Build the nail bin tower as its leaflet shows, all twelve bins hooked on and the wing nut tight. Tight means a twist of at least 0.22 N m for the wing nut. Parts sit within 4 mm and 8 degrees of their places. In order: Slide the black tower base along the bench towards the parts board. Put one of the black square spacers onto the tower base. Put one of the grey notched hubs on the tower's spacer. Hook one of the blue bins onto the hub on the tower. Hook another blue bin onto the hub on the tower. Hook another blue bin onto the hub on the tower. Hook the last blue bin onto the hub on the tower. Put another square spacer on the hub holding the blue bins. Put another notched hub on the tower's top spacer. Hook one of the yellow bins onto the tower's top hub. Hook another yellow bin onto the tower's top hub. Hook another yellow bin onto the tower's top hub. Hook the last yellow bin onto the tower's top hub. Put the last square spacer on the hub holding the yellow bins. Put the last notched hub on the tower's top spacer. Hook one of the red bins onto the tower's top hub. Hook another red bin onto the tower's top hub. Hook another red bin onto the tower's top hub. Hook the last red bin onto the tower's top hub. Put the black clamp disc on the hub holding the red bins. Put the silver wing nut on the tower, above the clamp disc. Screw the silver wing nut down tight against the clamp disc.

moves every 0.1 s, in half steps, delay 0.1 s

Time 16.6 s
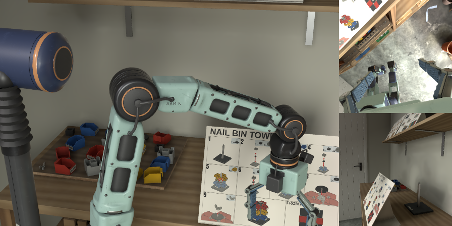C524 R562692503499600501579501438138e481595484

hold
R500496500
R500484500e500484500
R500470500e500468500
R500458500e500458500
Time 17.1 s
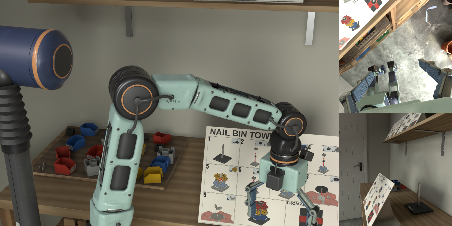C524 R562688503500600501579501438138e481592484

R500450500e497458499
R500450500e497458499
R500456500e500460500
R500460500e500460500
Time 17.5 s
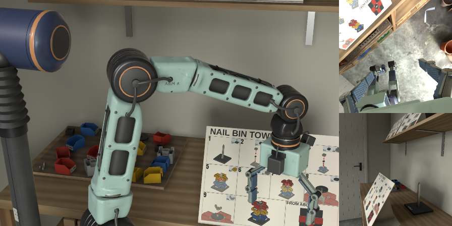C524 R562678503500600501579501438138e480582484

R500462500e500460500
R500460500e500460500
R500462500e500460500
R500460500e500460500
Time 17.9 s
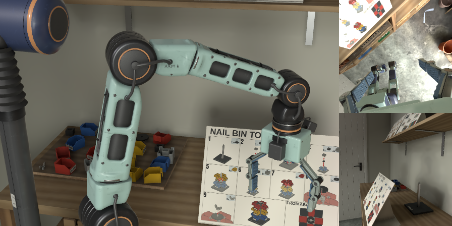C524 R562669503500600501579501438138e480574484

R500464500e501460502
R500472500e503460503
Re504474500
R500498500
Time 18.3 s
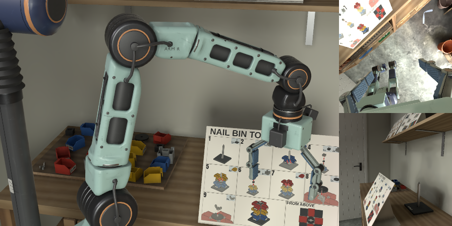C524 R562663503500600501579501438138e481566484

hold
hold
hold
hold
B505499506
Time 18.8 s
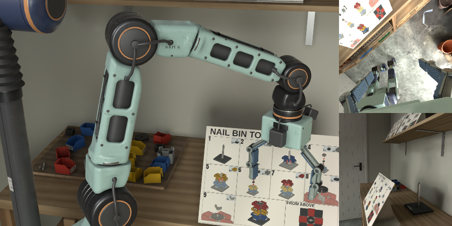C524 R562663503499600501579501438138e481566484

B515496520
B527493536
B537491550
B545491560
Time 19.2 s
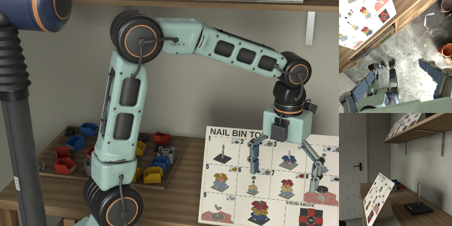C524 R566663516500600501583501444138e488566493

B551490567
B553489570
B551489568
B545491561
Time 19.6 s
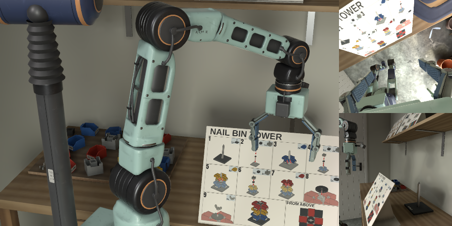C524 R572663552499600500593501462138e500566514

B538492551
B528494539
B517496524
hold
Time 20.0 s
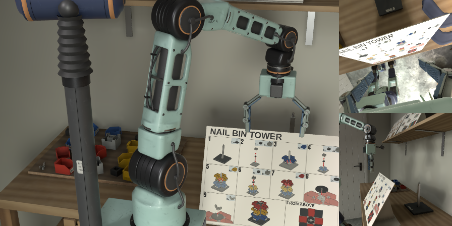C524 R571663578499600500597501476138e505566528

hold
hold
hold
hold
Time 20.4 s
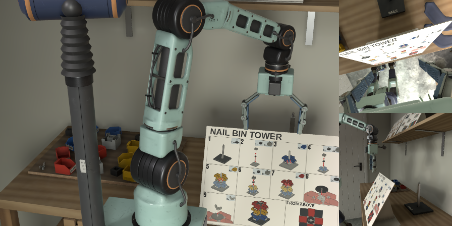C524 R570663578499600500597501476138e504566527

hold
R502490502500500500460
R506478508500500500460
R516468527500500500460
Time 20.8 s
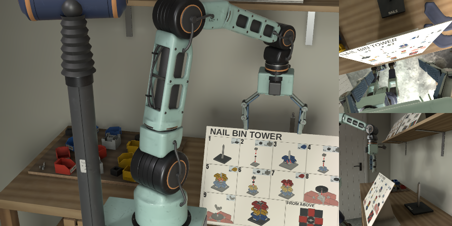C524 R571662579499600500597501476132e504566527

R527466550500500500460
R538474572508500498460
R543488587518502495460
R545498593524502493461
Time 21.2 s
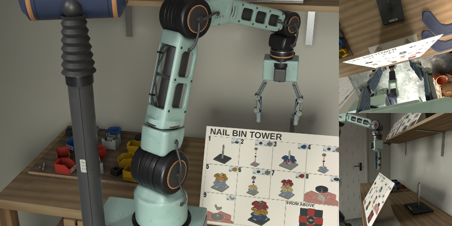C524 R577656591500600504597501476077e511569535

R540508595529502492500
R540516595529502492500
R540520595527500492500
R538524594524500493500
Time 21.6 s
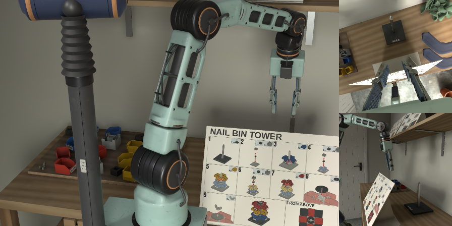C524 R586658612505597523597501475046e517572542

R536526594520500495500
R536526594516500495500
R536530594512500495500
R534534594
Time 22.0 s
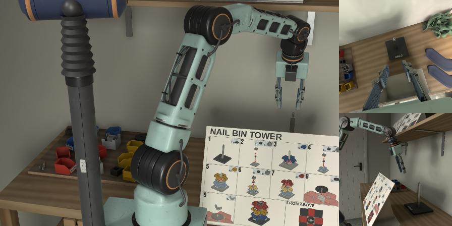C524 R594663632508593535597501475046e526580552

R535534590504500498500
R533536584
R529534578
R520530559502500498500
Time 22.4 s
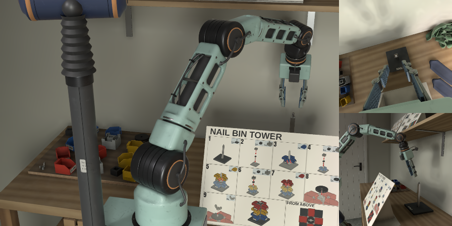C524 R602671651508593537597501475046e535594566

R514524539
R507516518
R502512506
R500506502
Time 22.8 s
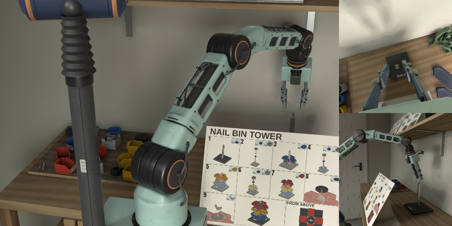C524 R605676658509592537597501475046e537600570

hold
hold
hold
hold
R502512498
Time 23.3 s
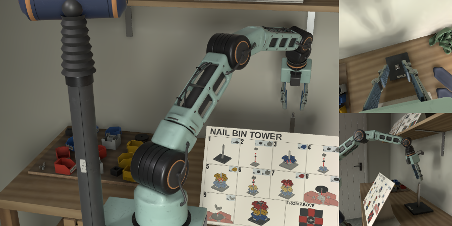C524 R604676658509592538597501475046e537600570

R504528498
R504556498
R502576500
R500590500
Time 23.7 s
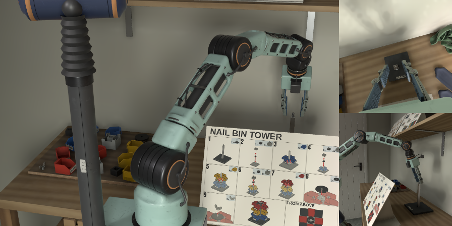C524 R605687658509592538597501475046e539602571

R500592500
R502590498
R502578498
R500556500
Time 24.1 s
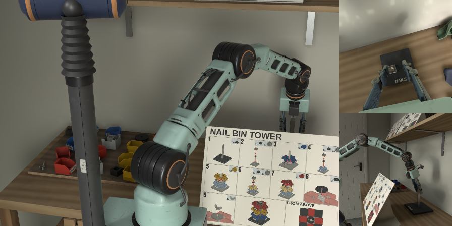C524 R605706658509592538597501475046e542608573

R498540500
R500524500
R500514500
R500504500
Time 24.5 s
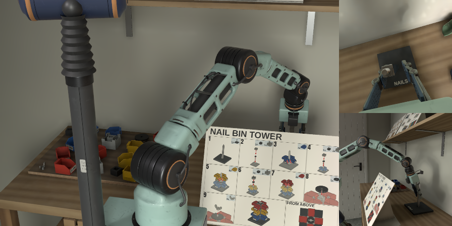C524 R605712658509592538597501475046e543611574

hold
hold
R500500500500500500460
R500500500500500500460
R500500500500500500460
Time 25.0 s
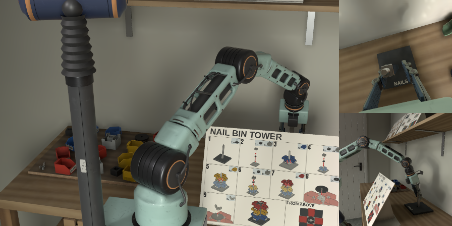C524 R605712658509592538597501475039e543611574

R500500500500500500467
hold
hold
hold
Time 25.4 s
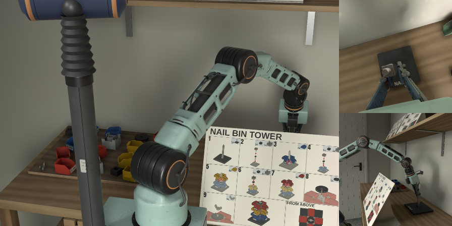C524 R605713658509592538597501475016e543611574

hold
R498500500
R492500500
R482500499
R470500498500498500500
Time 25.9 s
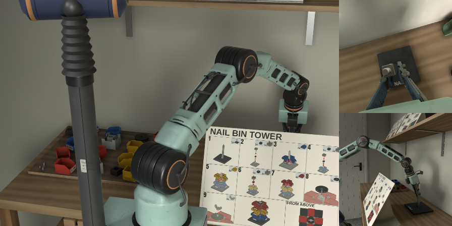C524 R605713658510592538597500474016e542610574

R458500500
R446500499
R438500500
R436500502
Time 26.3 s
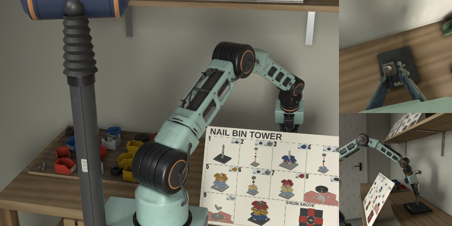C524 R599713657511592538597500474016e539606573

R446500503
R446500503
R446500503
R444500505
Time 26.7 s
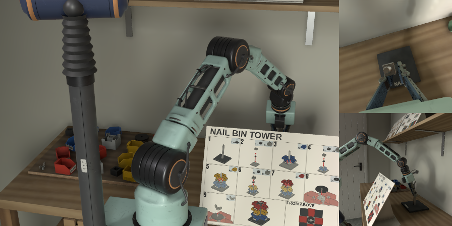C524 R593713657511592538597499474016e536602573

R446500505
R446500503
R446500503
R446500505
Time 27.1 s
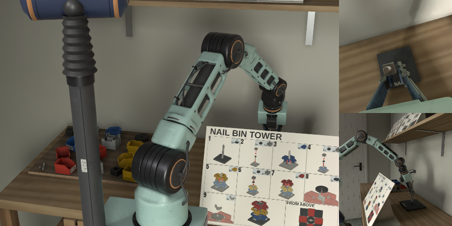C524 R586713657511592538597499474016e532599573

R446500505
R444498505
R444498503
R444498503
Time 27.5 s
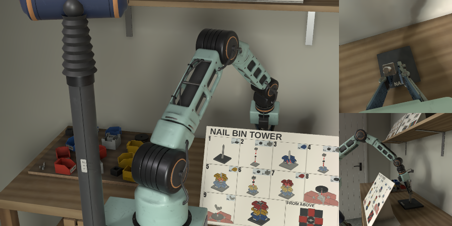C524 R579713657511592538597499474016e528597573

R444498503
R446498503
R446498503
R446498503
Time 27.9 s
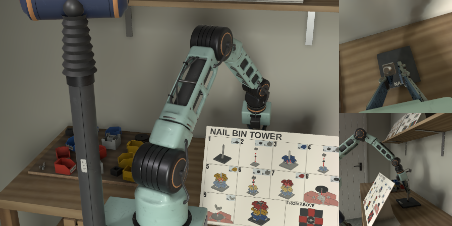C524 R572713657511592538597499474016e525594573

R444498503
R446498503
R444498503
R446498503
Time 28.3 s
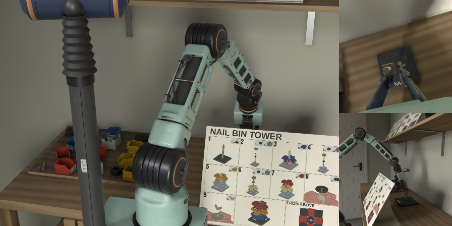C524 R566713657511592538597499474016e521592573

R446498503
R446498503
R444498503
R444498503
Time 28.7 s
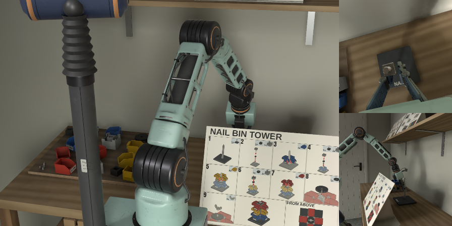C524 R559713656511592538597499474016e517590573

R446498503
R446498503
R448498503
R446498503e472492500
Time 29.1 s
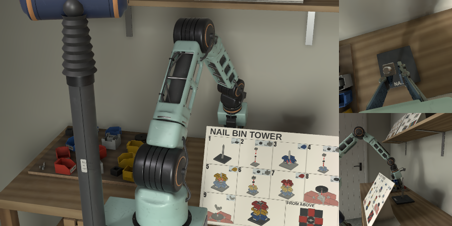C524 R552713657511592537597499474016e513589573

R444498501
R446498501
R448498501
R446498501
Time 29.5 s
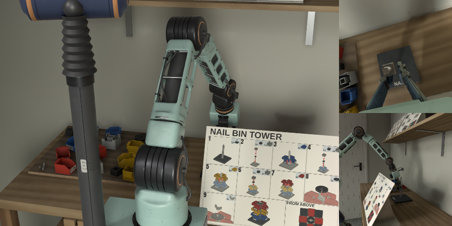C524 R546713656511592537597499474016e509588573

R448498501
R454498501
R460498502
R468498502
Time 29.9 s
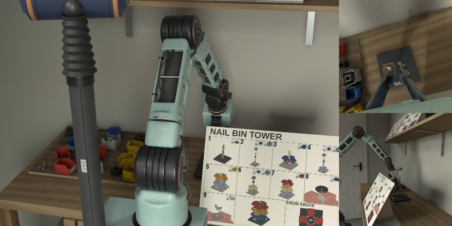C524 R540713656511592537597499474016e505587573

R480498501
R488498501
R490498501
hold
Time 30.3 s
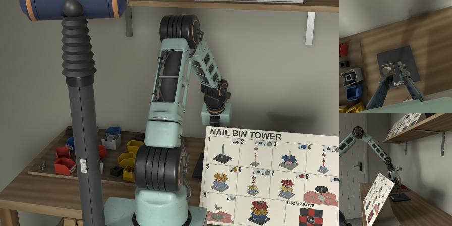C524 R540713656510592537597499474016e506587573

R490498501500498502500
hold
R500500500500500500500
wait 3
R498500500500500500530
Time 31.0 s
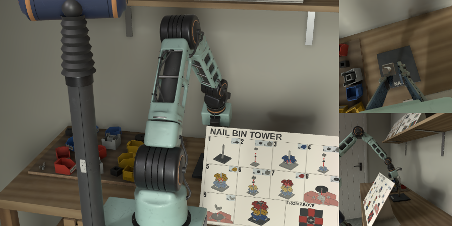C524 R540713656510592537597499474016e506587573

R496498500
R492498500500498502500
R494498500
hold
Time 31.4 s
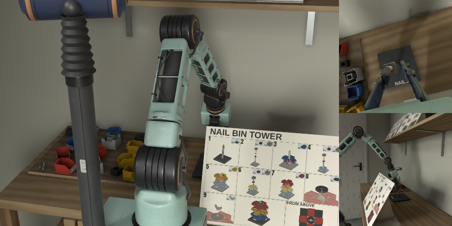C524 R539713656509592537597500475046e506587572

hold
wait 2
R498484498
R498464496
R498436492
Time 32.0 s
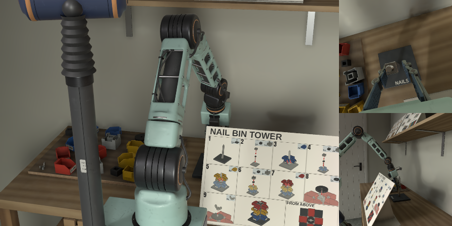C524 R539710656509592538597500475046e505585570

R499416488
R495408486
R497412486500502500500
R499438486498506500500
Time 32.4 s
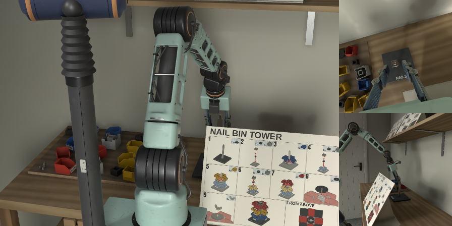C524 R538692653509592538597501475046e501577560

R503470486498510500500
R503500484496516502500
R503522480496522502500
R501546476496530502500
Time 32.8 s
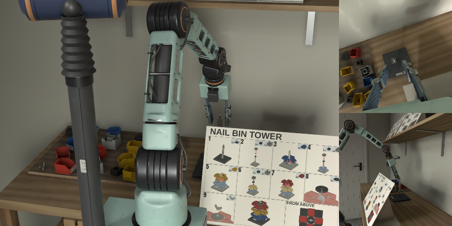C524 R539687650512593535594501466046e497576558

R498566472494534502500
R487572475494532502500
R473566480496524502500
R450542491
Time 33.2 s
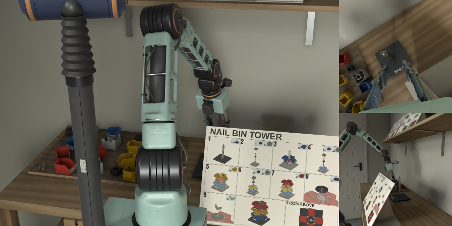C524 R537701644518594528584500445046e492580565

R432512502502496500500
R419480509502482498500
R423456511502470498500
R440444506502464500500
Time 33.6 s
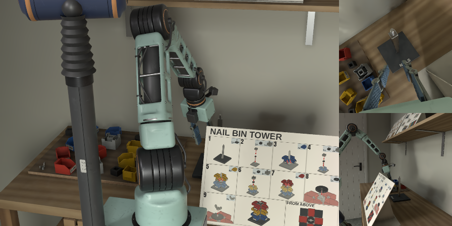C524 R522701645517594530587500451046e486577560

R466440496502464500500
R499436482502464500500
R526434467500464500500
R551440455498466502500
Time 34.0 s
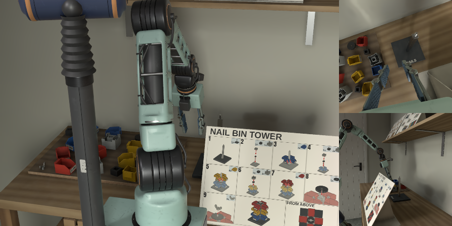C524 R517688643509593535597500476046e492571548

R561450454498468502500
R556462461498474502500
R542476472498482500500
R525488485498488500500
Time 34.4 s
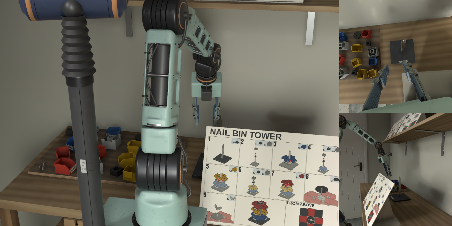C524 R529677634500594535600501497046e498568539

R515496491500494500500
R506500496500498500500
hold
hold
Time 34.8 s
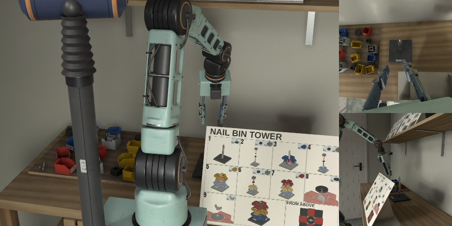C524 R531676632498594535600501502046e499568539

R500500500
hold
B500502500
B500505500
B500509500
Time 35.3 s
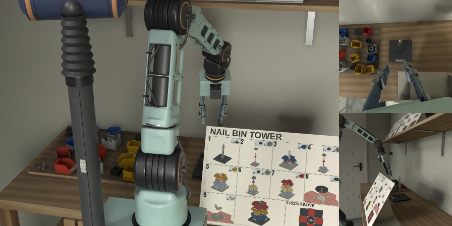C524 R531676632499594535600501502046e498568539

B500512500
B500516499
B500519499
B500522499
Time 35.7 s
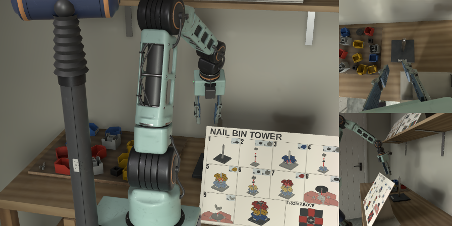C524 R525676634499594535600501502046e491568541

B501525499
B501527499
B500530499
B500532499
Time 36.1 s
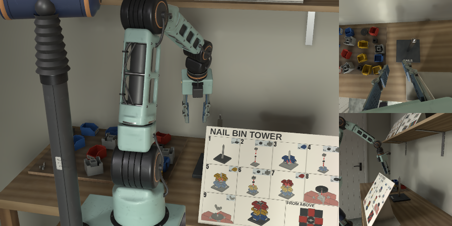C524 R515677637499594535600501501046e480568543

B500534498
B501536498
B501537499
B500538499
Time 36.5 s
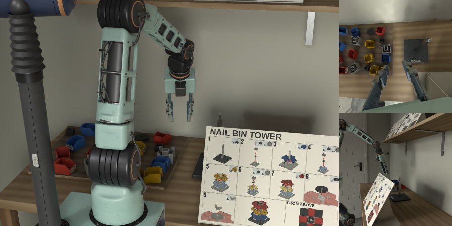C524 R501676640499594535600501501046e465568547

B500538498
B500538498
B501538499
B501538499
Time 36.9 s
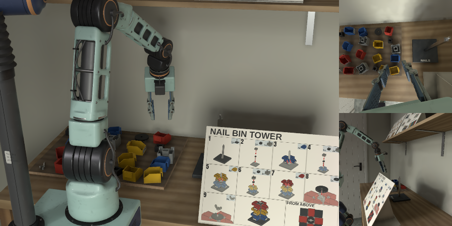C524 R485677644499594535600501501046e449568552

B501537498
B500536498
B500535499
B500533499
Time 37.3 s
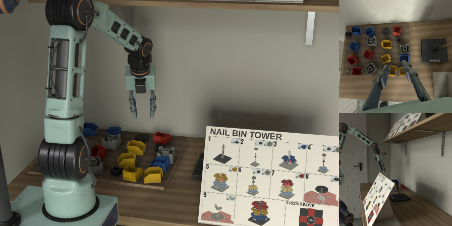C524 R470677648499594535600501500046e433568556

B500531499
B500529499
B501527499
B501524499
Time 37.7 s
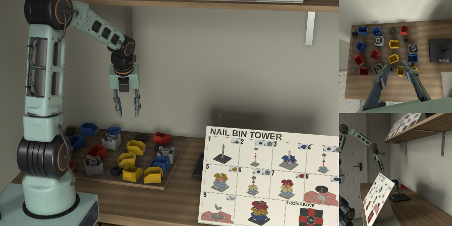C524 R457676651499594535600501500046e421568559

B500521499
B500517499
B500514499
B500511499
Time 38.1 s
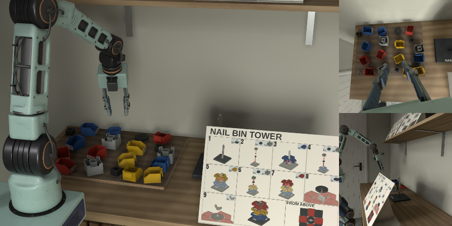C524 R449676654500594535600501499046e414568561

B500507500
B500503500
hold
hold
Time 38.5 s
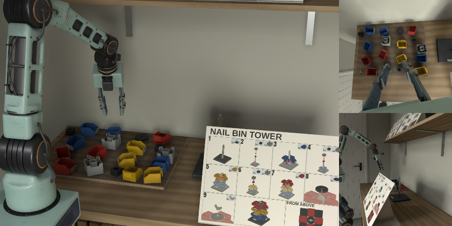C524 R447677654500594535600501499046e412568562

hold
hold
R502500500
hold
R502500498
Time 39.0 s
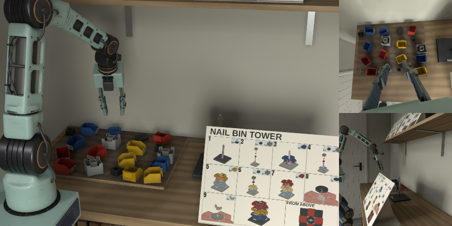C524 R447676654499594535600501499046e412568562

R502500498
R504500498
hold
R502500500
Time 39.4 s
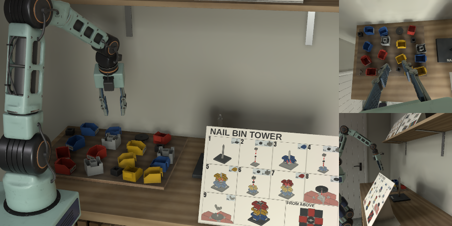C524 R448676654499594535600501499046e412568561

R502500500
R504500498
R504500498
hold
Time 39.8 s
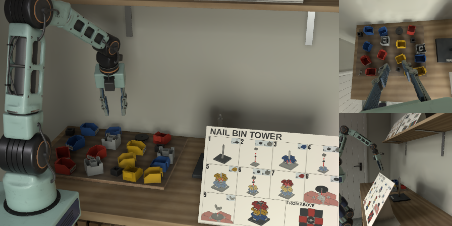C524 R448676654499594535600501499046e412568562

R502500500
R504500498
R504500498500498500500
hold
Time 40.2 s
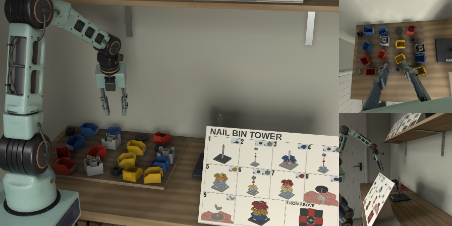C524 R449676653499594535600501500046e412568562

hold
hold
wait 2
R498488502
R494478510
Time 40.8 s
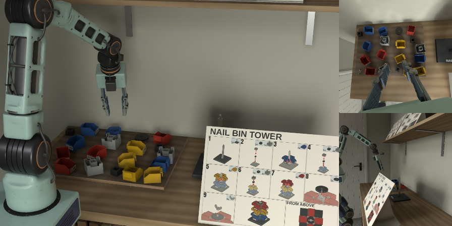C524 R449676654499594535600501500046e412568561

R479476533502500500500
R462484559504500498500
R445500574504502498500
R437514582506502500500
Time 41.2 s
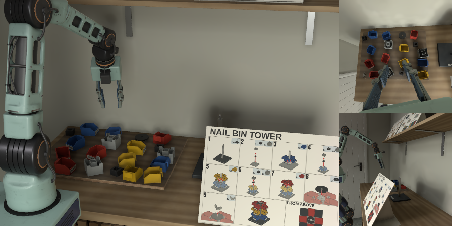C524 R441672665500593537600500500046e411569566

R435522586506502500500
R435526586506502500500
R433528584506502500500
R433532582506502500500
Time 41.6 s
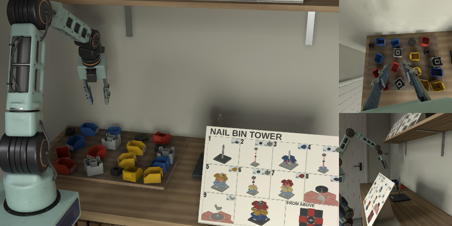C524 R427678683500592540600500498046e407575579

R435534580506502500500
R437536580508502500500
R437542580508502500500
R437546578508502498500
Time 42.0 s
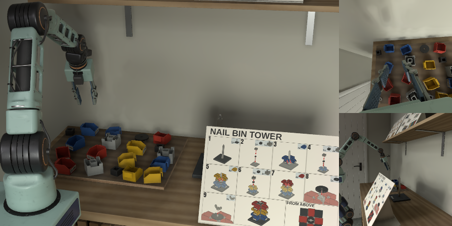C524 R413686701501590543600501496046e401583593

R441552576508502498500
R442558572508504500500
R446564568508504500500
R448568566508504500500
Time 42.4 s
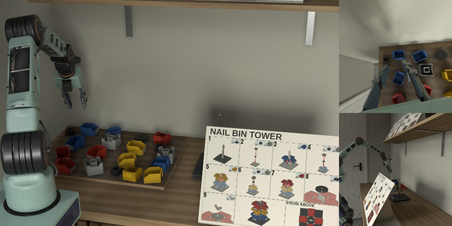C524 R400699716503588547600500494046e393596606

R452572560510504500500
R458572553508504498500
R469562539506502498500
R481548523506502500500
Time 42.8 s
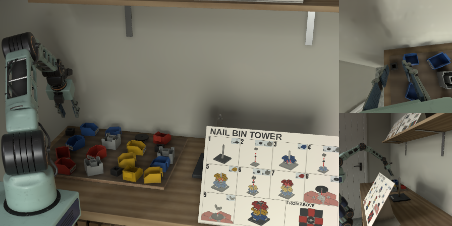C524 R391714728505586551600500491046e386612615

R496528512
R500516504
hold
hold
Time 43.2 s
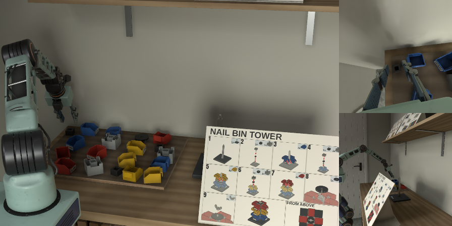C524 R390718729505585552600500490046e385615616

R500500500
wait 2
R500510502
R498522504
R498540504
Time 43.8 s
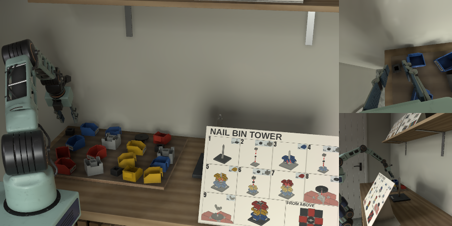C524 R390720729505585552600500490046e385617617

R500548504
R502546502
R500534500
R500520500
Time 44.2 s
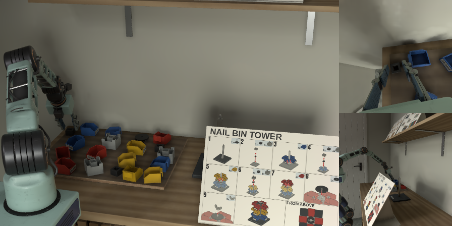C524 R390729730505585552600500490046e385622620

R500512500
hold
hold
R500498500500500500477
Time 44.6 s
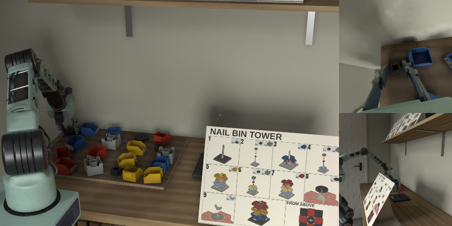C524 R390731730505585552600501490046e385623620

hold
R500500500
hold
hold
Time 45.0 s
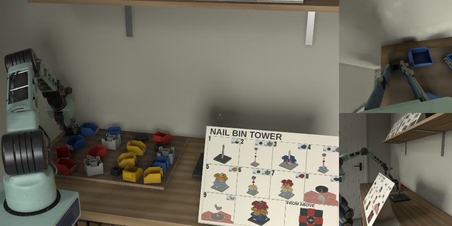C524 R390731730505585552600501490031e385623620

hold
hold
hold
R500484500
R500466500
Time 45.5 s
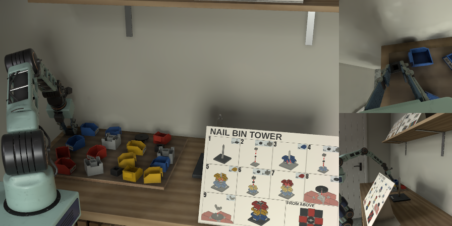C524 R390730730505585552600501490031e385622620

R502446498500502500500
R508434494500504500500
R527430483498512500500
R549434472498520500500e489452472
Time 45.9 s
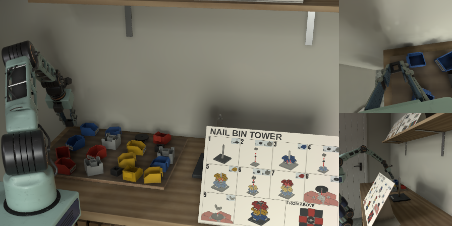C524 R392717728507585552599501486031e385614616

R567440462496526500500e489452470
R578444457496530500500e491456470
R580450455498532500500
R584452453498532500500
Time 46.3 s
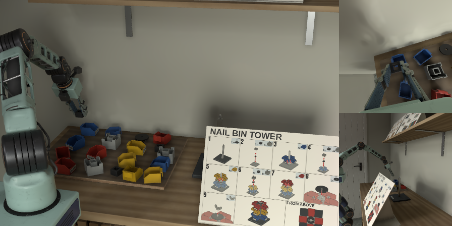C524 R408705719517586548594501465031e383603609

R586454453498532500500
R588458453500532498500
R590462451500532498500
R590462453502530498500
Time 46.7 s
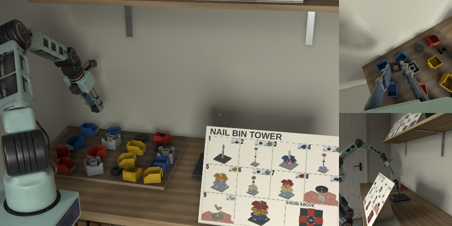C524 R427695709528586543583501444031e384596603

R592464453502530496500
R590466453502530496500
R592466453502530496500
R594466453502528494500
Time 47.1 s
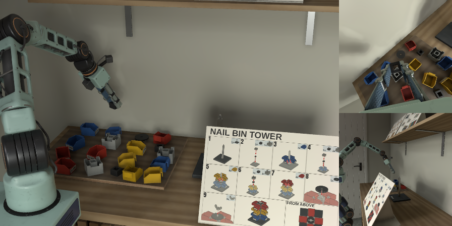C524 R447687699539584537569501427031e385592600

R592470453502528494500
R592472453502528494500
R594472453502528496500
R594474455502528496500
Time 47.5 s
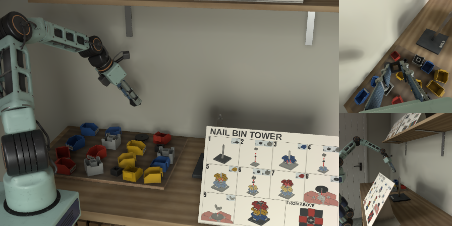C524 R467681688548582530552500415031e388591599

R596474455502528494500e512510512
R594476455502528494500e511514516
R594478455502528496500
R594480455500528496500
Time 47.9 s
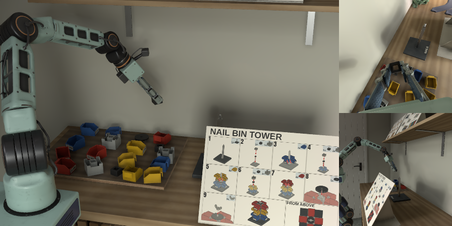C524 R488676678556580520533500406031e392593602

R598482455500530498500
R598484457500530500500
R599486459500530500500
R597490461500532502500
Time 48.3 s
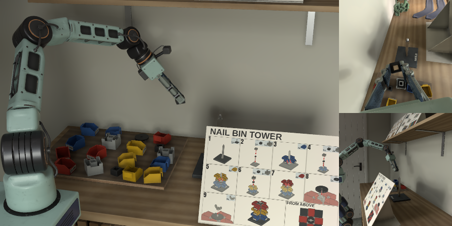C524 R510672669559580506511500401031e403598608

R597496461500532504500
R599500461500532506500
R595506465502532508500
R587512471502530508500
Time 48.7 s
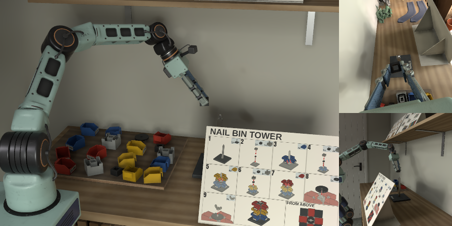C524 R531672661555583492486499401031e423609613

R563518480502520506500
R536520487502512502500
R512516494
R504512500
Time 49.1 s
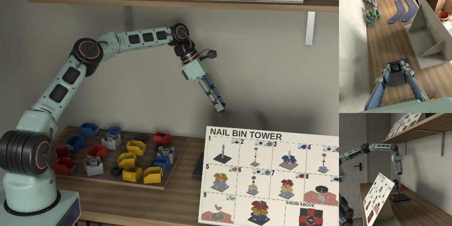C524 R540676657551585487475500403031e435616613

R500506502500500500500
hold
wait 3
R496506500500500502500
R494514500
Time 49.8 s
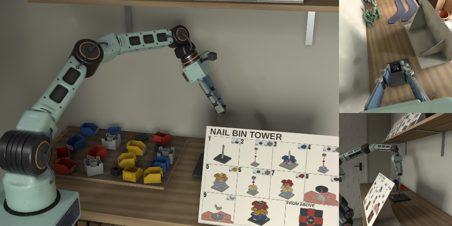C524 R540677658551585487475500403031e435616613

R496520500
R498524502
R500524502
R500526500
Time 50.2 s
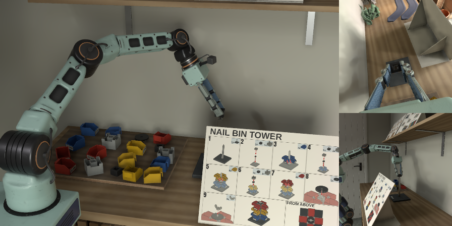C524 R539681658550585487475500403031e434618614

R500528500
R500534500
R498554500
R498568502e494528514
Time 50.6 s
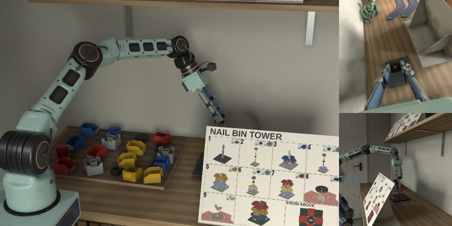C524 R540689658550585486474500403031e434620615

R498576502e493534516
R498578502e498532512
R498580502e500534512
R498582502e500538512
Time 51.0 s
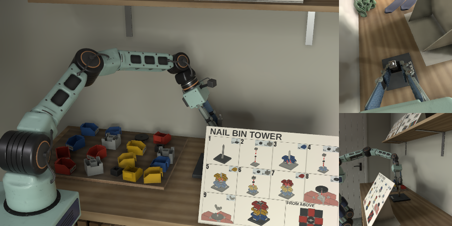C524 R540705657550585486474499403031e433628619

R498582502e502540510
R498576502e500540510
R498568500e504534506
R498556500502498502500e508526504
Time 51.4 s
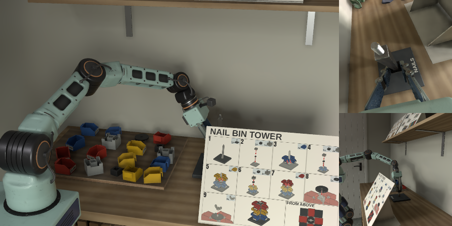C524 R539722657551585486474499403031e434637621

R498540502
R498526502
R498518502
R498510502
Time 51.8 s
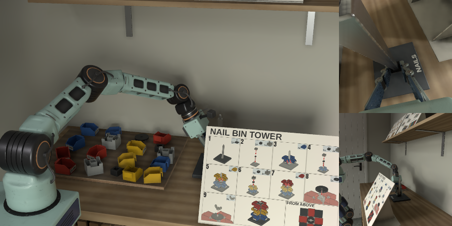C524 R539730657551585487475500403031e435641621

hold
hold
R500500500500500500500
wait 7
R500500500500500500513
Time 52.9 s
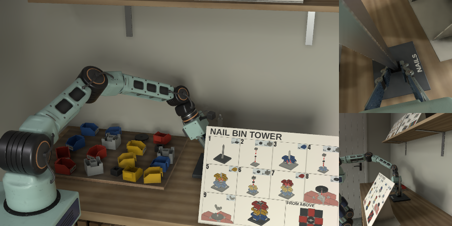C524 R539731657551585487475500403031e435640621

R500502500
R500502500
R500502500
hold
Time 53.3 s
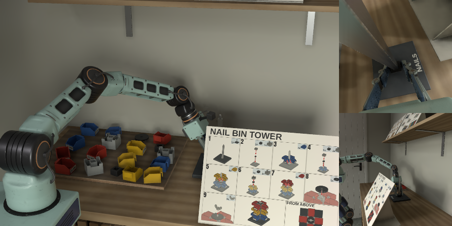C524 R539731657551585487475500403044e435641621

hold
R498498500
R492486502
R484472505
R472454507500498502500
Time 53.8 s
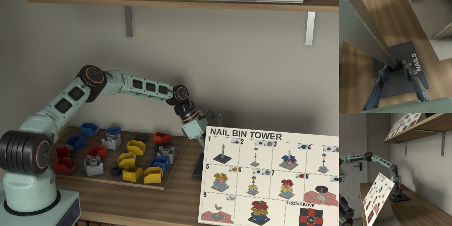C524 R538728658551585487475500403044e433638621

R462444509500494502526
R454442510500486500500
R452452510498476500500
R454458510498470500500
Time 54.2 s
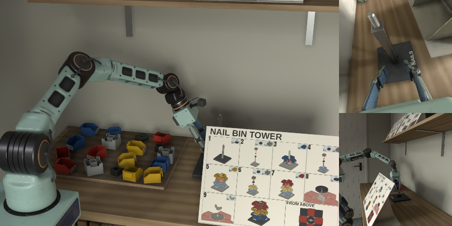C524 R528717660551585493486500401069e423625620

R456462508500466502500
R456468508500464502500
R458472509500464502500
R460476511500466502500
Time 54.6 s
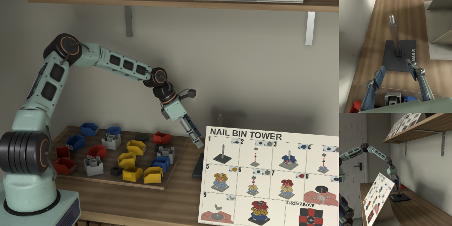C524 R518709662551586507513500401070e417609614

R462480509498466502500
R464484509498464502500
R468486509500464504500
R470490509500464504500
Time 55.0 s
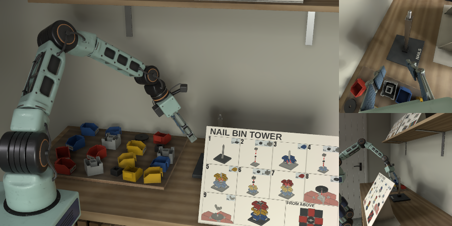C524 R510705664546586520539500408070e418597606

R472492511498464504500
R472496511498466504500
R474500509500466504500
R476502509500464502500
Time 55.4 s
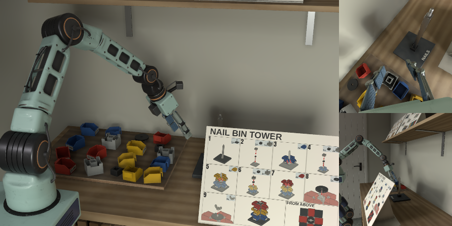C524 R504704667538587531563500422070e425590597

R478504507498462502500
R478508509498464502500
R480510507500464502500
R480514507500464502500
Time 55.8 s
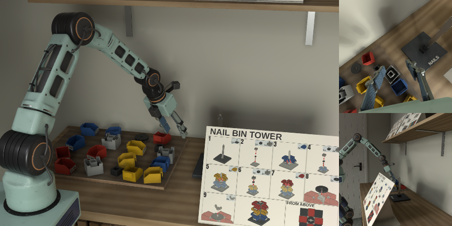C524 R499705669528588539582500442070e435588590

R480516507502464502500
R480522507502464500500
R484526505504464500500
R484530505506466500500
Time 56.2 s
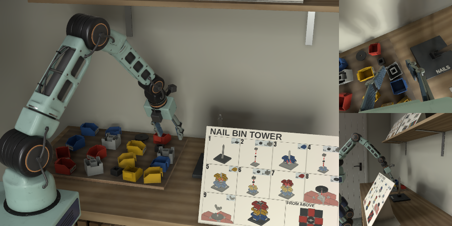C524 R494710670516587546594500467070e447590583

R488534504506468498500
R490534504506476498500
R492532502504484500500
R496522500
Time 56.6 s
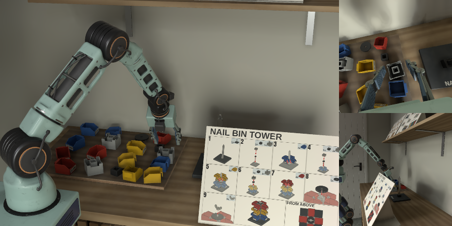C524 R492717671508585552599500485070e459595578

R498514500502498502500
hold
hold
R500500500
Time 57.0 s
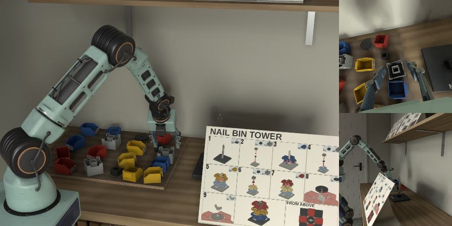C524 R492718671507585552599501486070e461597578

hold
hold
R498514500500498500500
R494530500
R496544500
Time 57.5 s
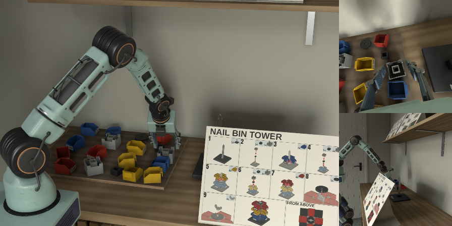C524 R491721671507585553599501486070e462599578

R498546500
R500534500
R500518500
hold
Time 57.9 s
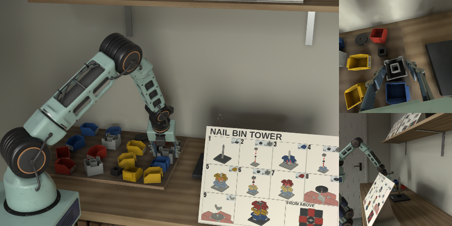C524 R491729671507585553599501486070e465604580

hold
R500500498500500500478
hold
hold
hold
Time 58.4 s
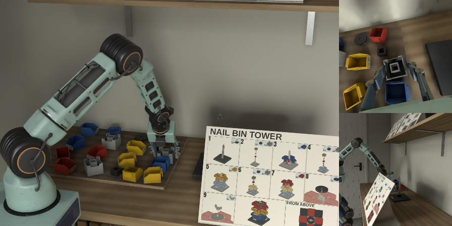C524 R491729671507585553599501486059e466604580

hold
hold
hold
hold
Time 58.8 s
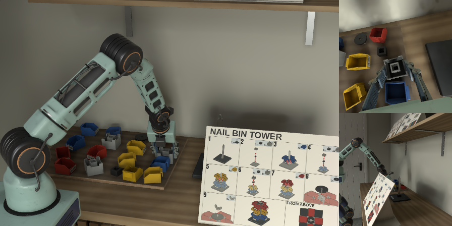C524 R491729671507585553599501486057e465604580

R500484502
R500464500
R500434500
R502412498500502500500
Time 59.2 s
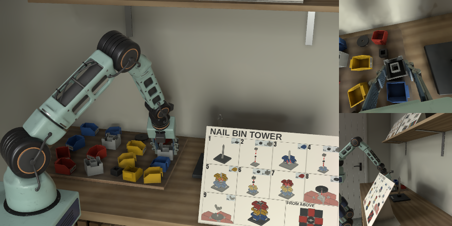C524 R491721671507585553599501486057e462599578

R508400492500510500500
R513404484498520500500
R519416481498530502500
R523432479498536502500
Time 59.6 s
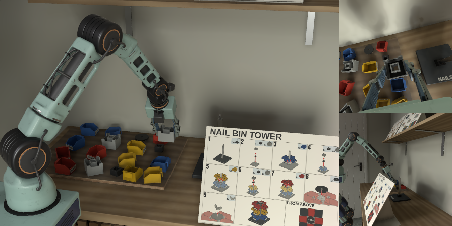C524 R494701668514585551596501473057e449586575

R527440477498536500500
R529444477500536498500
R531446477500538498500
R533448477500538500500
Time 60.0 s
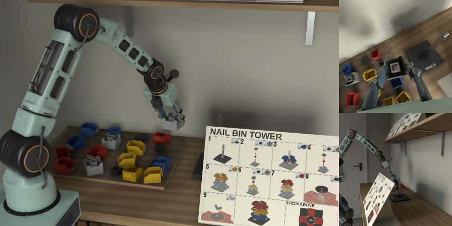C524 R500689663527585545585501447057e435579576

R539450479500538498500
R545450480500538498500
R551452482502536496500
R563452484504536494500
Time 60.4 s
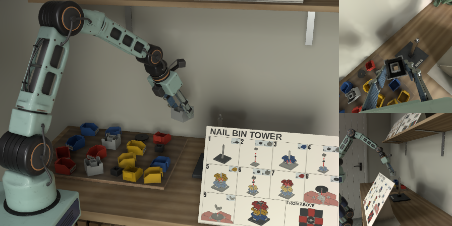C524 R510678658539585536567501426057e427577579

R571458486504536494500
R576460491502538492500e487522544
R576464495502536492500e490530552
R570472498502536492500e500536552
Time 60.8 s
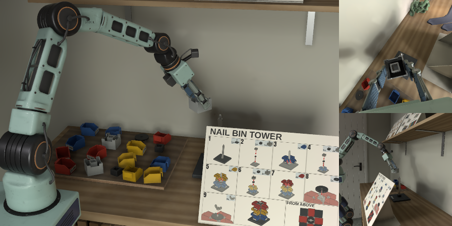C524 R526669656551582525544501410057e425582587

R562484498502536494500e506544554
R552492502500536498500e510548554
R540498503500536500500
R532504503500538502500
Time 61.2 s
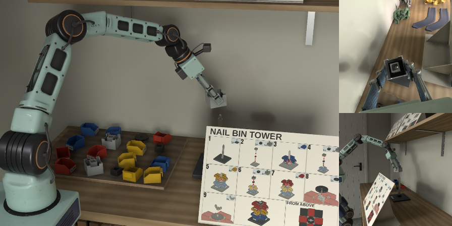C524 R537667656557582510518500402057e427592598

R524510503500538502500
R520512503500536504500
R516516505500534506500
R512520502500530506500
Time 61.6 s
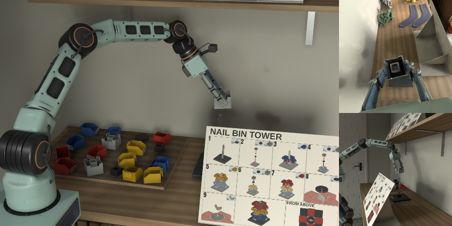C524 R542670657554584494489500401057e435605607

R508522502502522504500
R506520502502516502500
R502516500500508502500
R502514500
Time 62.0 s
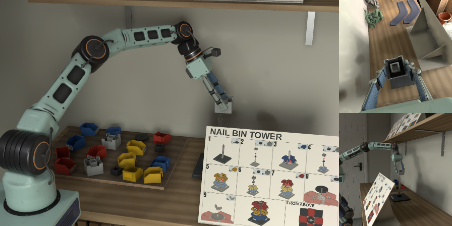C524 R543674657551585487476500403057e440613609

hold
hold
hold
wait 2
R492504502
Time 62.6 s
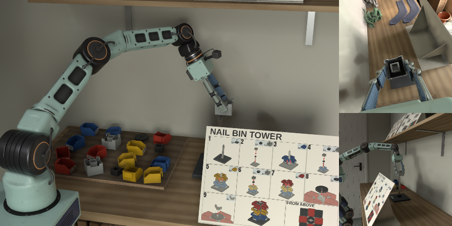C524 R543675657551585487477500403057e440614609

R484506503502502500500
R482510505
R486514504
R492522502
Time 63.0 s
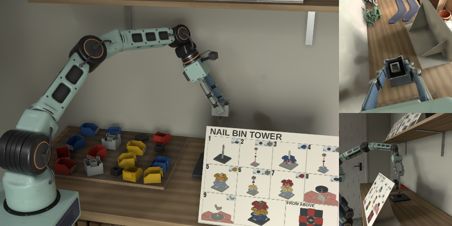C524 R540677658551585488476501403057e437612610

R496522500
R500524498
R500526500
R500534502
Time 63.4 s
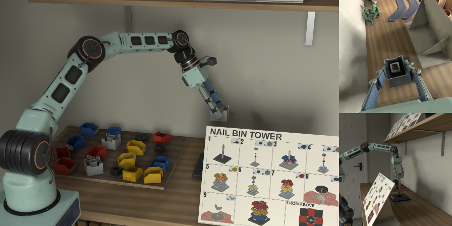C524 R540683658551585488476500403057e436614611

R500544502
R498560502
R498572502
R498580502
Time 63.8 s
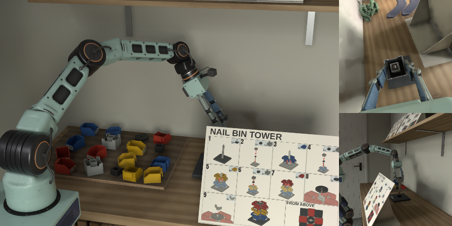C524 R540695658551585487475500403057e436618614

R498582502
R498580502
R498576504
R498568504
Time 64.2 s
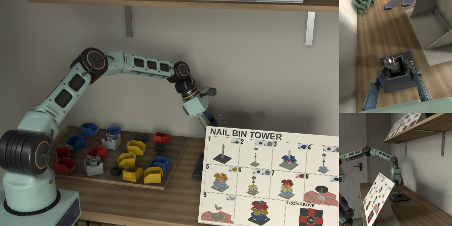C524 R540713657551585487475500403057e437626616

R498558504
R498544504
R498530504
R498518504
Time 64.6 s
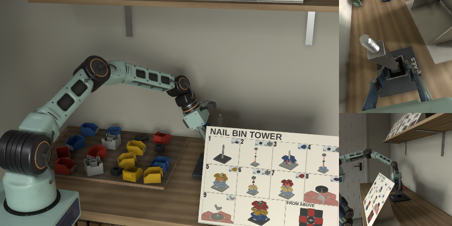C524 R540723657551585487475500403057e438631618

R498508504
R498504504
hold
hold
R500500500500500500500
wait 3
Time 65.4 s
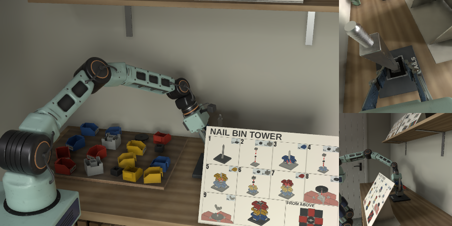C524 R540724657551585487475500403057e438632618

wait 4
R500500500500500500513
R500500502
R498500504
hold
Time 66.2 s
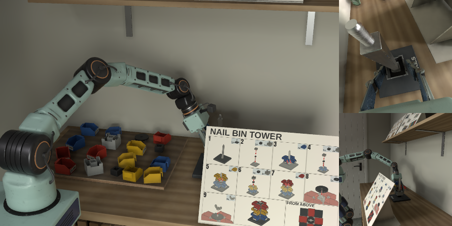C524 R539724658551585487475500403070e438632618

R500500500
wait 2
R500498500
R494488502
R484476503
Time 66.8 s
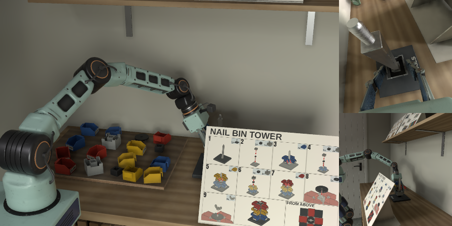C524 R539723658551585487475500403070e437631618

R472458507
R464446507502500502492
R460448507
R454460504500500504500
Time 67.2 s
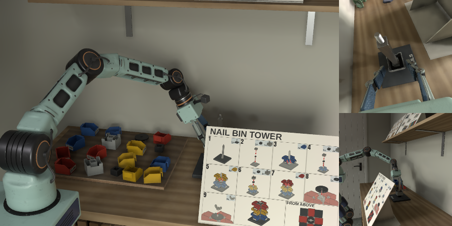C524 R532713659550586488475501403064e431622617

R434470504500500508500
R416478499502500512500
R404488497505502518500
R400500495505502524500
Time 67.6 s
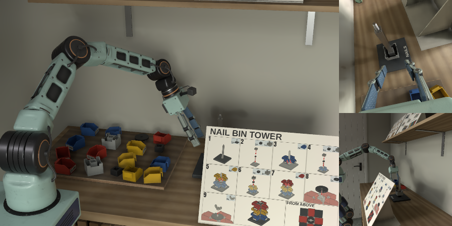C524 R514708660543590490475501403062e422611615

R400510491505502528500
R402518491507504530500
R412528491505504526500
R424536489503502520500
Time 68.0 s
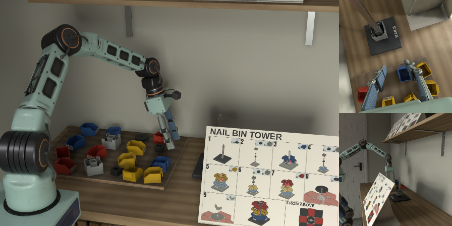C524 R494711658524597494474501404062e419602610

R446538492502500514500
R470534495502500508500
R490524498
R498516500
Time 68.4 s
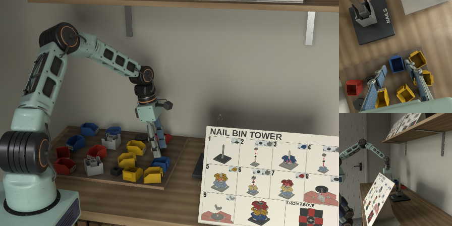C524 R486718657518598496473501404062e418602609

hold
hold
hold
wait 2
R500514496
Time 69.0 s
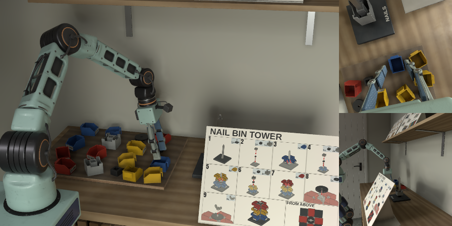C524 R486719657518598495473500404062e418602610

R500530494
R498542496498502500500
R500544500
R500534500500500500500
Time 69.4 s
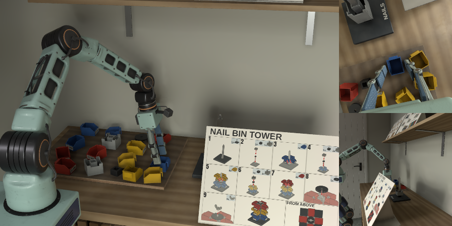C524 R485726656518598494473500404062e419606612

R500518500
R500506500
hold
hold
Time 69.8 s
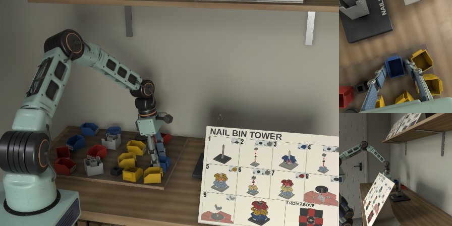C524 R486729656518598495473500404062e420608613

R500500500500500500478
hold
hold
hold
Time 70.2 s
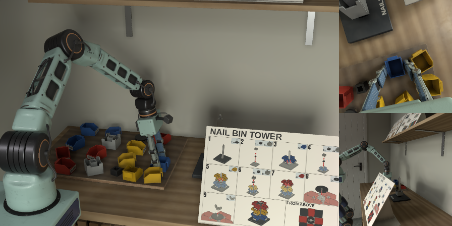C524 R486729656518598495473500404049e420608613

hold
hold
hold
hold
R500486500
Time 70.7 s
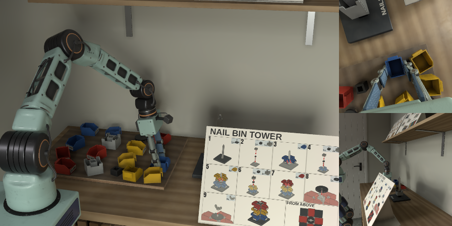C524 R486729656518598495473500404049e420608613

R500468500
R500444500
R506430500
R526428503
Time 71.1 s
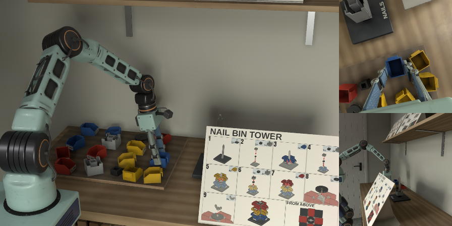C524 R486721656518598495473500404049e419602609

R550436508500500502500
R574454511
R592468513
R598482515504500500500
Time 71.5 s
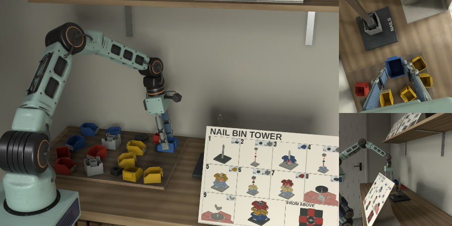C524 R498708658517598495473500404049e428604608

R597496517506500500500
R594512515512496500500
R580528513516494501500
R554532508514496500500
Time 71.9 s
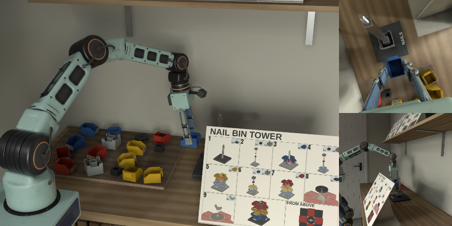C524 R519709661515599501474505404049e444614608

R528530507510498500500
R510522504
R502514500
R498508500
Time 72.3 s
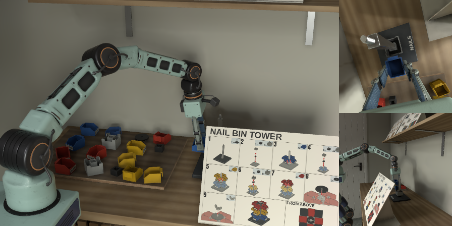C524 R525714662515599507475510404049e448617607

hold
hold
hold
hold
R510502498500498500500
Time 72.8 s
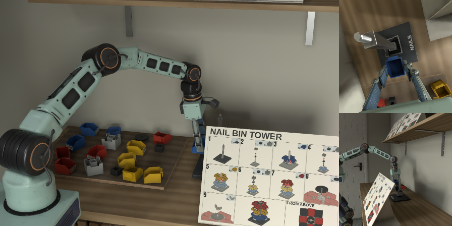C524 R524715662515599507475510404049e447617607

R516504497
R516506497
R510506498
R506512498
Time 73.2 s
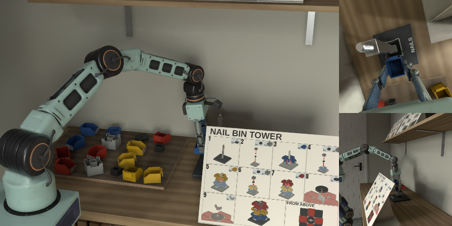C524 R527716662515599507476510403049e450619607

R504520498
R504524498500500498500
R502524498
R502516496
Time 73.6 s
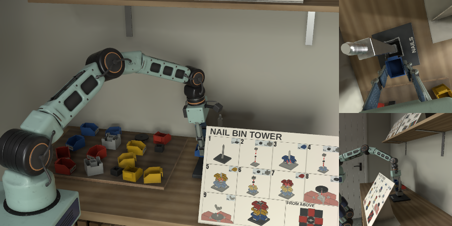C524 R527720662515599507476510403049e450621607

R502508492
R500504490
R498506490
R500504494496500502500
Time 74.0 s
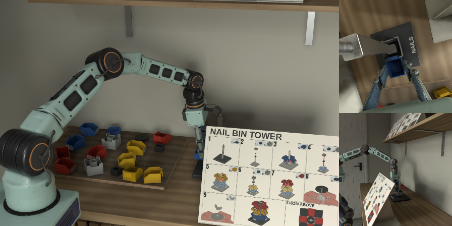C524 R526722661516599507476511403049e449620607

R500504498492500502500
R502506500490500502500
R502508502490502502500
R500506504492500502500
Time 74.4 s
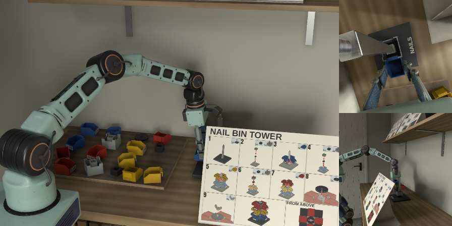C524 R526722660514599501477504403049e451625609

R500504504494500502500
R500504502
hold
hold
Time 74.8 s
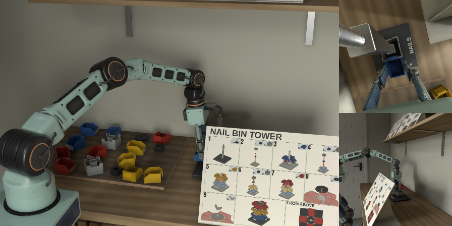C524 R526723661514599497476501403049e452628610

R500504502500500502513
hold
hold
R498498500
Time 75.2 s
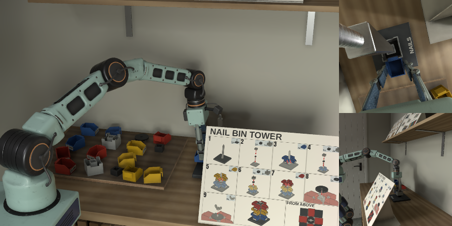C524 R527723661513599497476500403062e452629609

hold
hold
hold
R500484500
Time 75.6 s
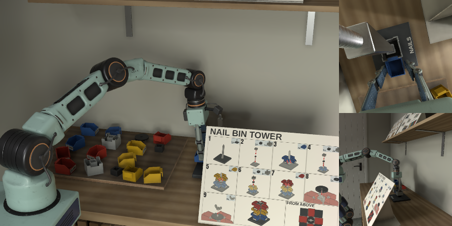C524 R526723661513599497476500403062e452629609

R500466500
R500452500
R496448502500498500500
R480448505500496500500
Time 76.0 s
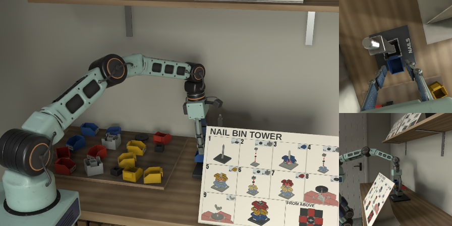C524 R526714661513599498477501403062e451624608

R460452511500492500500
R433454522500486500500
R413460527500480502500
R401468531498478502500e430450506
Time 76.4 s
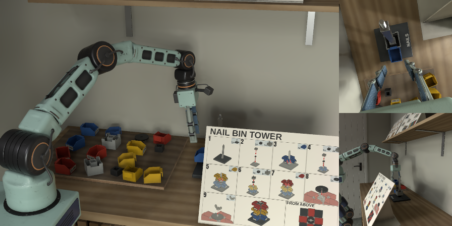C524 R512704665513599500487501401062e441612608

R401476531498478502500
R397482532500476502500
R399486533500476502500
R399490533498476504500
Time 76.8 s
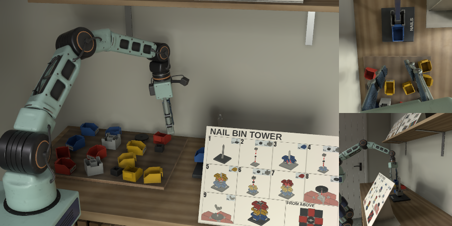C524 R490699672512599502505501400062e427603608

R399496535498474504500
R399498533498474504500
R399498533500474504500
R399500533500474504500
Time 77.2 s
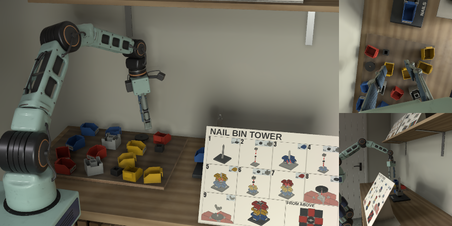C524 R468699679509600503524501403062e417599607

R397502532498474502500
R397506533498474502500
R397508533500474504500
R401510533500474504500
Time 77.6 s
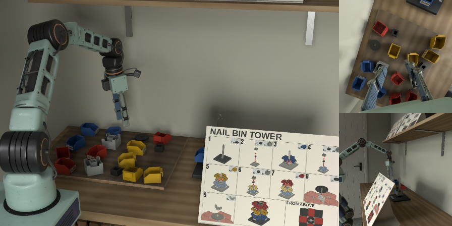C524 R445700687507600504543500410062e409598608

R399512533498472504500
R399518531498474502500
R401522531500474502500
R399530529500474502500
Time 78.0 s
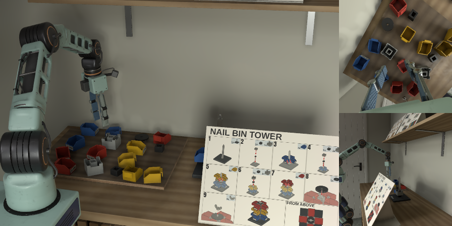C524 R423703693505600504561500421062e401602611

R403536527498474502500
R409544525498474502500
R419548521500476502500
R441546514500484502500
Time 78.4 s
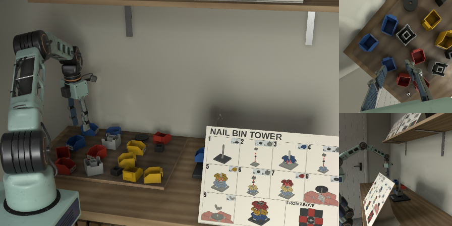C524 R404712699503600503575500433062e395609615

R464540509502490502500
R486528506
R496516502
R500508500
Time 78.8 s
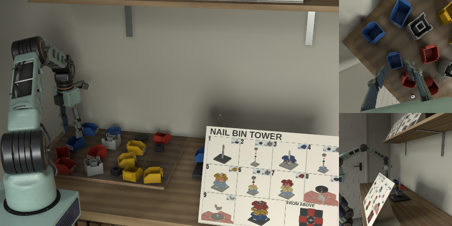C524 R399719700502600504578501437062e393613617

hold
hold
hold
hold
R502512500498500500500
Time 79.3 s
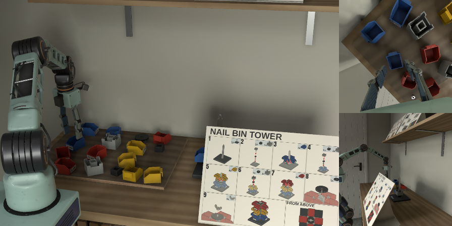C524 R399719700502600504577501437062e393613617

R502528500
R502540500
R500540500
R500530500
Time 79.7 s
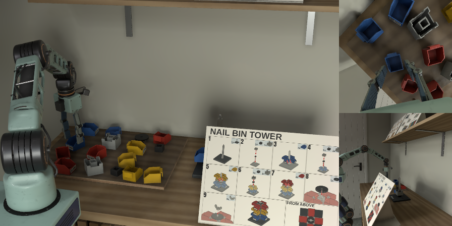C524 R399727700502600503577500437062e393617619

R500516500
R500506500
hold
R500500500500502500479
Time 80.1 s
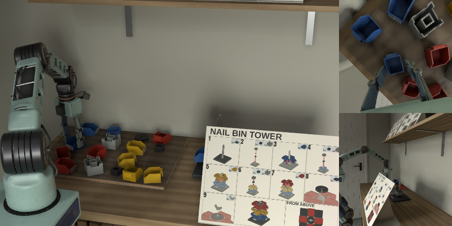C524 R399729700502600503577501437062e393618619

hold
R500500500500500500500
hold
hold
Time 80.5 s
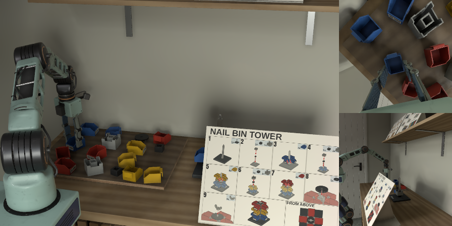C524 R399729700502600503577501436049e393618619

hold
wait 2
R500484500
R500464500
R506444496
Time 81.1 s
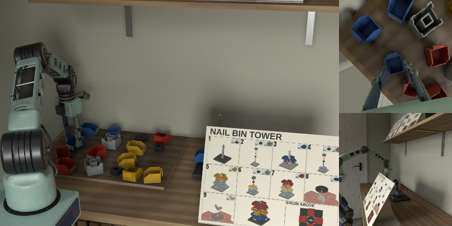C524 R399726700502600503577501436049e393616618

R516432491500498500500
R541432477498494502500e515454476
R565440466496490502500e529452473
R582450457496490502500
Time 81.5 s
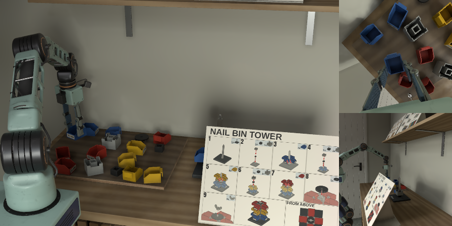C524 R405713696501600503579501439049e397606613

R588456453496490502500
R590462453496490502500
R592466453496490502500
R594472453496490502500
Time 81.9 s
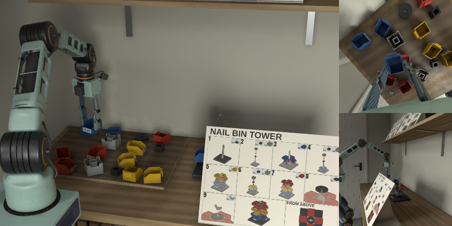C524 R425703686499600502584501445049e407596606

R594474455496492500500
R596478455496494500500
R596482453496494500500
R600486453496494502500
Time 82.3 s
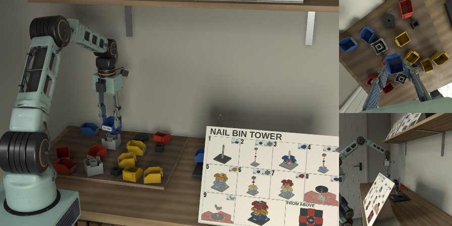C524 R445698676498600499587501450049e417592602

R600488455
R600490455498496500500
R600492455498496500500
R600494455498496500500
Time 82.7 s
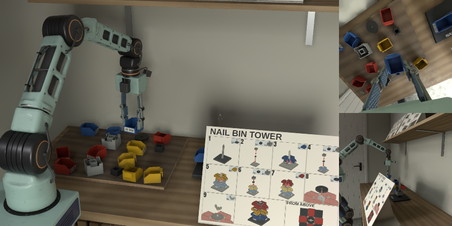C524 R467695666497600498589501454049e428592598

R600498457498496500500
R600500457498496498500
R598502457498496498500
R600504457498494498500
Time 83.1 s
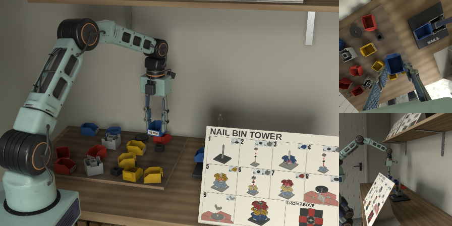C524 R489695657497600496590501457049e438595596

R602506457498494498500
R602512457498494496500
R599518461500492496500
R597526463500490494500
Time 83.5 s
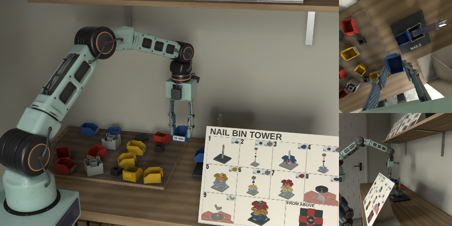C524 R511697648499600495592499461049e451602595

R597534465500486492500
R589546473502484490500
R575554479502482488500
R550552488502486490500
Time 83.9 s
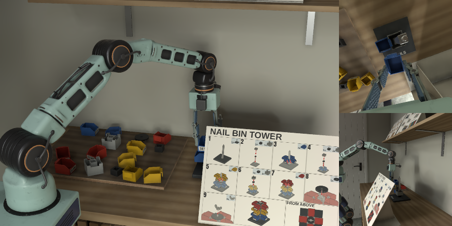C524 R531706641504600496596495471049e461612593

R528542495502492492500
R510528498
R502516500
R500506500500500500500
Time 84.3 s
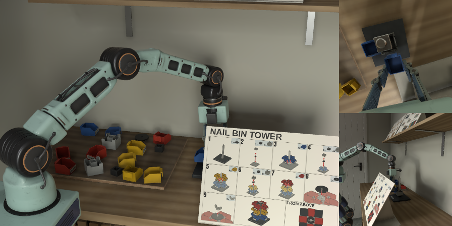C524 R537714639509600498597491476049e463614593

hold
hold
hold
hold
R500502510
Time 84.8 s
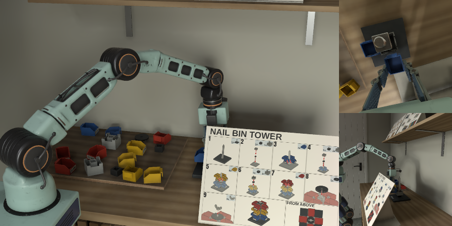C524 R537714639509600498597491476049e463615593

R501504516498500502500
R501506516
R504506510500498500500
R502512506
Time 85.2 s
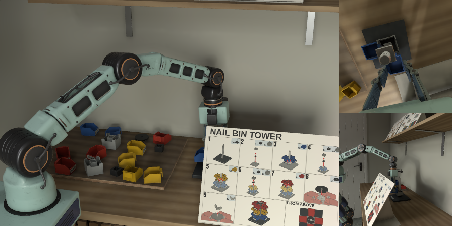C524 R537715642508600496597492477049e464619595

R502518504
R500524504
R498524504
R496518506
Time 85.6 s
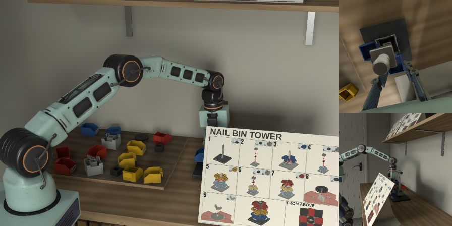C524 R537719642508600497597491477049e464621595

R494508506
R490504506
R490504506
R494504504502500504500
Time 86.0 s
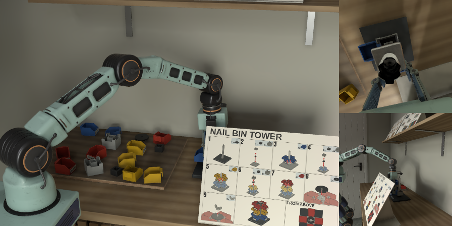C524 R536721642508600497597491476049e464620596

R496506502502498508500
R500508502502498510500
R500508502502498512500
R500508500502498510500
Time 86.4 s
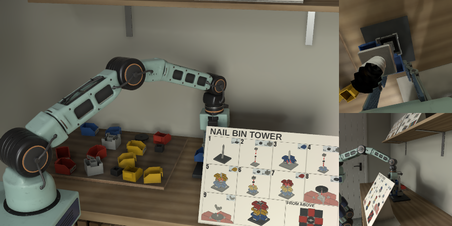C524 R536721642502600498597498476049e467624594

R500506500502500506500
R500504500502500504500
hold
hold
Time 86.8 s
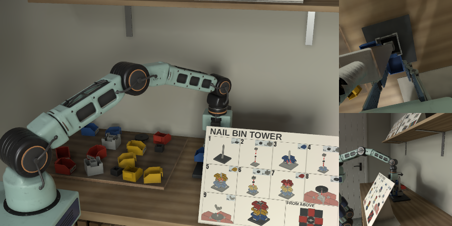C524 R536722642498600500597502476049e469626593

R500502500498500500513
hold
hold
hold
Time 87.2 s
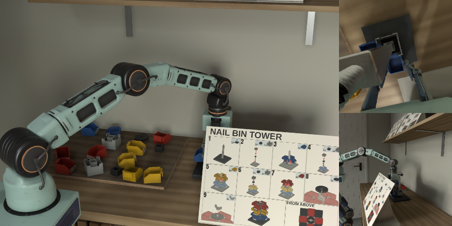C524 R536722642498600499597501476062e469626594

hold
hold
R500484500
R500466500
R500450500
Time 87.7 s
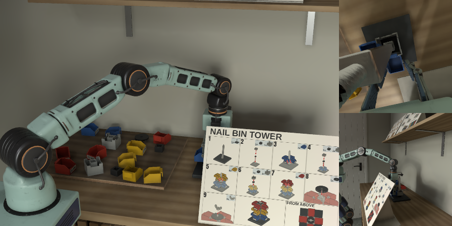C524 R536720642498600499597501476062e469625593

R496446502
R482444509504500498500
R463448519508500498517e464438499
R439450532510498498500
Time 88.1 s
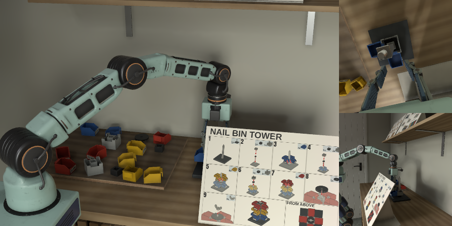C524 R534708643499600502597501476062e464615592

R423456541512498498500
R414462549514500496500
R412468553514500496500
R412478557514500498500
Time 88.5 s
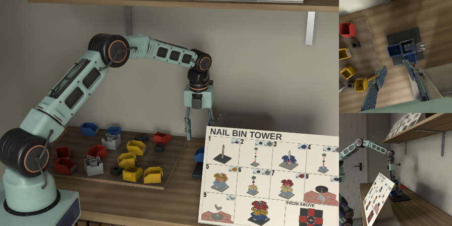C524 R517699653502599512597501477068e451599591

R412484561512500498500
R414488563512498498500
R412490565512498498500
R414494565512500498500
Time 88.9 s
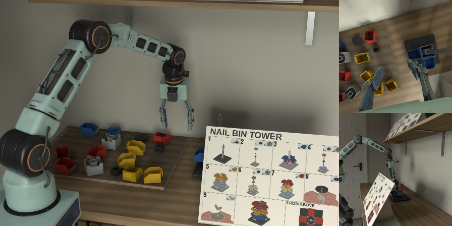C524 R498696666504598521597501478079e440592591

R414498567512500498500
R416500567510498498500
R414500567510498498500
R414504567510500498500
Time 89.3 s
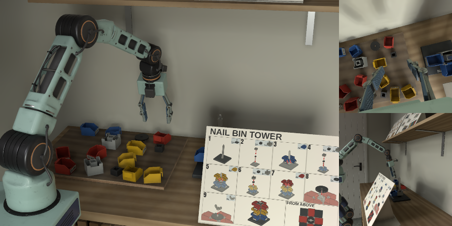C524 R479695681505596529598501478079e431590594

R416504567510500498500
R416506567510498498500
R414506567512498496500
R414508567512500496500
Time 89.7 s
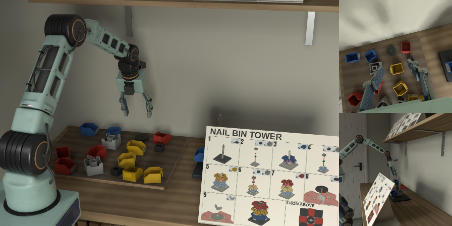C524 R460696695507593536598501479079e422591599

R416510565510500498500
R416514565510500498500
R416516565510500498500
R412518565510498498500
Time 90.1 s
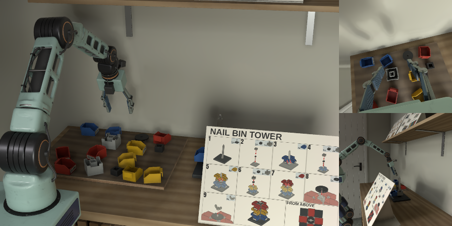C524 R442699710509590542598501478079e412596606

R414520563508498498500
R414524561508500498500
R414532559508500498500
R420542553508500498500
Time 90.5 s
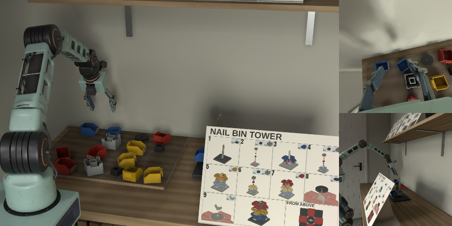C524 R423704723510588547598501479079e401606613

R428550548508500498500
R455552530
R478548513504498500500
R496532504
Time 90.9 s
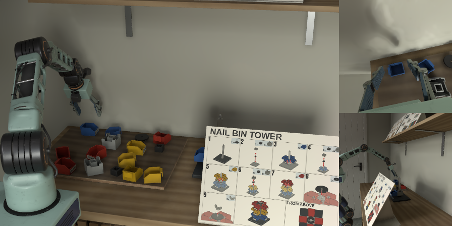C524 R410715732511586550598500479079e395616618

R500518500
R500508500
hold
hold
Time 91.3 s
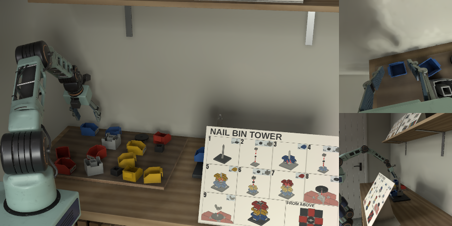C524 R410718732510585551598501479079e395617619

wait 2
R500510500
R500522500
R500540502
R500548502
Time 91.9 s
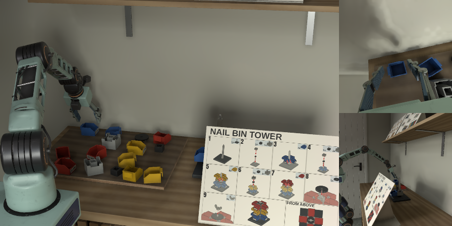C524 R410722732510585551598501479079e395620620

R500544500
R500532500500502500500
R500520500
R500512500
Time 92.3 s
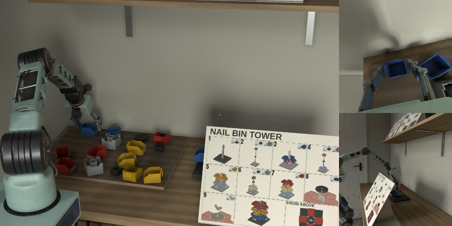C524 R410730732511586551598501478079e394625622

hold
hold
R498500500500500500479
hold
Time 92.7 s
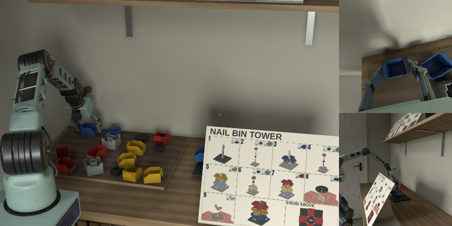C524 R410731732511585551598501478079e394625622

R500500500
hold
hold
hold
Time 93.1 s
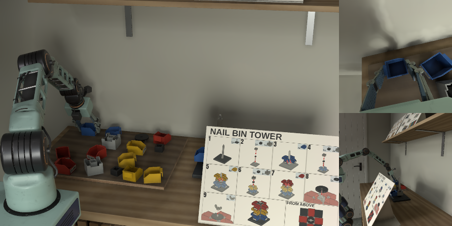C524 R410731732511585551598501478066e394625622

hold
R500500500500500500490
hold
hold
hold
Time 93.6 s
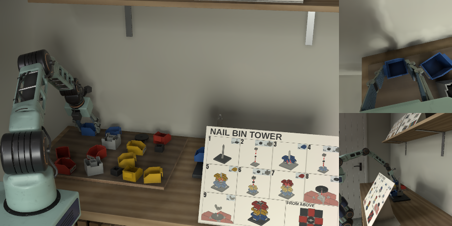C524 R410731732511585551598501478065e394625622

hold
R500484500
R500466500500498500500
R500444496500494500500
R500436492498490500500
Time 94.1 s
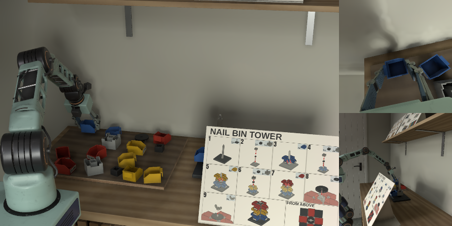C524 R410725732510585551598501480065e395620620

R500440486498482500500
R499456476498472502500e543450477
R499466462498466502500e557446472
R500474448498464502500
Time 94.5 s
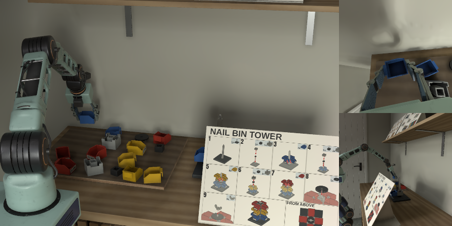C524 R409714726500586551600501499065e404608615

R502494430496462500500
R505514420496462500500
R505530426498464502500
R504538442498464502500
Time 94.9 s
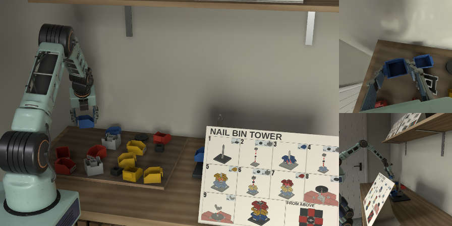C524 R410715711486586549596500527065e421600607

R505546458500464502500
R503546470502470502500
R503544480502478502500
R502542486500486502500
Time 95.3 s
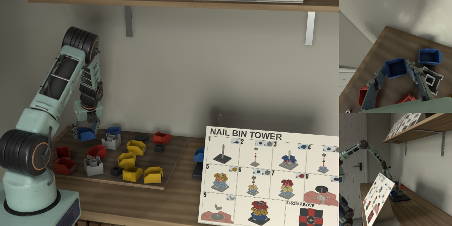C524 R410724704475586545588500548065e436606607

R502538492500492502500
R500528496
R500516500
R500510500
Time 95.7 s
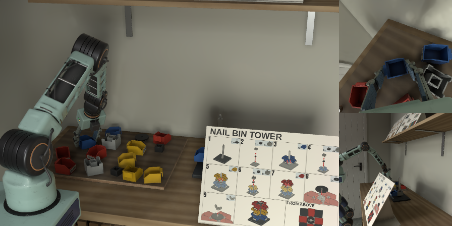C524 R411730703473585545586501551065e440611608

hold
hold
R500500500500500500500
hold
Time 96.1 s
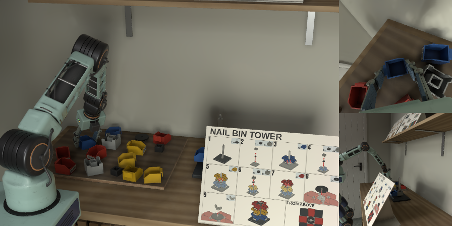C524 R411730703473585545586501551065e440611608

hold
hold
R500502500500500500514
R500504500
R500504500498500500500
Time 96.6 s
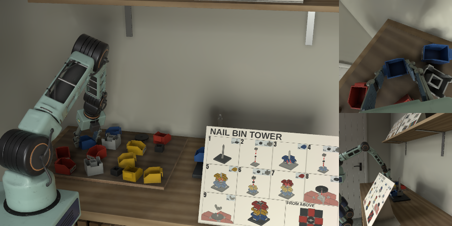C524 R411730703473585545586501551070e440611608

R500502500
hold
hold
R500484500
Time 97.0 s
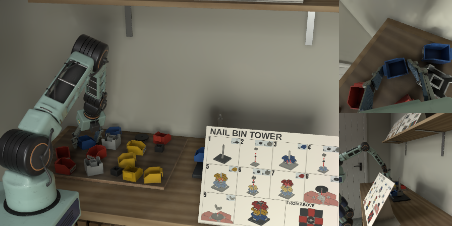C524 R411731703473585545586501551079e439611608

R500468500
R500456498500498500500
R498454498500494500500
R498460500498488498500
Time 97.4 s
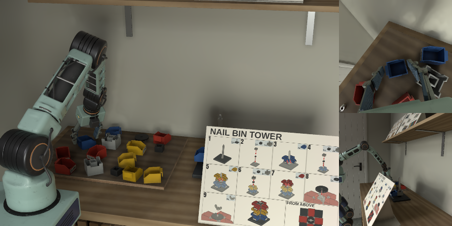C524 R411724702472585544586501552079e439606605

R498470500496484498500
R500476500494476496500
R500478498494470496500
R500482500492466494500
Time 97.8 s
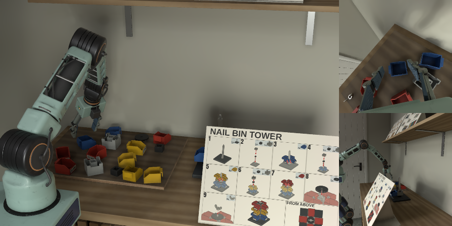C524 R410717702468587537577500564079e440606605

R500486500492466492500
R498490500492466490500
R500492500492466490483
R502494502492466490500
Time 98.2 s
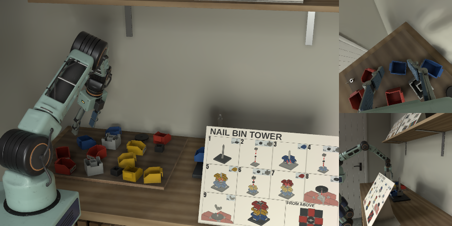C524 R410714702466591524558500582079e438610608

R502496502492468488500
R502496502494468486500
R502496504494468486500
R502500504494468486500
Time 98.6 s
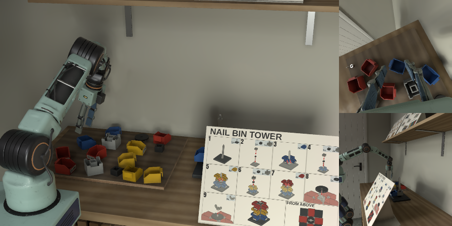C524 R411713703470595511535500594062e434616613

R502500504496466486500
R502500502498466488500
R502500502498466488500
R504502504498466488500
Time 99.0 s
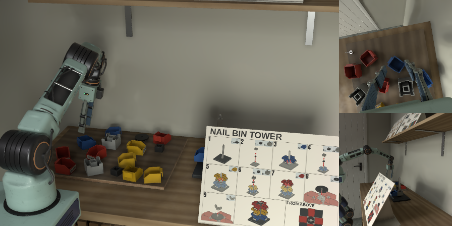C524 R411713703478597502510500600062e429621618

R502502504500466488500
R502504502500466488500
R502504502502466490500
R502506504502466492500
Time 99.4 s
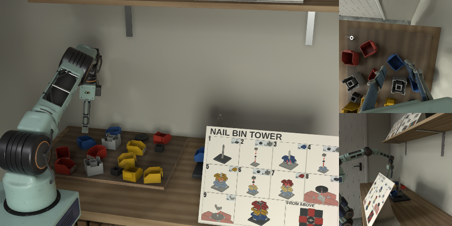C524 R412713704487599498483500599062e425625620

R502506504502464492500
R502508504502466494500
R502510502502468496500
R504516502502476496500
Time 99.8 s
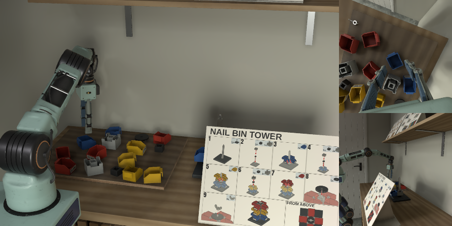C524 R412715705492600497458500591062e423627621

R502518502502484496500
R500516500500490498500
R500512500
hold
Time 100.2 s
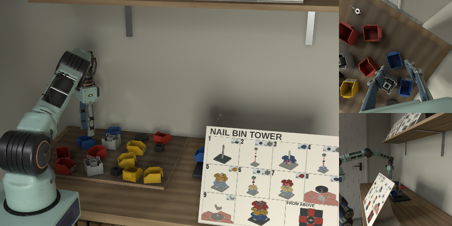C524 R413718705494600497448500586062e422628622

R500502500
hold
hold
hold
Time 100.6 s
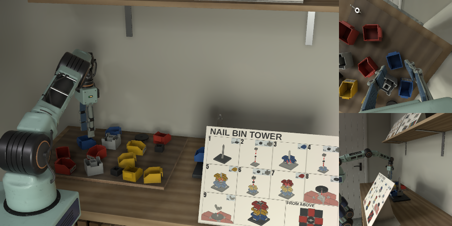C524 R413719705494600497448500586062e423628622

R500514500
R500528500502502500500
R500540500
R500538500
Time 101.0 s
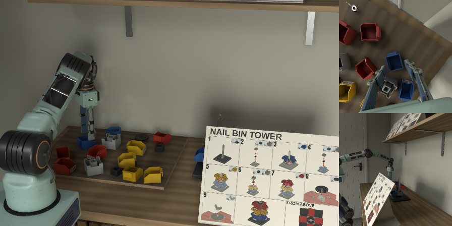C524 R413724705494600498449499586062e423630622

R500530500
R500516500
hold
hold
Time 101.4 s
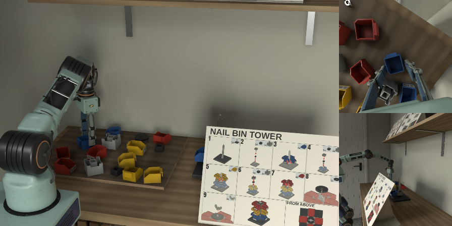C524 R413728705494600498449499586062e423632623

hold
R500500500500500500478
hold
hold
hold
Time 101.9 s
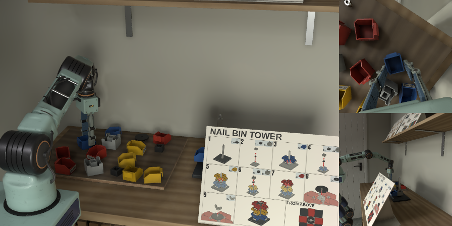C524 R413728705494600498449499586049e423632623

hold
hold
hold
hold
R498486500
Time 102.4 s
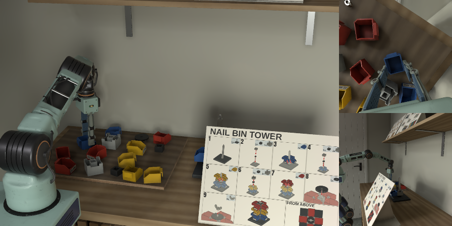C524 R413728705494600498449499586049e423632623

R498468500
R500440500
R504422496
R515418482500502500500
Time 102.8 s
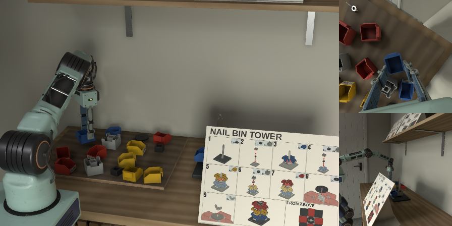C524 R413717705494600498449499586049e423626621

R529428463500506498500
R546438446500510498500
R554448434498512500500
R558454430498514500500
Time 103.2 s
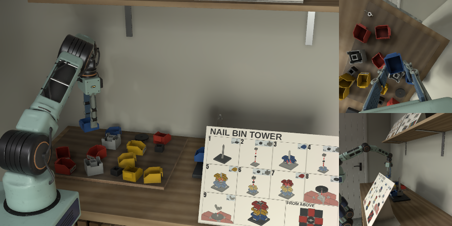C524 R421703694495600499455499589049e430608610

R560458428498514498500
R561460426498514498500
R564462428498514498500
R566466430498516498500
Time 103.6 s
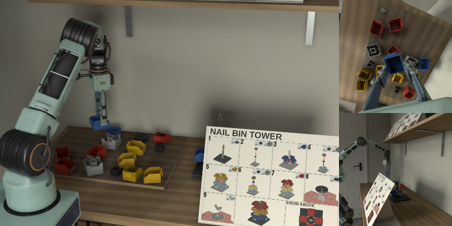C524 R435694678497600500465499594049e436593596

R568468432498516500500
R572468434500516498500
R574468436500518498500
R576470439498520498500
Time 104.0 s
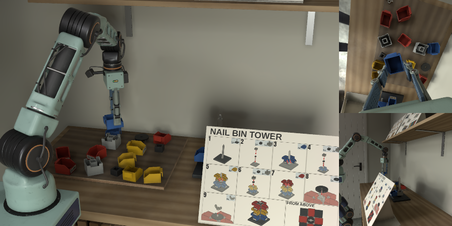C524 R450687663498600501477499597049e438584582

R580472441498520500500
R582476447498522500500
R586476453498524500500
R587480459498524498500
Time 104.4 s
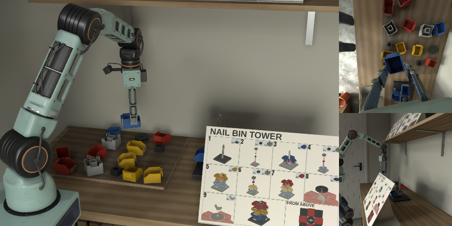C524 R468681652498600500494500600049e441581574

R585484465500522498500
R565490478500518500500
R540494487500512500500
R518498497
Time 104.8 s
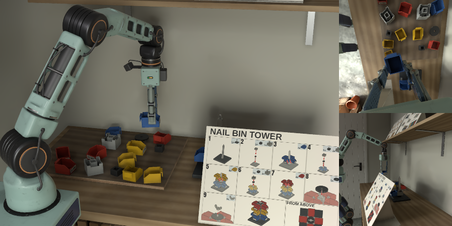C524 R483679646498600501508500600049e445582572

hold
R500500500
hold
hold
B500497500
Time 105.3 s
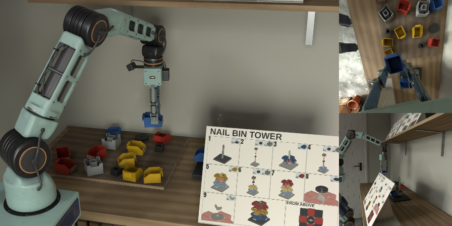C524 R483679646499600501508499600049e445582572

B500491500
R502500500 B500484501
B500478501
B500473501
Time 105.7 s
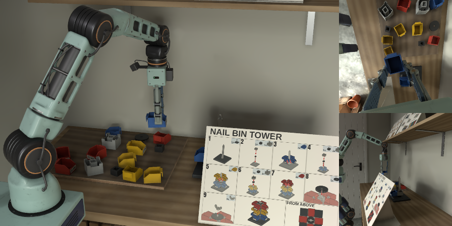C524 R489679645499600501508500600049e451582571

B500469501
B500467501
B500466501
B500466501
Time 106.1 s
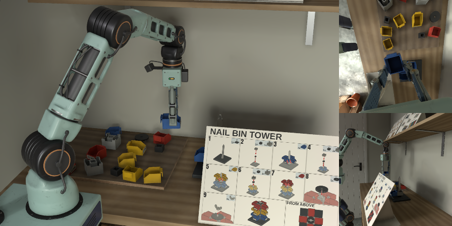C524 R503679641499600501508499600049e464582567

B500467502
B501469502
B501472501
B500477500
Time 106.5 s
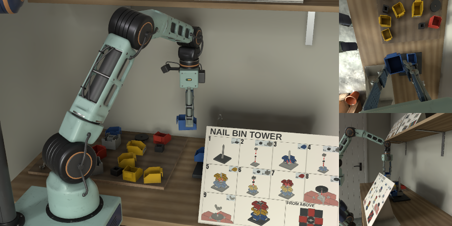C524 R515679639499600501507499600049e477582564

B500483500
B500489501
hold
hold
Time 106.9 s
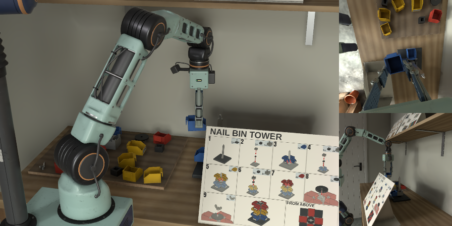C524 R520679637499600501507499600049e483582563

hold
hold
hold
R514502497
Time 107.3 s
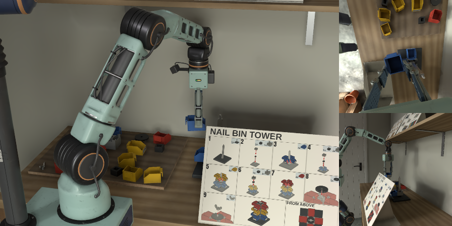C524 R520679637499600501507499600049e482582563

R532506491500502498500
R559514485500506496500
R579520484500508494500
R589530488502508494500
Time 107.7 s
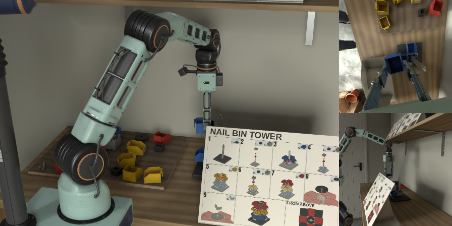C524 R532681635501600501511499599049e487585563

R592538498502510496500
R587550514504510496500
R577560531506510496500
R554566548508508498500
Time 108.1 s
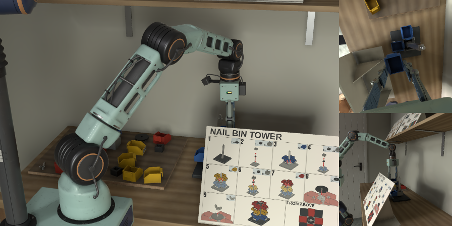C524 R551692637503600503518497598049e497596569

R537570562510506500500
R525572567510506500500
R515568561508506500500
R508556544506504500500
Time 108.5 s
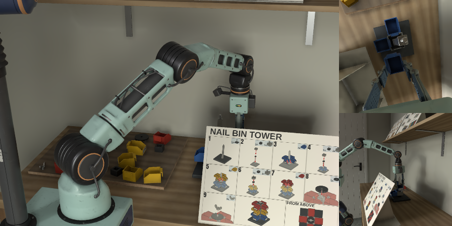C524 R557707650502600508523492597049e504613578

R503540526
R501524512504500500500
R500514506
hold
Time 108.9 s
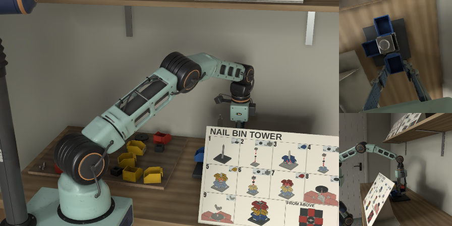C524 R558714654502599510524490597049e505618580

hold
hold
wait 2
R494502502
R488504505
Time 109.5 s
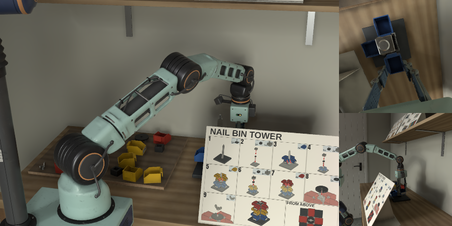C524 R557714654502599510524490597049e505618580

R488504505
R492506504
R494512504
R494520502
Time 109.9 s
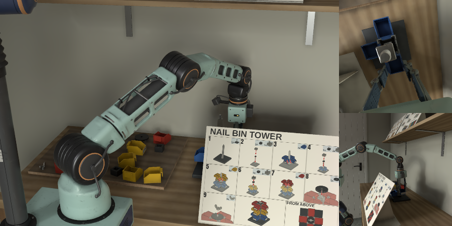C524 R556715655502599510524489597049e505617581

R494526502
R494526502
R494520500
R494510496
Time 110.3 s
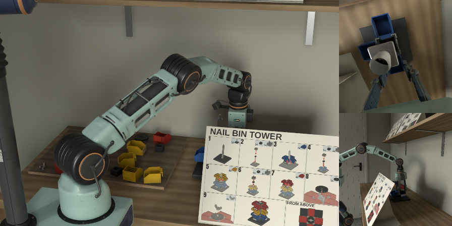C524 R556720655502599510524489597049e505619581

R494506494
R494504494
R494504496496500502500
R496506498492498502500
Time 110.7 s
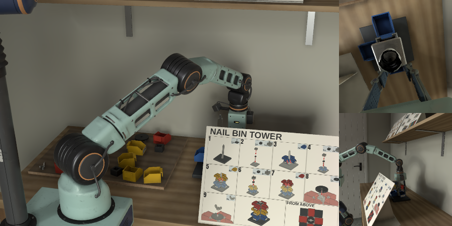C524 R556720654502599510525490596049e506619581

R496508502488498503500
R498510502488498503500
R498510504490498502500
hold
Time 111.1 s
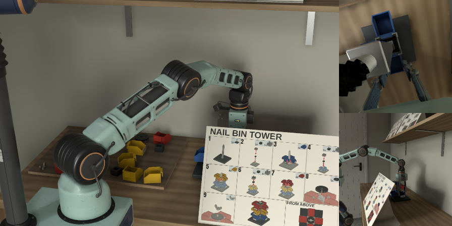C524 R556722654500600502524498597049e505626586

R498504502496500500500
hold
hold
hold
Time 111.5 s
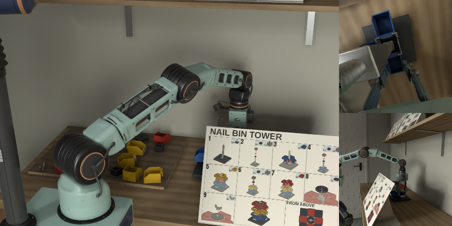C524 R556722654500600500524500597049e505628587

R500500500
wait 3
R500502500500500500513
R498502502
R498504502
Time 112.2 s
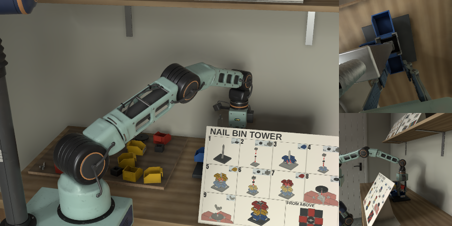C524 R556722654500600500524500597057e505628587

hold
hold
hold
R500482500
R500464500
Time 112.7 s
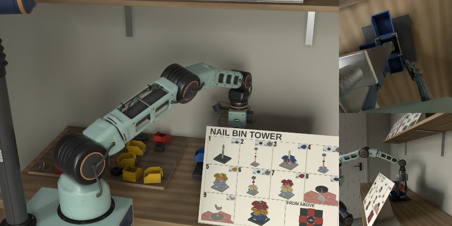C524 R556722654500600500524500597062e505627587

R498446500
R494436502500500502517
R476436507502502504500
R453442512502506508500
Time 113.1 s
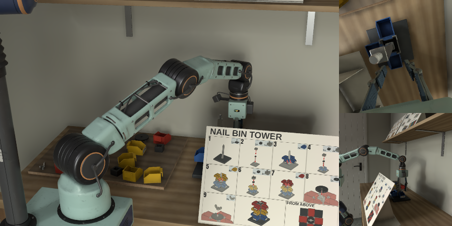C524 R555710655499600501524499597067e503621585

R429444517501508512500
R413446522503510514500
R403450524505512514500
R401454528505514516500
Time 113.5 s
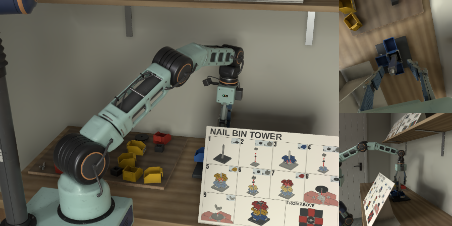C524 R539697659491599504530499595079e497610583

R400462532505516516500
R400468534505518516500
R400472536505520514500
R398476541507522514500
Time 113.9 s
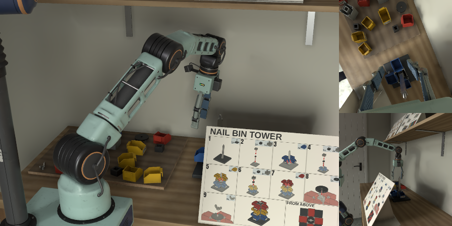C524 R517689666481598510543499590079e491601582

R400484546507524514500
R404490548507528514500
R403496554509530512500
R403502558509532512500
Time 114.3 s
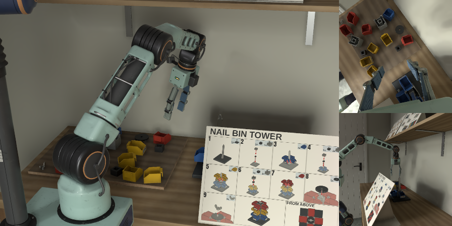C524 R495686676474595519560500580079e484596582

R405506560510534510500
R409512560510534508500
R413514560510534508500
R415518562512536507500
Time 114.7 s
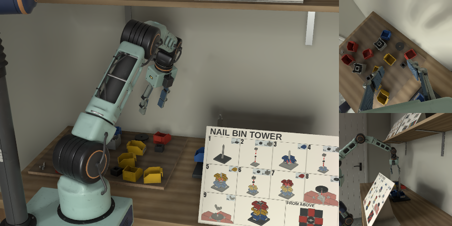C524 R474688689474591532578501562079e475594586

R415520564512538505500
R417522564510536504500
R419526568510534504500
R421530571508534502500
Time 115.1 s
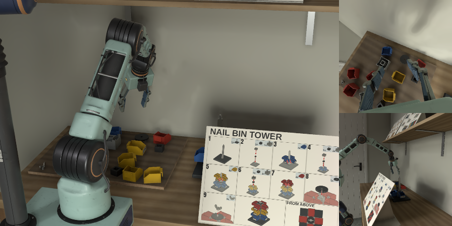C524 R456693702481588544592501538079e462596593

R421536571508532500500
R427544567506528500500
R443562556504520500500
R460576544502514498500
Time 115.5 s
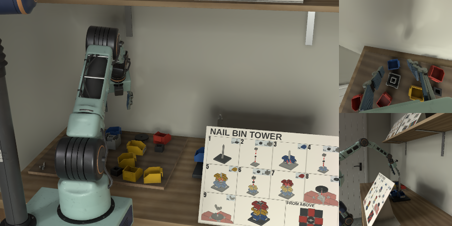C524 R440702717490586550599502516079e446606604

R481574525502508498500
R494560510
R502538502
R502524500
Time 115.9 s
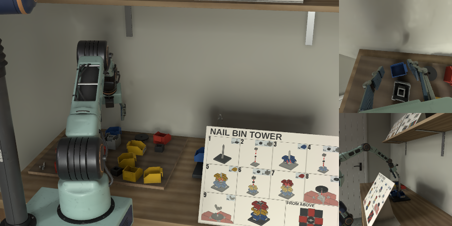C524 R436716722493586551599501511079e442614609

hold
R502504498
hold
hold
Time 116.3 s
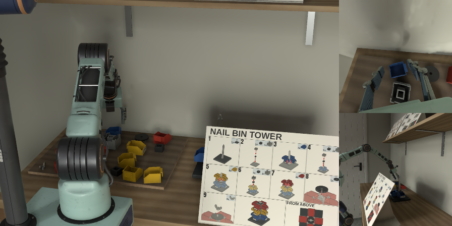C524 R436718722493585552599501512079e442615609

hold
R504506498
R506516496
R504536498
R502550500
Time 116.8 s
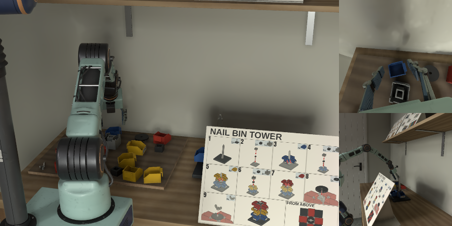C524 R437720721493585552599501512079e443617610

R500548500
R500536500502502500500
R500522500
R500514500
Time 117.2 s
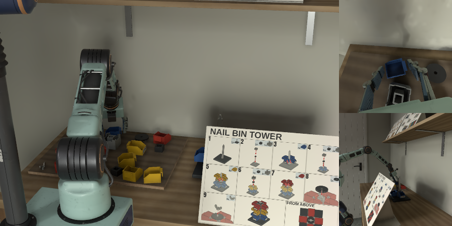C524 R437730721494585552599501511079e443621612

hold
hold
R500500500500500500479
hold
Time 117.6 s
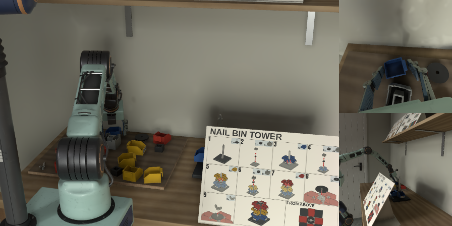C524 R437731721494585552599501511079e443622612

hold
hold
hold
hold
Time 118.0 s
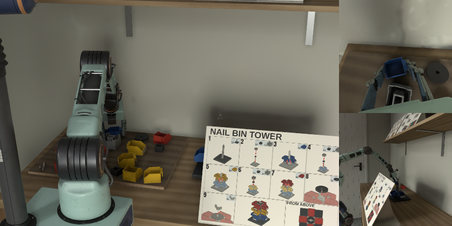C524 R437731721494585552599501511066e443622612

hold
R500500500500500500490
hold
hold
hold
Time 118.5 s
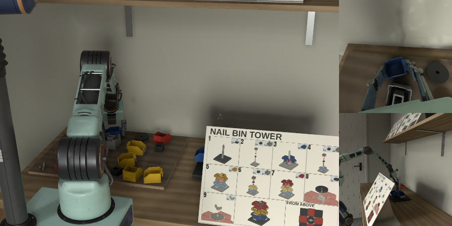C524 R437731721494585552599501511065e443622612

hold
R500484500
R500466498
R502444496498504500500
R506432492498508500500
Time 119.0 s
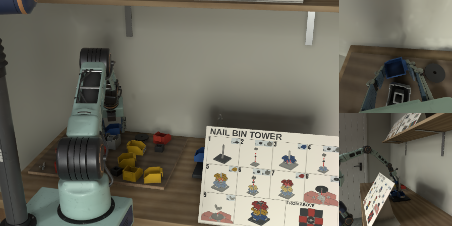C524 R437724721494585552600501510065e442617610

R515428487496516500500
R521432479494526500500
R529440467494532500500
R538446458496536500500
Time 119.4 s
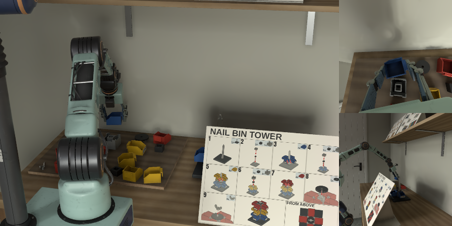C524 R441710716503587550600501493065e436607604

R546456448498536500500
R551466438500536500500
R557476428500536498500
R564486423502536498500
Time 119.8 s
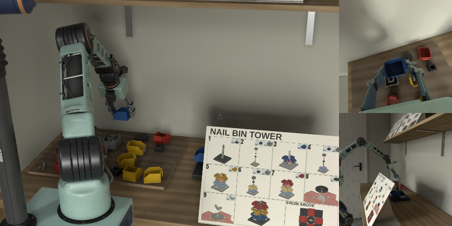C524 R452702703516587547594502466065e430596595

R566498419502538498500
R566508419502538496500
R562518423500536496500
R557530428500536498500
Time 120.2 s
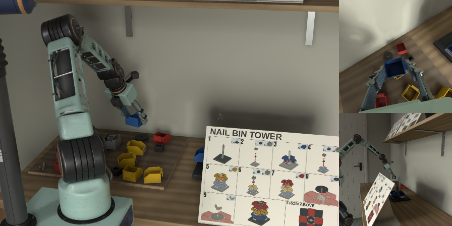C524 R466703685529585543581501442065e423590588

R557540432500538498500
R553546438498536498500
R549552444498536498500
R546556450498536500500
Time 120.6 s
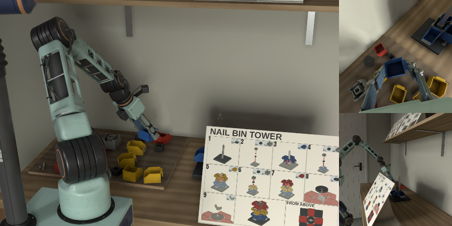C524 R478712672540585533562501422065e416595591

R540560456498534500500
R534560461498528500500
R523554473500520500500
R515544485500512500500
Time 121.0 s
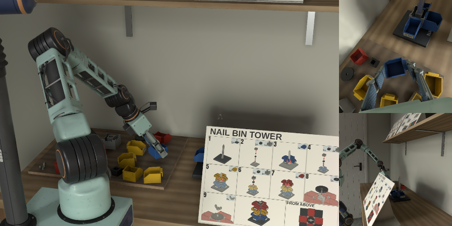C524 R485725663546586523544500410065e413605597

R506532492
R500524498
R500516498
R500508500
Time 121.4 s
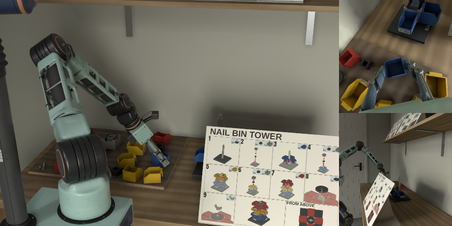C524 R486731662547586522542500409065e413608600

R500504500
hold
hold
R500500500500502500513
hold
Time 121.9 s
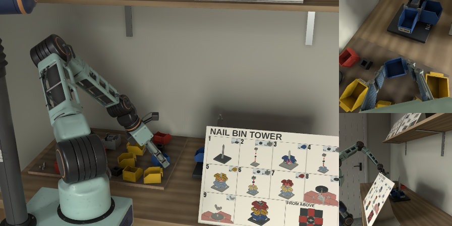C524 R486731662547586522542500409066e413609600

hold
hold
hold
hold
R500484500
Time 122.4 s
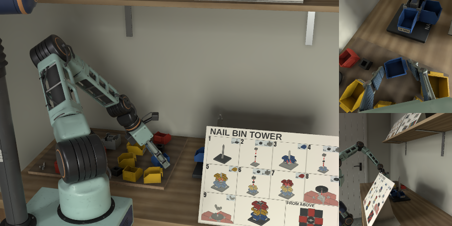C524 R486731662547586521542500409079e413609600

R500468500
R498454498500498502500
R496452500498494504500
R496458500496492506500
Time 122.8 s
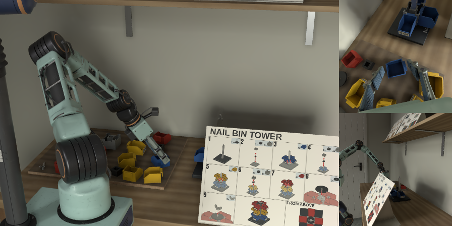C524 R486724662546586522543500410079e414602596

R494470502496488508500
R492476502493480512500
R492476500491472514500
R496478502491468514500
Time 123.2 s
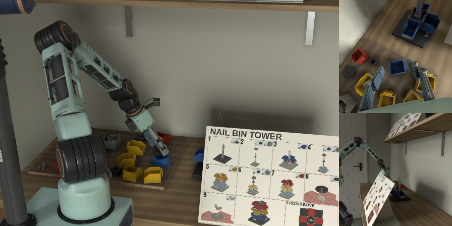C524 R484717663537590523554500416079e425593591

R496484502491468512483
R498490502492466510500
R500490502492466510500
R502492502492466508500
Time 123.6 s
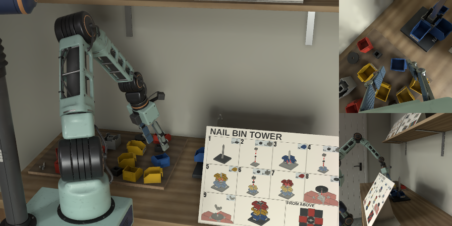C524 R483714663523594525573500432062e440587588

R502494502492466508500
R504496502492464506500
R506496502492464506500
R504498500492466506500
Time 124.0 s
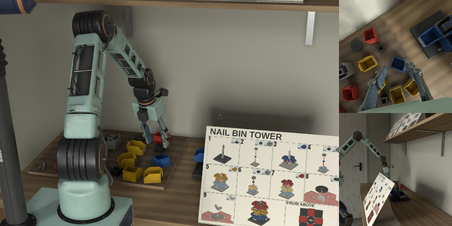C524 R484712664512596524589500454062e451586586

R504498500492466504500
R504500500492464504500
R504500502492464504500
R506502500492466502500
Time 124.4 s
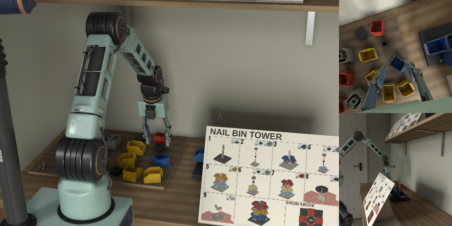C524 R485712664503598520598501479062e459588586

R504504500492466502500
R504504500492466502500
R506506500492464500500
R506508498490464498500
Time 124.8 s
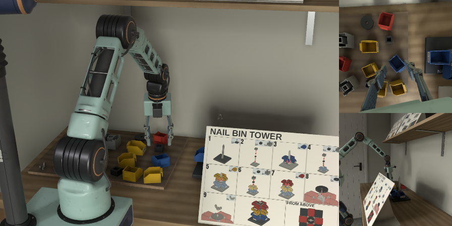C524 R486712664498599514600501506062e464591588

R504510500490466498500
R506514500492468498500
R504516498492470498500
R504518498494476498500
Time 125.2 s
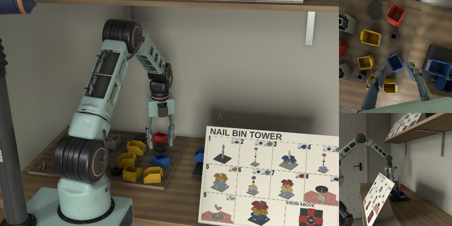C524 R487715664497600507595501531062e467595591

R502520500496482500500
R502518500
R500512500
R500506500500500498500
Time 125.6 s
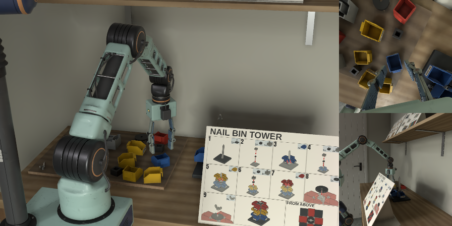C524 R487719664496600504591502542062e468598593

hold
R500500500500500500500
hold
hold
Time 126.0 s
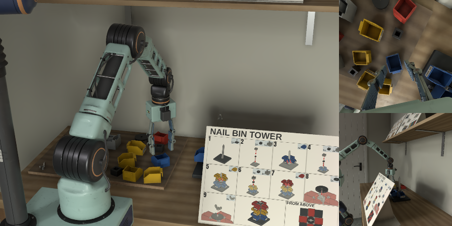C524 R487719664497600504591501542062e468598593

hold
R494506502
R490516502502498502500
R492530502
R498540500500500500500
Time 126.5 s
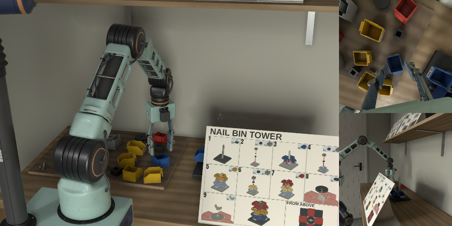C524 R486721664496600505591501542062e469599594

R500532500
R500518500
hold
hold
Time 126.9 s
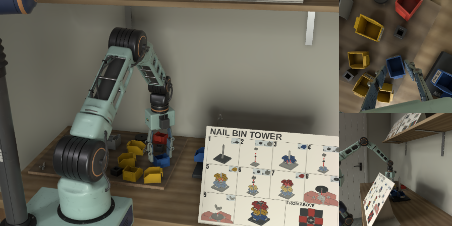C524 R486727664496600504591501542062e469602596

R500500500500500500479
R500500500
hold
hold
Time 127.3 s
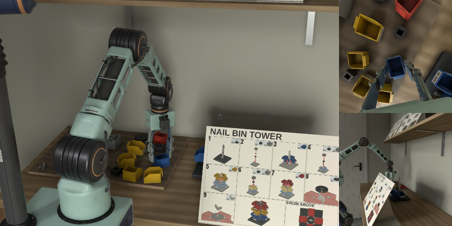C524 R486727664496600504591501542049e469602596

hold
hold
hold
hold
R500484500
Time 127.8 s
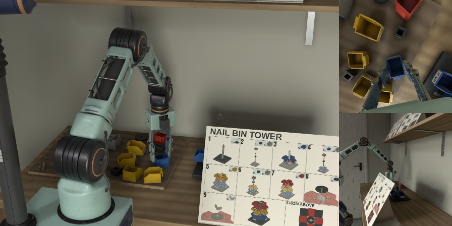C524 R486727664496600504591501542049e469602596

R500466500
R504442500
R510426502500504500500
R532420511504512502500
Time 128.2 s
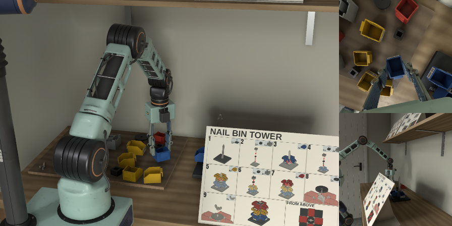C524 R487716664497600505591501541049e468596591

R557428519508520504500
R577444523508524504500
R587456528506528502500
R589470530506528500500
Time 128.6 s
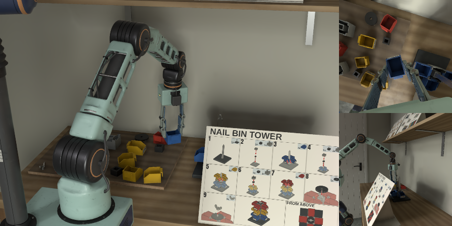C524 R502703669495599511597502525049e473596589

R593478532504530498500
R599486528502532496500
R597496526502532496500
R597512514500532494500
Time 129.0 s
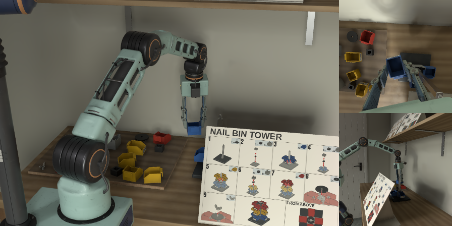C524 R523699676499599513600500501049e480607594

R594526502498530492500
R582540494499528488500
R571548485497524488500
R545542488496516492500
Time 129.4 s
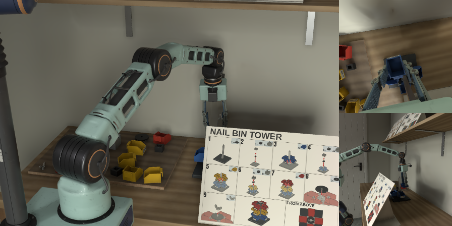C524 R541707675508599509598494480049e486619598

R524536493498508494500
R508524496
R500514498
hold
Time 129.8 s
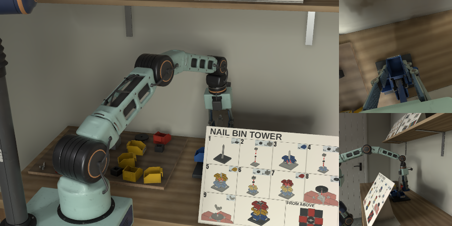C524 R544713674511599508597491477049e487621599

hold
hold
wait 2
R500502496504502500500
R500504492508502500500
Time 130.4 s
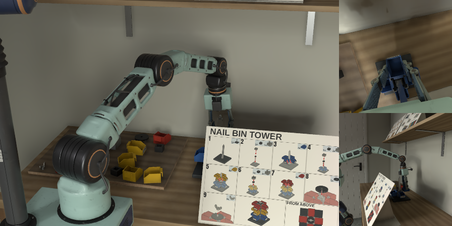C524 R544713673511599509597491476049e487620598

R500506490
R500510492
R498512496
R498510496
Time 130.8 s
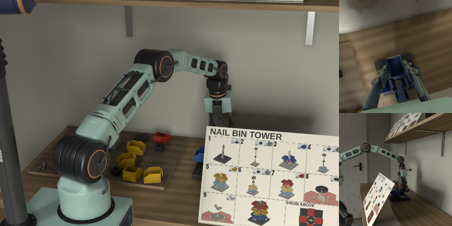C524 R544715672511599512597492476049e487618597

R500512498
R500518500
R500524500
R500522502
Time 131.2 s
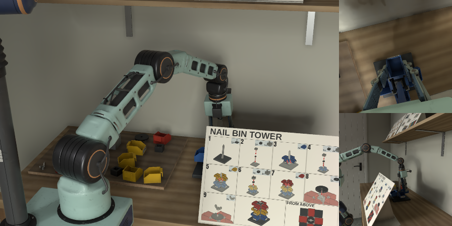C524 R544719671511599511597492476049e487619597

R496518502
R494516504
R490514504
R492510504
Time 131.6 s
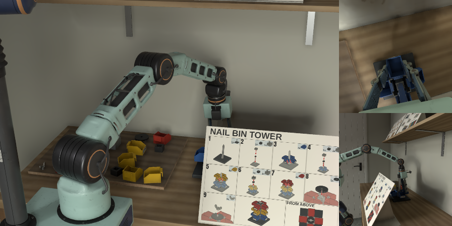C524 R543721672511599511597492476049e487620598

R496504504502500504500
R498506504504500508500
R500508504504500510500
R502510504504500510500
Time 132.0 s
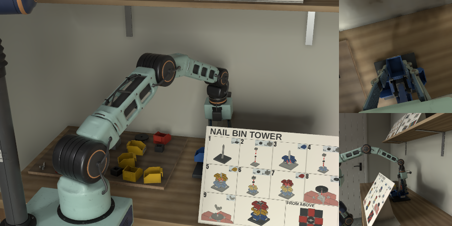C524 R543721672506599513597497476049e489622597

R504510504504500508500
R504510504504500506500
hold
hold
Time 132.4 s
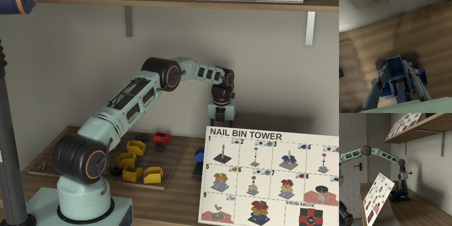C524 R544722672501599513597502476049e492624597

hold
R500498502500500500500
R500486500
R500470500
R500460500
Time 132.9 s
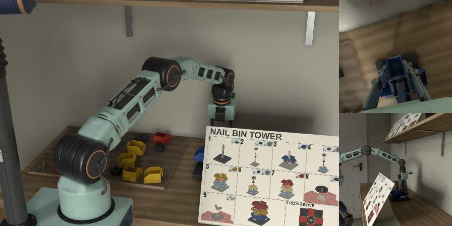C524 R544720672502599514597502476049e492622596

R500472500500500498500
R502486502502500496500
R504494506502500492500
R506498508505500488500
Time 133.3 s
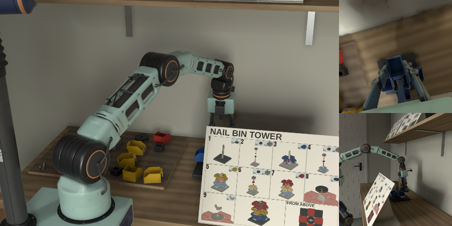C524 R544715672504599515597500476049e490619595

R506500506505498488500
R504498504502498490500
R502500504502500492500
hold
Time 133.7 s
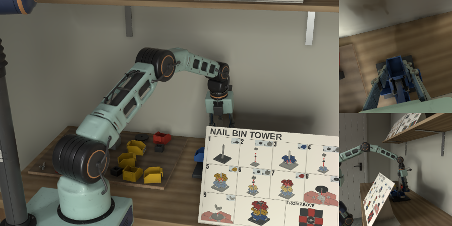C524 R545715674511598517597493476049e487615595

hold
hold
hold
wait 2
R500490500
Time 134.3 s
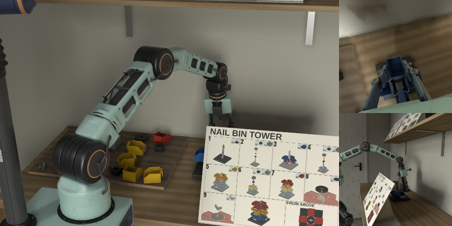C524 R545715674513598518597492476049e487615595

R498478502
R488468505500500504500
R471466511500502508500
R447464514500502510500
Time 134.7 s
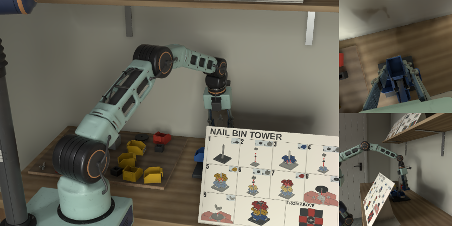C524 R542709675510598518597495475049e486613595

R421468512499502512500e466470502
R404484506500500510500
R396502499
R394516495500498502500
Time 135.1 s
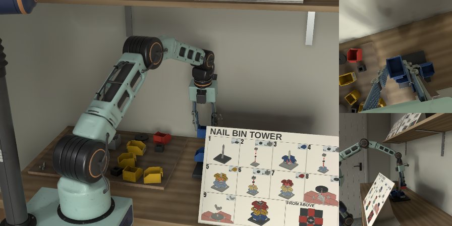C524 R523705676504598518597501475049e477604594

R394526491
R402538492498498502500
R406550494496498502500
R420556494496498502500
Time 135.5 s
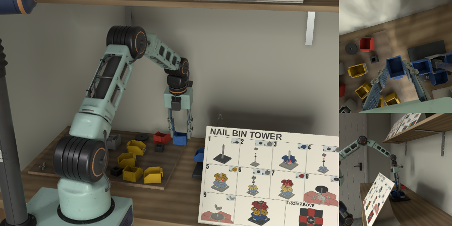C524 R500713675503599517597501476049e466599594

R436558495496500502500
R456556496
R476548499498500502500
R490538500
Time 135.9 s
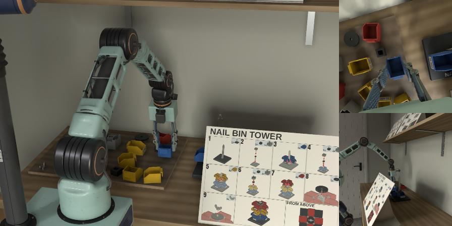C524 R490725674502599514597501476049e463602598

R498526500
R500516500
R498512498
hold
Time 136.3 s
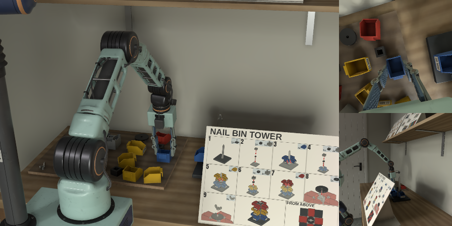C524 R490728674503599515597501476049e463604599

hold
R500502502500500500500
hold
hold
hold
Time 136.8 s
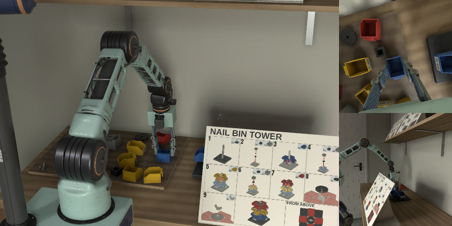C524 R490728674503599515597501476049e463604599

R500500500
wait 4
R500504500500500500513
R500508498
R500510498498500500500
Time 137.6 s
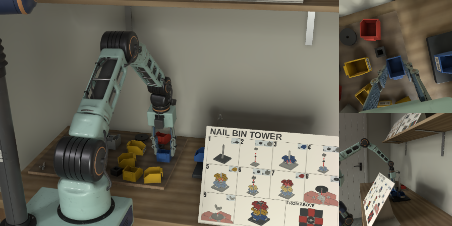C524 R490728674503599515597501476059e463604600

R500506498
hold
hold
hold
R500486500
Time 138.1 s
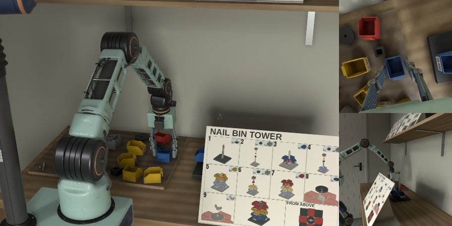C524 R490729674503599514597501476062e463605600

R500470500
R500454498
R500448494500502500500
R501446484502508500500
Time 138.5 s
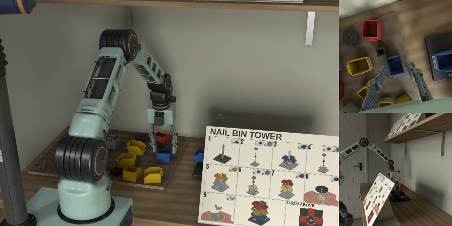C524 R490722673503599514597501476062e462600597

R503448476502510500500
R503456476498504502500
R505464482496496502500
R504478496492488502500
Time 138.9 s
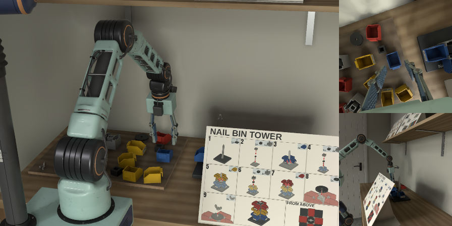C524 R490711669503599514596501472062e461593591

R502490510490484504500
R497514524488492503500
R493532528488504501500
R493542520492508502500
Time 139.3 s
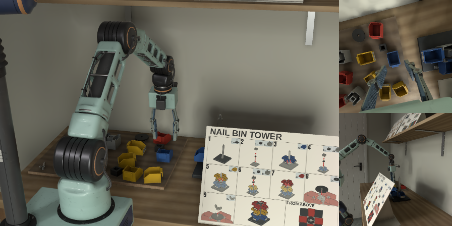C524 R490711672500600507598502479062e462600597

R498540510
R502528502
R500516502
hold
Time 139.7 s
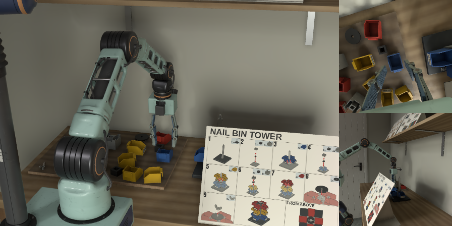C524 R490719674499600505597502476062e463604600

hold
hold
hold
hold
R502510502
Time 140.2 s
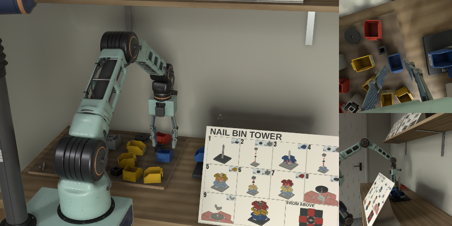C524 R490719674499600505597502476062e463604600

R502520506500500498500
R502532506
R500538502
R500530500
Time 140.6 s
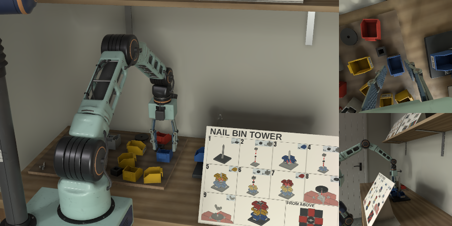C524 R490725675500600505597501476062e463608602

R500516498
R500506500
hold
hold
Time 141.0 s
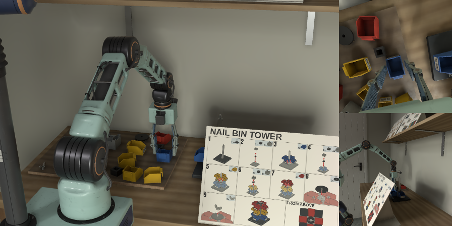C524 R490728675500600505597501476062e463609603

R500498500500500500479
hold
R500500500
hold
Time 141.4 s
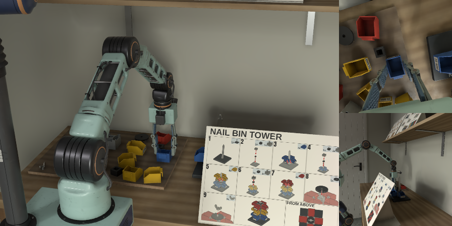C524 R490727675500600505597501476049e463609603

hold
hold
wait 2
R500484500
R500464500
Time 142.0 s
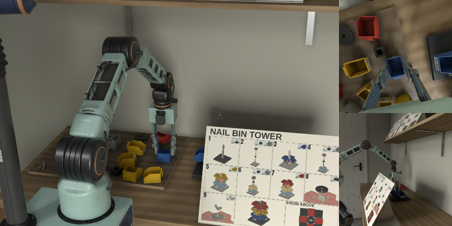C524 R490727674500600505597501476049e463608602

R504442500
R512430501
R536424504502500500500
R560428505504500500500
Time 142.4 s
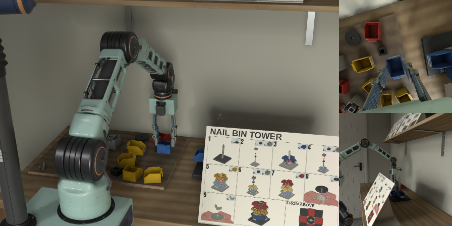C524 R492714675501600505597501476049e464602598

R580440506504502500500
R594450506504504500500
R604466507
R606482507500502498500
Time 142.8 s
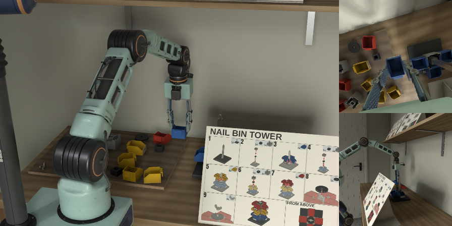C524 R510701676500600508597502474049e473605596

R608500503498502496500
R606516497498500492500
R599536488501496488500
R585548484501496486500
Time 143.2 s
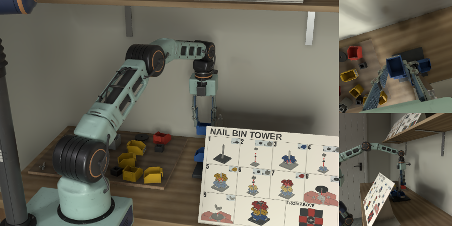C524 R533702676503600507597498474049e484618599

R561548487503496488500
R532540491502498492500
R512528495
R502516498500500498500
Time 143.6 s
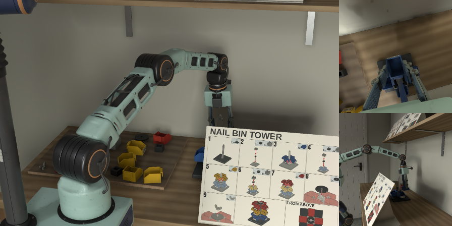C524 R545712673510599508597492476049e487622599

R500506502
hold
hold
hold
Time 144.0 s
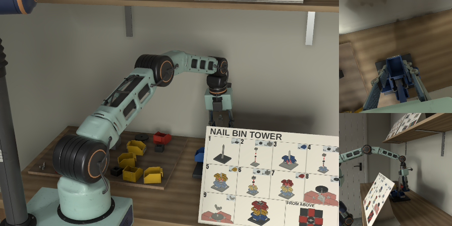C524 R545713673511599508597492477049e487622599

hold
R498502494
R497504488
R499504488
R498504492
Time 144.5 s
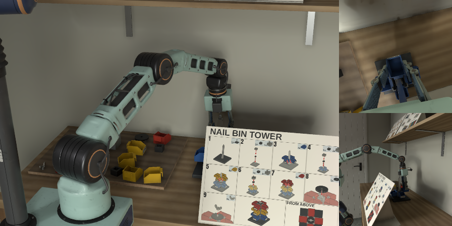C524 R544714672511599509597492476049e486620598

R498512496
R500518498
R500524498
R500524498
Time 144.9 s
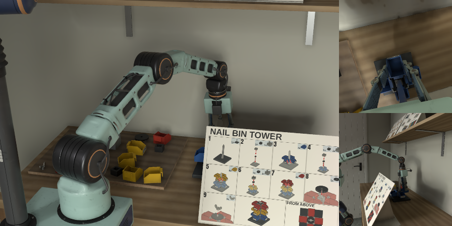C524 R544717671511599509597492476049e487620598

R496518500
R494510500
R492508502
R492506502
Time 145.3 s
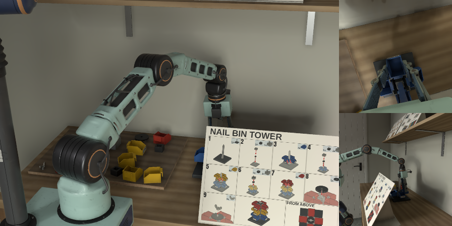C524 R543720672511599508597492476049e486622599

R496502502500500504500
R498504502502500508500
R500506500504500510500
R502506500504500510500
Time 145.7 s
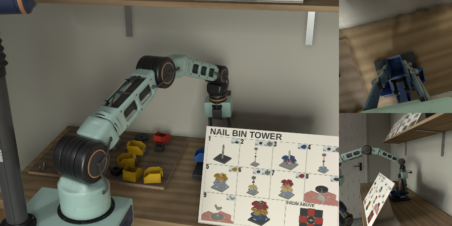C524 R543720672506599509597496477049e489624598

R504506500502500508500
R504506502502500506500
hold
hold
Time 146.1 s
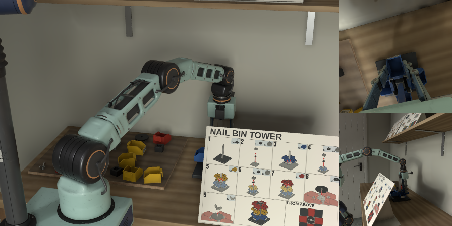C524 R544721672501599510597501477049e491627598

hold
R500500500500500500500
hold
hold
hold
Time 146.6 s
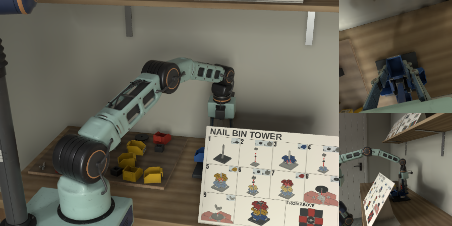C524 R543721672501600510597501477049e491627598

R502502502500500500513
hold
R502504500502500500500
hold
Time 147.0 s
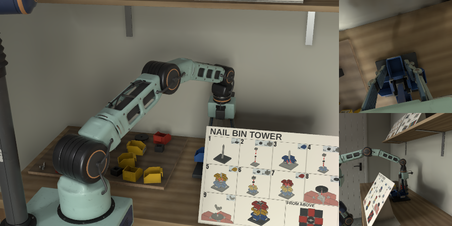C524 R544721672501599510597501477062e492627598

hold
hold
R502484500
R502466500
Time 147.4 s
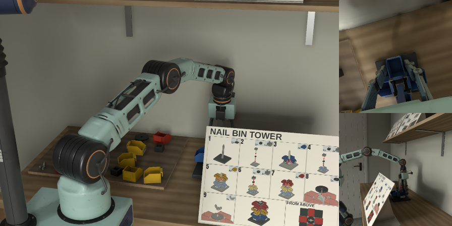C524 R544720672501599511597502477062e492626598

R500450500
R494444502
R479444511
R459452518500500500482
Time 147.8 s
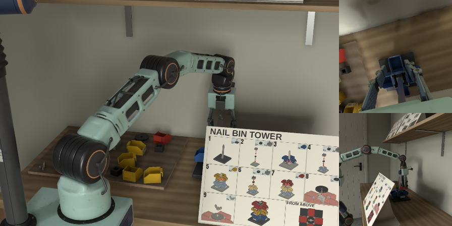C524 R542708673501599511597502477062e490621597

R435462527502498500500
R416468534
R404478538504500498500
R400492536504500498500
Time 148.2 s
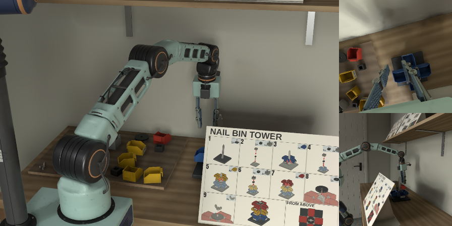C524 R525701680502599513597501478044e480612598

R399506529506502498500
R401518526508504498500
R401526524510504498500
R405532522510504498500
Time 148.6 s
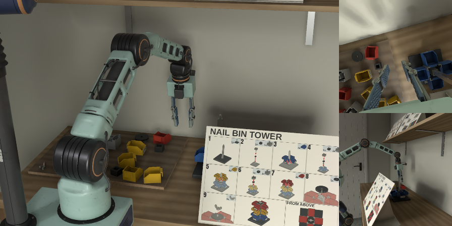C524 R503705686504598518597501475044e468604598

R411542520512502499500
R421548518514500499500
R443546511510500498500
R468538507506500498500
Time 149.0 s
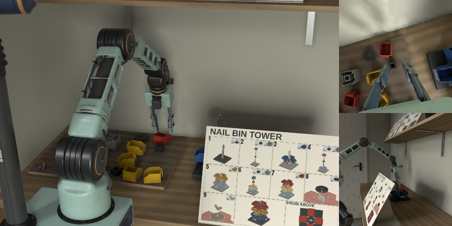C524 R486714689506596526597501474044e459602599

R488526503504500498500
R496516500502500500500
R500506500
hold
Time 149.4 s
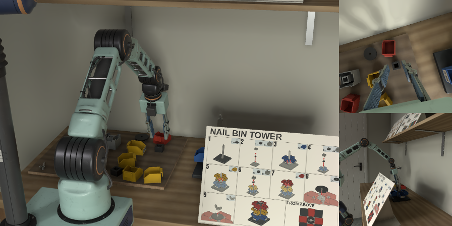C524 R485718690507596528597501474044e458603600

hold
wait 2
R500510500
R500522500
R500538500
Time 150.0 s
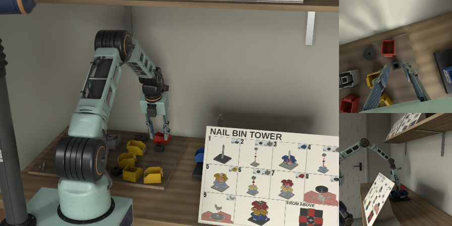C524 R485721690507596528597501474044e458604601

R500548500
R500546500
R500532502502500500500
R500520500
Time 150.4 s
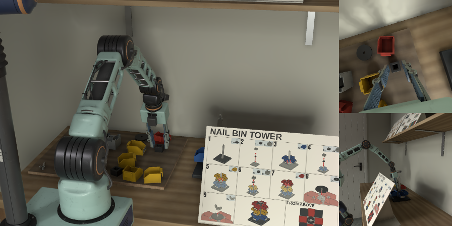C524 R485730690507596529597501474044e460609604

R500510500
R500504500
hold
R500500500500500500479
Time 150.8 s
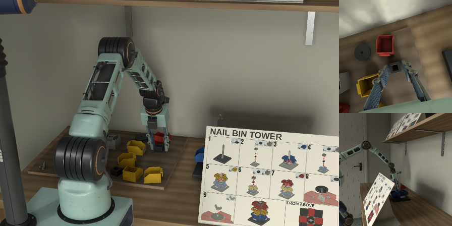C524 R485731690507596529597501474044e460609604

hold
hold
hold
hold
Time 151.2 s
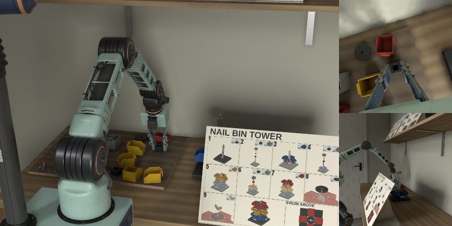C524 R485731690507596529597501474031e460609604

hold
hold
hold
R500484500
R500466498
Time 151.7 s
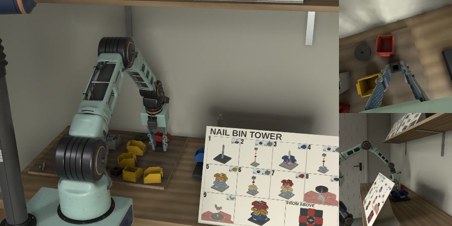C524 R485730690507596529597501474031e460609603

R502440496
R508422490
R525412477
R540414462500500500500
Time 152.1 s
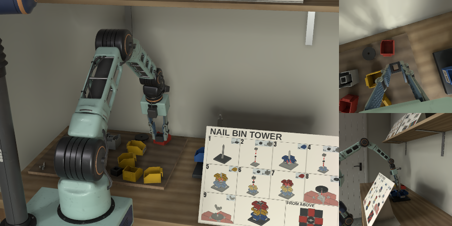C524 R487714688507595529597501474031e459599597

R550420454
R552422452502500500500
R556422452
R558424455502500500500
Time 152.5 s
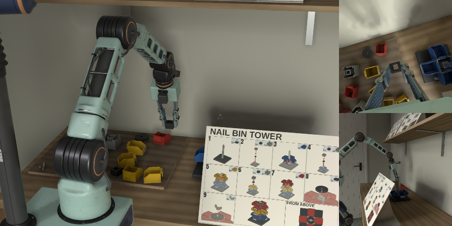C524 R498697677507595531597501474031e463588585

R562426455502500500500
R562428457502498498500
R566428461502498498500
R572434463502498500500
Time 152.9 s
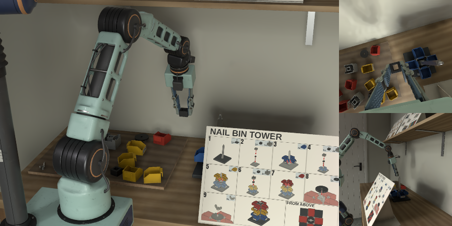C524 R512680668508594533597501475031e467581574

R580444464500498500500
R586456464498498500500
R590480468496500500500
R585506474492500502500
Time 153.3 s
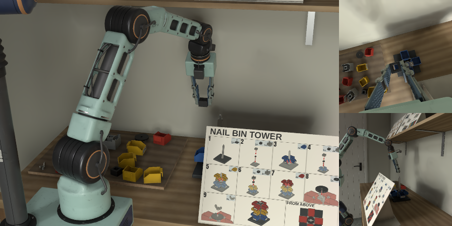C524 R531671660507594533597501477031e474582570

R563522485
R538526492496502500500
R516520497
R504514498
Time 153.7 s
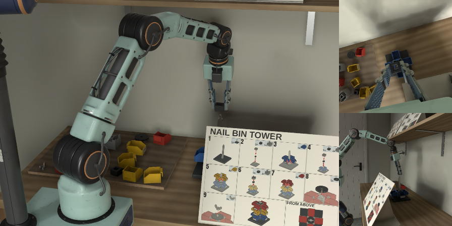C524 R540676658506595529597501476031e480587573

R500506500
hold
hold
R500500500
hold
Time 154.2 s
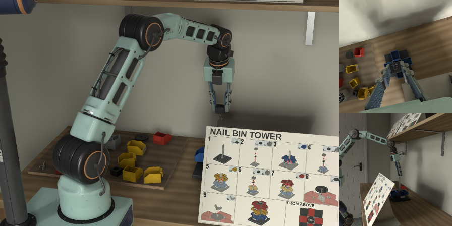C524 R540676658506595529597501476031e480587573

hold
R500508498
R500516496
R500522496
R500522498
R500524498
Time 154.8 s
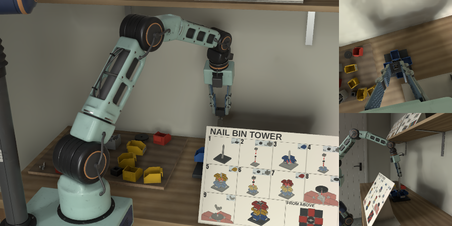C524 R540680657506595529597501476031e481587573

R500526500
R500530500
R500538500
R500556500
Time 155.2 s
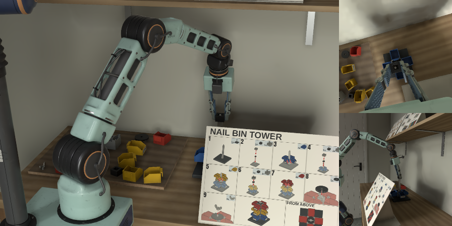C524 R540686657506595529597501476031e482589575

R500572500
R500578500
R500576500
R500568500
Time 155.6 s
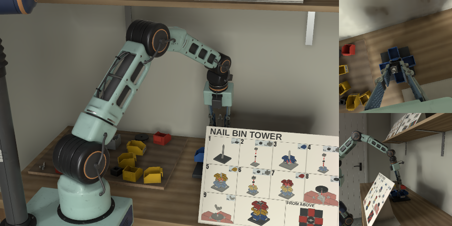C524 R540702657506596529597501476031e486594578

R500556500
R500540500
R500528500
R500516500
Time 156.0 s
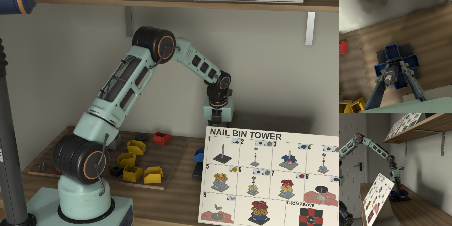C524 R540713657506595529597501475031e488598581

R500510500
hold
hold
R500500500
hold
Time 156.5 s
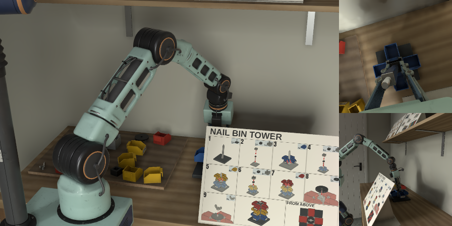C524 R540714657506595529597501475031e489598581

hold
hold
R500502500500500500513
R500504500
R500504500
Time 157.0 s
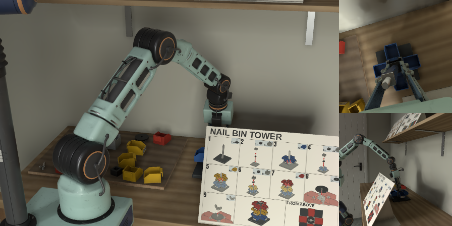C524 R540714657506595529597501475036e489598581

hold
hold
hold
R498484494
R496466490
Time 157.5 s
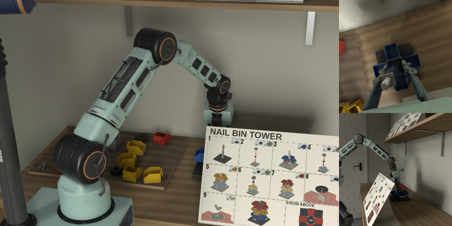C524 R540714657506595529597501475044e488598580

R495446482
R491434474500504500526
R482432461498512502500
R468438455498520502500
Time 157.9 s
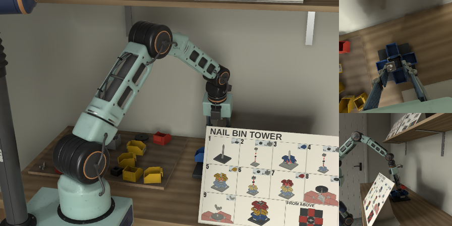C524 R539702652507595529596501473047e483588574

R444450455498528502500
R424462459498532500500
R405474472502532498500
R397486485504528498500
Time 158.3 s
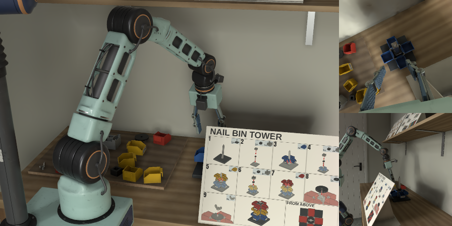C524 R525692643513595527589501454070e466577566

R394496497504524498500
R394500505504522496500
R391504509506520494500
R391506511506520494500
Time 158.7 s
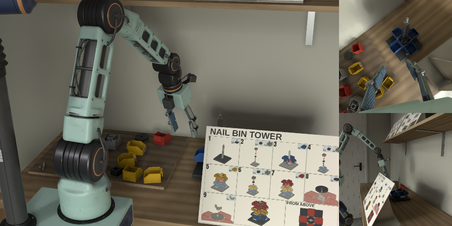C524 R502691642521594528579501438070e450571562

R393508513506520494500
R395512515506518494500
R393514517506518494500
R393516517506518494500
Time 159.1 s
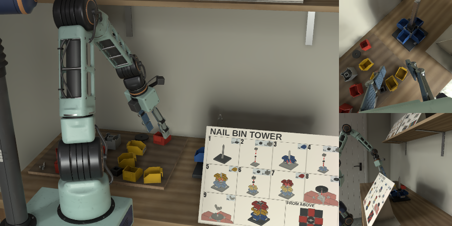C524 R479693645530591529569500428070e435571562

R393518517506518494500
R395520517504518494500
R395524517504520492500
R397530515504520492500
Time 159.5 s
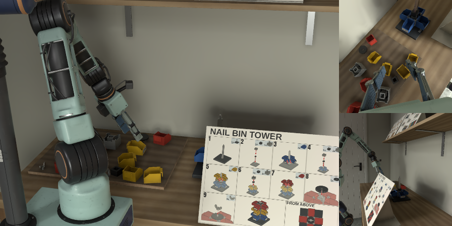C524 R456697648538588527558500419070e417577566

R399538514504520494500
R405544512504522496500
R413554510502522498500
R422562506500522500500
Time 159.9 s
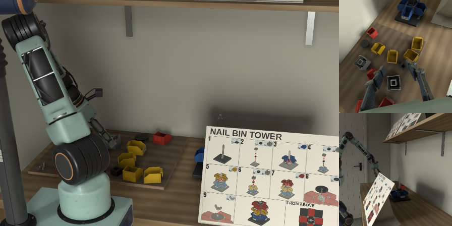C524 R435706651547586522544500410070e399588571

R446558504500516500500
R472546503500508500500
R488530499
R498516500
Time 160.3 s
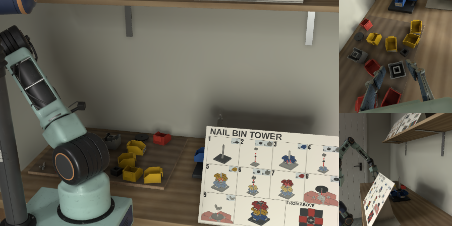C524 R425717652550585517534499406070e392597576

R502506500
R502502500
R500500500
hold
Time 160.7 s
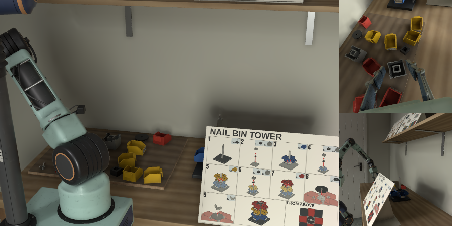C524 R425719652549585517535499406070e392598576

hold
R502516500502500500500
R504532500502502500500
R502544500
R500546502
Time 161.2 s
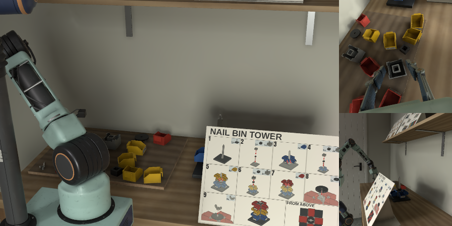C524 R425725652549585517534500406070e390601579

R500534500
R498520500
hold
R500502500
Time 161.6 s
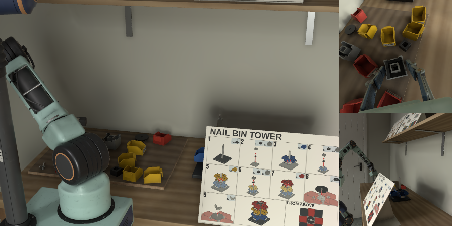C524 R425730652549585517534500406070e388605581

R500500500500500500478
hold
hold
hold
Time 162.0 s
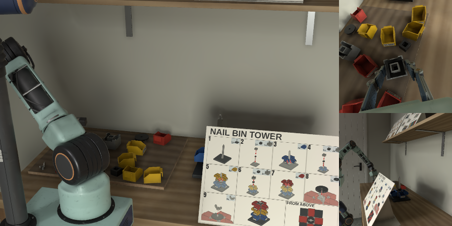C524 R425730652549585517534500406058e388605581

hold
hold
hold
hold
R500484500
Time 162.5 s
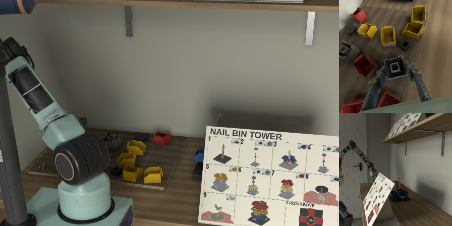C524 R425730652549585517534500406057e388605580

R502466500
R506444500
R514428501500502500500
R540424502500510500500
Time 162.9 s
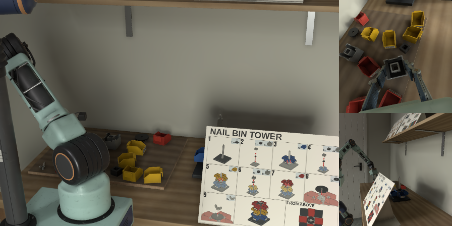C524 R426721652549585518534500406057e392597576

R566430503500514500500
R582438504498516500500
R588442504498518498500
R592446506500520498500
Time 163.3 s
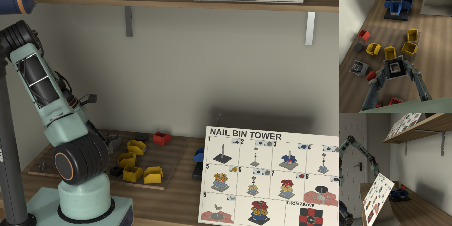C524 R440706653550586512524500403057e402590576

R592448506500518498500
R594448504500516498500
R594450504500516498500
R594454504500514500500
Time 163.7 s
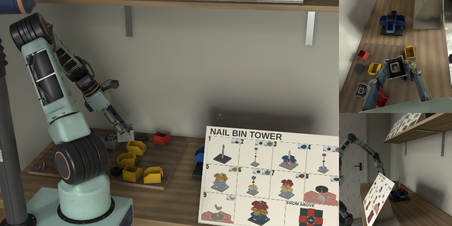C524 R461695654552585505511500401057e411586578

R596454504500512498500
R594456504500510498500
R596456504500510498500
R598458504500508498500
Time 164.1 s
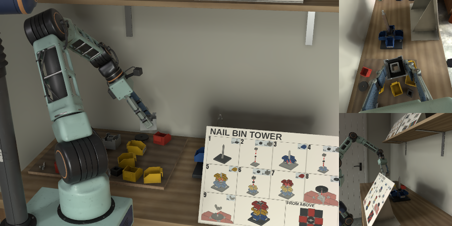C524 R481685655553585500502499400057e420585581

R600458505500506496500
R600460502500506496500
R598464502500506496500
R598466504502506498500
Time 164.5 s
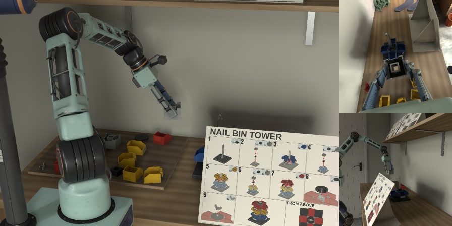C524 R503676656554584497496499400057e430586585

R602468505502506498500
R602474505500508498500
R604482505500510498500
R598498502502514500500
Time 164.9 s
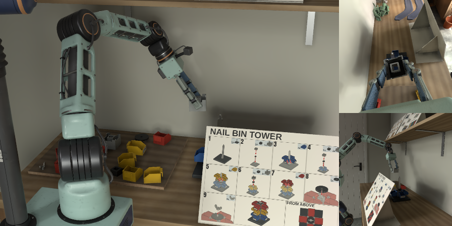C524 R525670657554584494490499400057e442590591

R590510502502516502500
R564522503502514502500
R538528502502512502500
R514522501
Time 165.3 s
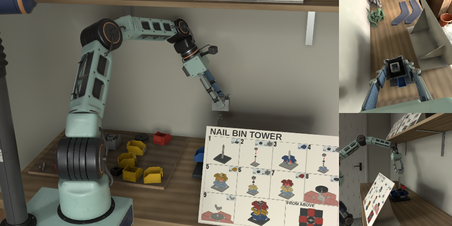C524 R542673657551585489479500402057e453599598

R502512500
R498506498
hold
hold
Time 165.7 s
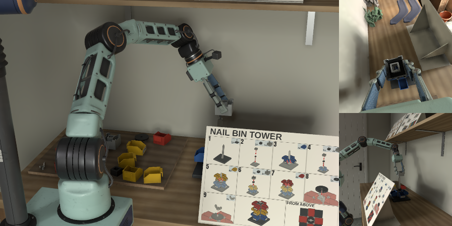C524 R543676657551585488478500403057e453599598

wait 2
R492502502
R486506503498500500500
R484512503
R488518501
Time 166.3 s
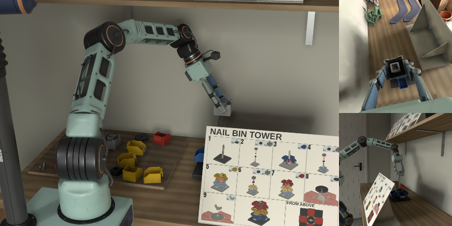C524 R541676658551585488478499403057e452600599

R494522500
R498524500500502502500
R500524500
R500526500500500500500
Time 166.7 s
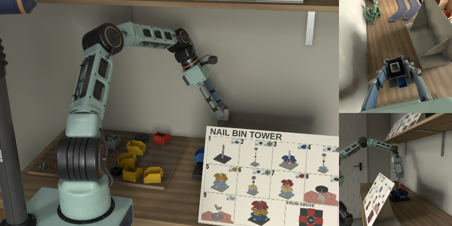C524 R540681658550586487477499403057e451601600

R498538500
R500554500
R502566502
R500572500
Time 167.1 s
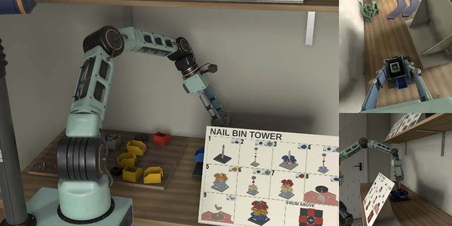C524 R540691658550585487477499403057e451605603

R500568500
R500560500
R500542500
R500528500
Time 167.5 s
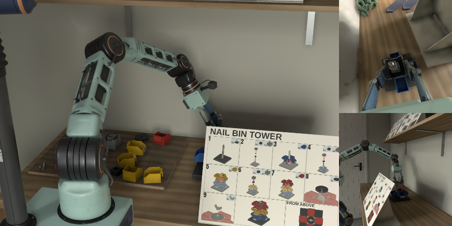C524 R540705657551585487477499403057e451610606

R500516500
R500508500
R500504500
hold
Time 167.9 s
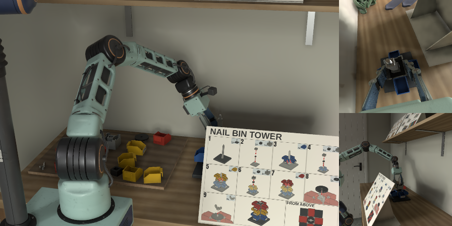C524 R540708657551585487477500403057e451611606

hold
R500500500500500500500
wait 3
R500502500500500500513
hold
R502502500
hold
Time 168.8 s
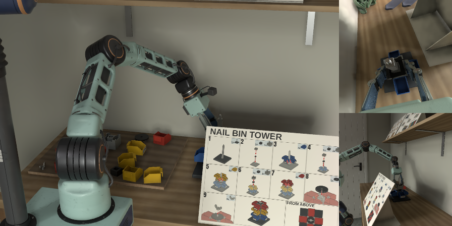C524 R540708657551585487477499403070e451611606

R500500500
hold
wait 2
R492488502
R482472505
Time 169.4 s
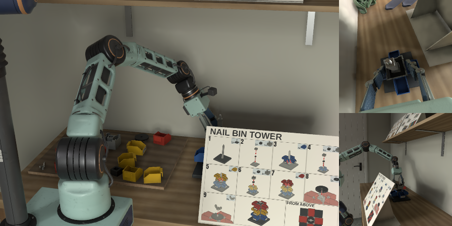C524 R540708657551585487477499403070e451611606

R472456507500500502500
R466450506
R460456500500498502500
R452466494500494504492
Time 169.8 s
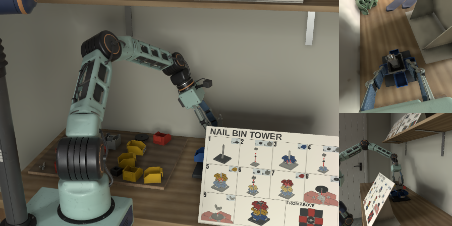C524 R533699659550586488477500403070e446605603

R435478483502492510500
R415488474503490516500
R403502466503490518500
R402516460501492518500
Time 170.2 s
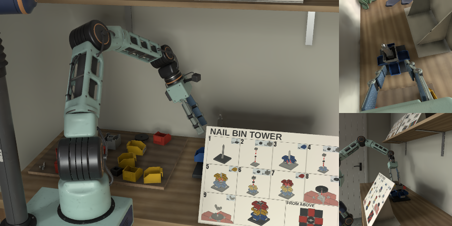C524 R518694654543590493484500401062e440592593

R406528458501494518500
R410534458501494520500
R412542456501492520500
R420550458499488518500
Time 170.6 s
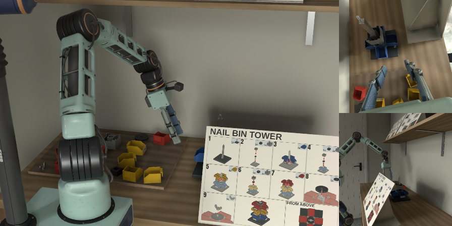C524 R497700645532595497490500401062e436584584

R426560463499484518500
R437562469499484516500
R455556478499488512500
R474544489500492506500
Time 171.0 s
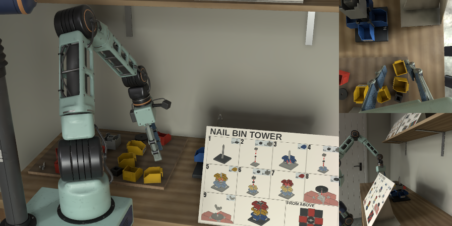C524 R482713637521598500501499400062e437583583

R490530494
R496518498
hold
hold
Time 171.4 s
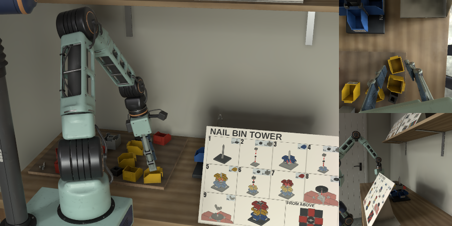C524 R480719636519598500504499400062e437585585

hold
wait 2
R500514498
R500530498502500502500
R500542498
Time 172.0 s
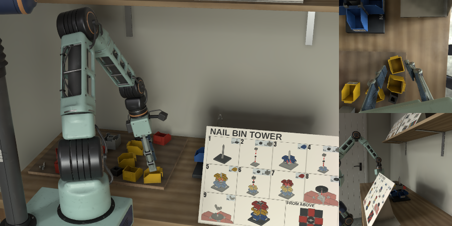C524 R479721636519598500503500400062e438586586

R500542498
R498532500
R500518500
hold
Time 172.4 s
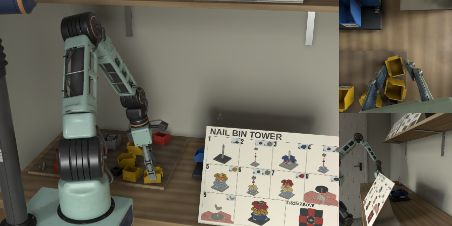C524 R479728636518598501503500400062e439590590

hold
hold
R500500500500500500478
hold
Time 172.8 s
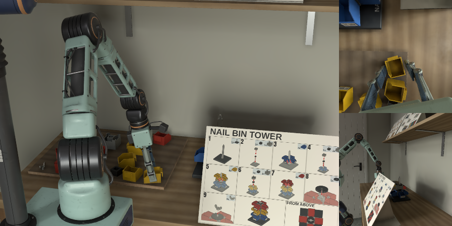C524 R479729636518598501503500400062e439590590

hold
hold
hold
hold
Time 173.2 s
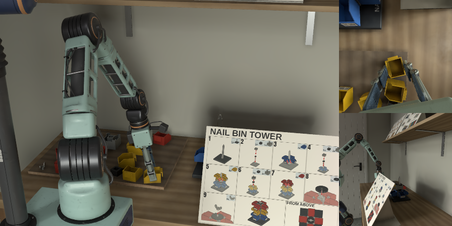C524 R479729636518598501503500400049e439590590

hold
hold
R500484500
R500464500
R502444500
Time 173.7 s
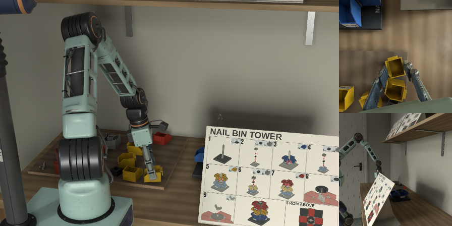C524 R479725636518598501503500400049e438588588

R508430504
R523424513
R543422522498502500500
R561428533498506502500
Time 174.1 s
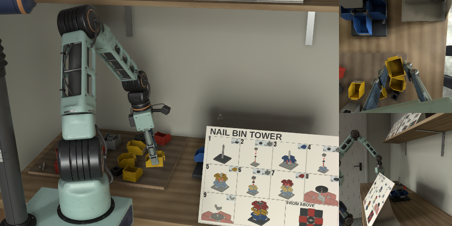C524 R484709639518598501503500400049e440582581

R572434541500508502500
R580444548500510502500
R582454550500512504500
R588464554500516506500
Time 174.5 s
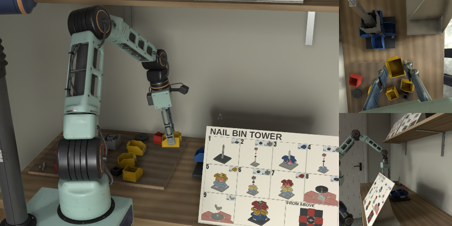C524 R501696649515599499495499400049e448585585

R590476552498518506500
R586492548494520504500
R576506541490518502500
R555520528490514500500
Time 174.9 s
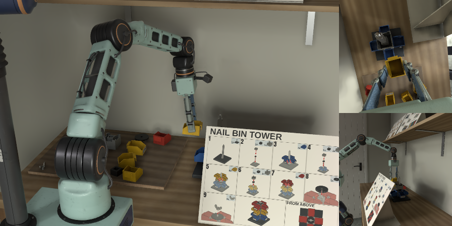C524 R520694659510599491481493402049e461601597

R531528513492508500500
R512524505
R502516502
R500506502
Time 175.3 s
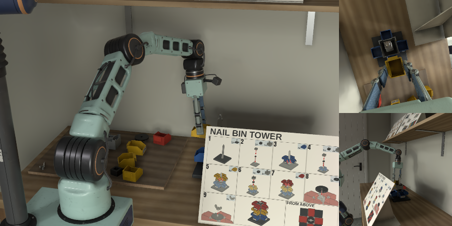C524 R524699661510599487478490403049e466608602

hold
hold
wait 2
R506500498500502504500
R512500497502504506500
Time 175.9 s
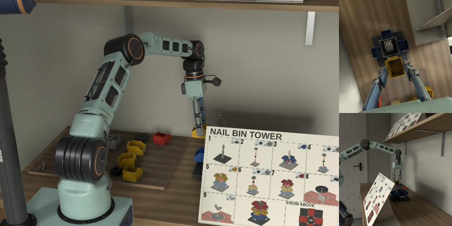C524 R524699661510599487478490403049e466609602

R516504495
R514506497
R508504498
R504504498
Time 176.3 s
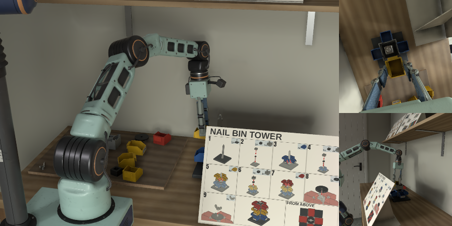C524 R527700660507599488477490403049e469610601

R504510498
R504518498
R504524498
R504522498
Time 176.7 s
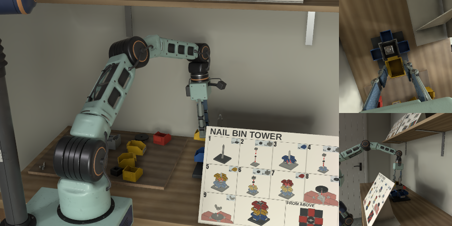C524 R527702660507599488477490403049e469611602

R506516500
R506510504
R506508506
R506506508
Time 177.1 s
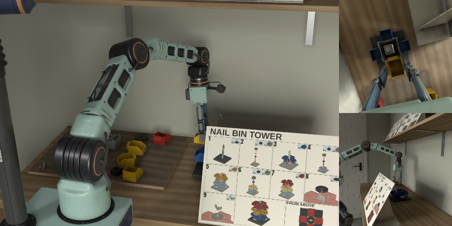C524 R527705661507599488476490403049e469613603

R504504504504500500500
R504506502508498498500
R502508500510498498500
R502508498512498499500
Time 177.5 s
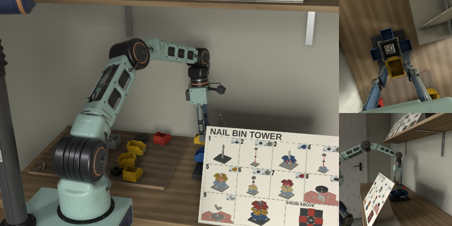C524 R527706661508599491476493403049e468610602

R500506498510498498500
R500504498506498498500
R500504498
hold
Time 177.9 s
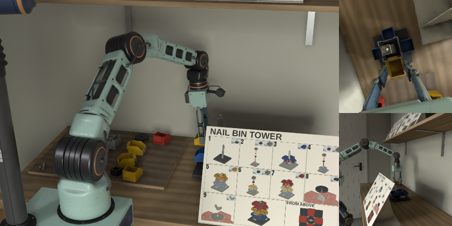C524 R527706661510600498476500403049e467606600

hold
R500500500500500500500
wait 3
R500502500500500500513
hold
R500502500
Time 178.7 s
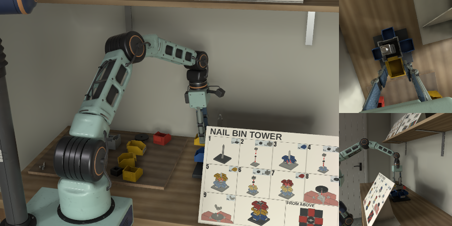C524 R527707661510599498477500403054e467606600

hold
hold
hold
R500484500
R500466500
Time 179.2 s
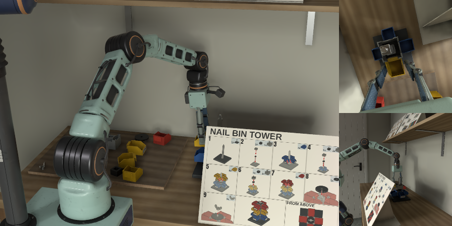C524 R527707661510600498477500403062e467605599

R498448500
R494442502
R477442511498502498500
R455448522498502496500
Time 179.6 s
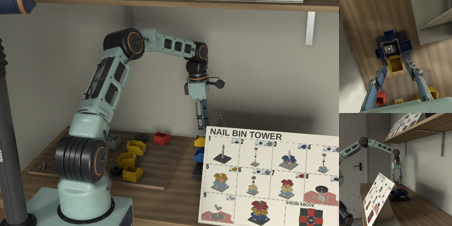C524 R526695661510599498476500403062e464601597

R430466533498500494500
R414482542498500492500
R406504544496502494500
R404518542498502494500
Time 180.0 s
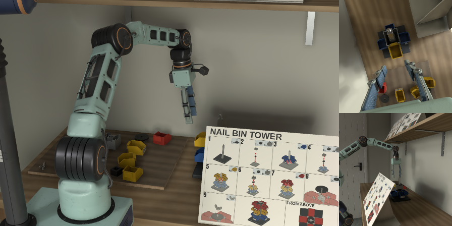C524 R510689669515599496476500403062e453600599

R406530540498500494500
R408534540
R408540540498500498500
R410544538500500496500
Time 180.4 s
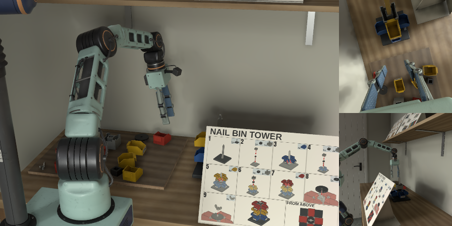C524 R489695678518598495475499403062e443606604

R412548536500498496500
R416552534498498496500
R422560533498500496500
R431564527500500496500
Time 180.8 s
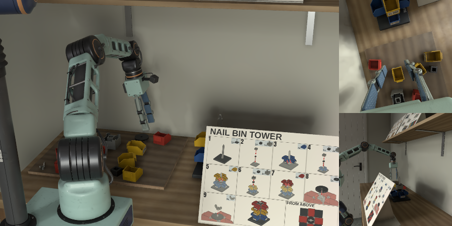C524 R470706686522597493476499403062e433616609

R455554518500500496500
R478544509
R492530504
R496516500
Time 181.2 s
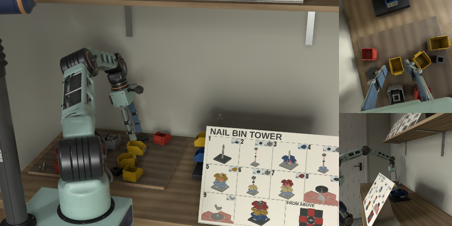C524 R462718689524597492475499403062e430623612

hold
R500502500
hold
hold
hold
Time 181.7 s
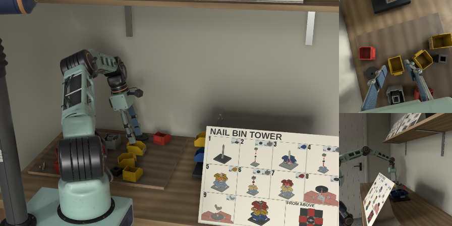C524 R462719689524597493475499403062e430623612

R502514500502498498500
R502530500
R500542500
R500544500
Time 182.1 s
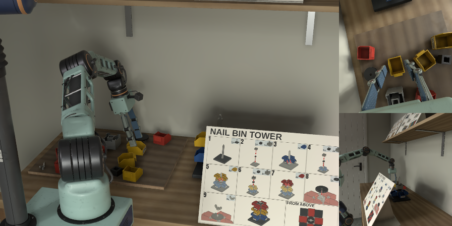C524 R462724689525597494476500403062e429625612

R500534500
R500516502
R500506500
hold
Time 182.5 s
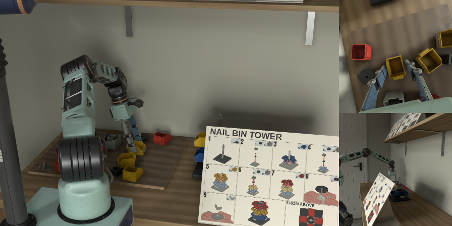C524 R462729689525597494476500403062e429628613

hold
R500500500500500500479
R500500500
hold
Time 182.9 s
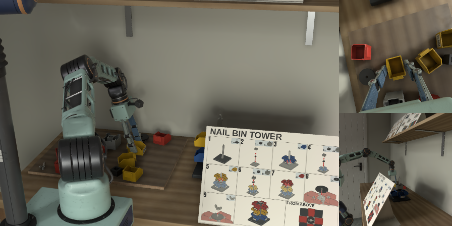C524 R462729689525597494476500403050e429628613

hold
hold
hold
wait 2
R500484500
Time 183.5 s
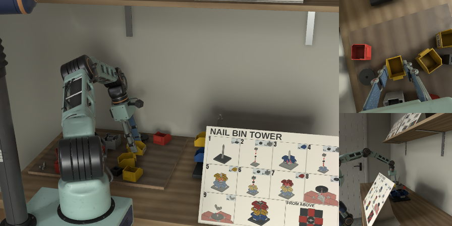C524 R462729689525597494476500403049e429628613

R500466500
R500438500
R508418498500498500500
R530412497498496498500
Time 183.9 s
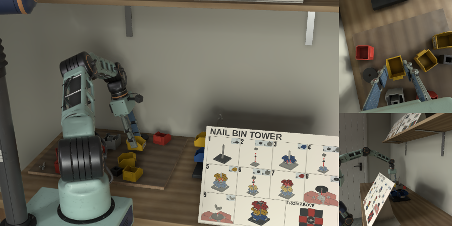C524 R462719689525597494477500403049e430621611

R554420496498494496500
R574430495498492494500
R586436494498492494500
R588444494498492494500
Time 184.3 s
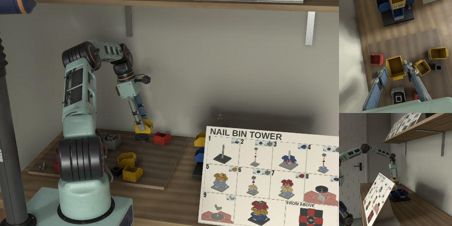C524 R475703688528596495482500402049e436614608

R592450494498490494500
R594456492498490492500
R599460490498492494500
R599466488500494494500
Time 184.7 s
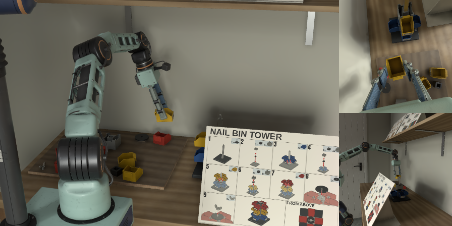C524 R495692687533594496489500401049e445612607

R601472487500494494500
R601476487500494494500
R603482485500496496500
R605488481500498496500
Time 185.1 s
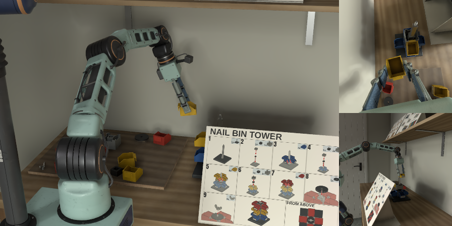C524 R517686684536593498493500400049e456612606

R603490479
R601492477
R601498471502500498500
R598506462504502498500
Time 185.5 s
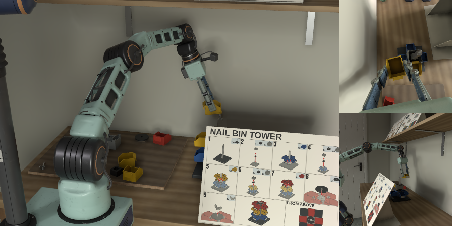C524 R540684679537593498494500400049e469616605

R588510454504504500500
R565520439506510502500
R537530428510516506500
R507536428512518507500
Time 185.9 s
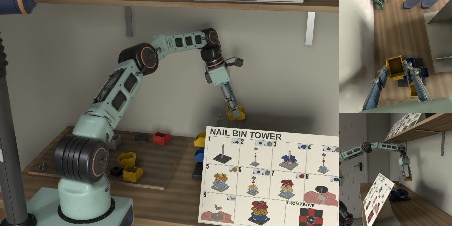C524 R557688667536593500488504401049e475611599

R489540435510516506500
R486538459506510504500
R491532482502506502500
R498526494
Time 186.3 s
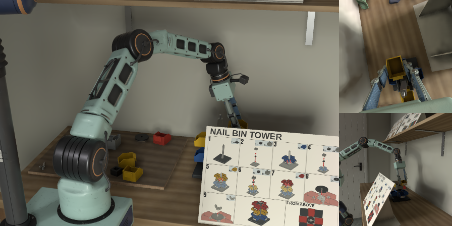C524 R555696655532595503478510403049e472603596

R500516498
R500506498
hold
hold
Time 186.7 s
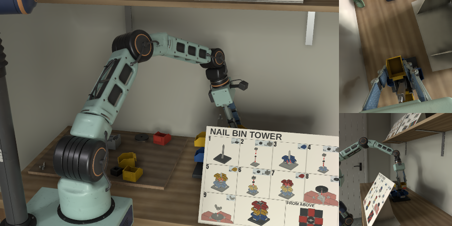C524 R555699655532595502477510403049e472604596

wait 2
R494502502
R488504501
R488504501
R492506502
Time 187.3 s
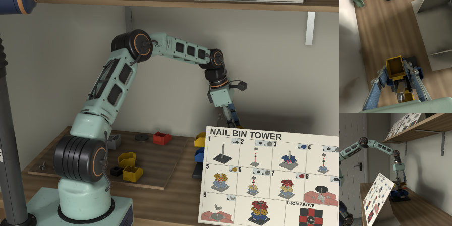C524 R554699655532595502477510403049e471603596

R494512502
R496520502500500502500
R496524502
R496524502
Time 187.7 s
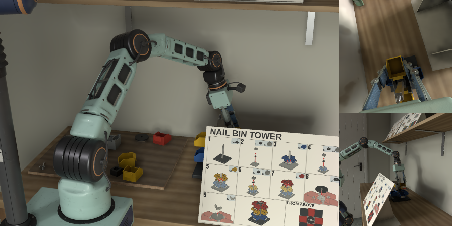C524 R554702655532595502477510403049e471605597

R494518500
R494510496
R494504494
R494502494
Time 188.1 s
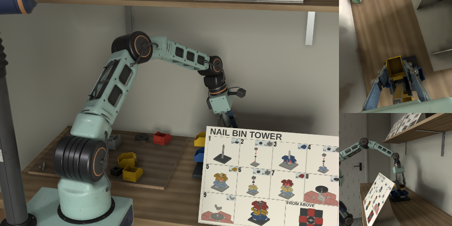C524 R554705654532595502477510403049e471605597

R496504496496500502500
R496506498492498502500
R498508500488498503500
R498508502488498503500
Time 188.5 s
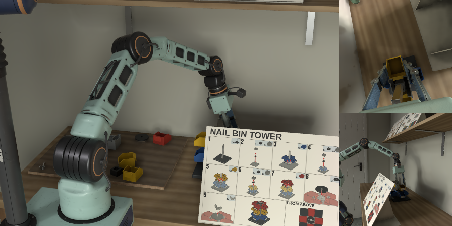C524 R554706654531595499476507403049e472608599

R498508504490498502500
R500504502
R500502502498500502500
hold
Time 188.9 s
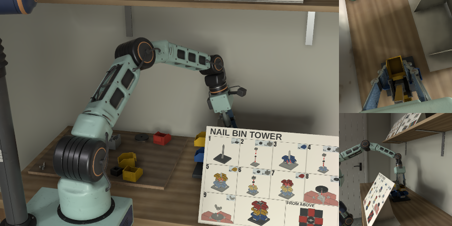C524 R554707654530595493477501403049e474611600

hold
hold
R498502500500500498513
hold
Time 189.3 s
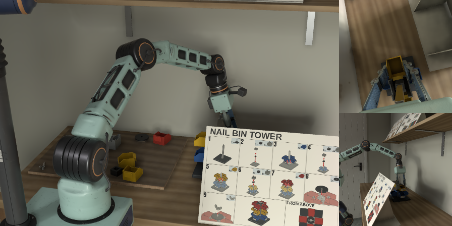C524 R554707654530595493477500403049e474611600

hold
R500502502
hold
hold
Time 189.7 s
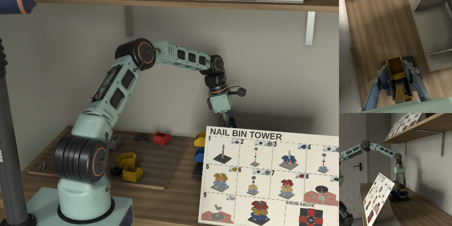C524 R553707655530595493477500403062e473612601

hold
hold
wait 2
R500484500
R500464500
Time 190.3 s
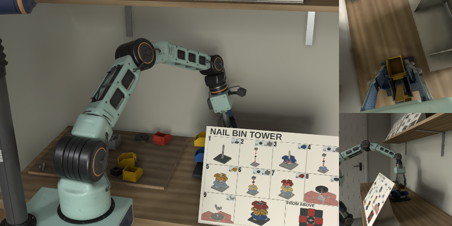C524 R554706655530595493477500403062e473611600

R498446500
R492440502
R474444507498502500500
R451454512498504500500
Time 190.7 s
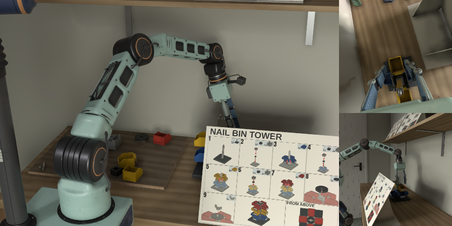C524 R551694655530595493477500403062e471606598

R421470518500502500500
R401486520500498502500
R391502521500492506500
R393512519502486510500e448474492
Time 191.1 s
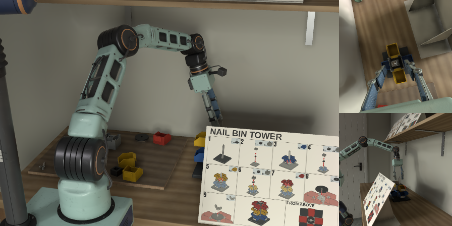C524 R531690659529596494479500402062e459599597

R395518517501482512500
R395520517501480512500
R393524517499480512500
R391526515499480512500
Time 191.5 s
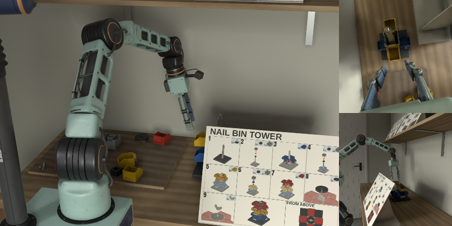C524 R508694663521598498493500400062e450594594

R393526513499480512500
R395528511499480514500
R393532509499482514500
R394534507499484512500
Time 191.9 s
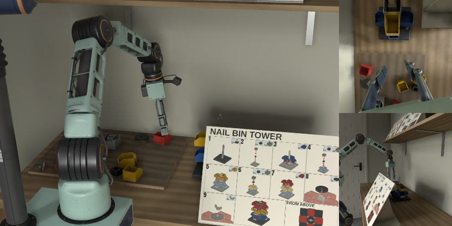C524 R484701666512599501508500400062e444592593

R396536501500486510500
R400540498500490510500
R402546492498494508500
R414550488498498506500
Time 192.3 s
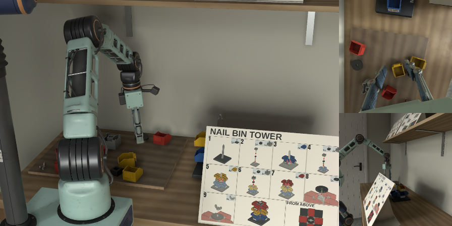C524 R462709665506600500516499401062e438592593

R434548489
R462540492
R484530495500500502500
R494518500
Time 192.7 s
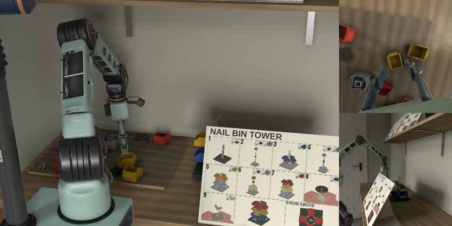C524 R452718663505600500516499401062e434595595

R500506502
hold
hold
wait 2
R500514498502500500500
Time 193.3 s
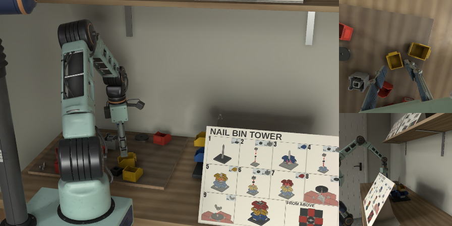C524 R452719663504600500516499401062e434595595

R500528498
R500538500
R500542500
R500532500
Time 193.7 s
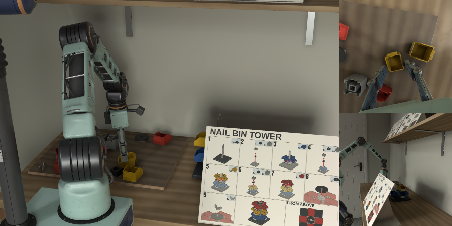C524 R452726663504600501516500401062e434599598

R500516500
R500504500
hold
R500500500500500500479
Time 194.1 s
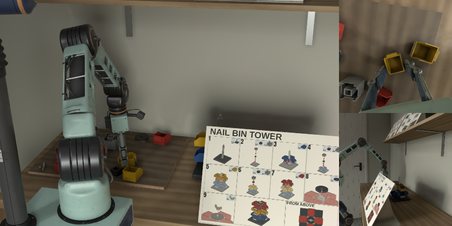C524 R452729663504600501516500401062e434600599

hold
hold
hold
hold
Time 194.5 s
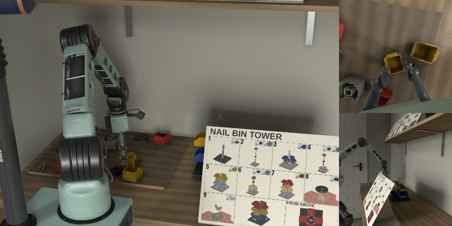C524 R452729663504600501516500401049e434600599

hold
hold
R500500500500500500490
hold
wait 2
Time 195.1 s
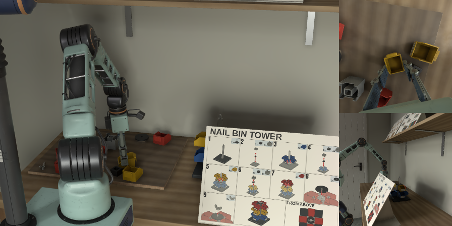C524 R452729663504600501516500401049e434600599

hold
R500486500
R500468500
R502448498
R508434492500496500500
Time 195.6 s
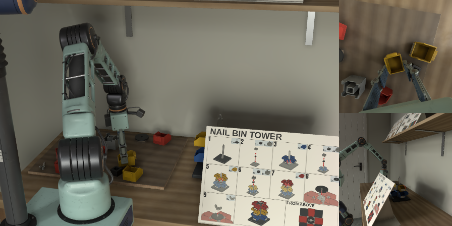C524 R452724663504600501516500401049e434596596

R527428483500486500500
R547430470500476500500
R564436463498470500500
R570440459498466500500
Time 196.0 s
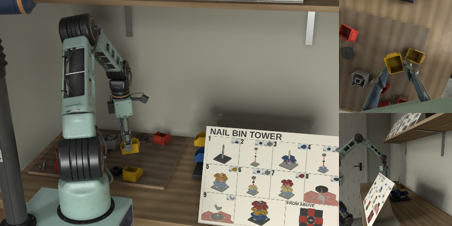C524 R459709658504600502529501404049e440586586

R574444459498466500500
R576450461498466500500
R580458466498466502500
R582462466498464502500
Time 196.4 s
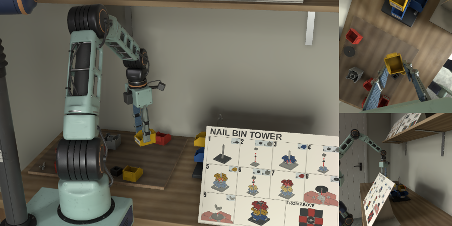C524 R476697650503600503553501415049e449580577

R585468470498464502500
R589472472498466500500
R595478476498466500500
R599482476496464500500
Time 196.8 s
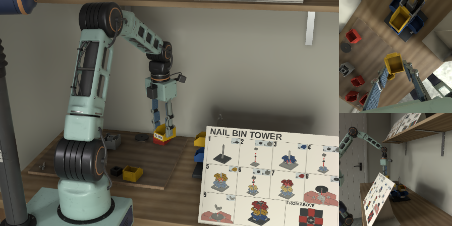C524 R495690644501600503573501432049e458579574

R599488480496466502500
R599494482496466500500
R601502487494466496500
R596512492494466494500
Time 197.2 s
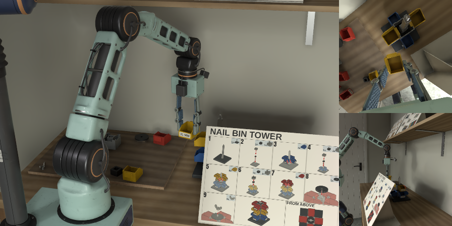C524 R517688639499600500589501454049e469583576

R588526498496468492500
R574536503496474490500
R550536506498482490500
R526532505500490492500
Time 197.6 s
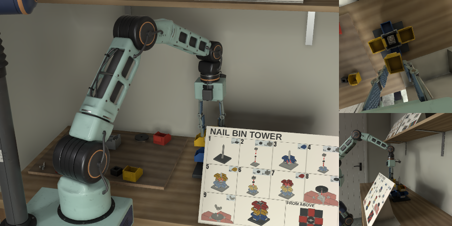C524 R535694639505600497596494474049e478591581

R510522502
R502514502
hold
hold
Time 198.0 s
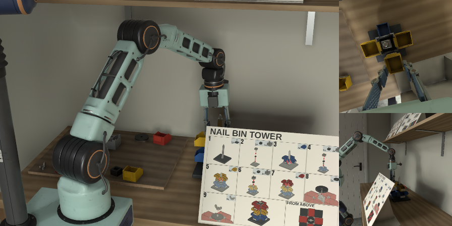C524 R537698640508600498597492477049e478592582

hold
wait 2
R502502506500500498500
R501504512
R501504512
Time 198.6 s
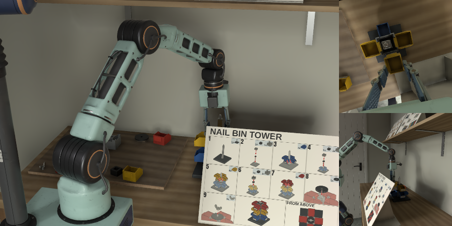C524 R537699641508600498597491477049e478593582

R502504510
R500510504
R500518504
R500524504
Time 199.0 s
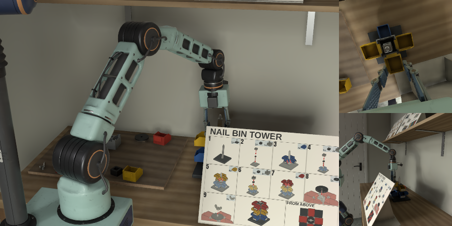C524 R537700642509600497597491477049e479594584

R500524504
R496516504
R494508506
R490506506
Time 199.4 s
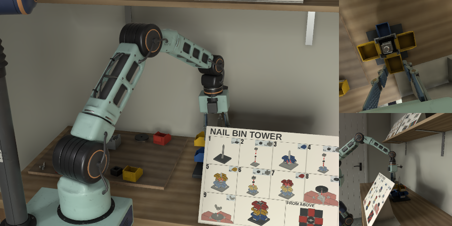C524 R537704641509600498597491476049e479595584

R490506506
R494506504500498504500
R498506502502498508500
R500508502503498512500
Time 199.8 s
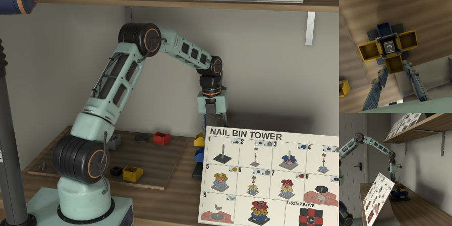C524 R536705642507600498597492476049e480595584

R502508500503498512500
R502504500502498508500
R502504500500500506500
hold
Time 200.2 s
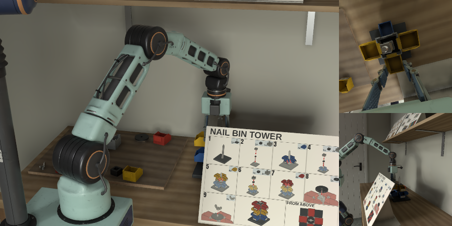C524 R536706642500600500597500477049e484597583

R502504500
hold
hold
R500500500500500500500
hold
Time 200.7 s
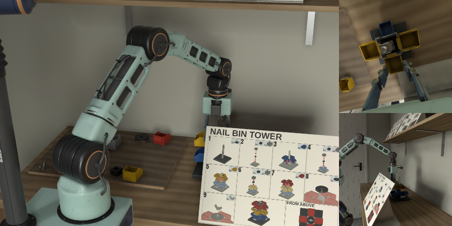C524 R536706642499600501597501477049e484597583

hold
hold
R502502500500500500513
hold
R502502500498500500500
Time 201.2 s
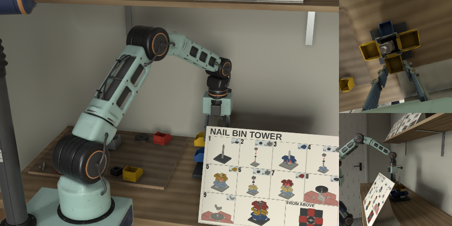C524 R536706642499600501597501477057e484597583

hold
hold
hold
R500484498
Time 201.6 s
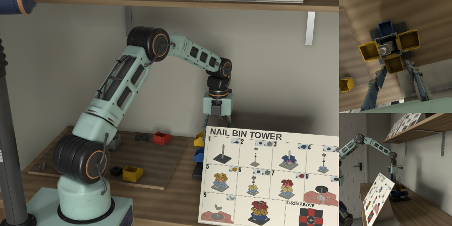C524 R537706642499600500597501477062e484597583

R498466498
R498448500
R492440500500500500495
R468440499502504500500
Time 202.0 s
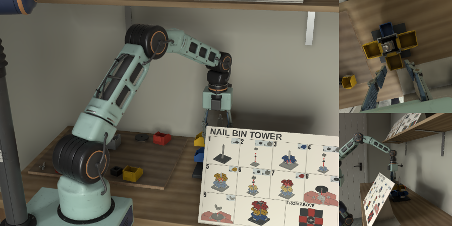C524 R536698641499600500597501477062e482593581

R440448497504506500500
R414466498504506498500
R400488498504506498500
R394506501504506500500
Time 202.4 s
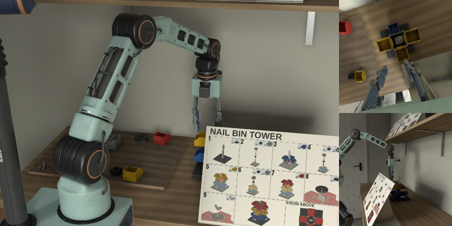C524 R522688641500600503596500473057e470583574

R394518503504504500500
R396528505504504500500
R396532505504504500500
R398536505504502500500
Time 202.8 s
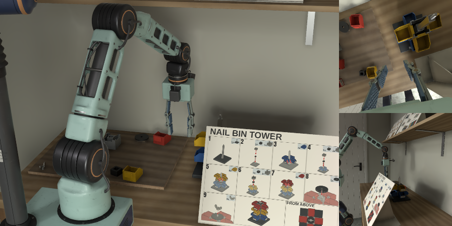C524 R499693641501600506595501469057e460577571

R402542506504502500500
R406548506504504500500
R410554506502506500500
R416562504502508498500
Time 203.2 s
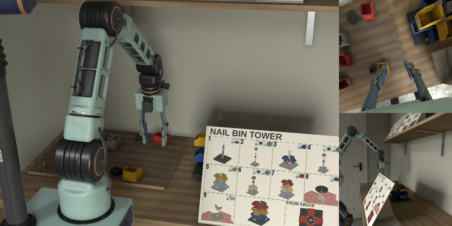C524 R477702642502600509594501467057e453577573

R426564501504508498500
R446558500
R470544501502502500500
R488530501
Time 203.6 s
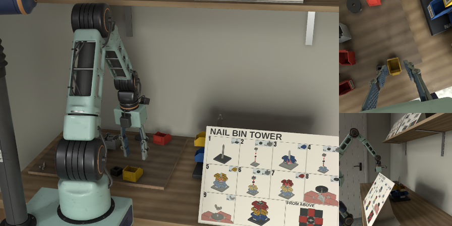C524 R463715643504599510593500462057e447581579

R496516500
R500506498500500502500
hold
hold
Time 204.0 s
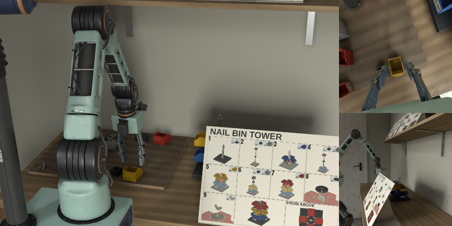C524 R462719642504599510592500462057e448581580

hold
hold
R500512502
R500526504
R500536502
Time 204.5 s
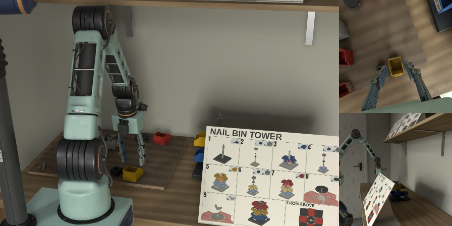C524 R462720643504599510593501462057e448583582

R500536500
R500526500
R500514500
R500506500
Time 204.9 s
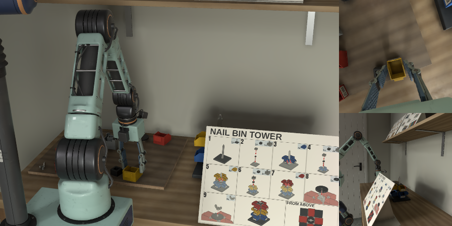C524 R462727643504599510593501462057e449586586

hold
hold
R500500500500500500484
hold
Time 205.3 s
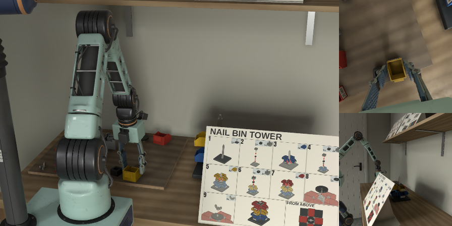C524 R462727643504599510593501462056e449586586

hold
hold
hold
hold
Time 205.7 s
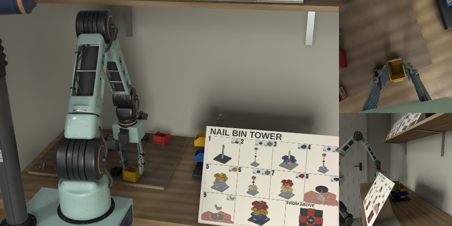C524 R462727643504599510592501462049e449586586

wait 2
R500484500
R502466500
R502446500
R508432504
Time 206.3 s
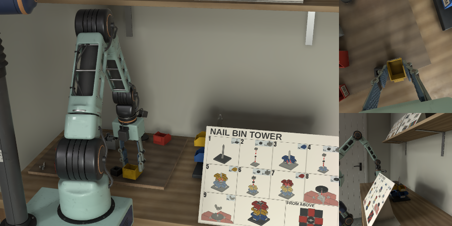C524 R463722643504599510593501462049e448582581

R527428517
R549436532498500502500
R564444543
R574450547
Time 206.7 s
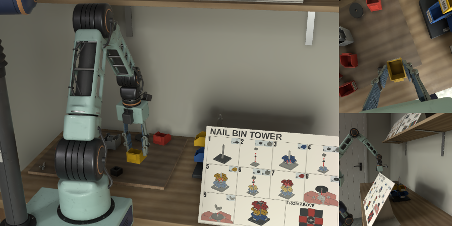C524 R470708648503599510593501462049e452580577

R580454550500498500500
R584458550
R584462546502498498500
R586464546504496498500
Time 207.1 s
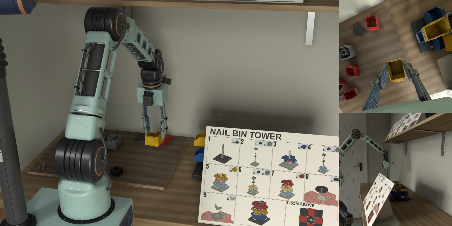C524 R487698659502600509593502463049e459584582

R586468542504494498500
R592470542506494498500
R592474540508494496500
R594476536508494496500
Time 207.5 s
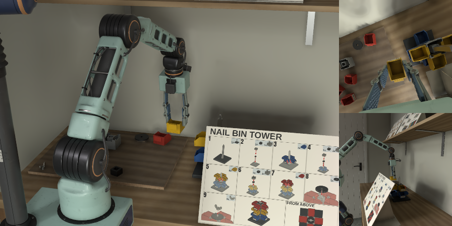C524 R507691668502599513594502467049e469592586

R595480532506492494500
R599486530506492494500
R601498525504492492500
R593510514502492492500
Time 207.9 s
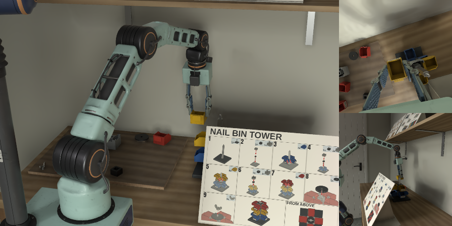C524 R528687675504598517596501473049e480603591

R578522504498494490500
R558532497496498490500
R534536496496498492500
R518534495496498494500
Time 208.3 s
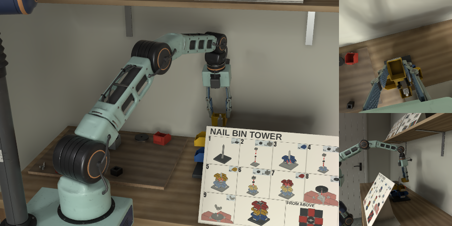C524 R544692676510598516597494477049e486612594

R508524496
R500512500
R498504500
R500502500
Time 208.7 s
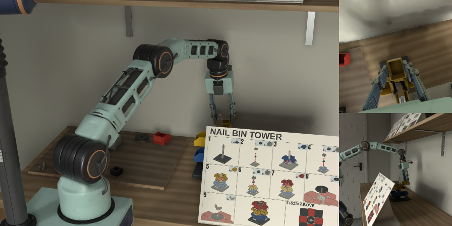C524 R545697675512598515597492478049e486613595

R500500500
hold
hold
R498502494
R497504488500502498500
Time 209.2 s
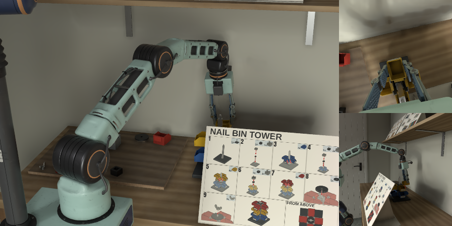C524 R545697675512598515597492478049e486613594

R499504488
R498506492
R500514496
R498520498
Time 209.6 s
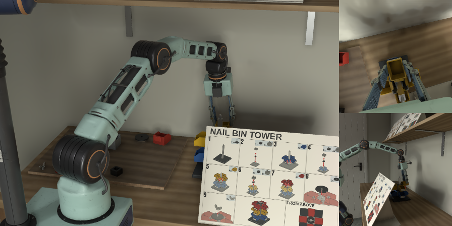C524 R545698673513598515597491477049e485610593

R498524498
R500524498
R498518498
R494510500
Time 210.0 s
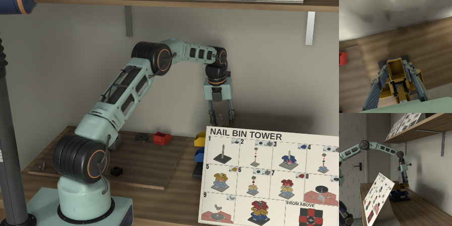C524 R545703673513598515597491477049e485612594

R490506502
R490508502498500502500
R496504500500500504500
R498506500502500508500
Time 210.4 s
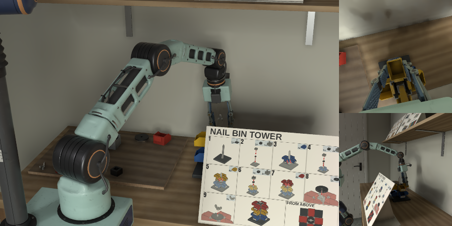C524 R544704674512598514597491477049e486613595

R500508500503500512500
R502508500503500512500
R502504500502500508500
R504506500502500506500
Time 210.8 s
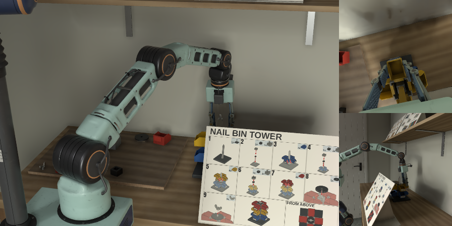C524 R544705674505599516597499477049e490616594

hold
hold
hold
R500500500500500500500
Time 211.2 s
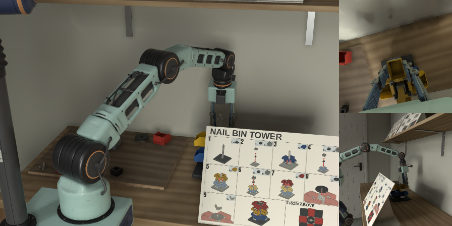C524 R544705674502599517597502477049e491617594

hold
hold
hold
R500502500500500500513
R502504500
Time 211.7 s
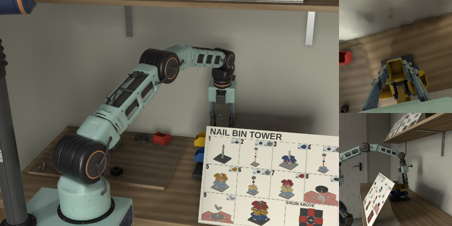C524 R544705674502599517597502477051e491617594

hold
hold
hold
hold
R500484500
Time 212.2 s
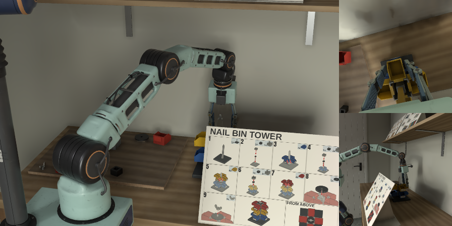C524 R544705674502599517597502477062e491617594

R498464500
R496442500
R490430502502496498482
R462434500506488498500
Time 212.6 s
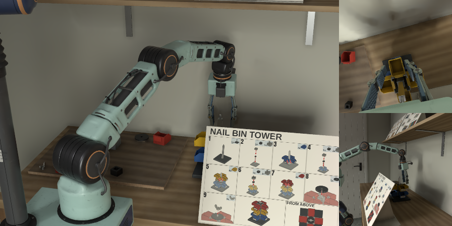C524 R543694674503598517598501478062e489613592

R430448499508478498500
R408464496510470498500
R396480491510466498500
R393494485508466500500
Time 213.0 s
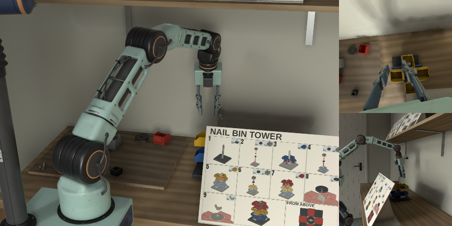C524 R525686673500597525600500498044e480595583

R391504481504464502500
R393512477502464502500
R395516473502464502500
R397520469500464502500
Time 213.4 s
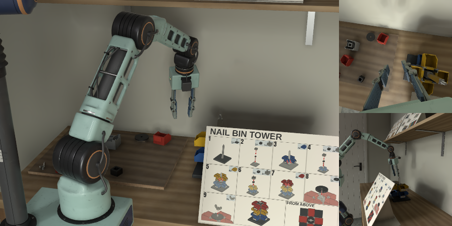C524 R501688668493596527597500525044e473585575

R399524469498464502500
R399530469498464500500
R401532468500464500500
R403536466500464502500
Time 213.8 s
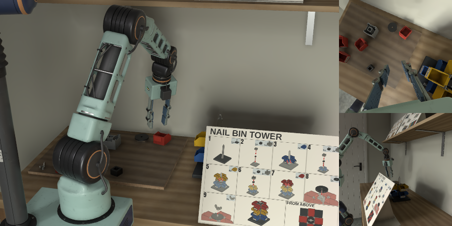C524 R479694661487596525586499550044e469580571

R404540462498464502500
R408546462500464502500
R412550462500464502500
R420558462500466502500
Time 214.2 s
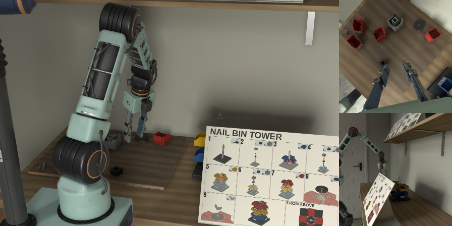C524 R459704652480596520569500572044e467580571

R429560467502472504500
R451556476502480504500
R475548485500488502500
R490534494
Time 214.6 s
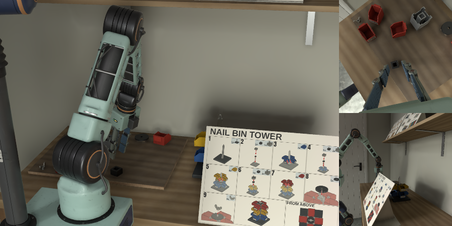C524 R448716647475595517557500582044e469584576

R498518500
hold
hold
hold
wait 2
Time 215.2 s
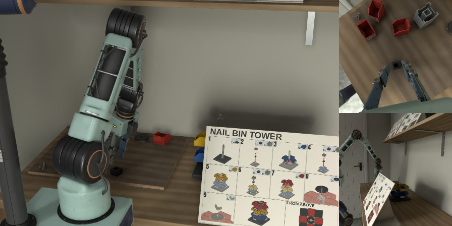C524 R447718647475595517557500582044e470585577

R500510500
R500522500
R500538500
R500546498
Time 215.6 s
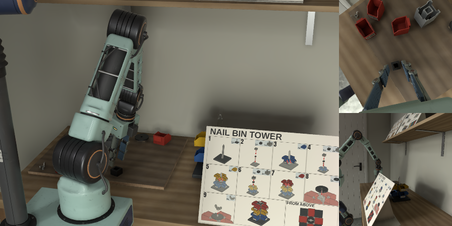C524 R447722647475595517557500582044e471587580

R500542500
R500532500
R500520500
R500510500
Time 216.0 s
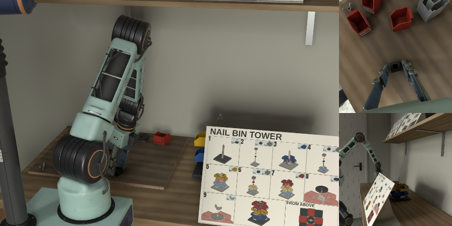C524 R447730647475595517557500582044e473592584

hold
hold
R500500500500500500479
hold
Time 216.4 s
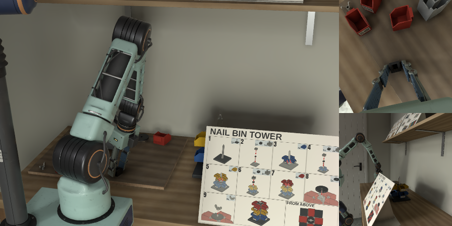C524 R447730647475595517557500582043e473592585

hold
hold
hold
hold
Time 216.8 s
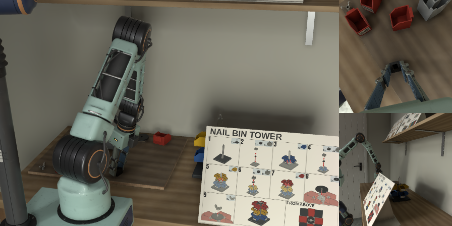C524 R447730647475595517557500582031e473592585

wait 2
R500484500
R502464500
R506440498500502500500
R516424499500506500500
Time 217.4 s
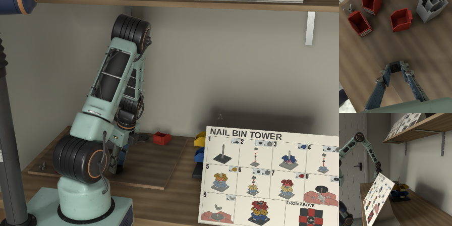C524 R448725647475595517557500582031e472587580

R540420500500514500500
R562422501498524500500
R576428499498530502500
R582430502500532502500
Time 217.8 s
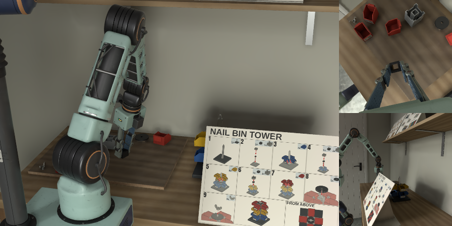C524 R458708647478595520567500574031e469579568

R586434502500532500500
R586436502500532500500
R586438502500534500500
R588440504500534500500
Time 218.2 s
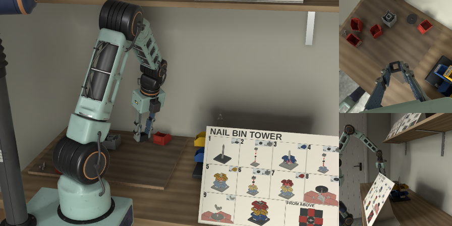C524 R476693647483595525584501555031e468575560

R590444506500534500500
R590446508500534500500
R592448510500536500500
R594450512502536500500
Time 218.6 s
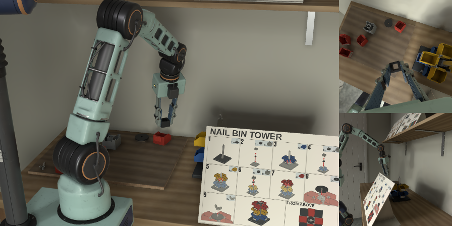C524 R496681649489595529595501531031e469574558

R595456514502536498500
R595462516502536498500
R597468520502536500500
R599476522500536500500
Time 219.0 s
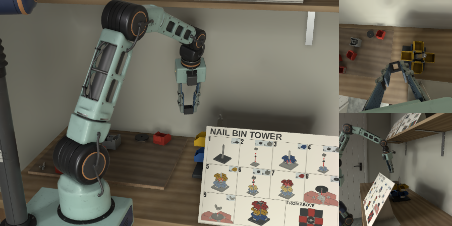C524 R517671652498595531600501504031e474577562

R597496522498534498500
R589512524498532498500
R561526519500522498500
R536530512500512498500
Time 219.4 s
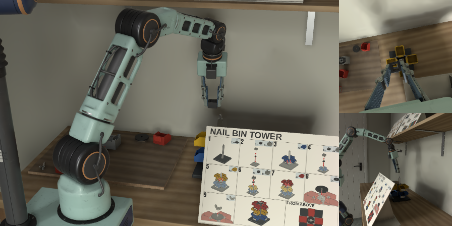C524 R537671657504595529598502480031e481585570

R516524505
R504514502
R500506500500500500500
R498502500
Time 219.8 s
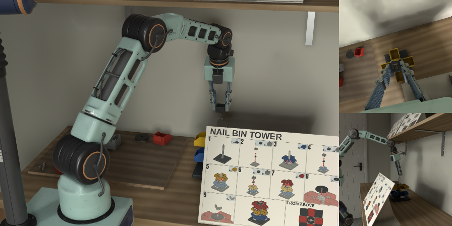C524 R540676658506595529597501476031e482587572

hold
hold
hold
R498506496
R498512494
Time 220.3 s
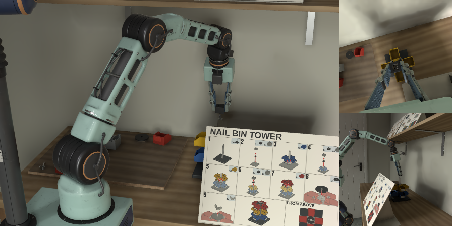C524 R540676658506595529597501476031e482587572

R498518494
R498520498
R498524500
R500524500
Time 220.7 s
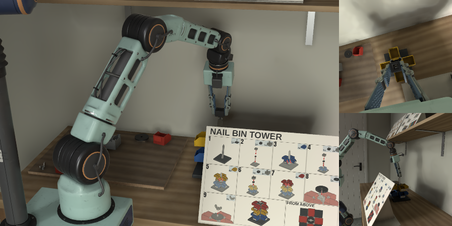C524 R540680657506595529597501476031e483587572

R500522500
R500526500
R500538500
R500548500
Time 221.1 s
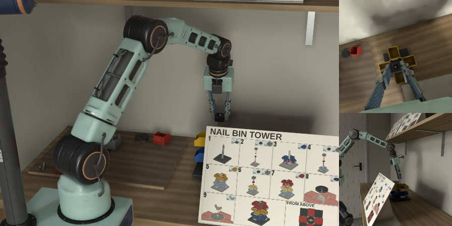C524 R540686657506595529597501476031e484589573

R500550500
R500544500
R500532500
R500522500
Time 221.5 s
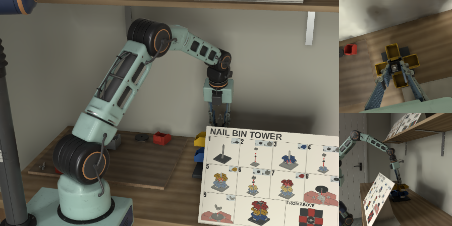C524 R540696657506596529597501476031e486592575

R498514500
R500508500
hold
hold
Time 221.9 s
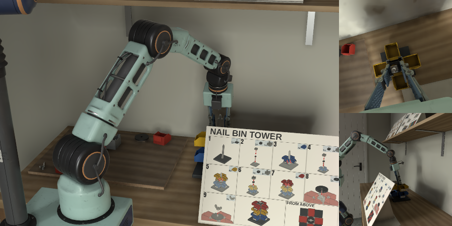C524 R540698657506595529597501476031e486592575

R500500500500500500500
hold
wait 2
R500502500500500500513
R500504500
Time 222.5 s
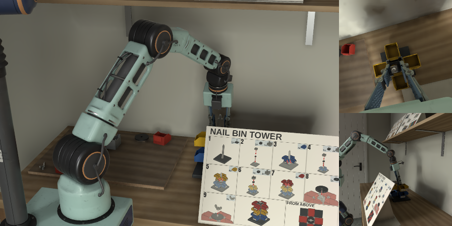C524 R540698657506595529597501476031e486592575

R498506500
hold
hold
hold
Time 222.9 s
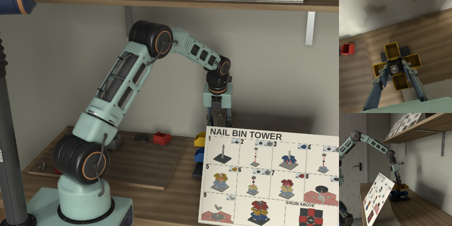C524 R540699657506595529597501476044e486592575

R500486496
R498466490
R495440480
R493420476500502500526
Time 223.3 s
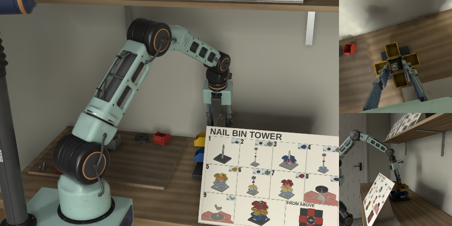C524 R539692655506595529597501476044e484588572

R485416477
R475426485500500500500
R454440496502498500500
R434452507504500500500
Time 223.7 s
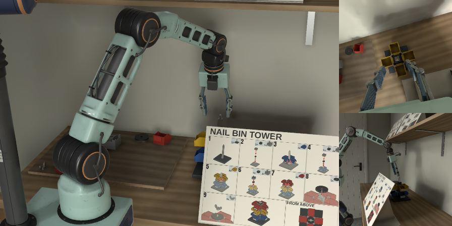C524 R533675651507595530597501476070e476580565

R415466522504502500500
R408484534506502498500
R406500542508504498500
R408510546508506498500
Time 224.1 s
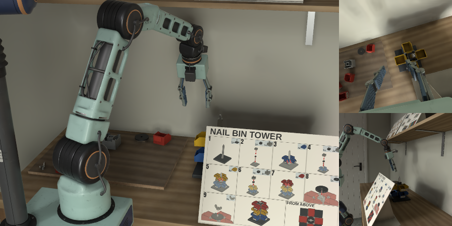C524 R514671658509593535596501474070e466575562

R410516550508506498500
R412522552508504498500
R412526552508504498500
R414530550508504498500
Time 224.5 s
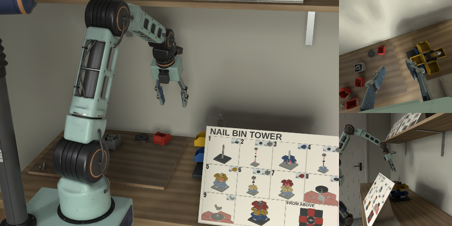C524 R495675669512591540595501470070e458575566

R414536550506504498500
R416536550506502498500
R416538550506500498500
R416542548506500498500
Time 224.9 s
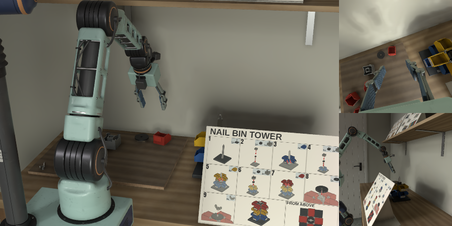C524 R476684679514589543595501468070e451578574

R416544548506500498500
R418546546506500498500
R418548544506498498500
R420550544
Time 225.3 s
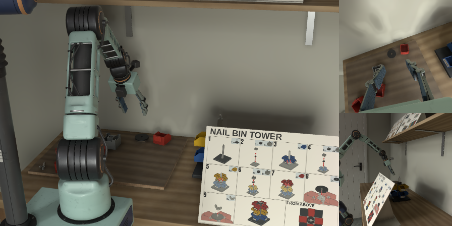C524 R458694690515587546595501468070e440584584

R422554543504496500500
R424558543506496498500
R430562539
R439566531504496500500
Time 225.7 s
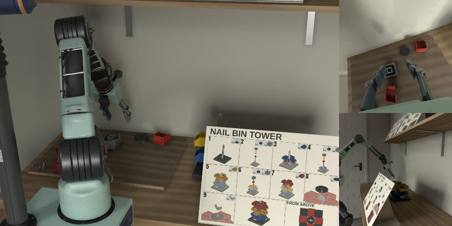C524 R441707699515586549595501470070e429594594

R463560520
R484548507
R494532502
R500518500
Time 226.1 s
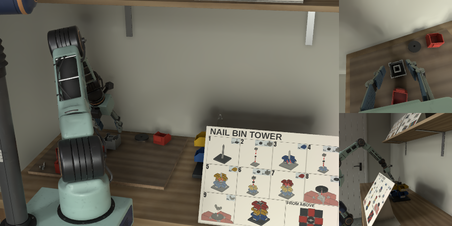C524 R436717701514586550596501471070e424601598

R502506500
R500502500
hold
R500500500
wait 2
R502516500500500498500
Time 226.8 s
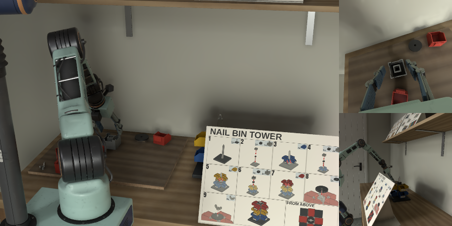C524 R436718701514585550596501471070e424602599

R502532500
R500546502
R498548500
R498538498
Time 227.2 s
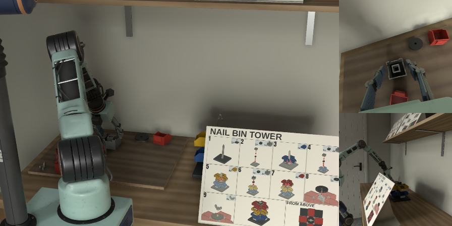C524 R436726702515585550596501471070e422607602

R500520500
hold
hold
R500500500500500500478
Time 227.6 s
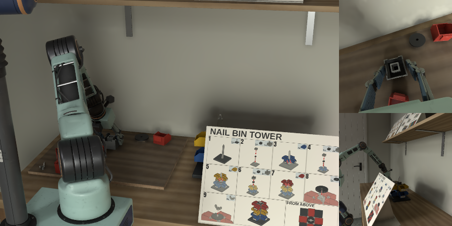C524 R436730701515585550596501471071e422609603

hold
hold
hold
hold
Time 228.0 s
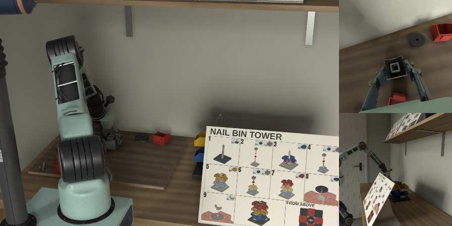C524 R436730701515585550596501471057e422609603

hold
hold
hold
R500484500
R500466500
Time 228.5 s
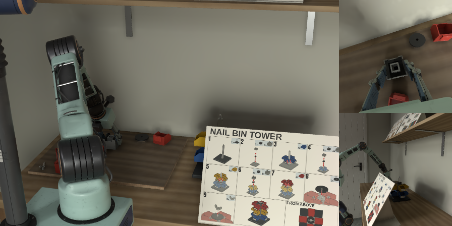C524 R436729701515585550596501471057e422608603

R502440498
R508424496
R528414491
R551420482498500500500
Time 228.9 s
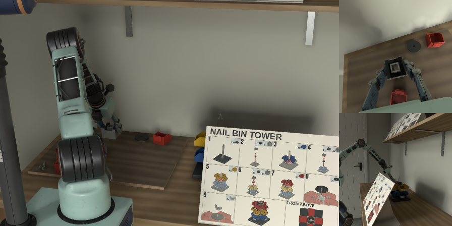C524 R439713701515585550596501471057e426599597

R569428477496500500500
R577432473496500502500
R581436472496500502500
R583440472
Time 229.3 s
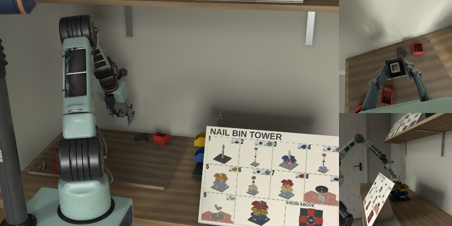C524 R455698695514586549596501471057e439588589

R583444472496500500500
R585446470
R585448470498500502500
R588450468
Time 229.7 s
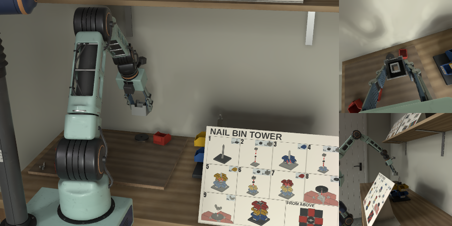C524 R473686689514587547596500472057e451582580

R588454468498498500500
R588458466
R590458464
R590462462502500500500
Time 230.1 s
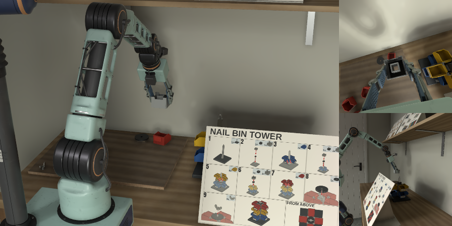C524 R492676681513587547596500473057e460578572

R592466462502498500500
R594470460502498500500
R594474460504498498500
R594476460
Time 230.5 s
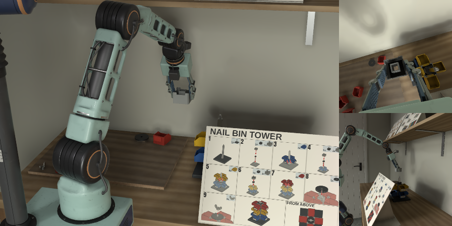C524 R513670673513586549597501474057e468577565

R594484458504498498500
R594492458
R592506460502496500500
R580520466502496500500
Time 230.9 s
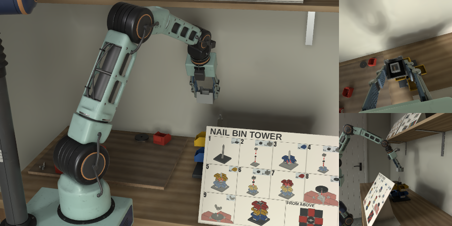C524 R533668664512585551597501476057e477578560

R557532475502498498500
R531532485502498498500
R512524495
R504516498
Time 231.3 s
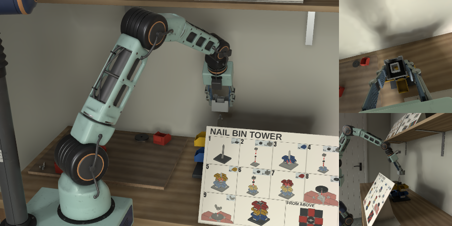C524 R541674660512584553598500478057e484581559

hold
hold
hold
hold
hold
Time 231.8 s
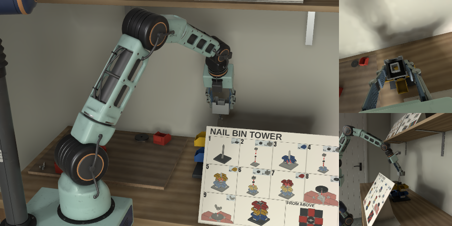C524 R541675660512584552598500478057e484581559

R496502492
R495506484498500502500
R495510484
R495516488
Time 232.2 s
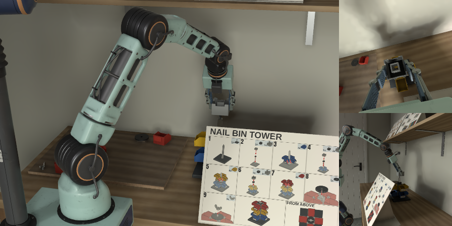C524 R540676658511585552597501478057e483581558

R496522494
R500524496
R500526498
R500526500
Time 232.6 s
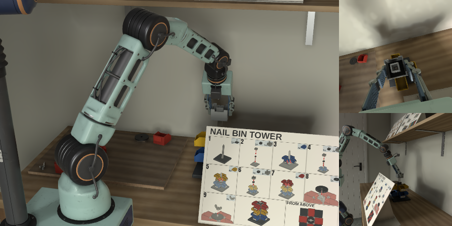C524 R540681657511585552598501478057e485581558

R500534500
R500540500
R500536500
R500526500
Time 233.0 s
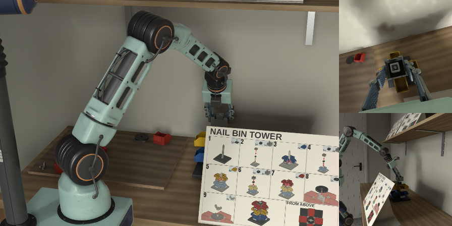C524 R540689657511585552597501478057e488584560

R500516500
R500508500
R500502500
hold
hold
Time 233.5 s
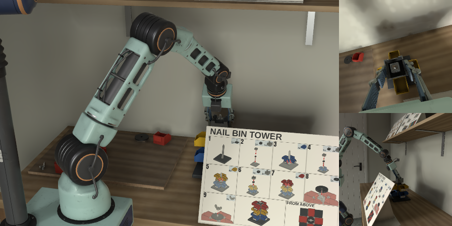C524 R540691657511585552597501478057e489585560

R500502500500500500513
hold
hold
hold
hold
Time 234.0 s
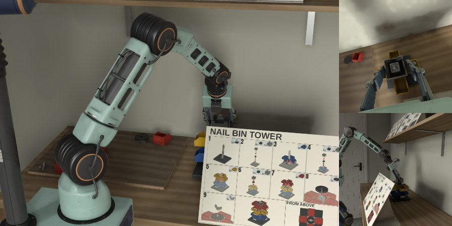C524 R540691657511585552597501478070e489585560

hold
R498486492
R495472482
R493456474
R491450472
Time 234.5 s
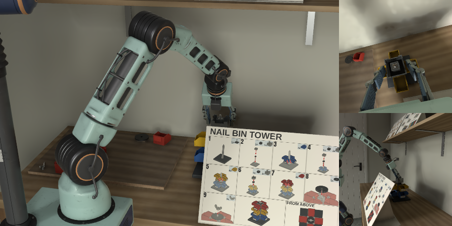C524 R539687654511585552597501478070e486581557

R485450479498502500500
R476454493498504500492
R459458516496510502500
R442462535494514502500
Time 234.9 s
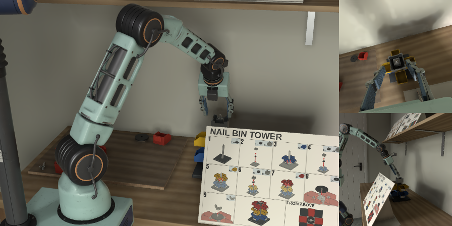C524 R535676651513585551597500475070e477576554

R431478557492514502500
R431500571490512504500
R432522579488510503500
R436534579490510504500
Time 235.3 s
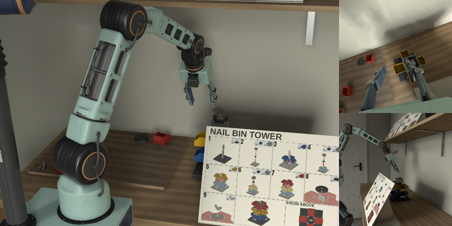C524 R521673664515589543594501466062e469578566

R441540575492508504500
R443546574492506504500
R445554574490506504500
R447560572492506504500
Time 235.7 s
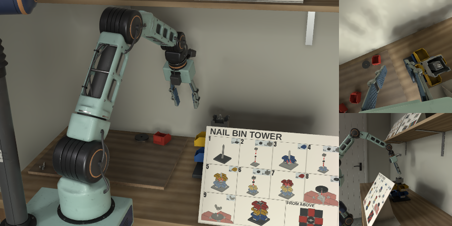C524 R508683681514592535592501460062e466587583

R449564568494506504500
R451566566494506504500
R451570566494506504500
R453572564494506504500
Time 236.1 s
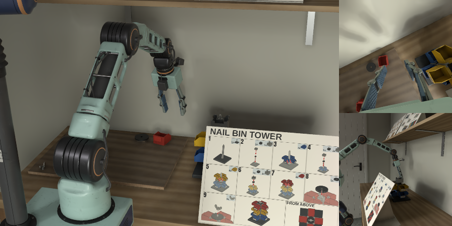C524 R497697695513595528590501456062e463603599

R457572556496506502500
R462570552496504502500
R472558539498502502500
R483546523500502502500
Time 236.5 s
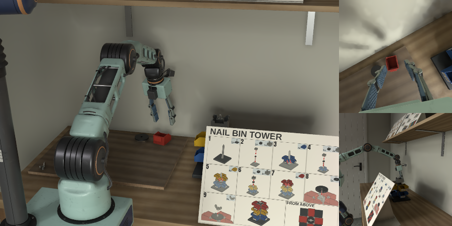C524 R488712707512597523588500453062e460622610

R494528510
R498514504
R500506500
hold
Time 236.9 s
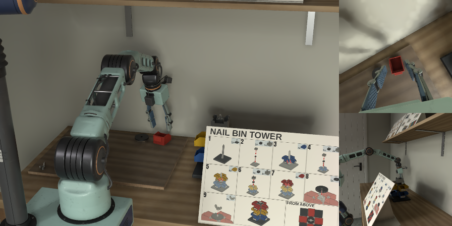C524 R486718709512597523588501452062e459625611

hold
hold
hold
R502514500
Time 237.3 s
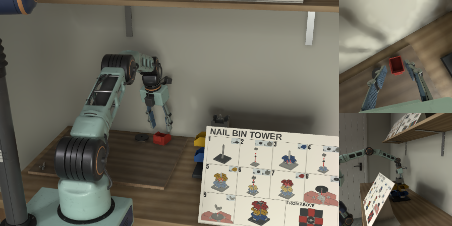C524 R486718709511597523588501452062e459625611

R504530500
R504544500
R502544500
R500532500
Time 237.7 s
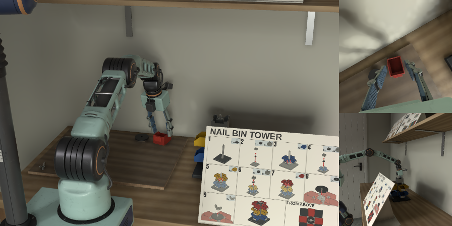C524 R487726709511597523588501452062e460629612

R498518500
R498506500
hold
hold
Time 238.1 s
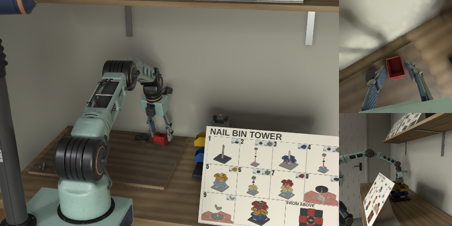C524 R487729709511597523588501452062e460630613

R500500500500502500478
hold
hold
hold
hold
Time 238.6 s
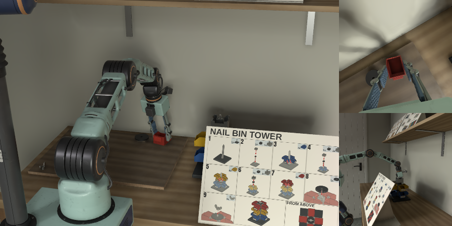C524 R487729709512597523587501451049e460630613

hold
hold
hold
R500486500
R502466500
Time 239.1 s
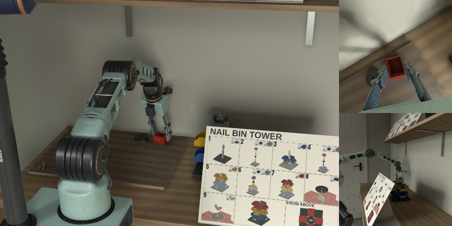C524 R487728709512597523587501451049e460630613

R504438498
R510420492502498500500
R525414479502496498500
R544418466502494498500
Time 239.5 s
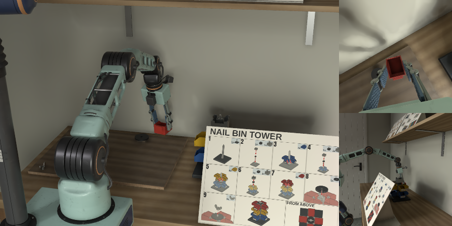C524 R489712707512596525588501452049e461619608

R558426461504492498500
R566432459506492498500
R570438459504494496500e540448452
R576442459504494496500e542456454
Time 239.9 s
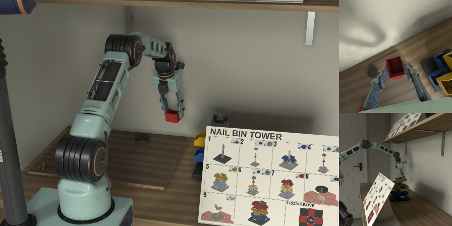C524 R503697698513595530591501458049e468604598

R582448460506492498500e540464456
R584450460506492498500
R586452460506492498500
R584458458504492500500
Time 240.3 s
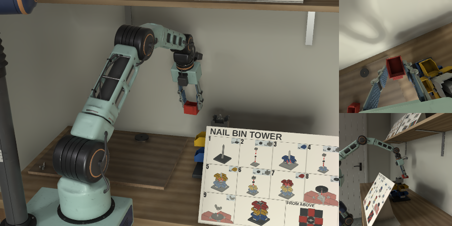C524 R521685690513593535593501463049e476597588

R584464452502490504500
R580470448500486508500
R569482445497484512500
R554498446495484514500
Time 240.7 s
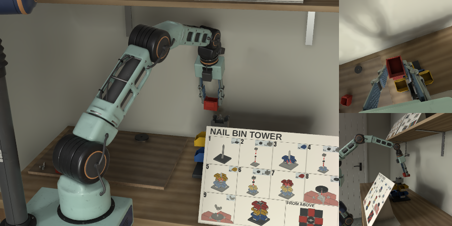C524 R538679679504593536596507472049e488598581

R536510462496488510500
R517516479496492506500
R504516492
R502512498
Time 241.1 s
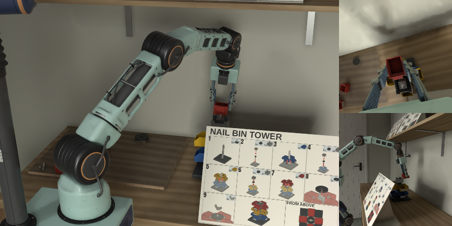C524 R543681673496594534597511479049e494602579

hold
hold
hold
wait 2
R496502494
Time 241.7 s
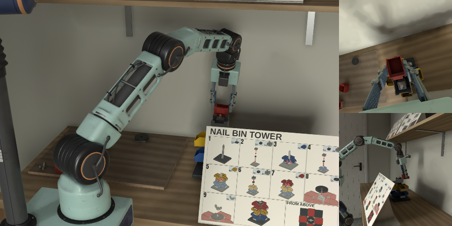C524 R543682673497594534597511479049e494602579

R495504488
R497502488
R498504492
R498512496
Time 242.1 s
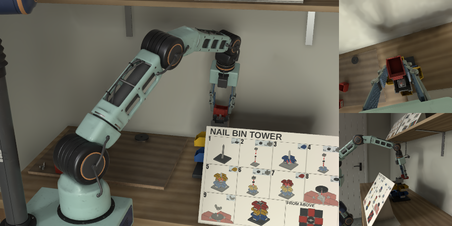C524 R543683671497594534597511479049e494600578

R498520496
R500524496
R502524496
R504518496
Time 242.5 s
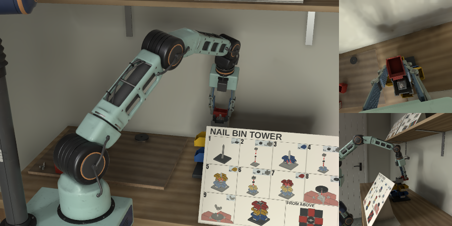C524 R542687671497594534597511479049e494601578

R506510496
R508506494
R510506496
R510508496498500496500
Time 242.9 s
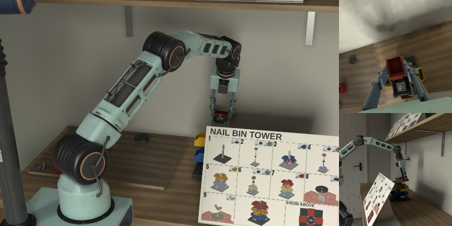C524 R544689671497594534597511478049e495602578

R504504498498500492500
R500506498499500488500
R498506500497500488500
R498506500496498492500
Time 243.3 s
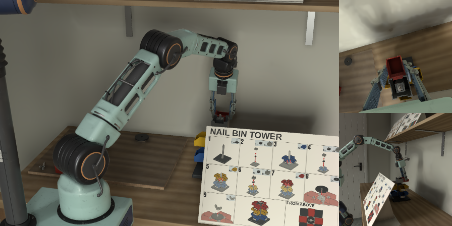C524 R543689671504595532597504478049e492600579

R498506502498498494500
hold
hold
hold
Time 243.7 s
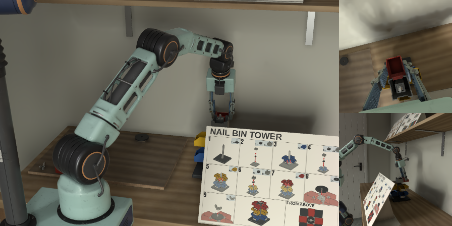C524 R543690671506595531598501478049e491599580

R500504500502500500513
hold
hold
hold
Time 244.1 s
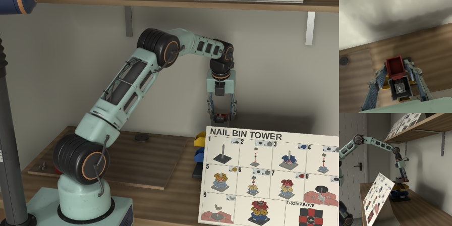C524 R543690671506595532598501478062e491599579

hold
hold
R500482500
R500466500
R498454500
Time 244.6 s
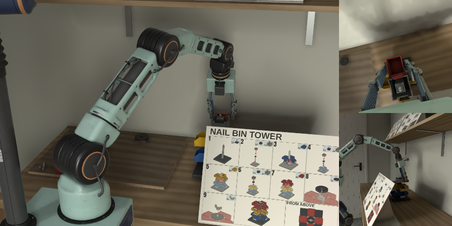C524 R543688671506595532598501478062e490598579

R494454502
R484460501
R468472501502498500500
R440482501504494498500
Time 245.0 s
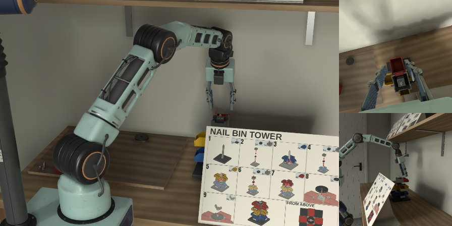C524 R541679671506594532598501479062e487594577

R414486502506492498500
R398490503508490498500
R394498503506488498500
R394502503504488500500
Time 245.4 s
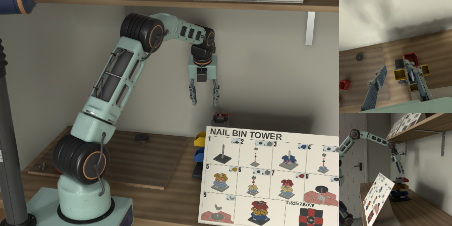C524 R522676672506593538599500485062e477584571

R392506505504490502500
R394508505504490502500
R392510507502488500500
R392512507498488500500
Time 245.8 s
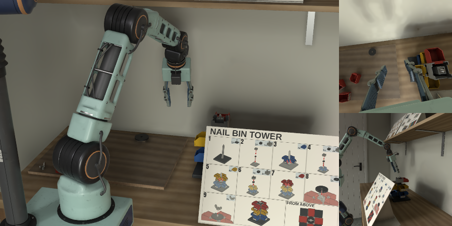C524 R498678672502591541600501493062e468578568

R394516507496488502500
R396520507496488502500
R393522509494488500500
R393522511492486500500
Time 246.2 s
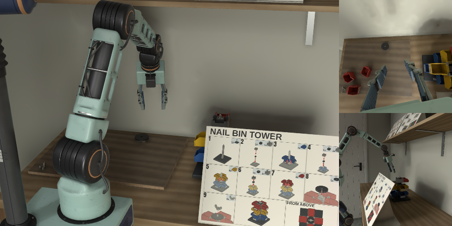C524 R475681674499592538600501502062e461577570

R393524509492486502500
R399526509492488500500
R397528509490488500500
R395530509490488500500
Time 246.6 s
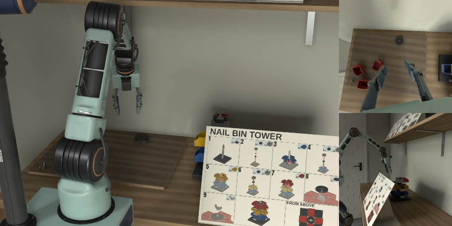C524 R452687676496595532599500512062e454580577

R398532507490490500500
R398532505492490500500
R398534503492490500500
R398538501492490500500
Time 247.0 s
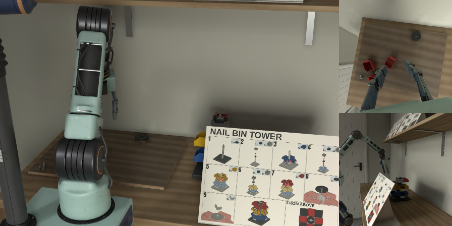C524 R429694677494597524598501520062e445585585

R402538502494492498500
R402542498496494500500
R404544496498494500500
R412550496498494500500e461534528
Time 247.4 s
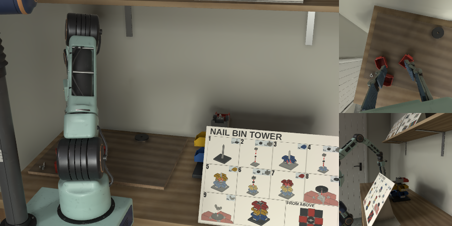C524 R407703677494598519597501525062e435591592

R422556496498496500500e465536528
R448556498
R474548499
R492532500502498502500
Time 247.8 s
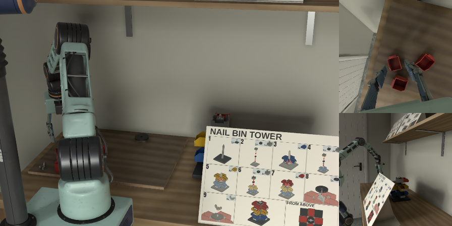C524 R393715676494598518596501527062e428599597

R498518498
R500506500
R502502500500500500500
hold
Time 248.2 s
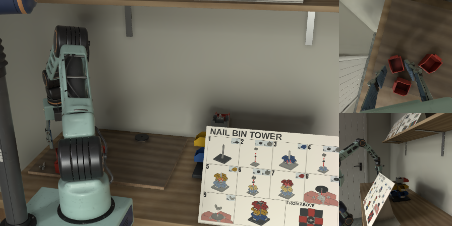C524 R392718676493598518596501528062e428599598

hold
hold
R500514500
R500530500
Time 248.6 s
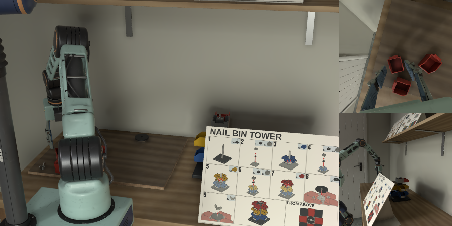C524 R393719676493598518596501528062e428600598

R500542500
R500544502
R500534500
R500520500
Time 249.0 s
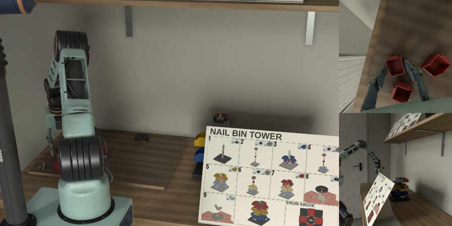C524 R393728676493598518596501528062e427604601

hold
hold
R502500500500500500479
hold
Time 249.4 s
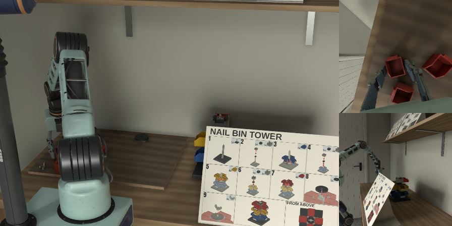C524 R393729676493598518596501528059e427605602

R500500500
hold
hold
hold
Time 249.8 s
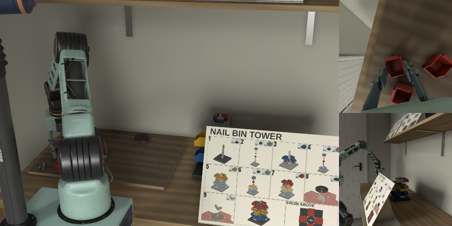C524 R393729676493598518596501528049e427605602

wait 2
R500484500
R500464500
R506446498
R514436495
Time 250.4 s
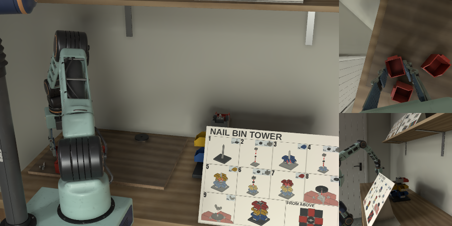C524 R393724676493598518596501528049e428601599

R539432486498502500500
R563436477498504500500
R581440474498506500500
R589442470498506500500
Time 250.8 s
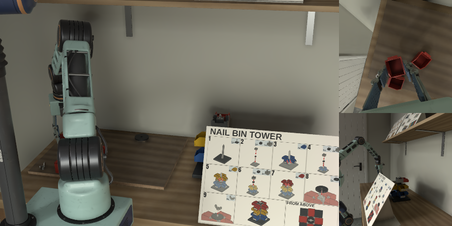C524 R403709673494598519596501526049e436590591

R592446468496506498500
R592450468496506498500
R594454468496506500500
R594456468496506500500
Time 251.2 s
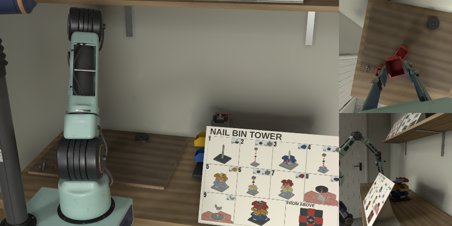C524 R423698666495598517598501522049e445581580

R596458468496508498500
R596460466498508498500
R600460466498508500500
R600462466496508500500
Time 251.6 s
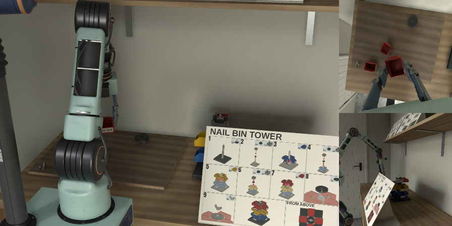C524 R444689659496599517599501517049e452575570

R600466468496508498500
R600470468496510498500
R602472469496510500500
R601474471496510500500
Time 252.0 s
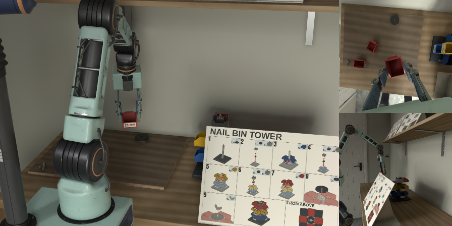C524 R466681652498599515599501510049e456573563

R603476471496512498500
R604478469496512498500
R603480471496512498500
R603484473496512498500
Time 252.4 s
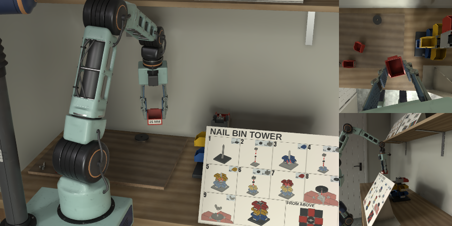C524 R489676645499599512600501502049e461573561

R605488475498512498500
R607490477498512498500
R609496481498514496500
R609504487500516492500
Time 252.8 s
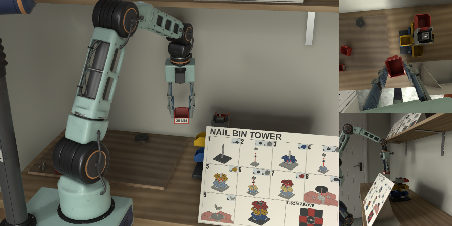C524 R512673640501599510600500492049e469576562

R604516497502516490500
R594526506505514488500
R572532511505512488500
R542532512502508492500
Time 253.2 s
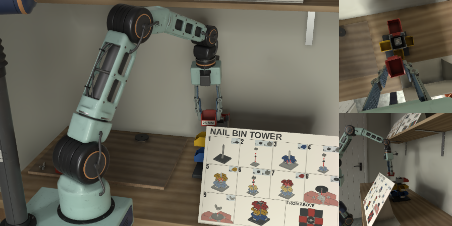C524 R533678640508599511598494481049e476581567

R518524509502504494500
R504516504
hold
hold
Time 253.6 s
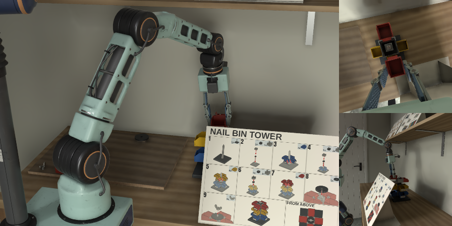C524 R537682641512599512597491478049e477582568

R500500500
hold
hold
R500502506
R501502512498500500500
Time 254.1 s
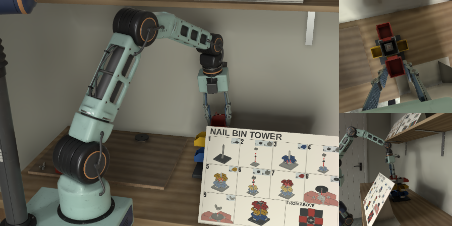C524 R537682641512599512597491478049e477582569

R503504514
R503506514
R502504508
R500504506
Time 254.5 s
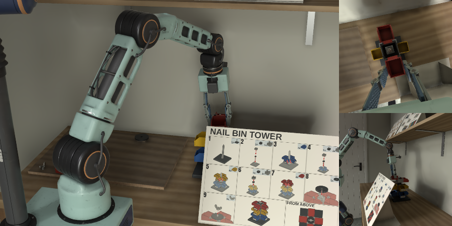C524 R538683644512599511597491478049e478584571

R500512506
R500520506
R500524506502498500500
R500522506
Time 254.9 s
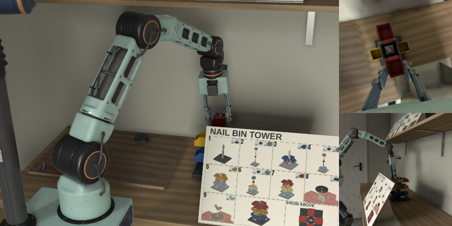C524 R538687643512599511597491478049e479585572

R498516506
R494510506
R492506506
R492504506
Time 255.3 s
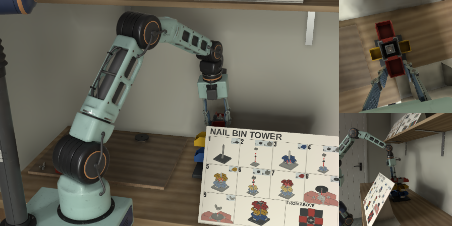C524 R537689643512599512597491478049e479585572

R494504506502500504500
R496504504502498508500
R498506504501498512500
R500508502503498512500
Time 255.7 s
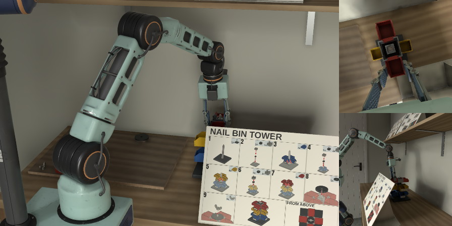C524 R537689643507599513597496478049e481586572

R500508502504498510500
R502504502
R500504502500500502500
R500504502
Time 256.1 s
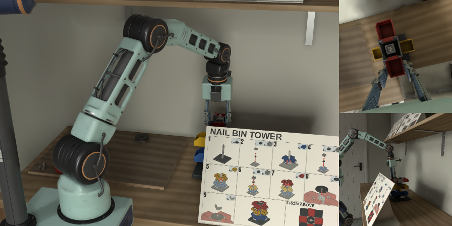C524 R537690643502599515598501478049e483587571

hold
hold
R500500500500500500500
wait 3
R500502502500500500513
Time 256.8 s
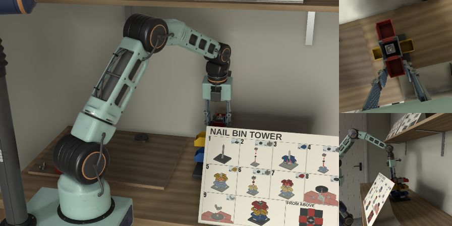C524 R537690643502599515598501478049e483587571

R500502502498500500500
R500502500
hold
hold
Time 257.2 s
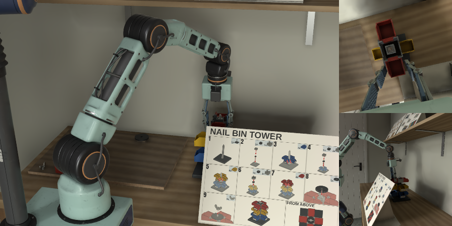C524 R537690644502599514598501478062e483587571

hold
R500484500
R500466500
R498450502
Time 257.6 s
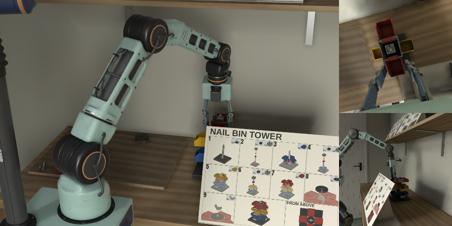C524 R537688644502599514598501478062e483586570

R494444504
R476444507502504502500
R451452514502506500500
R425468523504508500500
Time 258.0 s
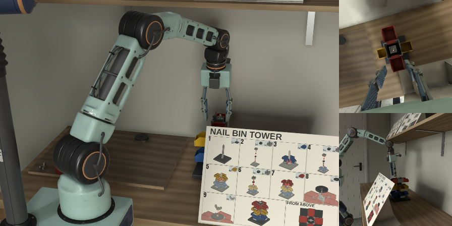C524 R533676645502599515597501476062e478582568

R405482528504510500500
R397496529504512498500
R396506531506510498500
R398516533506508498500
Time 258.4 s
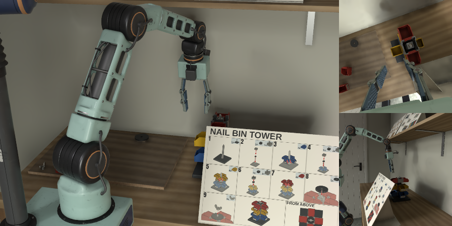C524 R513673651505598518595501469062e466576566

R398520533506508500500
R398524533504508500500
R400526532504508498500
R398530531506508498500
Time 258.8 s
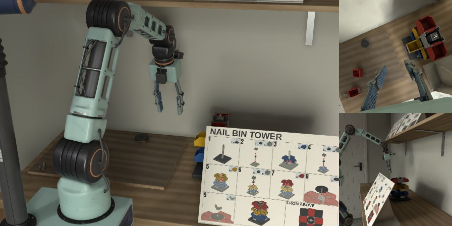C524 R490678658507598521593501463062e457575567

R400532532506508498500
R402534532506508498500
R402538532506508498500
R403540530504508498500
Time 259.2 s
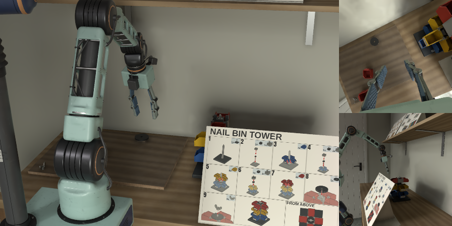C524 R469685664511596524590501457062e449576572

R405544530504510498500
R408548532506510498500
R411552530506510498500
R413556528506512498500
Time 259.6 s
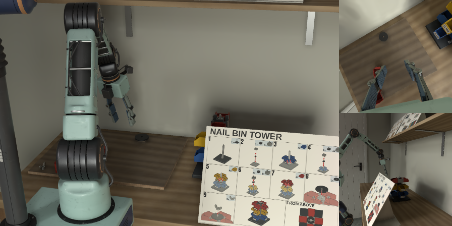C524 R448695671514595526587501450062e438581580

R413560528506512498500
R419564524504512496500
R429566521504512496500
R447560516504508498500
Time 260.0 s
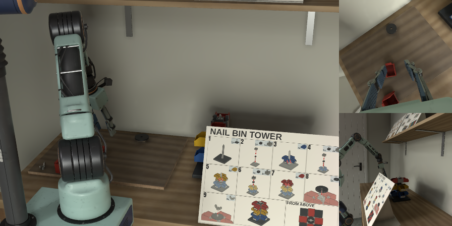C524 R430709676519594527582500442062e424591589

R469546511504504500500
R488528503
R498516500
R502506500500500500500
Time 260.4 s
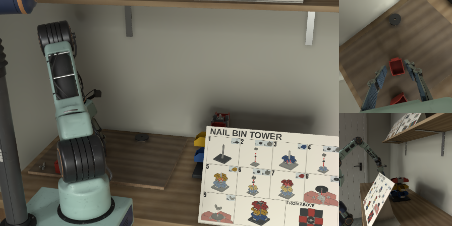C524 R424718678521594528580501440062e419595592

R502502500
hold
hold
R500500500
hold
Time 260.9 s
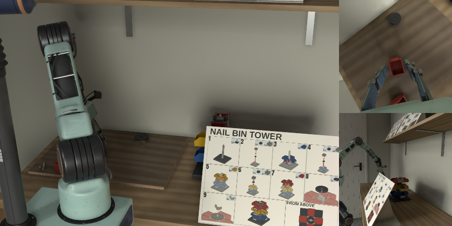C524 R424718678521594528580501440062e419596592

hold
R500516500
R500532500
R500544500
R498544500
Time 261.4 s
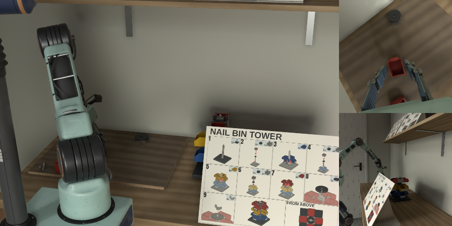C524 R425724678521594528580501439062e418599595

R498534498
R500518500500500500500
R500506500
R500502500
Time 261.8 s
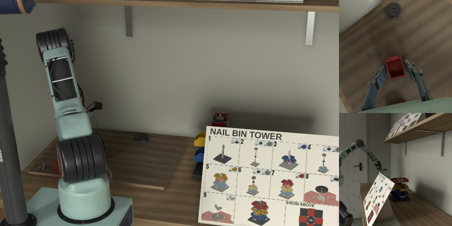C524 R425729678521594528579500439062e417602596

R500500500500500500479
R500500500
hold
hold
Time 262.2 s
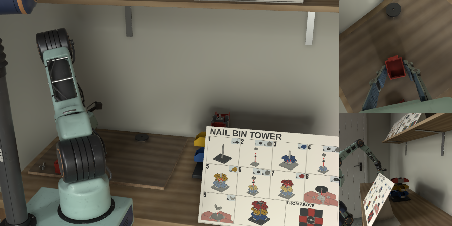C524 R424729678521594528579500439049e417602596

hold
hold
hold
hold
R500484500500500500490
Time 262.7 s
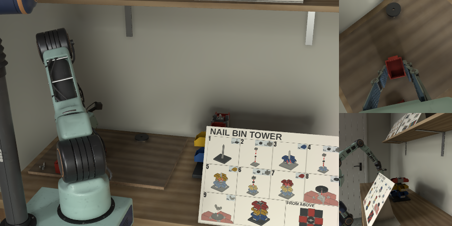C524 R424729678521594528579500439049e417602596

R500466500
R506442498500502500500
R516426497498504500500
R540420492498512500500
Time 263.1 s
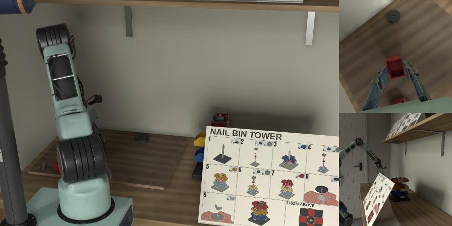C524 R426718678521594528579500438049e419595592

R565426489498520502500
R581436486498524502500
R589440484498526500500
R591448482498528500500
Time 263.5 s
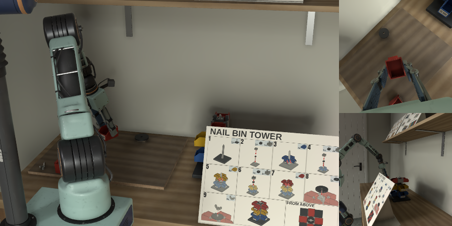C524 R442703675524594523567501426049e427587586

R591452482498530500500
R595454482500530500500
R595456482500530500500
R595458482498532500500
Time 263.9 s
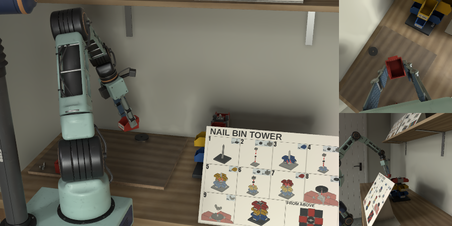C524 R463692671528594517549501413049e434584583

R597460482498534498500
R599462482498534498500e534500504
R597464480498534500500
R599468480498534500500
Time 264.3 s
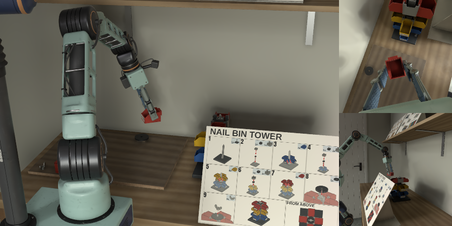C524 R484684667531595507525499403049e441584584

R601472483496534500500
R601478483494536500500
R603486483494536502500
R601496485494536502500
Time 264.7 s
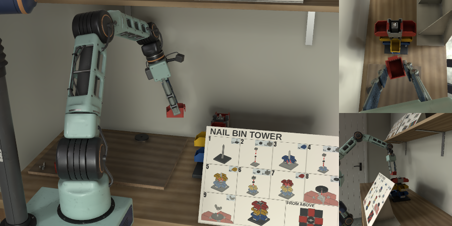C524 R506679663531595495498495400049e450589590

R593504486492532502500
R568514491492524502500
R544518494496516502500
R522516497
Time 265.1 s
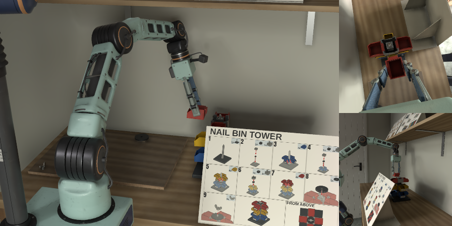C524 R522682661526595484479490403049e460600597

R506512498
hold
hold
hold
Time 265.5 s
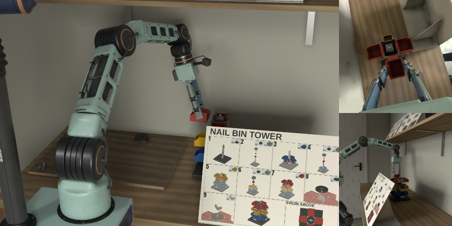C524 R523683661526595484479490403049e460600597

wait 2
R508502498
R514502497498502498500
R518504497
R516504499500500500500
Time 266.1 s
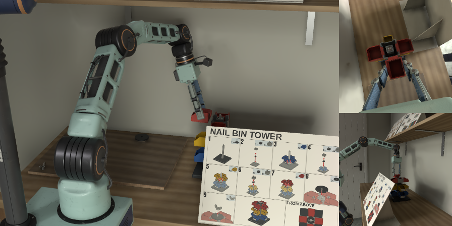C524 R525683661527595483478489403049e461601598

R512504499
R506504498
R504510498
R504518498
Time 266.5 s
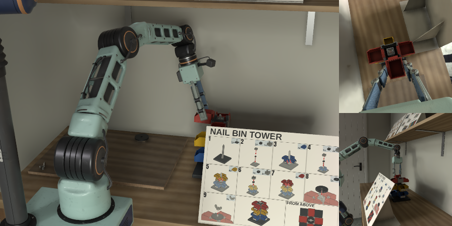C524 R526684660527595484478490403049e462602598

R504524498
R504526500
R504518502
R504510504
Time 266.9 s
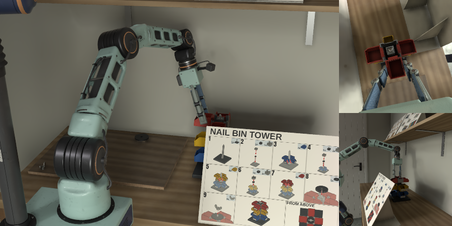C524 R526689661527595484478489403049e462603599

R504504506
R504504506
R504504504504500498500
R502506504508498498500
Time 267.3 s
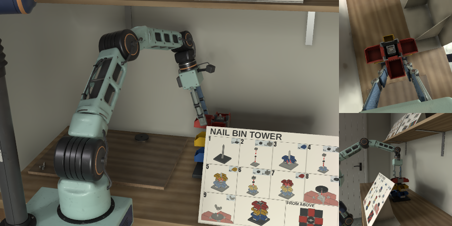C524 R526690661527595483477490403049e462604600

R502508502510498498500
R500508500512498499500
R500508498510498498500
R500504498506498498500
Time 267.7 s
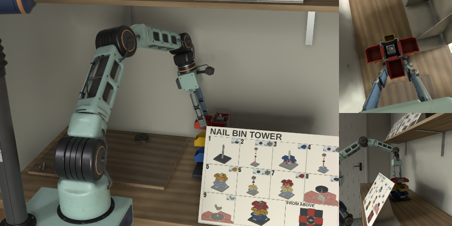C524 R526691661529595491477498403049e460599596

hold
hold
R500502500500500502513
hold
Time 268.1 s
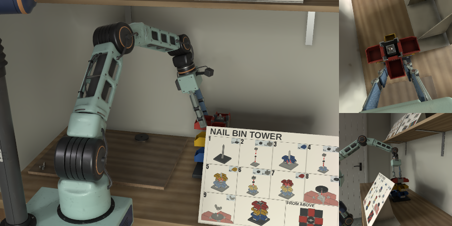C524 R526691661530595493478499403049e459598596

hold
hold
hold
hold
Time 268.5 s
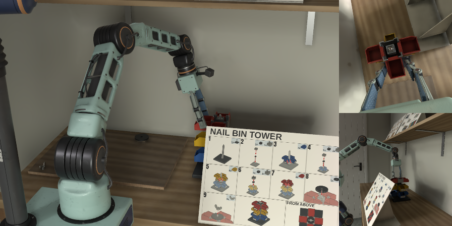C524 R526691661529595493478499403062e460598596

R500486500
R500468500
R498456498
R498456498
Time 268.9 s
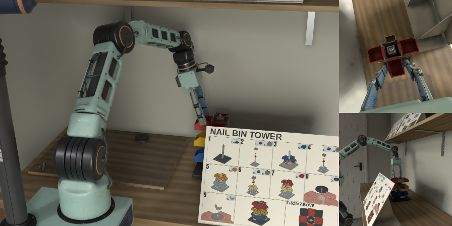C524 R526685661529595493478499402062e459596594

R492466498
R480478493
R457490484
R435496477
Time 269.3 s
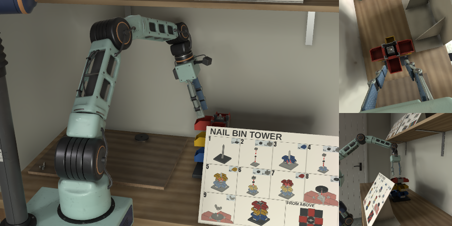C524 R521680659529595493478499402062e456592591

R417506468
R407514466500500500500
R403518466
R403518468
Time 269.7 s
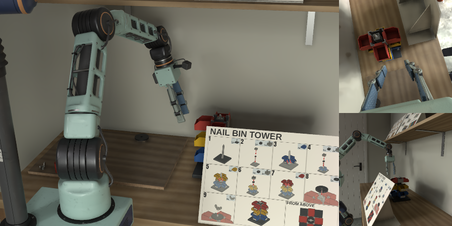C524 R501682652530595493478500402062e445583583

R403520470
R401522472
R401522474500500502500
R401522476
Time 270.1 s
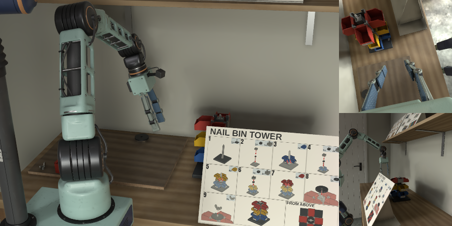C524 R480687645530595493478500402062e436578576

R401522482
R399522485500500504500
R396524491
R400524496
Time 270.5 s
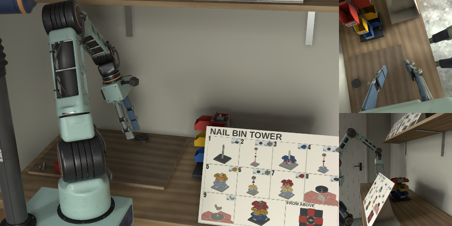C524 R458692642528596494478500402062e429577573

R398526503498502502500
R400524508500502504500
R399524513500502504500
R401526518500502504500
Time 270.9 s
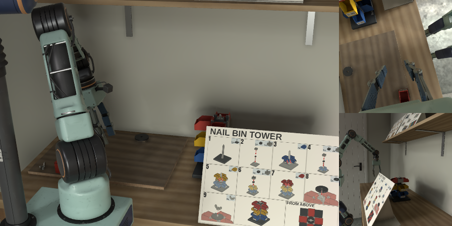C524 R436697643527596493477499403062e420581575

R401528524500504502500
R403530528502504502500
R407534528502504504500
R409540530502504504500
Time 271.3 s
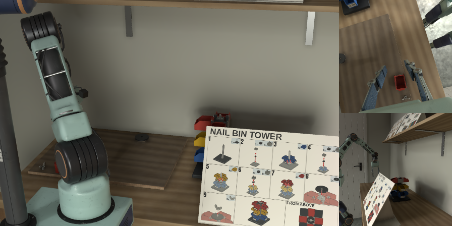C524 R415704649525596492474499404062e411589581

R417548530502504502500
R429552525500506500500
R453548518
R477542511502502502500
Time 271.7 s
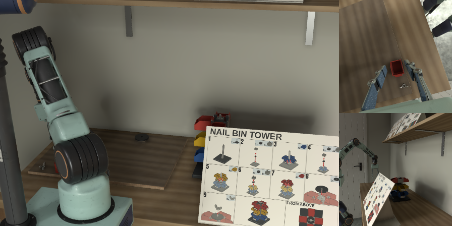C524 R399714654525596490470498405062e402601588

R492528506502502502500
R498516502
hold
hold
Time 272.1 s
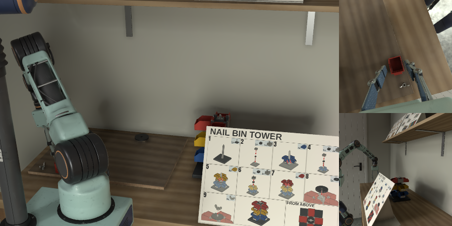C524 R398719655525596491469499405062e401603590

hold
hold
hold
R502514500
R502530500
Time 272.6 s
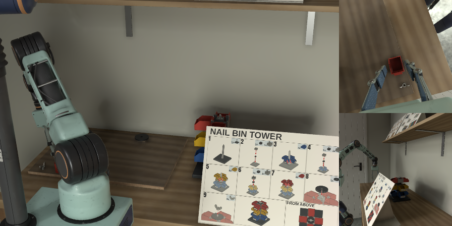C524 R398719655524597491469499405062e401604590

R502542498
R500544500
R500532500
R500518500
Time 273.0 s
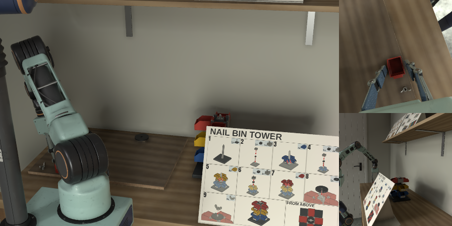C524 R399727655525596491469499405062e400608593

hold
hold
R500500500500500500479
hold
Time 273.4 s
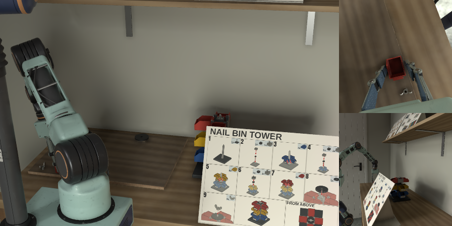C524 R399729655525597491469499405062e400608593

hold
hold
hold
hold
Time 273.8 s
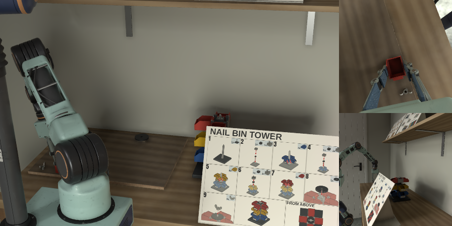C524 R399729655525597491469499405049e400608593

hold
hold
R500484500
R500464500
R506438498
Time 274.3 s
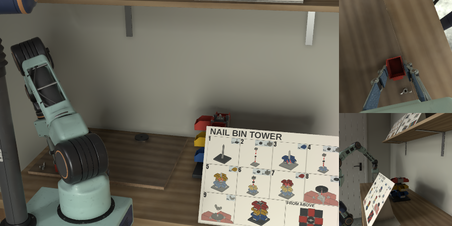C524 R399725655524597491469499405049e400606592

R518422497500498498500
R540414492498496496500
R559416487498496496500
R571420487498496496500
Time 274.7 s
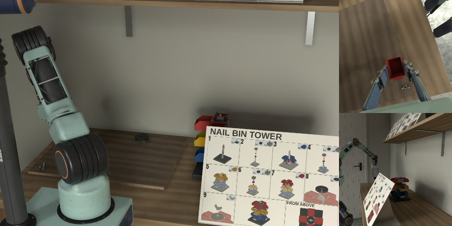C524 R406708653526596492472500404049e406595585

R579424486498494494500
R581430484496494494500
R585434484498494496500
R591440484498496496500
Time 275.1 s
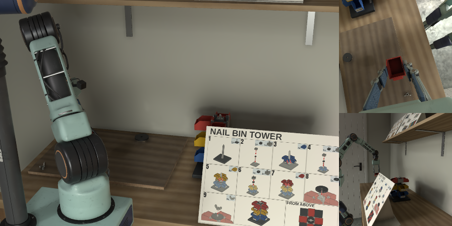C524 R424692650529595493477500403049e415584577

R591446484498496496500
R595454486498496496500
R601460485498496496500
R605468485
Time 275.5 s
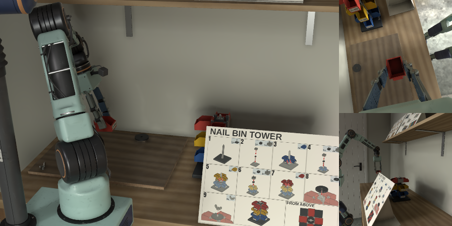C524 R445681646532595493480500402049e423578571

R605474485
R605480485500498498500
R605486485
R607490485
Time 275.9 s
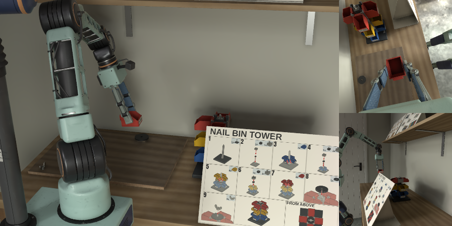C524 R468677643532594494481500402049e432575569

R607492485
R609492485500500500500
R607494483
R605494483500500500500
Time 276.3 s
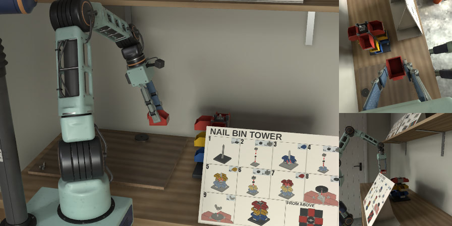C524 R491675640532595494481500402049e439574569

R605490481
R605486479502500502500
R603484477
R603482477
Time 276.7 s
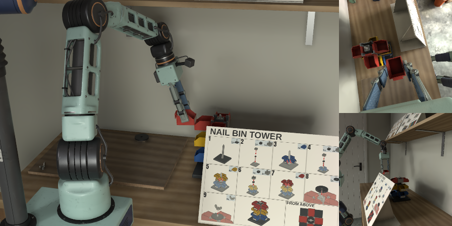C524 R514673635530595494481500402049e447575571

R605486479
R607494485500498496500
R608504495500498494500
R606512507500498494500
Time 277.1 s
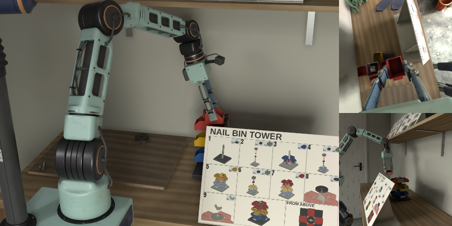C524 R538671632531595495482500402049e457579575

R599520520500498494500
R580524544504500494500
R557526565508502496500
R526524581512504499500
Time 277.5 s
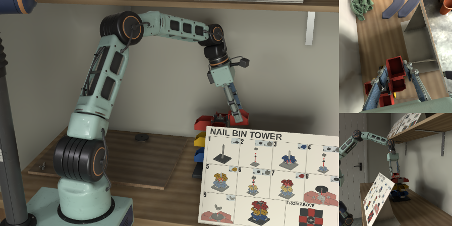C524 R556676640533594496481503402049e469590585

R500524586514504501500
R489520570512504501500
R490520542508502500500
R493516520
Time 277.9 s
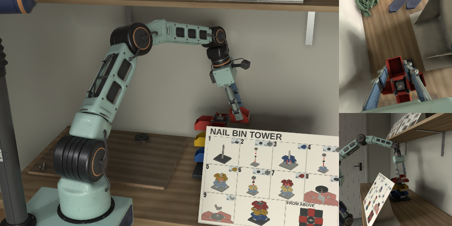C524 R556681654533594502478510403049e472598591

R496512506
R498506502
R498502500
hold
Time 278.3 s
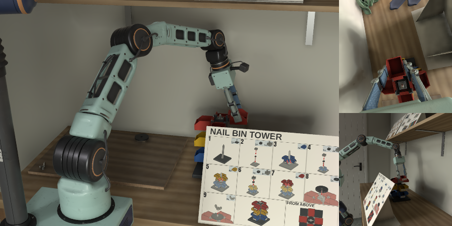C524 R555683655533594503479510403049e472598592

hold
hold
R496502502500502502500
R490504502
R490504502
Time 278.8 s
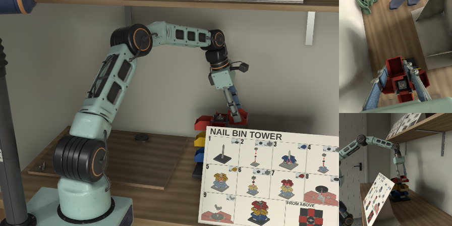C524 R555683655532595503478510403049e472598592

R492504502
R496512502
R496520502
R496524502500500502500
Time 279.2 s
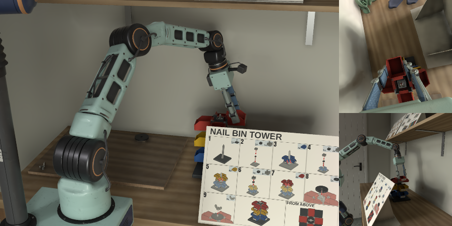C524 R554685655532595502477510403049e471599592

R496524500
R496520498
R496512496
R496504494
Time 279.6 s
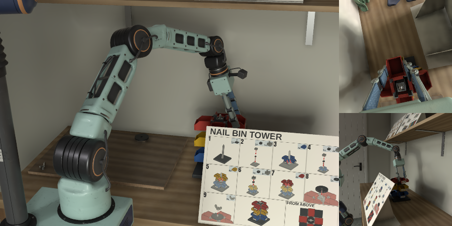C524 R554689655532595502477510403049e472599593

R496502494
R496504496496500502500
R498506498492500502500
R498508500488498503500
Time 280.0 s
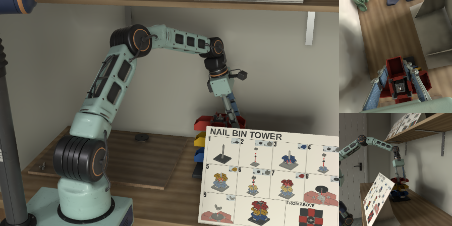C524 R554689654531595501477509403049e472600594

R500508502488498503500
R500508504490500502500
R500504504494500500500
R500504502
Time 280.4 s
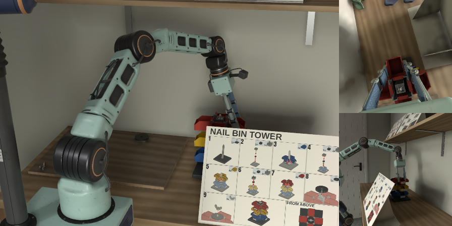C524 R554690654530595494477501403049e474606597

hold
hold
R500504500500500500513
hold
R500502500
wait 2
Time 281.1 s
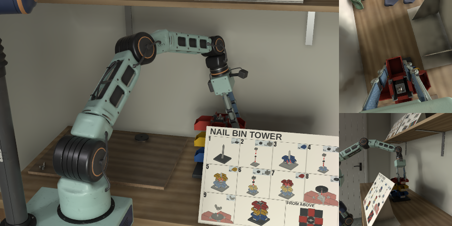C524 R554690655529595493477500403049e474606597

hold
hold
hold
hold
hold
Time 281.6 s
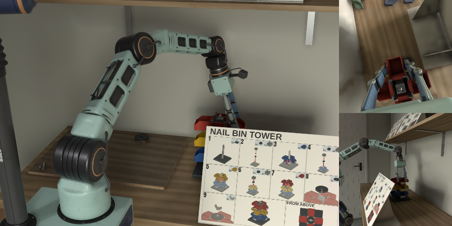C524 R554691655530595493477500403062e474606597

R500484500
R500468500
R500458498
R498456496500498500500
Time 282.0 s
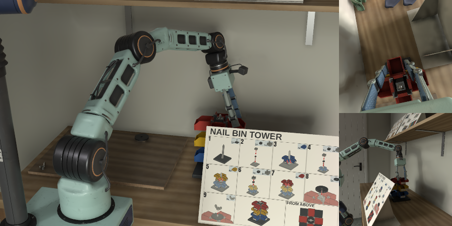C524 R554685655530595493477500403062e474604596

R492460490498496496500
R483468479496492492508
R466470462497484486500
R452470448497478480500
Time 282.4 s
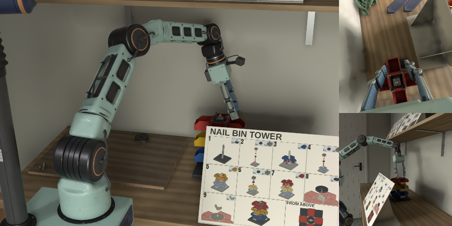C524 R550678650536593494484500401069e466594591

R436476447499472478500
R428488459499470480500
R415500480499470486500
R404510504498470492500
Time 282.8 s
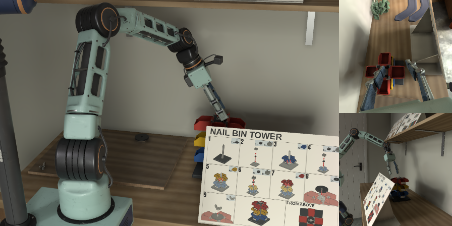C524 R534674641550587505507501400070e448578576

R403518526498472498500
R408524542496476502500
R414526552496478506500
R415528560498478508500
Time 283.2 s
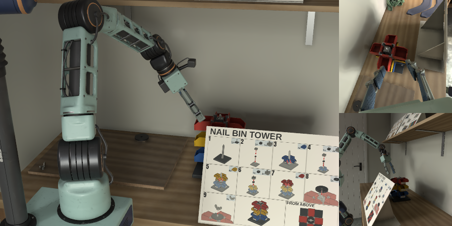C524 R514679649548587513527499404070e441576573

R419530564498478508500
R425532569498478508500
R427532573498478508500
R433532575498480508500
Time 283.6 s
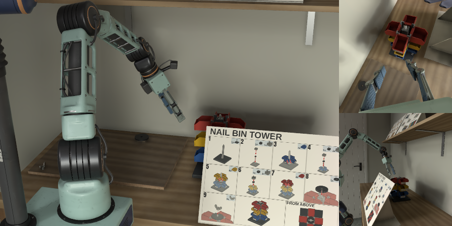C524 R497685664541589518542499409070e439581580

R436532577498480506500
R440532579498478506500
R442534581498476506500
R446536584500476504500
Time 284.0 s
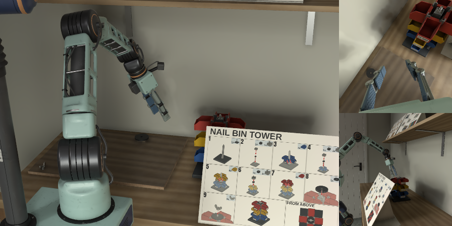C524 R483693681534592522556499417070e439589590

R448538588500476504500
R452538588500476504500
R456540588500476504500
R458546584500478502500
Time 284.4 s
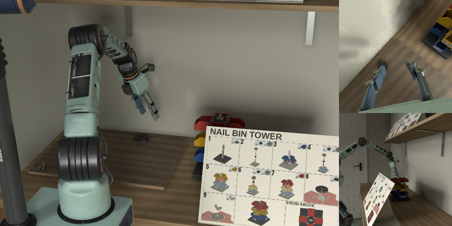C524 R472701701527593526570500429070e441603602

R465554576500480502500
R471562565502482502500
R484560541502488500500
R493550518
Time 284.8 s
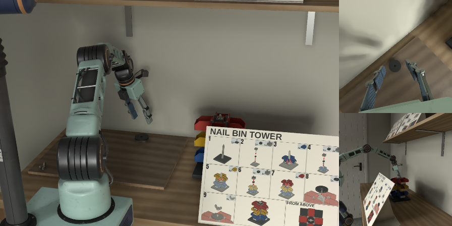C524 R466714714522593528578500438070e442621611

R498532506
R500520502
hold
hold
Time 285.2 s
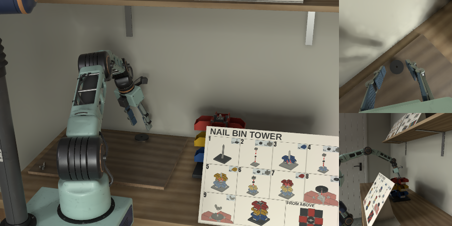C524 R466719715522593528578500438070e442624613

hold
hold
hold
R500510500
R500522498500498502500
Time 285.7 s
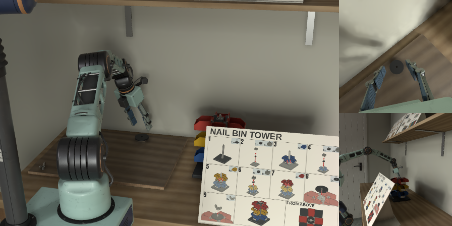C524 R466720715522593529578500438070e442624613

R500538500
R500546500
R498544500
R500532500
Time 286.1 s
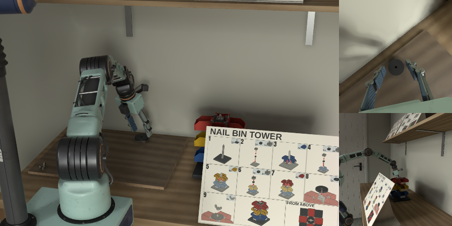C524 R466728715521593529579501438070e442628614

R500520500
R500512500
hold
hold
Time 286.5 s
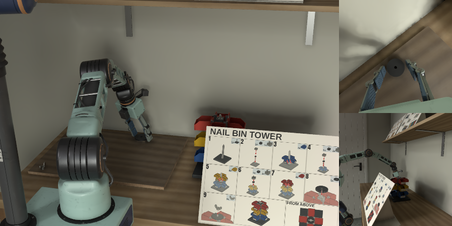C524 R466731715521593529579501438070e442630615

R500500500500500500479
hold
hold
hold
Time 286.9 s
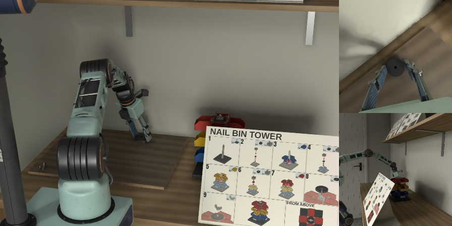C524 R466731715521593529579501438057e442630615

hold
hold
hold
R500500500500500500490
hold
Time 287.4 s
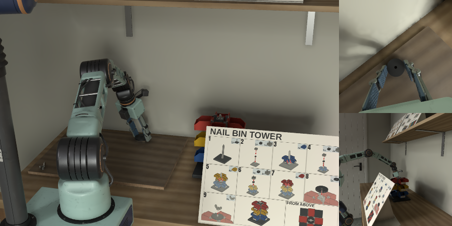C524 R466731715521593529579501438056e442630615

hold
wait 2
R500484500
R500466500
R504440496
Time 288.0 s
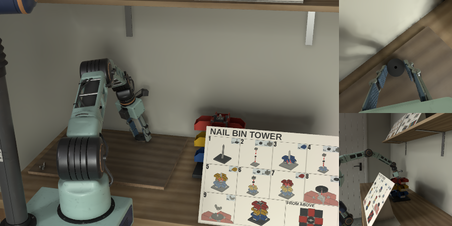C524 R466729715521593529579501438056e442628614

R510426490500498500500
R529420473500492500500
R546426458500488500500e538414458
R558430447500484500500
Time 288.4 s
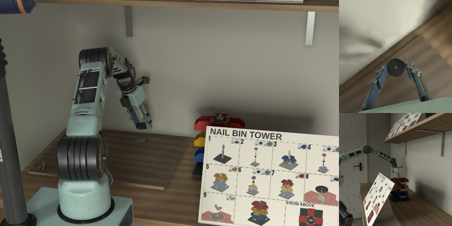C524 R470714711521593531581501442056e446612607

R563432443500484500500
R563438443500484500500
R565440445500484498500
R569440443500486498500
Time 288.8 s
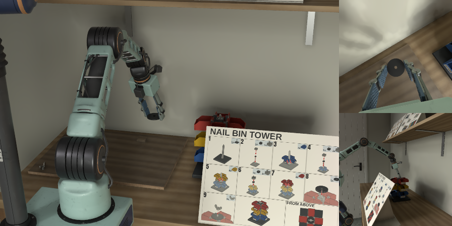C524 R483699698517592534588501452056e456596595

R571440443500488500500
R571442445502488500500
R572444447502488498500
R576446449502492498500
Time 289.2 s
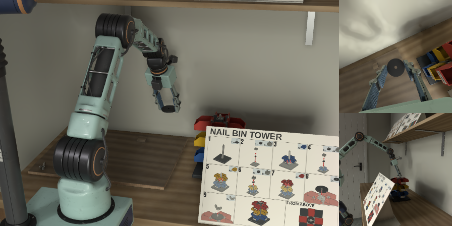C524 R498686687515591538592501461056e465586582

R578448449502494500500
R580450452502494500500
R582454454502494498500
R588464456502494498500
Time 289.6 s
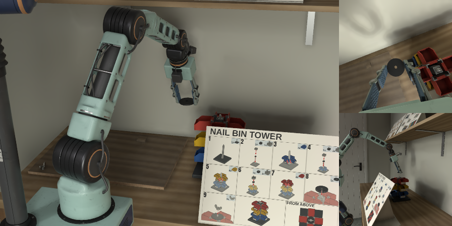C524 R516675676514590541594501466055e472581571

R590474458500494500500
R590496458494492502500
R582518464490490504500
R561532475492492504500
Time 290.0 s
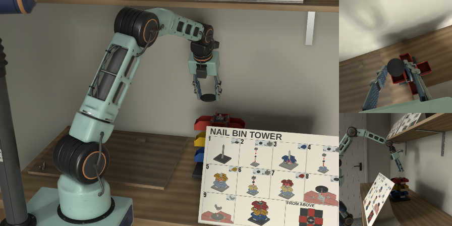C524 R535671667511591539596501472055e482585569

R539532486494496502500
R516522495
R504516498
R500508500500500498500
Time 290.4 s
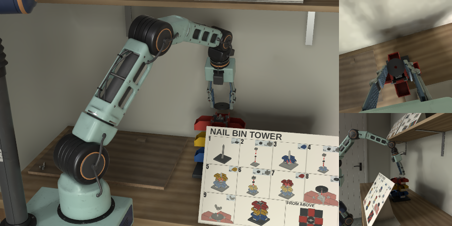C524 R542677664508593536597501475055e487588570

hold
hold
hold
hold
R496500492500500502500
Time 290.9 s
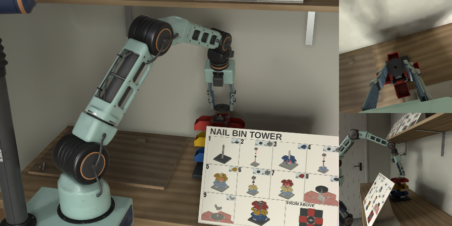C524 R542678664509593536597501475055e486588570

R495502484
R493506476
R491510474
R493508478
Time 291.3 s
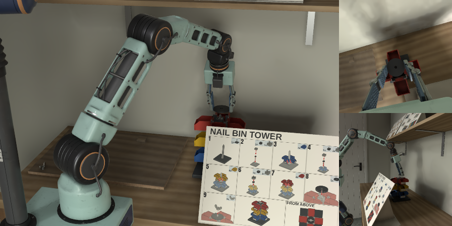C524 R541679660508593536597501475055e485586567

R495508484
R496508492
R498508498
R500506500
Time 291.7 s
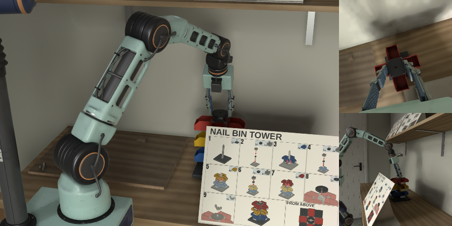C524 R540680657508593536597501475055e485585566

R500508500
hold
hold
hold
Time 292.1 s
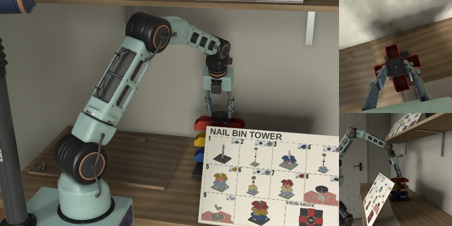C524 R540682657508593536597501475055e485585566

R500506500
R500514500
R500514500
R500510500
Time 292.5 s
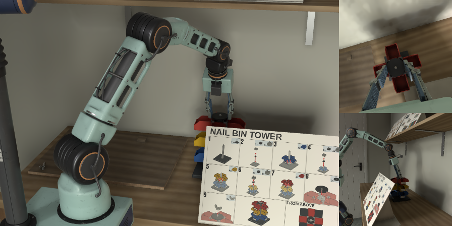C524 R540684657508593536597501475055e486585566

R500506500
R500504500
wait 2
R500504500500500500515
hold
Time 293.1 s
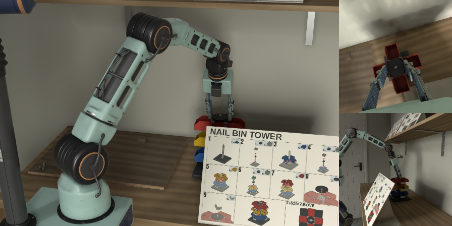C524 R540684657508593537597501475055e486586566

hold
hold
hold
hold
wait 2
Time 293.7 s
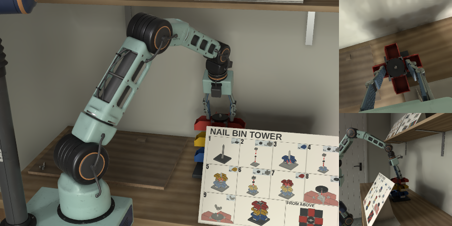C524 R540684657508593536597501475070e486586566

R500484500
R500466500
R496444500
R486432499498500502460
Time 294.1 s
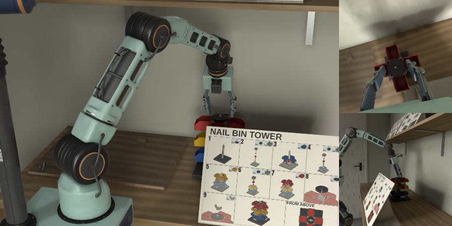C524 R540678657508593536597501475070e484584565

R458432498494500502460
R430446497492502502460
R410466498490502502465
R400482498490502504500
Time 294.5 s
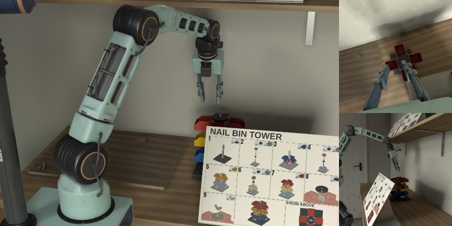C524 R526666657507595531597501474029e475578563

R398498499490502504500
R396506499490502504500
R394512499492502502500
R398516499492502502500
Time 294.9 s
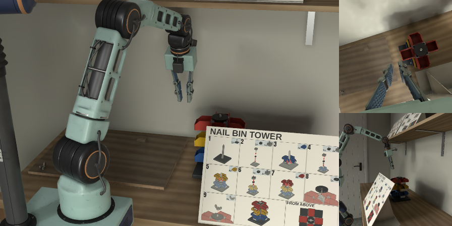C524 R503667656506597525596501473022e465574562

R398522499492502504500
R400524502492500504500
R396526501494500504500
R398526501494500504500
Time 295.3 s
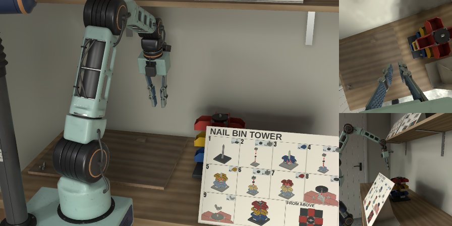C524 R481672656505598519596501472022e458573562

R398528501494502502500
R400530502494502502500e483504515
R398530501494500504500
R402530502494500504500
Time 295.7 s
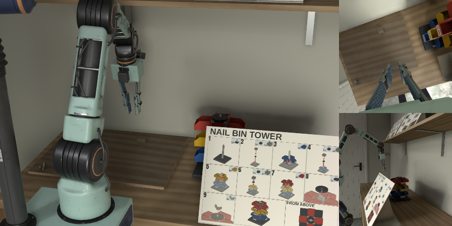C524 R458678656504599515596501471022e453573566

R400532501494500502500
R398532501494500502500
R400532504494500504500
R402534504496502504500
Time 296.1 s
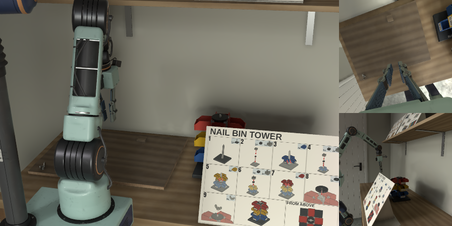C524 R436685656502600509596501470022e447576572

R400534503496502502500
R400534504496500502500
R402536504494500504500
R404538504
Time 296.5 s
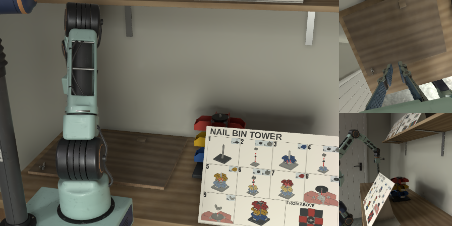C524 R415693657501600505595501469022e440581580

R402538504496502502500
R404538504496502502500
R404542504496500504500
R408548504496500504500
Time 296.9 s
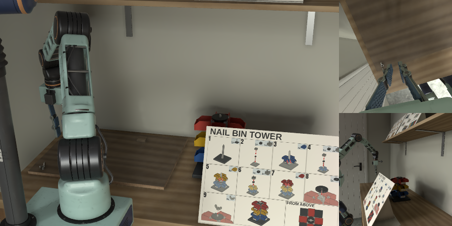C524 R393701658500600501595500469022e430589589

R416554504
R426558505498502502500
R452554502
R478548501500500502500
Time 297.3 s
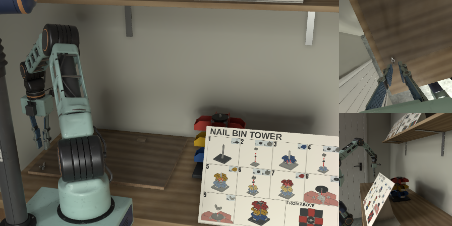C524 R378714658500600499595500468022e420599596

R494532502
R500518500
hold
R500502500
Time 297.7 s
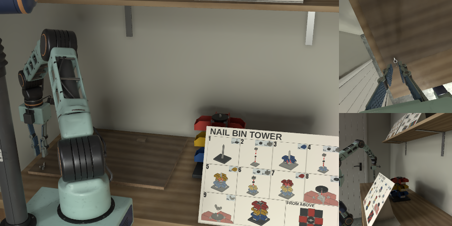C524 R377718658499600499595501468022e419602597

hold
hold
hold
R500514502
R500532502
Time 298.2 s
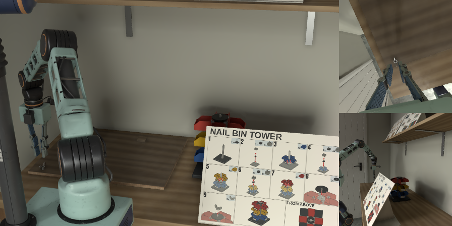C524 R377719659499600499595501468022e419602598

R500546502
R500548500
R500536500
R500520500
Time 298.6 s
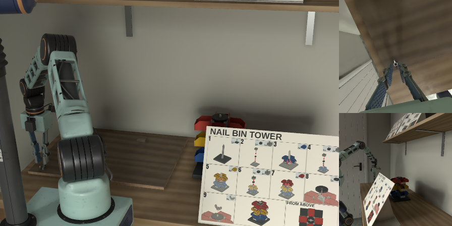C524 R377728659499600499595501468022e418607601

hold
hold
hold
R500500500500500500478
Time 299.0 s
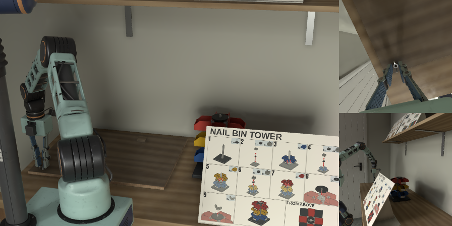C524 R377730659499600499595501468022e418608601

hold
hold
hold
hold
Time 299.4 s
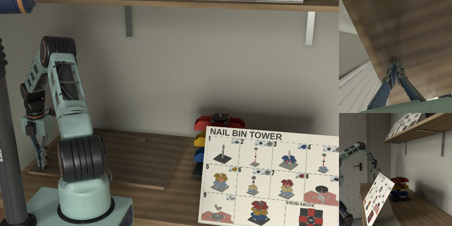C524 R377730659499600499595501468003e418608601

hold
hold
hold
R500484500
R502466500
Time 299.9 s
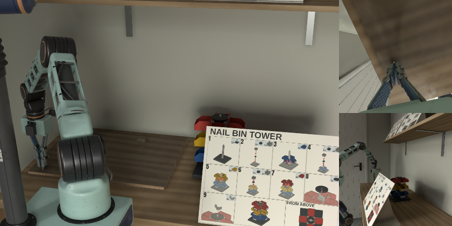C524 R377729659499600499595501468003e418607601

R506444500e517472487
R514434501500496500500e525466483
R542434502500488500500
R572444501500482498500
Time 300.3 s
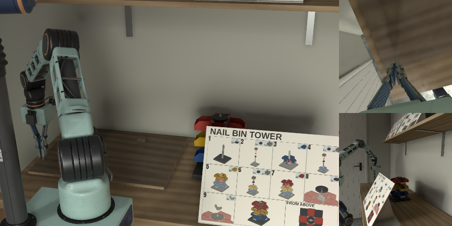C524 R381715659499600500596501472003e423599597

R590452502500478500500
R596458502500476500500
R598462506500474498500
R600464508500472498500
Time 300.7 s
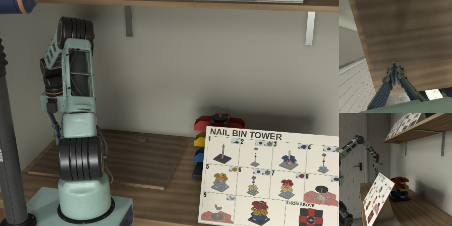C524 R402706660499600501599501490003e436591591

R600466510500472498500
R600466512500472500500
R599466516500472500500
R597466520500470500500
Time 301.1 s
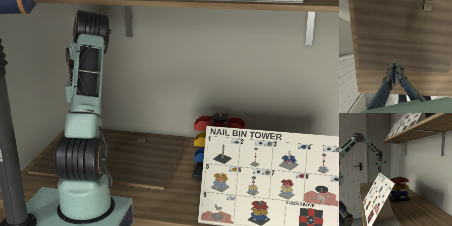C524 R423698663498600502599502511003e448587587

R599466520502470498500
R597468520502470500500
R599466520502468500500e554506492
R599468520500468500500
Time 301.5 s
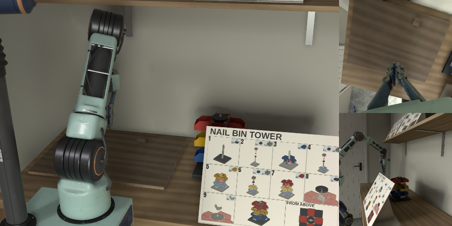C524 R445691668497600503594502534003e459587585

R603470519500468498500
R599472514500468500500
R602472511500468500500
R602474509500468500500
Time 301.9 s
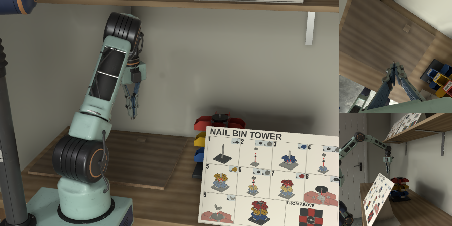C524 R467684671496600503583502556003e469590585

R604476505502468498500
R602480497500468498500
R605482491500468498500
R603484489500468498500
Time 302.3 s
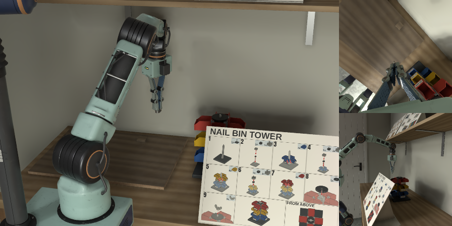C524 R490679671496600502566501575003e479594584

R603486483498468498500
R603488477498468498500
R601490475498470498500
R601490473498470498500
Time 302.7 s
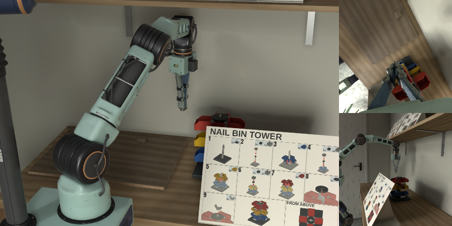C524 R513676666496600501547501589003e488599582

R597492470500470496500
R591496470500474496500e539524488
R571498475500480498500
R549500484498486498500
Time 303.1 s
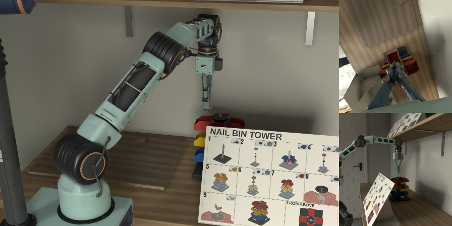C524 R532675660497600501528500596003e496605581

R526502493498492498500
R512502497500496498500
R504504498
hold
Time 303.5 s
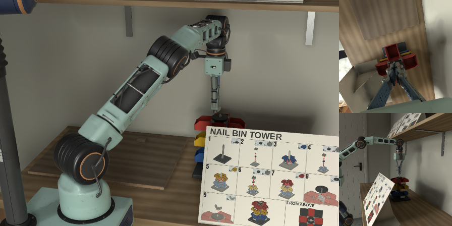C524 R536676659499600501524500597003e497606581

R500500500
hold
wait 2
R504500498
R510502498
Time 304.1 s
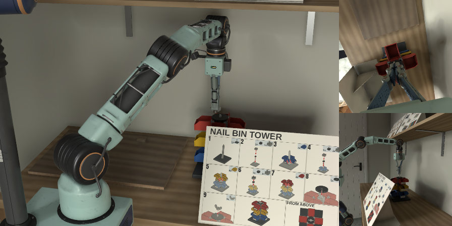C524 R536676659499600501524500597003e497606581

R516504497
R518506495
R514504495500500498500
R510502496
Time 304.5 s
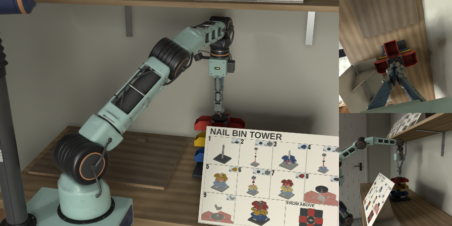C524 R539677658499600501524500597003e498608581

R504504500
R502506500
R500508500
R500506500
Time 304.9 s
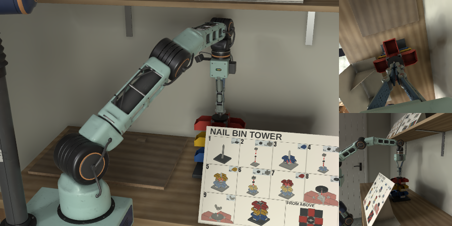C524 R540678658499600501524500597003e498608581

hold
hold
hold
R500502500500530500500
R500502500500564500500
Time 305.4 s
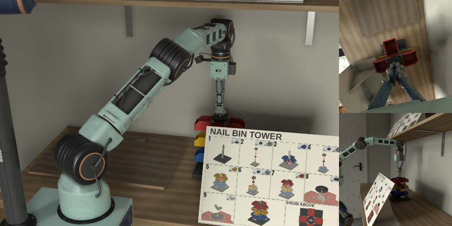C524 R540678658499600501527500596003e498608581

R500502500500584500500
R500502500500594500500
R500502500500600500500
R500502500500602500500
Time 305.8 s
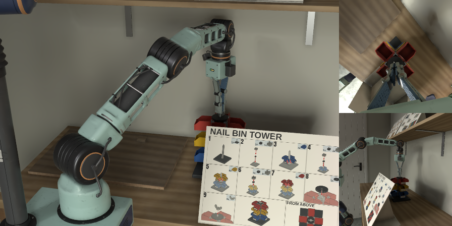C524 R540679658499600501580500560003e496607582

R500502498500602500500
R500502498500600500500
R498502498502598500500
R498502498502602500500
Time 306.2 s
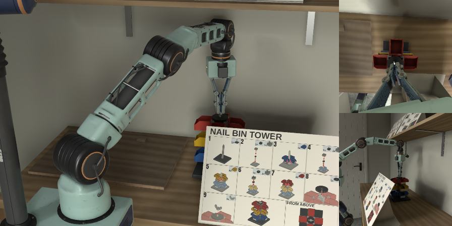C524 R540679658499600501599501489003e493606584

R498502498500600500500
R498502500500602500500
R496502500500600500500
R496502500502598500500e494494504
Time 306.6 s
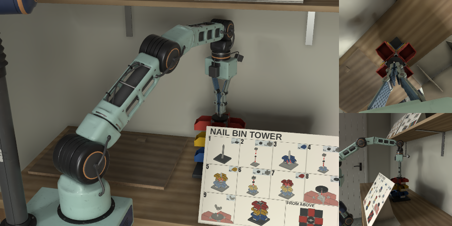C524 R541679658500600501564501423003e491605586

R496502500502600500500
R496502500502600500500
R496502500500600500500
R496502502500600500500
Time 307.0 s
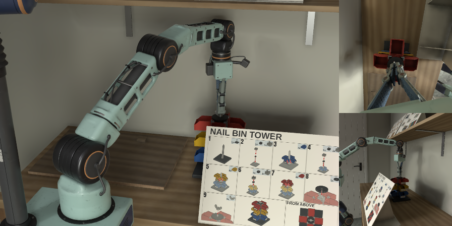C524 R541679658500600501493501400003e489605587

R494502502500600500500
R494502502500600500500
R494502502500600500500
R496502504500600500500
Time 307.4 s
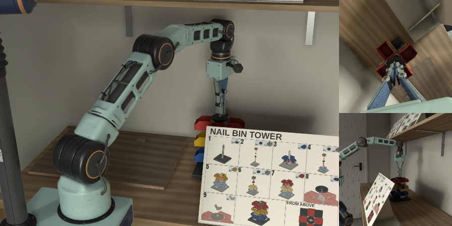C524 R541679658500600500426500432003e486605589

R496502504502600500500
R496502504502598500500
R496500504502588500500
R496500504502574500500
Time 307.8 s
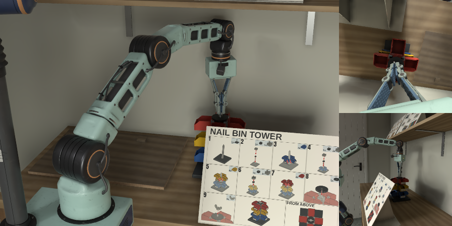C524 R541679658500600500400500500003e484605591

R496500504502544500500
hold
hold
R496500504502500500540
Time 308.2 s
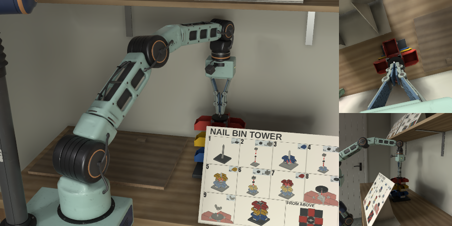C524 R540679658500600500404500527003e483606591

R496500504502500500540
R498500502500498500540
R502500500500498500531
hold
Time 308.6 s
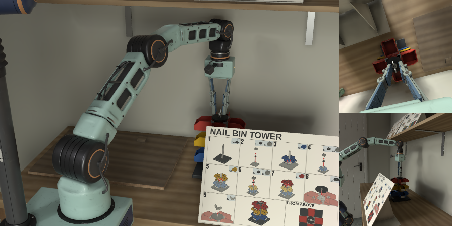C524 R540679658500600500404500527037e483606591

R500500500
R500500500500494500500
R500500500500468500500
R500498500500440502500
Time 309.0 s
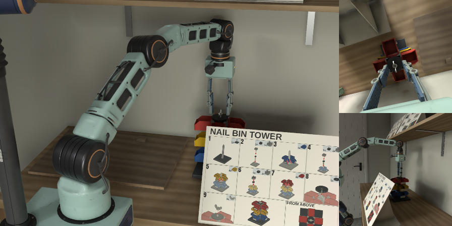C524 R540679658500600500402500522048e483605591

R500496498500418502500
R500498500500404500500e516498491
R500500500500398500500
R502500500498398500500
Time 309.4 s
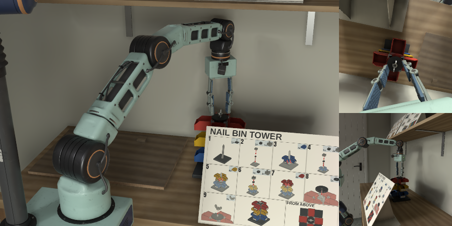C524 R540679658499600500409499459048e486605589

R500500500498398502500
R500502500500398502500
R500500500500398502500
R500498500500398500500
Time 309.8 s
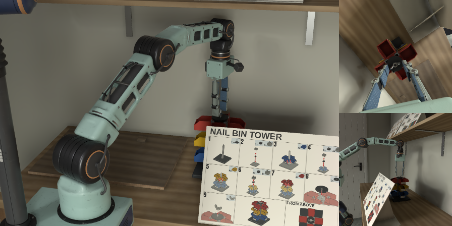C524 R540679658499600500464499407048e489606588

R500502500500398500500
R500500500498400502500
R500500500498398502500
R500502500500398500500
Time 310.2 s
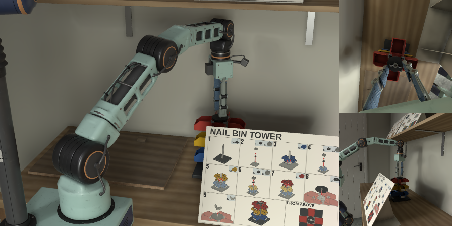C524 R540679658499600499540500408048e491607587

R500500498500398500500
R502498498498398502500
R502502500498398502500e516508493
R500502500500400500500
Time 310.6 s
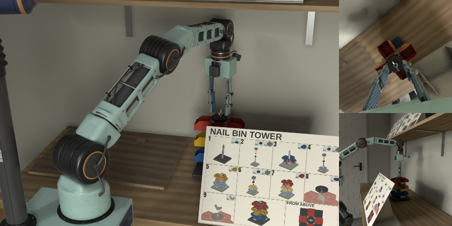C524 R540679658499600499593500462048e493607585

R500500500500398500500
R500500500498398502500
R500502500498398502500
R500502500500398500500
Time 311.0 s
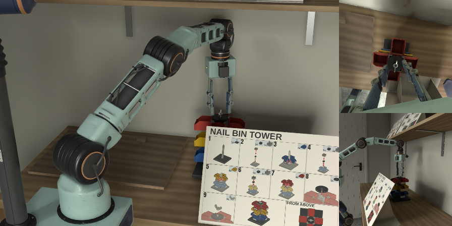C524 R540679658500600499593501538048e495607583

R500498500500398500500
R500500500498398502500
R500502500498398502500
R500500500500398502500e517506489
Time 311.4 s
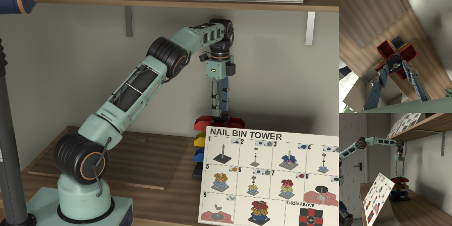C524 R540679658500600499540501592048e497608582

R500500500500398500500
R502502500500400500500
R500500500500410502500
R500500500500428502500
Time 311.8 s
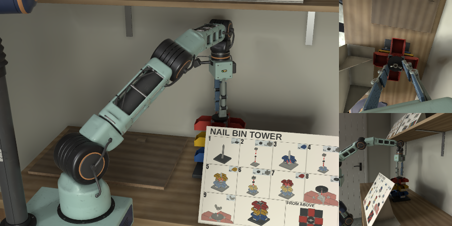C524 R540679658500600500466500594048e500609580

R500500500500456500500
hold
hold
hold
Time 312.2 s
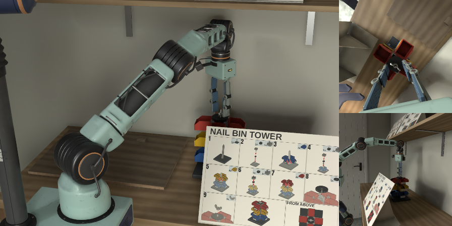C524 R540679658500600500442500581048e500609580

R500500500500532500460
R500500500500564500460
R500498500502586500460
R502498500502598500460
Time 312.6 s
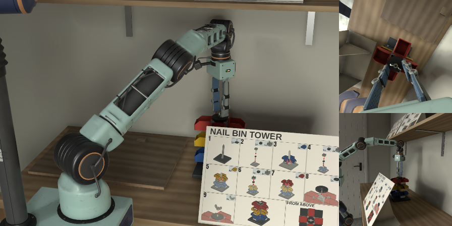C524 R540679658500600500471500596035e499608580

R502498500502604500500
R500500500500606500500
R498500500500604500500
R498500500500606500500
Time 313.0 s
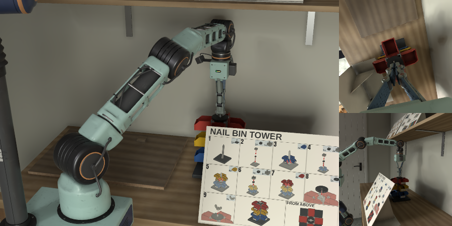C524 R540679658500600501547500588003e497607582

R500498500502604498500e494494502
R500498500502604498500
R500498502502604500500
R500498502502604500500
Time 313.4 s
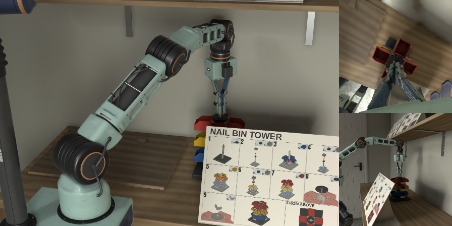C524 R540679658500600500596500528003e495606583

R500498502502606500500
R500498502502606498500
R500498502504604498500
R500498502504606498500
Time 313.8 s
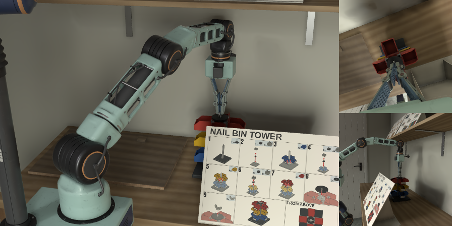C524 R540679658500600500588500452003e492605585

R500498502504606498500
R500498502502606498500
R500498502502604498500
R500498500502606498500
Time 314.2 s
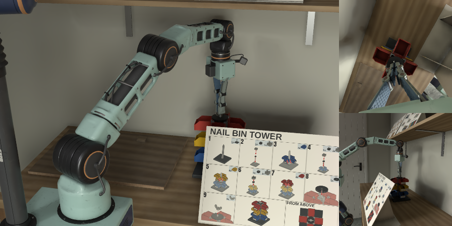C524 R540679658500600500526500404003e489605587

R500498500502606498500
R500498500500606498500
R500498500500606498500
R500498500500604498500
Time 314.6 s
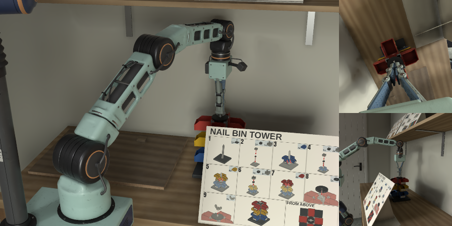C524 R540679658499600500449500414003e487605589

R500498500502606498500
R498498500500606498500
R498498500500606498500e494500506
R498496500500604500500
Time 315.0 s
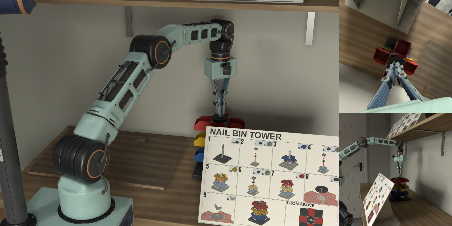C524 R540679658500600500403500476003e484605590

R498496500502592500500
R498496500502576500500
R498496500502544498500
R496496500500514500500
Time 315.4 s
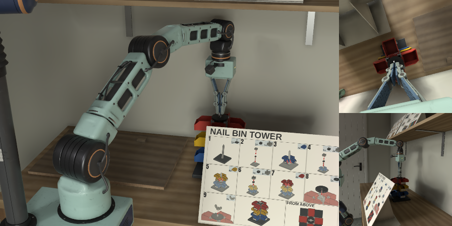C524 R541679658500600500408500538003e483605591

R496496500500502500500
hold
hold
R498496500500498500540
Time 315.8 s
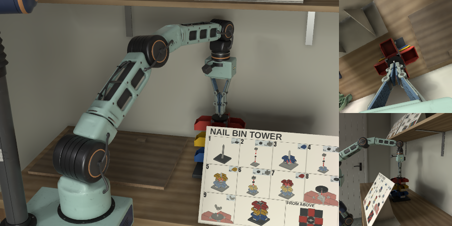C524 R541679658500600500409500541003e483605591

R498496500500498500540
R498498500500498500540
hold
hold
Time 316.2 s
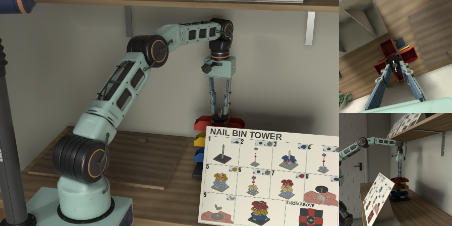C524 R540679658500600500408500540045e483605591

hold
R500502498500496500500
R500502498500470500500
R500500500500440500500
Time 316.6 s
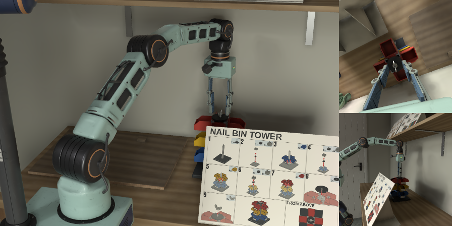C524 R540679658500600500405500531047e483605591

R502500500498416502500
R502500500498404502500
R500500500498398502500
R500498498500398500500
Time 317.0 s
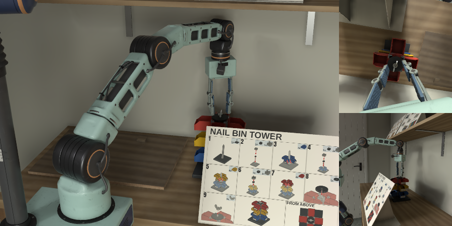C524 R540679658500600499407499463047e485605590

R500500500500398500500
R500500500498398502500
R500502500498398502500
R500502500498400500500
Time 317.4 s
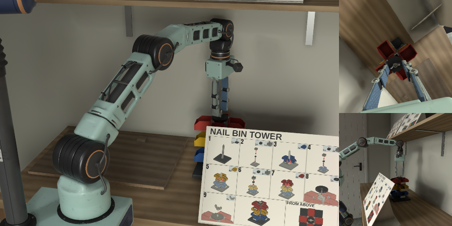C524 R540679658500600499460499408047e488605588

R500500500498398500500
R500500500498398502500
R502500500498398502500
R502500498500398502500
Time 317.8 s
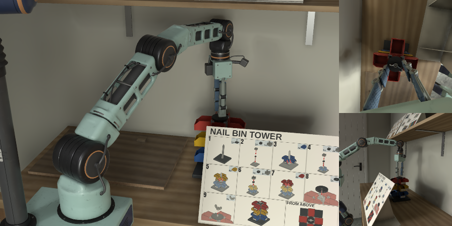C524 R540679658500600499536499407047e490606587

R500500500500400502500
R500500500498398500500e515502489
R500500500498396500500
R500500500498398500500
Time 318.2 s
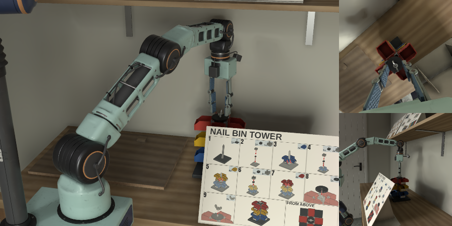C524 R540679658500600499591499458047e492606585

R500500500500398502500
R500500500498398502500
R502500498498398500500
R500502502498398500500
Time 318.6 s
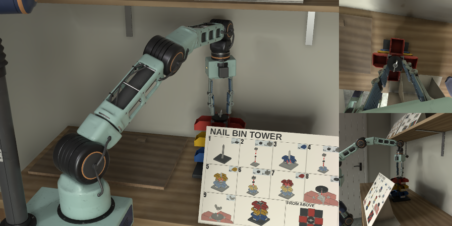C524 R540679658501600500594500534047e495606583

R500500500498400502500
R500502500498398502500
R500500500500396502500
R500500500500398502500
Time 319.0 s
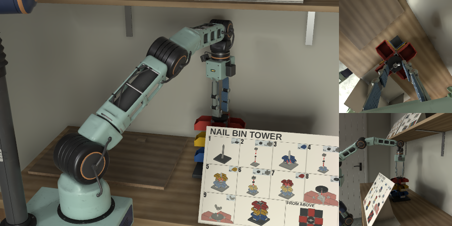C524 R540679658500600500543500590047e497607582

R500500498498400500500
R500500500498402500500
R500500500500410500500e516508491
R500502500500426502500
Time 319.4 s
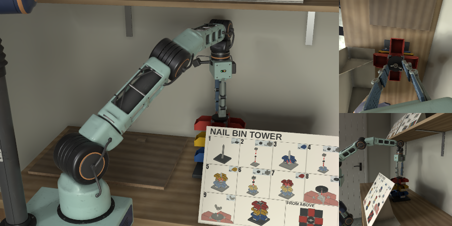C524 R540679658500600500472500596047e499609580

R500502500500456502500
R500500502500484500500
hold
hold
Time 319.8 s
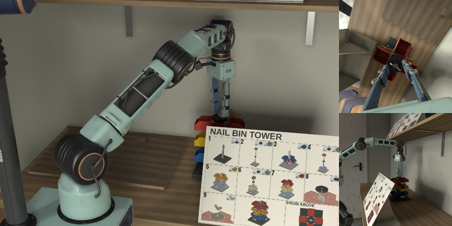C524 R540679658500600500454500589047e500610580

R500500500500532500460
R500498500500564500460
R500498500500586500460
R502498500502598498466
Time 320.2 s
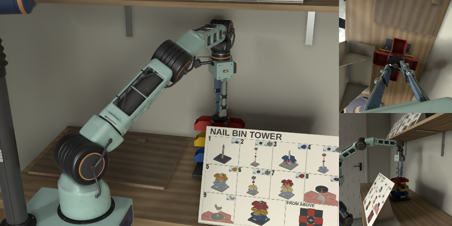C524 R540679658500600500493500600024e499609581

R502498498502600498500
R500498500502600500500
R498498500500604500500
R498498502500604500500
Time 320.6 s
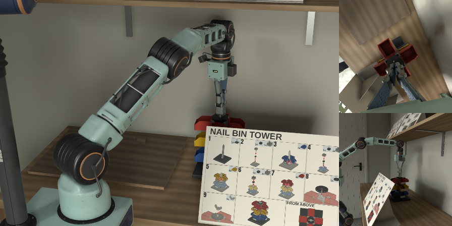C524 R540679658500600500565500576003e496607582

R500498502502602500500
R500498502502602500500
R500498502502602498500
R500498504502604498500
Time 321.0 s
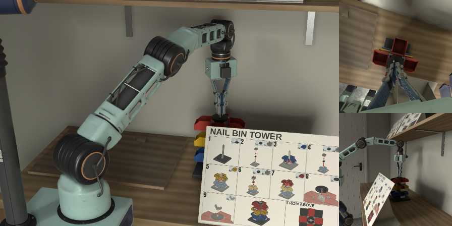C524 R540679658500600499600500510003e494606584

R500498504502602498500
R502498504504602500500
R502498504504602498500
R502496504502604498500e492494500
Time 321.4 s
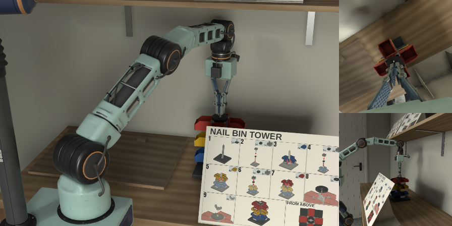C524 R540679658499600499578501437003e491606586

R502496502502602498500
R504496502504600498500
R504496502502604496500
R504496502502604496500
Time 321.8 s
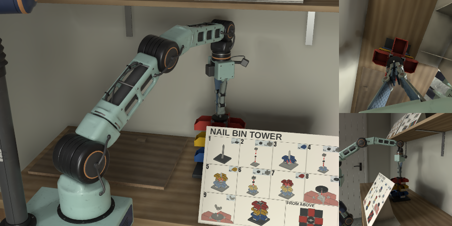C524 R540679658498600500512500401003e490606587

R504496502502604496500
R504496500500602496500
R502496500500602496500
R502496500500602496500
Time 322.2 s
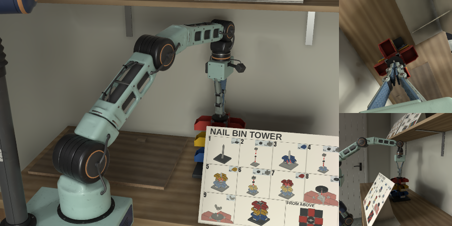C524 R540680658499600501439500421003e487605588

R502496500500602498500
R502496498500602498500
R500496498500602498500
R500496498500600498500
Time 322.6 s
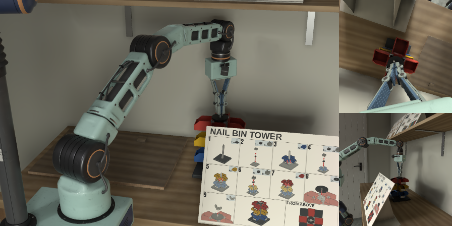C524 R540680658500600501401500486003e484605590

R500496498500590500500
R498496498500576500500
R498496498500546498500
hold
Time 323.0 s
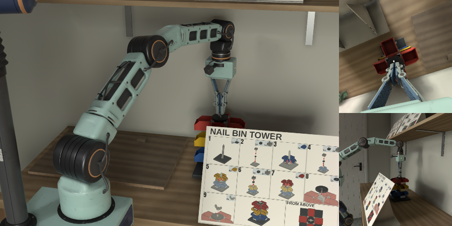C524 R541680658500600500408500539003e483606592

hold
hold
R498496498500500500540
R498496498500500500540
R498496500500498500540
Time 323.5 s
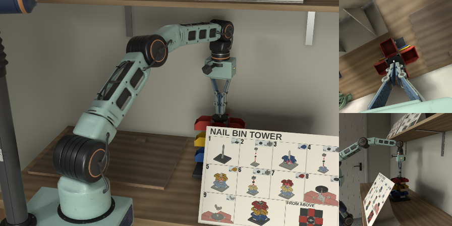C524 R541679658500600500409500540010e482605592

R500502500500498500532
hold
hold
R500500500500484502500
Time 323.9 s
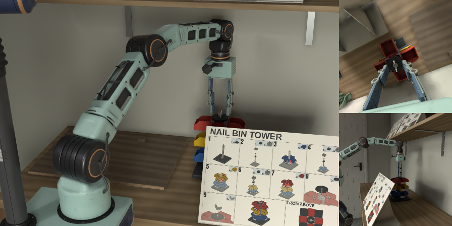C524 R541679658501600500408501540047e482605592

R500500500500454502500
R500500500498426500500
R500500500498408500500
R500500500498400502500e517502487
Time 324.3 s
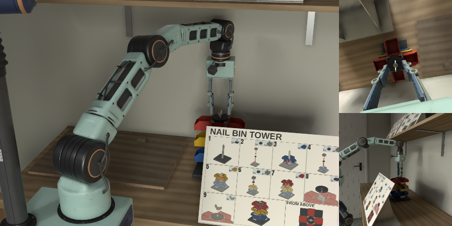C524 R540679658500600500400500500047e484605591

R500500500498398502500
R500500500500398500500
R500500500500398500500
R502500498498398502500
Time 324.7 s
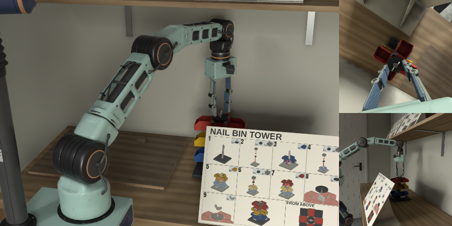C524 R540679658500600500428500431047e487605588

R502502500498396502500
R500502500498398500500
R498500500498398500500
R500498500498398500500
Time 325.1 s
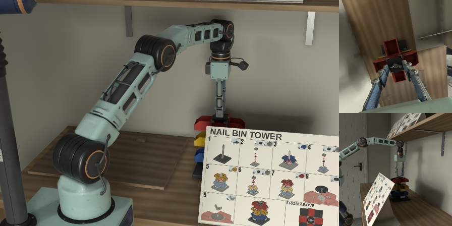C524 R540679658500600500498500400047e489605587

R502500500498400502500
R500500500498400502500
R500502500498398500500
R500500500498398500500
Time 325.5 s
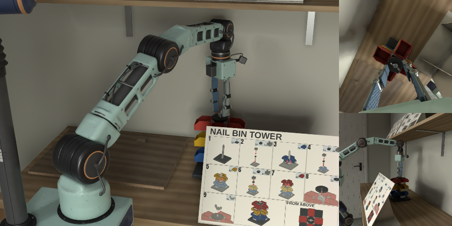C524 R540679658500600499568499427047e491606586

R500498500498398502500
R500500500498398502500e517504489
R500502500498400500500
R500500500498400500500
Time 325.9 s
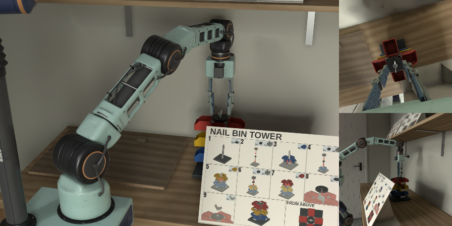C524 R540679658501600500600499496047e494606584

R500500500498396500500
R502502500498396502500
R500502498498398502500
R500502500498398502500
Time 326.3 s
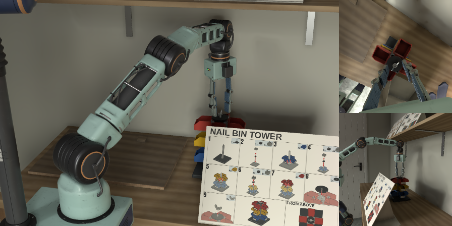C524 R541679658501600500574500567047e496607582

R500498500498398500500
R500500500500400500500
R500500500500398502500
R500500500498404502500e514512493
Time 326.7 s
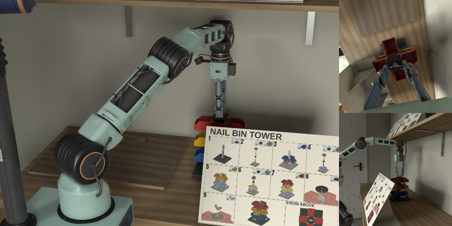C524 R540679658501600500506499600047e498608580

R500500500498416500500
R500502500498442500500
R500500500500472500500
hold
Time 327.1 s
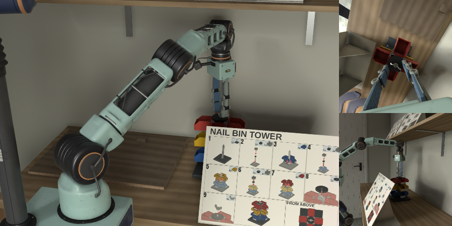C524 R540679658500600500454500589047e500609580

hold
hold
R500500500500532500460
R500500500500564500460
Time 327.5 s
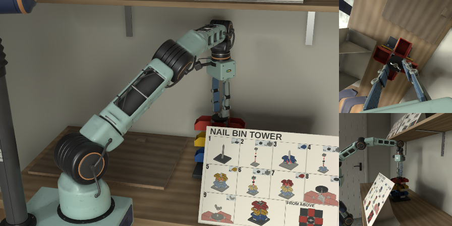C524 R540679658500600500456500590047e500609580

R500500502502586500460
R502502502502598498500
R500502500502600500500
R498500500502602500500
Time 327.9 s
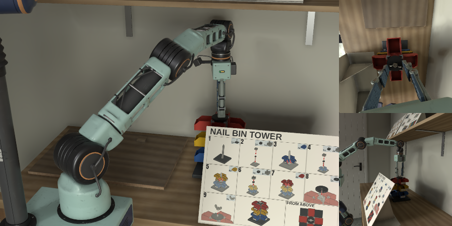C524 R541679658501600500521500598047e498607581

R500498500502602500460
R500498502502602498490
R500498502502602498490
R500498504502602498490e494500506
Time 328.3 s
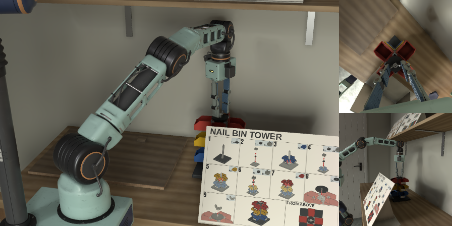C524 R540680658501600500583500555038e495606583

R502498504502602498500
R502496504504602498500
R502496504504604498500
R502496504504602498500
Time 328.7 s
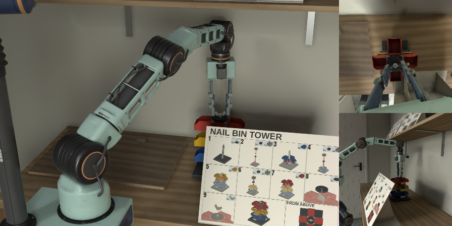C524 R540680658500600499598500481038e493606584

R502496504502602498500
R504496504502602498500
R504496504502604496500
R504496504502604496500
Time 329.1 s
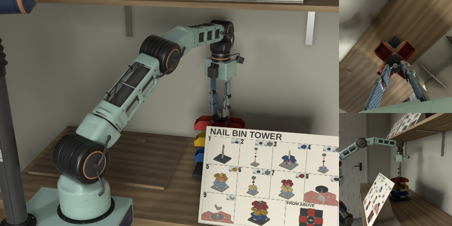C524 R540680658499600499556500417038e491606586

R504496502502602496500
R504496502502602496500
R504496502504604496500
R504496502504604498500
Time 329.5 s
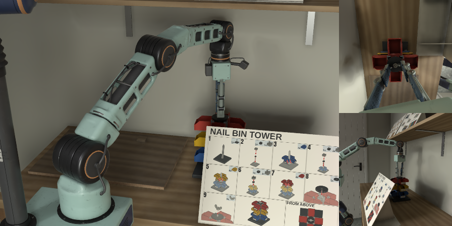C524 R540680658500600499482499402038e488605588

R504496500502604498500
R504496500502602498500
R502496500502602496500
R502494500502602496500
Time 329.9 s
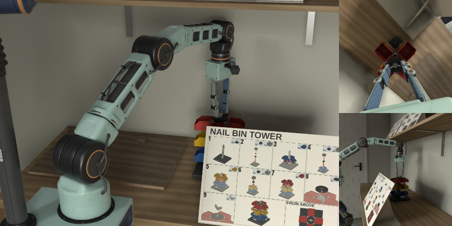C524 R540680658499600500418499442038e486606590

R502494500502604498500
R502494500502600498500
R500494500502588496500
R500494500500574496500
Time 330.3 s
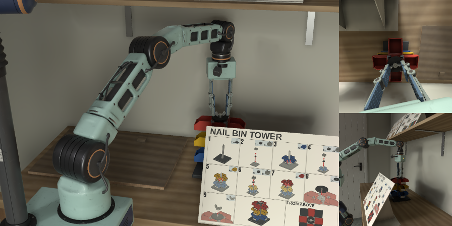C524 R541680658499600500401499515038e483606591

R500494500500544498500
R498494500500514498500
hold
hold
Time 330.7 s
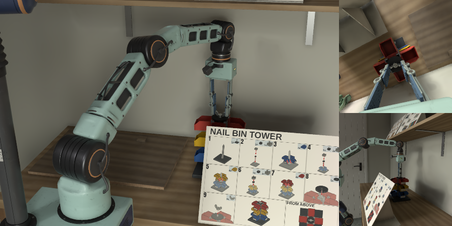C524 R541680658500600501409499541038e482606592

R498494500500500498510
hold
hold
hold
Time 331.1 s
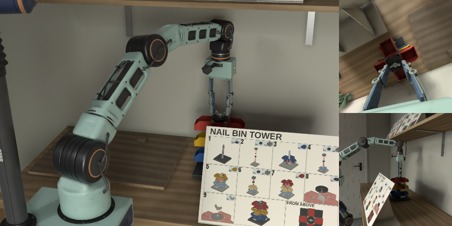C524 R540679658500600501409500541048e482605592

hold
hold
hold
R502502500498470500500
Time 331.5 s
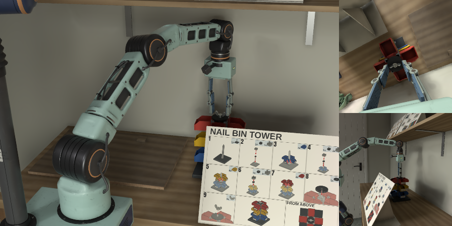C524 R540680658501600501409500541048e482605592

R502502500498438500500e512500491
R500500498498424500500
R500498498500424500500
R500500500500422500500
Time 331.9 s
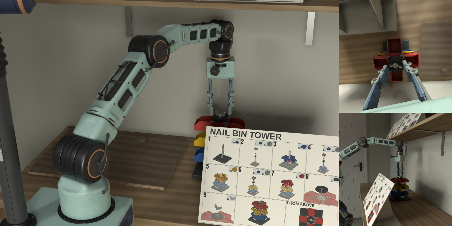C524 R541680658501600501401501490048e484605590

R500500500498422500500
R500500500498422500500
R500500500498422500500
R500500500498424500500
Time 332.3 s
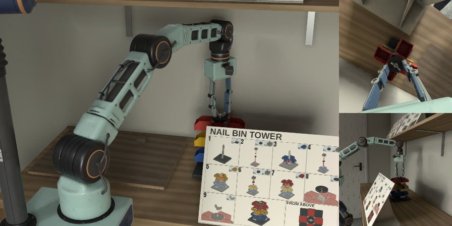C524 R541680658501600500423501436048e486604589

R500500500498432500500
R500500500500458500500
hold
hold
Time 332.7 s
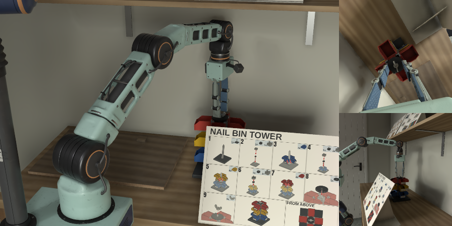C524 R541680658501600501449501414048e487604588

hold
R500500500500500500460
R500500500500500500460
R500500500500500500460
R500500500500500500460
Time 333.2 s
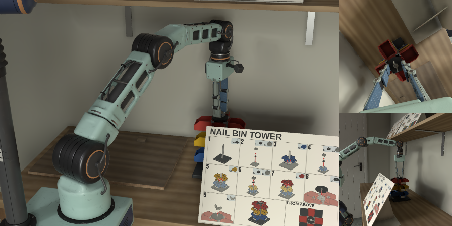C524 R540680658501600501449501414028e487604588

hold
hold
hold
hold
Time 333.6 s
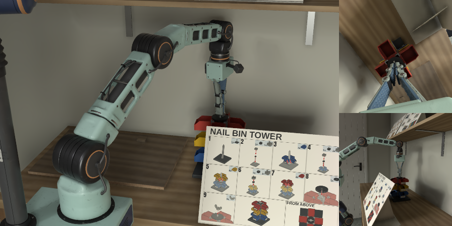C524 R540680658501600500449501414003e487604588

hold
hold
R502498502500532500500
R502498502502562500500
R502498502502574500500
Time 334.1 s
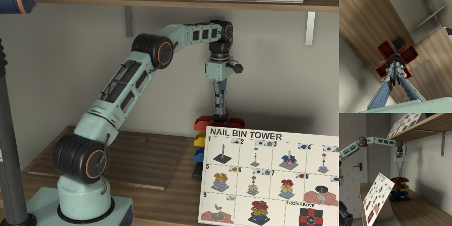C524 R540680658501600500435500424003e486605589

R502498502502576498500
R502498502504578498500
R500498502504578498500
R500498502502578500500
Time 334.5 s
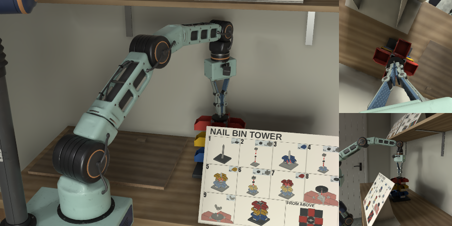C524 R540680658501600500404501471003e484605590

R500498502504578500500
R500498502504576498500
R500498502502570498500
R500498502502544500500
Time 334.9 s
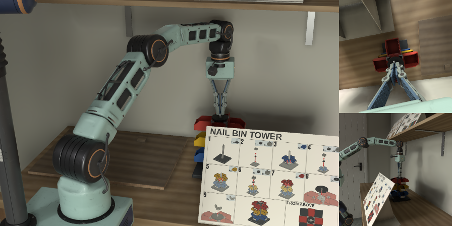C524 R541680658501600500404501528003e482605592

hold
hold
R500496502502500498540
R500496502502500498540
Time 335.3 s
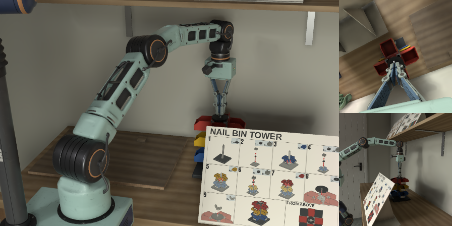C524 R541680658501600500408501540004e482605592

R500500500500500500540
hold
hold
R500500498
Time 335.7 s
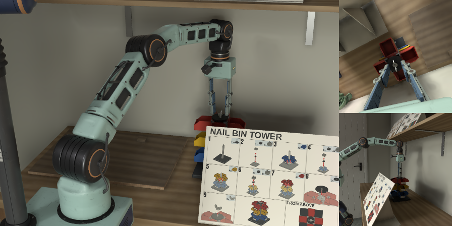C524 R541680658501600500408501540048e482605592

R500500498500494500500
R500500500500468500500
R500500500500440500500
R500500500498416500500e515498487
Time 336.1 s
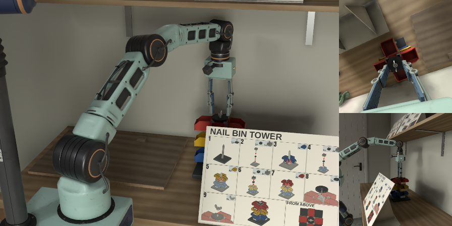C524 R541680658501600501403501524047e483605591

R500500500498404500500
R502500500498398502500
R500500500498398502500
R500502500498400502500
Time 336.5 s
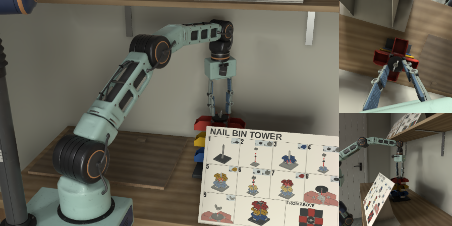C524 R541680658500600500411500454047e486605589

R500500500500396502500
R500500500500398502500
R500500500498398500500
R500500500498398500500
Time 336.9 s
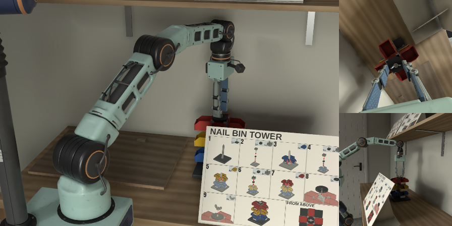C524 R541680658499600500468500405047e488606587

R500500500498396502500
R502500498498398502500
R500500500498398500500
R500500500500398500500
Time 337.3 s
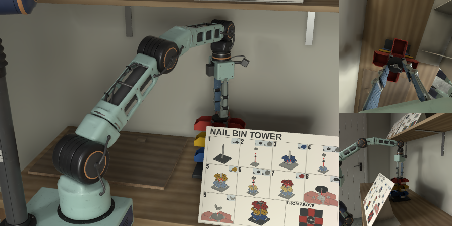C524 R541680658499600499544500410047e491606586

R500500500500398502500
R500500498498398502500
R500502500498396500500
R500502500498396500500
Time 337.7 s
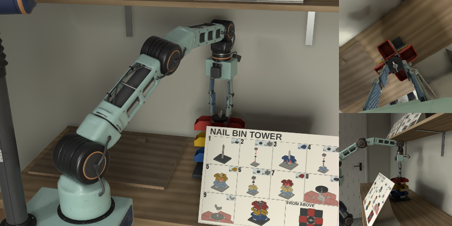C524 R541680658500600499594500467047e493607585

R500500500498398500500e514506493
R500500500498398500500
R500500498498398502500
R500500500498398502500
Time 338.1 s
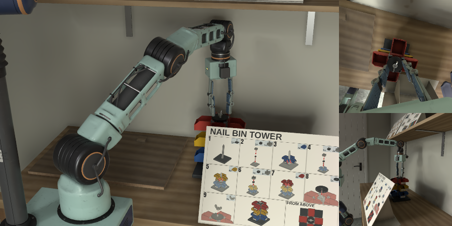C524 R540680658500600499591500542047e495608583

R502502500498398500500
R500500500498396500500
R500500500498396502500
R500500500498398502500
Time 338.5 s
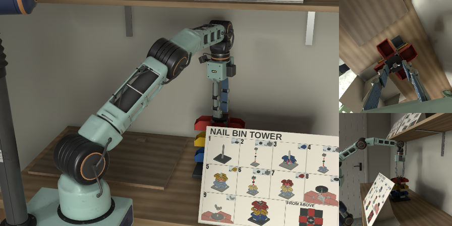C524 R540680658501600499534501594047e497609582

R500502500500402502500
R500500500500410500500
R502500500500424500500
R500500500500458500500
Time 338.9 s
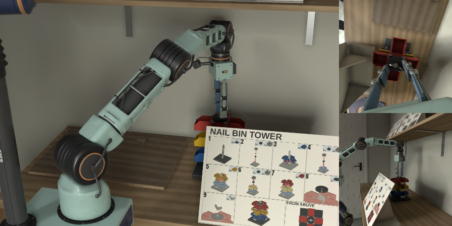C524 R541680658501600500465501594047e499609580

R500502500500486500500
R500500500
hold
R500500500500500500460
R500500500500500500460
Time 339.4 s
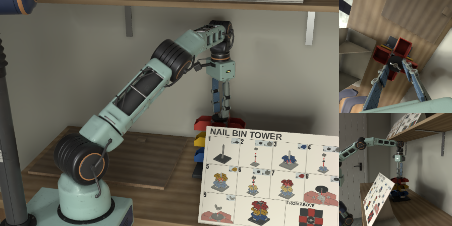C524 R540680658501600500454500589048e499609580

R500500500500500500460
R500500500500500500460
hold
hold
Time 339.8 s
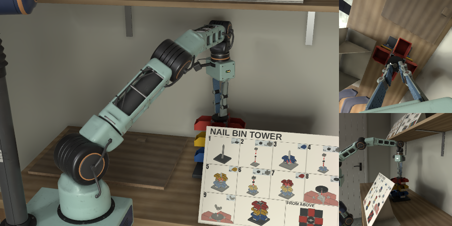C524 R540680658501600500453500588011e499609580

hold
hold
hold
hold
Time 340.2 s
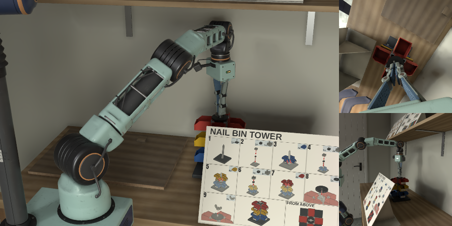C524 R540680658501600500454500589003e499609580

R500496498500506500500
R500496498500532500500
R500496498500560500500e500502504
R500496498502582500500
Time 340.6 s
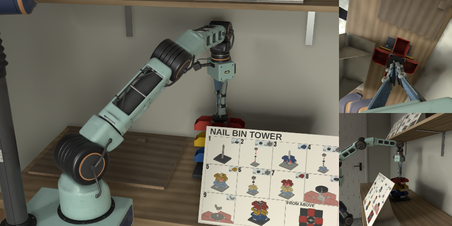C524 R541680658501600500476500597003e499609580

R500496498502596500500
R500496500502602500500
R500496500502604500500
R500496500504604498500
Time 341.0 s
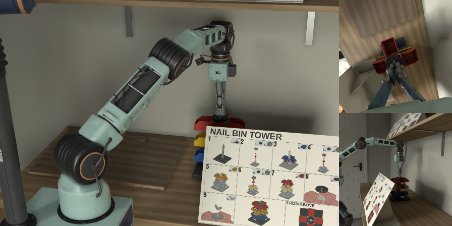C524 R541680658500600500548500588003e497608581

R500496502504604498500
R500496502502604500500
R500496502504602500500
R500496504504602498500
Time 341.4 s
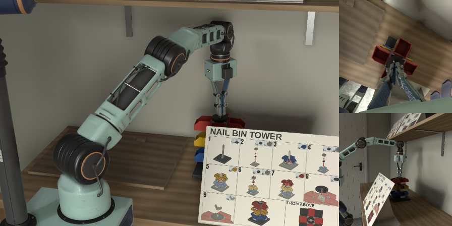C524 R540680658500600500596500528003e494606583

R502496504504602498500
R502496504504604498500
R502496504506598498500
R504494504506576498500
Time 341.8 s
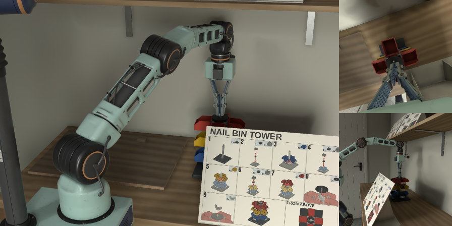C524 R540680658500600500589500455003e492605585

R504494504504550498500
R500500500500498500500
hold
hold
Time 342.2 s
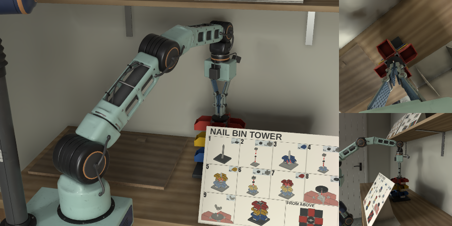C524 R540680658500600500585500448003e491605585

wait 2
R500500500500504500540
R500500500500504500540
R500500500500504500540
R500500500500502500540
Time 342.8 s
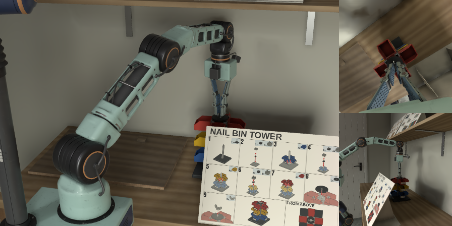C524 R540680658500600500585500447022e491605585

R500500500500500500532
hold
hold
hold
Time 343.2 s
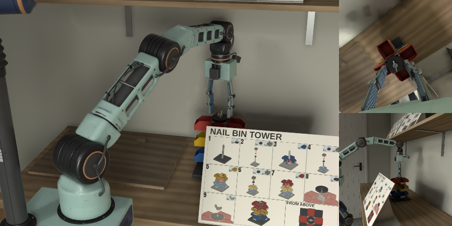C524 R540680658500600500585500447061e491605585

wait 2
R494498492
R487494481500498500500
R477488467
R470484457
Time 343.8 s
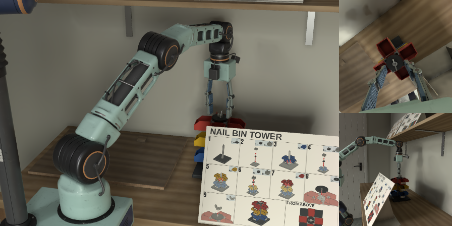C524 R538680655500600500585500447061e489599581

R462486448
R456488444
R452492448498500500500
R448496458
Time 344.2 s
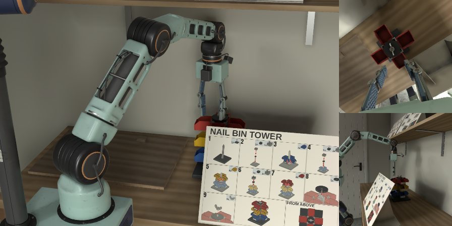C524 R530677644501600501585500447061e482585570

R451498472
R459498480
R472500489
R484500493
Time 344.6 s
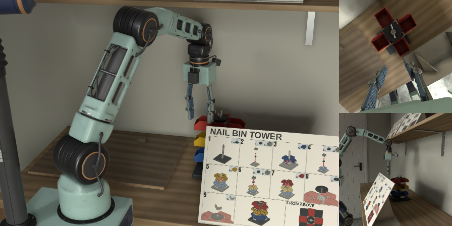C524 R520676637501600500585499447061e476580565

R494500498
hold
hold
hold
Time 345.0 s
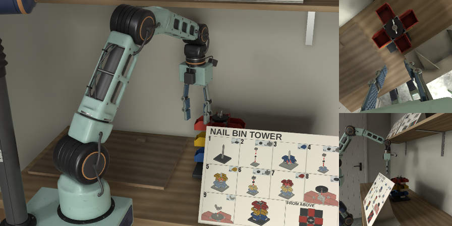C524 R518676637501600500585499447061e476580565

hold
hold
hold
hold
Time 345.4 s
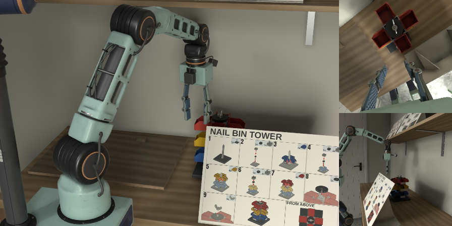C524 R518676637500600500585499447061e476580565

hold
hold
hold
hold
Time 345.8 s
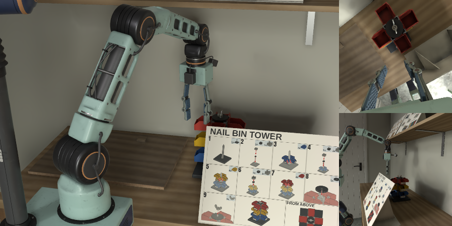C524 R519676637500600499585499447061e476580565

done
